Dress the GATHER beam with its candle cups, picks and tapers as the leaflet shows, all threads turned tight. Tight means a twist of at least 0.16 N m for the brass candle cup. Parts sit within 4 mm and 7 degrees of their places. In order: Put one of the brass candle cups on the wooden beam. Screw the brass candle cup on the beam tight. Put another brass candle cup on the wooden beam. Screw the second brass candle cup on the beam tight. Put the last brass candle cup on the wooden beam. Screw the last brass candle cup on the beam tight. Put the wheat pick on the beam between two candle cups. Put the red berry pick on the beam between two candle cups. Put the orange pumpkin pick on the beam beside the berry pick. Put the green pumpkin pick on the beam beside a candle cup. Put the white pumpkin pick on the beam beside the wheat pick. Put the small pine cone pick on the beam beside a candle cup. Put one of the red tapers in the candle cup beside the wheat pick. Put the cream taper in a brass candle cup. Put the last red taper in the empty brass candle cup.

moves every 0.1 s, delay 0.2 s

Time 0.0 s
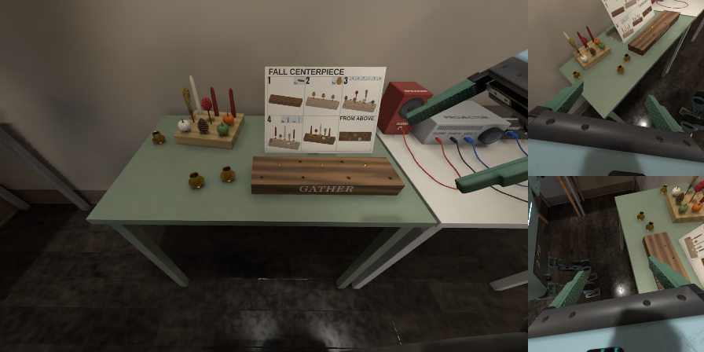C547 R555540298427568507502491600110e638557259 L397538293550558564553538424110e359562207 E495546

hold
R500497500 L500497500
R500491499e498495502 L500491499e500493501
R500483499501500500500e497488502 L500483499501500500500e501486501
R500477500e496482503 L500476499e500479500
R500474500e495481505 L500474499e499474500
R500476499e496481502 L500477500e500476499
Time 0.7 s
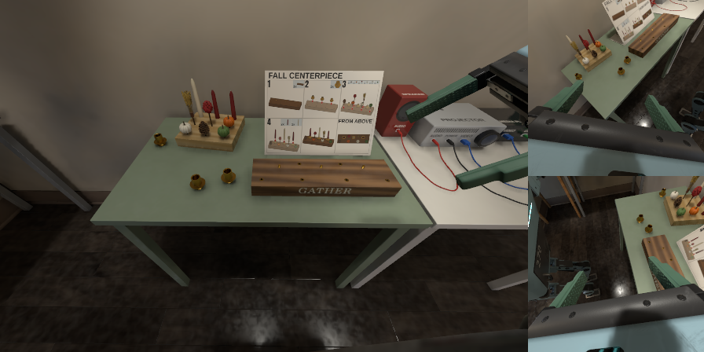C547 R554539299427567508502490599110e637559261 L397537294550558564553539424110e359563208 E495546

R500477499e498479499 L500477500e500476498
R500477500e498479498 L500477500e500476498
R500478500e498479498 L500477500e500476497
R500480500e499479496 L500479500e501477496
R500482501e499480495 L500482500e501478495
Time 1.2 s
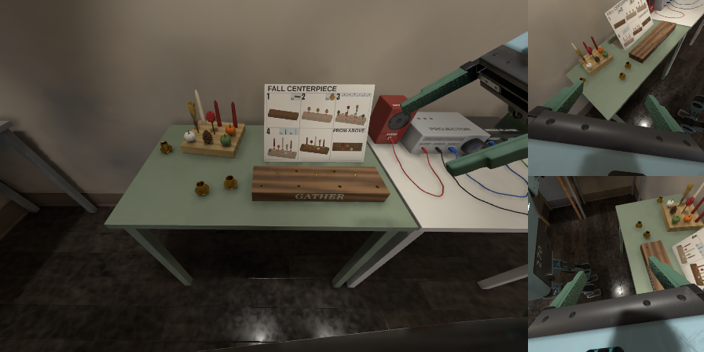C547 R554539303427567508502490599110e635561267 L396536299550558564553539424110e358562213 E495546

R500486501e499482493 L500487501e502482495
R500495502499500500500e500489493 L500496502499500500500e502490497
R500501502e500497497 L500502502
hold
hold
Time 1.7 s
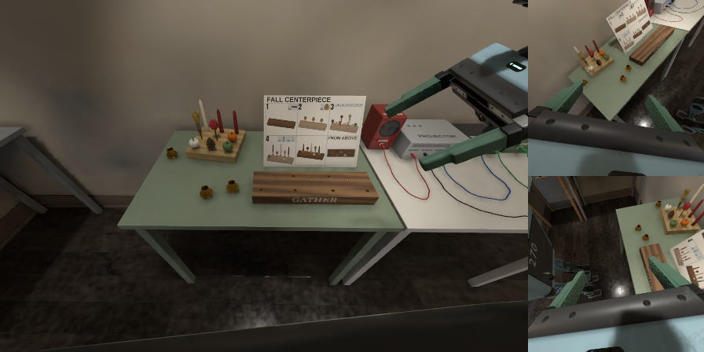C547 R554544310427567507501491600110e634563270 L396542306550558564553538424110e358564217 E495546

hold
hold
B501500497
B505501489
B510503477
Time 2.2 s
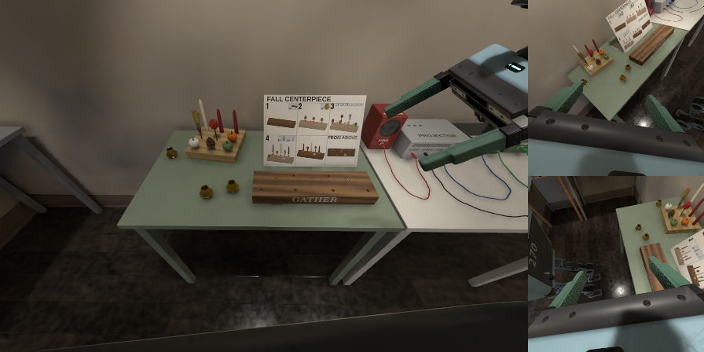C547 R554544310427568507502491600110e634563270 L396541305550558564553538424110e358564217 E495546

B515504465
B520505454
B524505444
B528506436
B530506431
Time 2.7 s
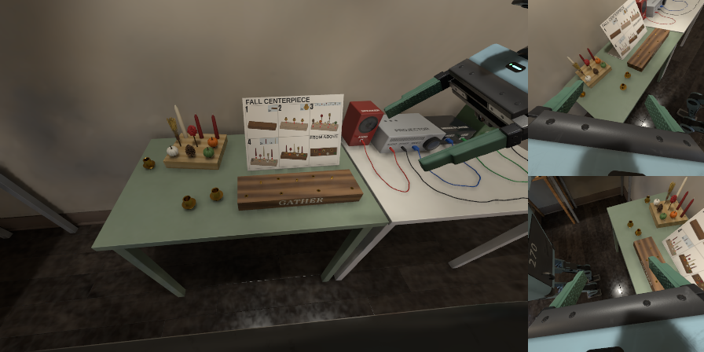C547 R554544310427568508502491600110e634563270 L396541305550558564553538424110e358564217 E495546

B531507427
B532507425
B533506425
B532506427
B529506431
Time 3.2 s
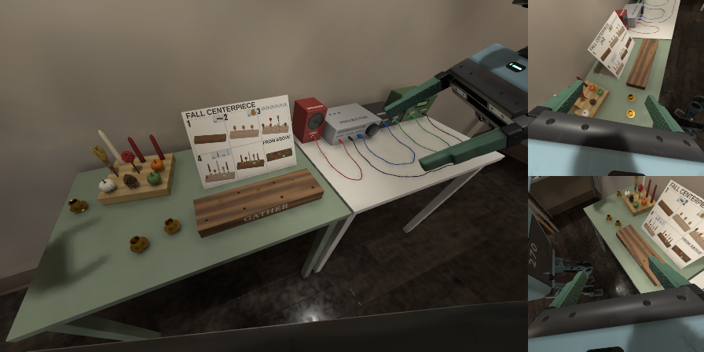C547 R554544310427567508502491600110e633563272 L396541305550558564553538424110e359563211 E495546

B526506438
B523505446
B520504455
B515504465
B510503477
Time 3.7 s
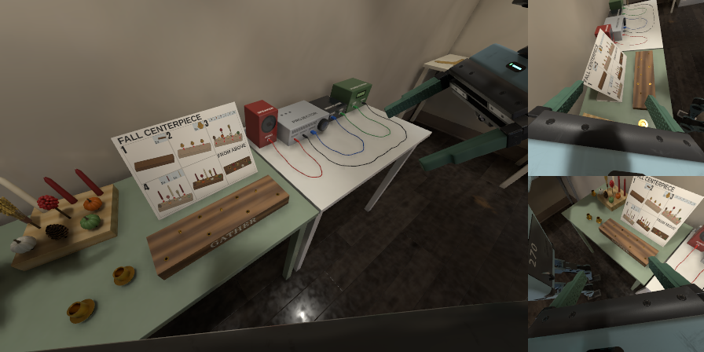C547 R554544310427567507502491600110e633563271 L396541305550559564553538424110e359563213 E495546

B505501489
hold
R501500499
hold
hold
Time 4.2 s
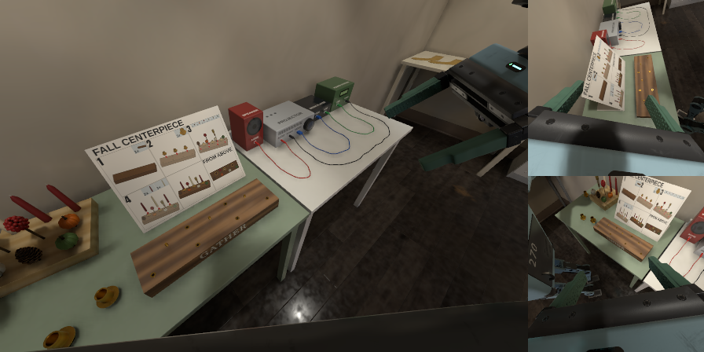C547 R554544310427567507502491600110e634563270 L396541305550558564553538424110e358563217 E495546

hold
E512499
E538496
E572493
E601490
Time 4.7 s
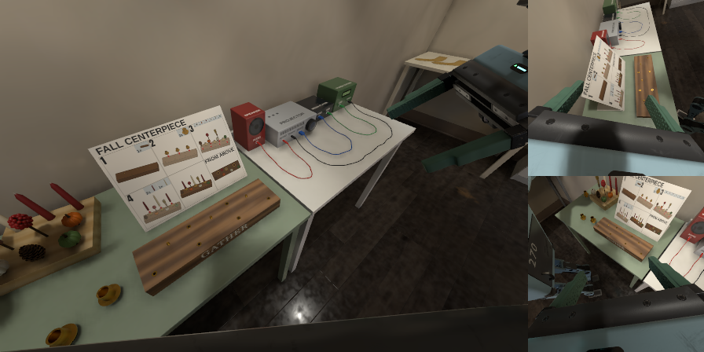C547 R556544308427567509504491599110e635563266 L398541308552558562551538423110e358564220 E497546

E616489
E613489
E591491
E556494
hold
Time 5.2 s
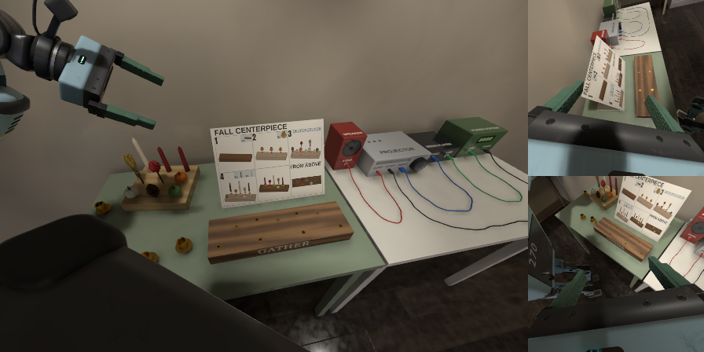C544 R589545269442567546555491583110e635564192 L454542350577558527503538408110e375565296 E528543

hold
hold
hold
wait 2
L498513497499500504460
L496528494498499508460
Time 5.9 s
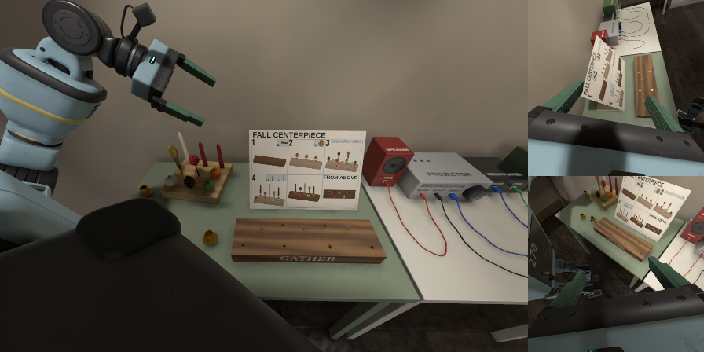C543 R594545256449567553566491575110e629564173 L472543355580558516490538408110e385565313 E536542

L495540491497499510460
L493547489497499513461
L492549488497499514500
L493550488497499514500
L493550488496499514500
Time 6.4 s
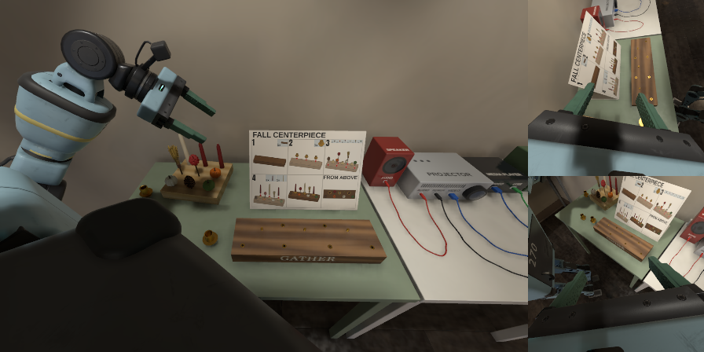C543 R594545256449567553566491575110e629564173 L469559351570570514486533407067e386573310 E536542

L492549488496499514500
L492549488497499514500
L492549488497499515500
L492549488497499515500
L492549488497499514500
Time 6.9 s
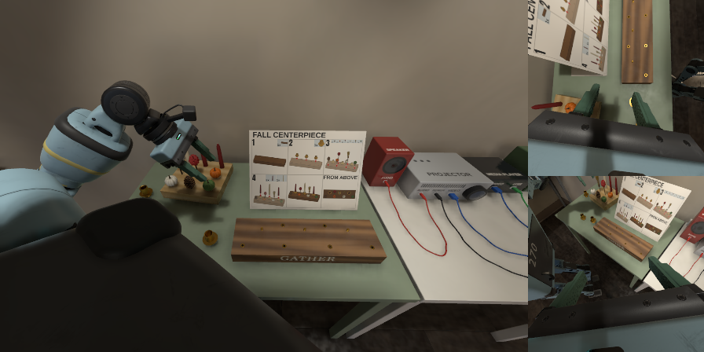C543 R594545256449567553566491575110e629564173 L465587345549587511481522404057e384581304 E536542

L492549488496499513500
L491548488496499514500
L491547488497498514500
L492547488497499514500
L492547487497499514500
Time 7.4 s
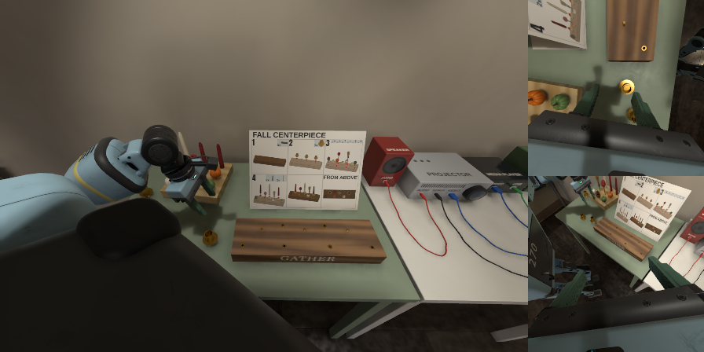C543 R594545256449567553566491575110e629564173 L460617337520598504478509403057e382581301 E536542

L492544489497499513500
L495527493498499508500
hold
hold
hold
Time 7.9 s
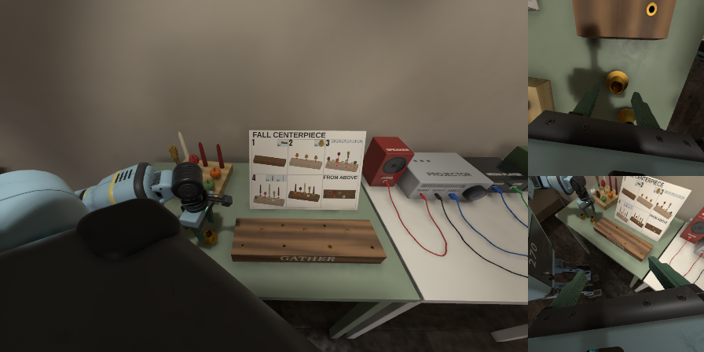C543 R594545256449568553566491575110e629564173 L456637332499600500479500402057e385583303 E536542

L501510500500500500489
L501519500
L501522500
L501520500
L501512499
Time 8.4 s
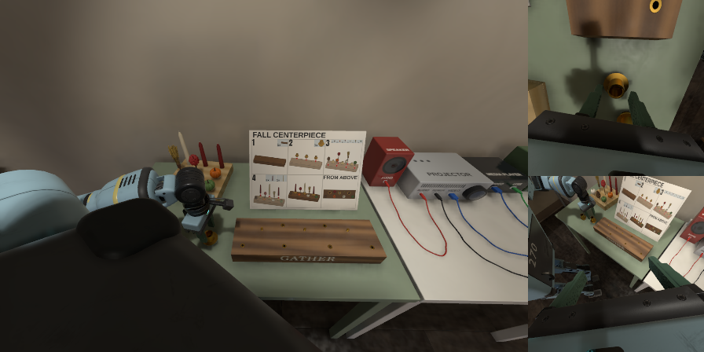C543 R594545256449567553566491575110e629564173 L457642332499600500479500402046e386586302 E536542

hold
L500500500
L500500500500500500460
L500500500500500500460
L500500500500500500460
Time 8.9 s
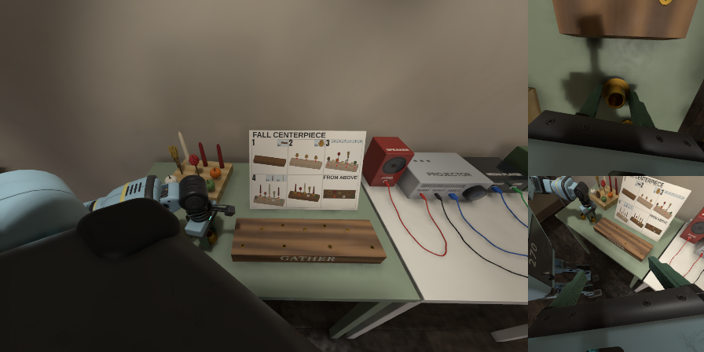C543 R594545256449567553566491575110e629564173 L457647331500600500479500402045e386588301 E536542

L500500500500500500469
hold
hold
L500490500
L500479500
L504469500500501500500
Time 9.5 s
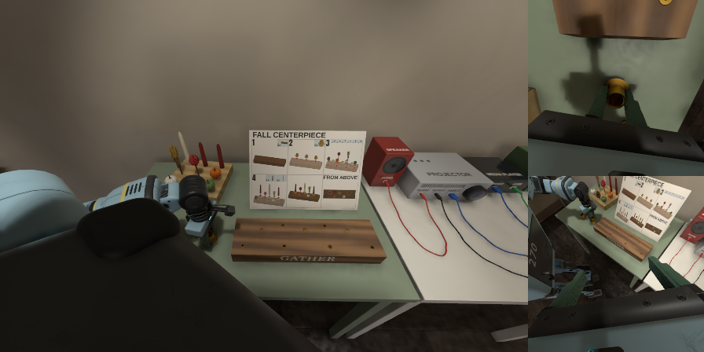C543 R594545256449567553566491575110e629564173 L457645331499600500479500402029e386587301 E536542

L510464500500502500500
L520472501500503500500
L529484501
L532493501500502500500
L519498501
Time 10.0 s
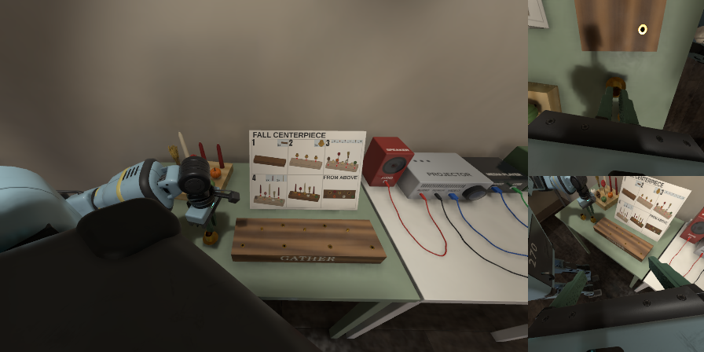C543 R594545256449568553566491575110e629564174 L463631332500600500476500403005e389586307 E536542

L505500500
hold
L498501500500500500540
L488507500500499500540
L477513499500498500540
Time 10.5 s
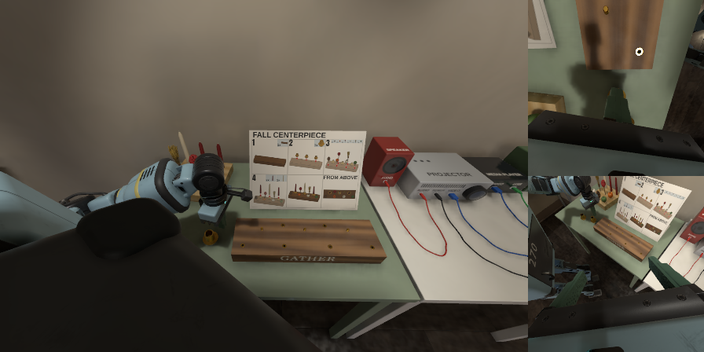C543 R594545256449567553566491575110e629564173 L470630332500600500474500403003e398592311 E536542

L472515498500497499540
L473514498500497499500
L484508499
L495502500
L500500500
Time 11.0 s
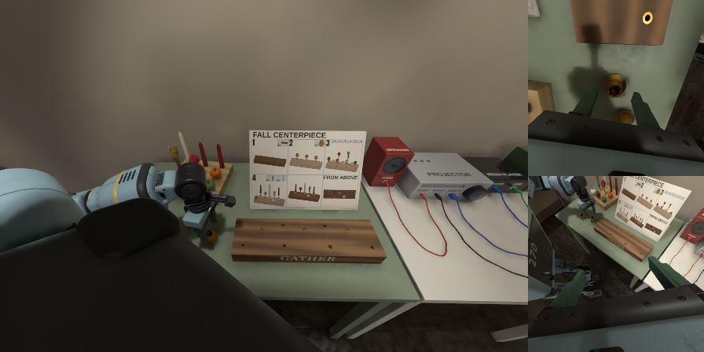C543 R594545256449567554566491575110e629564173 L458636331500600500479500402057e387584304 E536542

hold
L500502500500500500489
L499510501
L499519501
L499523501
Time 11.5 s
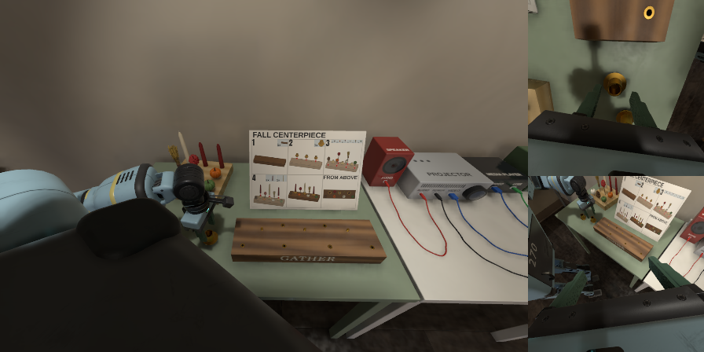C543 R594545256449567553566491575110e629564173 L457638331500600500478500402046e385584303 E536542

L499521502
L499513501
L500504500
hold
L500500500500500500460
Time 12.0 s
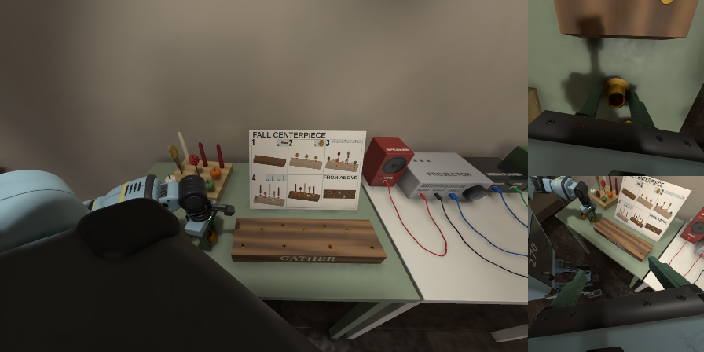C543 R594545256449567553566491575110e629564173 L457647332500600500478500402046e386587301 E536542

L500500500500500500460
L500500500500500500460
L500500500500500500469
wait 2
L500490500
L501479500
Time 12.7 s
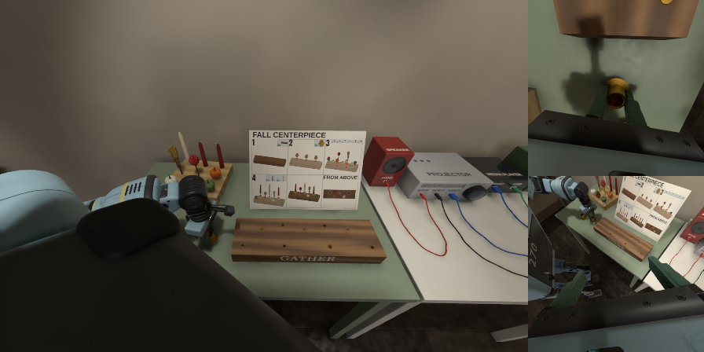C543 R594545256449567553566491575110e629564173 L457647332500600500478500402029e386587301 E536542

L505469500500501500500
L510464500
L519471501500502500500
L529483501500503500500
L537492501500503500500
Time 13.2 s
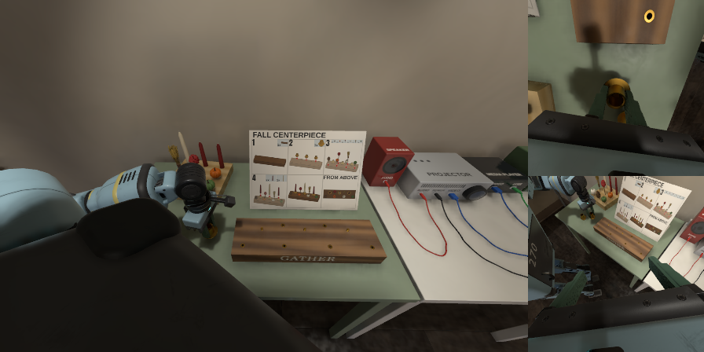C543 R594545256449567553566491575110e629564173 L459635332500600500478500403029e387584305 E536542

L541497501500502500500e541521520
L542499501500502500500e540512522
L542498501500503500500e539505522
L542498501e540506518
L543499501500502499500e540504516
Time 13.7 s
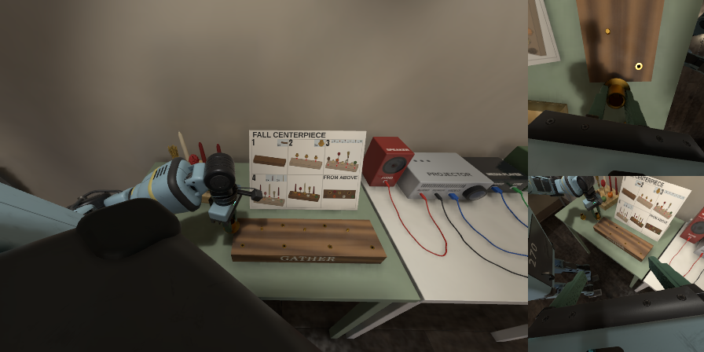C543 R594545256449568553566491575110e629564173 L481630332500600500472500404029e411594318 E536542

L543500500500503499500e540502514
L542498501500503499500e541503511
L542498501500502500500e542504507
L542499501500502500500
L542498501500503499500
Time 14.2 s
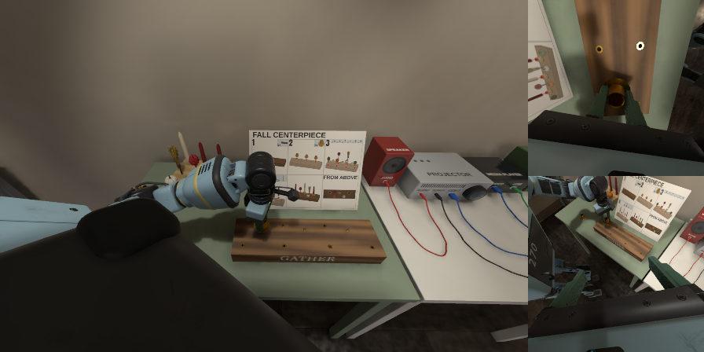C543 R594545256449568553566491575110e629564173 L505629333500600500468500405029e434597325 E536542

L542499500500503499500
L542499501501502500500
L542499501501503500500
L542498501500503499500
L542498501500502499500
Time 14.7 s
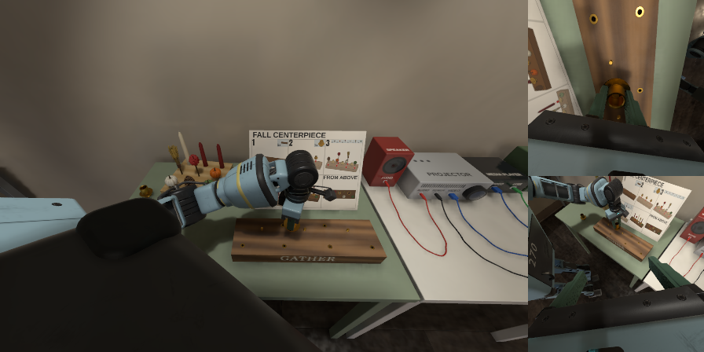C543 R594545256449568553566491575110e629564173 L526629333500600500464500407029e453597325 E536542

L542499501500502500500
L542499501500503500500
L542498501500503499500e538483494
L543498501501502499500
L542499501501502499500
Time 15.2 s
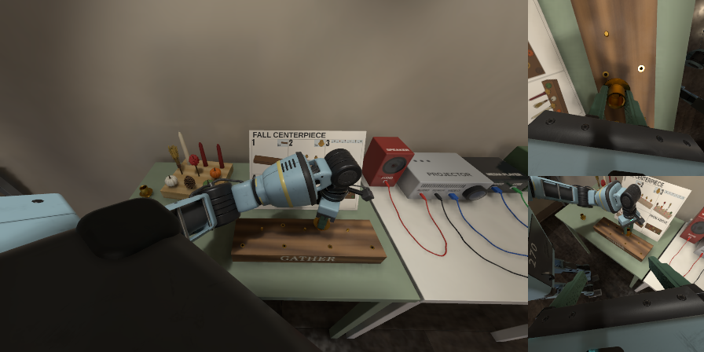C543 R594545256449568553566491575110e629564173 L552628334499600499458499409029e480589322 E536542

L539499500500503499500
L524499500
L508499500
hold
hold
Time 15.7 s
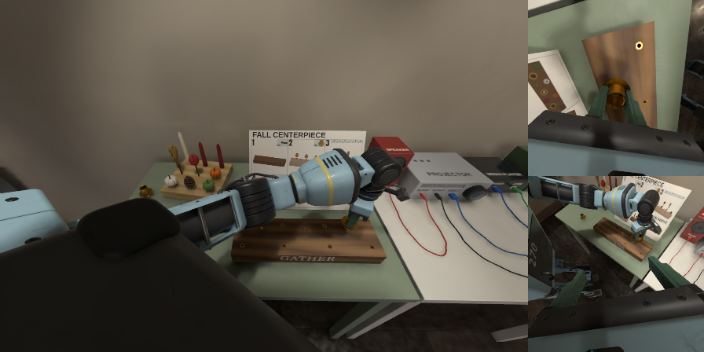C543 R594545256449568553566491575110e629564174 L570628334500600500455500411029e495581316 E536542

L500501500500495500500
L501502500500491500500
L500503499500487500500
L500504499500484500500
L500505499500483500500
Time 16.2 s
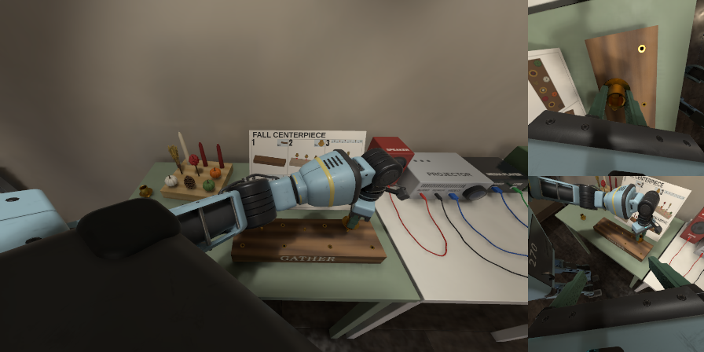C543 R594545256449567553566491575110e629564173 L570628334500600500461500408029e495582316 E536542

L500505499500484500500
L500505500500488500500
L500506500500492500500
L500508500500496500500
L500508500
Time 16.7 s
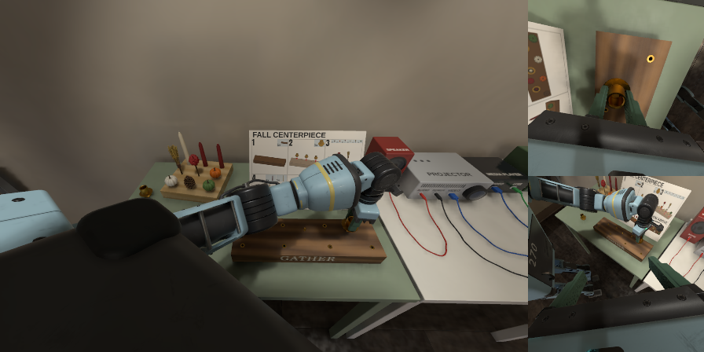C543 R594545256449567553566491575110e629564173 L570631334500600500490500400029e496585314 E536542

L500506500
hold
hold
L500502501500522500500e498495505
L500502501500544500500
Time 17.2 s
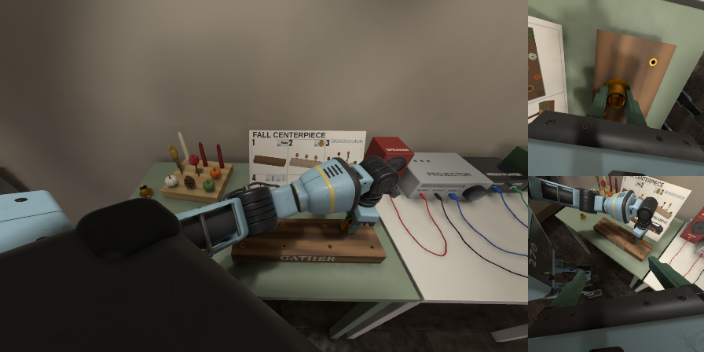C543 R594545256449567553566491575110e629564174 L570633334500600500492500400029e496585313 E536542

L500502501501551500500
L500502501501552500500
L500502501501553500500
L500502501501553500500
L500502501501552500500e498492506
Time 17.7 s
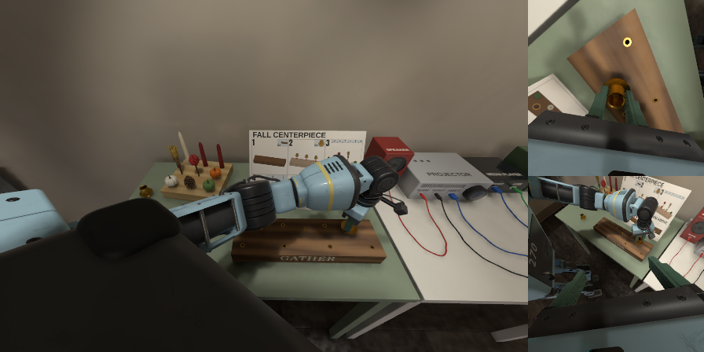C543 R594545256449567553566491575110e629564174 L570633334500600500422500437029e495582315 E536542

L500502501501552500500
L500502501501553500500
L500502501501552499500
L500502500501552499500
L500502500501552499500
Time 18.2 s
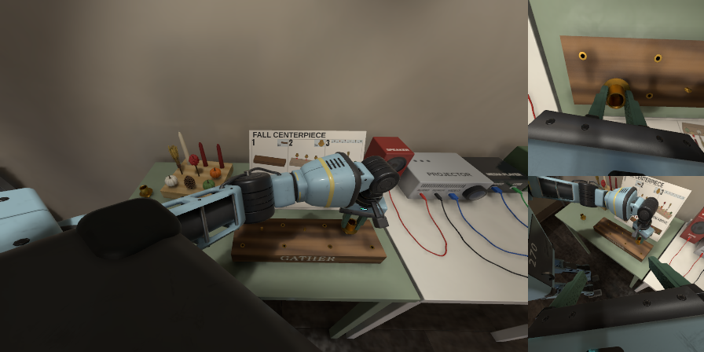C543 R594545256449567553566491575110e629564174 L570634334500600500405500531029e495579318 E536542

L500502500500553500500
L500502500500553500500e499493504
L500502500500552500500
L500502500500552500500
L500502500500552500500
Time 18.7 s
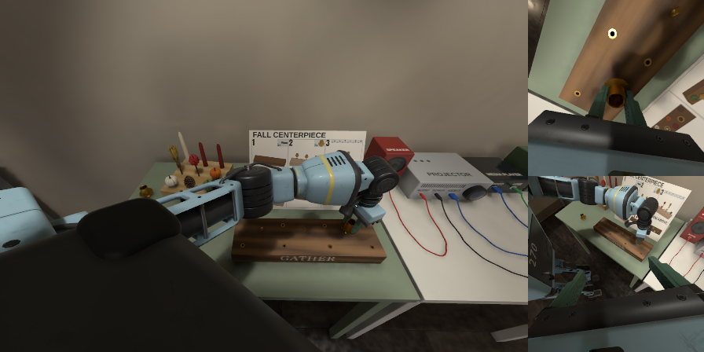C543 R594545256449567553566491575110e629564174 L570633334500600500483500599029e495575320 E536542

L500502500500552500500
L500502500500552500500
L500502500500552500500e499494503
L500502500500553499500
L500502500500553499500
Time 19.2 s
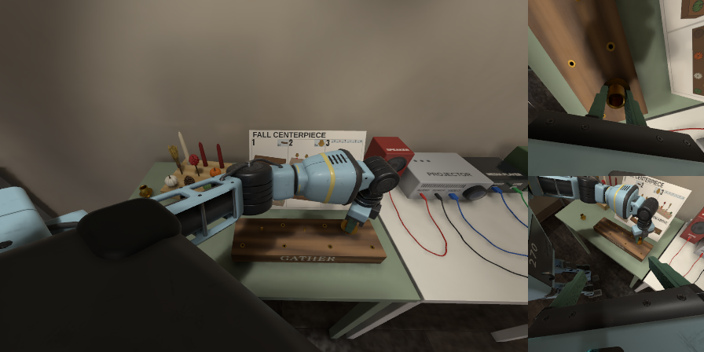C543 R594545256449567553566491575110e629564174 L570634334500600500566501575029e495574320 E536542

L500502500501552500500
L500502500501552499500
L500502500500552499500
L500502500500552500500e499495501
L500502500500553500500
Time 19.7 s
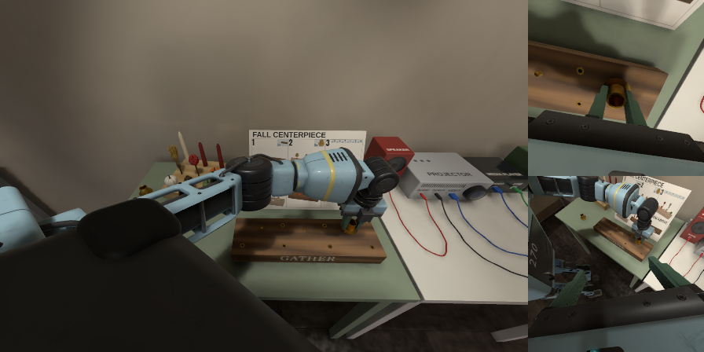C543 R594545256449567553566491575110e629564174 L570633333500600500597500476029e494571321 E536542

L500502500500551499500
L500502500500542499500
L500502500500531500513
L500502500500517500500
hold
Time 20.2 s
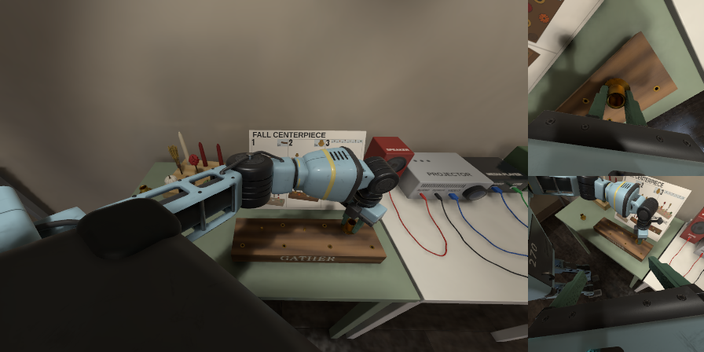C543 R594545256449567553566491575110e629564174 L570634334500600500552500415029e494570322 E536542

hold
hold
hold
L500500500500478499500e499498501
L500500500500457500500
L500500501500450500500
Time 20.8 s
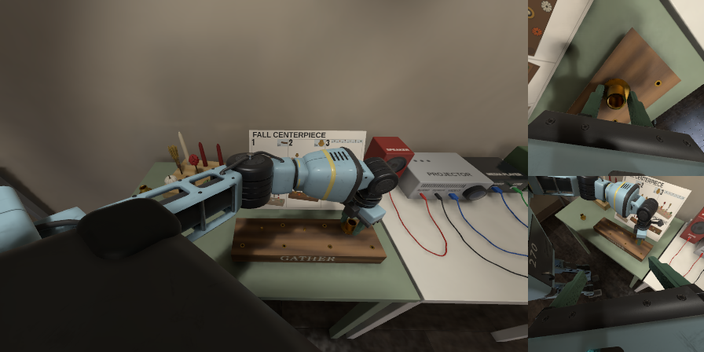C543 R594545256449567553566491575110e629564174 L570634334500600500548500412042e494570322 E536542

L500501500500449500500
L500500500500449500500
L500500499499450500500
L500500499499450500500e500501500
L500500500500449500500
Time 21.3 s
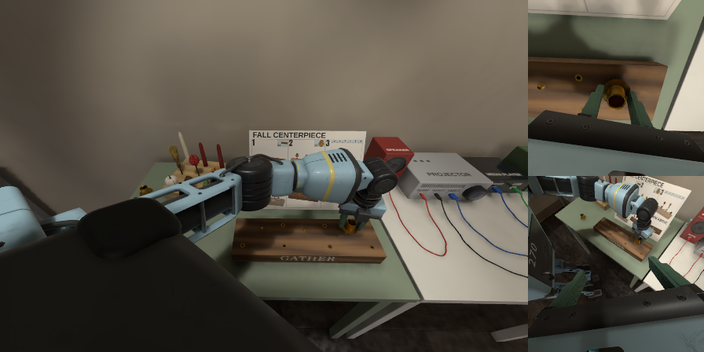C543 R594545256449567553566491575110e629564173 L570634334500600500599500489042e494572321 E536542

L500500501500449500500
L500500500500450500500
L500500500500450501500
L500500499499449500500
L500500500500449500500e499502500
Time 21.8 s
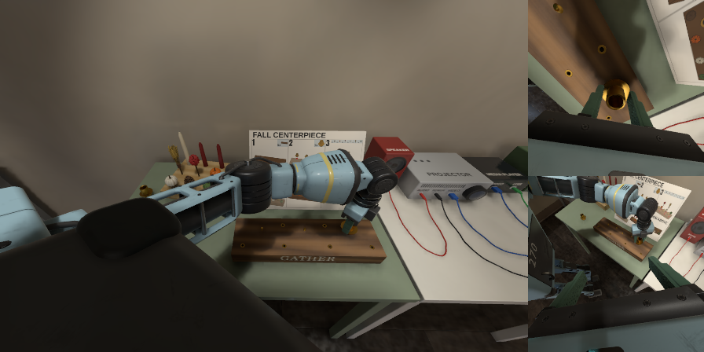C543 R594545256449567553566491575110e629564173 L570634334500600500558500581042e494574320 E536542

L499500501500449500500
L500500500500450500500
L500500500499450500500
L500501500499449500500
L500500500500449500500
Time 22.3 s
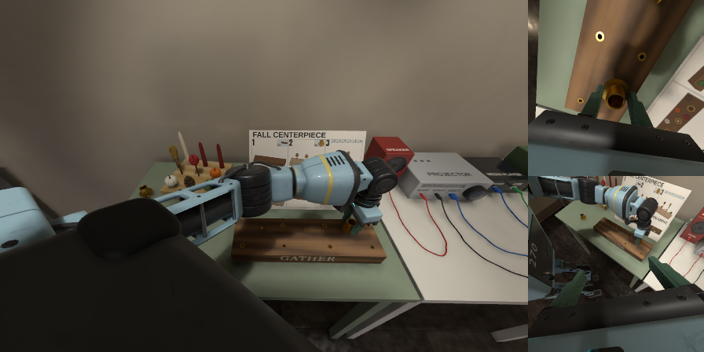C543 R594545256449567553566491575110e629564173 L570634333500600500475500597042e494576320 E536542

L500500500500450500500e500502498
L500500500500450500500
L500500500500449500500
L500501499499449500500
L500500500499449500500
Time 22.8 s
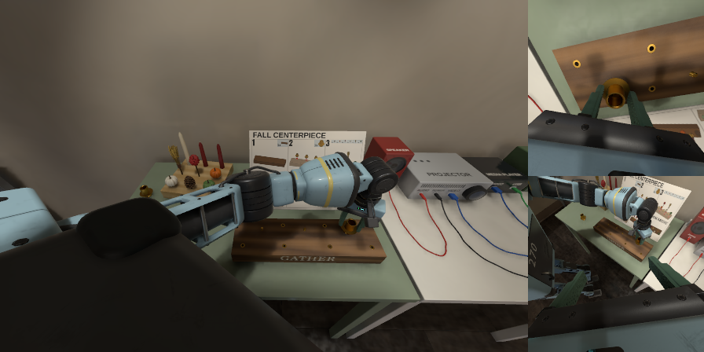C543 R594545256449567553566491575110e629564173 L570634334500600500406500534042e494578318 E536542

L500500500500450500500e501504498
L500500500500450500500
L500500501500449500500
L500500500500449500500
L500500500500451500500
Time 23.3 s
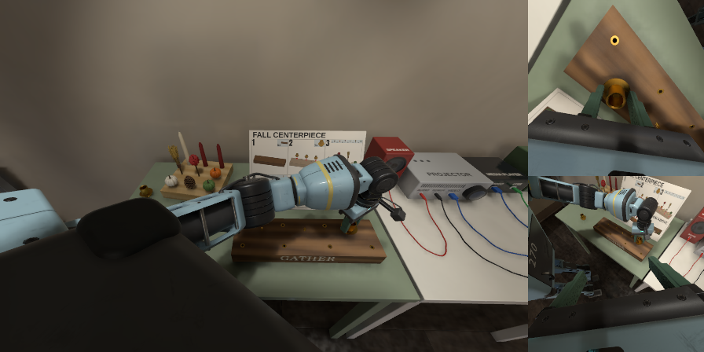C543 R594545256449567553566491575110e629564173 L570634334500600500419500441042e495582316 E536542

L500500500500460500500e501503498
L500500500500470500500
L500499501500484500500
L500500500500495500500
hold
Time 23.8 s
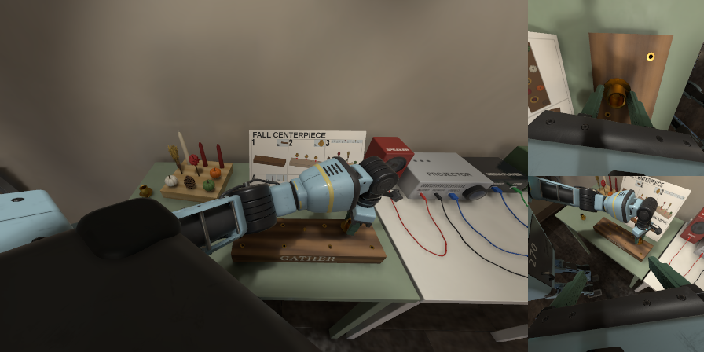C543 R594545256449567553566491575110e629564173 L570634334500600500481500402042e495584314 E536542

L500500500500500500477
hold
hold
hold
hold
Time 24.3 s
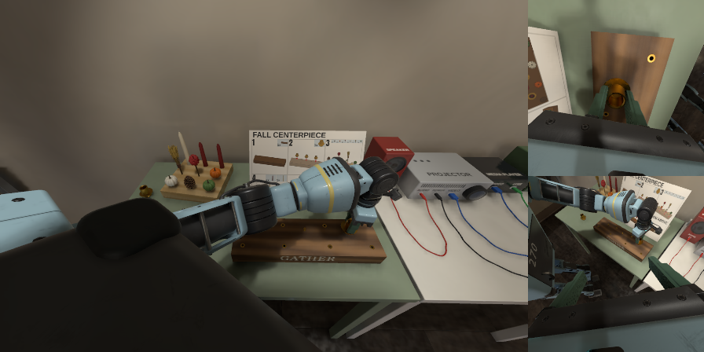C543 R594545256449567553566491575110e629564174 L570634334500600500483500401030e496584314 E536542

hold
L500500500500522500500
L500500500501544500500
L500500500501551500500
L500500500501551500500
L500500500501551500500e498492506
L500500500501551500500
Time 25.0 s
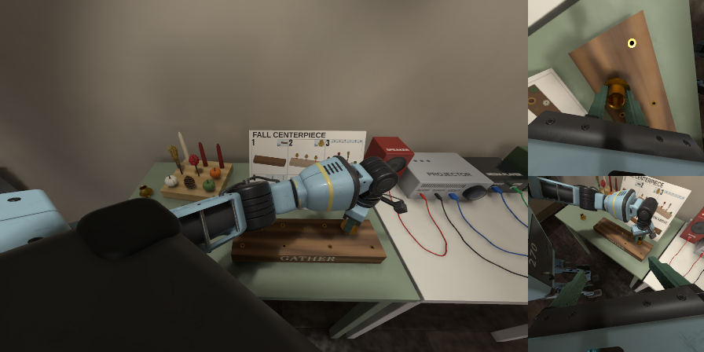C543 R594545256449567553566491575110e629564173 L570634334500600500428500430030e495583315 E536542

L500500500500551500500
L500500500500551500500
L499500500500550500500
L499500500500550500500
L499500500500551500500e498493505
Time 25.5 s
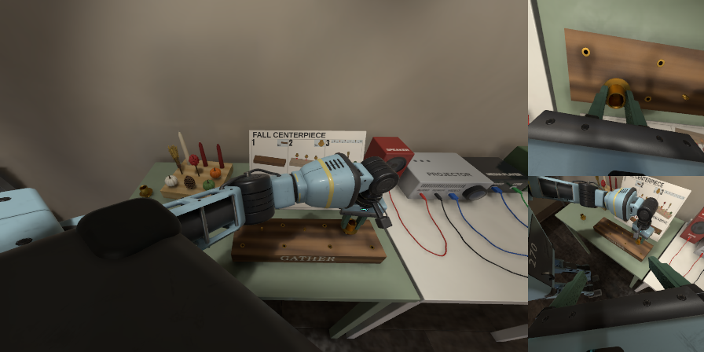C543 R594545256449567553566491575110e629564173 L570634334500600500402500520030e495579317 E536542

L499500500500551499500
L499500500500551499500
L499500500500551500500
L499500500500551500500
L499500500500551500500
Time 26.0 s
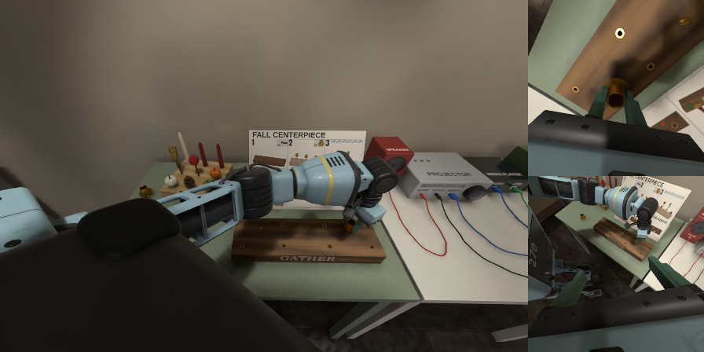C543 R594545256449567553566491575110e629564173 L570634334500600500462500592030e494576319 E536542

L499500500500550500500e498493504
L499500500500550500500
L499500500500551500500
L499500501501551500500
L499500501501551499500
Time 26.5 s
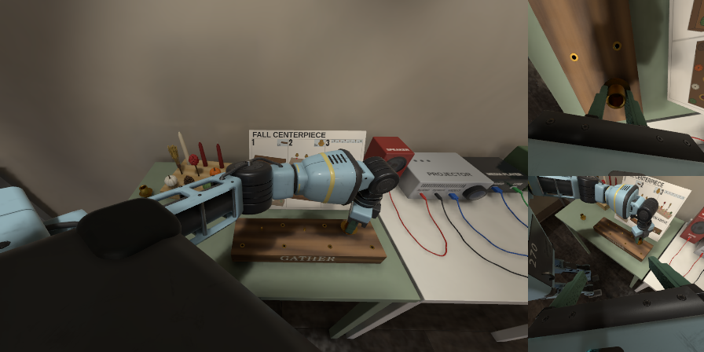C543 R594545256449567553566491575110e629564173 L570634333500600500555501584030e495574320 E536542

L499500501500551499500
L499500501500551500500e499494502
L499500501501551500500
L500500501501551500500
L500500501500551500500
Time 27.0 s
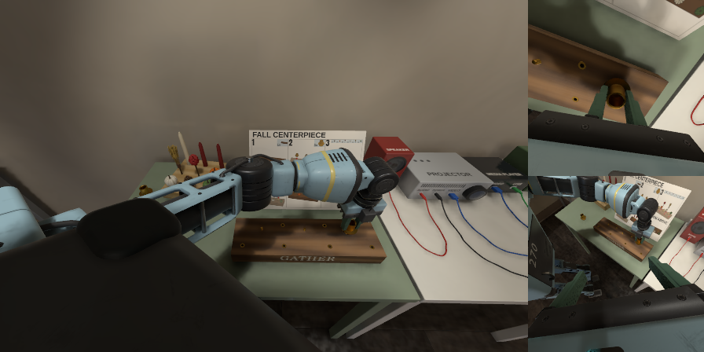C543 R594545256449567553566491575110e629564174 L570634333500600500600500491030e494571321 E536542

L500500501500551499500
L500500501500549499500e499495502
L500500501500540500500
L500500501500530499512
L500500500500517499500
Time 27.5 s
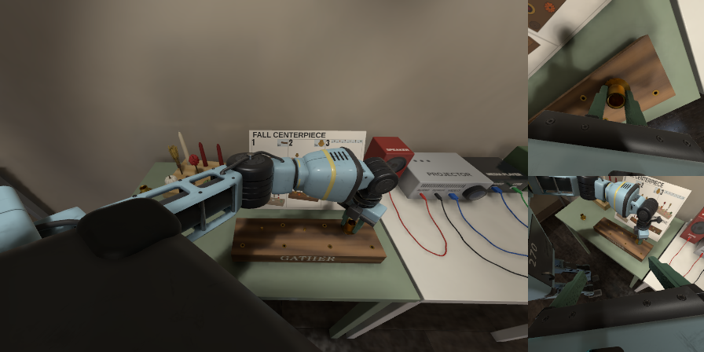C543 R594545256449567553566491575110e629564174 L570634334499600500560500420030e495570322 E536542

hold
hold
hold
hold
L500501500500478500500
L500501500500456500500
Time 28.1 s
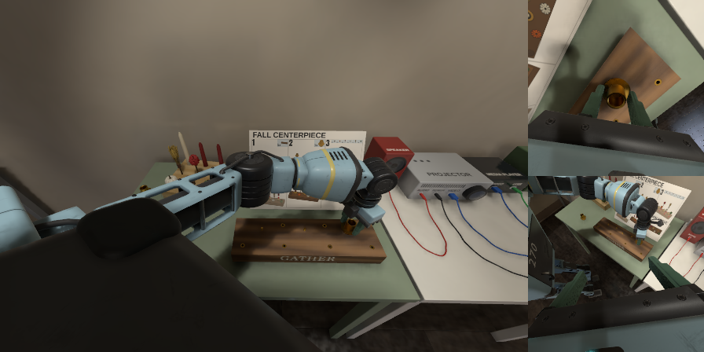C543 R594545256449567553566491575110e629564173 L570634334500600500542500409042e494570322 E536542

L500500500500450500500
L501499500500450500500e501500499
L500500500500449500500
L500500500499449500500
L500501500499449500500
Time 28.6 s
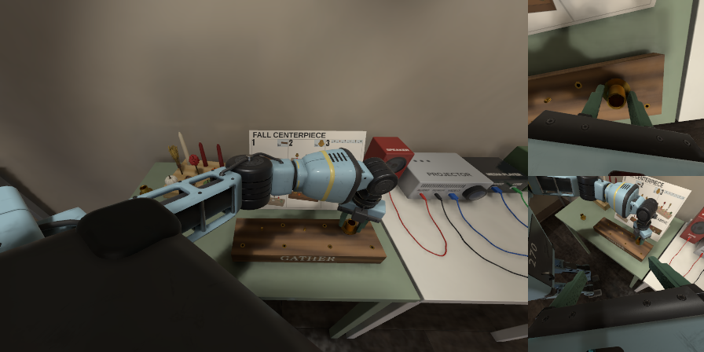C543 R594545256449567553566491575110e629564173 L570634334500600501597500477042e494571322 E536542

L500500500500449501500
L500499500500449500500e501501500
L500500500500449500500
L500500500500449500500
L500500499499450500500
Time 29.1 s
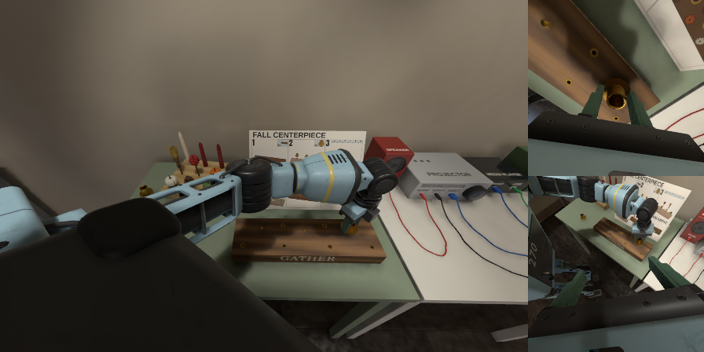C543 R594545256449567553566491575110e629564173 L570634334500600500573500568042e494573321 E536542

L500500500499450500500
L500500501500449500500e500502499
L500501500500449500500
L499500500500449500500
L499500500499449500500
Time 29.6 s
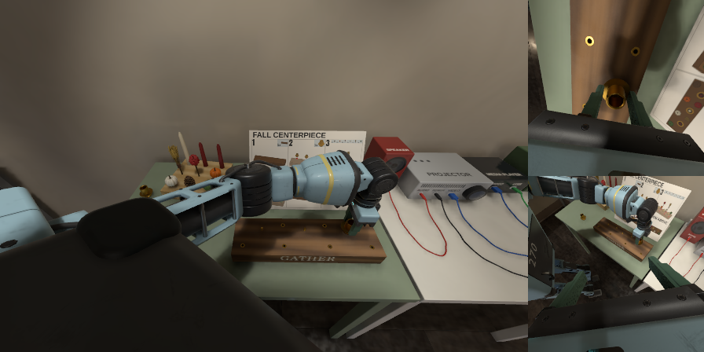C543 R594545256449567553566491575110e629564173 L570634334500600500485500599042e494576320 E536542

L500500500500449500500
L500501500500450501500e501503498
L501500500500450500500
L501499501500449500500
L500500500499449500500
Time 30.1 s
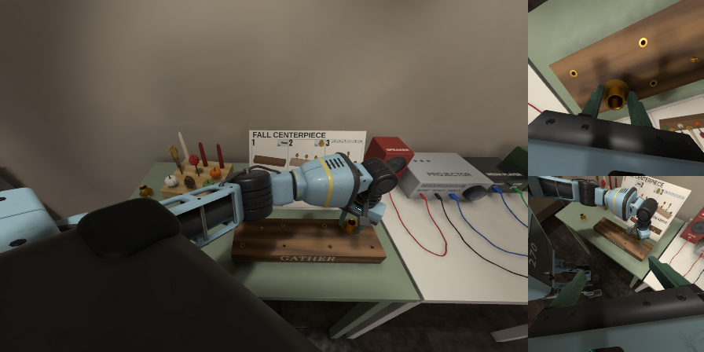C543 R594545256449568553566491575110e629564173 L570634334500600500414500552042e494578318 E536542

L500500500500449500500
L500501500500449500500e499504498
L500500500500449500500
L499500500500449500500
L500500499500450500500
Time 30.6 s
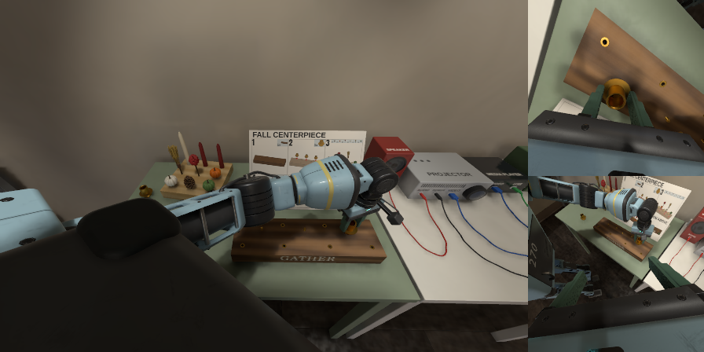C543 R594545256449567553566491575110e629564173 L570634334500600500409500458042e495581317 E536542

L500500500500451500500
L500500500500459500500
L500501500500470500500e500502498
L500500500500484500500
hold
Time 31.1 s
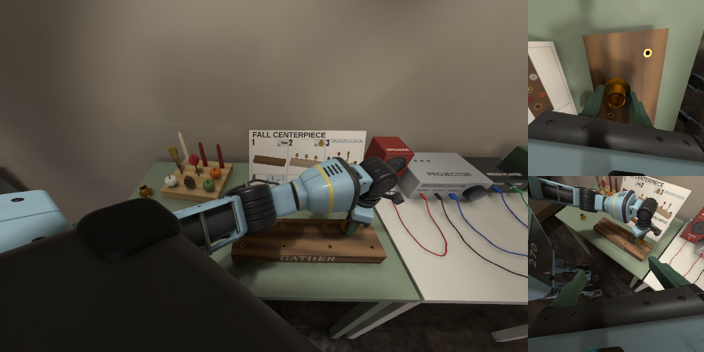C543 R594545256449567553566491575110e629564173 L570634333500600500474500404042e496584314 E536542

hold
L500500500500500500477
hold
hold
hold
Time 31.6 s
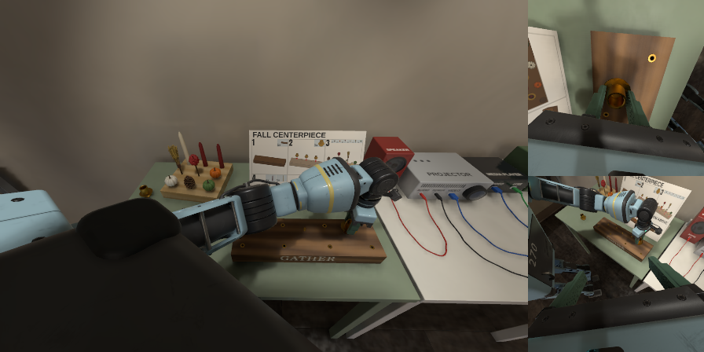C543 R594545256449567553566491575110e629564173 L570634334500600500483500402030e496584314 E536542

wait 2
L500500500500522500500
L500500500500544500500
L500500500500550500500
L500500500501551500500
L500500500501551500500e498492506
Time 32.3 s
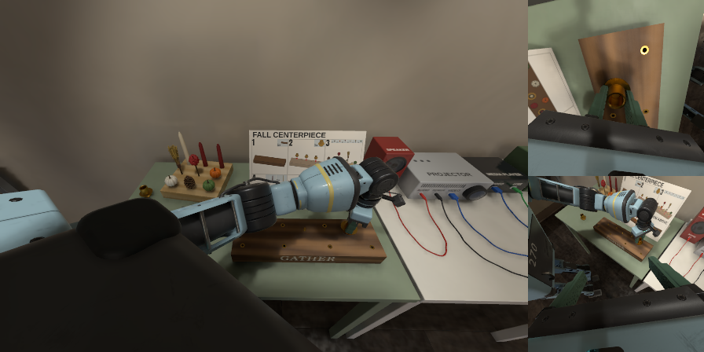C543 R594545256449567553566491575110e629564173 L570634334500600500443500417030e495583315 E536542

L500500500500551500500
L500500499500551500500
L500500499500551499500
L500500499500551499500
L499500499500551500500
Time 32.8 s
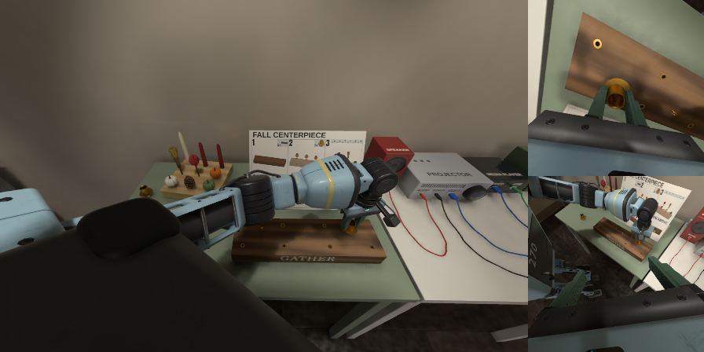C543 R594545256449567553566491575110e629564173 L570634334500600500400500491030e495580317 E536542

L499500499500551499500e498493505
L499500499500551499500
L499500499500551500500
L499500500500550500500
L499500500500550500500
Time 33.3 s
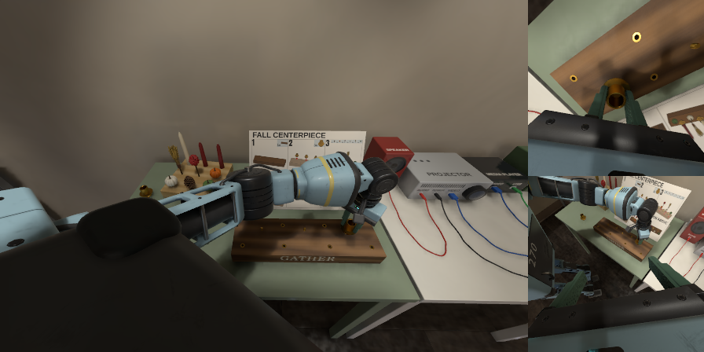C543 R594546256449567553566491575110e629564173 L570635334500600500437500577030e495577319 E536542

L498500500500551500500
L498500500500551500500e497495505
L498500500500551500500
L499500500500551500500
L499500501500551500500
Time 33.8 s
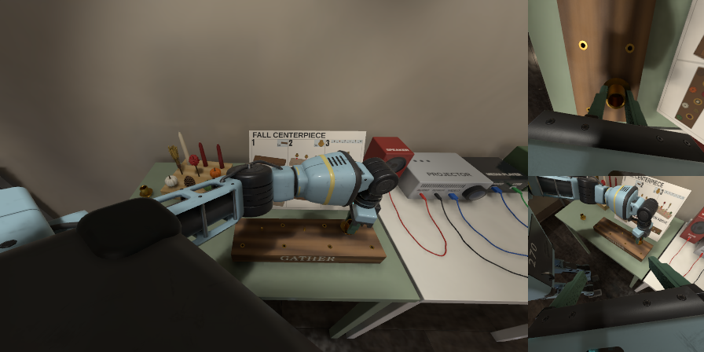C543 R594545256449567553566491575110e629564173 L570635334500600500528500596030e495574320 E536542

L499500501500551499500
L499500501500551499500e498494504
L499500501501550500500
L499500501501550500500
L499500501500551500500
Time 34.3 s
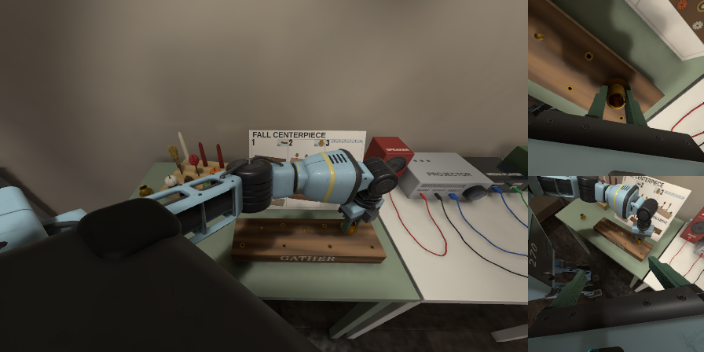C543 R594545256449567553566491575110e629564174 L570634333500600500595500530030e494572321 E536542

L500500501500551499500
L500500501501551499500
L500500501501549499500
L500500501500541500500e500495502
L500500501500530500512
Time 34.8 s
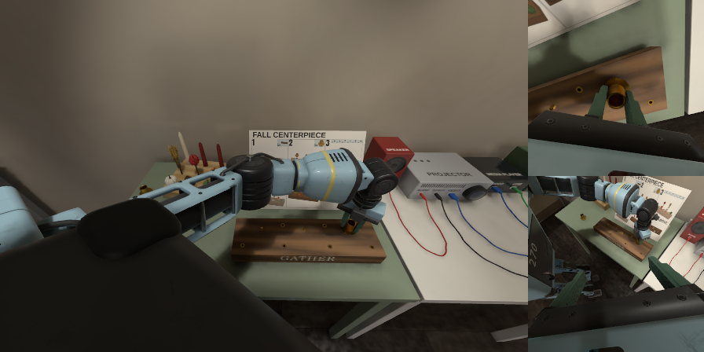C543 R594545256449567553566491575110e629564174 L570635334500600500578500438030e494571321 E536542

L500500501500516499500
L501500500500505500500
L500500499500501500500
L500500499
hold
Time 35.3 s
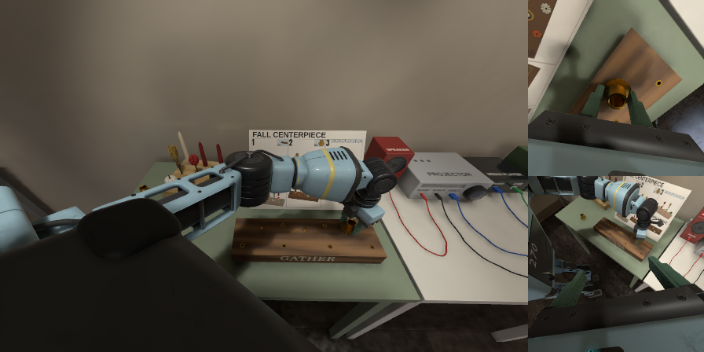C543 R594545256449567553566491575110e629564173 L570634334500600500542500409042e494569322 E536542

hold
L500500500500479500500
L500500500500458500500
L500500500500451500500
L501500500499450500500e501500498
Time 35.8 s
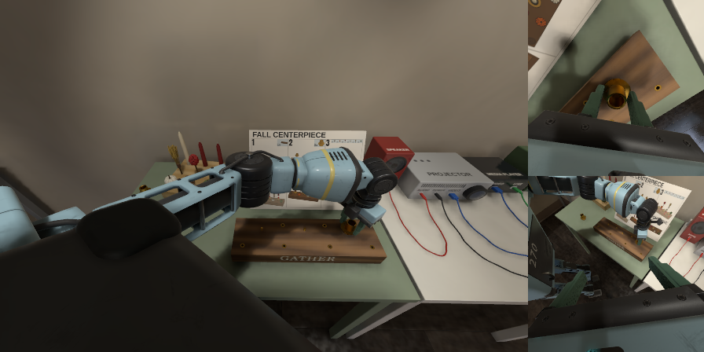C543 R594545256449567553566491575110e629564173 L570634334500600500561500420042e494570322 E536542

L500500500499450500500
L500500500500451500500
L500501499500451501500
L500500500500451500500
L500500500500451500500
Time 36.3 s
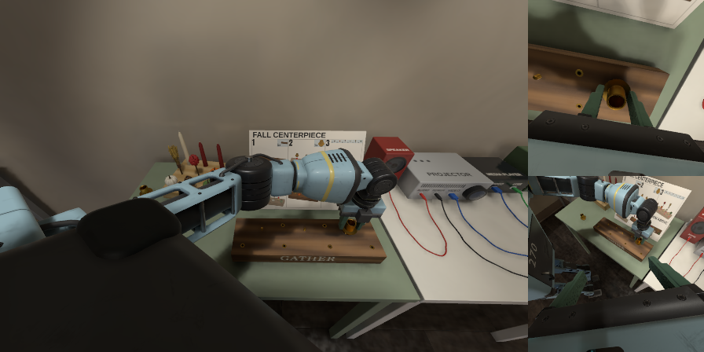C543 R594545256449567553566491575110e629564173 L570635334500600500600500503042e494572321 E536542

L500500500500450500500e500501499
L500500500500450500500
L500500500499451500500
L500501499499451500500
L500500500500451500500
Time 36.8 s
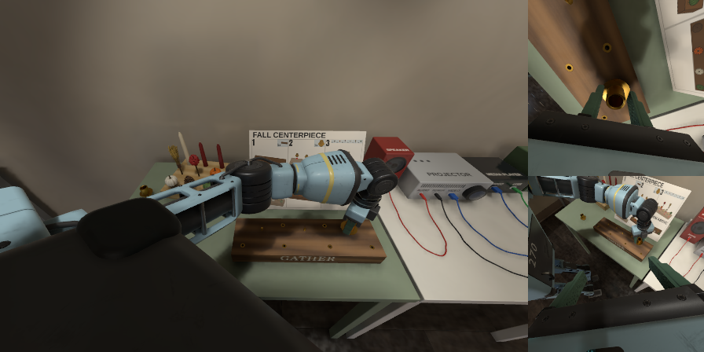C543 R594545256449567553566491575110e629564173 L570635334500600500556500583042e494574321 E536542

L500499500500451500500e500502500
L500500500500450500500
L500500501500450500500
L500500500499453500500
L500500500499461500500
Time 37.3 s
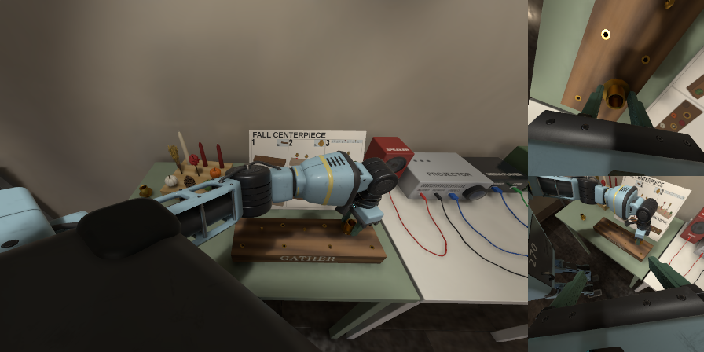C543 R594545256449567553566491575110e629564173 L570635334500600500465500594042e494576320 E536542

L500500500500470500500
L500500500500483500500
L500500500
hold
L500500500500501500477
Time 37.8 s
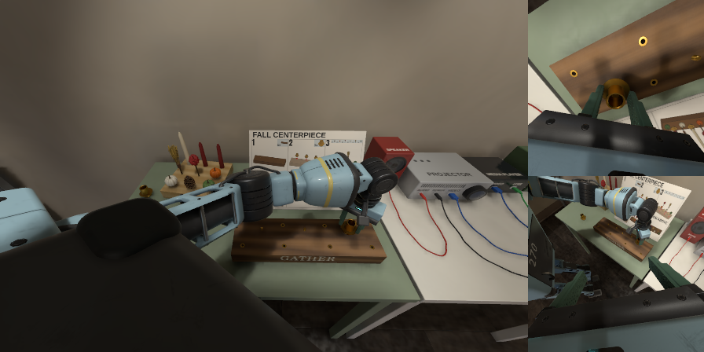C543 R594545256449567553566491575110e629564173 L570634334500600500421500561042e494578318 E536542

L500500500
hold
hold
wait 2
L500500500500522500500e499495503
L500500500500543500500
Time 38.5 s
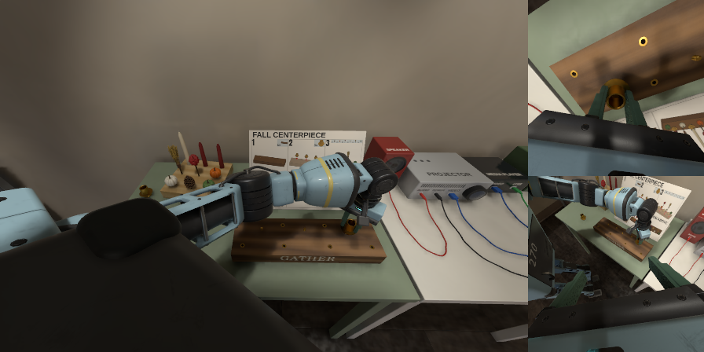C543 R594545256449567553566491575110e629564173 L570635334500600500421500561029e494578318 E536542

L499500500500550500500
L499500500500551500500
L500500500501552500500
L500500500501551500500
L500500500500551500500e499493503
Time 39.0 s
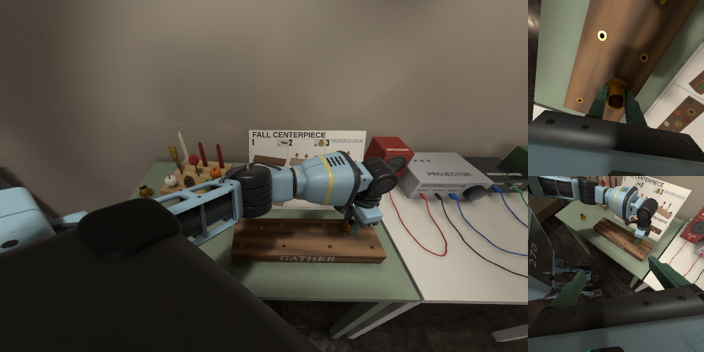C543 R594545256449567553566491575110e629564173 L570634333500600500491500600029e494576319 E536542

L500500500500552500500
L500500500500552500500
L500500500500551500500
L500500500500551500500
L500500500500552500500e499494502
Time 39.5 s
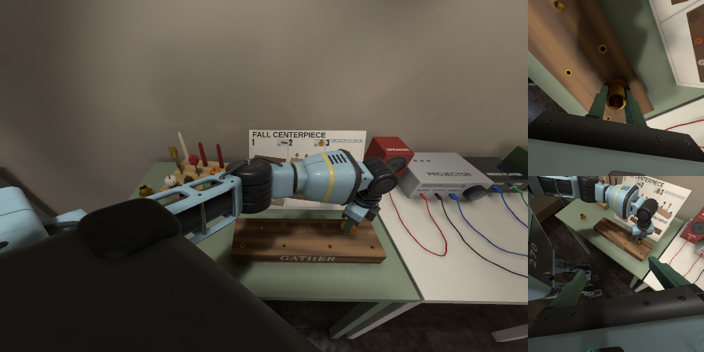C543 R594545256449567553566491575110e629564173 L570634334500600500578500563029e494573321 E536542

L500500500500553499500
L500500500500551499500
L500500500501542500500
L500500499501531500500
L499500499500517499500
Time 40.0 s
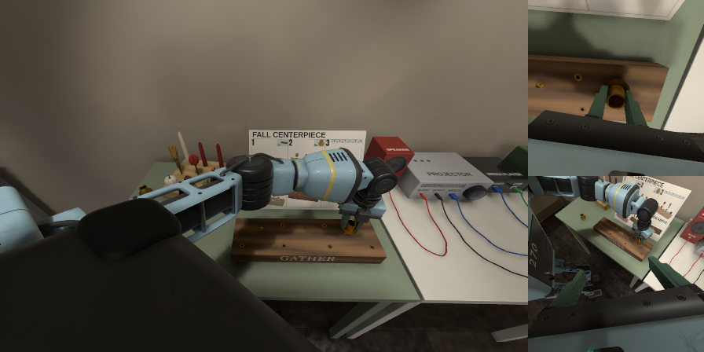C543 R594545256449567553566491575110e629564173 L570634334500600500597500474030e494571321 E536542

hold
L500500500500502500500
hold
hold
L500500500500514500500
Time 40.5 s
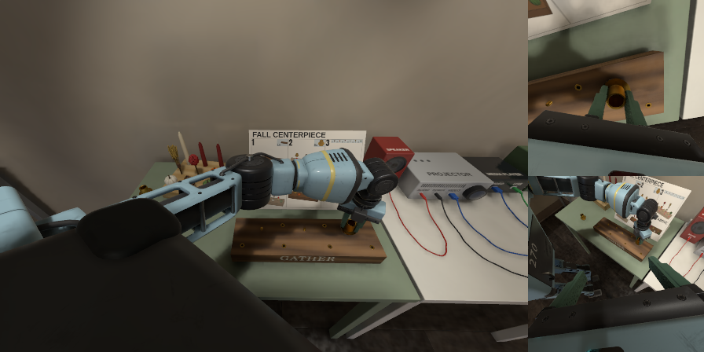C543 R594545256449567553566491575110e629564173 L570634333500600500589500454030e494571321 E536542

L500500500500527500500
L500500500500531500500
L500500500500533500500e499495501
L500500500500531500500
L500499500500527500500
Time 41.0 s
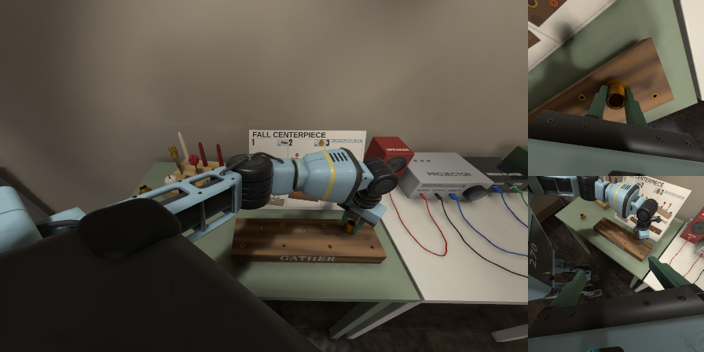C543 R594545256449567553566491575110e629564174 L570635334500600500565500424030e494571322 E536542

L500499500500517500500
hold
hold
hold
hold
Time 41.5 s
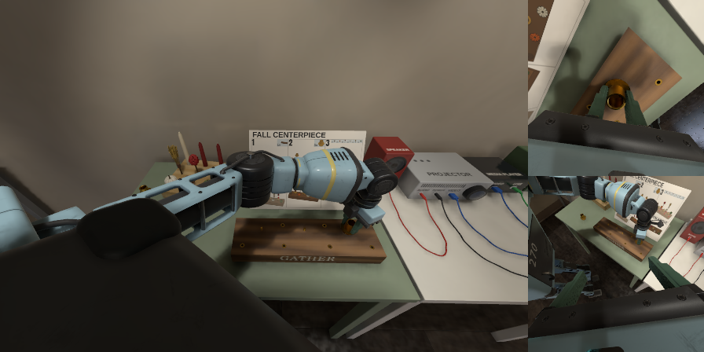C543 R594545256449567553566491575110e629564173 L570635334500600500539500408029e494569322 E536542

L499499500
hold
hold
L499499500500501500517
hold
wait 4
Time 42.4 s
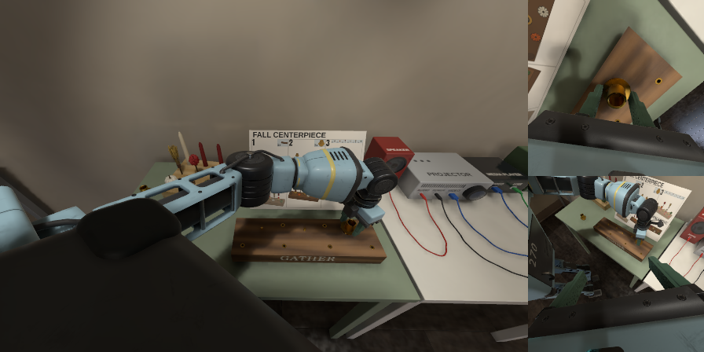C543 R594545256449567553566491575110e629564173 L570634334500600500538500408046e494569322 E536542

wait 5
Le500509497
Le500516494
L500501500e500517493
Le501515493
Le501515493
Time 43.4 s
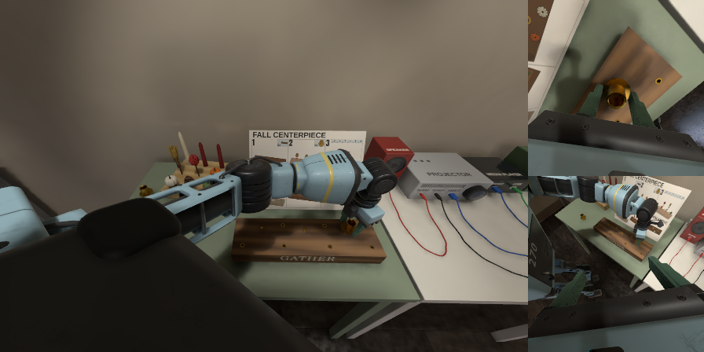C543 R594545256449567553566491575110e629564173 L570634334500600500538500407046e494573321 E536542

Le501514492
Le502514491
Le502511492
hold
hold
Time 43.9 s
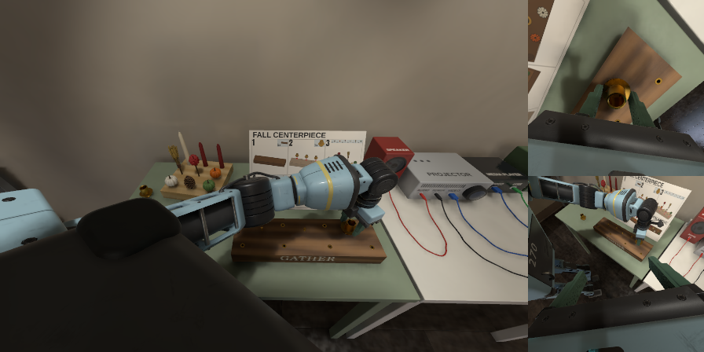C543 R594545256449567553566491575110e629564173 L570635334500600500538500407046e495581317 E536542

L500490500
L499480500500499500511
L495472502500492500500e494488511
L487472504500484500500e487489516
L471483509500477500500e471497522
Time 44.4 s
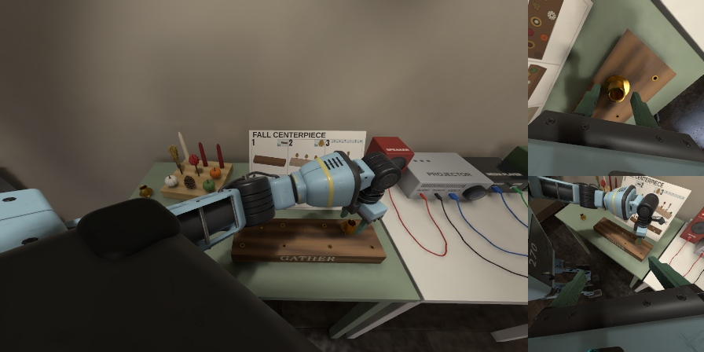C543 R594545256449567553566491575110e629564173 L569627334500600500543500410057e494580318 E536542

L456498512499472500500e457509523
L449505514499470500500
L448506515499470500500e450512516
L448506515500470501500e449506514
L448506514499470501500e450506510
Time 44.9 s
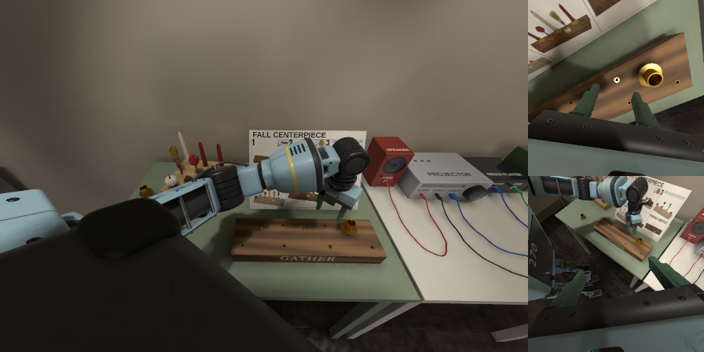C543 R594545256449567553566491575110e629564173 L550624339501600500578500438057e477582327 E536542

L448506514499470500500e451507506
L449506514500470500500e450500506
L449506513500470501500e451496503
L450506511499470500500e453499498
L452505507499470500500
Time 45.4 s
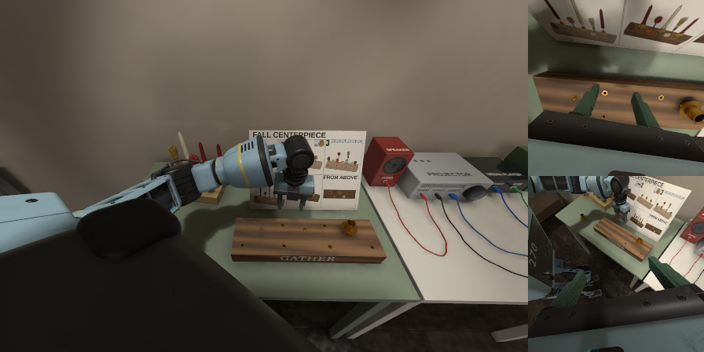C543 R594545256449567553566491575110e629564173 L521627347500600501600500491057e449585333 E536542

L453506503499470500500
L456505500500471500500
L457505496500471501500
L459505491499470501500
L461505488499470500500
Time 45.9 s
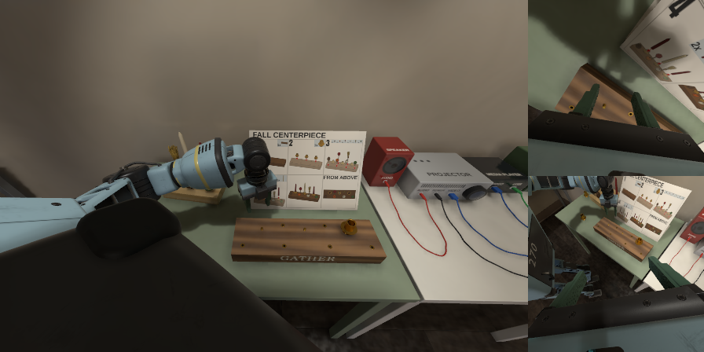C543 R594545256449567553566491575110e629564173 L495630350500600500588499547057e423585329 E536542

L462504485500470500500
L462504483500470500500
L462504483500471500500
L463504483499471500500
L463504483499470500500
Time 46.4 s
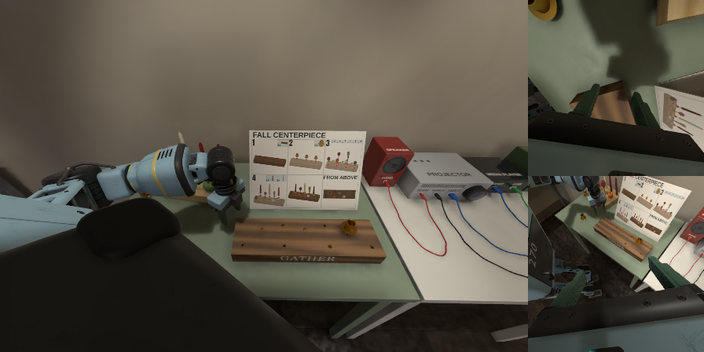C543 R594545256449567553566491575110e629564173 L471633341500600501544499590057e397576319 E536542

L463505484500470500500
L463505483500470500500
L462504483499470500500
L462504483499471500500
L463504483499471500500
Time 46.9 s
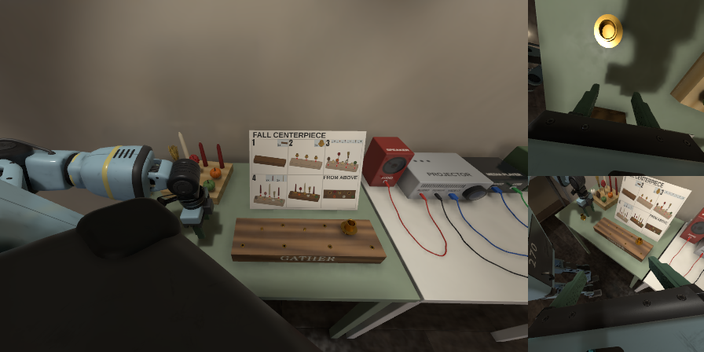C543 R594545256449567553566491575110e629564173 L452635332500600501493499600057e384557313 E536542

L463504483500470500500
L465504485500472500500
L478502490500483499500
hold
L500500500499499500500
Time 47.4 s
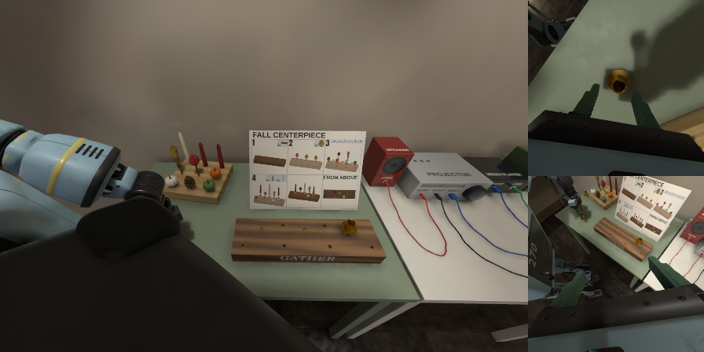C543 R594545256449567553566491575110e629564174 L432637324500600500443500582057e381529306 E536542

hold
hold
L500509502500501500489
L500519504
L499523503
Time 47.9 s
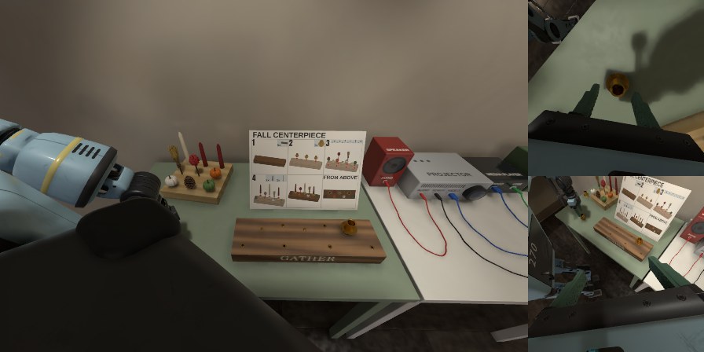C543 R594545256449567553566491575110e629564174 L432638324500600500441500581048e381528306 E536542

L499521502
L500513500
hold
hold
L501500500500500500460
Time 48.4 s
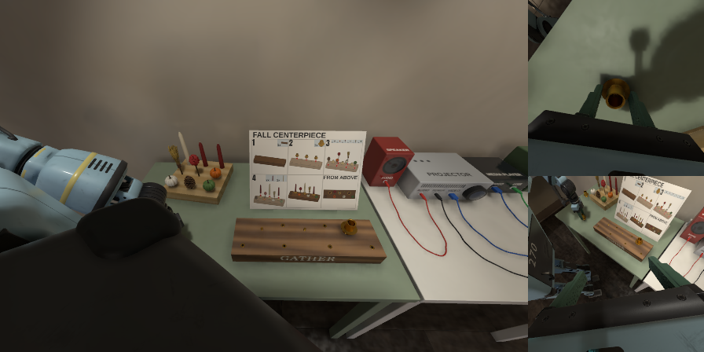C543 R594545256449567553566491575110e629564173 L432647325500600500442501581046e380537308 E536542

L500500500500500500460
L500500500500500500460
L500500500500500500470
hold
hold
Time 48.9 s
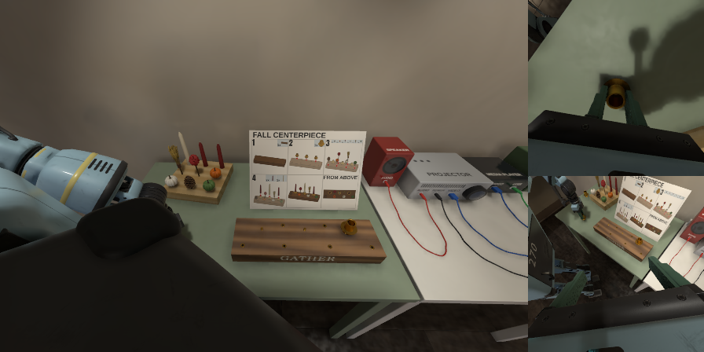C543 R594545256449567553566491575110e629564173 L432647325500600500442501581030e380537308 E536542

L500490500
L502480501500498500500
L512473502500490500500
L525472502500482500500
L538478503500479501500
L548487504500477500500
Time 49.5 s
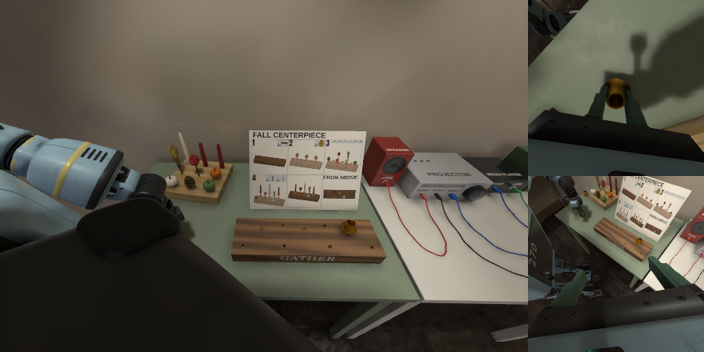C543 R594545256449567553566491575110e629564174 L437636325500600500430500572030e380532307 E536542

L552490505500476500500
L553490506500477500500
L553490506500477500500e534574519
L552490505500477500500
L553490505500477500500
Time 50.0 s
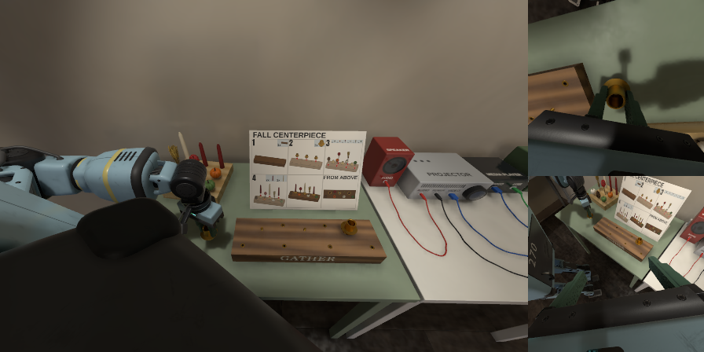C543 R594545256449568553566491575110e629564173 L463630328500600499408500539030e385561314 E536542

L552491505500477500500
L552492504500477500500e554522520
L551494504501476500500e550503522
L549496504501476499500e547494521
L547498504500477499500e544492517
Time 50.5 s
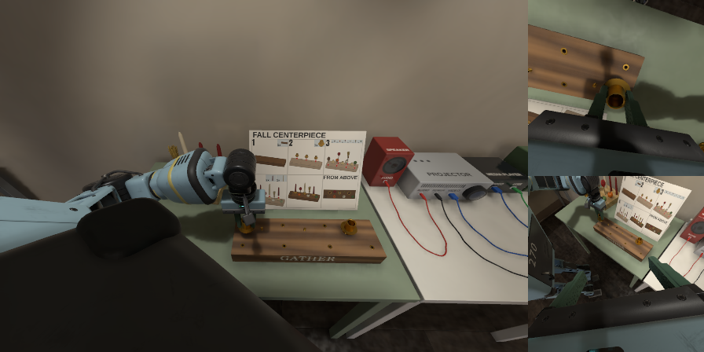C543 R594545256449568553566491575110e629564173 L492625330499600500400499495030e414587324 E536542

L546500504499477499500e543493513
L545501504500477499500e542495508
L542505503500477499500e540502503
L541507504500477499500e540506498
L541508504500477500500e540507495
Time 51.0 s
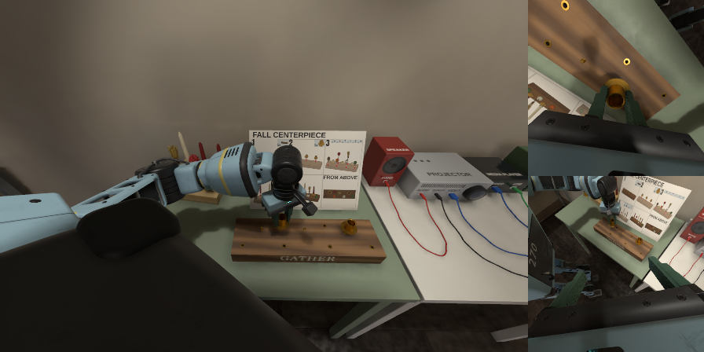C543 R594545256449568553566491575110e629564173 L520626333500600500415500448030e444584333 E536542

L538507503501478500500
L523505501501487499500
L507501501500496499500
hold
hold
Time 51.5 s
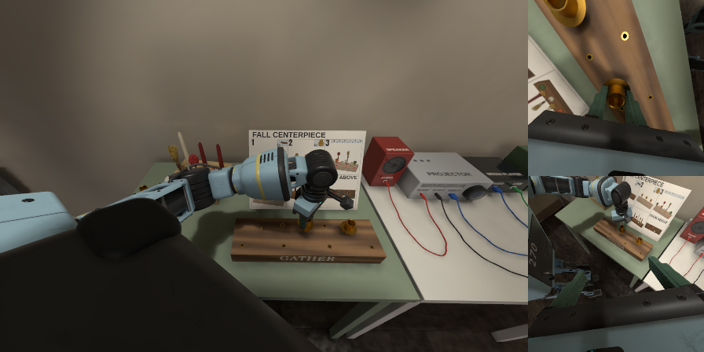C543 R594545256449567553566491575110e629564174 L535629334500600500434500425030e458586331 E536542

L500501500500496500500
L501501500500490500500
L500502500500486500500
L500503500500484500500
L500503500500483500500
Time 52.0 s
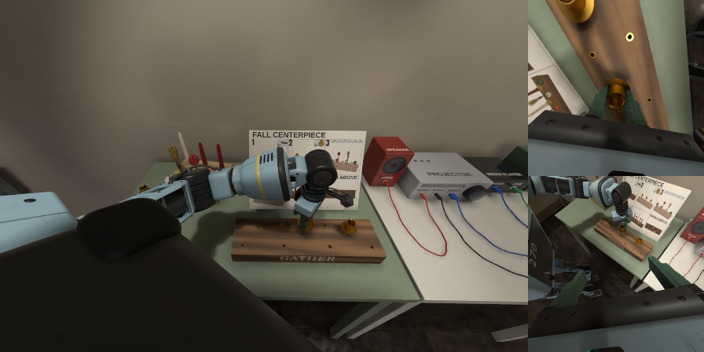C543 R594545256449567553566491575110e629564173 L535629334500600500444500417030e459588330 E536542

L500503500500483500500
L500504500500486500500
L500506500500491500500
L500507500500495500500
L500508500
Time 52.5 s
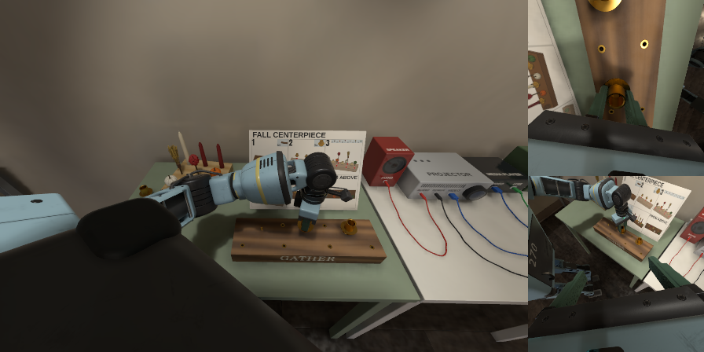C543 R594545256449567553566491575110e629564173 L535632334500600500468500405030e459591328 E536542

L500505500
hold
hold
L499502500500522500500e498493504
L499502500501544500500
L500502500501552500500
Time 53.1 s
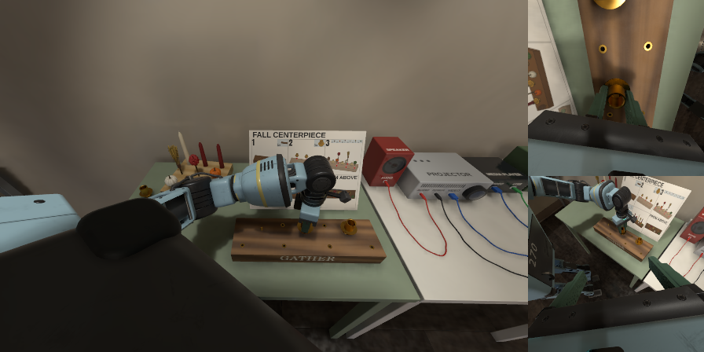C543 R594545256449567553566491575110e629564174 L535633334500600500470500405030e459591328 E536542

L500502500501552500500
L500502500501552500500e498489507
L500502500501552500500
L500502499501552500500
L500502499501552500500
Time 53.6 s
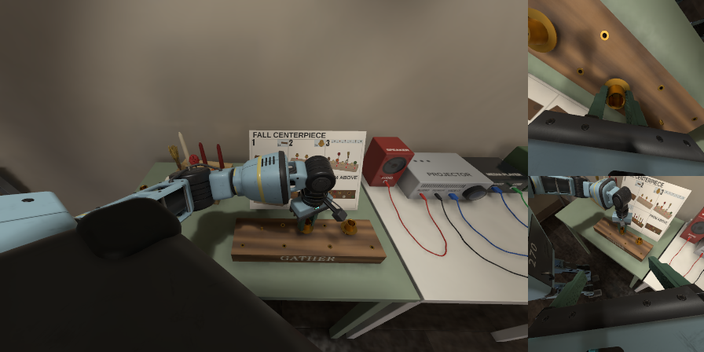C543 R594545256449567553566491575110e629564173 L535634334500600500406500466030e458585331 E536542

L500502499500552500500e498490504
L500502499500552500500
L500502499500553500500
L500502499500552500500
L500502499500552500500e499491504
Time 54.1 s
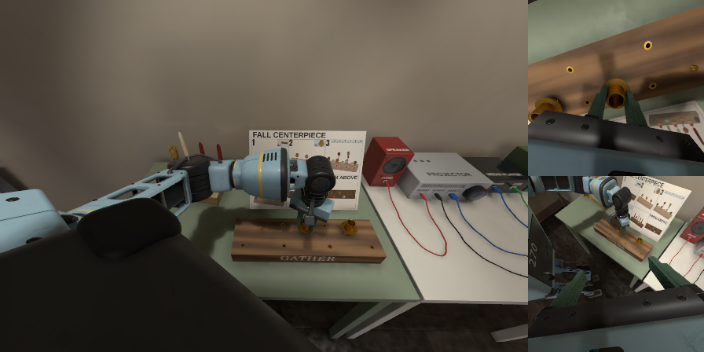C543 R594545256449567553566491575110e629564174 L535634334500600500419500559030e458580334 E536542

L500502499500552500500
L500502499500552500500
L499502499500552500500
L499502499501552500500e499492503
L499502499501552500500
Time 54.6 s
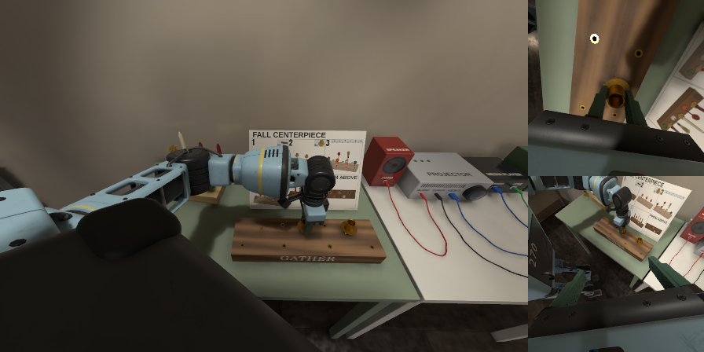C543 R594545256449567553566491575110e629564173 L535634334500600500505500600030e458576335 E536542

L499502499500552500500
L499502499500552500500
L499502499500552500500e500493502
L499502499500552500500
L499502499500552500500
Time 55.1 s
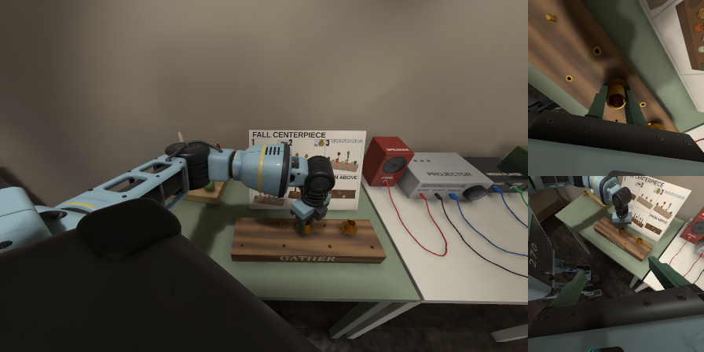C543 R594545256449567553566491575110e629564173 L535634334500600500586500551030e458572337 E536542

L499502499500552500500
L499502499500552500500e500493501
L499502499500552500500
L499502499501552500500
L499502499500550499500
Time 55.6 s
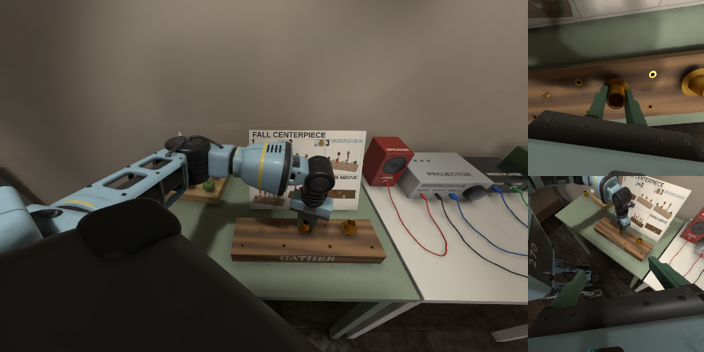C543 R594545256449567553566491575110e629564174 L535634334500600500590500456030e459569337 E536542

L499502499500541500500
L499502499500530500512e501496501
L500502499500517500500
hold
L500500500
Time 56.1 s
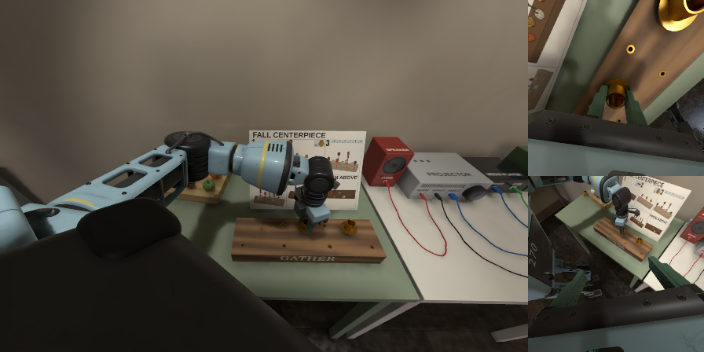C543 R594545256449567553566491575110e629564173 L535634334500600500529500404038e459567338 E536542

hold
hold
L500500500500478500500
L500500500500457500500
L500500500500450500500
L500500500500450500500e499503499
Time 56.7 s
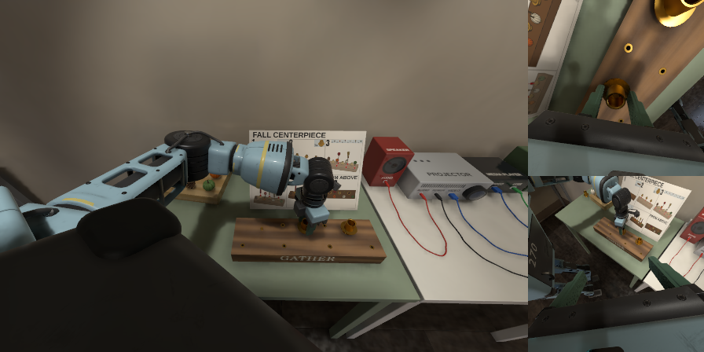C543 R594545256449567553566491575110e629564173 L535634334500600500537500407042e459567338 E536542

L500501500500450500500
L500500500500449500500
L500500500499449500500
L500500500500450500500e499504500
L500500500500450500500
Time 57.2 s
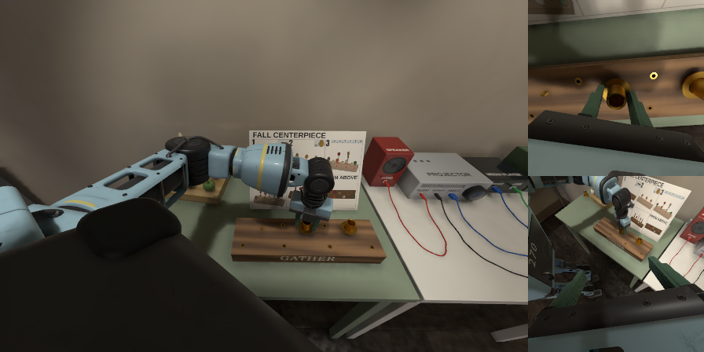C543 R594545256449567553566491575110e629564173 L535635334500600500597500478042e458570337 E536542

L500500500500449500500
L500500500500449500500
L500501500500450500500e500505498
L500500500500450500500
L500500500499449500500
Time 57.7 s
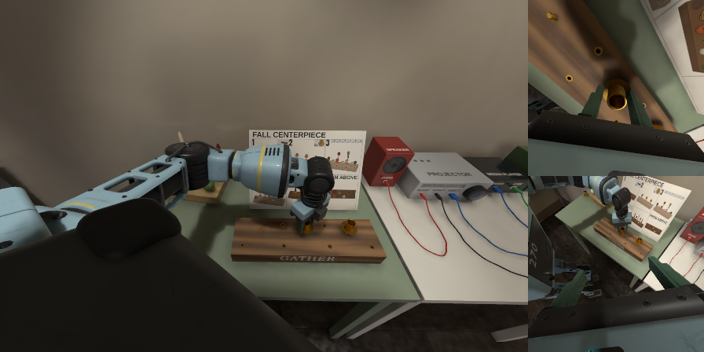C543 R594545256449567553566491575110e629564173 L535634334500600500574500568042e458573336 E536542

L500500500499449500500
L500500500500450500500e500505498
L500500500500450500500
L500500500500449500500
L500501500500449500500
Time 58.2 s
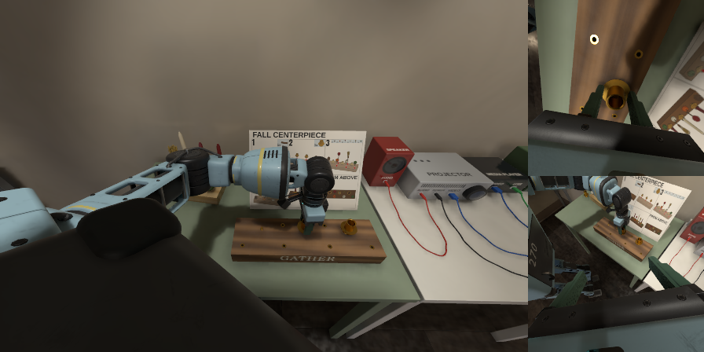C543 R594545256449567553566491575110e629564173 L535634334500600500486500599042e458577335 E536542

L500500500500450500500e500507498
L500499500500450500500
L500500500500449500500
L500500500500449499500
L500501500500450500500e500507496
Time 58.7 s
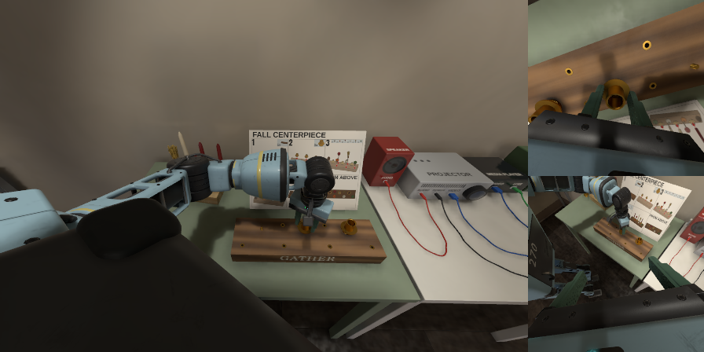C543 R594545256449568553566491575110e629564173 L535634334500600500410500544042e458581333 E536542

L500500500500450500500
L500500500500449500500
L500500500499449500500
L500500500500451500500e501509495
L500500500500460500500
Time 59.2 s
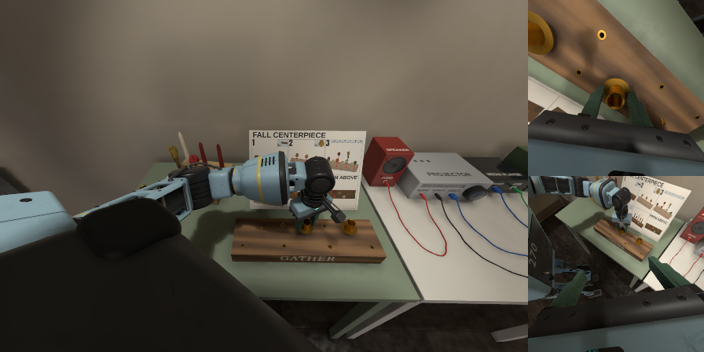C543 R594545256449567553566491575110e629564173 L535634334500600500413500451042e458586331 E536542

L500500500500470500500
L500500500500484500500
L500501500500495500500
L500500500
L500500500500500500477
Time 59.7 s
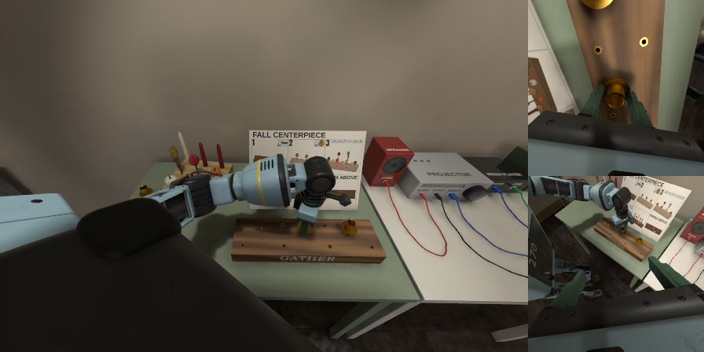C543 R594545256449567553566491575110e629564173 L535634334500600500462500408042e459590329 E536542

hold
hold
hold
hold
hold
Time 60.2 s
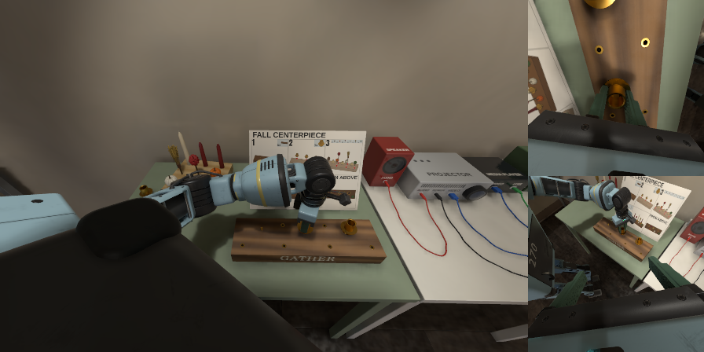C543 R594545256449567553566491575110e629564173 L535634334500600500462500407029e459590329 E536542

L500500500500522500500
L500500500500544500500e497489507
L500500499500550500500
L500500499501550500500
L500500499501551500500
L500500499500551500500
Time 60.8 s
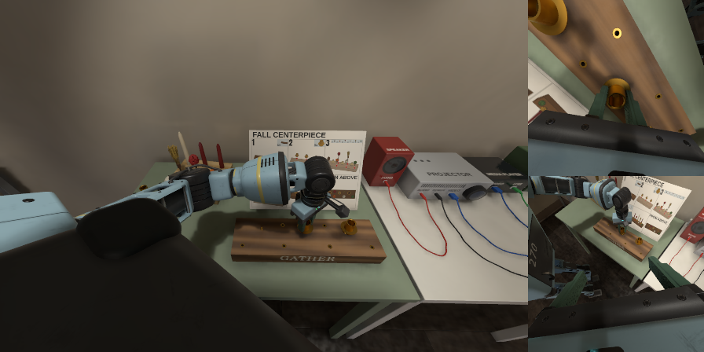C543 R594545256449568553566491575110e629564173 L535634334500600500411500455029e458586331 E536542

L499500499500551500500e498488505
L499500499500551500500
L499500499500551500500
L499500499500551500500
L499500499500551500500
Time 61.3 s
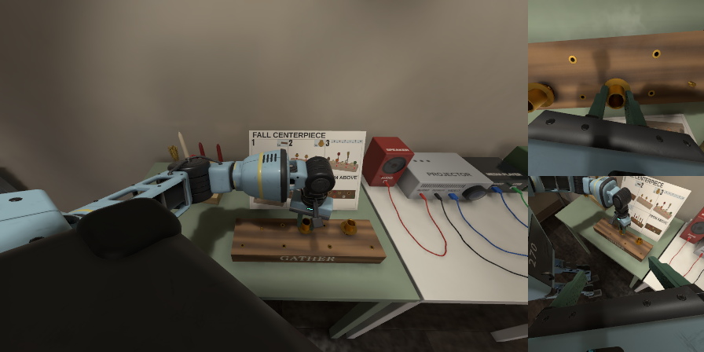C543 R594546256449567553566491575110e629564173 L535634334500600500408500540029e458582333 E536542

L499500499500551500500e498490505
L499500499500551500500
L498500499500550500500
L498500499500550499500
L498500499500551499500
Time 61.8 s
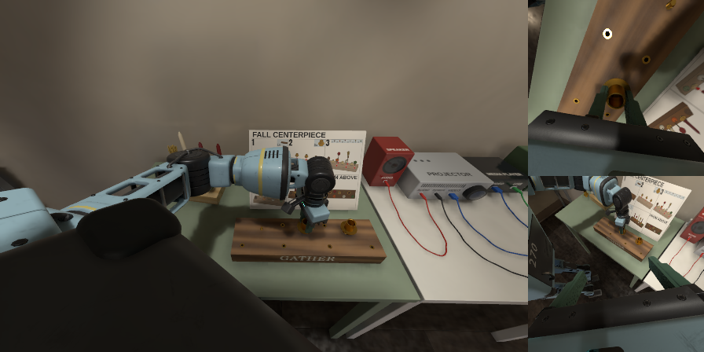C543 R594545256449567553566491575110e629564173 L535634334500600500482500598029e458577335 E536542

L498500500500551500500e500490503
L498500500501551500500
L499500500501551500500
L499500500501550500500
L499500500501550500500
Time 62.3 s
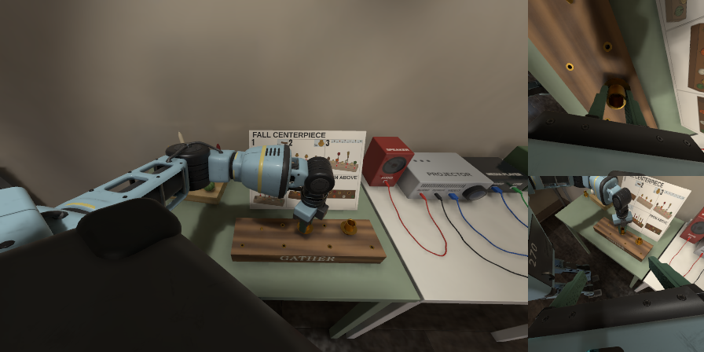C543 R594545256449567553566491575110e629564173 L535634334500600500571500571029e458573336 E536542

L499500500501551500500
L499500500501551500500e500491502
L499500500501551499500
L499500500501551499500
L500500500501551500500
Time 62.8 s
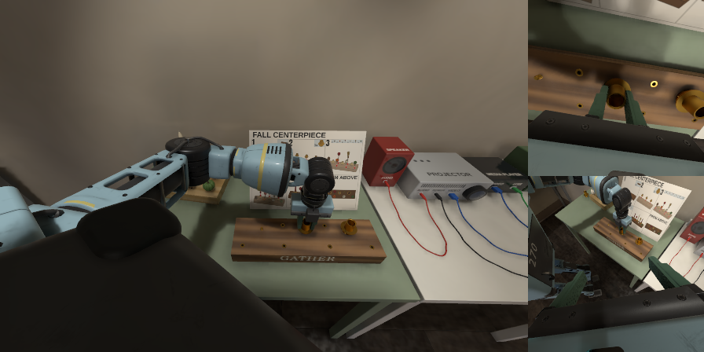C543 R594545256449567553566491575110e629564173 L535635334500600500598500482029e459570337 E536542

L500500500500551500500
L500500500500549499500e500493502
L500500500500541499500
L500500500500530500513
L500500500500516500500
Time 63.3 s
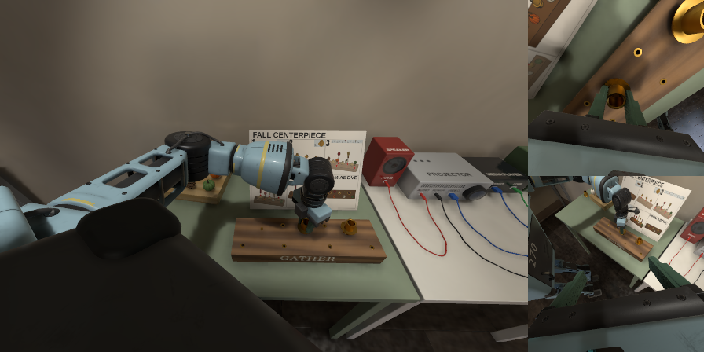C543 R594545256449567553566491575110e629564173 L535634334500600500537500407029e459566338 E536542

L500500500500505499500
hold
hold
hold
L500500500500478500500
L500500500500457500500
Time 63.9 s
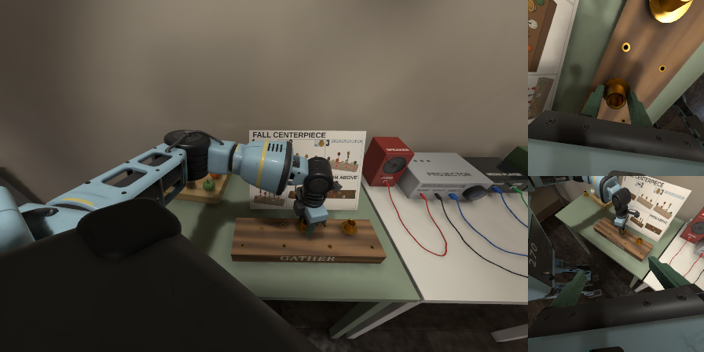C543 R594545256449567553566491575110e629564173 L535634334500600500523500403042e459566338 E536542

L500500500500450500500
L500500500500449500500e500503499
L500500500500449500500
L501500500500449500500
L500500500499449500500
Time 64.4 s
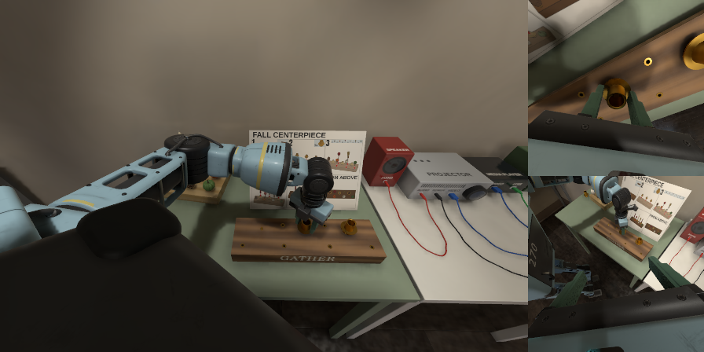C543 R594545256449567553566491575110e629564173 L535635334500600500581500441042e458568338 E536542

L500500500499449500500e500504499
L500500500500450500500
L500500500500450500500
L500500500500449500500
L500500500500449500500e500505499
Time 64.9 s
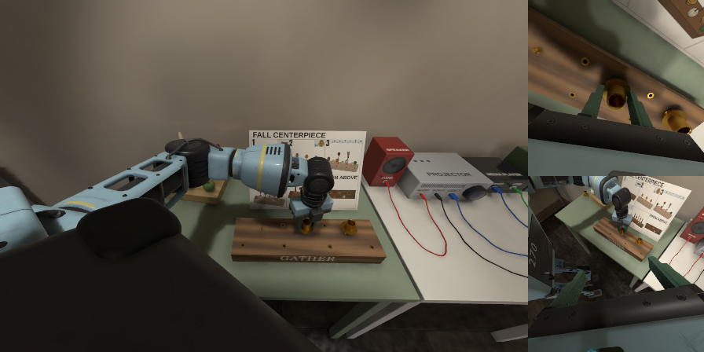C543 R594545256449567553566491575110e629564173 L535635334500600500590500543042e458572337 E536542

L500500500499449500500
L499500500499449500500
L500500500500450500500
L501500499500450500500e501505498
L500501499499449500500
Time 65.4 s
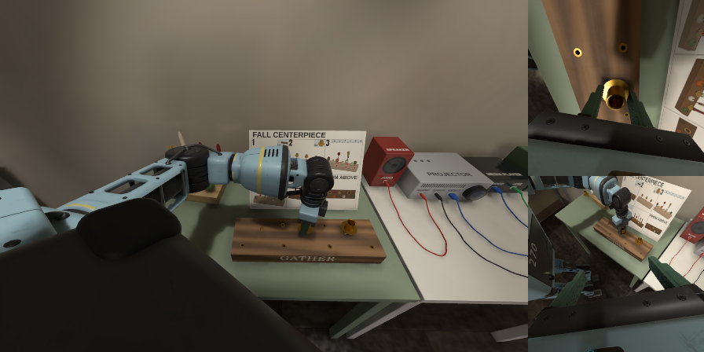C543 R594545256449567553566491575110e629564173 L535634334500600500524500597042e458575336 E536542

L500500500500449500500
L500500501500449500500
L500500500500449500500
L500500500500449500500e500506497
L500500500500450500500
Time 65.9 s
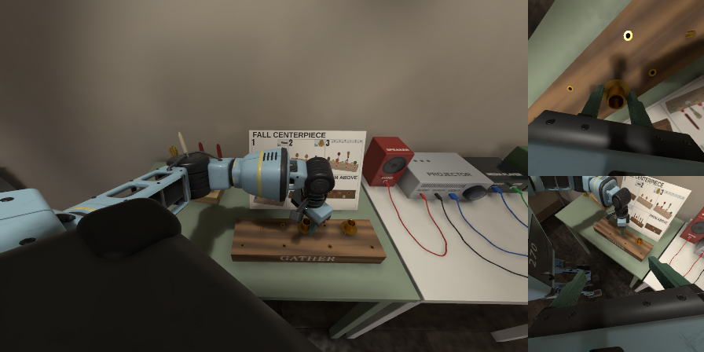C543 R594545256449567553566491575110e629564173 L535634334500600500433500575042e458579334 E536542

L500500500499450500500
L499501500499449500500
L500500500500449500500e500508497
L500500500500450500500
L500500500500449500500
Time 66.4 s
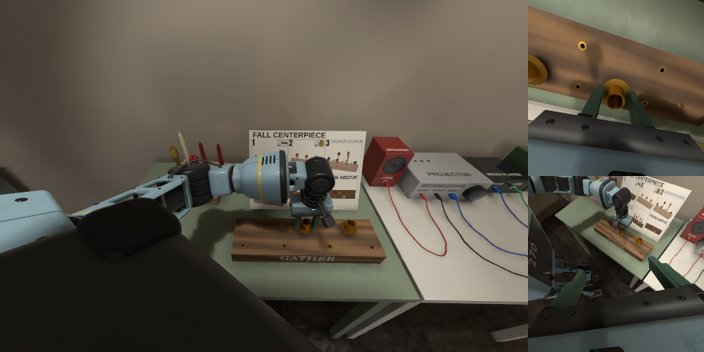C543 R594545256449567553566491575110e629564173 L535634334500600499401500487042e458584332 E536542

L500500500500451500500
L500500500500460500500e501507496
L500500500500470500500
L500500500500483500500
hold
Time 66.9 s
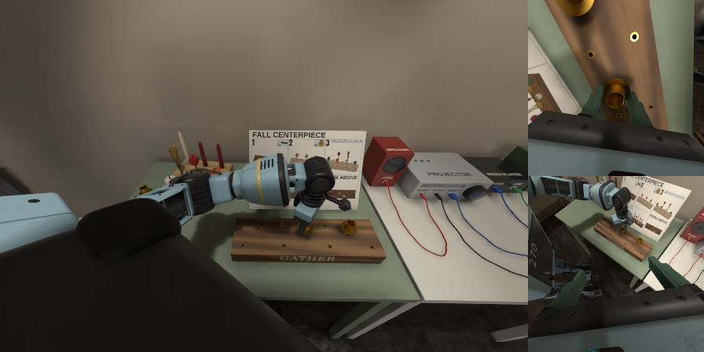C543 R594545256449567553566491575110e629564173 L535634334500600500449500414042e458589329 E536542

hold
L500500500501501500477
hold
L500500500500500500500
hold
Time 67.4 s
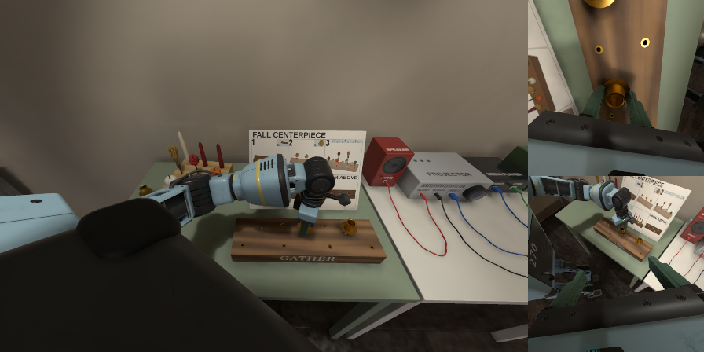C543 R594545256449567553566491575110e629564173 L535634334500600500462500407033e459590329 E536542

hold
hold
L500500500500522500500
L500500499500544500500
L500500499500550500500e498488507
L500500499500551500500
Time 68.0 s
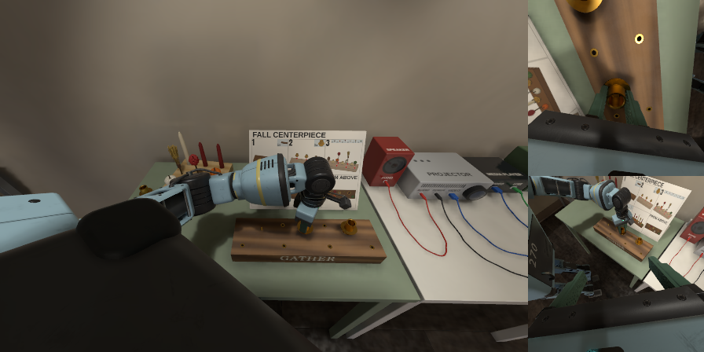C543 R594545256449567553566491575110e629564173 L535634334500600500442500418030e459589329 E536542

L500500499500551500500
L499500499500551500500
L499500499501551500500e499489505
L499500499501551500500
L499500499500551500500
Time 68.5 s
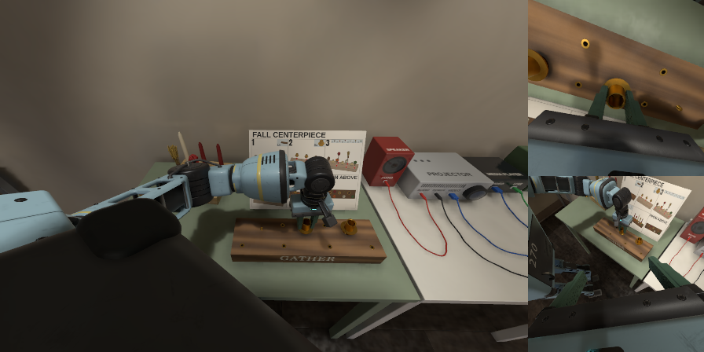C543 R594545256449567553566491575110e629564173 L535634334500600500401500511030e458582333 E536542

L499500499500551500500
L499500499500551500500e499490504
L499500499500551500500
L499500499500550500500
L498500499500550500500
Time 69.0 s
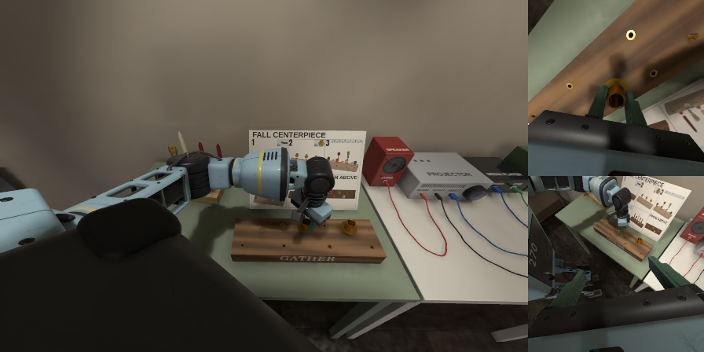C543 R594545256449567553566491575110e629564173 L535635334500600500445500584030e458579334 E536542

L498500499501551500500
L498500499501551500500e500490503
L498500500501551500500
L499500500501551500500
L499500500501551500500
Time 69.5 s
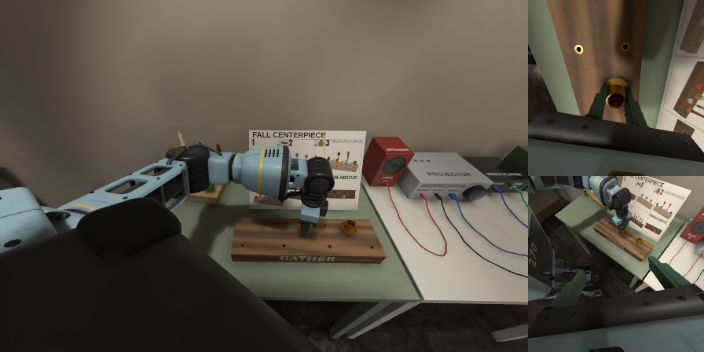C543 R594545256449567553566491575110e629564173 L535635334500600500538500592030e458575336 E536542

L499500500501551500500
L499500500501551500500e500492503
L499500500501551500500
L499500500501551500500
L499500500501550500500
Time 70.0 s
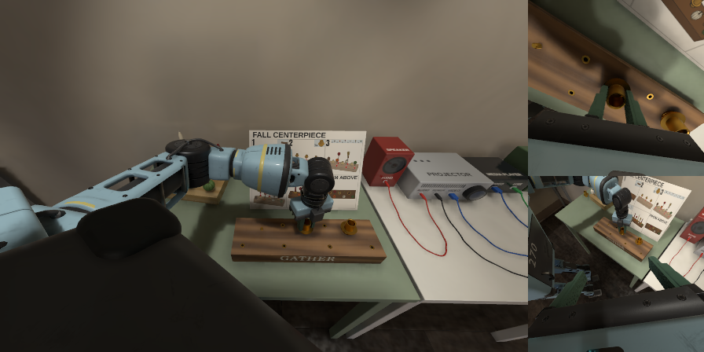C543 R594545256449568553566491575110e629564173 L535634334500600499599500510030e458570337 E536542

L499500500501550499500
L500500500501551499500e500492502
L500500500500551500500
L500500500500549500500
L500500500500541500500
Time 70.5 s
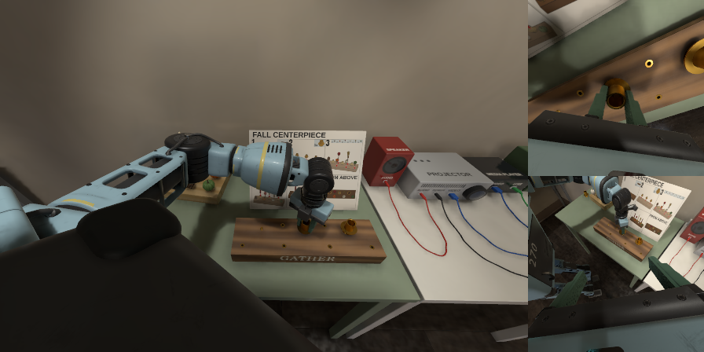C543 R594545256449567553566491575110e629564173 L535635334500600500565500424030e459567338 E536542

L500500500500530500512
L500500500500517500500
hold
hold
hold
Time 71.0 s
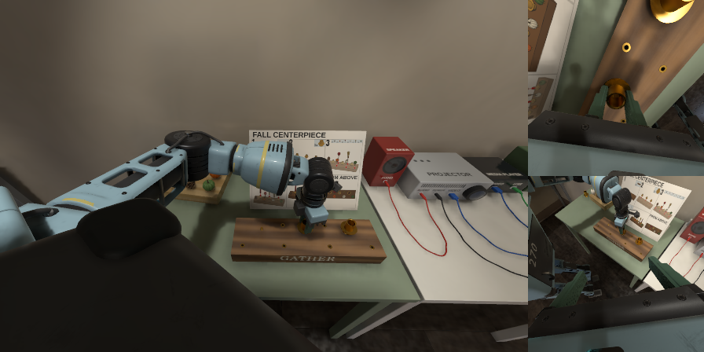C543 R594545256449567553566491575110e629564173 L535635334500600500522500403030e459566338 E536542

hold
hold
hold
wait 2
L500500500500479500500
L500500500500457500500e499501500
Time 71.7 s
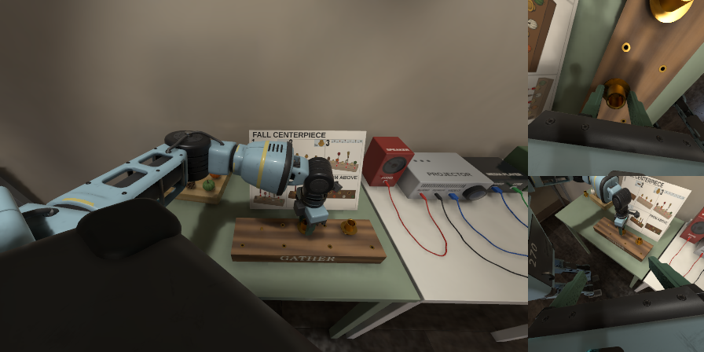C543 R594545256449567553566491575110e629564173 L535635334500600500523500403042e459566338 E536542

L500500500500450500500
L500500500500450500500
L500501500500450500500
L500500500500450500500
L500500500500450500500e499503499
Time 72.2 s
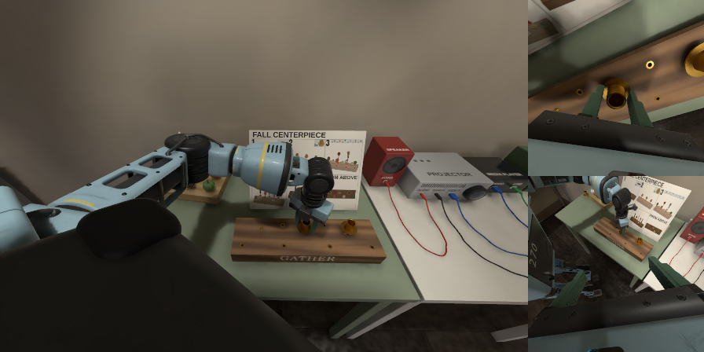C543 R594545256449567553566491575110e629564173 L535635334500600500590500457042e458569337 E536542

L500500500500450500500
L500500500500450500500
L500501500500450500500
L500500500500450500500
L500500500499450500500e500504499
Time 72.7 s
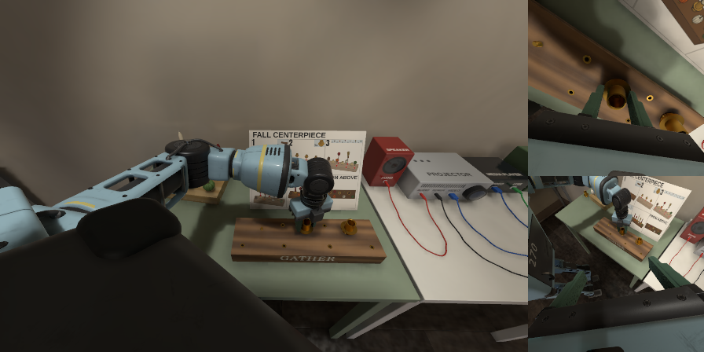C543 R594545256449567553566491575110e629564173 L535635334500600500587500550042e458572337 E536542

L500500500500450500500
L500500500500450500500
L500500499500450500500
L500500500500450500500e500505498
L500500500500450500500
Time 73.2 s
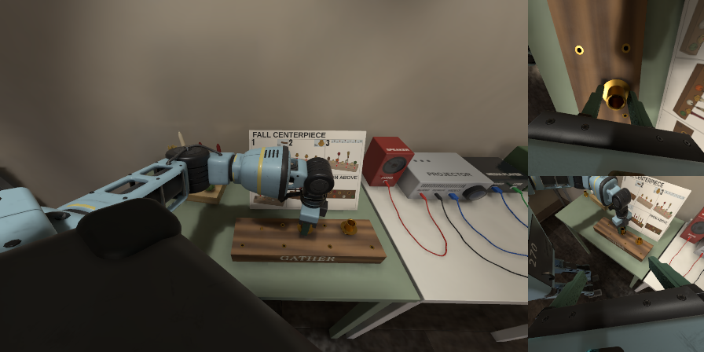C543 R594545256449567553566491575110e629564173 L535635334500600500519500598042e458575336 E536542

L500500500499452500500
L500501500499460500500
L500500500500470500500
L500500500500484500500
L500500500500495500500
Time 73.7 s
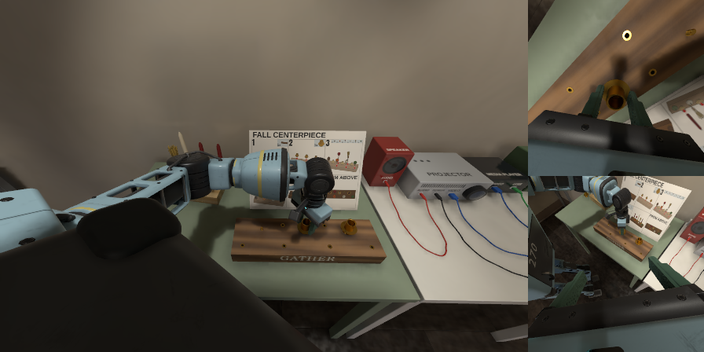C543 R594545256449567553566491575110e629564173 L535635334500600500438500579042e458579334 E536542

hold
L500500500500500500477
hold
hold
hold
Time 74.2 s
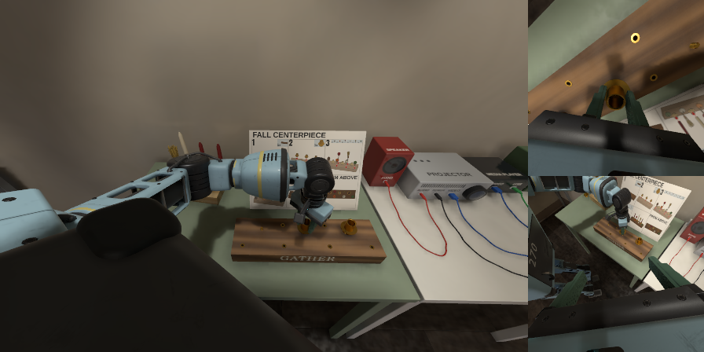C543 R594545256449567553566491575110e629564173 L535635334500600500431500572030e458579334 E536542

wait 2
L500500500500523500500e499494503
L500500500500545500500
L500500500500551500500
L500500500500552500500
L500500500500552500500e500490503
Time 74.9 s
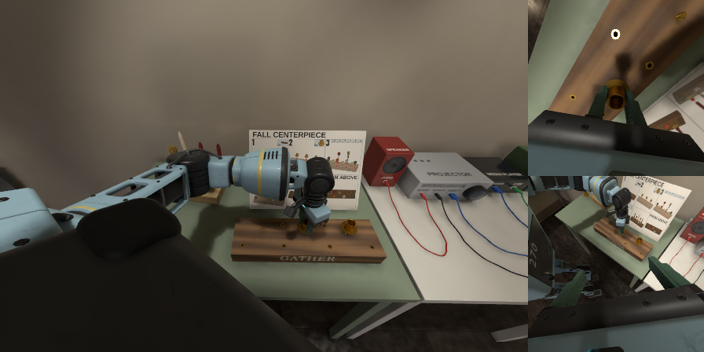C543 R594545256449567553566491575110e629564173 L535635334500600500477500597030e458577335 E536542

L500500500500552500500
L500500499500552500500
L500500499500552499500
L500500499500553499500
L500500499501553500500e500491502
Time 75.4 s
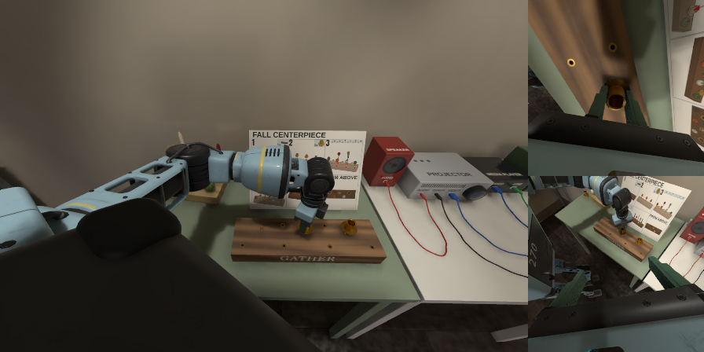C543 R594545256449567553566491575110e629564173 L535635334500600500562501578030e458573336 E536542

L500500499501553500500
L500500499500553500500
L499500499500553500500
L499500499500551500500
L500500499500543499500e500493502
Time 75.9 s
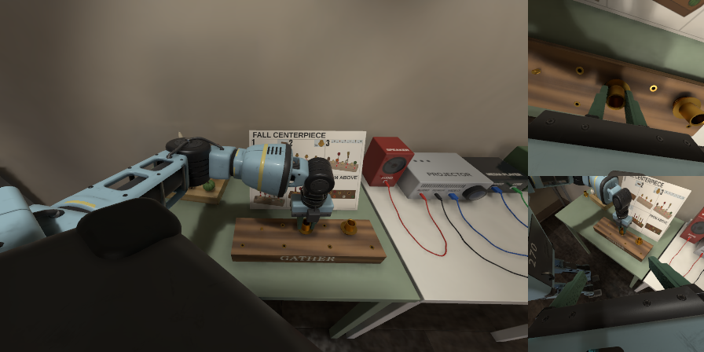C543 R594545256449567553566491575110e629564173 L535635334499600500598501481030e459570337 E536542

L500500500500532500500
L500499500500517499500
hold
L500499500500502500500
hold
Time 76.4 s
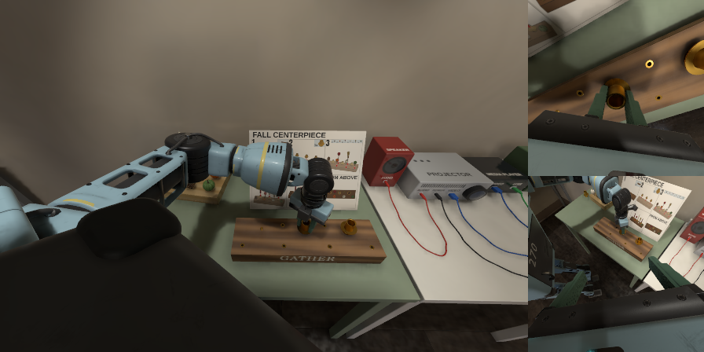C543 R594545256449567553566491575110e629564173 L535635334500600500578500438030e459568338 E536542

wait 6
L500498500500501500516
hold
hold
hold
L500501500
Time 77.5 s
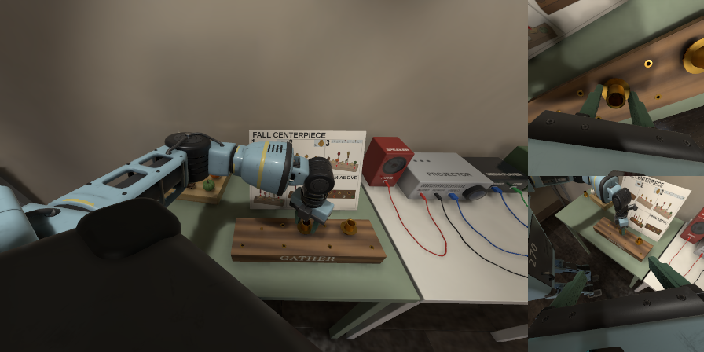C543 R594545256449567553566491575110e629564173 L535634334500600500578500437046e459567338 E536542

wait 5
L500501500
hold
hold
hold
L500490500
L499480500500498500511
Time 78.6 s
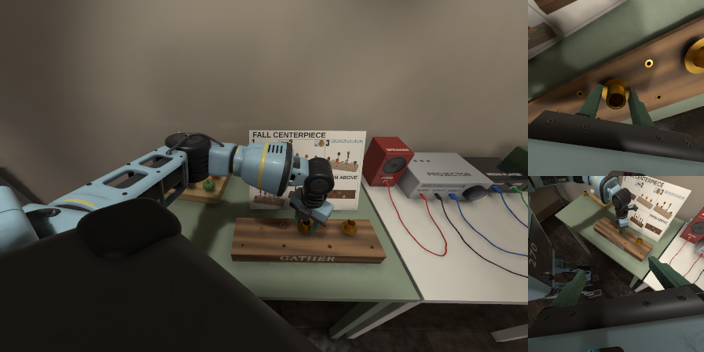C543 R594545256449567553566491575110e629564173 L535635334500600500578500437046e459568338 E536542

L494472501500490500500
L485471502500480500500
L469481505500471500500
L454496507500466500500
L446503508499464500500
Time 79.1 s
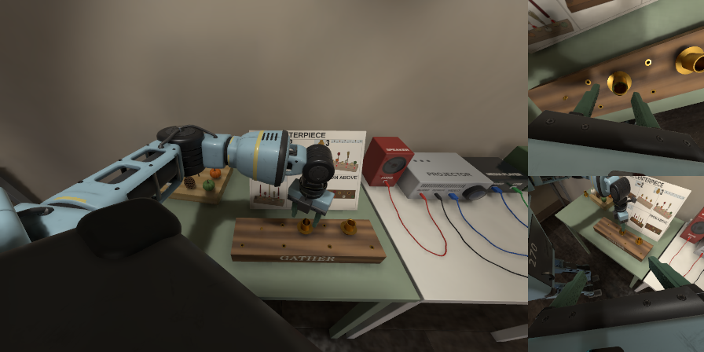C543 R594545256449567553566491575110e629564173 L530623335500600500589500455057e450563340 E536542

L445504509499463500500e446496496
L446504509500463500500
L447503508500464500500
L446503508499464501500
L446504508499464501500
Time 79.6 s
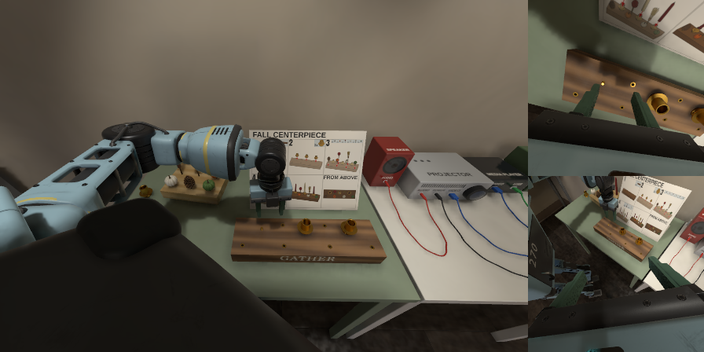C543 R594545256449567553566491575110e629564173 L504624339500600500599499516057e426561338 E536542

L446504509500464500500
L446504509500463500500
L447503510500463500500
L447503511500464500500
L448503513499464500500
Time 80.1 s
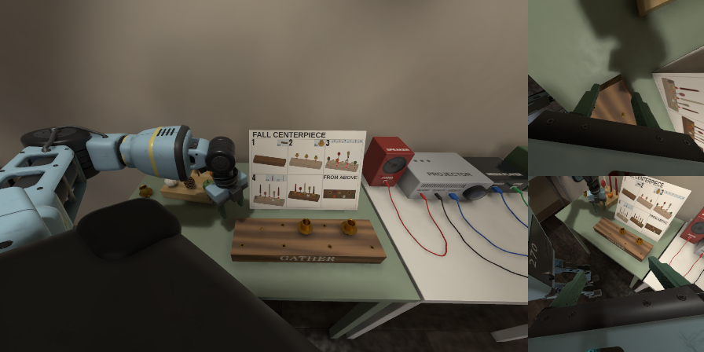C543 R594545256449567553566491575110e629564173 L474626344500600500564500577057e399558326 E536542

L449503515499464500500
L449504518500464500500
L449504520500464500500
L450503522500464501500
L451503523500464501500
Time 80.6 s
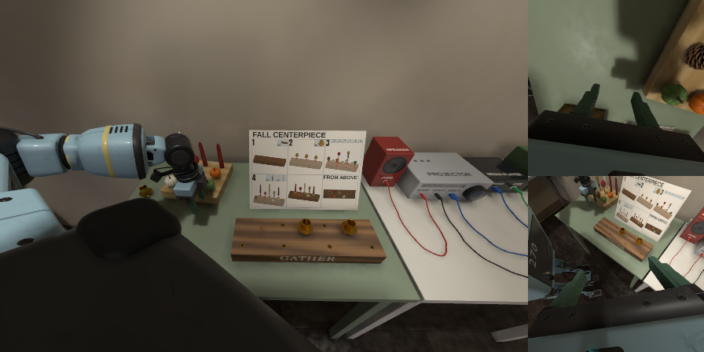C543 R594545256449567553566491575110e629564173 L445627351501600500499500600057e382550311 E536542

L452503524500464500500
L451503524500464500500
L450503524500464500500e496500495
L451503524500464500500e497503497
L452504524500464500500
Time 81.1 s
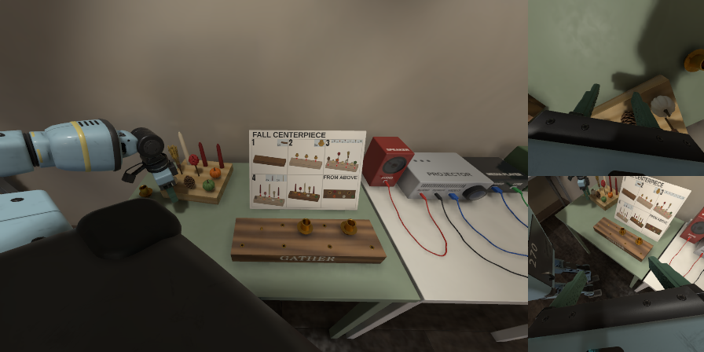C543 R594545256449567553566491574110e629564173 L414629365500600500430500571057e376546304 E536542

L451504524500464500500
L451504523500464501500
L453504523501464501500
L463512519501464500500
L474519513500466500500
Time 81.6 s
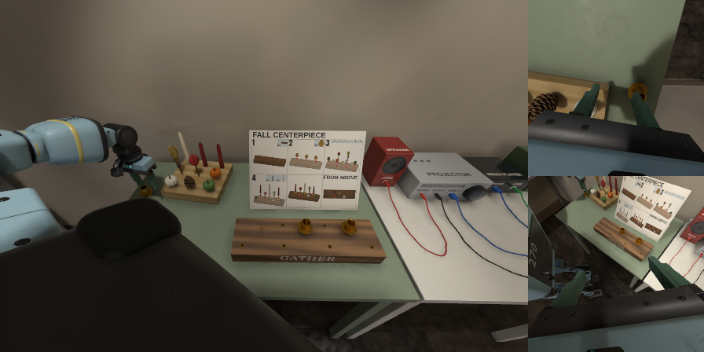C543 R594545256449567553566491575110e629564173 L390631377500600499401500515057e378549307 E536542

L487514507500479501500
hold
L499500500
hold
hold
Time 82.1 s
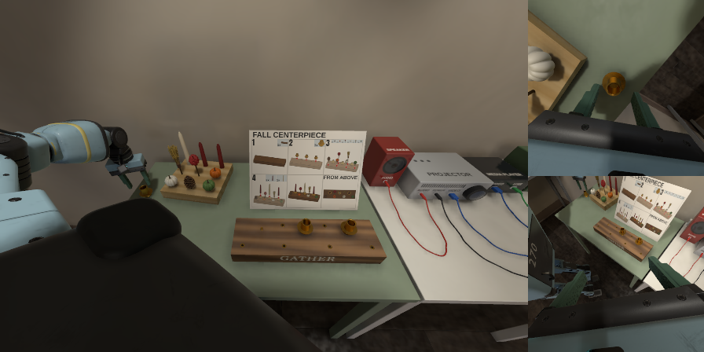C543 R594545256449567553566491575110e629564173 L378637384500600500405500469057e383553312 E536542

L503509501500500500489
L504518503
L503522503
L501521501
L500513500
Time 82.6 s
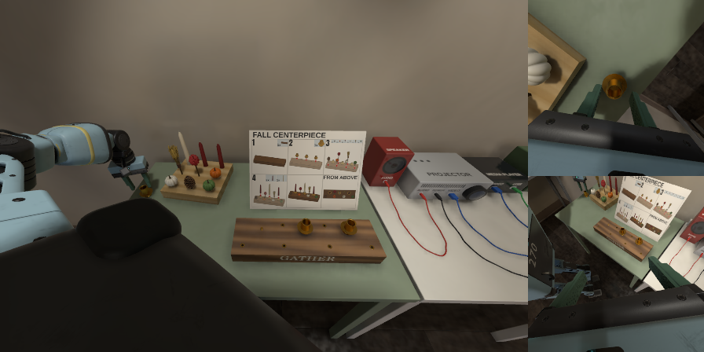C543 R594545256449567553566491575110e629564174 L378641384500600500405500469045e385554314 E536542

L500504499
L501500500
L500500500500500500460
L500500500500500500460
L500500500500500500460
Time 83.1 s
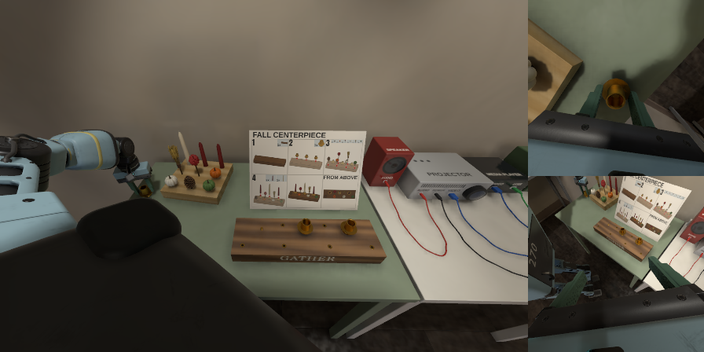C543 R594545256449567553566491575110e629564174 L378647384500600500405500469046e387557316 E536542

L500500500500500500470
hold
hold
L500490500
L502480499
L510474493500498500500
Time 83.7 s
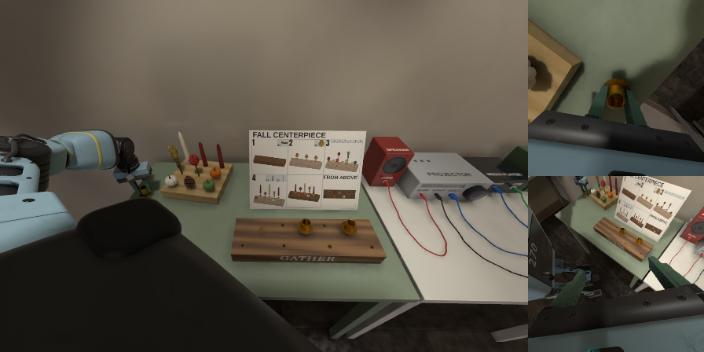C543 R594545256449567553566491575110e629564173 L378647384500600500405500469030e386556315 E536542

L522475486500496500500
L533483478500495500500
L542493473500495499500
L546497470499495499500
L547497470499494499500e492495489
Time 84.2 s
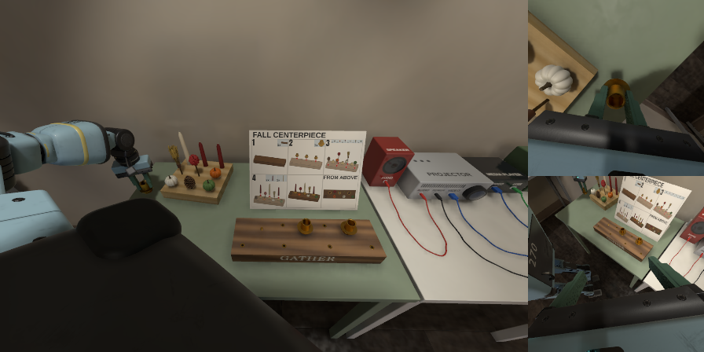C543 R594545256449567553566491575110e629564174 L388636379499600501407500464030e379549308 E536542

L546497470499494500500e494498491
L546497470500495500500e497501496
L546497471500495499500e500500499
L546497472499494499500
L545498475499494500500
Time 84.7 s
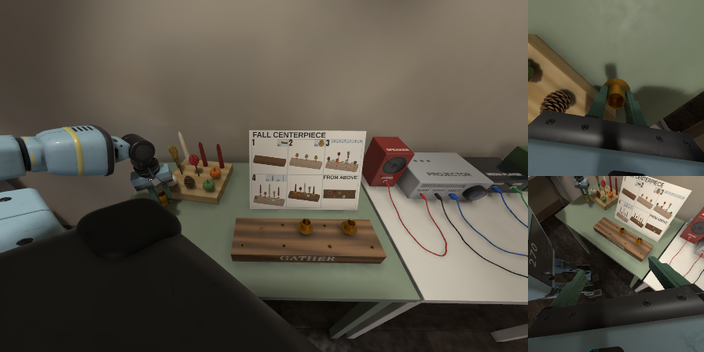C543 R594545256449567553566491575110e629564173 L413634362499600501411500455030e375547303 E536542

L544497479500495500500
L544498481500495499500
L543497483500495499500
L542497486499495500500
L542498489499495500500
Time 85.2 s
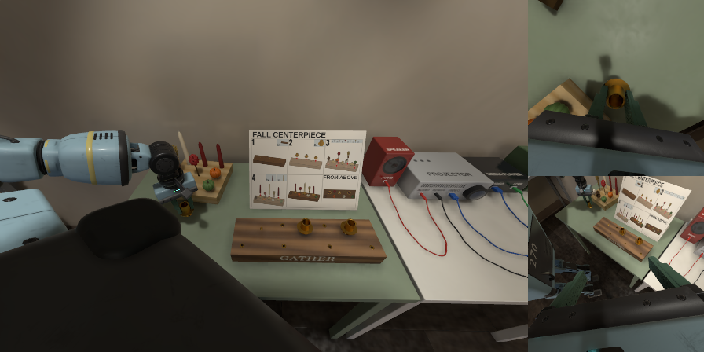C543 R594545256449568553566491575110e629564174 L438632349500600501416500446030e379549307 E536542

L542498491500495500500
L542497491500494500500e525510523
L542497491500494499500
L542497492500495499500
L541499491499495500500
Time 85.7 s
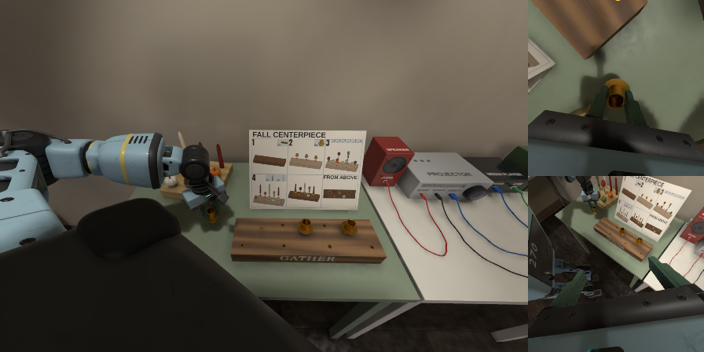C543 R594545256449568553566491575110e629564173 L461631342500600500422500437030e391556320 E536542

L541497492500495500500
L541497492500495500500
L542498492500495500500e538507518
L542498492500495500500
L539497492500495499500
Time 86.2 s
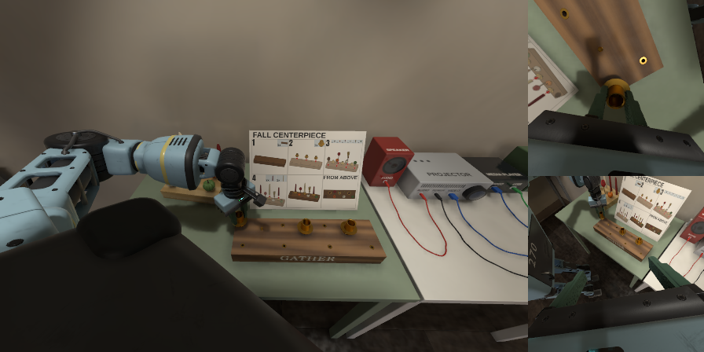C543 R594545256449568553566491575110e629564173 L487630338500600500429500429030e413563333 E536542

L523498495
L507499498500499500500
hold
hold
L500501500500496500500
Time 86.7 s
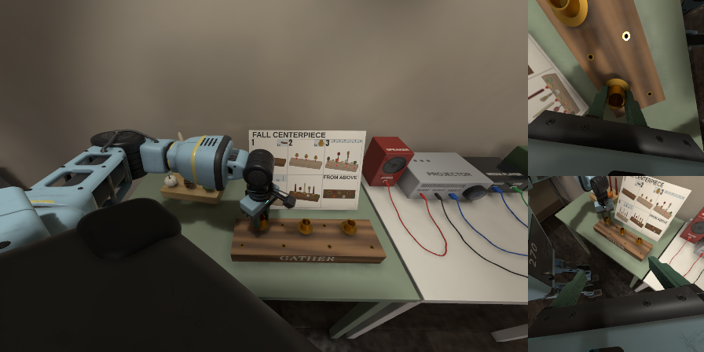C543 R594545256449567553566491575110e629564174 L500629335500600500434500425030e423565336 E536542

L500501500500491500500
L500501500500488500500
L500502500500485500500
L500502500500484500500
L500502500500485500500
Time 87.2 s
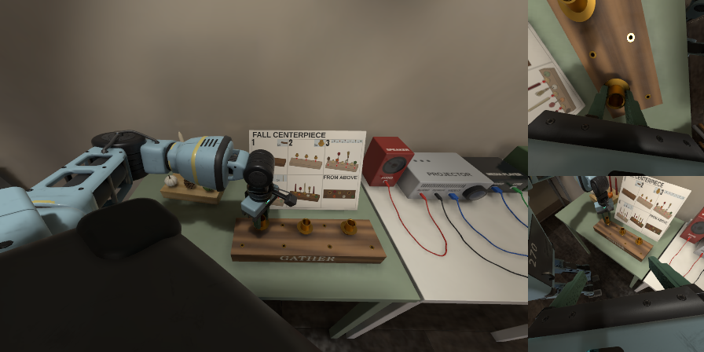C543 R594545256449567553566491575110e629564173 L500630335500600500445500416030e423566336 E536542

L500504500500488500500
L500506500500493500500
L500507500500497500500
L500507500
L500504500
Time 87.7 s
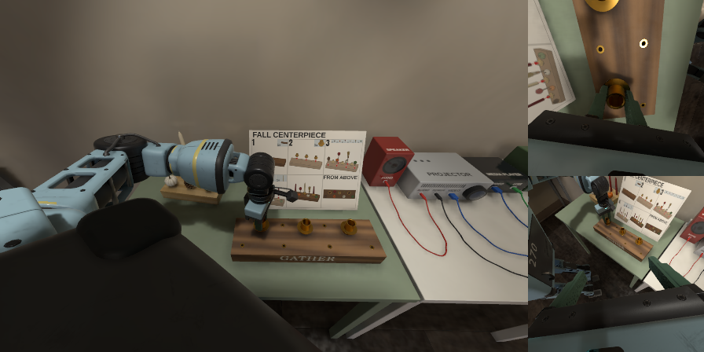C543 R594545256449567553566491575110e629564173 L500632335500600500465500406030e423568336 E536542

hold
hold
L499502500500522500500e500496501
L499502500501544500500
L499502500501552500500
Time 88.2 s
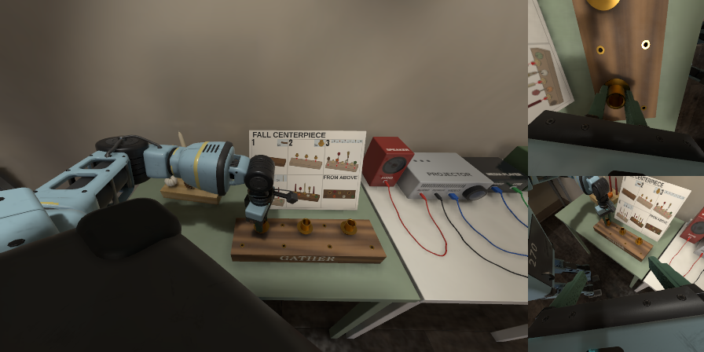C543 R594545256449567553566491575110e629564174 L500633335500600500453500412029e423567336 E536542

L499502500501552500500
L499502500501552500500e501494501
L499502500501553500500
L499502500501553500500
L499502500501553500500
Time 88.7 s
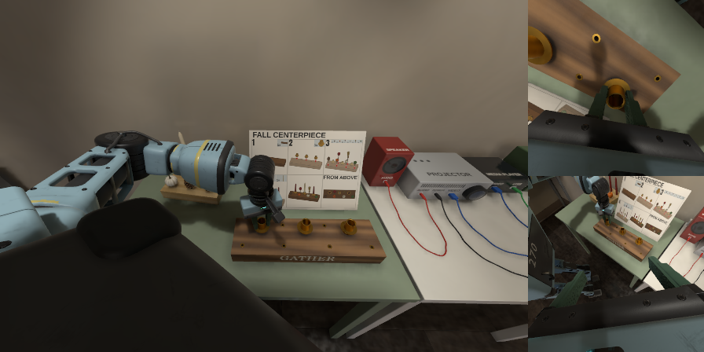C543 R594545256449567553566491575110e629564174 L500634335500600500400500491029e424565336 E536542

L500502500501553500500e501495502
L500502500500552500500
L499502500500552500500
L499502500500553500500
L499502500500553500500e501494501
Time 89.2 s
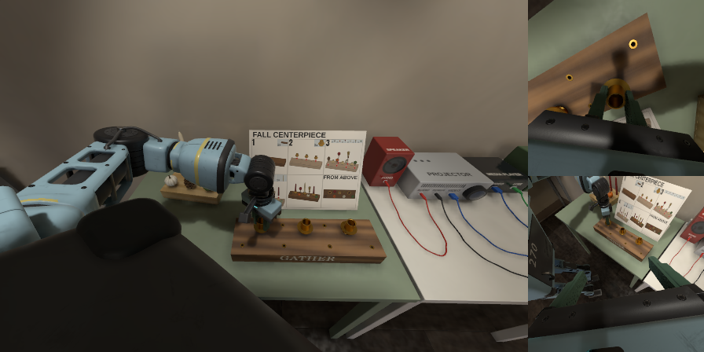C543 R594545256449568553566491575110e629564174 L500633335500600500430500572029e424563337 E536542

L500502500500552500500
L500502500500552500500
L500502500501552500500
L500502500501553500500e501495501
L500502500500553500500
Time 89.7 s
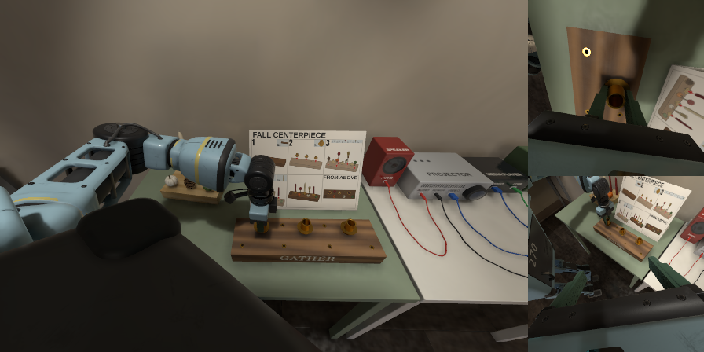C543 R594545256449567553566491575110e629564174 L500634335500600500522500597029e425561337 E536542

L500502500501552500500
L500502500501552500500
L500502500501553500500e501495501
L500502500501553500500
L500502500501552500500
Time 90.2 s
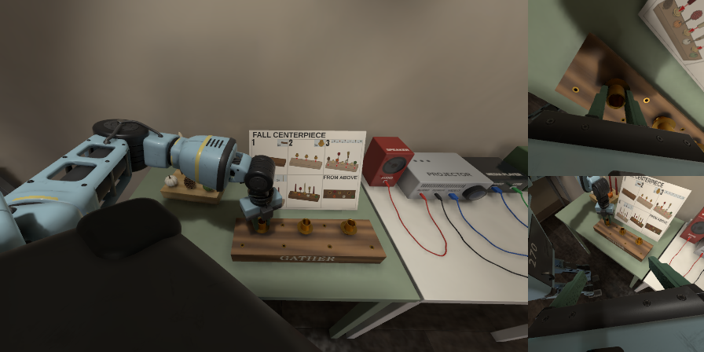C543 R594545256449567553566491575110e629564173 L500634335500600500594500534029e425559338 E536542

L500502500500552500500
L500502500500553500500e501495501
L500502500500553500500
L500502500500553500500
L500502500500551500500
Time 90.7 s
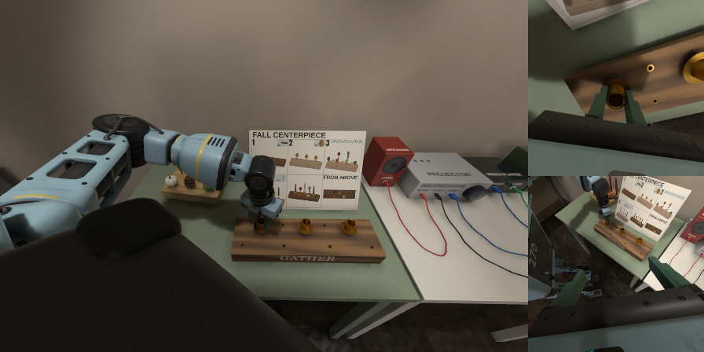C543 R594545256449567553566491575110e629564174 L500634335500600500580500440029e426557338 E536542

L500502500500542500500e501496501
L500502500500531500512
L500502500500517500500
hold
hold
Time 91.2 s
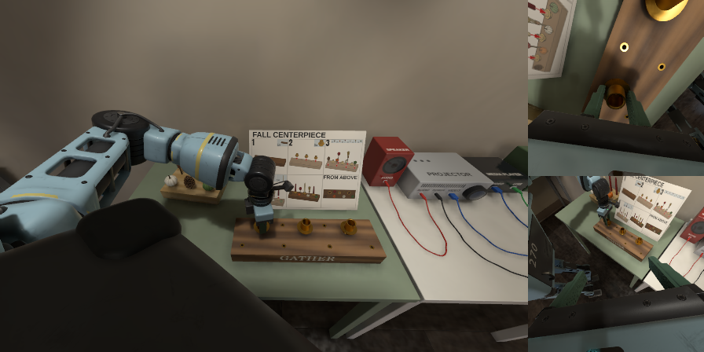C543 R594545256449567553566491575110e629564173 L500634335499600500516500401042e427555338 E536542

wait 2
L500500500500478500500
L500500500500456500500
L500500500500449500500e498502499
L500500500500449500500
L500500500500449500500
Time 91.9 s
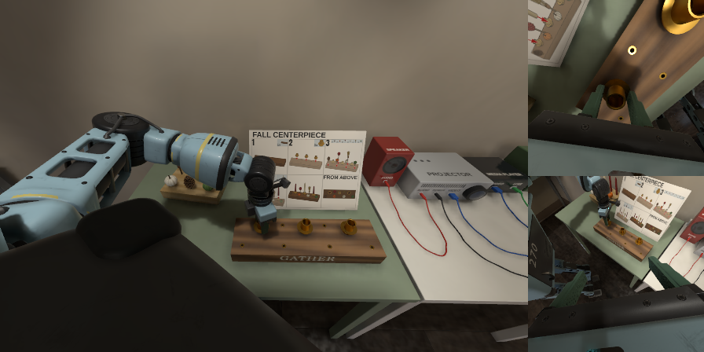C543 R594545256449567553566491575110e629564173 L500634335500600500546500411041e426556338 E536542

L499501499500449500500e499503500
L500500500500448500500
L500499500500448500500
L500500500500448500500
L500501500500449500500e499500500
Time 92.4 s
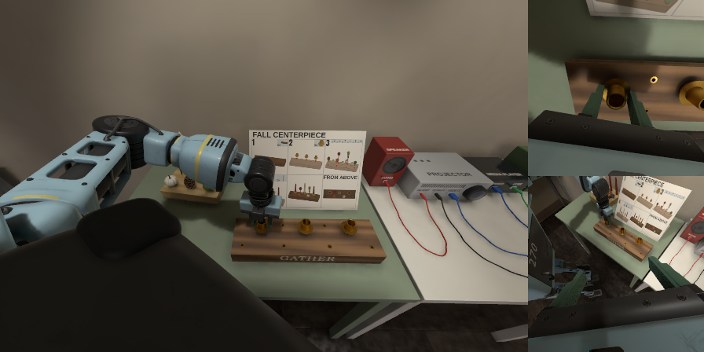C543 R594545256449568553566491575110e629564173 L500634335500600500599500489041e426558338 E536542

L500500501500449500500
L500499501500448500500
L499501500499448500500
L500500500500449500500
L500500500500449500500e499502499
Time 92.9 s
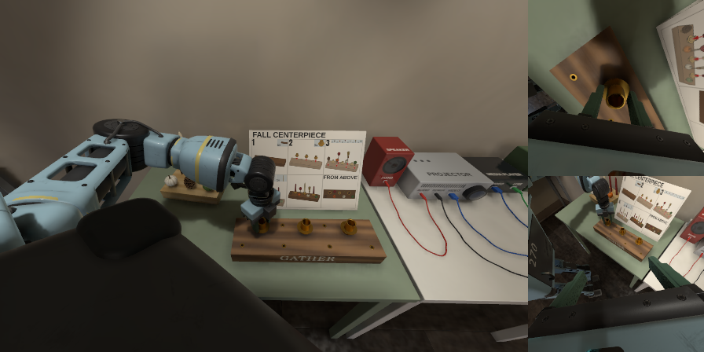C543 R594545256449567553566491575110e629564173 L500634335500600500564500577041e425560338 E536542

L500500500500449499500
L500500500499448500500
L500500499499448500500e500503500
L500500500500449500500
L500500500500449500500
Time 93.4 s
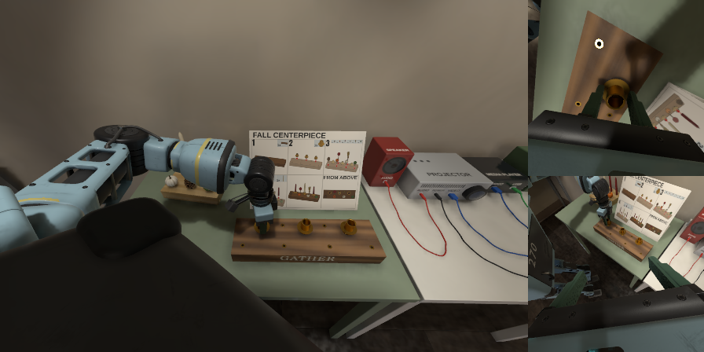C543 R594546256449567553566491575110e629564173 L500634335500600500471500596041e425563337 E536542

L500500500500448500500
L500500500500448500500e499502499
L500500500500449499500
L500500500500449499500
L500501500499448500500e499504500
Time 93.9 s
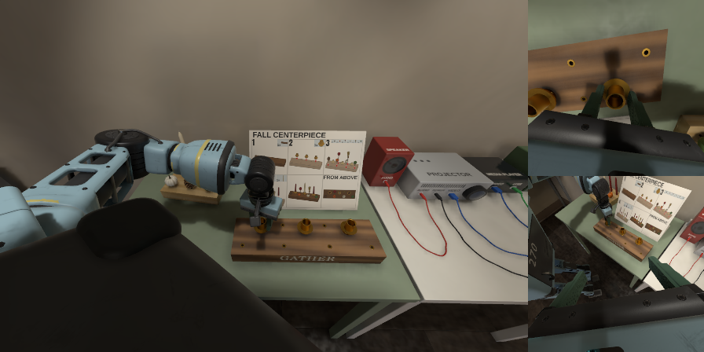C543 R594545256449567553566491575110e629564173 L500634335500600500402500519041e424565336 E536542

L500500500499448500500
L500499500500449500500
L500499500500450500500
L500500500500459500500e500501499
L500501500500470500500
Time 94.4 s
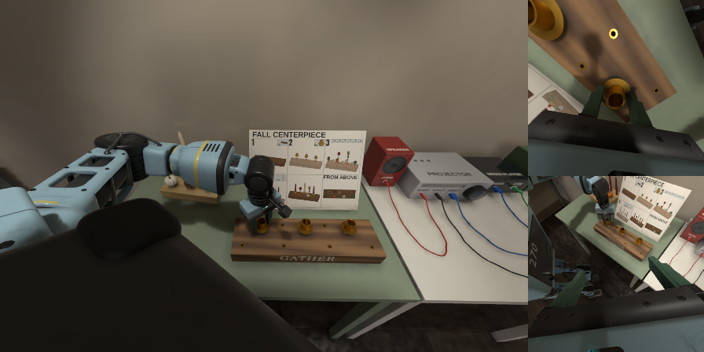C543 R594545256449567553566491575110e629564173 L500634335500600500424500435041e423567336 E536542

L500500500500484500500
L500501500500495500500
hold
L500500500500500500477
hold
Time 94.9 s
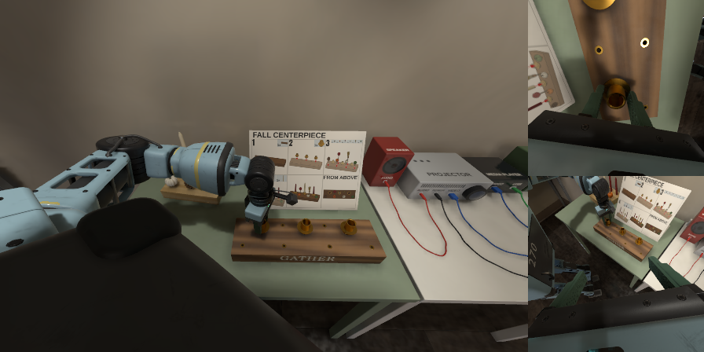C543 R594545256449567553566491575110e629564173 L500634335500600500462500408041e424568336 E536542

hold
hold
hold
hold
L500500500500522500500
L500500500500544500500
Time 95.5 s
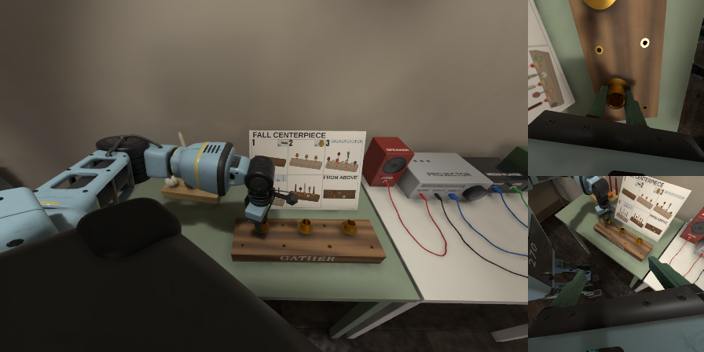C543 R594545256449567553566491575110e629564173 L500634335500600500462500408029e424568336 E536542

L500500500500551500500e501494502
L500500500500552500500
L500500500501552500500
L500500500501552500500
L500500500500552500500e501494501
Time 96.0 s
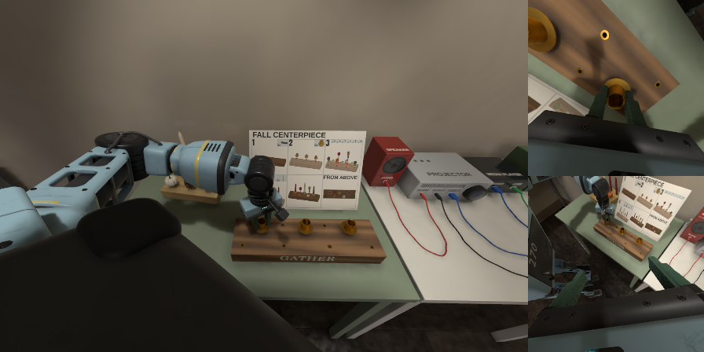C543 R594545256449567553566491575110e629564173 L500634335500600500406500465029e424566336 E536542

L500500500501551500500
L500500500501551500500
L500500500500552500500
L500500500500552500500e501494502
L499500500501552500500
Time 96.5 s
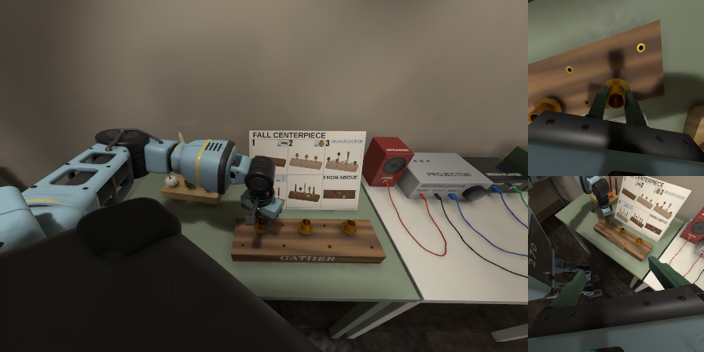C543 R594546256449567553566491575110e629564173 L500634335500600500419500559029e424564337 E536542

L499500500501552500500
L499500500500551500500
L499500500500551500500e501494501
L499500500501552500500
L499500500501552500500
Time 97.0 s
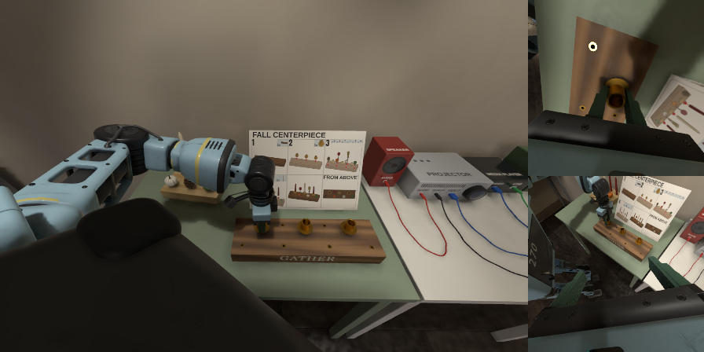C543 R594545256449567553566491575110e629564173 L500634335500600500505500600029e425562337 E536542

L499500500501551500500
L500500500501551500500e501495501
L500500500501552500500
L500500501501552500500
L500500501501552500500e500495501
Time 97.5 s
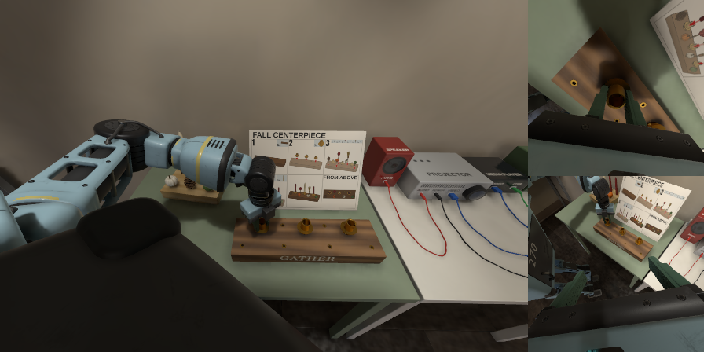C543 R594545256449567553566491575110e629564173 L500634335500600500586501551029e426560338 E536542

L500500501501552499500
L500500500501552499500
L500500500501551500500
L500500500500551500500e501494501
L500500500500552499500
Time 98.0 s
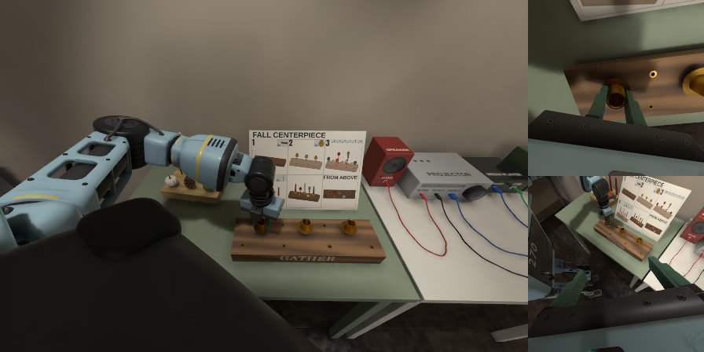C543 R594545256449567553566491575110e629564173 L500634335499600500585500447029e426558338 E536542

L500500500500550499500
L500500500500541500500
L500500500500530500513
L500500500500517499500
hold
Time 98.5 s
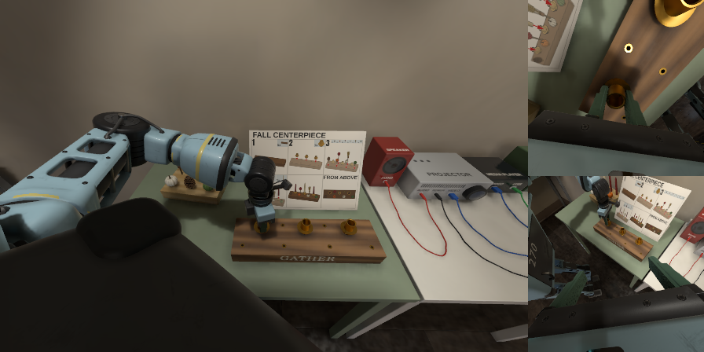C543 R594545256449567553566491575110e629564173 L500634335500600500523500403029e427556338 E536542

hold
hold
hold
L500500500500478500500e502497501
L500500500500456500500
L501500500500449500500
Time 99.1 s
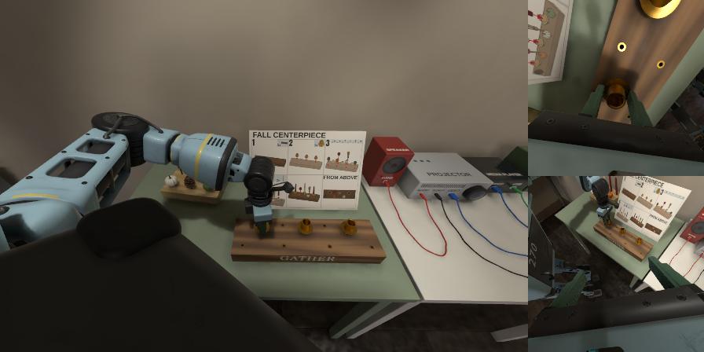C543 R594545256449567553566491575110e629564173 L500634335500600500518500402042e426556338 E536542

L500500501500448500500
L500500500499448500500
L500500500499448500500e500503499
L499500500500448500500
L500500500500449500500
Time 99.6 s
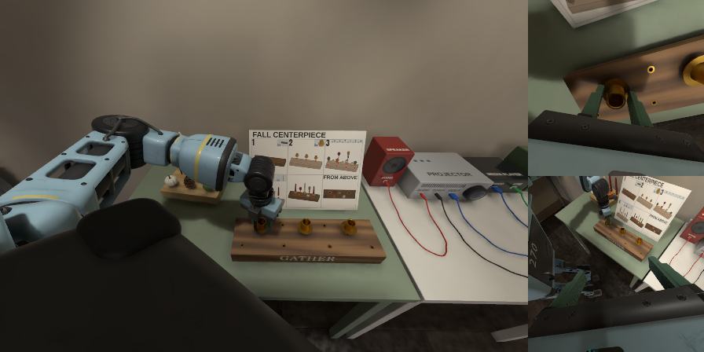C543 R594545256449567553566491575110e629564173 L500634335500600500595500470042e426558338 E536542

L500501499499449500500e501502500
L500500500500448500500
L500499500500448500500
L500500500499449500500
L500500501500449500500e500502500
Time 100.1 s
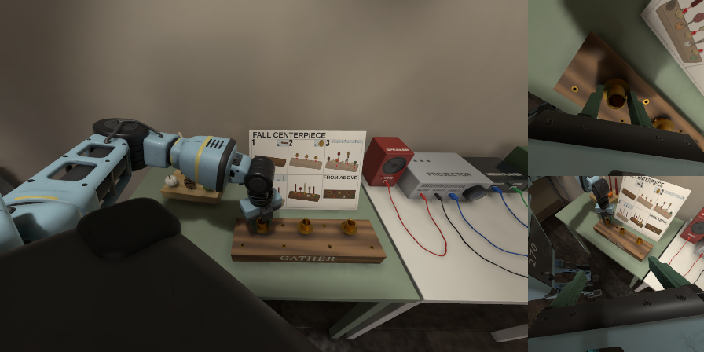C543 R594545256449567553566491575110e629564173 L500634335500600500584500555042e425559338 E536542

L500500500500448500500
L500500500500448500500
L500501500499448500500
L500500500499448500500e500502499
L500500500500449500500
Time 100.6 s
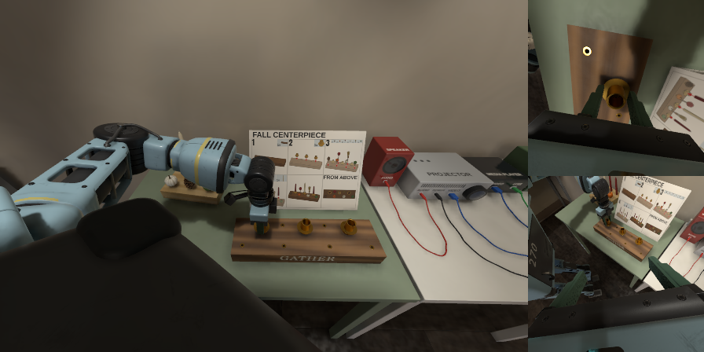C543 R594545256449567553566491575110e629564173 L500634335500600500490500599042e425562337 E536542

L500500500500449500500
L500501499499448500500
L500499501500448500500e499502500
L500500500500449500500
L500500500500449500500
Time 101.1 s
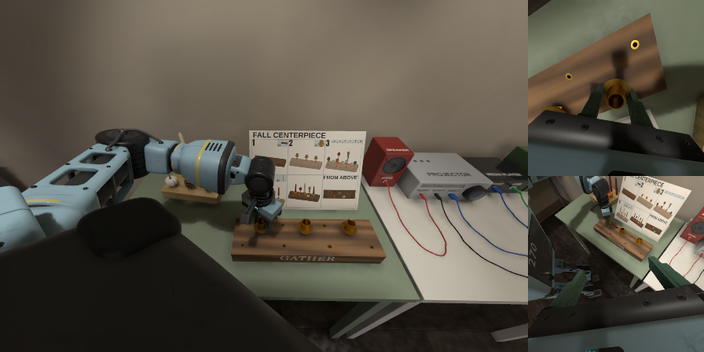C543 R594545256449567553566491575110e629564173 L500634335500600500411500546042e424564337 E536542

L500500500500448500500e499503499
L500500500500448499500
L500500500500448499500
L499501500499448500500
L500500500500450500500e500502500
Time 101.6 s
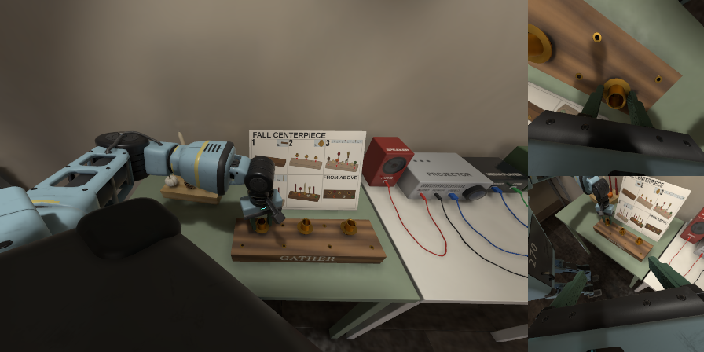C543 R594545256449567553566491575110e629564173 L500634335500600500408500460042e424566336 E536542

L500500500500459500500
L501499500500470500500
L500500500500484500500
hold
hold
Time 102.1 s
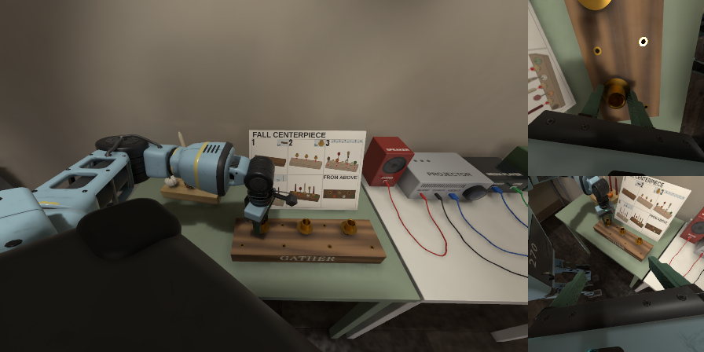C543 R594545256449567553566491575110e629564173 L500634335500600500462500407042e423568336 E536542

L500500500500500500477
hold
hold
hold
hold
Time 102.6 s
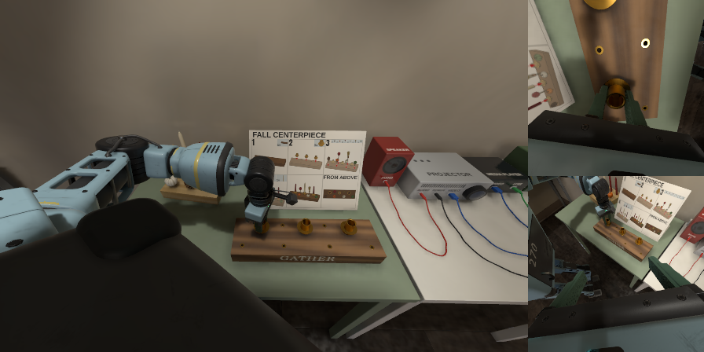C543 R594545256449567553566491575110e629564173 L500634335500600500463500407029e423568336 E536542

hold
L500500500500522500500
L500500500500544500500
L500500500500551500500e501493502
L500500500500552500500
L500500500501552500500
L500500500501551500500
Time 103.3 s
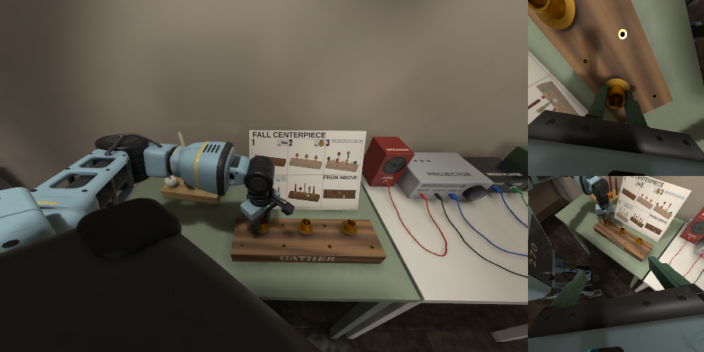C543 R594545256449567553566491575110e629564173 L500634335500600500415500447029e424566336 E536542

L500500500500552500500e501494501
L500500500500552500500
L500500500500552500500
L500500500501552500500
L500500500501551500500e501494502
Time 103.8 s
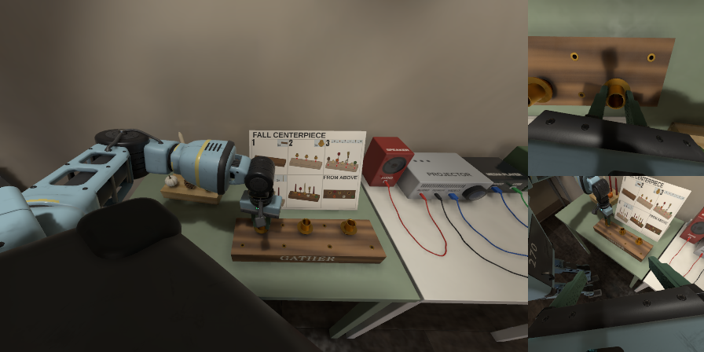C543 R594545256449567553566491575110e629564173 L500634335500600500409500542029e424564337 E536542

L500500500500551500500
L500501500500552500500
L499501500501552500500
L500501500501552500500e501494501
L500501500501552500500
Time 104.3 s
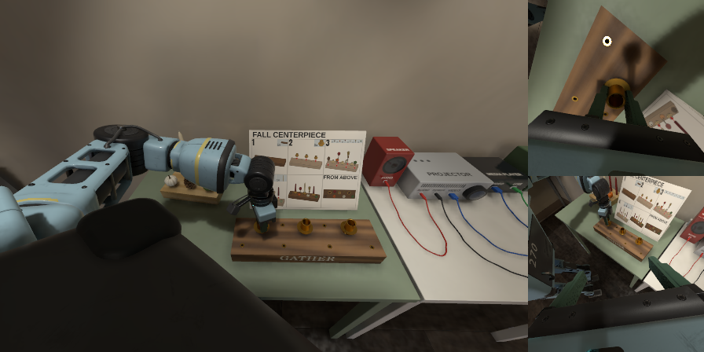C543 R594545256449567553566491575110e629564174 L500634335500600500476500597029e424562337 E536542

L500501500501551500500
L500501500501551500500
L500501500501552500500e501495501
L500501500501552500500
L500501500501552500500
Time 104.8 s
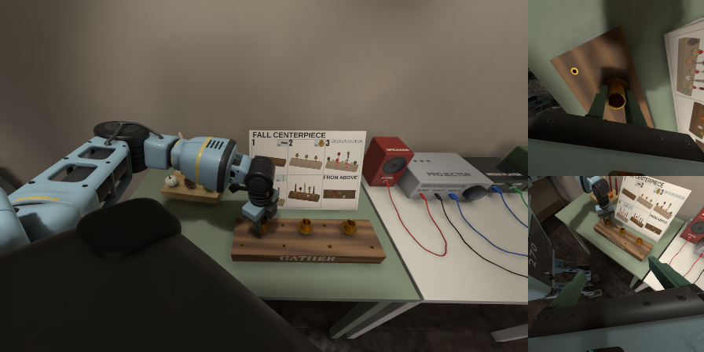C543 R594545256449567553566491575110e629564173 L500634335500600500567500574029e425560338 E536542

L500501500501552500500
L500501500501552500500e501495501
L500501500500552500500
L500501500500552500500
L500501500500551500500
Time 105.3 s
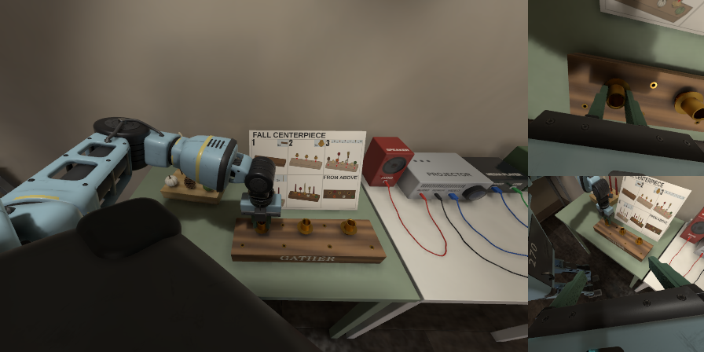C543 R594545256449567553566491575110e629564173 L500635335500600500599500484029e426558338 E536542

L500501500500551500500e501495501
L500501500500550500500
L500501500501542500500
L500501500501531500512
L500501500500517500500
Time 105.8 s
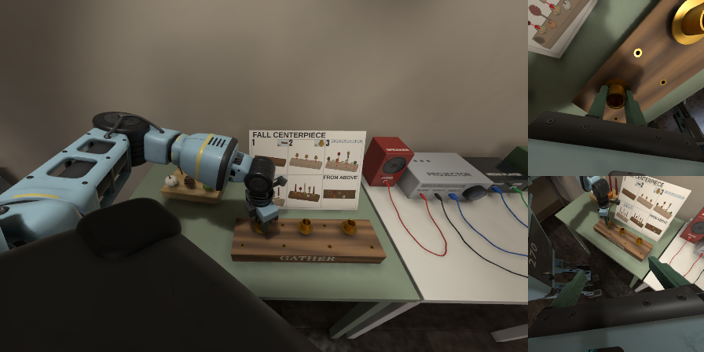C543 R594545256449567553566491575110e629564174 L500634335500600500542500409029e426556338 E536542

hold
hold
hold
hold
L500499500500477500500e500499500
L500500500500454500500
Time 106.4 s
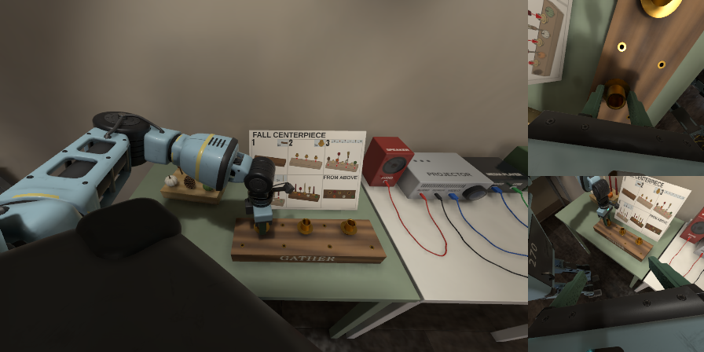C543 R594545256449567553566491575110e629564173 L500635335500600500514500401041e427556338 E536542

L500500500500446500500
L500500500500446500500e499503500
L500500500500446500500
L500500500500446500500
L500500500500446500500e499502499
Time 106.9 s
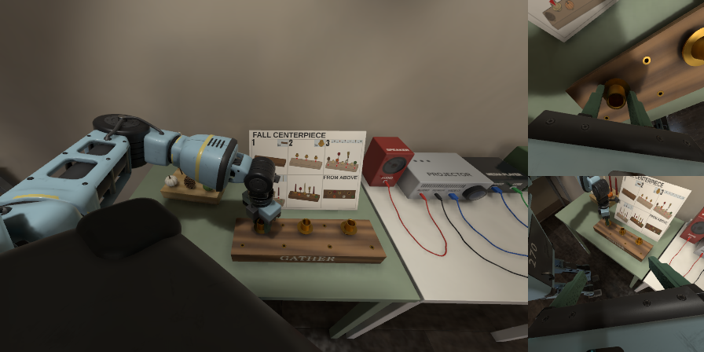C543 R594545256449567553566491575110e629564173 L500634335500600500578500438041e426557338 E536542

L500500500500446500500
L500500500500446500500
L500501500499446500500
L500500501500446500500e499502500
L500500500500446500500
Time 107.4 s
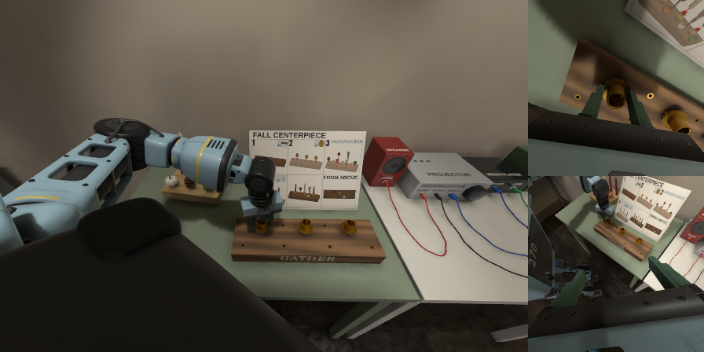C543 R594546256449567553566491575110e629564173 L500635335500600500593500536041e426560338 E536542

L500500499500446500500
L500500500500446500500e499503499
L500500500500446500500
L500500500500448499500
L500501500499457500500
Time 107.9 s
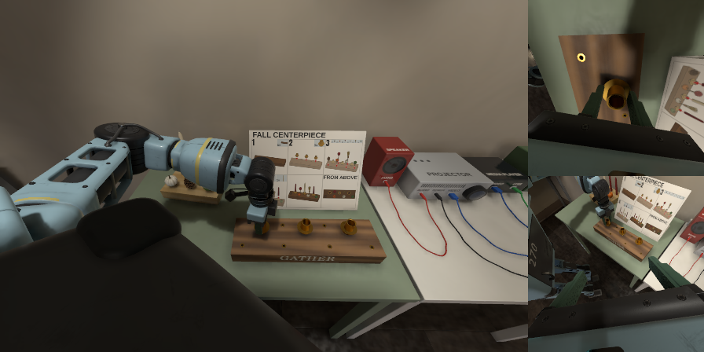C543 R594545256449567553566491575110e629564173 L500635335500600500507500600041e425562337 E536542

L500500500499469500500e500500500
L500500500500484500500
hold
hold
L500500500500500500477
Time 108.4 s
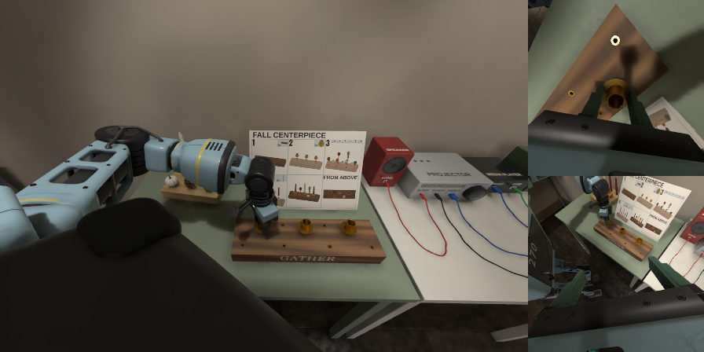C543 R594545256449567553566491575110e629564173 L500635335500600500450500587041e425563337 E536542

hold
hold
hold
hold
hold
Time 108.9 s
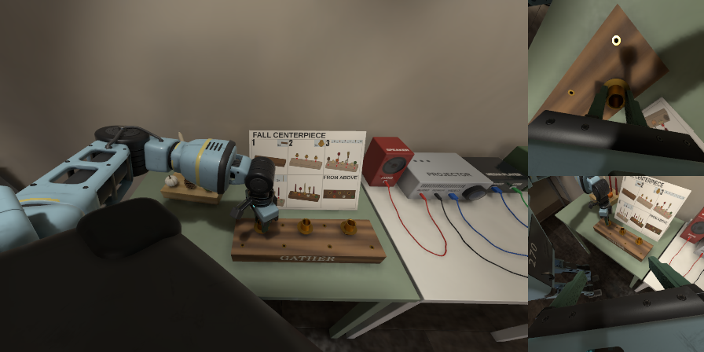C543 R594546256449567553566491575110e629564173 L500635335500600500450500587030e425563337 E536542

L500500500500521500500
L500500500500541500500
L500500500500547500500
L500500500500547500500e501495501
L500500500500548500500
L500500500501548500500
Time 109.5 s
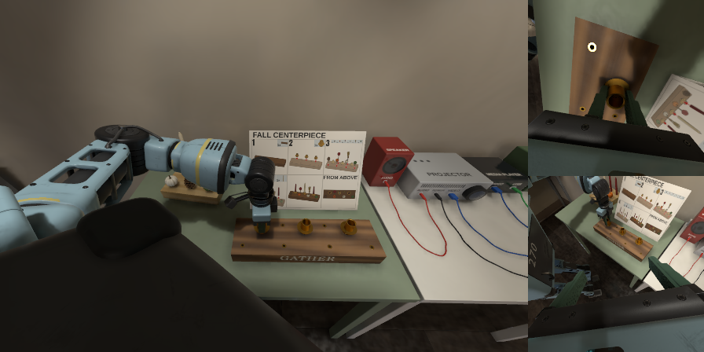C543 R594546256449567553566491575110e629564173 L500635335500600500514500599030e425562337 E536542

L500500500501548500500
L500500500501548500500e501494502
L500500500501548500500
L500500500501548500500
L500500500501548500500
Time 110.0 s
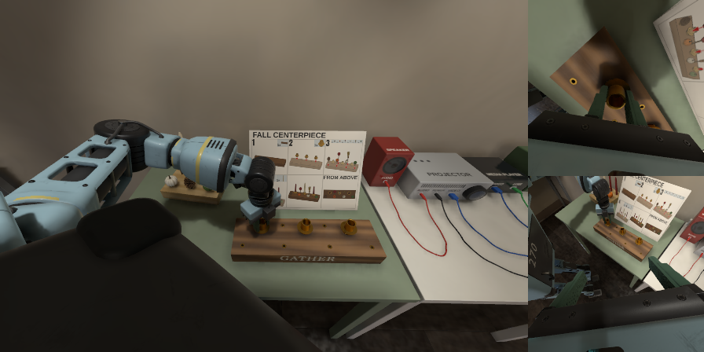C543 R594545256449568553566491575110e629564173 L500634335500600500583500556030e425559338 E536542

L500500500500548500500e501494501
L500500500500548500500
L500500500500548500500
L500500499500541500500
L500500499500530500500
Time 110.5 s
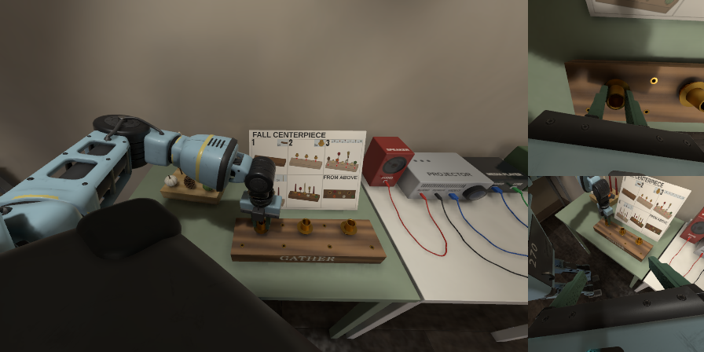C543 R594545256449567553566491575110e629564173 L500634335500600500592500462029e426557338 E536542

L500500500500517499500
L500500500500507500500
hold
hold
L500500500500501500516
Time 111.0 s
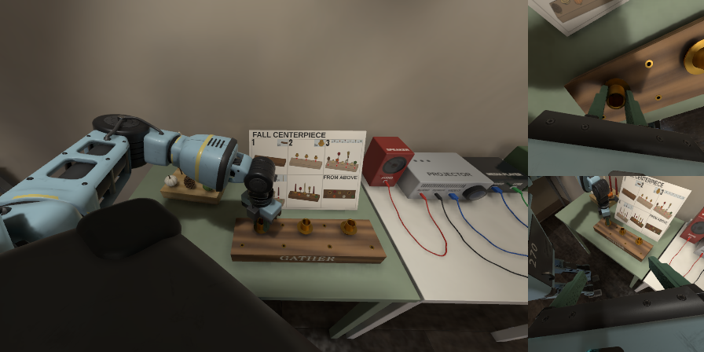C543 R594545256449567553566491575110e629564173 L500634335500600500578500438030e426557338 E536542

hold
hold
hold
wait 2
L500490500
L500482500
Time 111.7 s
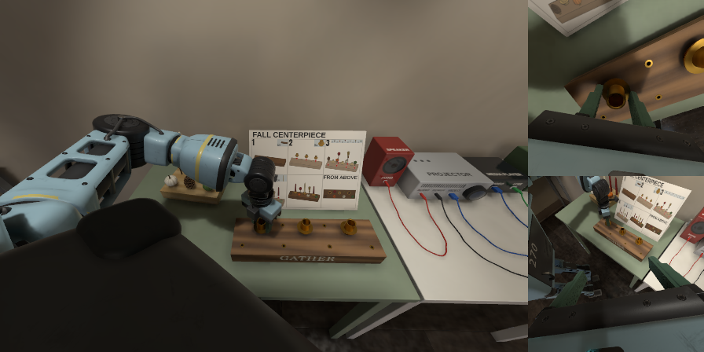C543 R594545256449567553566491575110e629564173 L500634335500600500578500437046e426557338 E536542

L500487500e496500499
L500496500e496513497
Le495520496
Le496520496
Le496521496
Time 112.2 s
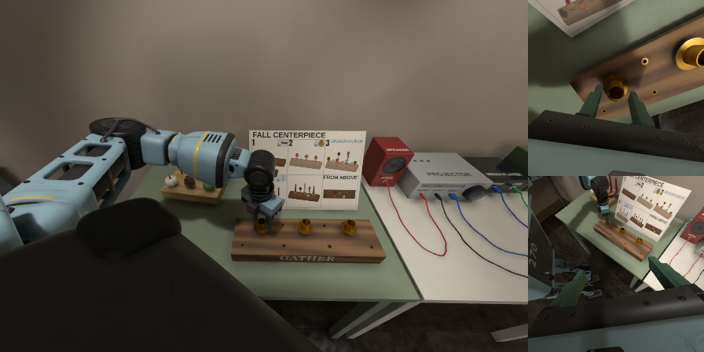C543 R594545256449567554566491574110e629564173 L500630335500600500578500437046e424561337 E536542

Le497521495
Le498521494
Le499520494
Le499521493
Le500521493
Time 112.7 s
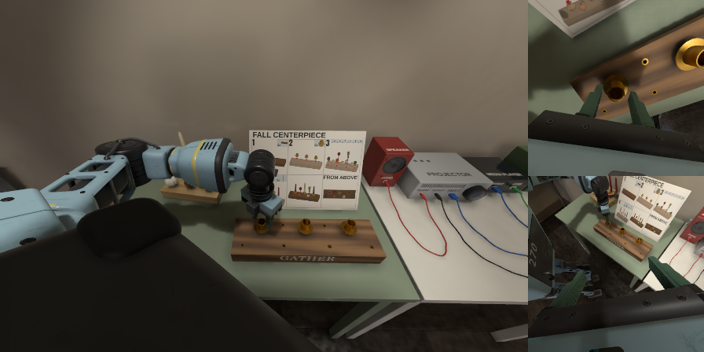C543 R594545256449567553566491575110e629564174 L500629335500600500578500437046e423570335 E536542

Le501521492
Le501522492
L500500501e502522491
Le503524490
Le505523489
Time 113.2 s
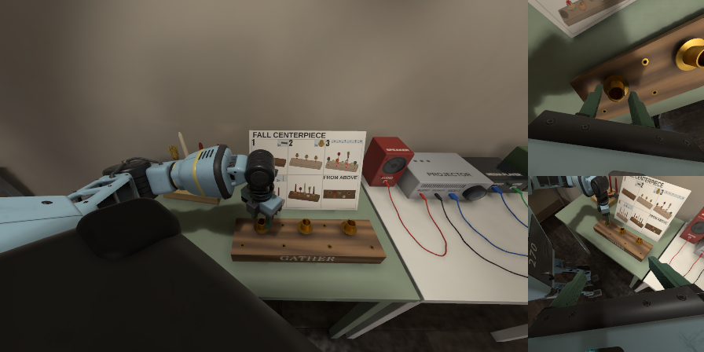C543 R594545256449567553566491575110e629564173 L500630335500600500578500437046e424584330 E536542

L499496500501496500514
L497482501502484499500
L493474504503473499500
L484478508503464498500
L477485512503458497500
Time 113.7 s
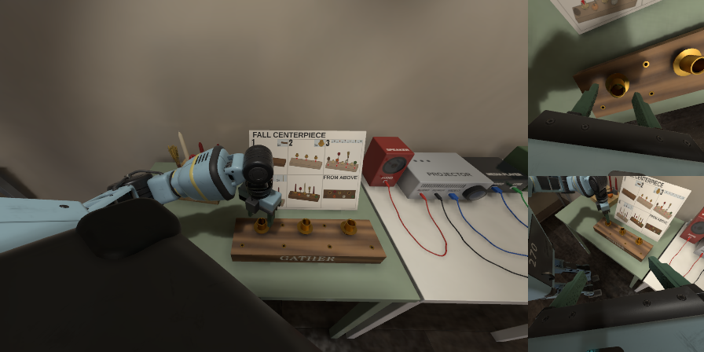C543 R594545256449567553566491575110e629564173 L499624335501600502587500451060e424589327 E536542

L473488514503456496500
L471489515503456495500
L470490515502457495500
L470490514502457495500
L471490514502456494500
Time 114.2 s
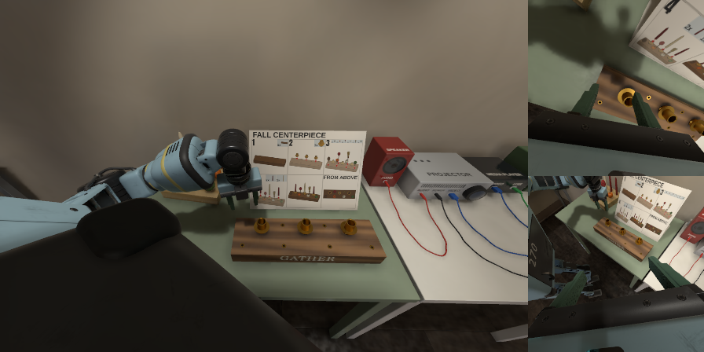C543 R594545256449567553566491575110e629564173 L485616343504599510596494529060e413585325 E536542

L471489515502456492500
L470489515502457492500
L470489515502457492500
L471490515501457491500e470469486
L473490515501460490500e472464486
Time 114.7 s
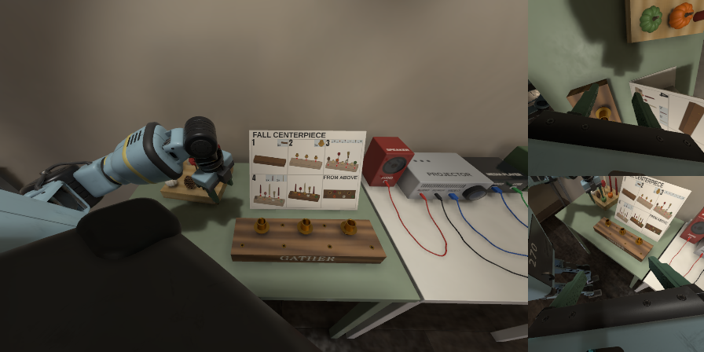C543 R594545256449567553566491575110e629564173 L469610351506598517541482589060e396577319 E536542

L478491514501466491500e478468488
L482493512500470492500e485485489
L481491513501469491500e493510488
L477491516501464489500
L474490519500460488500
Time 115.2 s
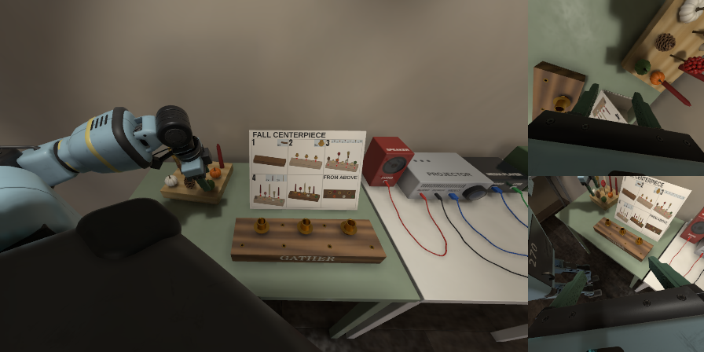C543 R594545256449567553566491575110e629564174 L456605359508597524471479594060e383562312 E536542

L474489521500459487500
L476489522500459486500
L477489523500459485500
L477489524500459484500
L477489525499459484500
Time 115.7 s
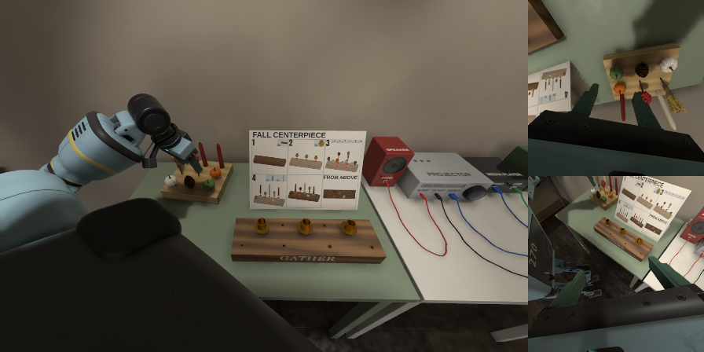C543 R594545256449567553566491575110e629564173 L442600369511594532411495546060e383577305 E536542

L478489525499459483500
L479489525499460482500
L479489526499460482500
L479489526498460481500
L480490526498461480500
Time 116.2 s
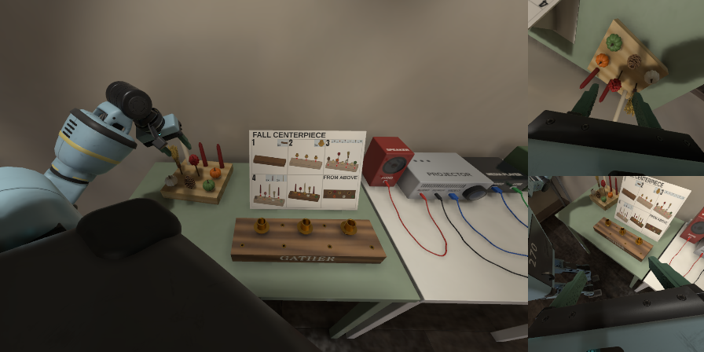C543 R594545256449567553566491575110e629564173 L430593383514591539409527470060e387583306 E536542

L480491525498461480500
L481493523498462479500
L483496521498462479500
L485499519498462478500
L487503517498462477500
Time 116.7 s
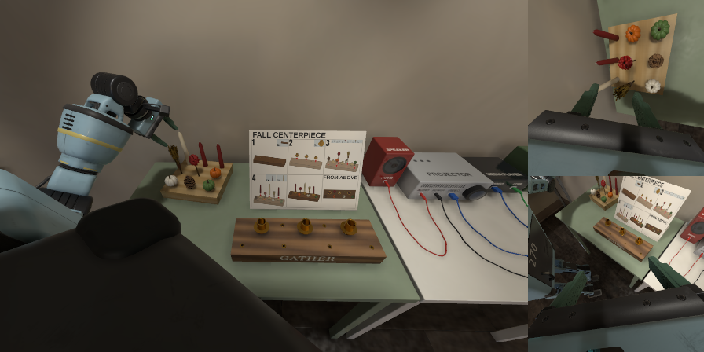C543 R594545256449567553566491575110e629564173 L419589397516587546469549418060e392585311 E536542

L488506515497463477500
L490508513497464476500e514512503
L492512510497464476500
L494515508496464475500
L496518506496464474500
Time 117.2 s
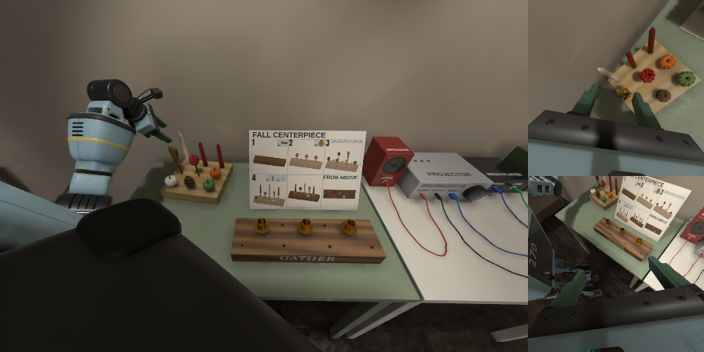C543 R594545256449567553566491575110e629564173 L412593406518582554558536427060e402593314 E536542

L498522504496465474500e530524499
L499520502497471478500e528521499
L500511501498485488500
hold
hold
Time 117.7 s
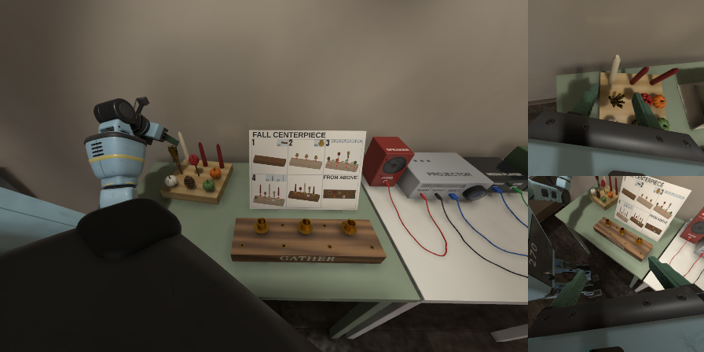C543 R594545256449568553566491575110e629564173 L411602408520578560595499469060e415602313 E536542

L500500500500500501500
hold
hold
L502512500
L504525500
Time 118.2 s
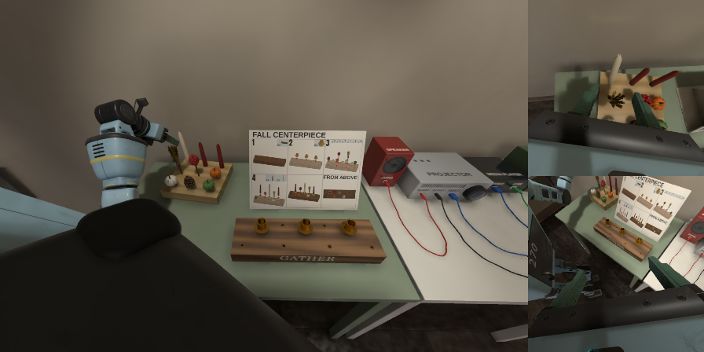C543 R594545256449567553566491575110e629564173 L411602408520578560595500469060e415602313 E536542

L503531501
L501529501
L500518500
L500506499
hold
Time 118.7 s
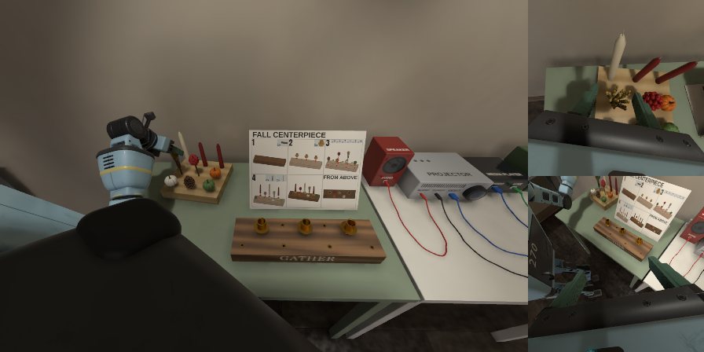C543 R594545256449567553566491575110e629564173 L412615408520578559595500469060e417607310 E536542

L500500500500500500460
L500499500500500500460
L500499500500500500460
L500500500500500500460
L500500500500500500490
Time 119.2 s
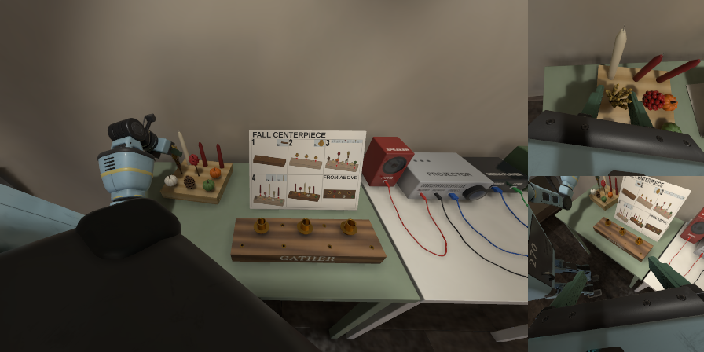C543 R594545256449567553566491575110e629564173 L412615408520578560595500469037e418608309 E536542

L500500500500500500490
L500500500500500500490
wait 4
L500491500
L500480500
L500468500500501500500
L500461500500503500500e491481513
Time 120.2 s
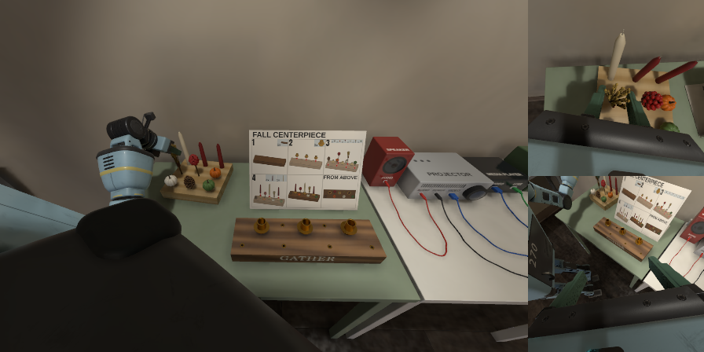C543 R594545256449567553566491575110e629564173 L412611408520578560595500469037e417607310 E536542

L501453500500506500500e488475516
L502450499500509500500
L505453498500510500500
L508457497500510500500
L514464494500509500500
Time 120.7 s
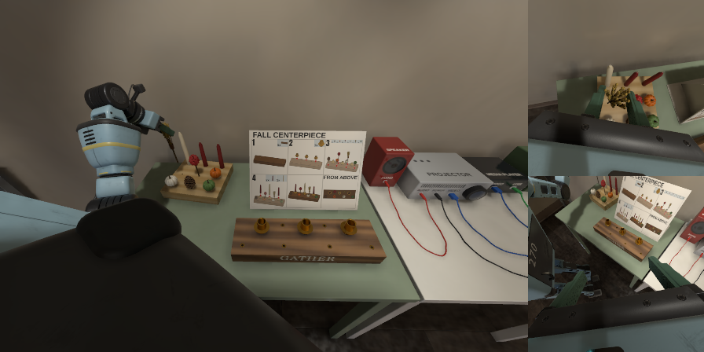C543 R594545256449567553566491575110e629564173 L413589408526578558591500459037e413597318 E536542

L520471492500509499500
L527480491500510499500
L532487489500510500500
L539496487500509500500
L544502485500509500500e514511500
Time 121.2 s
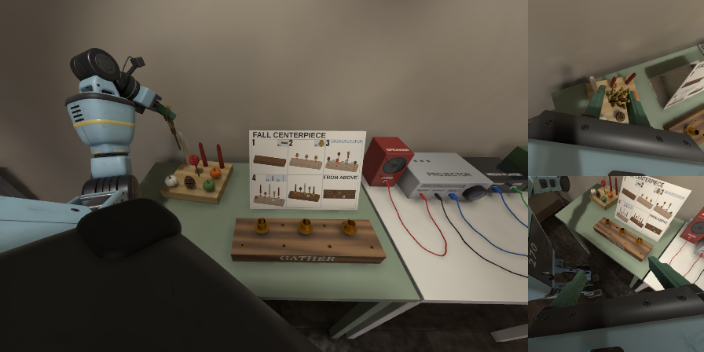C543 R594545256449568553566491575110e629564174 L424572404536578552582500443037e413587324 E536542

L548507483500510500500e516514498
L549509482500510500500e519515498
L550510483499509499500e521515498
L550511483499509499500
L550510482500510500500
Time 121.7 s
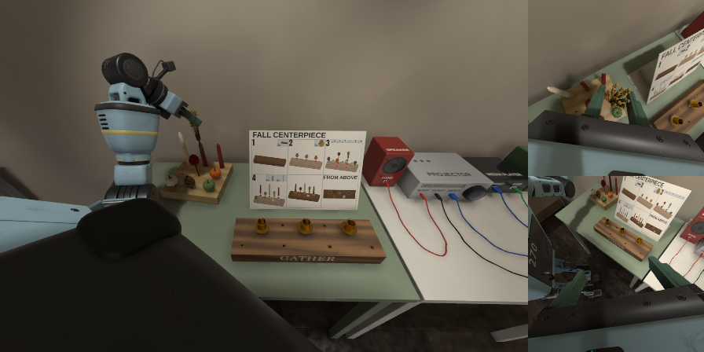C543 R594545256449568553566491575110e629564174 L452575394545578544570500428037e424594324 E536542

L549509482500510500500
L549509482500509500500
L549510482500509500500
L549510483500510500500
L549509483500510499500
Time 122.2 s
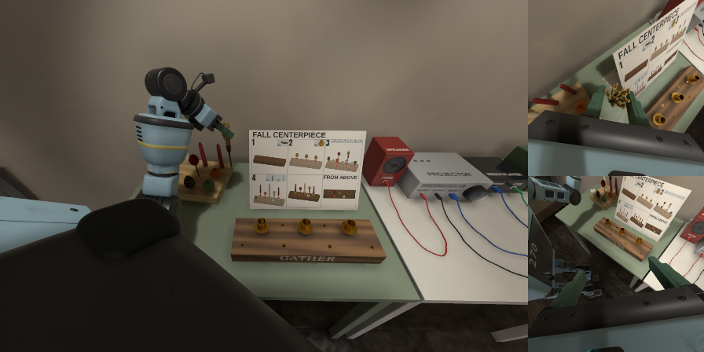C543 R594545256449568553566491575110e629564174 L477580385551578536557500418037e435600323 E536542

L550509482500509499500e521506496
L549510482500509500500
L548510481500510500500
L548510480500510500500
L547509478500509500500
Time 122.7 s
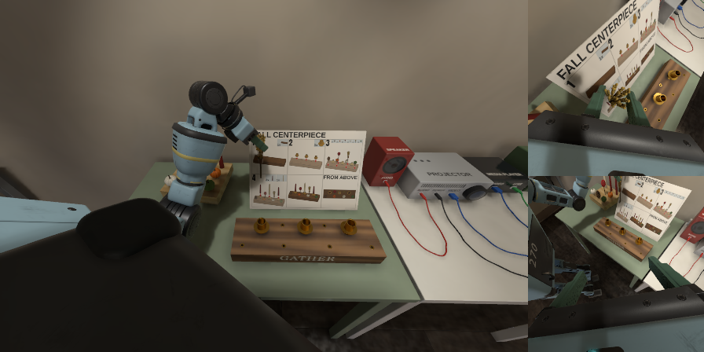C543 R594545256449568553566491575110e629564174 L504585375557578526541500409037e447603320 E536542

L545509476500509500500
L543509473500509499500
L542509470500510499500
L540510467500510500500e518504489
L539510465500509500500e517504489
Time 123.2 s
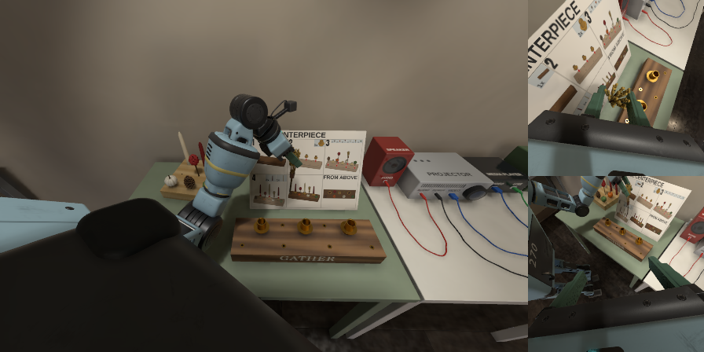C543 R594545256449568553566491575110e629564174 L529590361561578516524500403037e460606316 E536542

L538509464499509500500
L536511465499510500500
L529516472500510500500
L519521481500508500500
L509514490500505499500
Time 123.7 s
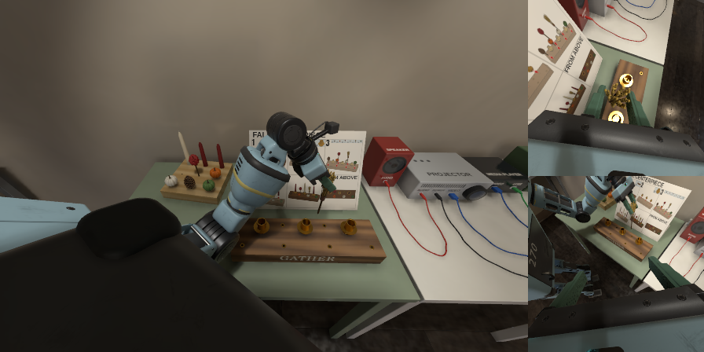C543 R594545256449568553566491575110e629564174 L550596342563578504506500400037e471608310 E536542

L502505497
hold
hold
L501502500
L503505500
L502508500
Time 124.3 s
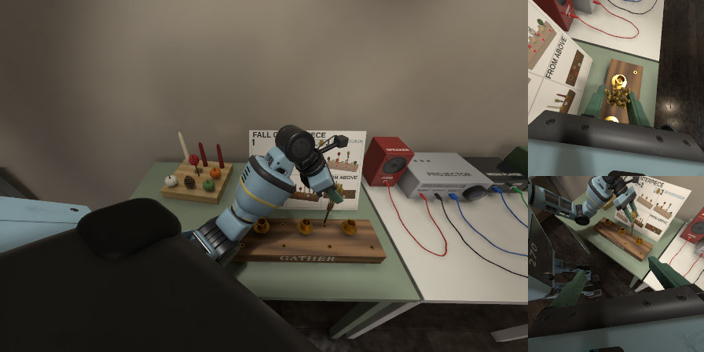C543 R594545256449567553566491575110e629564173 L554602338563578500500500400037e472611306 E536542

L501508500
L500508500
L500508500
L500505500
hold
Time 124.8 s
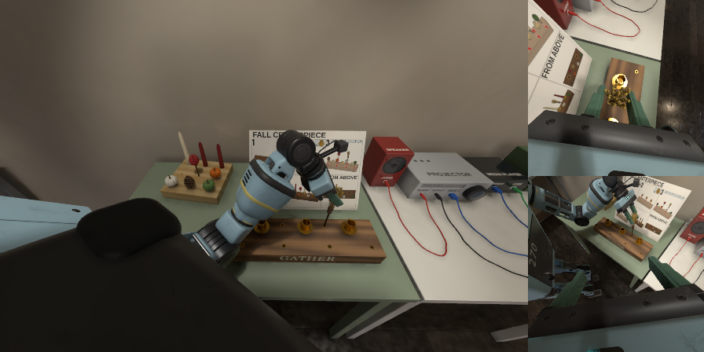C543 R594545256449567553566491575110e629564173 L555605338563578500500500400037e472612305 E536542

L500500500
hold
L500501500
L499508501
L498516503
L498516503
L499512502500500500500
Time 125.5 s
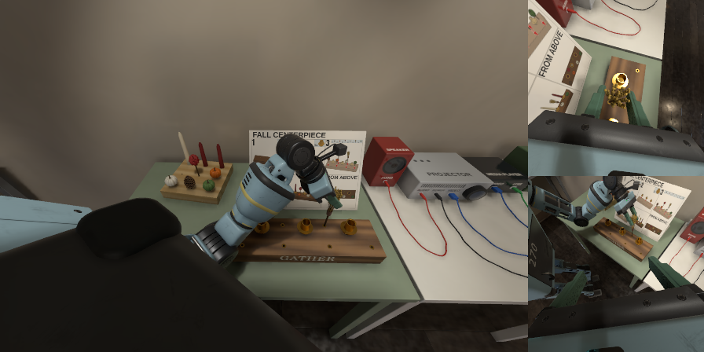C543 R594545256449567553566491575110e629564174 L555609338563578499500500400037e470614303 E536542

hold
L500502501500500500523
hold
hold
hold
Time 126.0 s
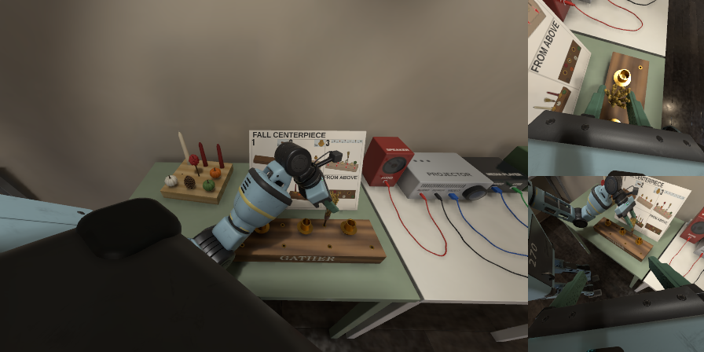C543 R594545256449567553566491575110e629564174 L554613339563577498499499400038e469615302 E536542

hold
hold
L500491500e500496506
L499480500
L498470501500498500500
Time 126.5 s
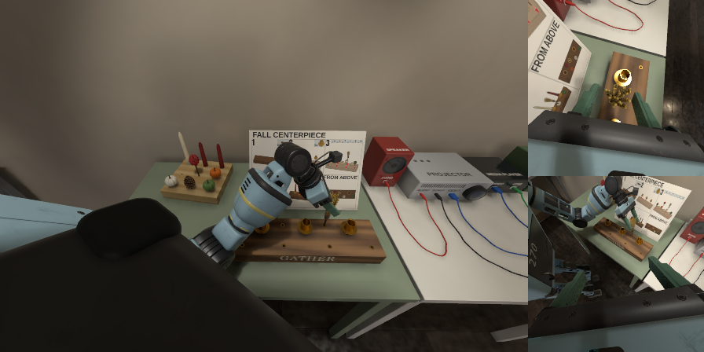C543 R594545256449567553566491575110e629564173 L554613339563577499499499400059e469615302 E536542

L496466503500496500500
L483474510500494500500
L467488518500491500500
L457497524500489500500
L453501526500489500500
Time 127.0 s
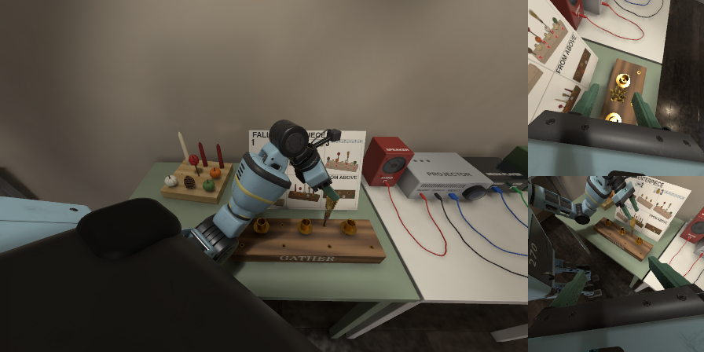C543 R594545256449567553566491575110e629564174 L546598344563577505509499400059e468611308 E536542

L452503526500489501500e468505503
L453503526500489501500e468504503
L452503526500489500500e470504501
L452504526500489500500
L452503526500489500500
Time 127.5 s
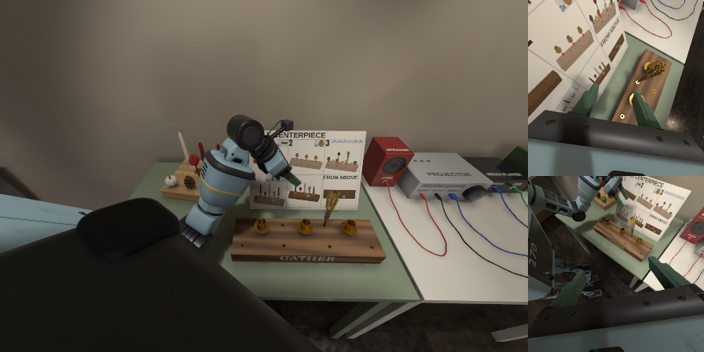C543 R594545256449567553566491575110e629564173 L520600358560578519530499405059e452614309 E536542

L452503526500489500500
L452503526500489501500
L452503526500489501500
L452503526500489500500e475497500
L452503526501489500500
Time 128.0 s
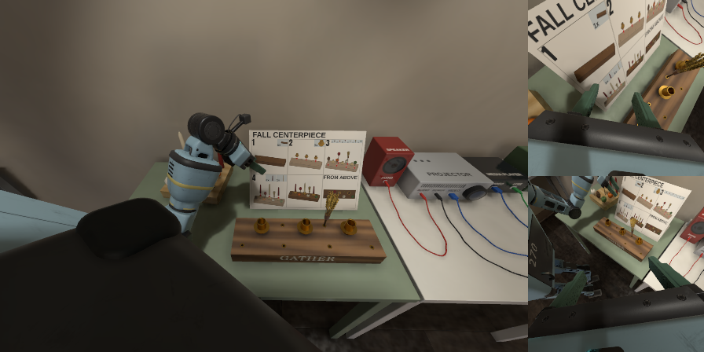C543 R594545256449567553566491575110e629564173 L496601371556578529548499412059e441614309 E536542

L452502526501489501500
L452502526500489501500
L451503525500489500500
L451503525500489500500
L451503526500489501500
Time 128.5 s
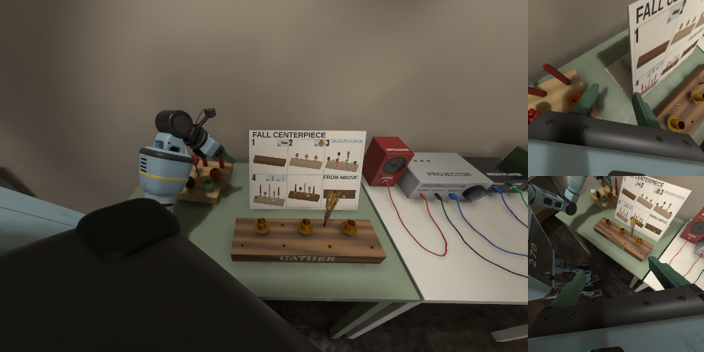C543 R594545256449567553566491575110e629564173 L469602386548578541565499424059e429612309 E536542

L452503526500488501500e483490503
L452503525501488500500e483490503
L453504524501489500500
L462512519500489500500
L474517514500490500500
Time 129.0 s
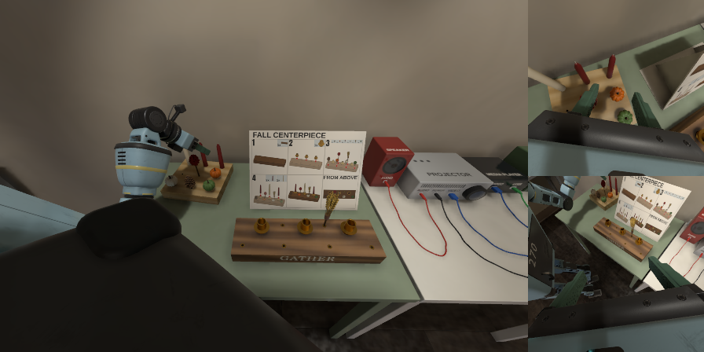C543 R594545256449567554566491575110e629564173 L442605400538578550580500440059e420608310 E536542

L487514507500493501500
L496505502
hold
hold
L501511500
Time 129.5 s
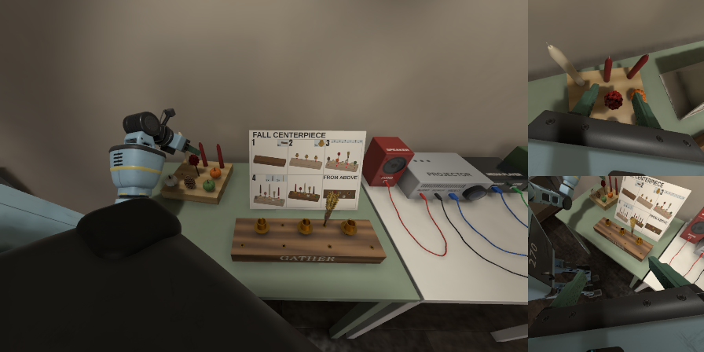C543 R594545256449567553566491575110e629564173 L432610405531578554587500450059e418608310 E536542

L501523500
L501528500
L500525500
L500516500
hold
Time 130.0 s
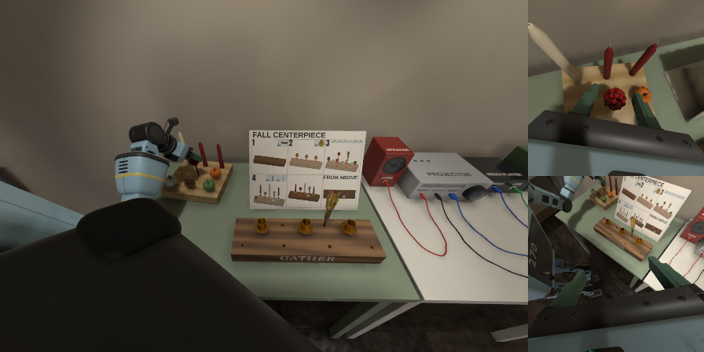C543 R594545256449567553566491575110e629564173 L432619405531578554587500450059e419610307 E536542

hold
L500500500500500500460
L500500500500500500460
L500500500500500500460
L500500500500500500460
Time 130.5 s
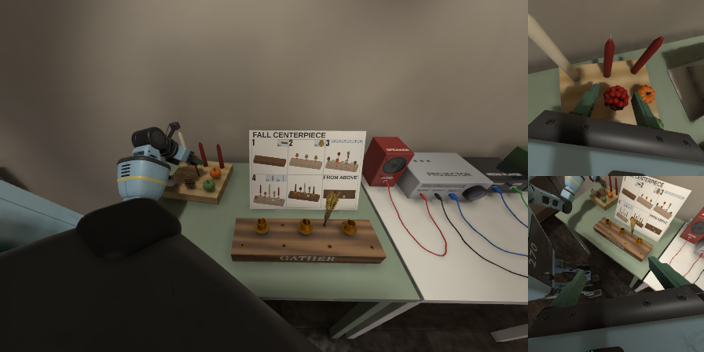C543 R594545256449567553566491575110e629564173 L432622405531578554587500450043e420612306 E536542

L500500500500500500490
L500500500500500500490
L500500500500500500490
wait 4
L500490500
L501478500
L502467499500502500500e493488511
L504461497500505500500
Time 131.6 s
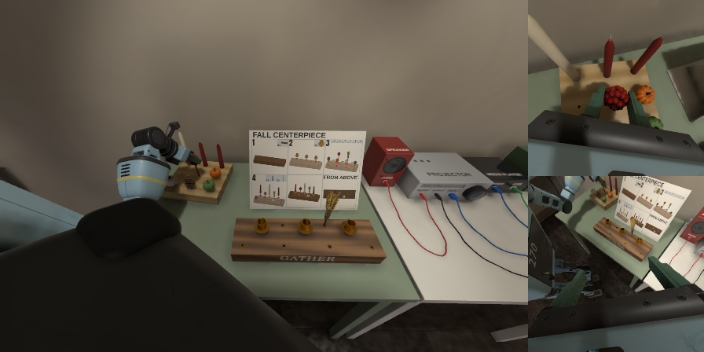C543 R594545256449567553566491575110e629564173 L432620405531578554587500450038e420611306 E536542

L512461491500509499500
L521467485500511499500
L532476477500512500500
L540484471500512500500
L543491469499512500500
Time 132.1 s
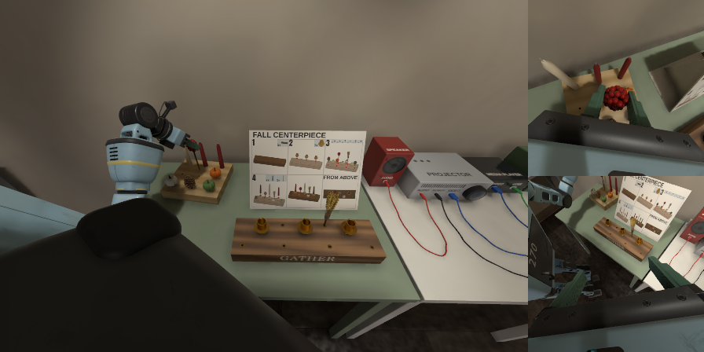C543 R594545256449567553566491575110e629564173 L439600400539577550579500438038e419605312 E536542

L543494470499512500500e510507497
L542498470500512499500
L540502471500512499500
L538505472499513500500
L536507473499513500500
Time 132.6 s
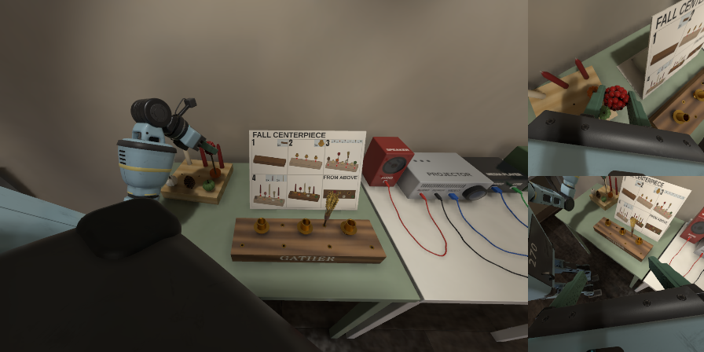C543 R594545256449568553566491575110e629564173 L462596383549577540563500422038e425610310 E536542

L535508474500512500500
L535508474500512500500
L535507474500512500500
L535507474500512500500e508506495
L535508474500512500500e497502497
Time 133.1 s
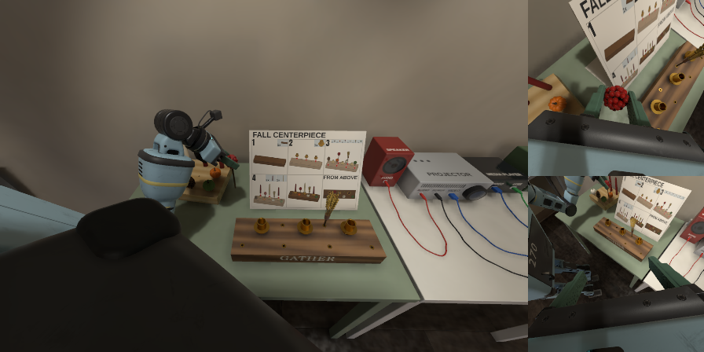C543 R594545256449568553566491575110e629564173 L480599370556578529545500411038e431614307 E536542

L534508474499512500500e498501497
L533508473499512499500e508504496
L534508473500512499500e514506496
L535508474500512500500e515505497
L535506474500512500500
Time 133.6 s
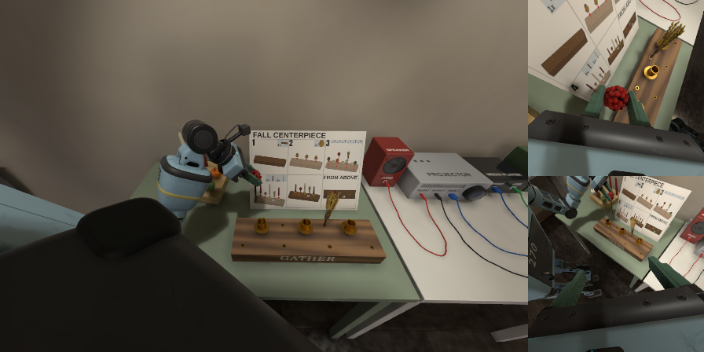C543 R594545256449567553566491575110e629564173 L500603355561578515524500403038e434616305 E536542

L534507474500512500500
L531508475500511499500
L519504485500506499500
L506501495500502500500
L500500500
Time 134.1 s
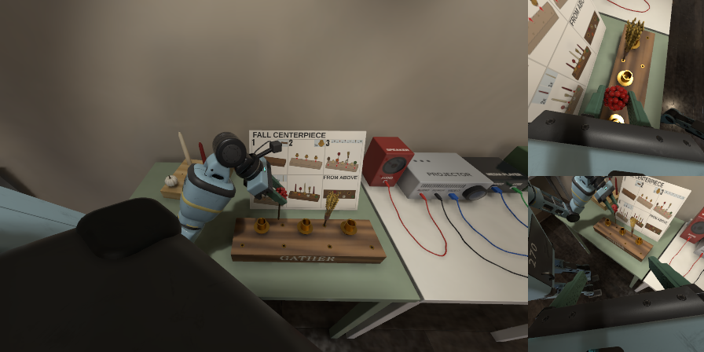C543 R594545256449567553566491575110e629564173 L519608339563577500500500400038e443619303 E536542

hold
hold
hold
L500503500
L501506500
L501507500
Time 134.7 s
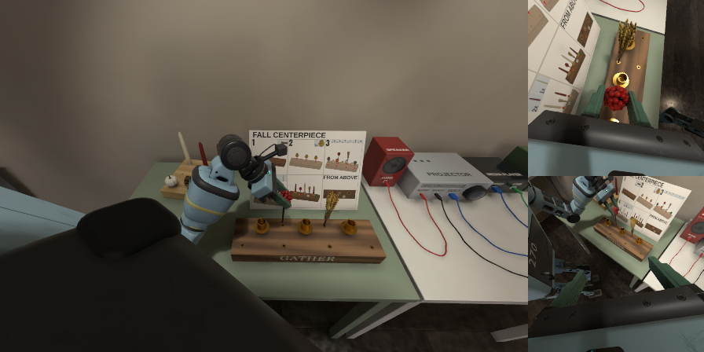C543 R594545256449567553566491575110e629564173 L520608339563578500500500400038e443619303 E536542

L500507500
L500508500
L500508500
hold
L500501500
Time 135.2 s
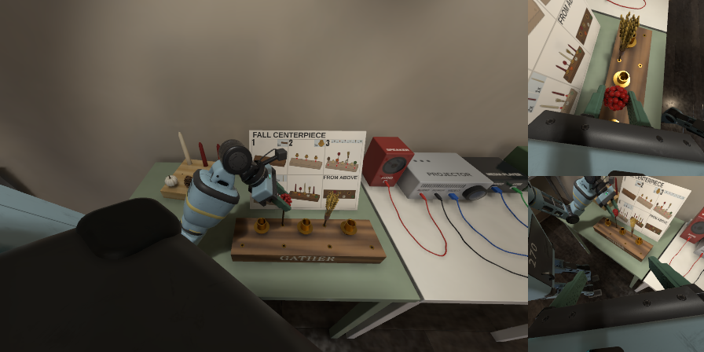C543 R594545256449567553566491575110e629564173 L520612339563578500500500400038e442620301 E536542

hold
hold
L500508500
L500516500
L500516500
L499512500
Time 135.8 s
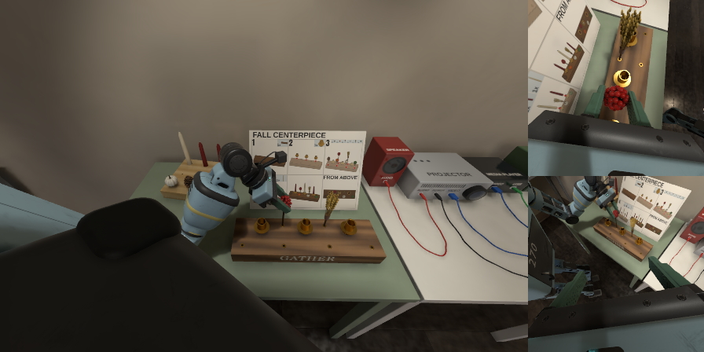C543 R594545256449567553566491575110e629564173 L520614339563578500500500400038e441621299 E536542

L500507500
L500502500500500501520
hold
L499500500500500500500
L500500500
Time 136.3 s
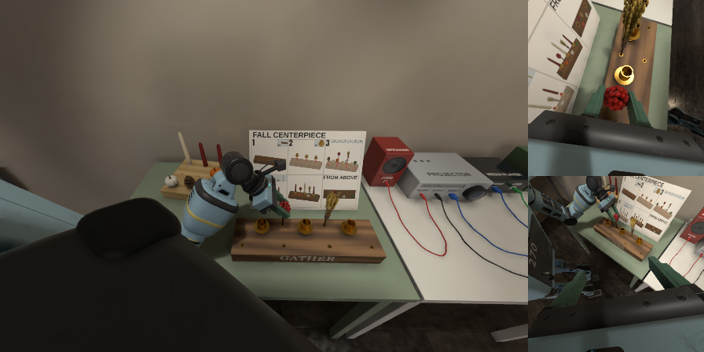C543 R594545256449567553566491575110e629564173 L520620339563578500500500400044e440622297 E536542

hold
hold
L500491500
L499480500500499500505
L497471503500497500500
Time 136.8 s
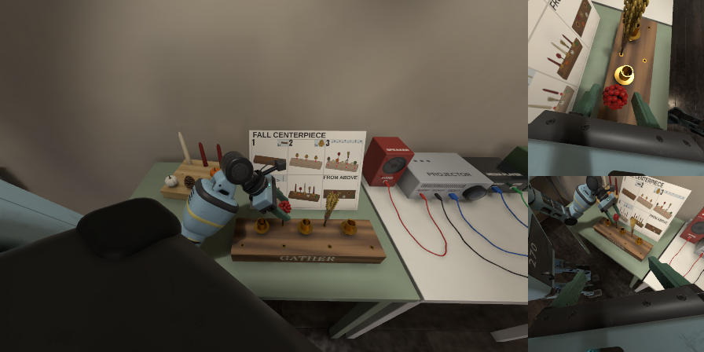C543 R594545256449567553566491575110e629564173 L520619339563578500500500400058e440622297 E536542

L493469507499495501500
L481481518499491502500
L469496529499488502500
L462505535499488502500
L460507537499488502500
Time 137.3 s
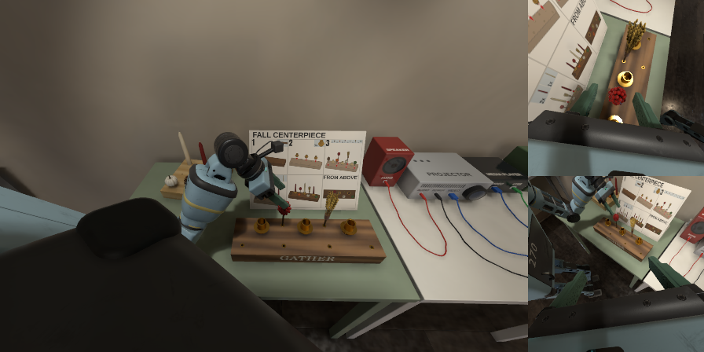C543 R594545256449567553566491575110e629564174 L514607345561579506511499401063e440618304 E536542

L460508537500487502500
L460508537500487502500
L459508537499487502500e480493504
L459508537499487502500
L459508537499487502500
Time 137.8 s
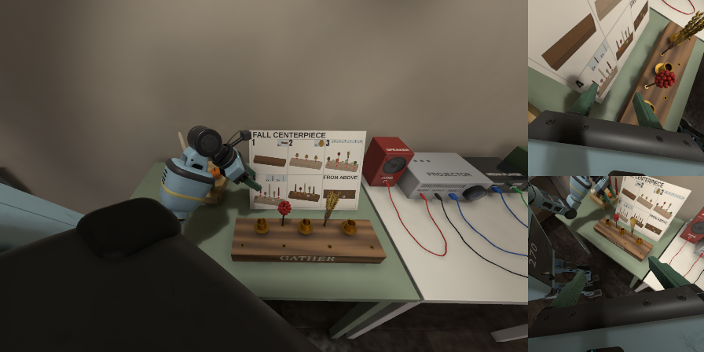C543 R594545256449567553566491575110e629564173 L494611363556581517532498405063e431616305 E536542

L460508536500487502500
L460508536500487503500
L459508537499487503500
L459507537499487502500
L461508535500487502500
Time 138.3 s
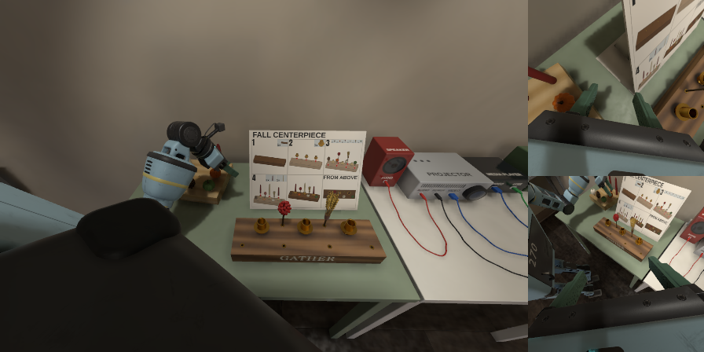C543 R594545256449567553566491575110e629564173 L471615384547583529554498416063e423612308 E536542

L468515528500487502500
L478521519500488502500e496499499
L489515510500492502500
L497505503
hold
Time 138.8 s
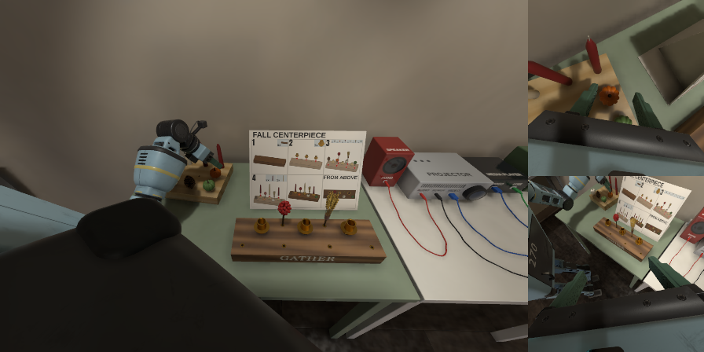C543 R594545256449567553566491575110e629564173 L452623401535586538574499432063e420607311 E536542

hold
L501514499
L501527499
L501532500
L501529500
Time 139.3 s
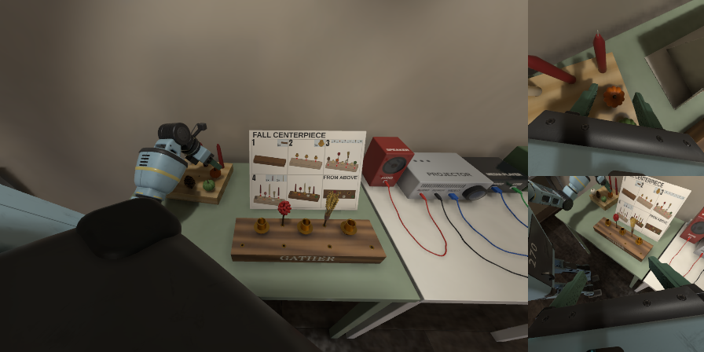C543 R594545256449567553566491575110e629564174 L452626401534586538574500433063e420608310 E536542

L501518499
L500506500
hold
L500500500500500500460
L500499500500500500460
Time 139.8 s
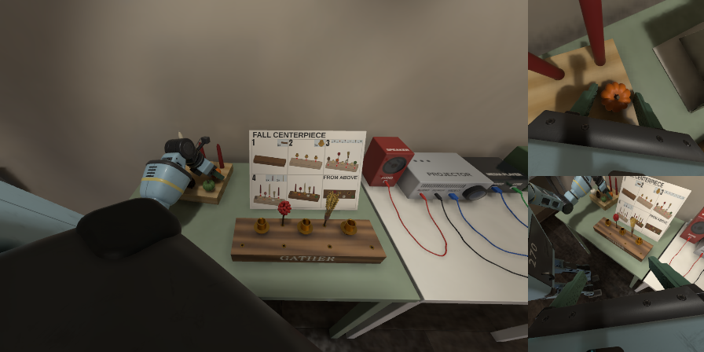C543 R594545256449567553566491575110e629564173 L452638401534586538574500433063e422612307 E536542

L500499500500500500460
L500500500500500500460
L500500500500500500490
L500500500500500500490
L500500500500500500490
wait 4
L500490500
L500480500500501500500
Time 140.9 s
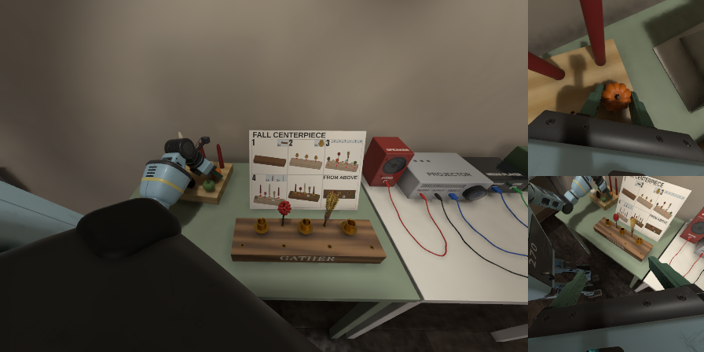C543 R594545256449567553566491575110e629564173 L452638401534586538574500433045e422612307 E536542

L500472499503506503500
L501470497506514508500
L505475492510524514500
L509483486513532518500e477491498
L512491479514536519500
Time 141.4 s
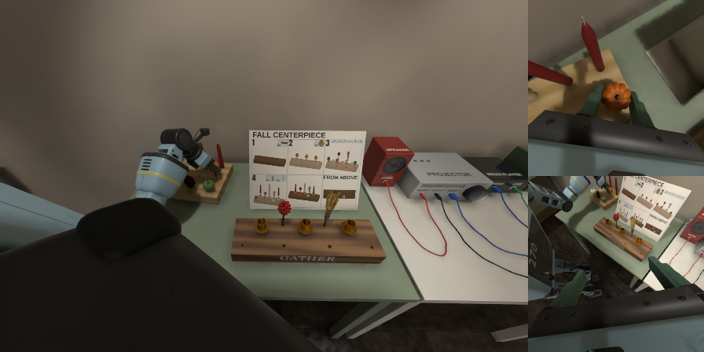C543 R594545256449567553566491575110e629564173 L452627400533586539567508426045e419608309 E536542

L515495475514537520500
L516497474514537521500
L516498474513537521500
L516498473512537521500
L516497473511537521500
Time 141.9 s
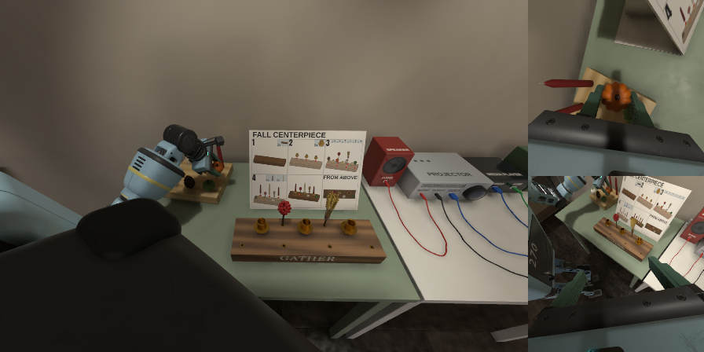C543 R594545256449567553566491575110e629564173 L459621389528587542498544410045e407604306 E536542

L516497474511537521500
L515497474511537521500e483477506
L515497473510537522500
L516497473510537522500
L516497474509537522500
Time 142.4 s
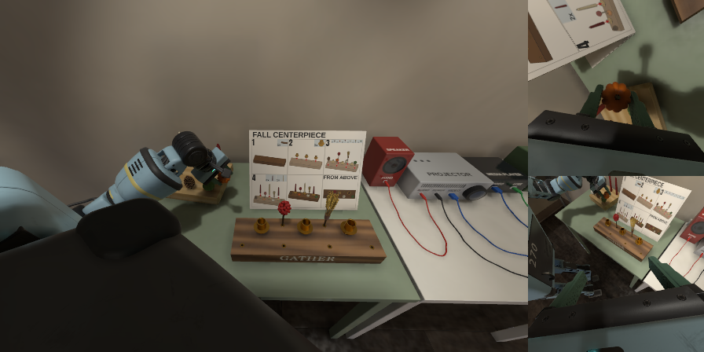C543 R594545256449567553566491575110e629564174 L468619372521587544420541457045e395592307 E536542

L515497474508537523500
L515497474508537523500
L516497474508537523500
L516497473507537523500
L516497473506537523500
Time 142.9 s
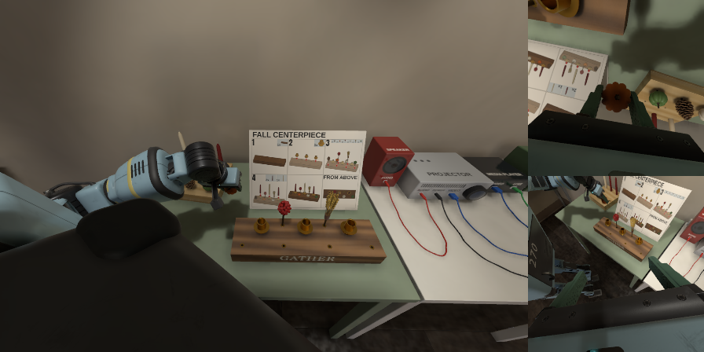C543 R594545256449568553566491575110e629564174 L477618358515588546404502529045e396585314 E536542

L516498474506537523500
L516497475505537524500
L517497475505537524500
L518497476505536524500
L519497478504536524500e533500516
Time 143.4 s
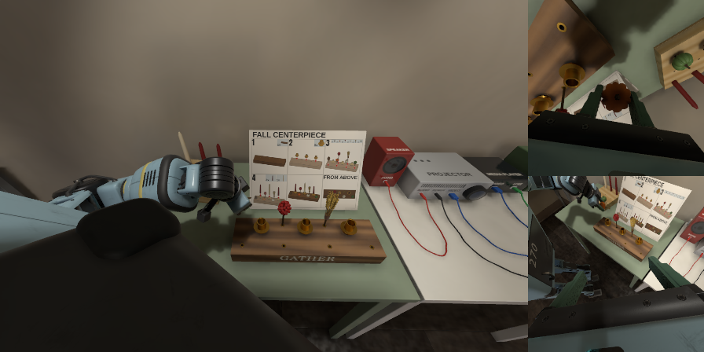C543 R594545256449568553566491575110e629564174 L485616344510588547448464577045e405586320 E536542

L522497480503537524500e534486522
L523497481502537525500e536474526
L524498482502537525500e540468526
L526498484501537524500e543464523
L527498486500536525500e546460520
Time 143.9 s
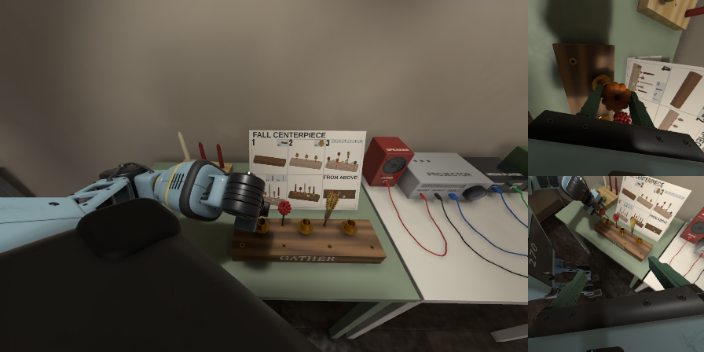C543 R594545256449568553566491575110e629564174 L496615333503587549529452583045e423582331 E536542

L527497487500536525500e548455515
L526499487500535523500e547453509
L522505489500530520500e542460504
L518512492499523517500e534479499
L513521495499516511500e522500497
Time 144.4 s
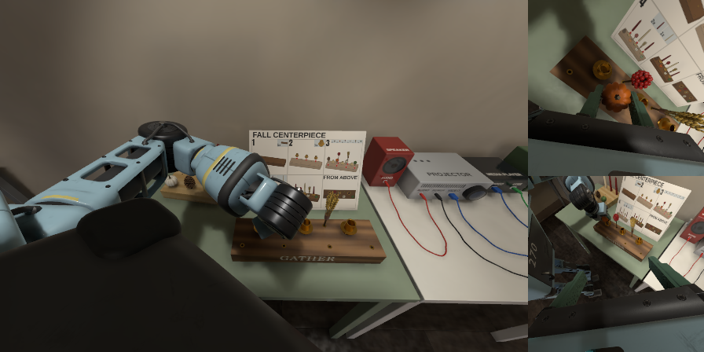C543 R594545256449568553566491575110e629564173 L511614325497586551591481537045e449559340 E536542

L508526496499510506500
L502519498500505503500
hold
hold
hold
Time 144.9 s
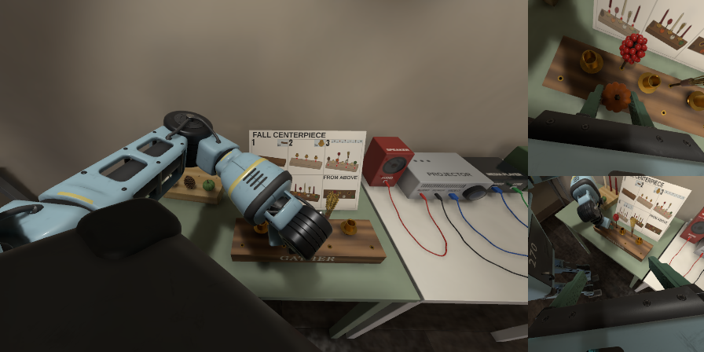C543 R594545256449568553566491575110e629564173 L517624322494586552599500510045e461557339 E536542

L501503500
L501506501
L500507501
L500508500
L500508500
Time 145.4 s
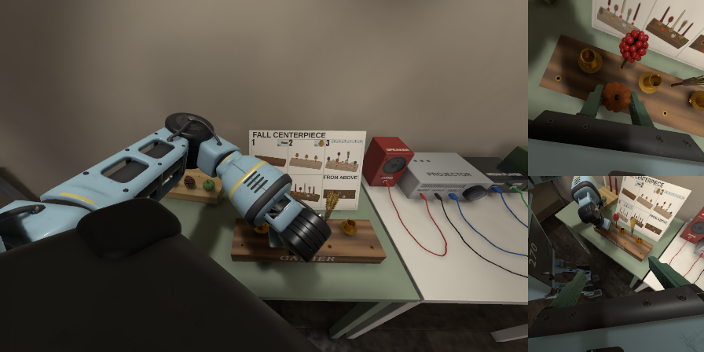C543 R594545256449567553566491575110e629564173 L517625322495585552600500510045e461557339 E536542

L500507500
L500505500
hold
hold
hold
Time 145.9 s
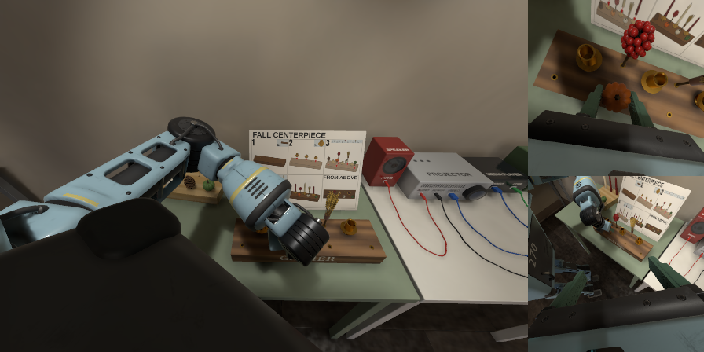C543 R594545256449567553566491575110e629564173 L517629322495585552599500510045e461560339 E536542

L500508500
L500516500
L500516500
L500511500
L500506500
L500502500500500500518
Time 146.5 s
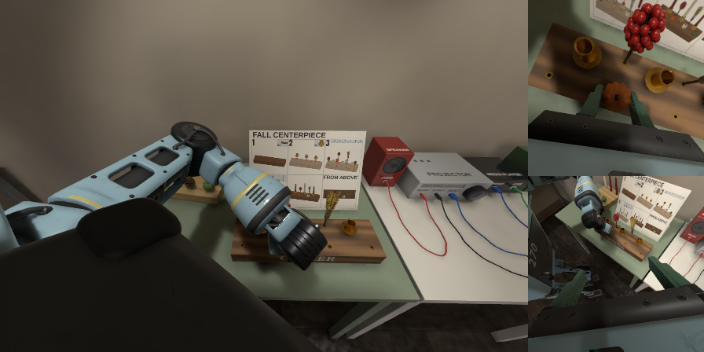C543 R594545256449567553566491575110e629564173 L517635322495585552599500510045e462563338 E536542

hold
hold
hold
hold
hold
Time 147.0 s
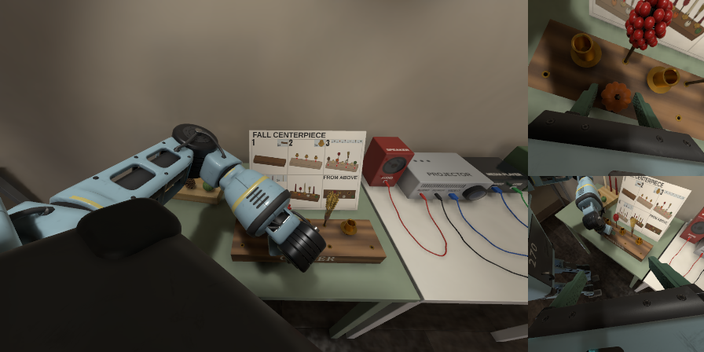C543 R594545256449567553566491575110e629564173 L517635322495585552599500510063e462564338 E536542

hold
hold
L500491500
L500480500500499499500
L500471500500496497500
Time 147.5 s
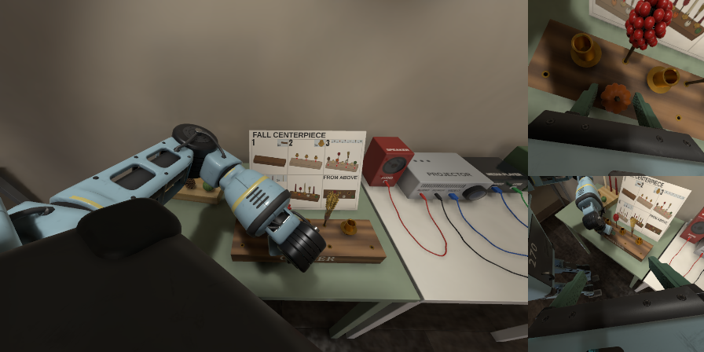C543 R594545256449567553566491575110e629564173 L517635322495585552599500510063e461563338 E536542

L499466500499491494500e493483504
L495468501499480486500e485488504
L490473502499469479500e476497503
L484481504498464476500e469504502
L478489505497464476500e461507501
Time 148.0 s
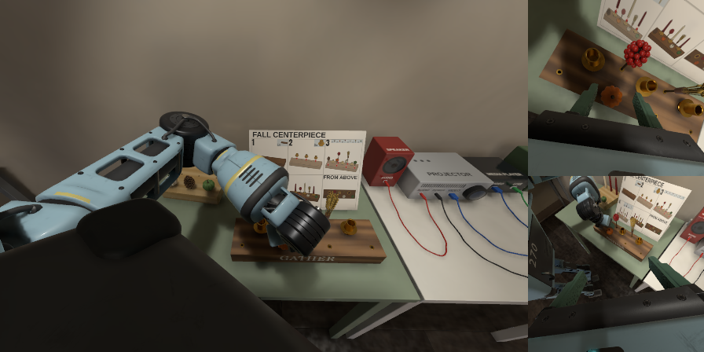C543 R594545256449567553566491575110e629564174 L516620322497586550596488527063e457557340 E536542

L471497506496464476500e453509499
L467501508496463476500
L466504510495463477500
L469503512495463477500
L471504514494462478500
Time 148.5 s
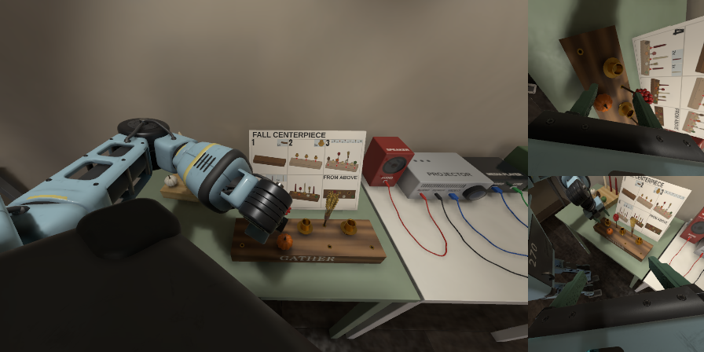C543 R594545256449567553566491575110e629564173 L503615325504589545543458580063e434560339 E536542

L474504516493463478500
L477504519493463479500
L479504521492462479500e463490481
L481503522491462479500
L483502522491463480500
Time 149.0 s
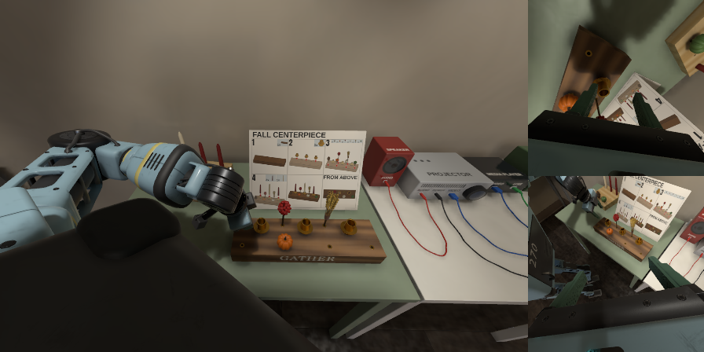C543 R594545256449567553566491575110e629564173 L488617334512591540462467586063e406561330 E536542

L482503522490463481500
L482504522489462481500
L482503522488462481500
L482503522488462481500
L482503522488462482500
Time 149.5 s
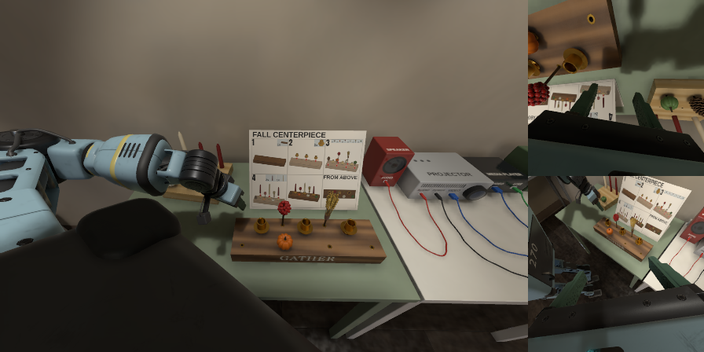C543 R594545256449567553566491575110e629564173 L477619346519592535407505537063e391556320 E536542

L483503523487462483500
L482503523486462484500
L482503522485462484500
L482503522485463484500
L482503522485463485500
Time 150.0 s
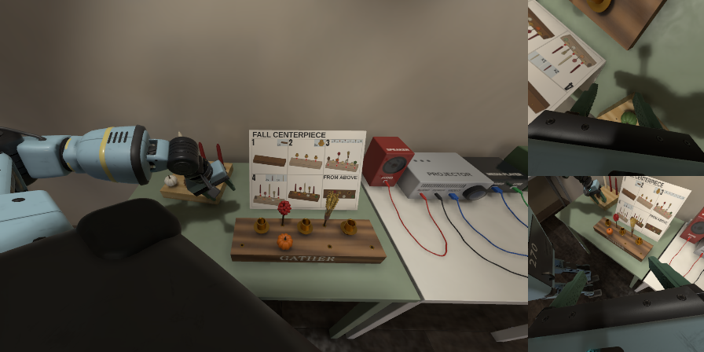C543 R594545256449567553566491575110e629564173 L467620358527592529415537462063e383551313 E536542

L482503522484462486500
L482503523483462486500
L482503523482463486500
L482503522482463487500
L482503522482463488500
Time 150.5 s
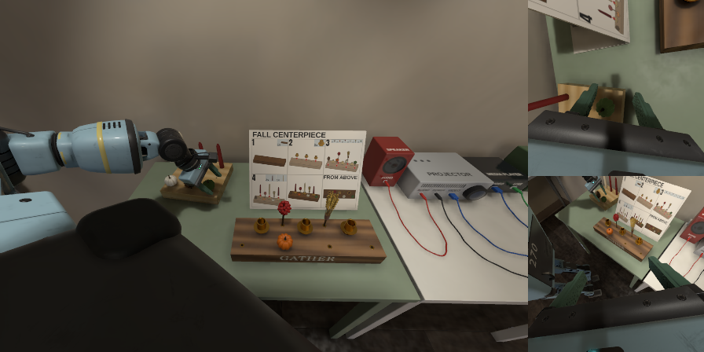C543 R594545256449567553566491575110e629564174 L457622371534591523477532408063e382550311 E536542

L484503521482465489500
L490502512489479493500
L497501503497493498500
hold
hold
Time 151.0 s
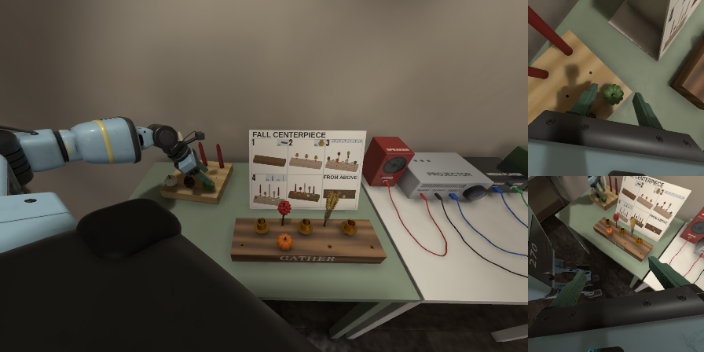C543 R594545256449567553566491575110e629564173 L449624381541590518540500408063e383551312 E536542

L500514500
L500527501
L500532501
L500529501
L500517500
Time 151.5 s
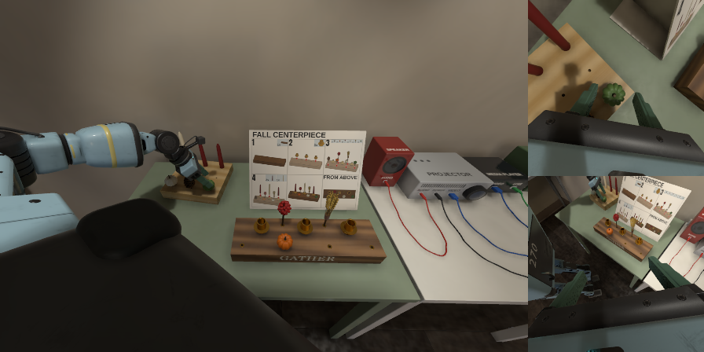C543 R594545256449567553566491575110e629564174 L449630382540590518541500409063e384553313 E536542

L500505500
hold
L500500500500500500460
L500500500500500500460
L500500500500500500460
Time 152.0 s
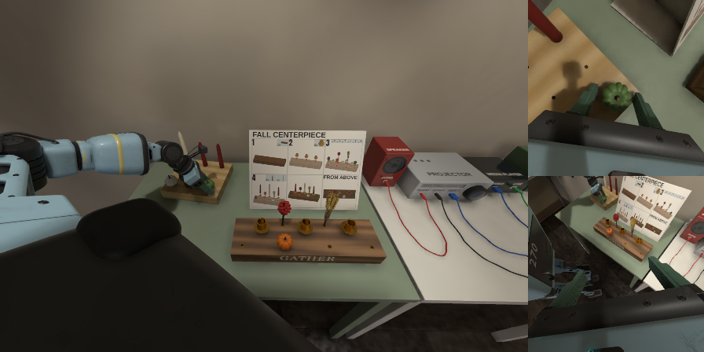C543 R594545256449567553566491575110e629564174 L449637382540590518541500409058e386555315 E536542

L500500500500500500460
L500500500500500500490
L500500500500500500490
L500500500500500500490
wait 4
L500490500
L500479500
L501468499500501500500
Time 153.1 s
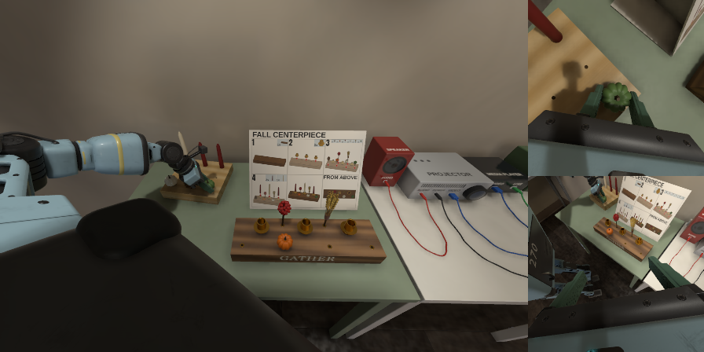C543 R594545256449567553566491575110e629564173 L449636382540590518541500409045e385555314 E536542

L504463498500502500500
L512463497499504500500
L522468495499505500500
L535478493500505500500
L545487491500504500500
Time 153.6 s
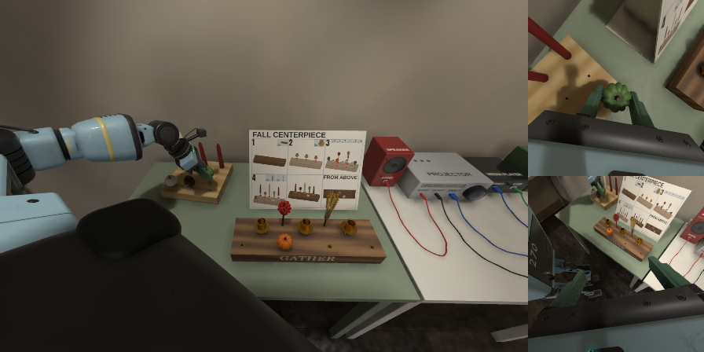C543 R594545256449567553566491575110e629564174 L452619381541590516537500407045e383551313 E536542

L551491489500504500500
L552492489500505500500
L552493489500505500500
L553493489500504500500e530510521
L552493489500504500500e533508521
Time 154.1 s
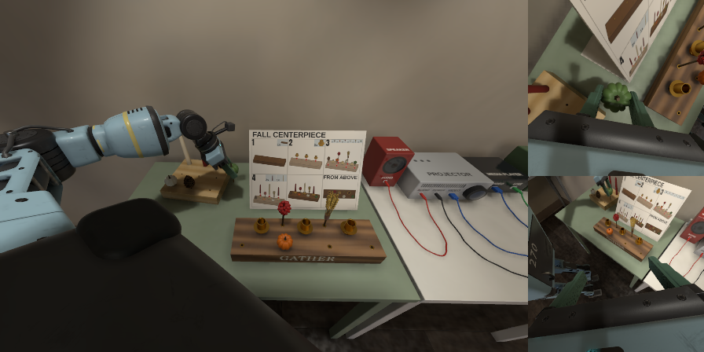C543 R594545256449568553566491575110e629564174 L478612375542590512529500404045e392556321 E536542

L550493490500505499500e534508519
L542495491500504499500
L533495493500503500500
L529496494500503500500e526522507
L532496494500503500500e533538504
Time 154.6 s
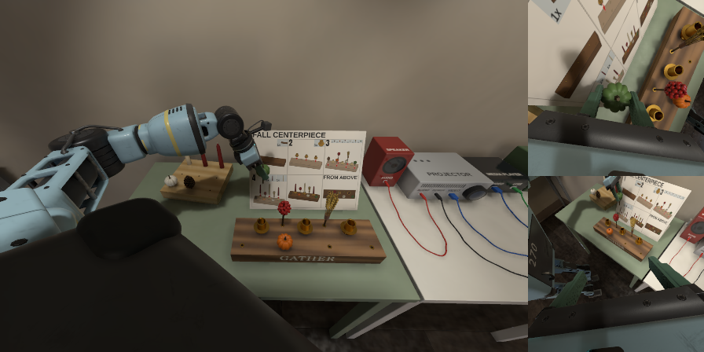C543 R594545256449568553566491575110e629564173 L506609370543590509520500402045e412562333 E536542

L540496491500503500500e544539504
L549493490501504500500e552528504
L552493489501504500500e553515504
L552493489500504500500
L551493488500505500500
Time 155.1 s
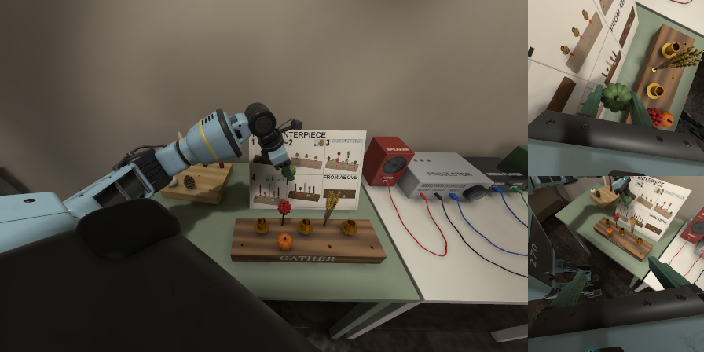C543 R594545256449568553566491575110e629564174 L530605365544590506513500401045e436578335 E536542

L550493486500505500500
L547493482500504500500
L544493478501504499500
L541493474501505499500
L538493469500505500500e539506487
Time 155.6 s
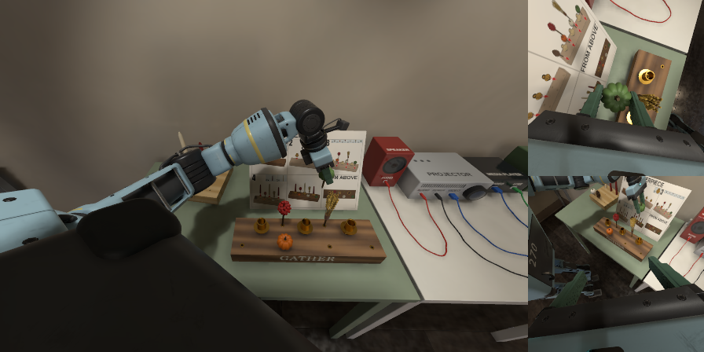C543 R594545256449568553566491575110e629564173 L554602357544590502505500400045e458577335 E536542

L535493464500505500500e541514481
L532496461500504500500e538517477
L528497460500504500500e534515476
L525500461500505500500e529513477
L521506466500505500500
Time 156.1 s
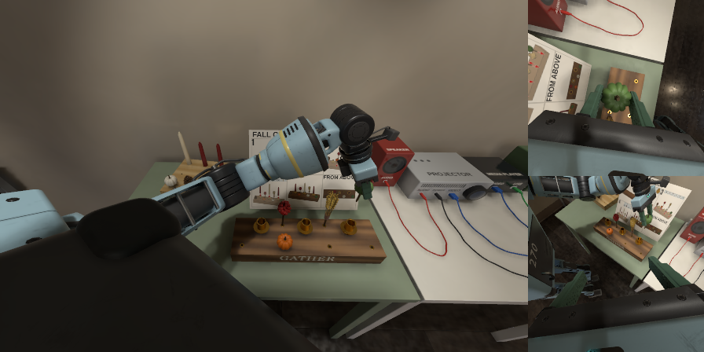C543 R594545256449568553566491575110e629564174 L574599338544590498496500400045e479581327 E536542

L517512471500504500500
L514518477500504500500
L510525483500505500500
L507531490500505499500
L503536495500505499500
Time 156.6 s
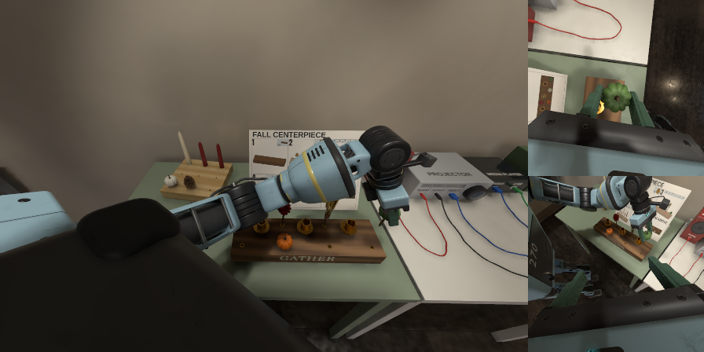C543 R594545256449568553566491575110e629564174 L584605321543590494487500401045e490587317 E536542

L501539498500505500500
L500534499500504500500
L500518499
hold
hold
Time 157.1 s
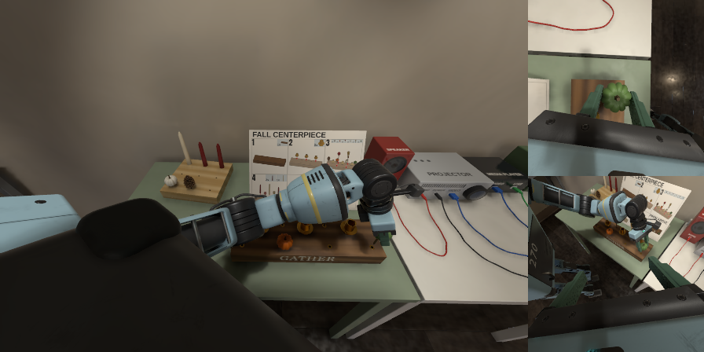C543 R594545256449567553566491575110e629564173 L585623319543590491479500402045e488595312 E536542

hold
L500503500
L501506500
L502508500
L502509500
L500509500
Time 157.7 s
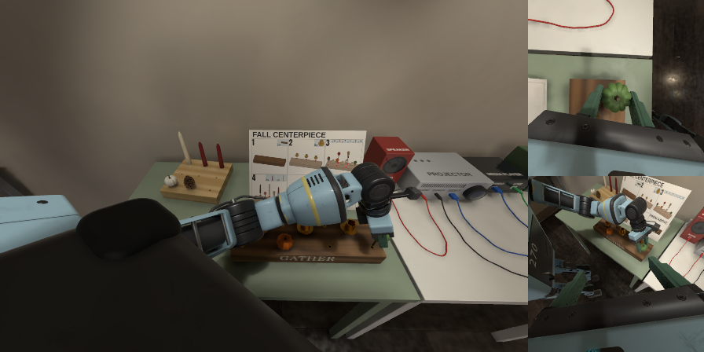C543 R594545256449567553566491575110e629564173 L585625319543590491479500402045e488595312 E536542

L500508500
L500505500
hold
hold
L500508500e498500501
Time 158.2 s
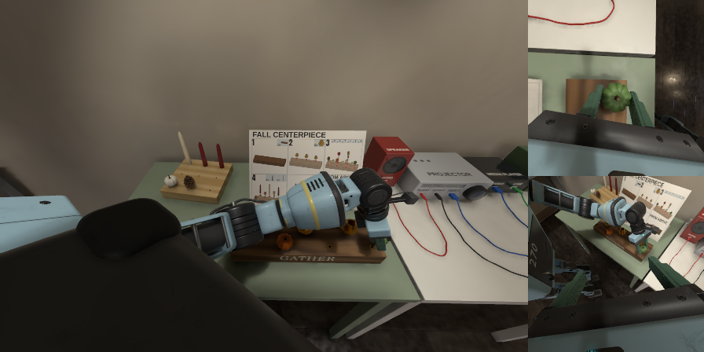C543 R594545256449567553566491575110e629564174 L586629319543590491479500402045e488597311 E536542

L500516500
L500516500
L500512500
L500506500
L500502500500500500518
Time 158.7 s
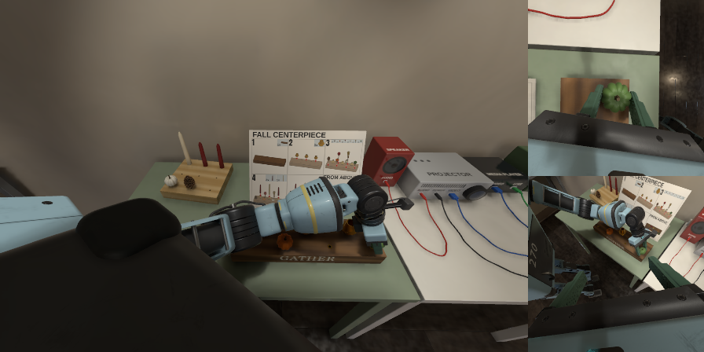C543 R594545256449567553566491575110e629564174 L586635319543590491479500402045e487598310 E536542

hold
hold
hold
hold
hold
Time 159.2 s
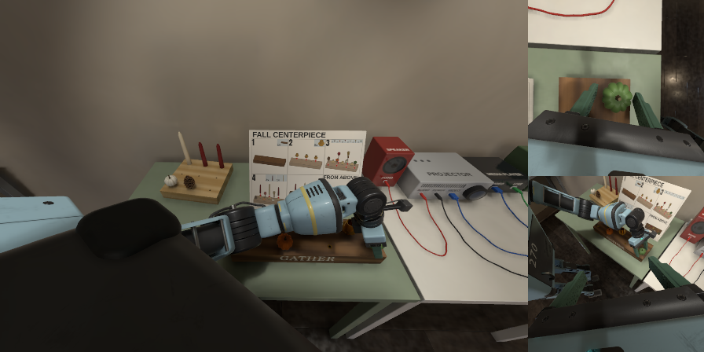C543 R594545256449567553566491575110e629564173 L586636319543590491479500402063e487598310 E536542

L500490500
L500478500
L500467500500499500500
L500460500500498500500
L500453500500497499500e506482510
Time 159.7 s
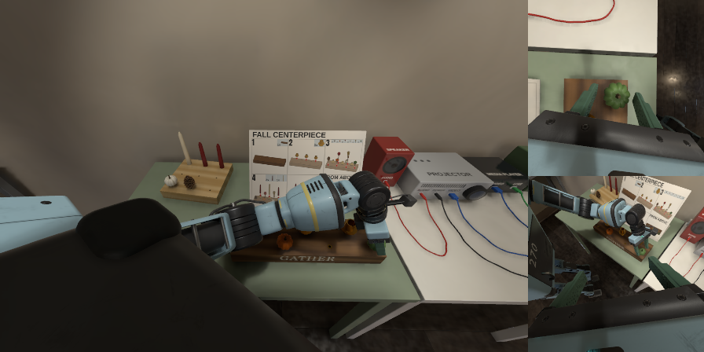C543 R594545256449567553566491575110e629564173 L586629319543590491479500402063e487597311 E536542

L500448501500495499500e507480511
L498449502501494499500e508482508
L495454502501495499500e510491499
L490461505500495499500e510500492
L485471507500494499500e507506490
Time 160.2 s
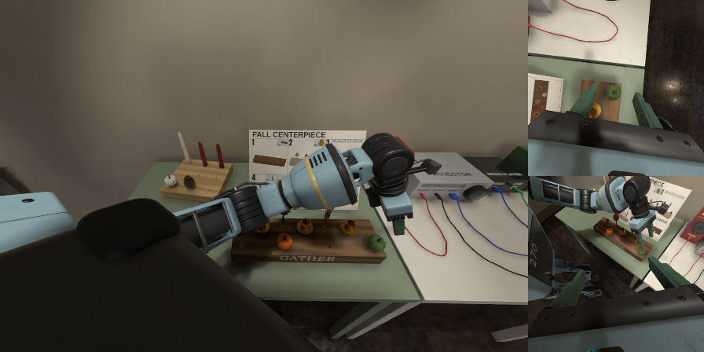C543 R594545256449567553566491575110e629564173 L585600320546589496488502401063e492588315 E536542

L479481509500494499500e501510492
L474488511500494499500e494513494
L469497512501494499500e487517497
L465503514501494499500e481519499
L462507516500494500500e477520501
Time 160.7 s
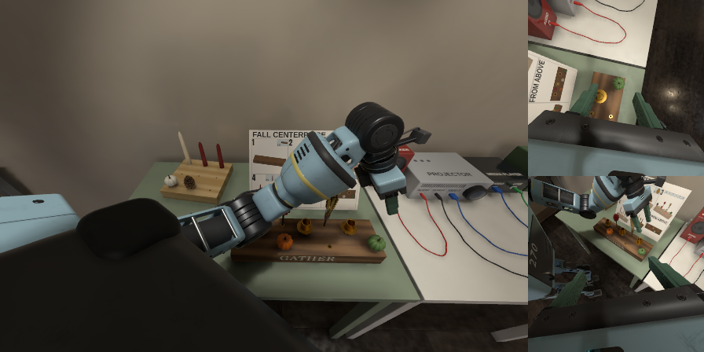C543 R594545256449567553566491575110e629564174 L574590324548588501499502400063e492592311 E536542

L461508516500494499500e475519501
L461509515501494499500
L461508515501495499500
L461509515500495500500
L461509516500494500500
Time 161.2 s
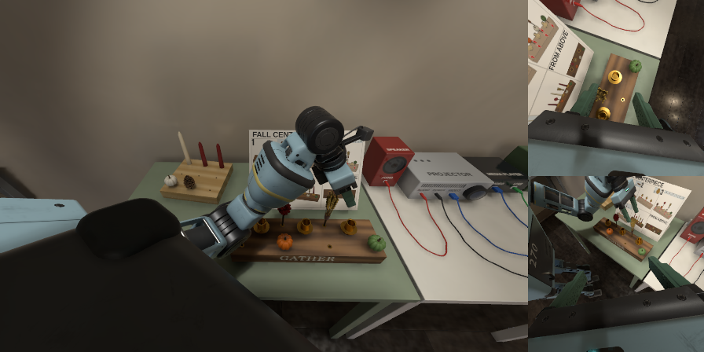C543 R594545256449567553566491575110e629564173 L553593332550586507510503401063e479603311 E536542

L461508516501494499500
L461508515501494499500
L461508515500494499500e467509499
L461508516500495499500
L461508516500495499500
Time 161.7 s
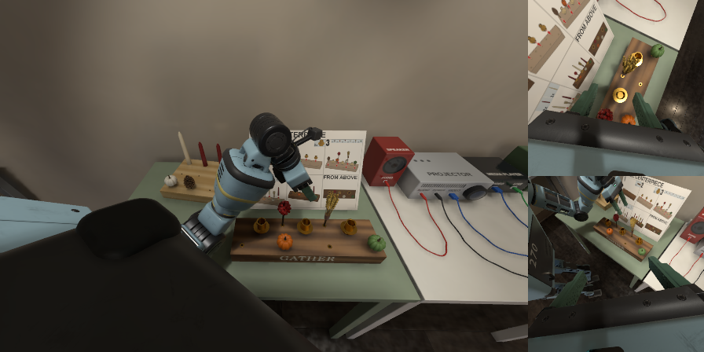C543 R594545256449567553566491575110e629564174 L529598342551585514522503403063e459611311 E536542

L462509515500494499500
L462508515501494499500
L461508515501494499500
L460508516500494499500
L461508516500494499500e470503491
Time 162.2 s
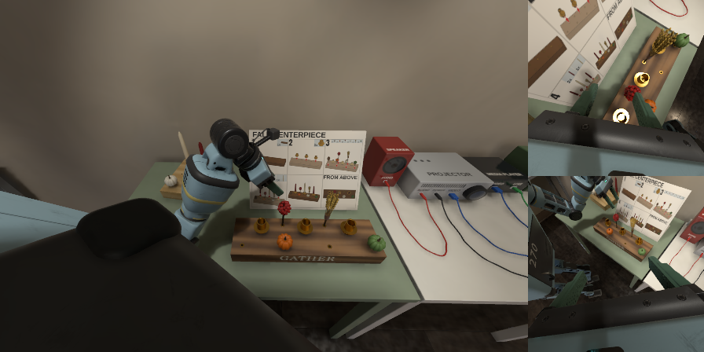C543 R594545256449567553566491575110e629564173 L509602350551584520532503405063e445615308 E536542

L461508516500494499500
L461508515501495499500
L461509515501494499500
L461508515500494500500
L461508516500494499500
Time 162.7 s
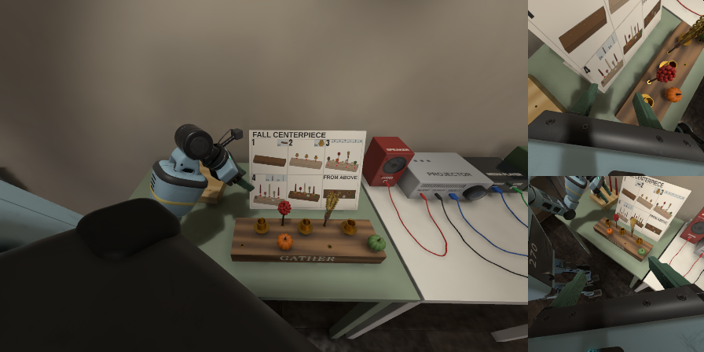C543 R594545256449567553566491575110e629564173 L487607358551582526542503409063e430617302 E536542

L460508516501494499500
L460508515501494499500
L461508515500494499500
L461508516500494499500
L461508516501494499500
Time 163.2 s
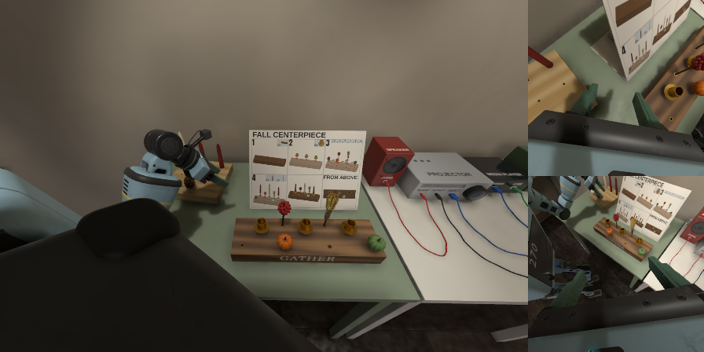C543 R594545256449567553566491575110e629564173 L465612367549581532552502415063e419618296 E536542

L461508515501494499500
L461508515500494499500
L460508515500494499500
L460508515501494499500
L461508515501494500500
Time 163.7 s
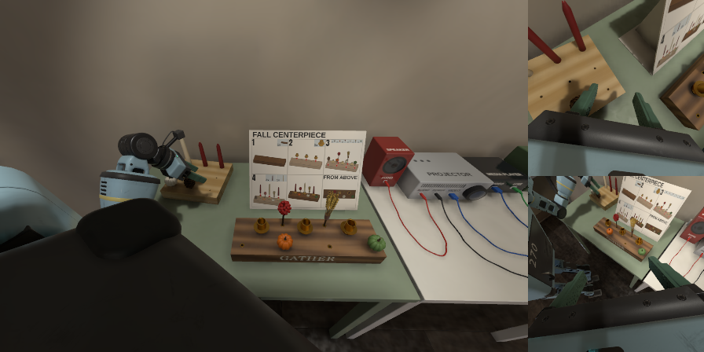C543 R594545256449567553566491575110e629564174 L443616376547580538561501421063e413617293 E536542

L461508516500494500500e487493501
L460508516500494499500
L463507514501494499500
L478504508
L493501503
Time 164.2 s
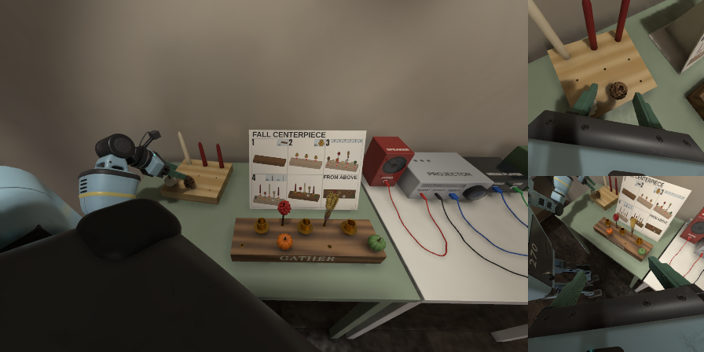C543 R594545256449567553566491575110e629564173 L420621385544578544570500429063e406613293 E536542

hold
hold
L483504506500497499500
L469507512500495499500
L477504509
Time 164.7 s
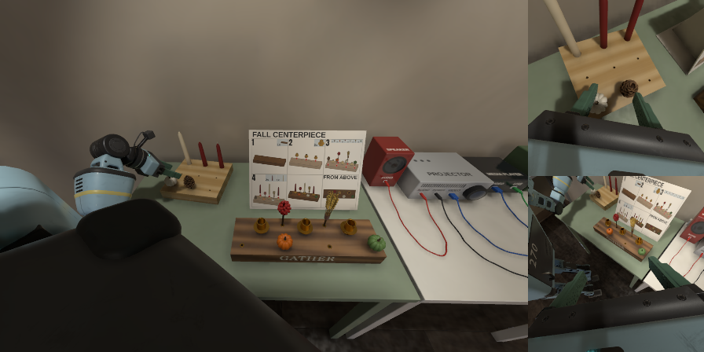C543 R594545256449567553566491575110e629564174 L417621386543578545571501430063e405612293 E536542

L492501503
hold
hold
L501514500
L501528500
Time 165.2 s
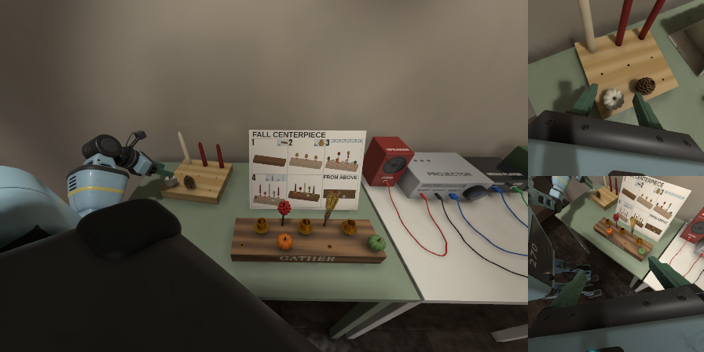C543 R594545256449567553566491575110e629564174 L409623389542578547574500433063e403610295 E536542

L502533500
L502529501
L501518500
hold
hold
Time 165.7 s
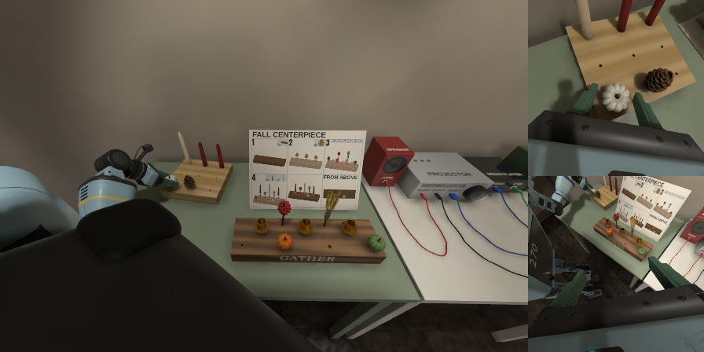C543 R594545256449567553566491575110e629564173 L410637389542578546574500433063e406614292 E536542

L500500500500499500460
L500500500500500500460
L500500500500500500460
L500500500500500500490
L500500500500500500490
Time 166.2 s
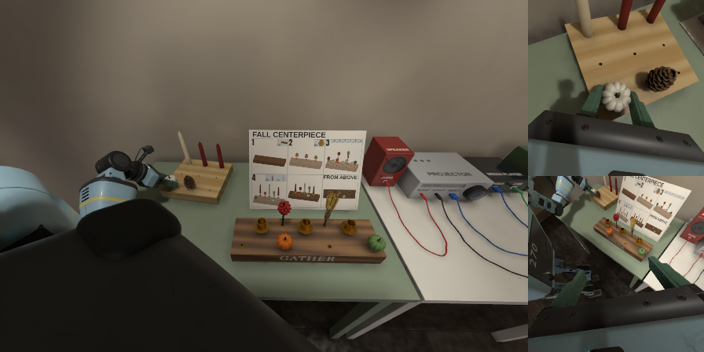C543 R594545256449567553566491575110e629564174 L409637389542578547574500433045e407614292 E536542

L500500500500500500490
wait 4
L500490500
L500479500501501500500
L501469500504506504500
L502464499507512509500
L508464496512521516500
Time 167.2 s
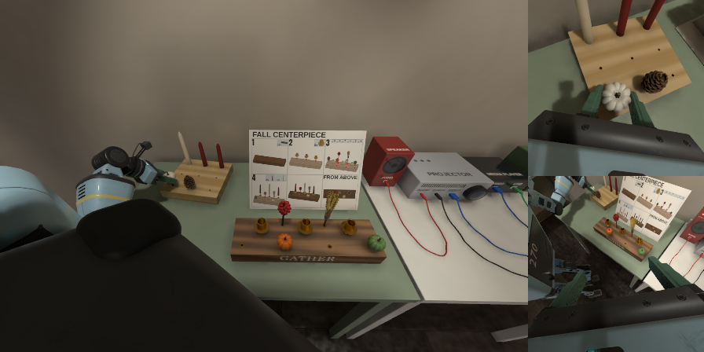C543 R594545256449567553566491575110e629564173 L410629389542578547572504430045e405612293 E536542

L516469493516529521500
L526478488517532524500
L534485484518532525500
L539490482517532525500e487496486
L541492481516533525500
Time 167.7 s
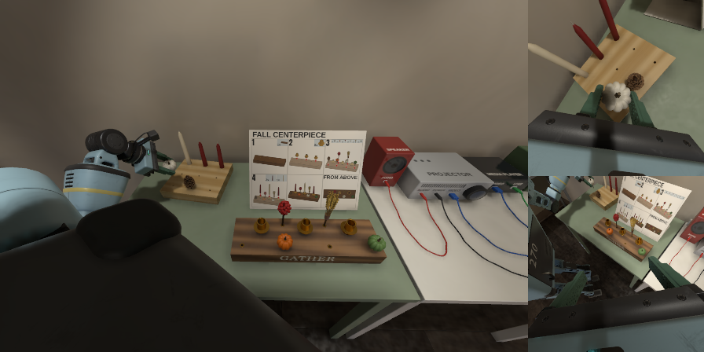C543 R594545256449567553566491575110e629564174 L419615385536579549526542413045e399609291 E536542

L541493480515533525500
L542494480514533525500
L542492481514533526500
L542493481513533526500
L542493480512533526500
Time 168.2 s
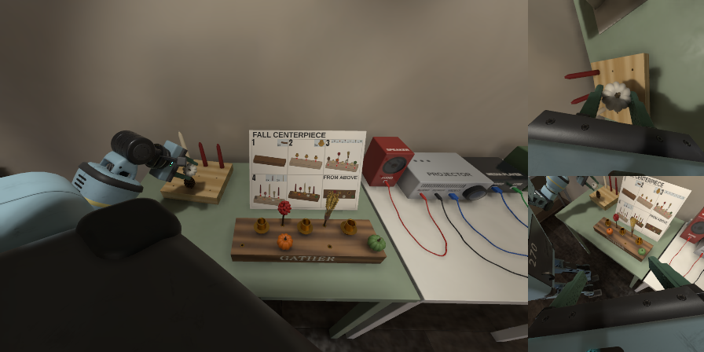C543 R594545256449568553566491575110e629564174 L444610373528580553442558443045e390603288 E536542

L541493480512533526500
L539493482511531525500
L538493483510530524500
L535493484508528522500
L531494485507525521500e518486531
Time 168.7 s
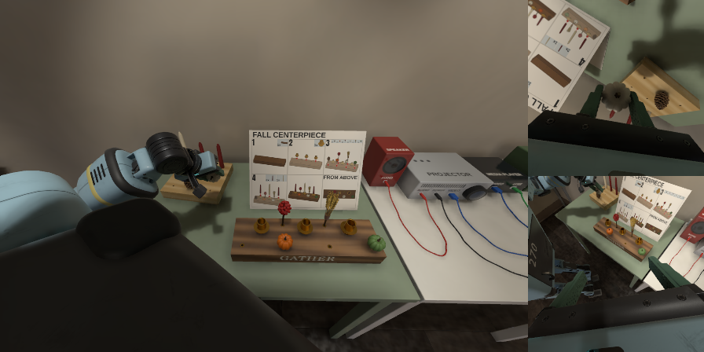C543 R594545256449568553566491575110e629564174 L466606363522580556403523504045e386585304 E536542

L530494485507524521500e529505527
L533493485507526522500e537513527
L536493484507528523500
L538494482507530525500
L540493481507531527500
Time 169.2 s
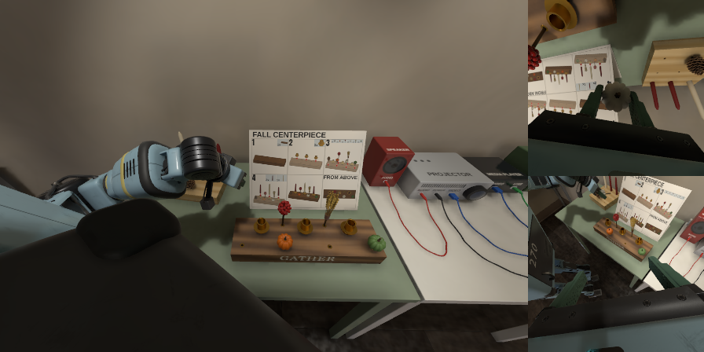C543 R594545256449568553566491575110e629564174 L484603354516580557417479552045e403585319 E536542

L539494482506530527500
L537496483505528525500e549493520
L535498483504528524500e542476522
L535499483503529525500e541463524
L537500482503529526500e546461521
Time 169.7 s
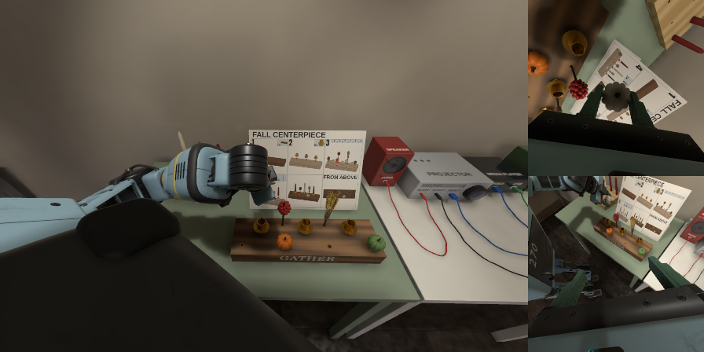C543 R594545256449568553566491575110e629564174 L505600344509580559477444579045e431582332 E536542

L539501481503531527500e551463514
L541502480503533529500e554460508
L542504479502533530500e557453503
L542505479501532529500e558448496
L539508480500531528500e556449488
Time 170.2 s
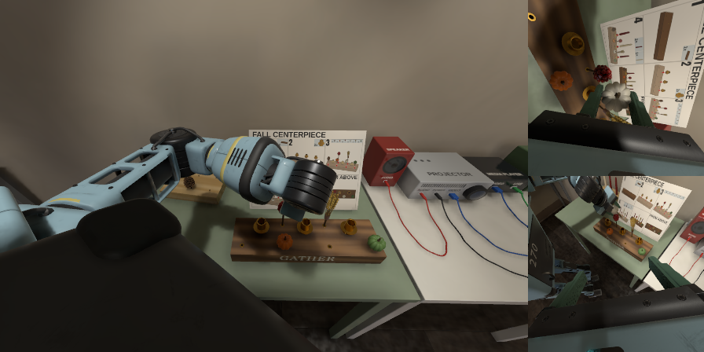C543 R594545256449568553566491575110e629564174 L527601333502579561555448565045e460559339 E536542

L536510481500529526500e553452481
L531514484500525523500e545468479
L526518487499521519500e536491481
L521523490499516515500
L516528492499513512500
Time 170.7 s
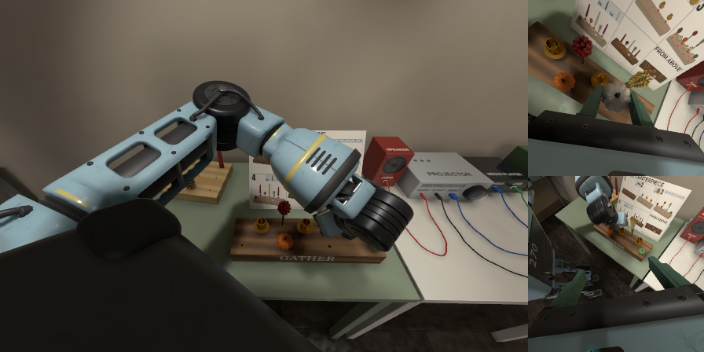C543 R594545256449567553566491575110e629564174 L546608324495578562596486525045e486540330 E536542

L511532494500509508500
L507533496500505504500
L503521498500503502500
hold
L500500500
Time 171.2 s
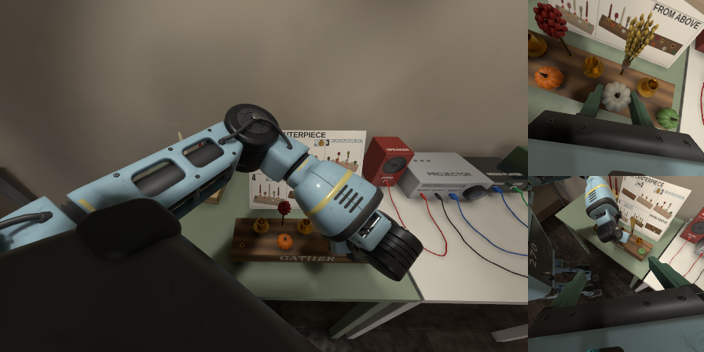C543 R594545256449568553566491575110e629564174 L551623321493578563599500511045e495548325 E536542

hold
L500501501
L501502502
L501505502
L500507501
L500508500
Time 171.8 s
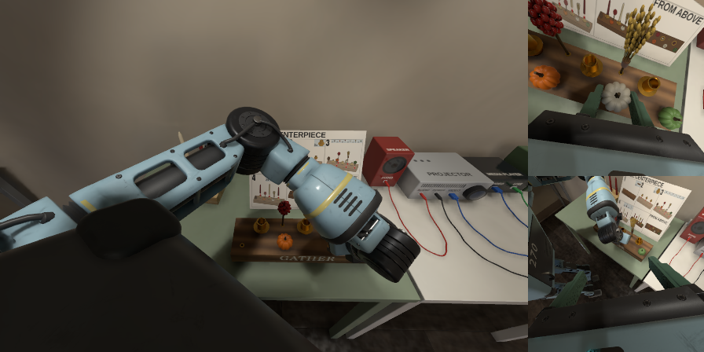C543 R594545256449567553566491575110e629564174 L552624322494578563599500510045e495549325 E536542

L501508500
L501508500
hold
hold
hold
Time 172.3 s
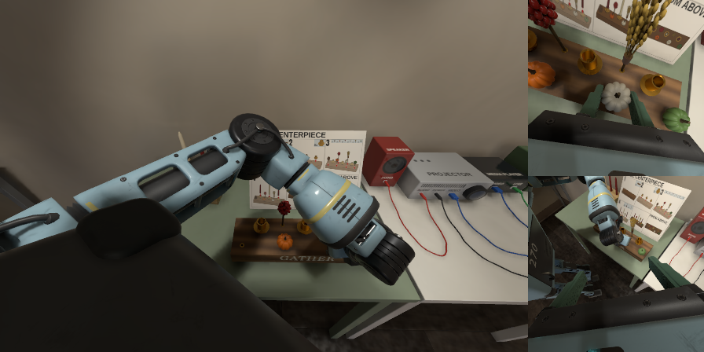C543 R594545256449567553566491575110e629564174 L552628322494578563599500510045e496552324 E536542

L499509500
L500517500
L500517500
L500511500
L500506500
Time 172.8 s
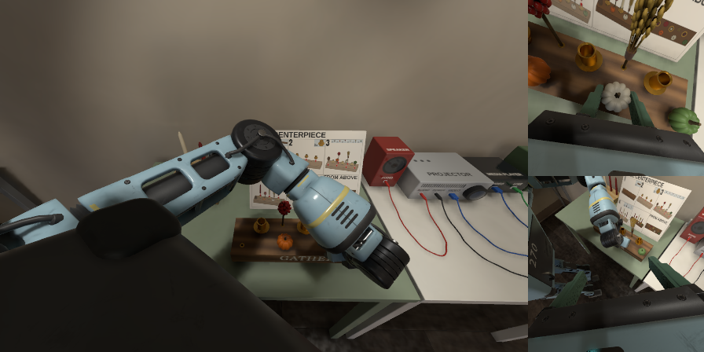C543 R594545256449567553566491575110e629564173 L552633322494578563599500510045e496555324 E536542

L500502500500500500518
hold
hold
hold
hold
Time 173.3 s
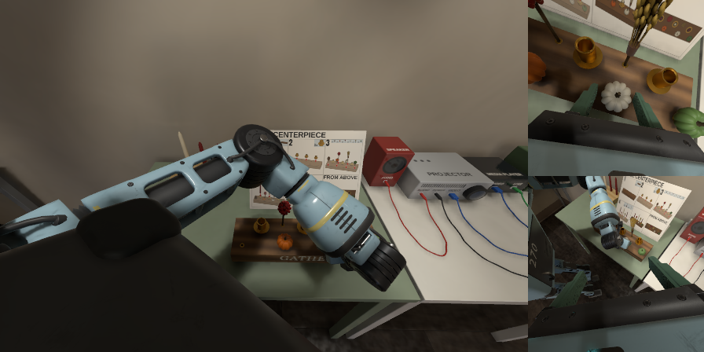C543 R594545256449567553566491575110e629564173 L552635322494578563599500510063e496557323 E536542

hold
L500490500e500490501
L500479500
L500468500
L498462500
L494458501
L487460502499500500500
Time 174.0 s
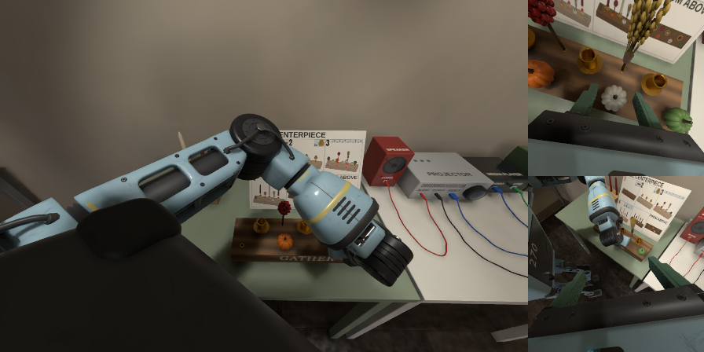C543 R594545256449567553566491575110e629564174 L552627322494578563599500510063e495551324 E536542

L479467503e481475510
L471475504499499500495
L462483505
L454490507
L450496510
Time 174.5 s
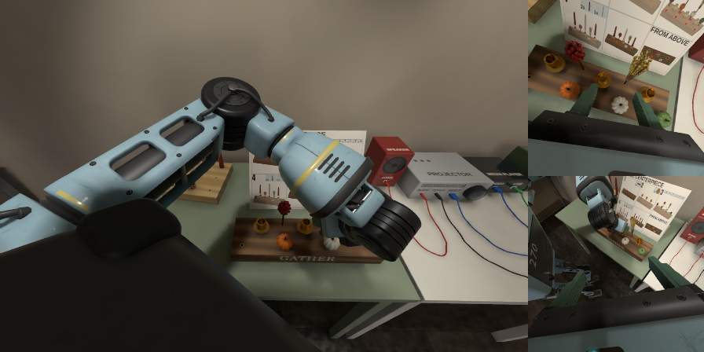C543 R594545256449567553566491575110e629564174 L540606323494579562599499510058e481536332 E536542

L448499513
L449500516499500501500
L450499519e445496508
L452498524e440494504
L453499527
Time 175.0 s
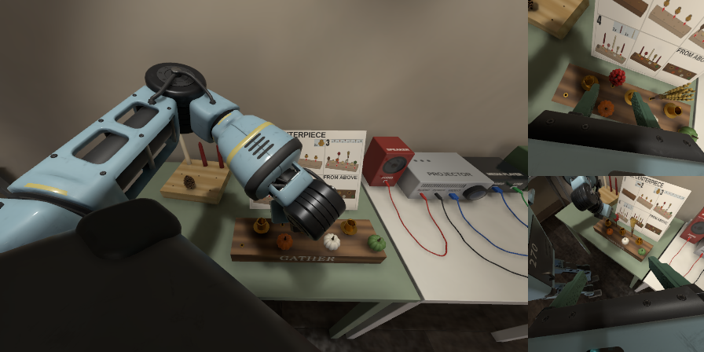C543 R594545256449567554566491575110e629564173 L513604330494579561599500510058e453534339 E536542

L454499529499500500500
L455500530
L455499531
L455498530
L455498530
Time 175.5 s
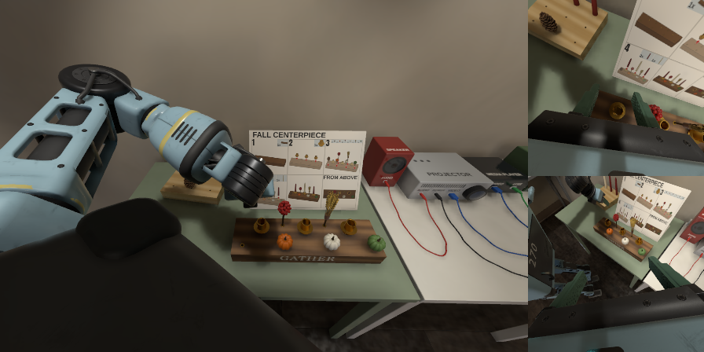C543 R594545256449567554566491575110e629564173 L487604346494580560599500510058e417537335 E536542

L455499531500500500500
L454499531
L454498531499499500500
L455498530
L455499530
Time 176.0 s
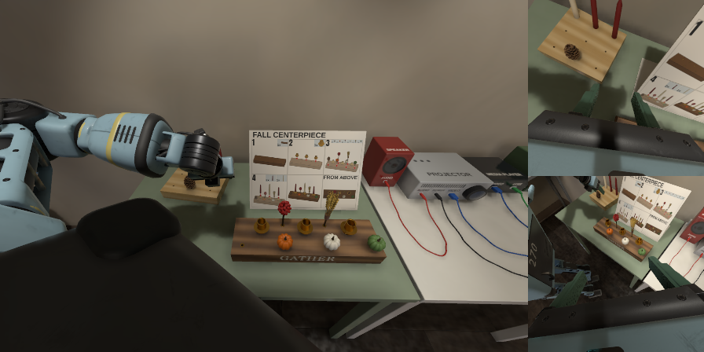C543 R594545256449567553566491575110e629564173 L462603363494580559599500510058e388547317 E536542

L457500529
L459503528
L464508525500500500500e490510484
L470513520e493510488
L477519516500500500500
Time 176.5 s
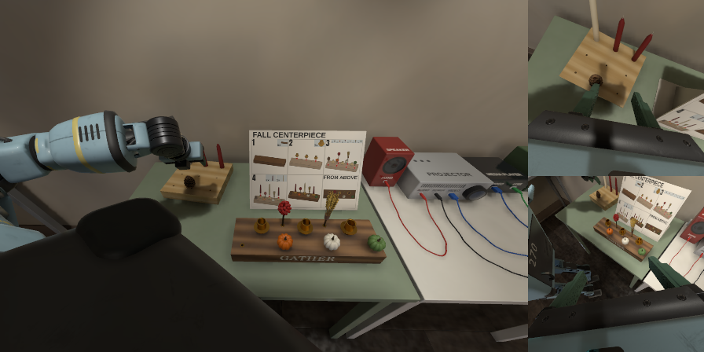C543 R594545256449567553566491575110e629564173 L440603378494581558599500511058e378553306 E536542

L482524512
L489531508499500500500
L494533504
L498521501
L499507500
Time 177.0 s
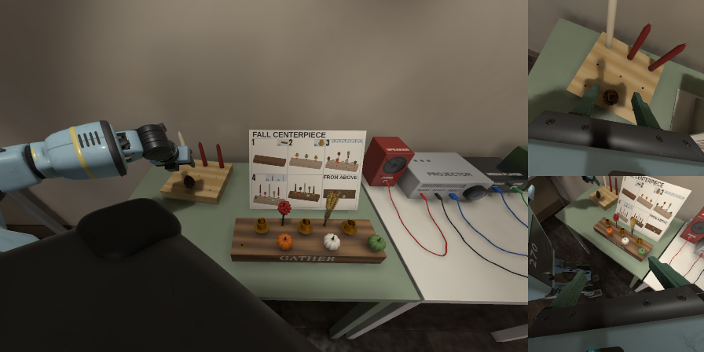C543 R594545256449567553566491575110e629564174 L428617386494582557599500510058e376554303 E536542

hold
hold
L500513500
L500527501
L500532501
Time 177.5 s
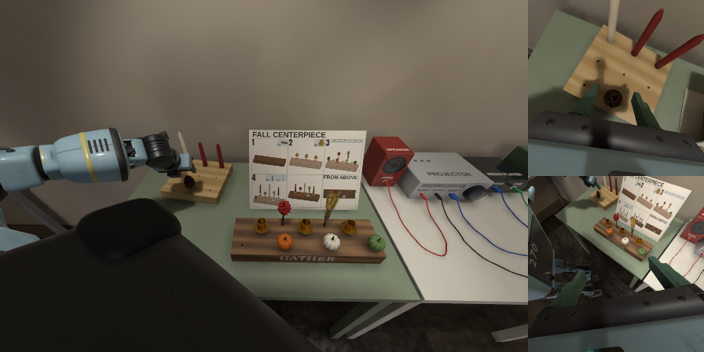C543 R594545256449567553566491575110e629564174 L427621386494582557599500511058e376554304 E536542

L500529500
L500517500
L500505499
L500500500
L500500500500500500460
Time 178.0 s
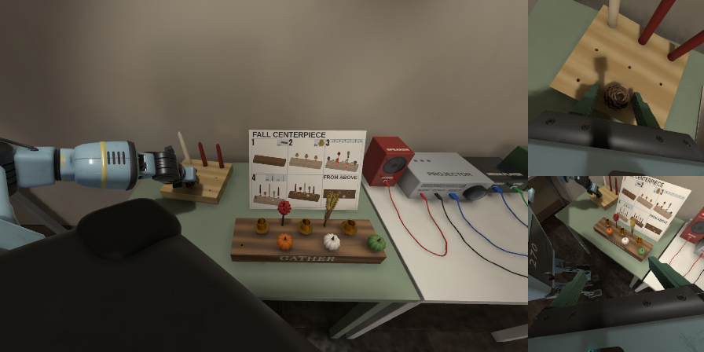C543 R594545256449568553566491575110e629564173 L427634386494582557599500511058e380553309 E536542

L500500500500500500460
L500500500500500500460
L500500500500500500490
L500500500500500500490
L500500500500500500490
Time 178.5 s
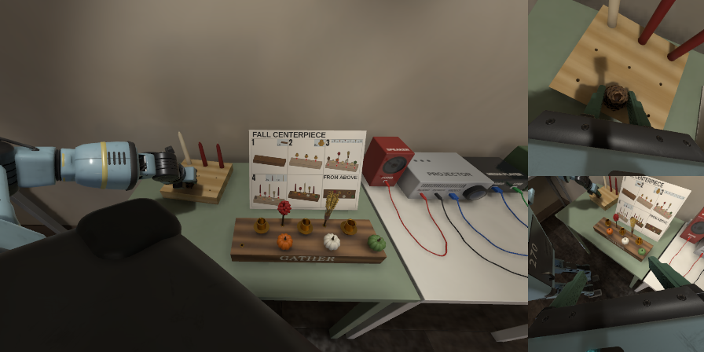C543 R594545256449567553566491575110e629564174 L427634386494582557599500511037e380553309 E536542

L500500500500500500490
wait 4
L500491500
L500480500
L500470498500499500500
L504465495500498500500
L514471485500496500500
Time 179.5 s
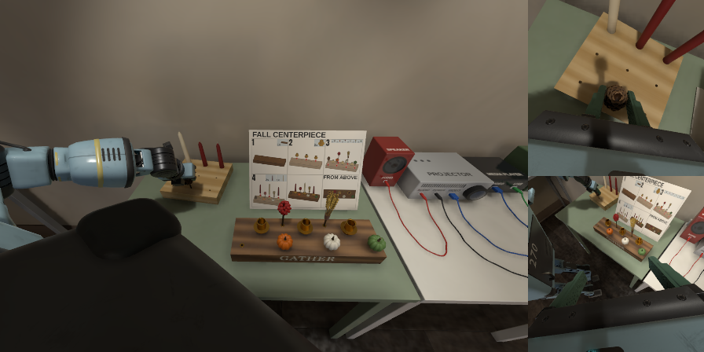C543 R594545256449567553566491575110e629564173 L427629386494582557599500511036e379553307 E536542

L524479474500495501500
L530485467500494501500
L532490465500494500500
L532494465499494500500
L531497466499494500500
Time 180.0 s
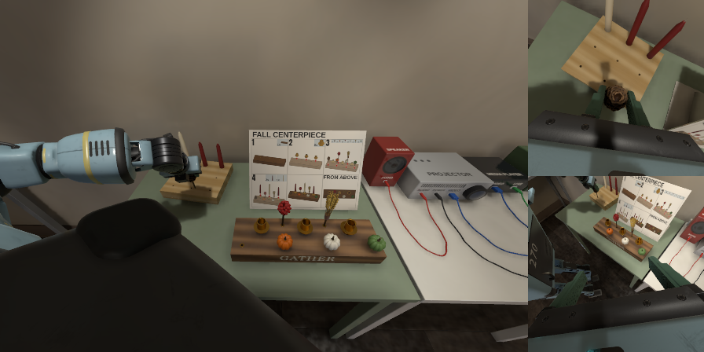C543 R594545256449567553566491575110e629564174 L438615374489581557598500519036e378553306 E536542

L529501468500495500500
L527504469500495500500
L527505470499494500500
L527505470499494500500e534494529
L527505470500494500500e538494529
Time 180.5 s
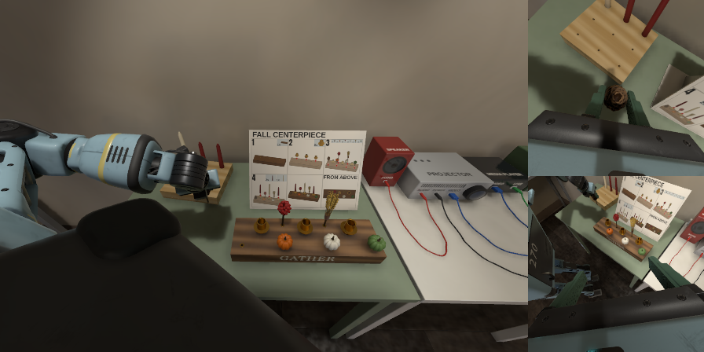C543 R594545256449568553566491575110e629564174 L454615356483582555596500530036e388550317 E536542

L526505470500494500500e542497527
L526505470499494500500e546498525
L527505470499494500500e551496524
L527505470499494500500e553500520
L526505470500494500500e553506515
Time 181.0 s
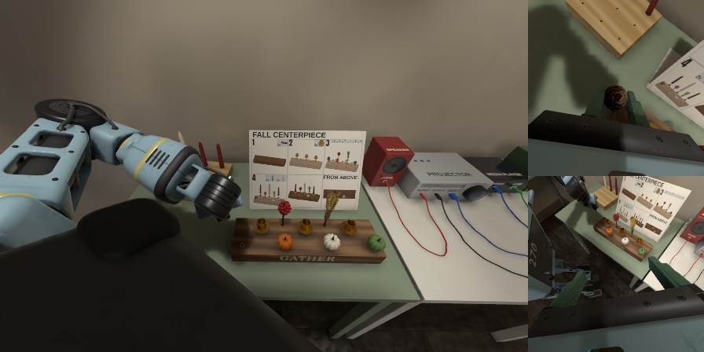C543 R594545256449568553566491575110e629564174 L469618339477582553591500540036e410548333 E536542

L526505470500494500500e552508511
L524505472499495500500e550504507
L515503483499497500500e532500503
L505501495
hold
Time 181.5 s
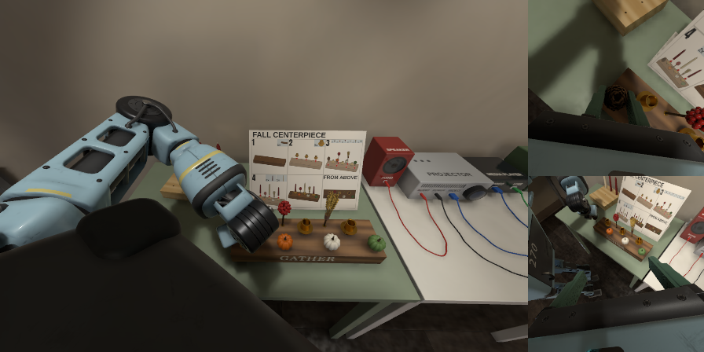C543 R594545256449568553566491575110e629564173 L483620323471582550587500549036e439549341 E536542

hold
L500500500
hold
L501501500
L502504500
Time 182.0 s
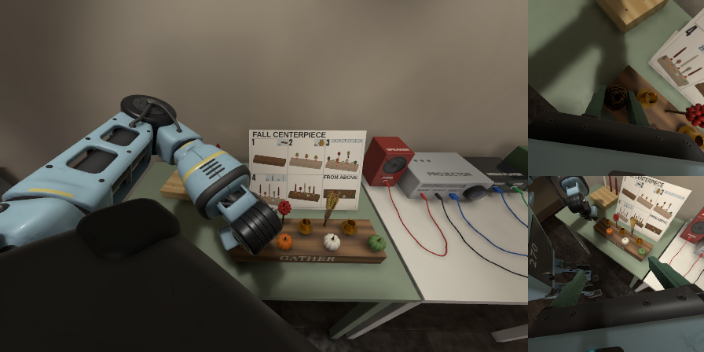C543 R594545256449567553566491575110e629564174 L483620323471582550587500550036e442549341 E536542

L502507500
L501508500
L500508500
L500509500
L500507500
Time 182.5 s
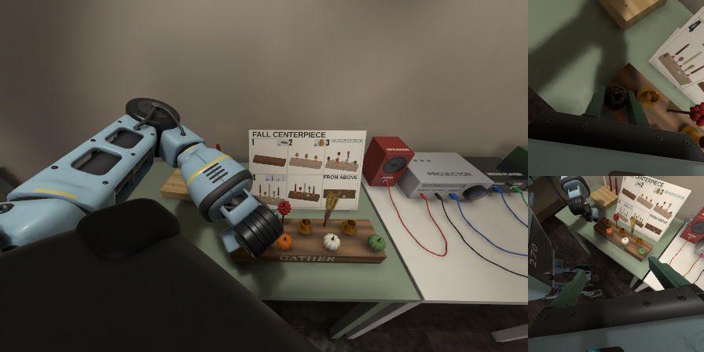C543 R594545256449567553566491575110e629564174 L484623323471582550587500550036e443551341 E536542

hold
hold
hold
L500509500
L500516500
L500516500
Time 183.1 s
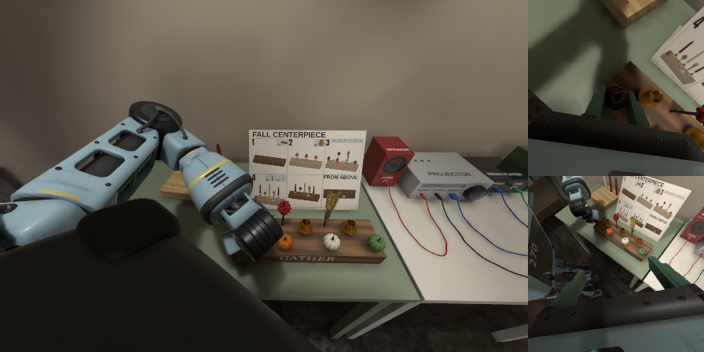C543 R594545256449567553566491575110e629564174 L484625323471582550587500550036e443552341 E536542

L501512500
hold
L500501500500500500522
hold
hold
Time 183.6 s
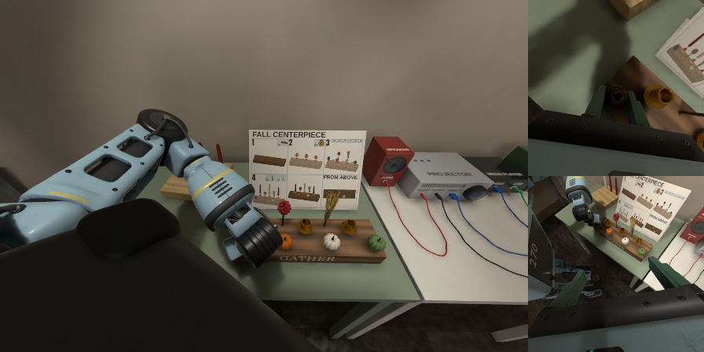C543 R594545256449567553566491575110e629564174 L484632323471582550587500550036e445557340 E536542

hold
hold
hold
L500491500
L500480500501499499500
L500472500501497498500
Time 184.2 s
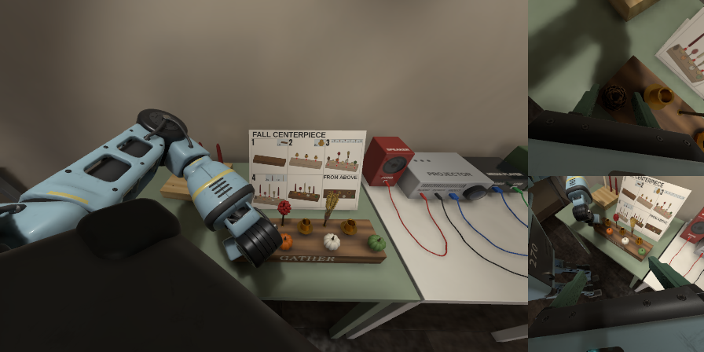C543 R594545256449567553566491575110e629564174 L484632323471582550587500550058e444556340 E536542

L500469501502493495500e495474501
L500472508506482487500e489473500
L499479515510472479500e477486498
L499487523510467475500e469498496
L498493528509469476500
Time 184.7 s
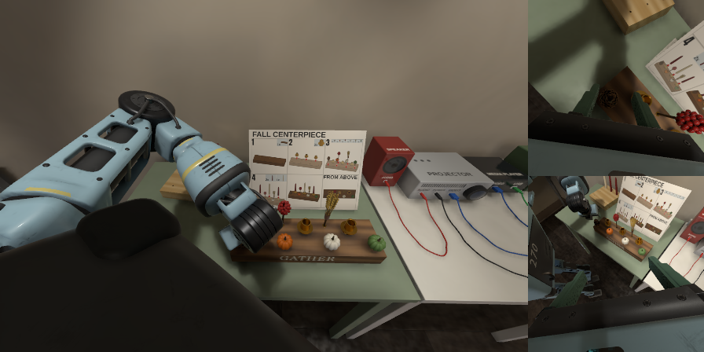C543 R594545256449567553566491575110e629564174 L484617325474583550574484566058e437545340 E536542

L498498519506481485500e477511496
L500499506e488518498
Le494521498
L500500500e495522497
Le495520497
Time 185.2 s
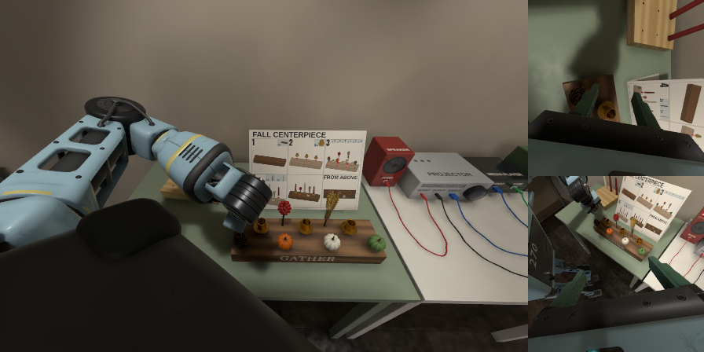C543 R594545256449567553566491575110e629564173 L483614334479584550538459583058e426552338 E536542

Le496520497
Le496520496
Le496520496
L499499504501495497482
L498498517504482487500
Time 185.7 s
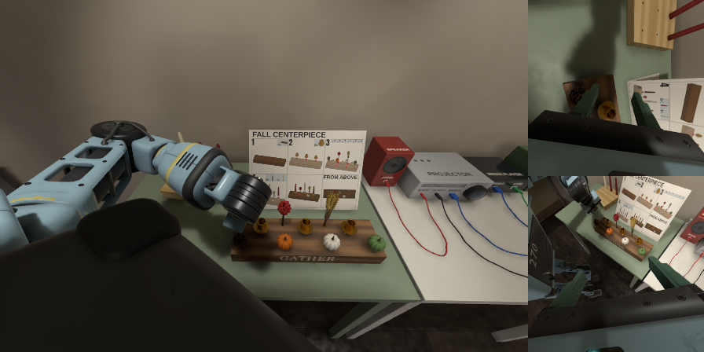C543 R594545256449567553566491575110e629564174 L483614334479584551538459583058e424563337 E536542

L499496528507471478500
L498495532508467474500
L498494533507466473500
L498494533506466474500
L497495532505466474500
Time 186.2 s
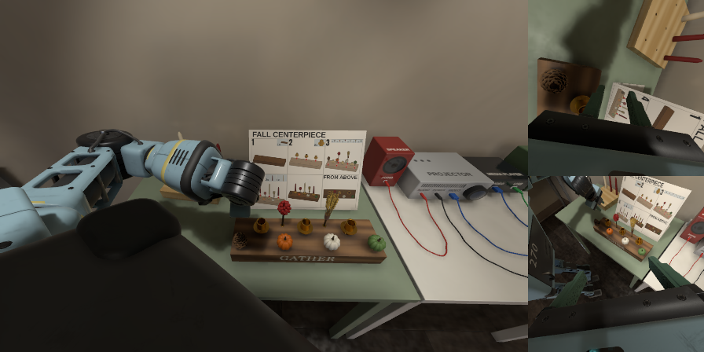C543 R594545256449567553566491575110e629564174 L483613344484585551492448585040e416564334 E536542

L497495532505466474500
L496495532504466474500
L495495531503466473500e487495494
L494494531502466473500
L492494530502466474500
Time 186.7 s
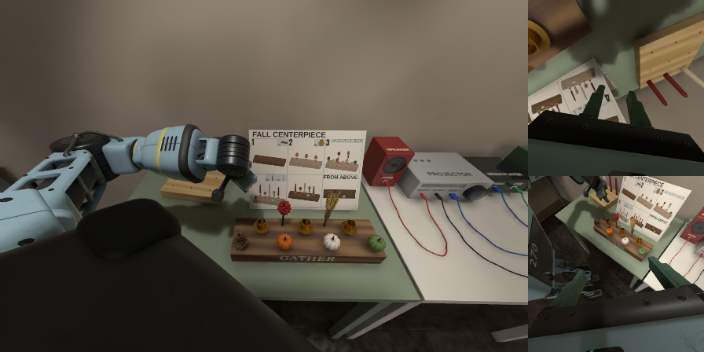C543 R594545256449567553566491575110e629564174 L481610362493586551421464549040e408563330 E536542

L491495530501466474500
L490495530500466474500
L489495529499466473500
L488494528498466473500
L487494528498466474500
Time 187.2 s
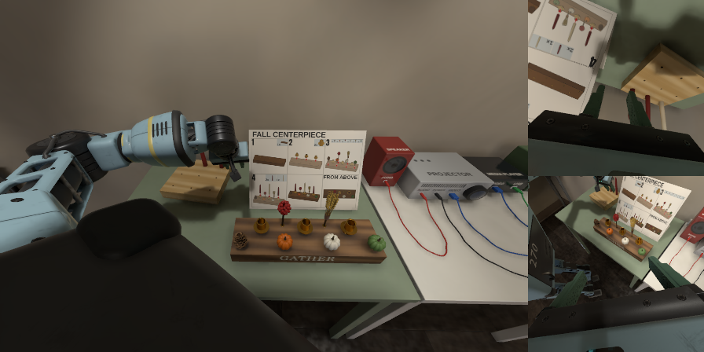C543 R594545256449567553566491575110e629564174 L476607379502586551402511486040e402562327 E536542

L486494528497466474500
L484495527496466474500e493495496
L483495527495466474500e495496497
L484494527495466474500e497498498
L484495527494466474500e498499499
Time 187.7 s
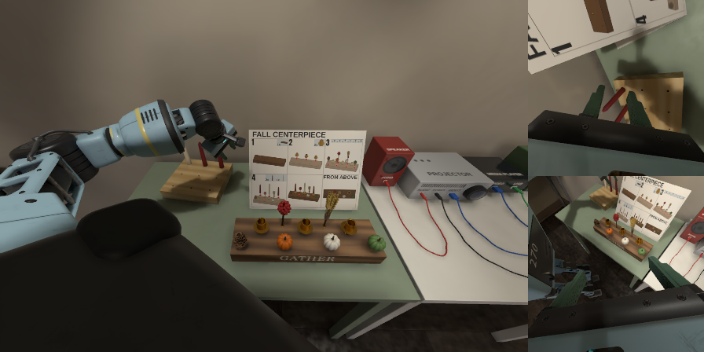C543 R594545256449567553566491575110e629564174 L468604396512585551454550427040e397561324 E536542

L483494527493466474500
L483494527492466474500
L484495527492467474500
L485498525491467474500
L488499520491470477500
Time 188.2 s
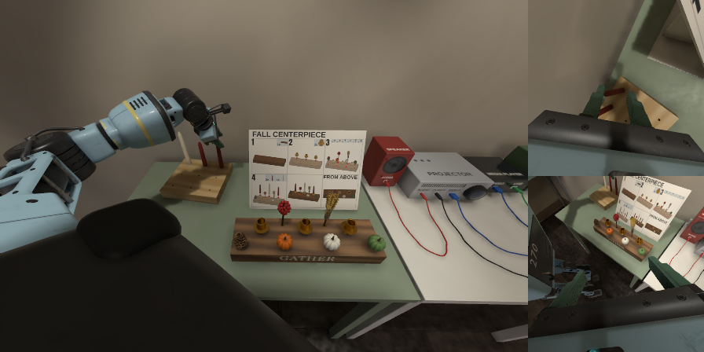C543 R594545256449567553566491575110e629564174 L460601410520584550527545415040e398561325 E536542

L494501511494481486500e505507501
L499502504498491493500e505512501
L503500502499495496500e509522500
L501503501498495496500e514532500
L497505502498493496500e515532498
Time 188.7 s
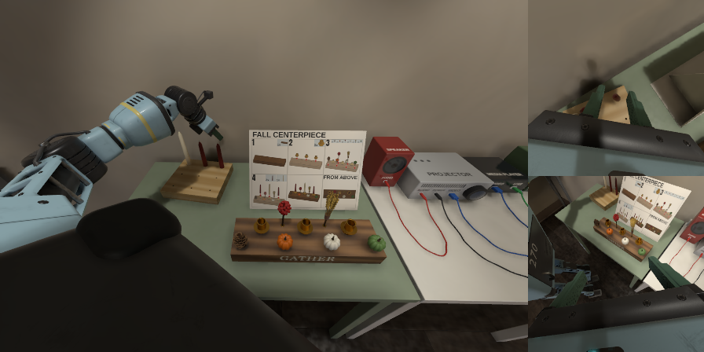C543 R594545256449567554566491575110e629564174 L455601419527582550573517433040e401565326 E536542

L496505502498493496500e514526498
L498502502498494496500e514521499
L499503501498494496500e515520499
L499503501498494496500e516519499
L499503502498494496500e517516499
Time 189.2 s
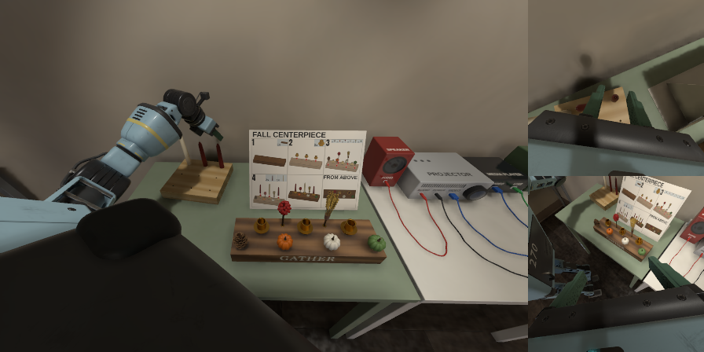C543 R594545256449568553566491574110e629564174 L454602420528582550581508442040e408580325 E536542

L499503501498494496500e516515499
L499502501
hold
hold
hold
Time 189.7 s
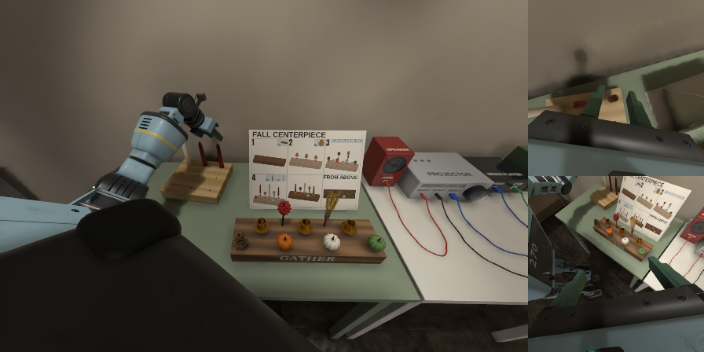C543 R594545256449567553566491575110e629564174 L454604420529582550586500450040e416588325 E536542

L501508500e506508497
L501518500e512516495
L501527499e516521493
L501531500e518522492
L502533500e520521491
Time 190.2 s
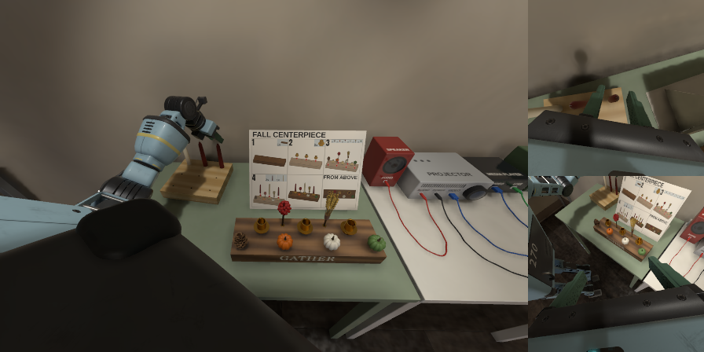C543 R594545256449567553566491575110e629564174 L454608420529582550586500450040e419591324 E536542

L502531500500499500500e520519491
L501519499e513511494
L500507499500500500500
hold
L500500500500500500460
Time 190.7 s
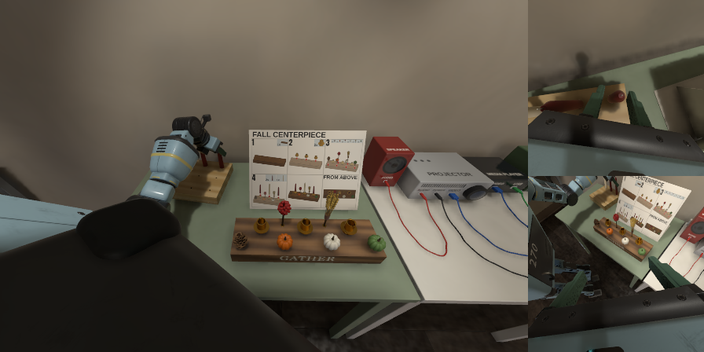C543 R594545256449567553566491575110e629564173 L455623420529582550587500450040e428601320 E536542

hold
hold
L500500500
hold
hold
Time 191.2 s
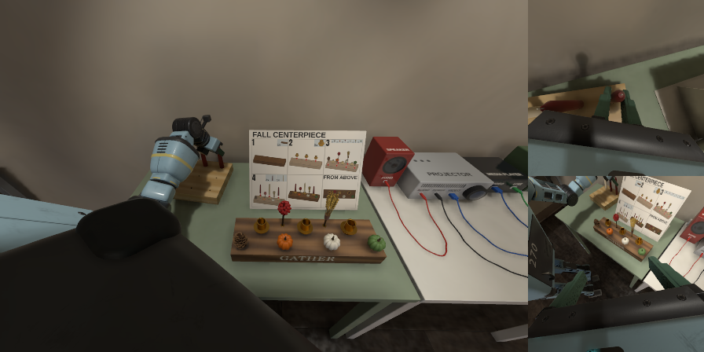C543 R594545256449567553566491575110e629564173 L455623420529582550587500450016e428601320 E536542

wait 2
L500491500
L500480500
L500468500500502500500
L502462498500505500500
L505458494500509500500
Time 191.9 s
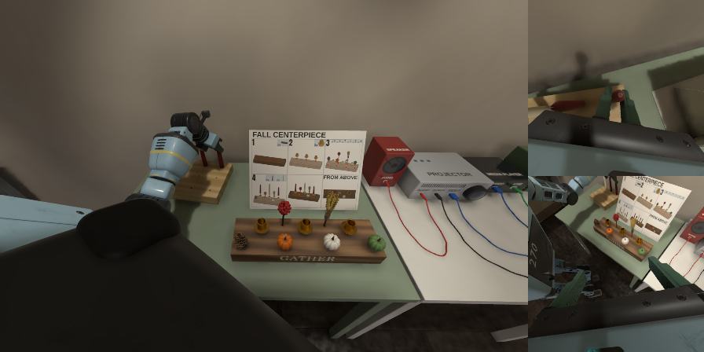C543 R594545256449567553566491575110e629564173 L455618420529582550586500450016e428600321 E536542

L509459488500512500500
L513464482500513500500
L517470476499513500500
L522477469499513500500e498501500
L527482464500514500500e500506497
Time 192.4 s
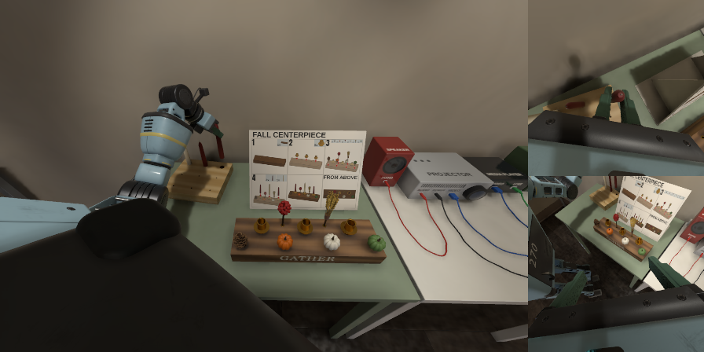C543 R594545256449567553566491575110e629564174 L461595412539582542573500432016e428593326 E536542

L531486461500514500500e505508495
L534487460500514500500e509507496
L536489461499514500500e512507498
L538490464499514499500e516505501
L541488468499513499500e512499504
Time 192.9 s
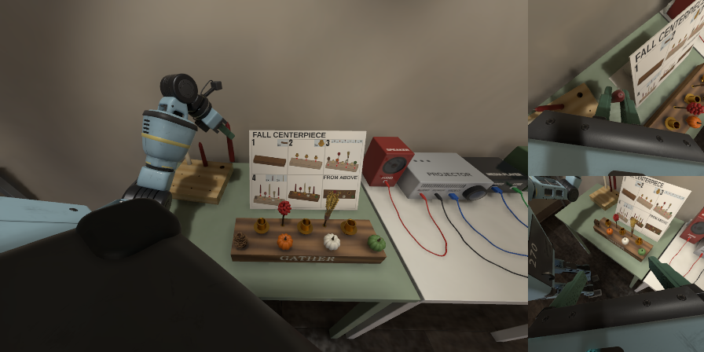C543 R594545256449567553566491575110e629564174 L476587393547582533556501417016e429596324 E536542

L544488470499513500500e502490507
L544488471500514500500e504487509
L545487472500514499500e510487509
L547488473499514499500e516487510
L546487474500513499500e522488510
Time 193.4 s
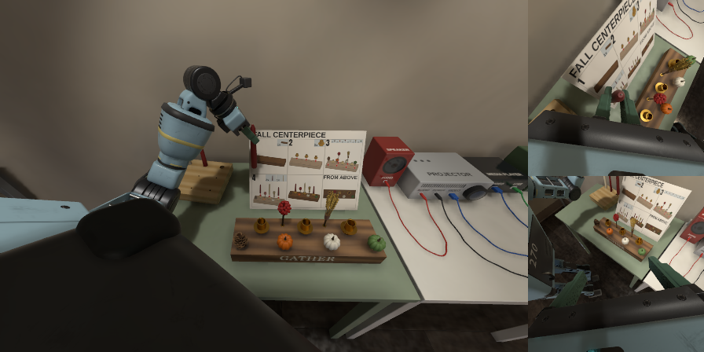C543 R594545256449568553566491575110e629564174 L498580376554582519532501405016e434593327 E536542

L546488474500513499500e522486510
L546487473500513500500e526485509
L545487474500513500500e533487506
L545488474500514499500e531485505
L545487474500514499500e528481505
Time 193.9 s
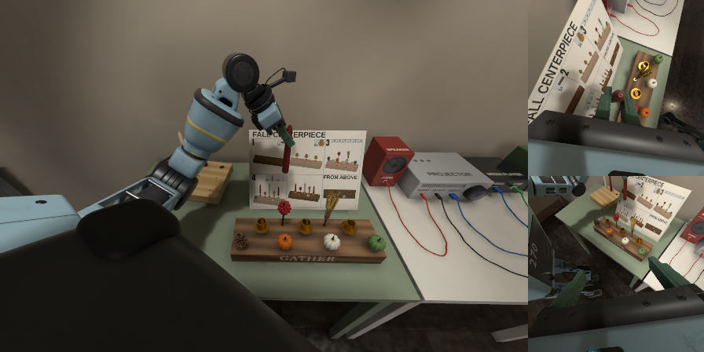C543 R594545256449568553566491575110e629564174 L524573361557582505508500400016e445585332 E536542

L544487474500513500500e533482503
L544487473500513500500e538485499
L544488474500513500500e539485496
L542490475500512499500e536486494
L538495477500511499500
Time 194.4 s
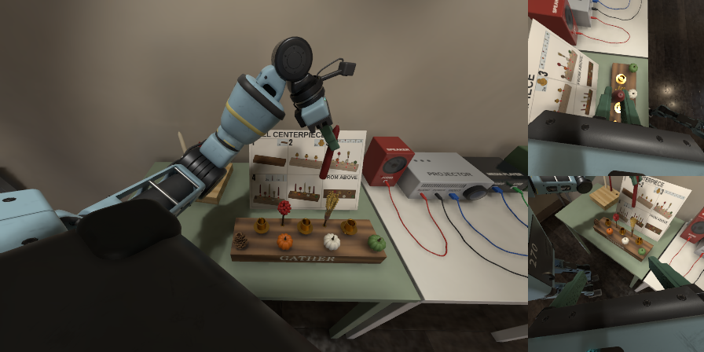C543 R594545256449568553566491575110e629564174 L551565345556582488479500402016e469574333 E536542

L532501481500510500500
L527507484500508500500
L521515487500506499500
L516521491500505499500
L510528495500503500500
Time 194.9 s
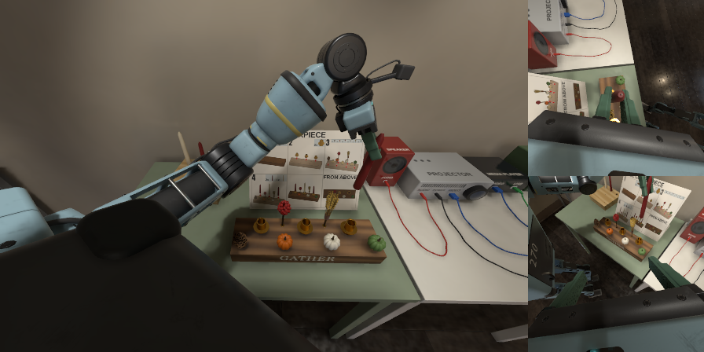C543 R594545256449568553566491575110e629564174 L567567335553582479463500407016e481571330 E536542

L505534497
L502539499
L500540500
L499540500
L500537500
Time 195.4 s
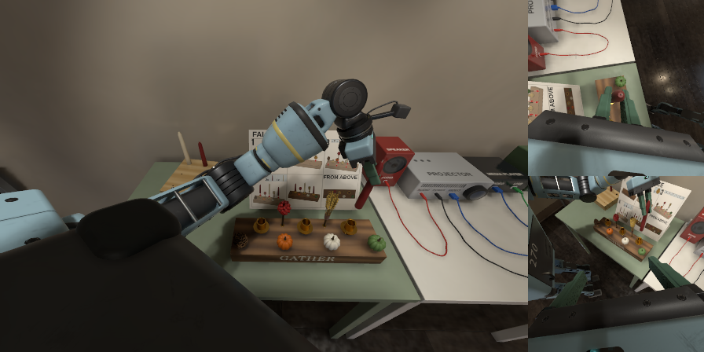C543 R594545256449567553566491575110e629564174 L571585333552582477460500408016e481580326 E536542

L500523500
hold
L500500501
hold
L500501500
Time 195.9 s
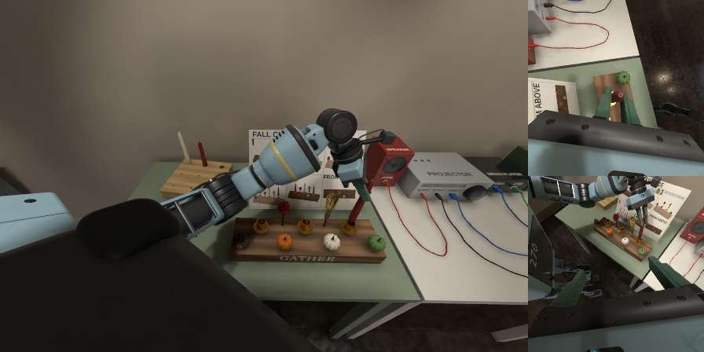C543 R594545256449567553566491575110e629564174 L571597333553582477460500408016e478588323 E536542

L501503499
L502506499
L502508500
L501509500e497501500
L501510500
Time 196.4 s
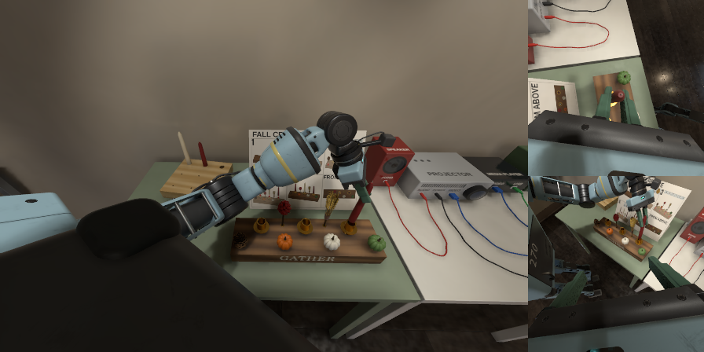C543 R594545256449567553566491575110e629564174 L572600333552582477460500408016e478589323 E536542

L500509500
L500506500
hold
hold
hold
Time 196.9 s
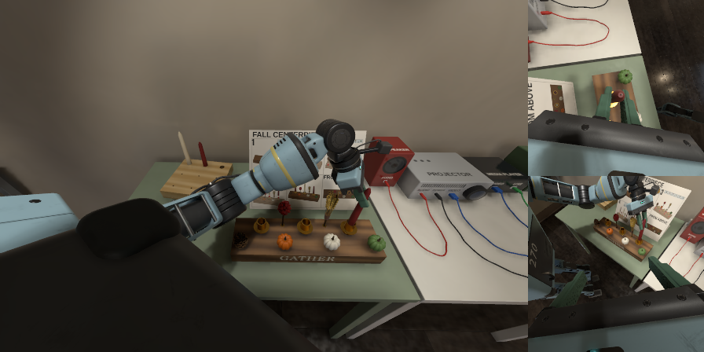C543 R594545256449567553566491575110e629564174 L572604333553582477460500408016e477590323 E536542

L500506500
L500512500
L500512500
L500508500
hold
L500501500500500500524
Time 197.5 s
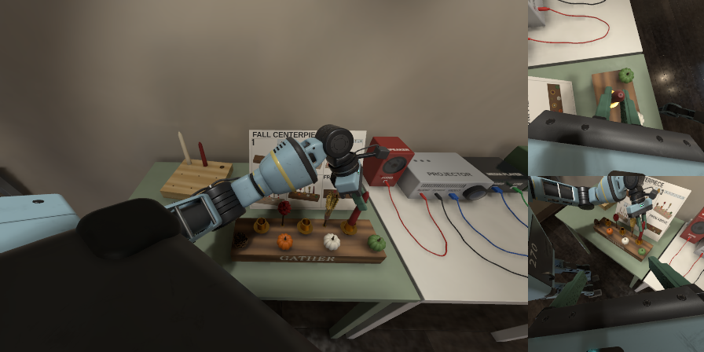C543 R594545256449567553566491575110e629564174 L572608333553582477460500409016e476592322 E536542

hold
hold
hold
L500500500
hold
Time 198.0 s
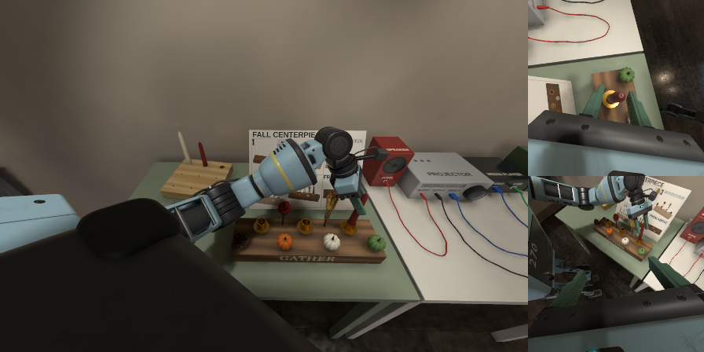C543 R594545256449567553566491575110e629564174 L572608333552582477460500409040e476593322 E536542

hold
L500491500
L500480500
L500470500
L499465500
L494464504500496500500
L486468509500492500500
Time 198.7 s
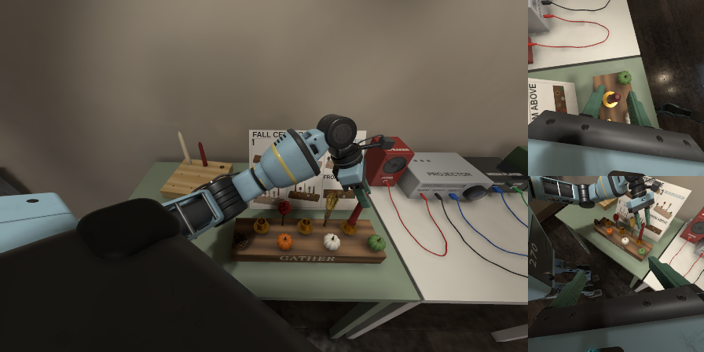C543 R594545256449567553566491575110e629564174 L572596333553582477460500408040e478587324 E536542

L472481518500489500500
L460495525500487500500e465506511
L454501528500486500500
L453500529500487500500
L453501529499487500500
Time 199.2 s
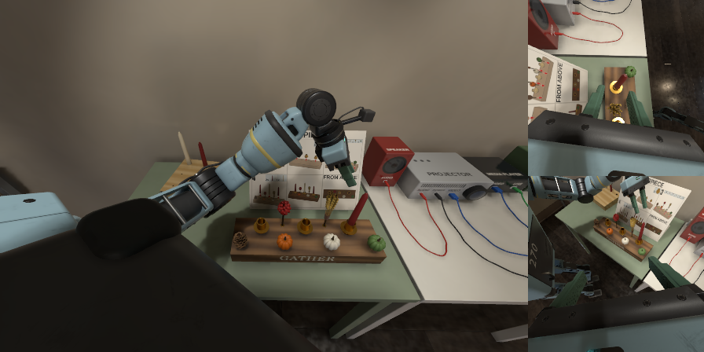C543 R594545256449567553566491575110e629564173 L558588342556582488478500402040e469586328 E536542

L453501528499486500500
L453501528500486500500
L453501529500487501500
L453501529500487501500
L453501529500486500500e462498497
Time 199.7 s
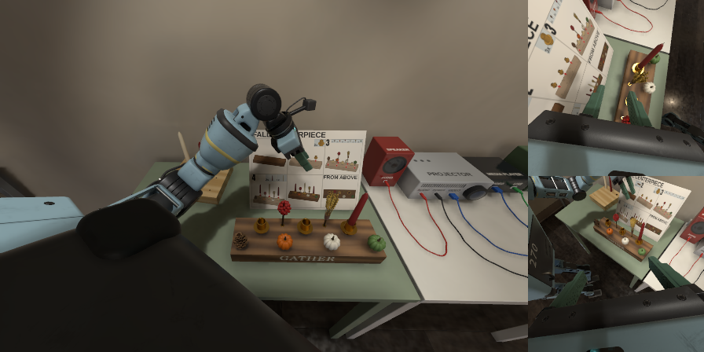C543 R594545256449567553566491575110e629564174 L531588358558582502504500400040e447590330 E536542

L453501529500486500500e463496496
L453500529500486500500e466496495
L453501528500486500500
L453501528500487501500
L452500529500487501500
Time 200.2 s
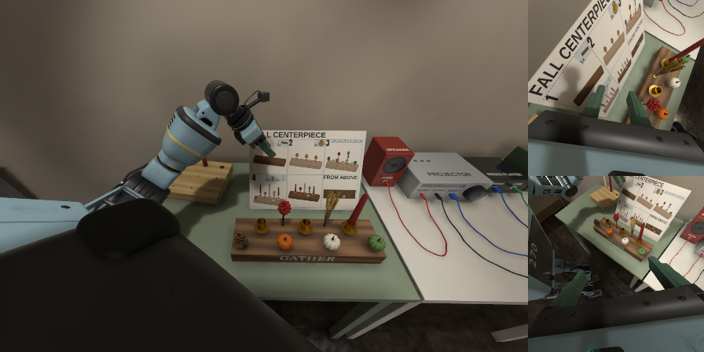C543 R594545256449567553566491575110e629564173 L505588374555582517530500405040e427590328 E536542

L452501529500486500500
L452501528500486500500
L452501528500486500500
L452501529500486500500
L452501529501486501500
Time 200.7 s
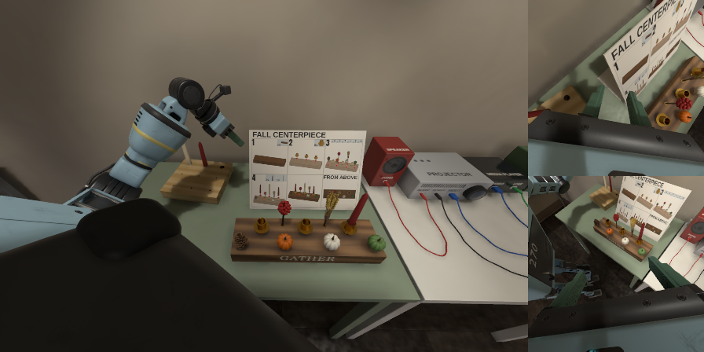C543 R594545256449567553566491575110e629564174 L476589391548582532556499417040e410586323 E536542

L452500528501486501500e483490496
L451500528500486500500e485489497
L451500528500486500500
L451500528500486500500
L452502528500486500500
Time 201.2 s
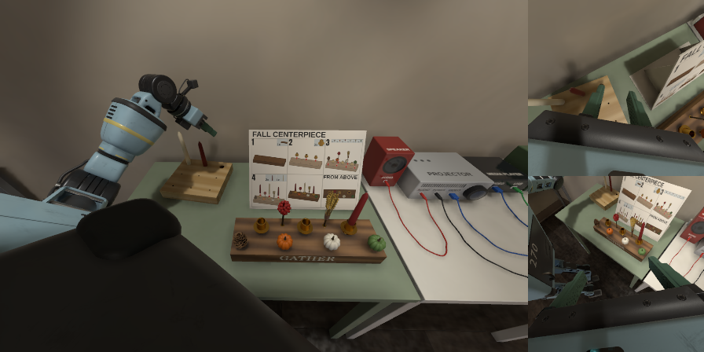C543 R594545256449567553566491575110e629564174 L451589406539582543574500433040e403582321 E536542

L451501528501486501500
L452500528501486501500
L453502527500486500500
L462510522500486500500
L474517515500487501500
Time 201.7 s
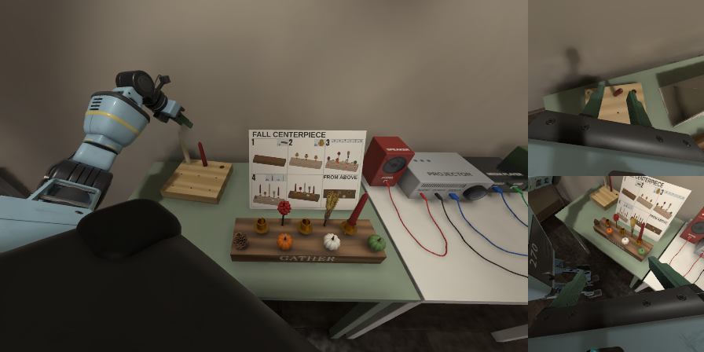C543 R594545256449567553566491575110e629564174 L422590423525582552590499457040e402575323 E536542

L487513508500492501500
hold
L500500500501499500500
hold
hold
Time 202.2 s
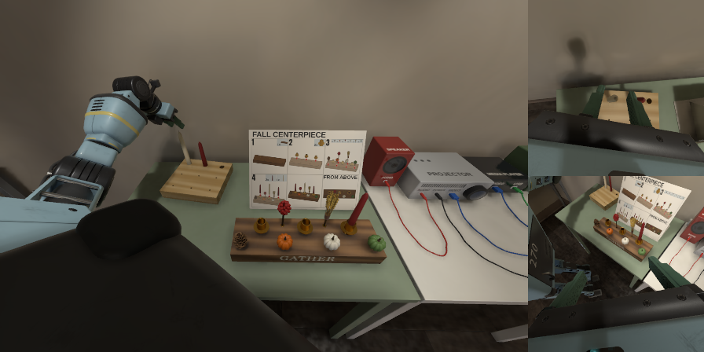C543 R594545256449567553566491575110e629564174 L414594427518582555595500469040e402575324 E536542

hold
hold
L501508500
L500517501
L500526501e499507496
L500530500
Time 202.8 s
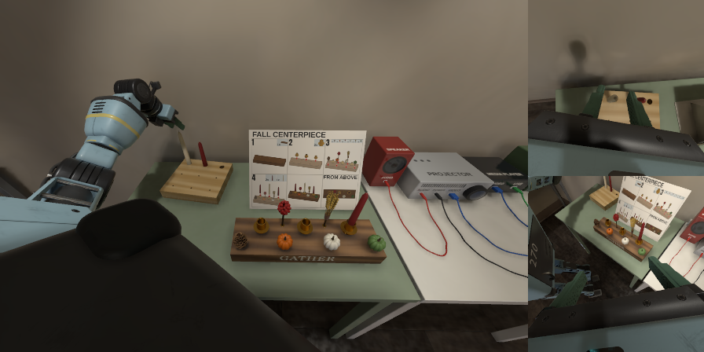C543 R594545256449567553566491575110e629564174 L414597427518582555595500469040e402576324 E536542

L500532500
L500530500
L500518500
hold
hold
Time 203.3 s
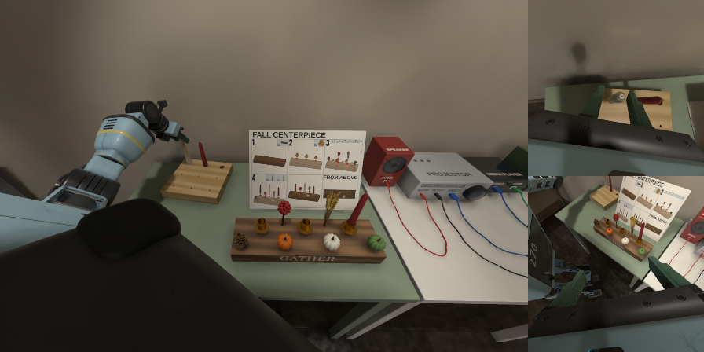C543 R594545256449567553566491575110e629564173 L414613427518582555595500469040e403582321 E536542

L500499500500500500460
hold
hold
hold
hold
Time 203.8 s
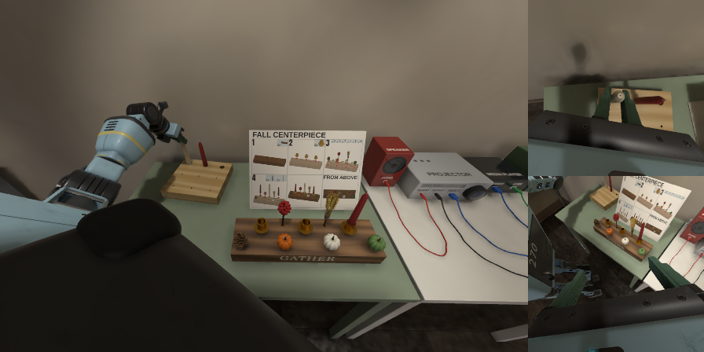C543 R594545256449567553566491575110e629564174 L415613427518582555595500469016e403582321 E536542

hold
L499490500
L500479500
L500467500500502500500
L501458500500505501500
L501450499500508500500
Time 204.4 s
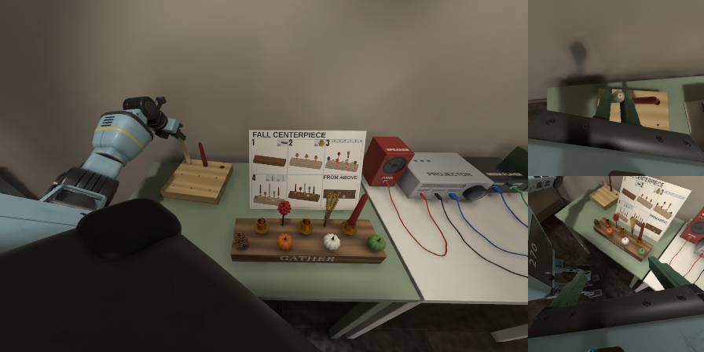C543 R594545256449567553566491575110e629564173 L415607427518582555595500469016e403580321 E536542

L502448498500511500500
L505450497500513500500
L510455494500513500500
L517463490500512500500
L522470487500512500500
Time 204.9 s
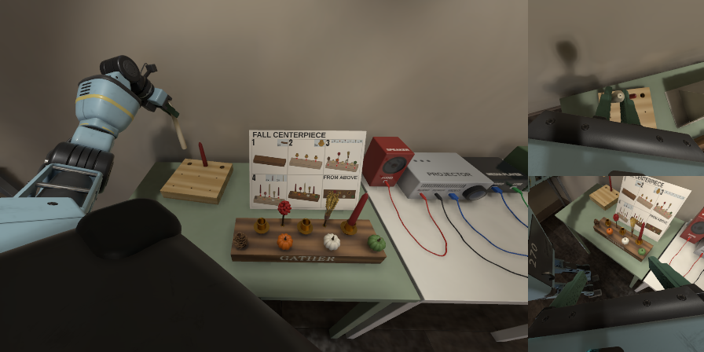C543 R594545256449568553566491575110e629564174 L417578425529582550586500449016e405565328 E536542

L529477484500512500500
L535484480500512500500e500502500
L541492476500513500500
L545498473499513499500
L549501472499512499500
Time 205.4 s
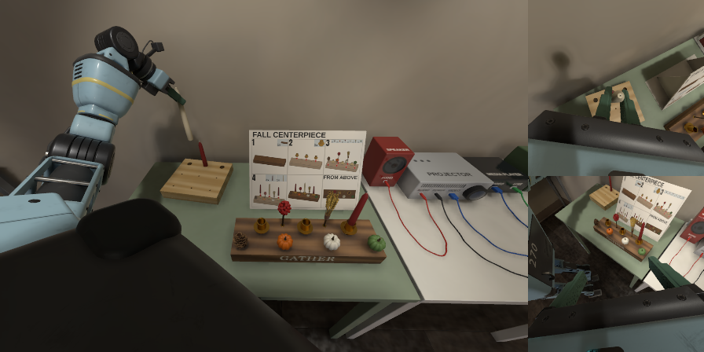C543 R594545256449568553566491575110e629564173 L432566417538582543574501433016e406564329 E536542

L550501471500512500500
L550502471500513500500
L549502471499513499500
L549502471499513499500
L549502471500512500500
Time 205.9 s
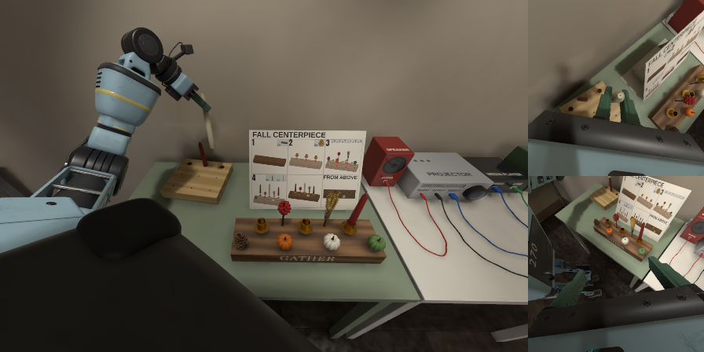C543 R594545256449568553566491575110e629564174 L458566401547582532556501417016e410571329 E536542

L549501471500512500500e517507505
L548501471500512500500
L548501471500513499500e517502505
L548501471499513499500e516499505
L547501470499512500500e521500506
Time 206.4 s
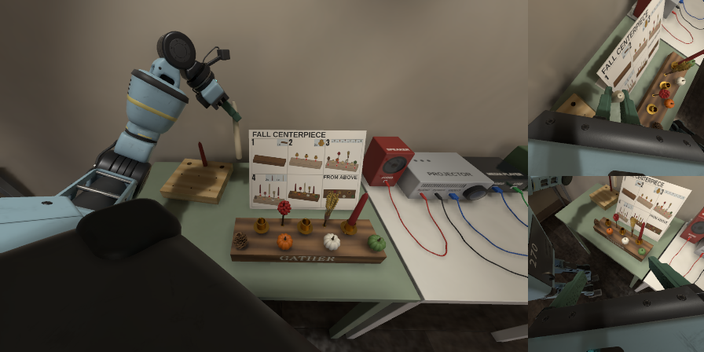C543 R594545256449568553566491575110e629564174 L485567385553582520535501406016e420576332 E536542

L546502469500512500500
L544501467500512500500
L542500465500512500500
L539501462500513499500e518498503
L536501459500513499500e515497503
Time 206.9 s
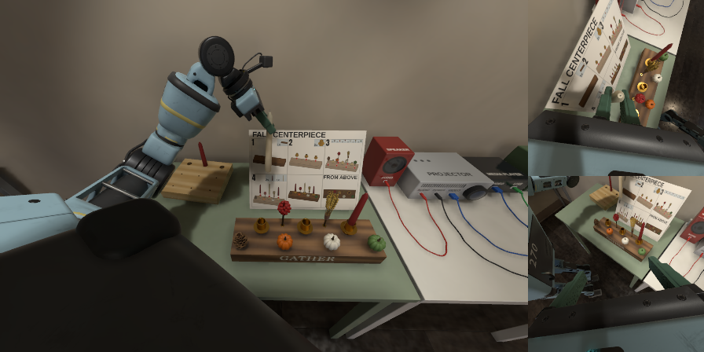C543 R594545256449568553566491575110e629564174 L513568365557582506510500400016e435578335 E536542

L533502457500512500500e520502501
L531504457499511500500
L526508462499510500500
L521514468500509500500
L516520476500507500500
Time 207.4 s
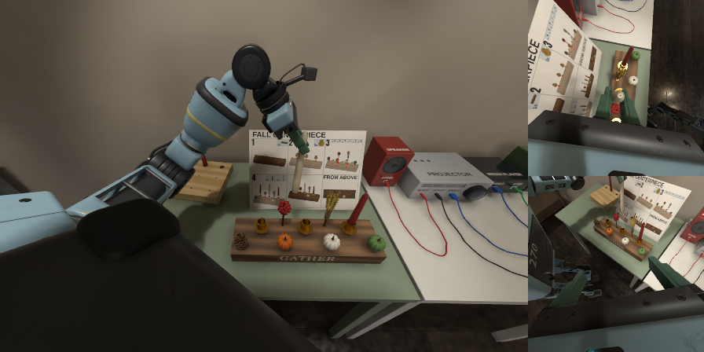C543 R594545256449567553566491575110e629564174 L530569344557582494489500401016e444578335 E536542

L512526482500505499500
L507533490
L503535496500501500500
L500523498
hold
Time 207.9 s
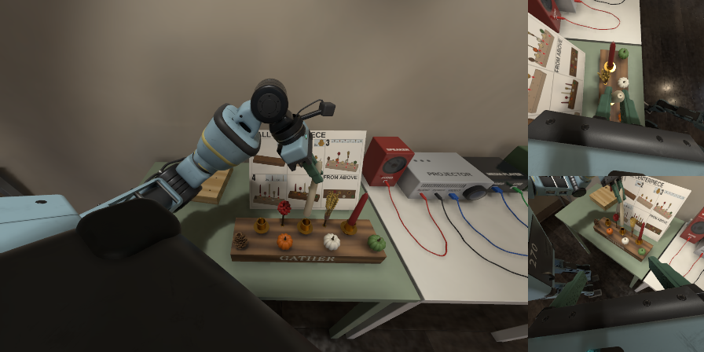C543 R594545256449567553566491575110e629564174 L537585334556582488479500402016e446589331 E536542

hold
hold
L502503501
L503506502
L502508501
L501508500
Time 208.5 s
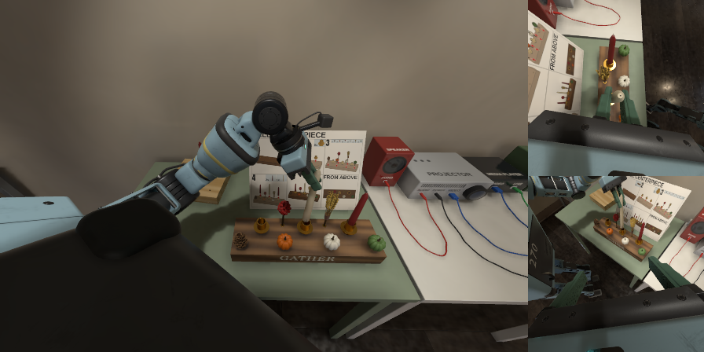C543 R594545256449567553566491575110e629564174 L537588334556582488479500402016e446590330 E536542

L500508500
L500508500
L500505500
L500502500
hold
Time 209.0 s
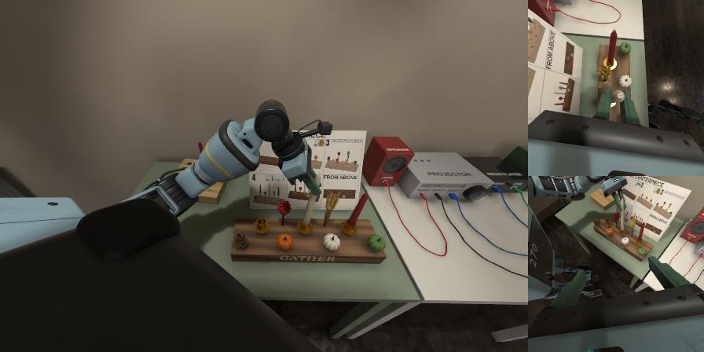C543 R594545256449567553566491575110e629564174 L537592334556582488479500402016e445592329 E536542

hold
L500506500
L500512501
L500512501
L500508500
L500504500
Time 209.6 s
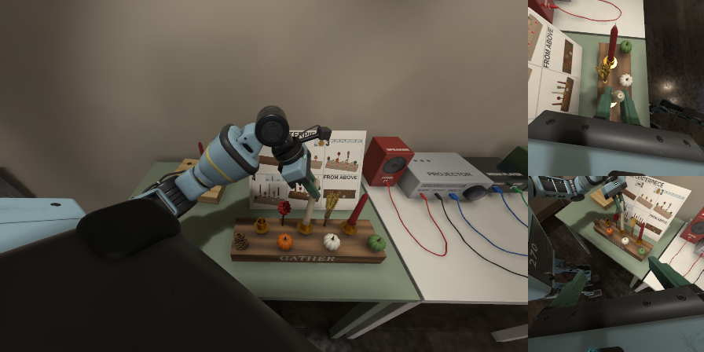C543 R594545256449567553566491575110e629564174 L537596334556582488479500402016e444594327 E536542

L500502500500500500524
hold
L500500500
hold
hold
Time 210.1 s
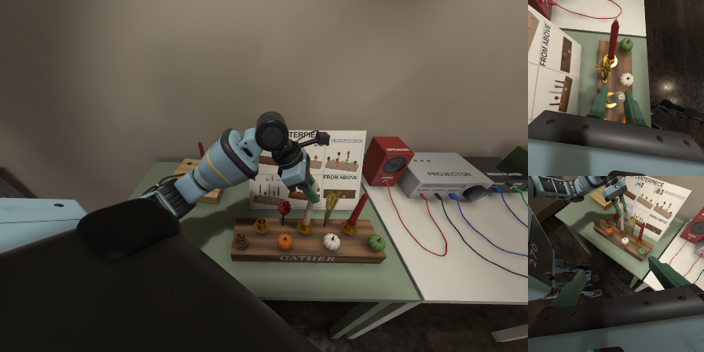C543 R594545256449567553566491575110e629564174 L537598334556582488479500402035e443595327 E536542

hold
hold
hold
hold
L500491500
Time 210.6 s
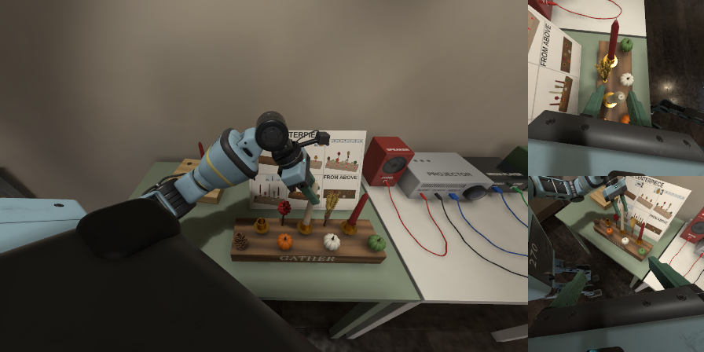C543 R594545256449567553566491575110e629564174 L537598334556582488479500402040e443595327 E536542

L500481500
L500472500
L500467501
L497465503500497500500
L491469508500493500500e511491504
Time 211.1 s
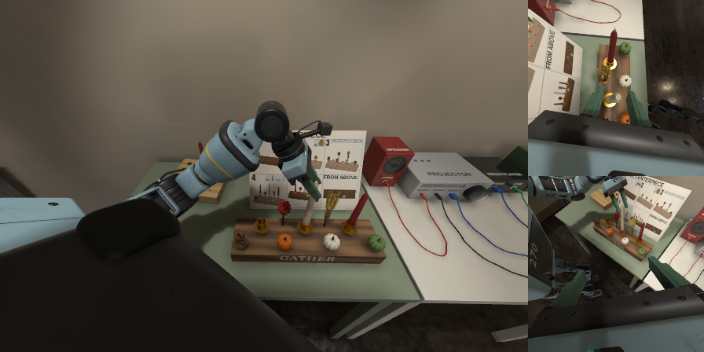C543 R594545256449567553566491575110e629564174 L537588334556582488479500402040e447589330 E536542

L479484518500490501500e500504498
L468500529500488501500e483508496
L462508534499487501500
L460508535499487501500
L460508535500487501500
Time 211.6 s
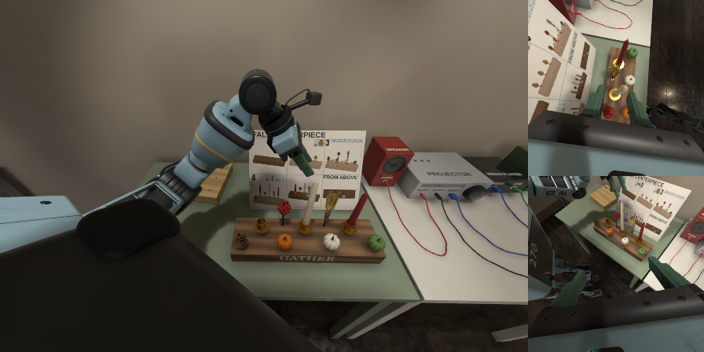C543 R594545256449567553566491575110e629564174 L526579344557582497496500400040e442589330 E536542

L461509534500487501500
L461509534500487501500
L461509535500488501500
L461509535500488501500
L460509534500487501500
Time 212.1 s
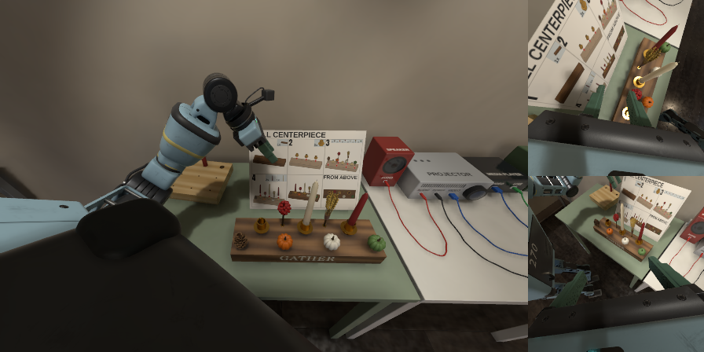C543 R594545256449567554566491575110e629564174 L507583361555583509519499402040e427590328 E536542

L460509534500487501500
L460508534500487501500
L460508534500487501500
L461509534500487501500
L460509535500487501500
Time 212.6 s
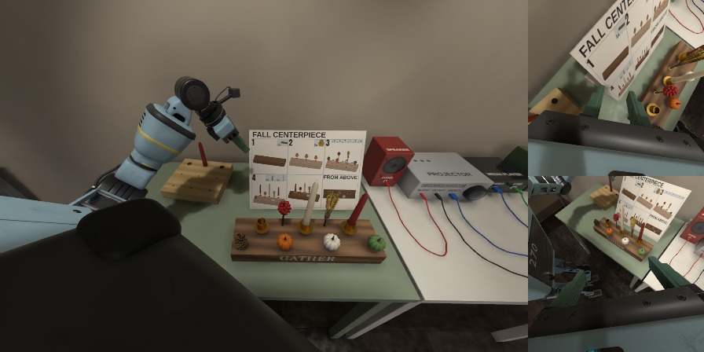C543 R594545256449567553566491575110e629564173 L482589382549584523544499410040e412587323 E536542

L460509535500487501500
L460509534500487501500
L460508534500487501500
L460508534500486501500
L460508534501487501500
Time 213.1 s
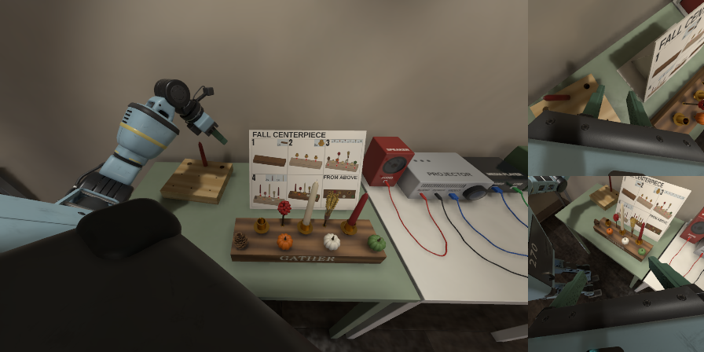C543 R594545256449567553566491575110e629564174 L462593400542585532563499422040e408585322 E536542

L460509534501487501500
L461510532500487501500
L469516526500487501500e502493505
L479520518500488501500
L490514509500492501500
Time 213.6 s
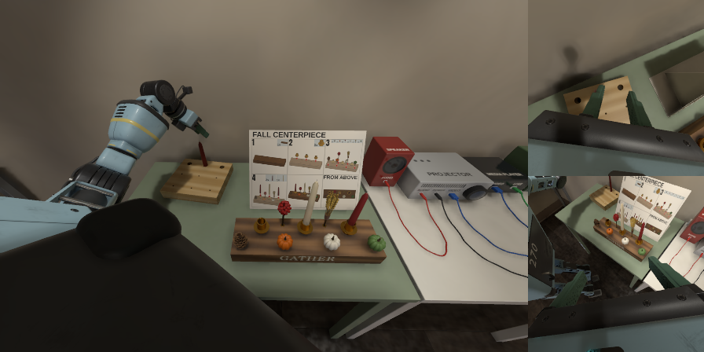C543 R594545256449567553566491575110e629564174 L440599418532585541580499440040e409580325 E536542

L498504503
hold
hold
hold
L500509500
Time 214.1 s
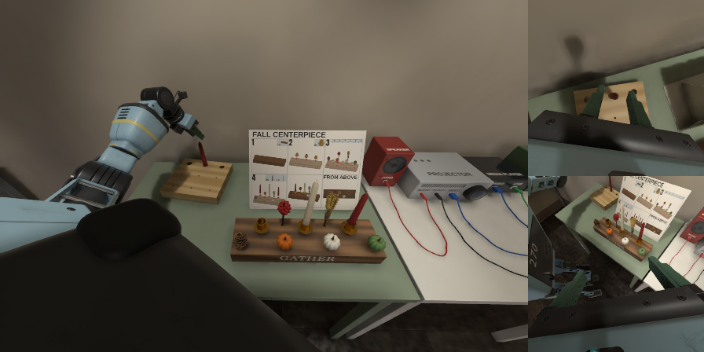C543 R594545256449567553566491575110e629564174 L434604423526586544587500450040e409580326 E536542

L501519501
L501527501
L501531500
L501533500
L501531501
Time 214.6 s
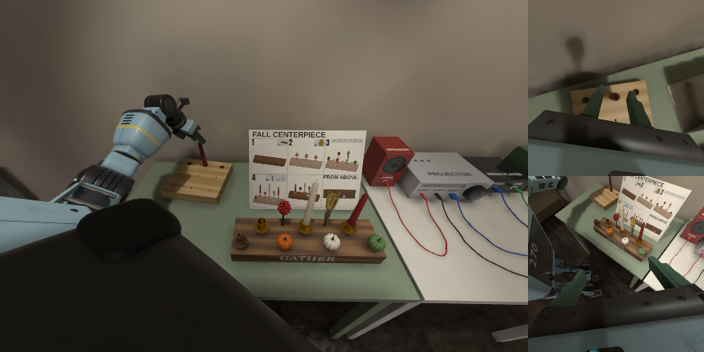C543 R594545256449567553566491575110e629564174 L434611423526586544587500450040e410583325 E536542

L501519500
L500506500
hold
L501500500500500500460
L501500500
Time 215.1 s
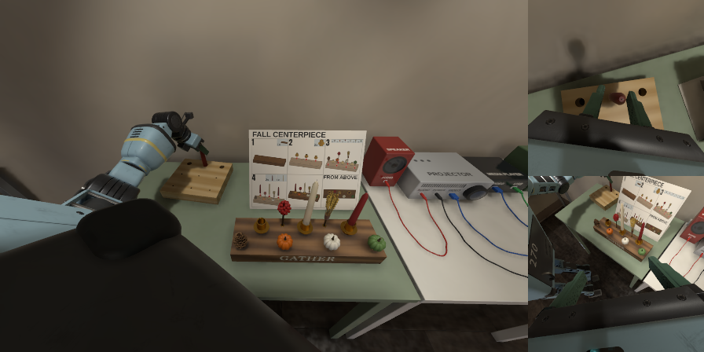C543 R594545256449567553566491575110e629564173 L435624423526586545587500450040e411587323 E536542

hold
hold
hold
hold
hold
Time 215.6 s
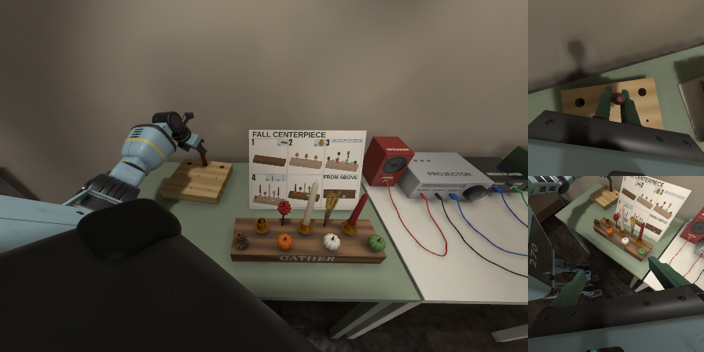C543 R594545256449567553566491575110e629564174 L435624423526586545587500450016e411587323 E536542

hold
L500491500
L500480500
L501469498500502500500
L503465494500505500500
L511469481500510500500e485493495
L519477467500515500500
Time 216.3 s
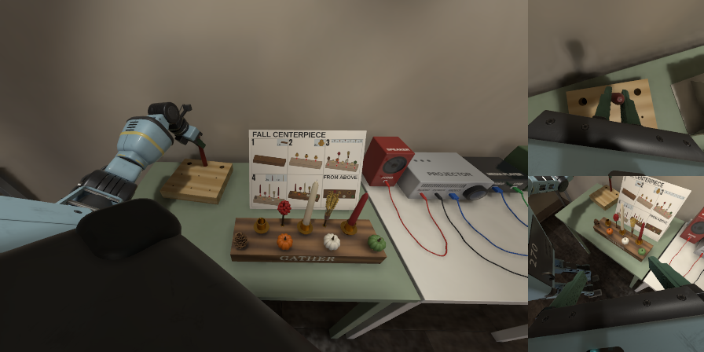C543 R594545256449567553566491575110e629564174 L435612422527586544585500447016e410584324 E536542

L523484458500516500500
L525486455499516499500
L526487454499516499500
L526487453499517500500
L526487453499517500500
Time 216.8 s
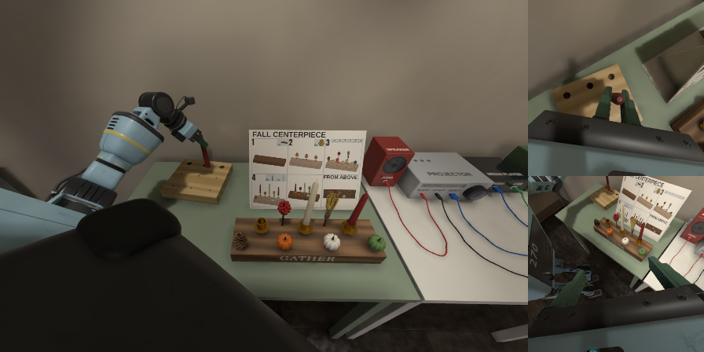C543 R594545256449567553566491575110e629564174 L448601400539585535566501425016e399586316 E536542

L526487453499516500500
L526487453499516500500
L526487453500516500500
L525487453500516499500
L526487454499517499500
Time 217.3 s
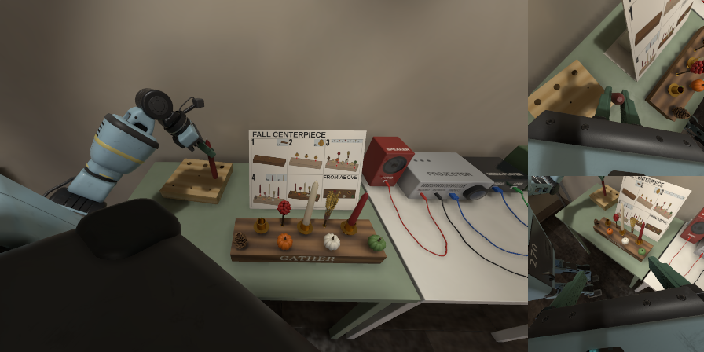C543 R594545256449567553566491575110e629564174 L462594374547586522541501409016e396588312 E536542

L527487455499517500500
L529487457499516500500e498487507
L533487461499516500500e497480511
L536487464499516499500
L539487469499516499500
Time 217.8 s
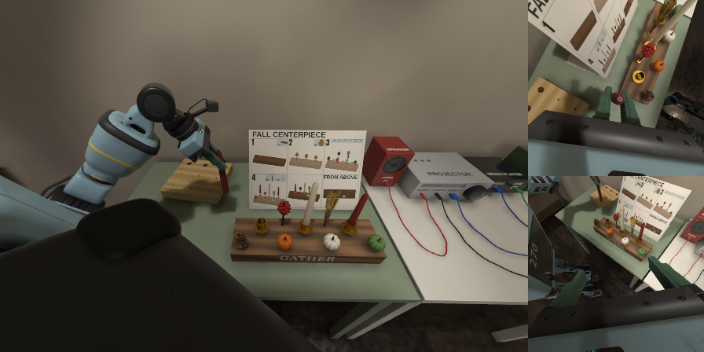C543 R594545256449568553566491575110e629564174 L475587352551586508514500401016e396586313 E536542

L541489473500515499500
L539495478500514499500e528497520
L532503482500512499500e522499514
L523513487500508499500e514506505
L515523491499505499500
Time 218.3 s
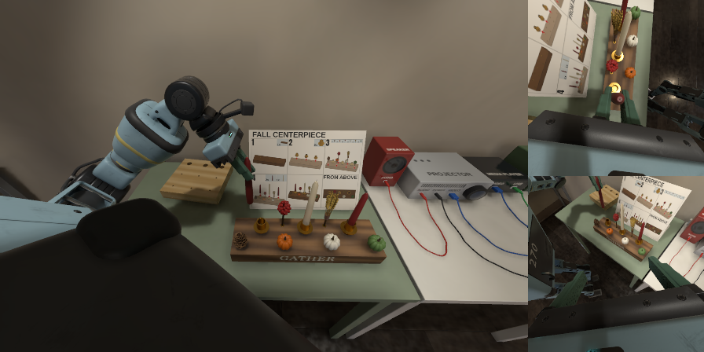C543 R594545256449568553566491575110e629564174 L496583337551586493486500401016e407581324 E536542

L507532496
L503535499500501500500
L500522500
L500507500
hold
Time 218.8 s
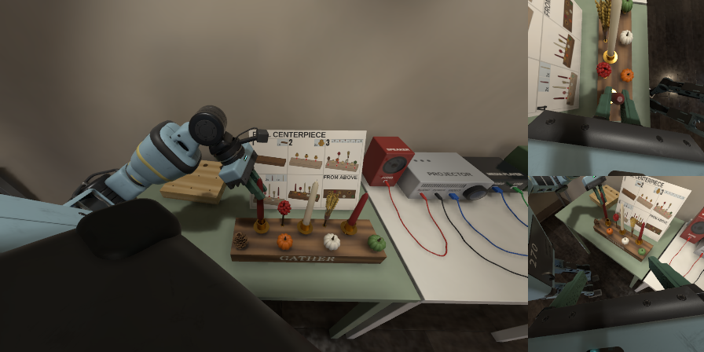C543 R594545256449567553566491575110e629564173 L502598334551585489479500402016e409587321 E536542

hold
L501502501
L502505501
L501507501
L501508501
L500509500
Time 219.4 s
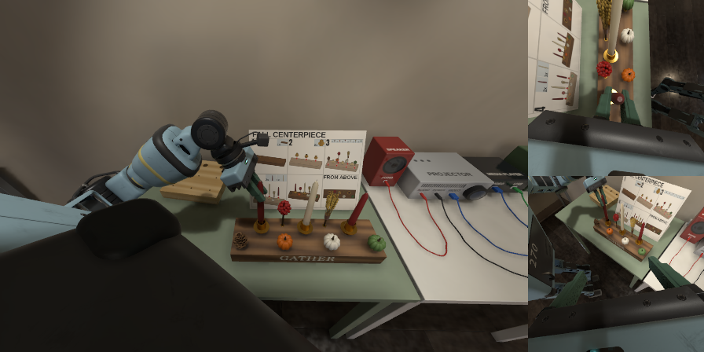C543 R594545256449567553566491575110e629564174 L502599334551586489479500402016e409588321 E536542

L500508500
L500504500
L500501500
hold
hold
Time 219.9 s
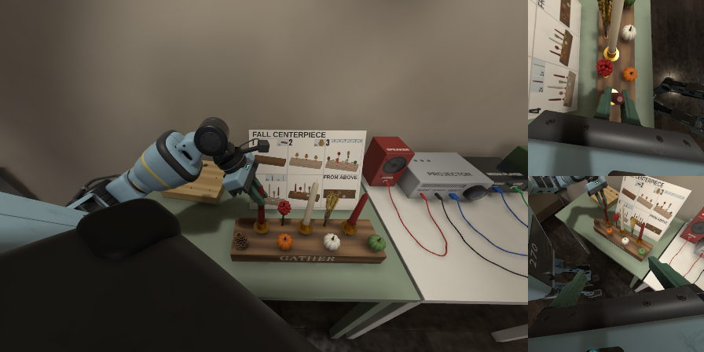C543 R594545256449567553566491575110e629564174 L502603334551586489479500402016e408589320 E536542

L500507500
L500513500
L500513500
L500508500
L500504500
L500501501500500500524
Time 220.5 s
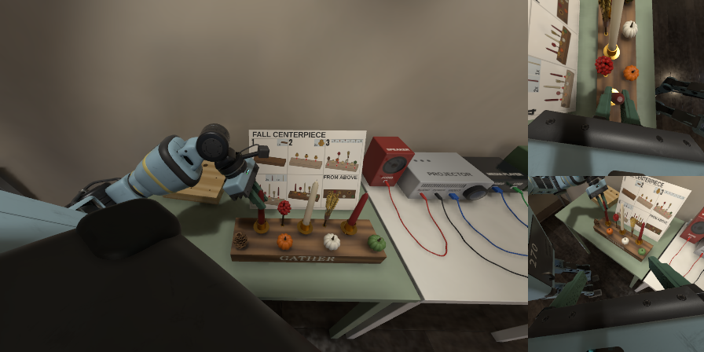C543 R594545256449567553566491575110e629564174 L502608334551586489479500402016e407591318 E536542

hold
hold
hold
hold
hold
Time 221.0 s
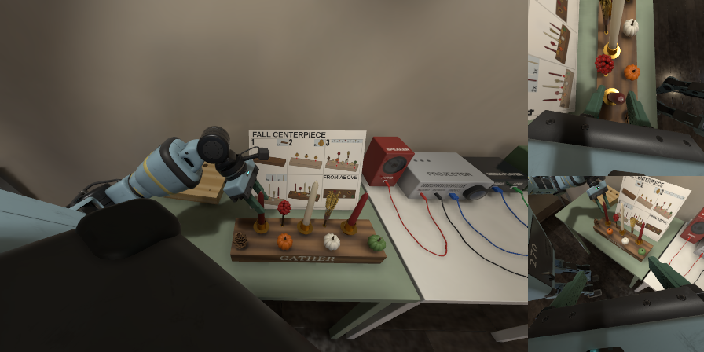C543 R594545256449567553566491575110e629564174 L502608334551586489479500402040e407591318 E536542

L500490500
L500480500
L500472499
L499466499
L496463500
L491465502
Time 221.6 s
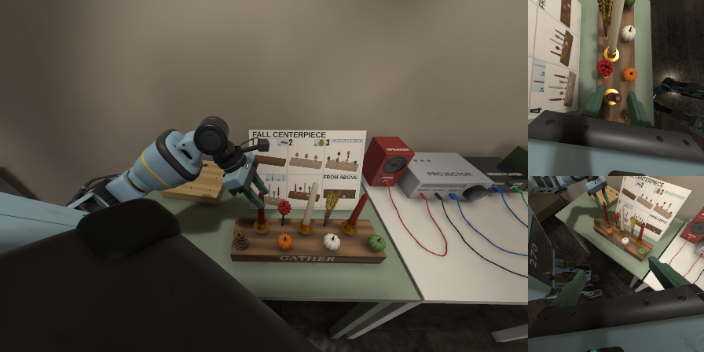C543 R594545256449567553566491575110e629564174 L502598334551586489479500402040e409587322 E536542

L479473504500500500500
L468481507500500500540
L463485508500500500540e470485488
L463486508500500500540
L463487508500500500540
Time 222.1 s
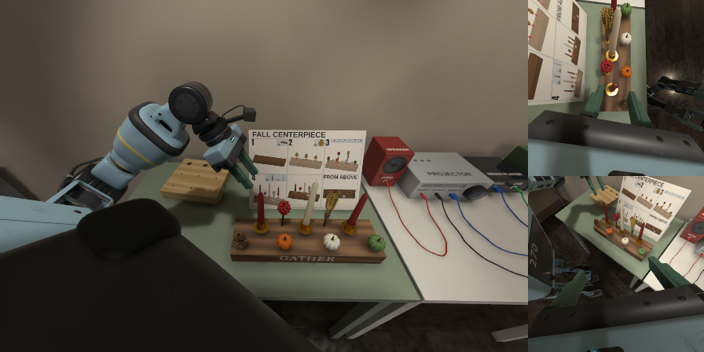C543 R594545256449567553566491575110e629564174 L491583337551586490479500402055e401578321 E536542

L465487507500500500533e469475483
L479492504e479479489
hold
hold
L500500501
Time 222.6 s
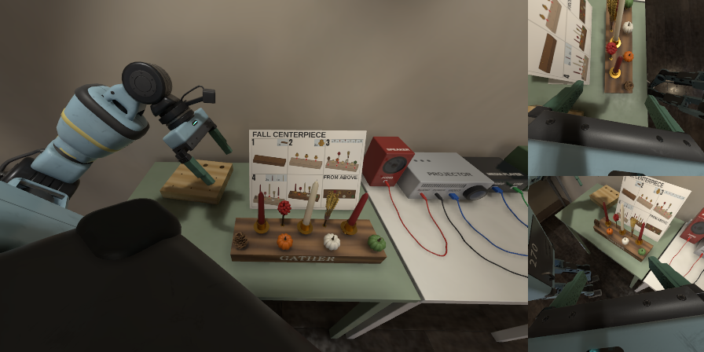C543 R594545256449567554566491575110e629564174 L475577340551585490479501402110e389569315 E536542

hold
hold
hold
hold
hold
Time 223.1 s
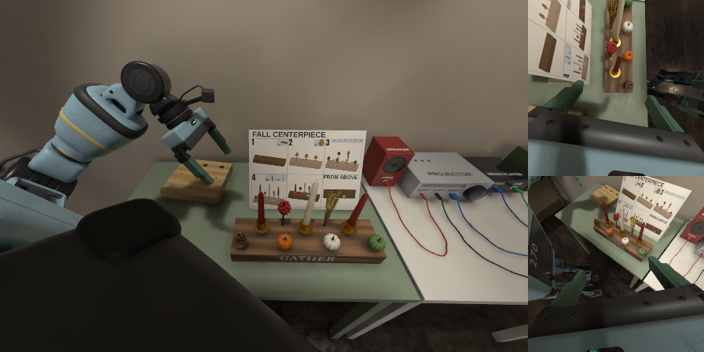C543 R594545256449567553566491575110e629564174 L475577340551585490479500402110e389569315 E536542

hold
hold
hold
hold
hold
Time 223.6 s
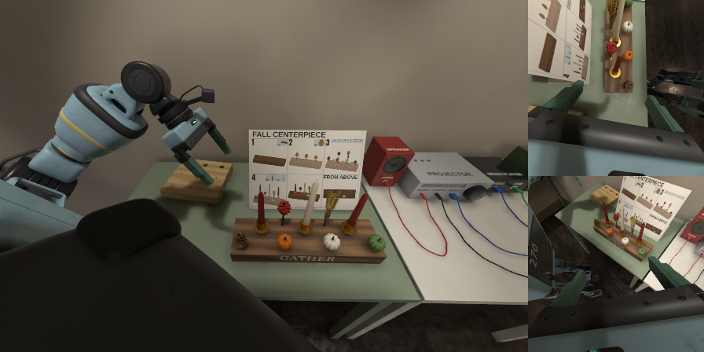C543 R594545256449567553566491575110e629564174 L475577340551585490479500402110e389569315 E536542

hold
hold
hold
hold
hold
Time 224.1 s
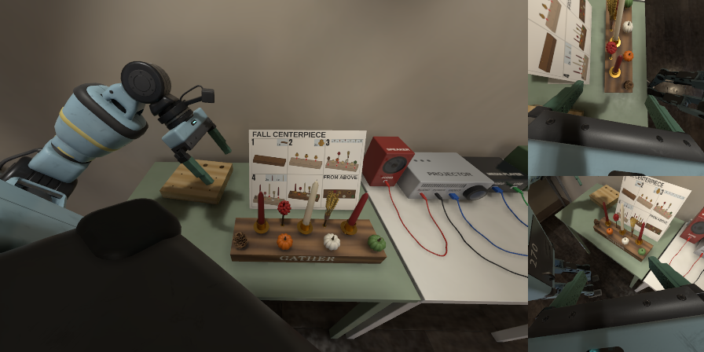C543 R594545256449567553566491575110e629564174 L475577340551585490479500402110e389569315 E536542

done
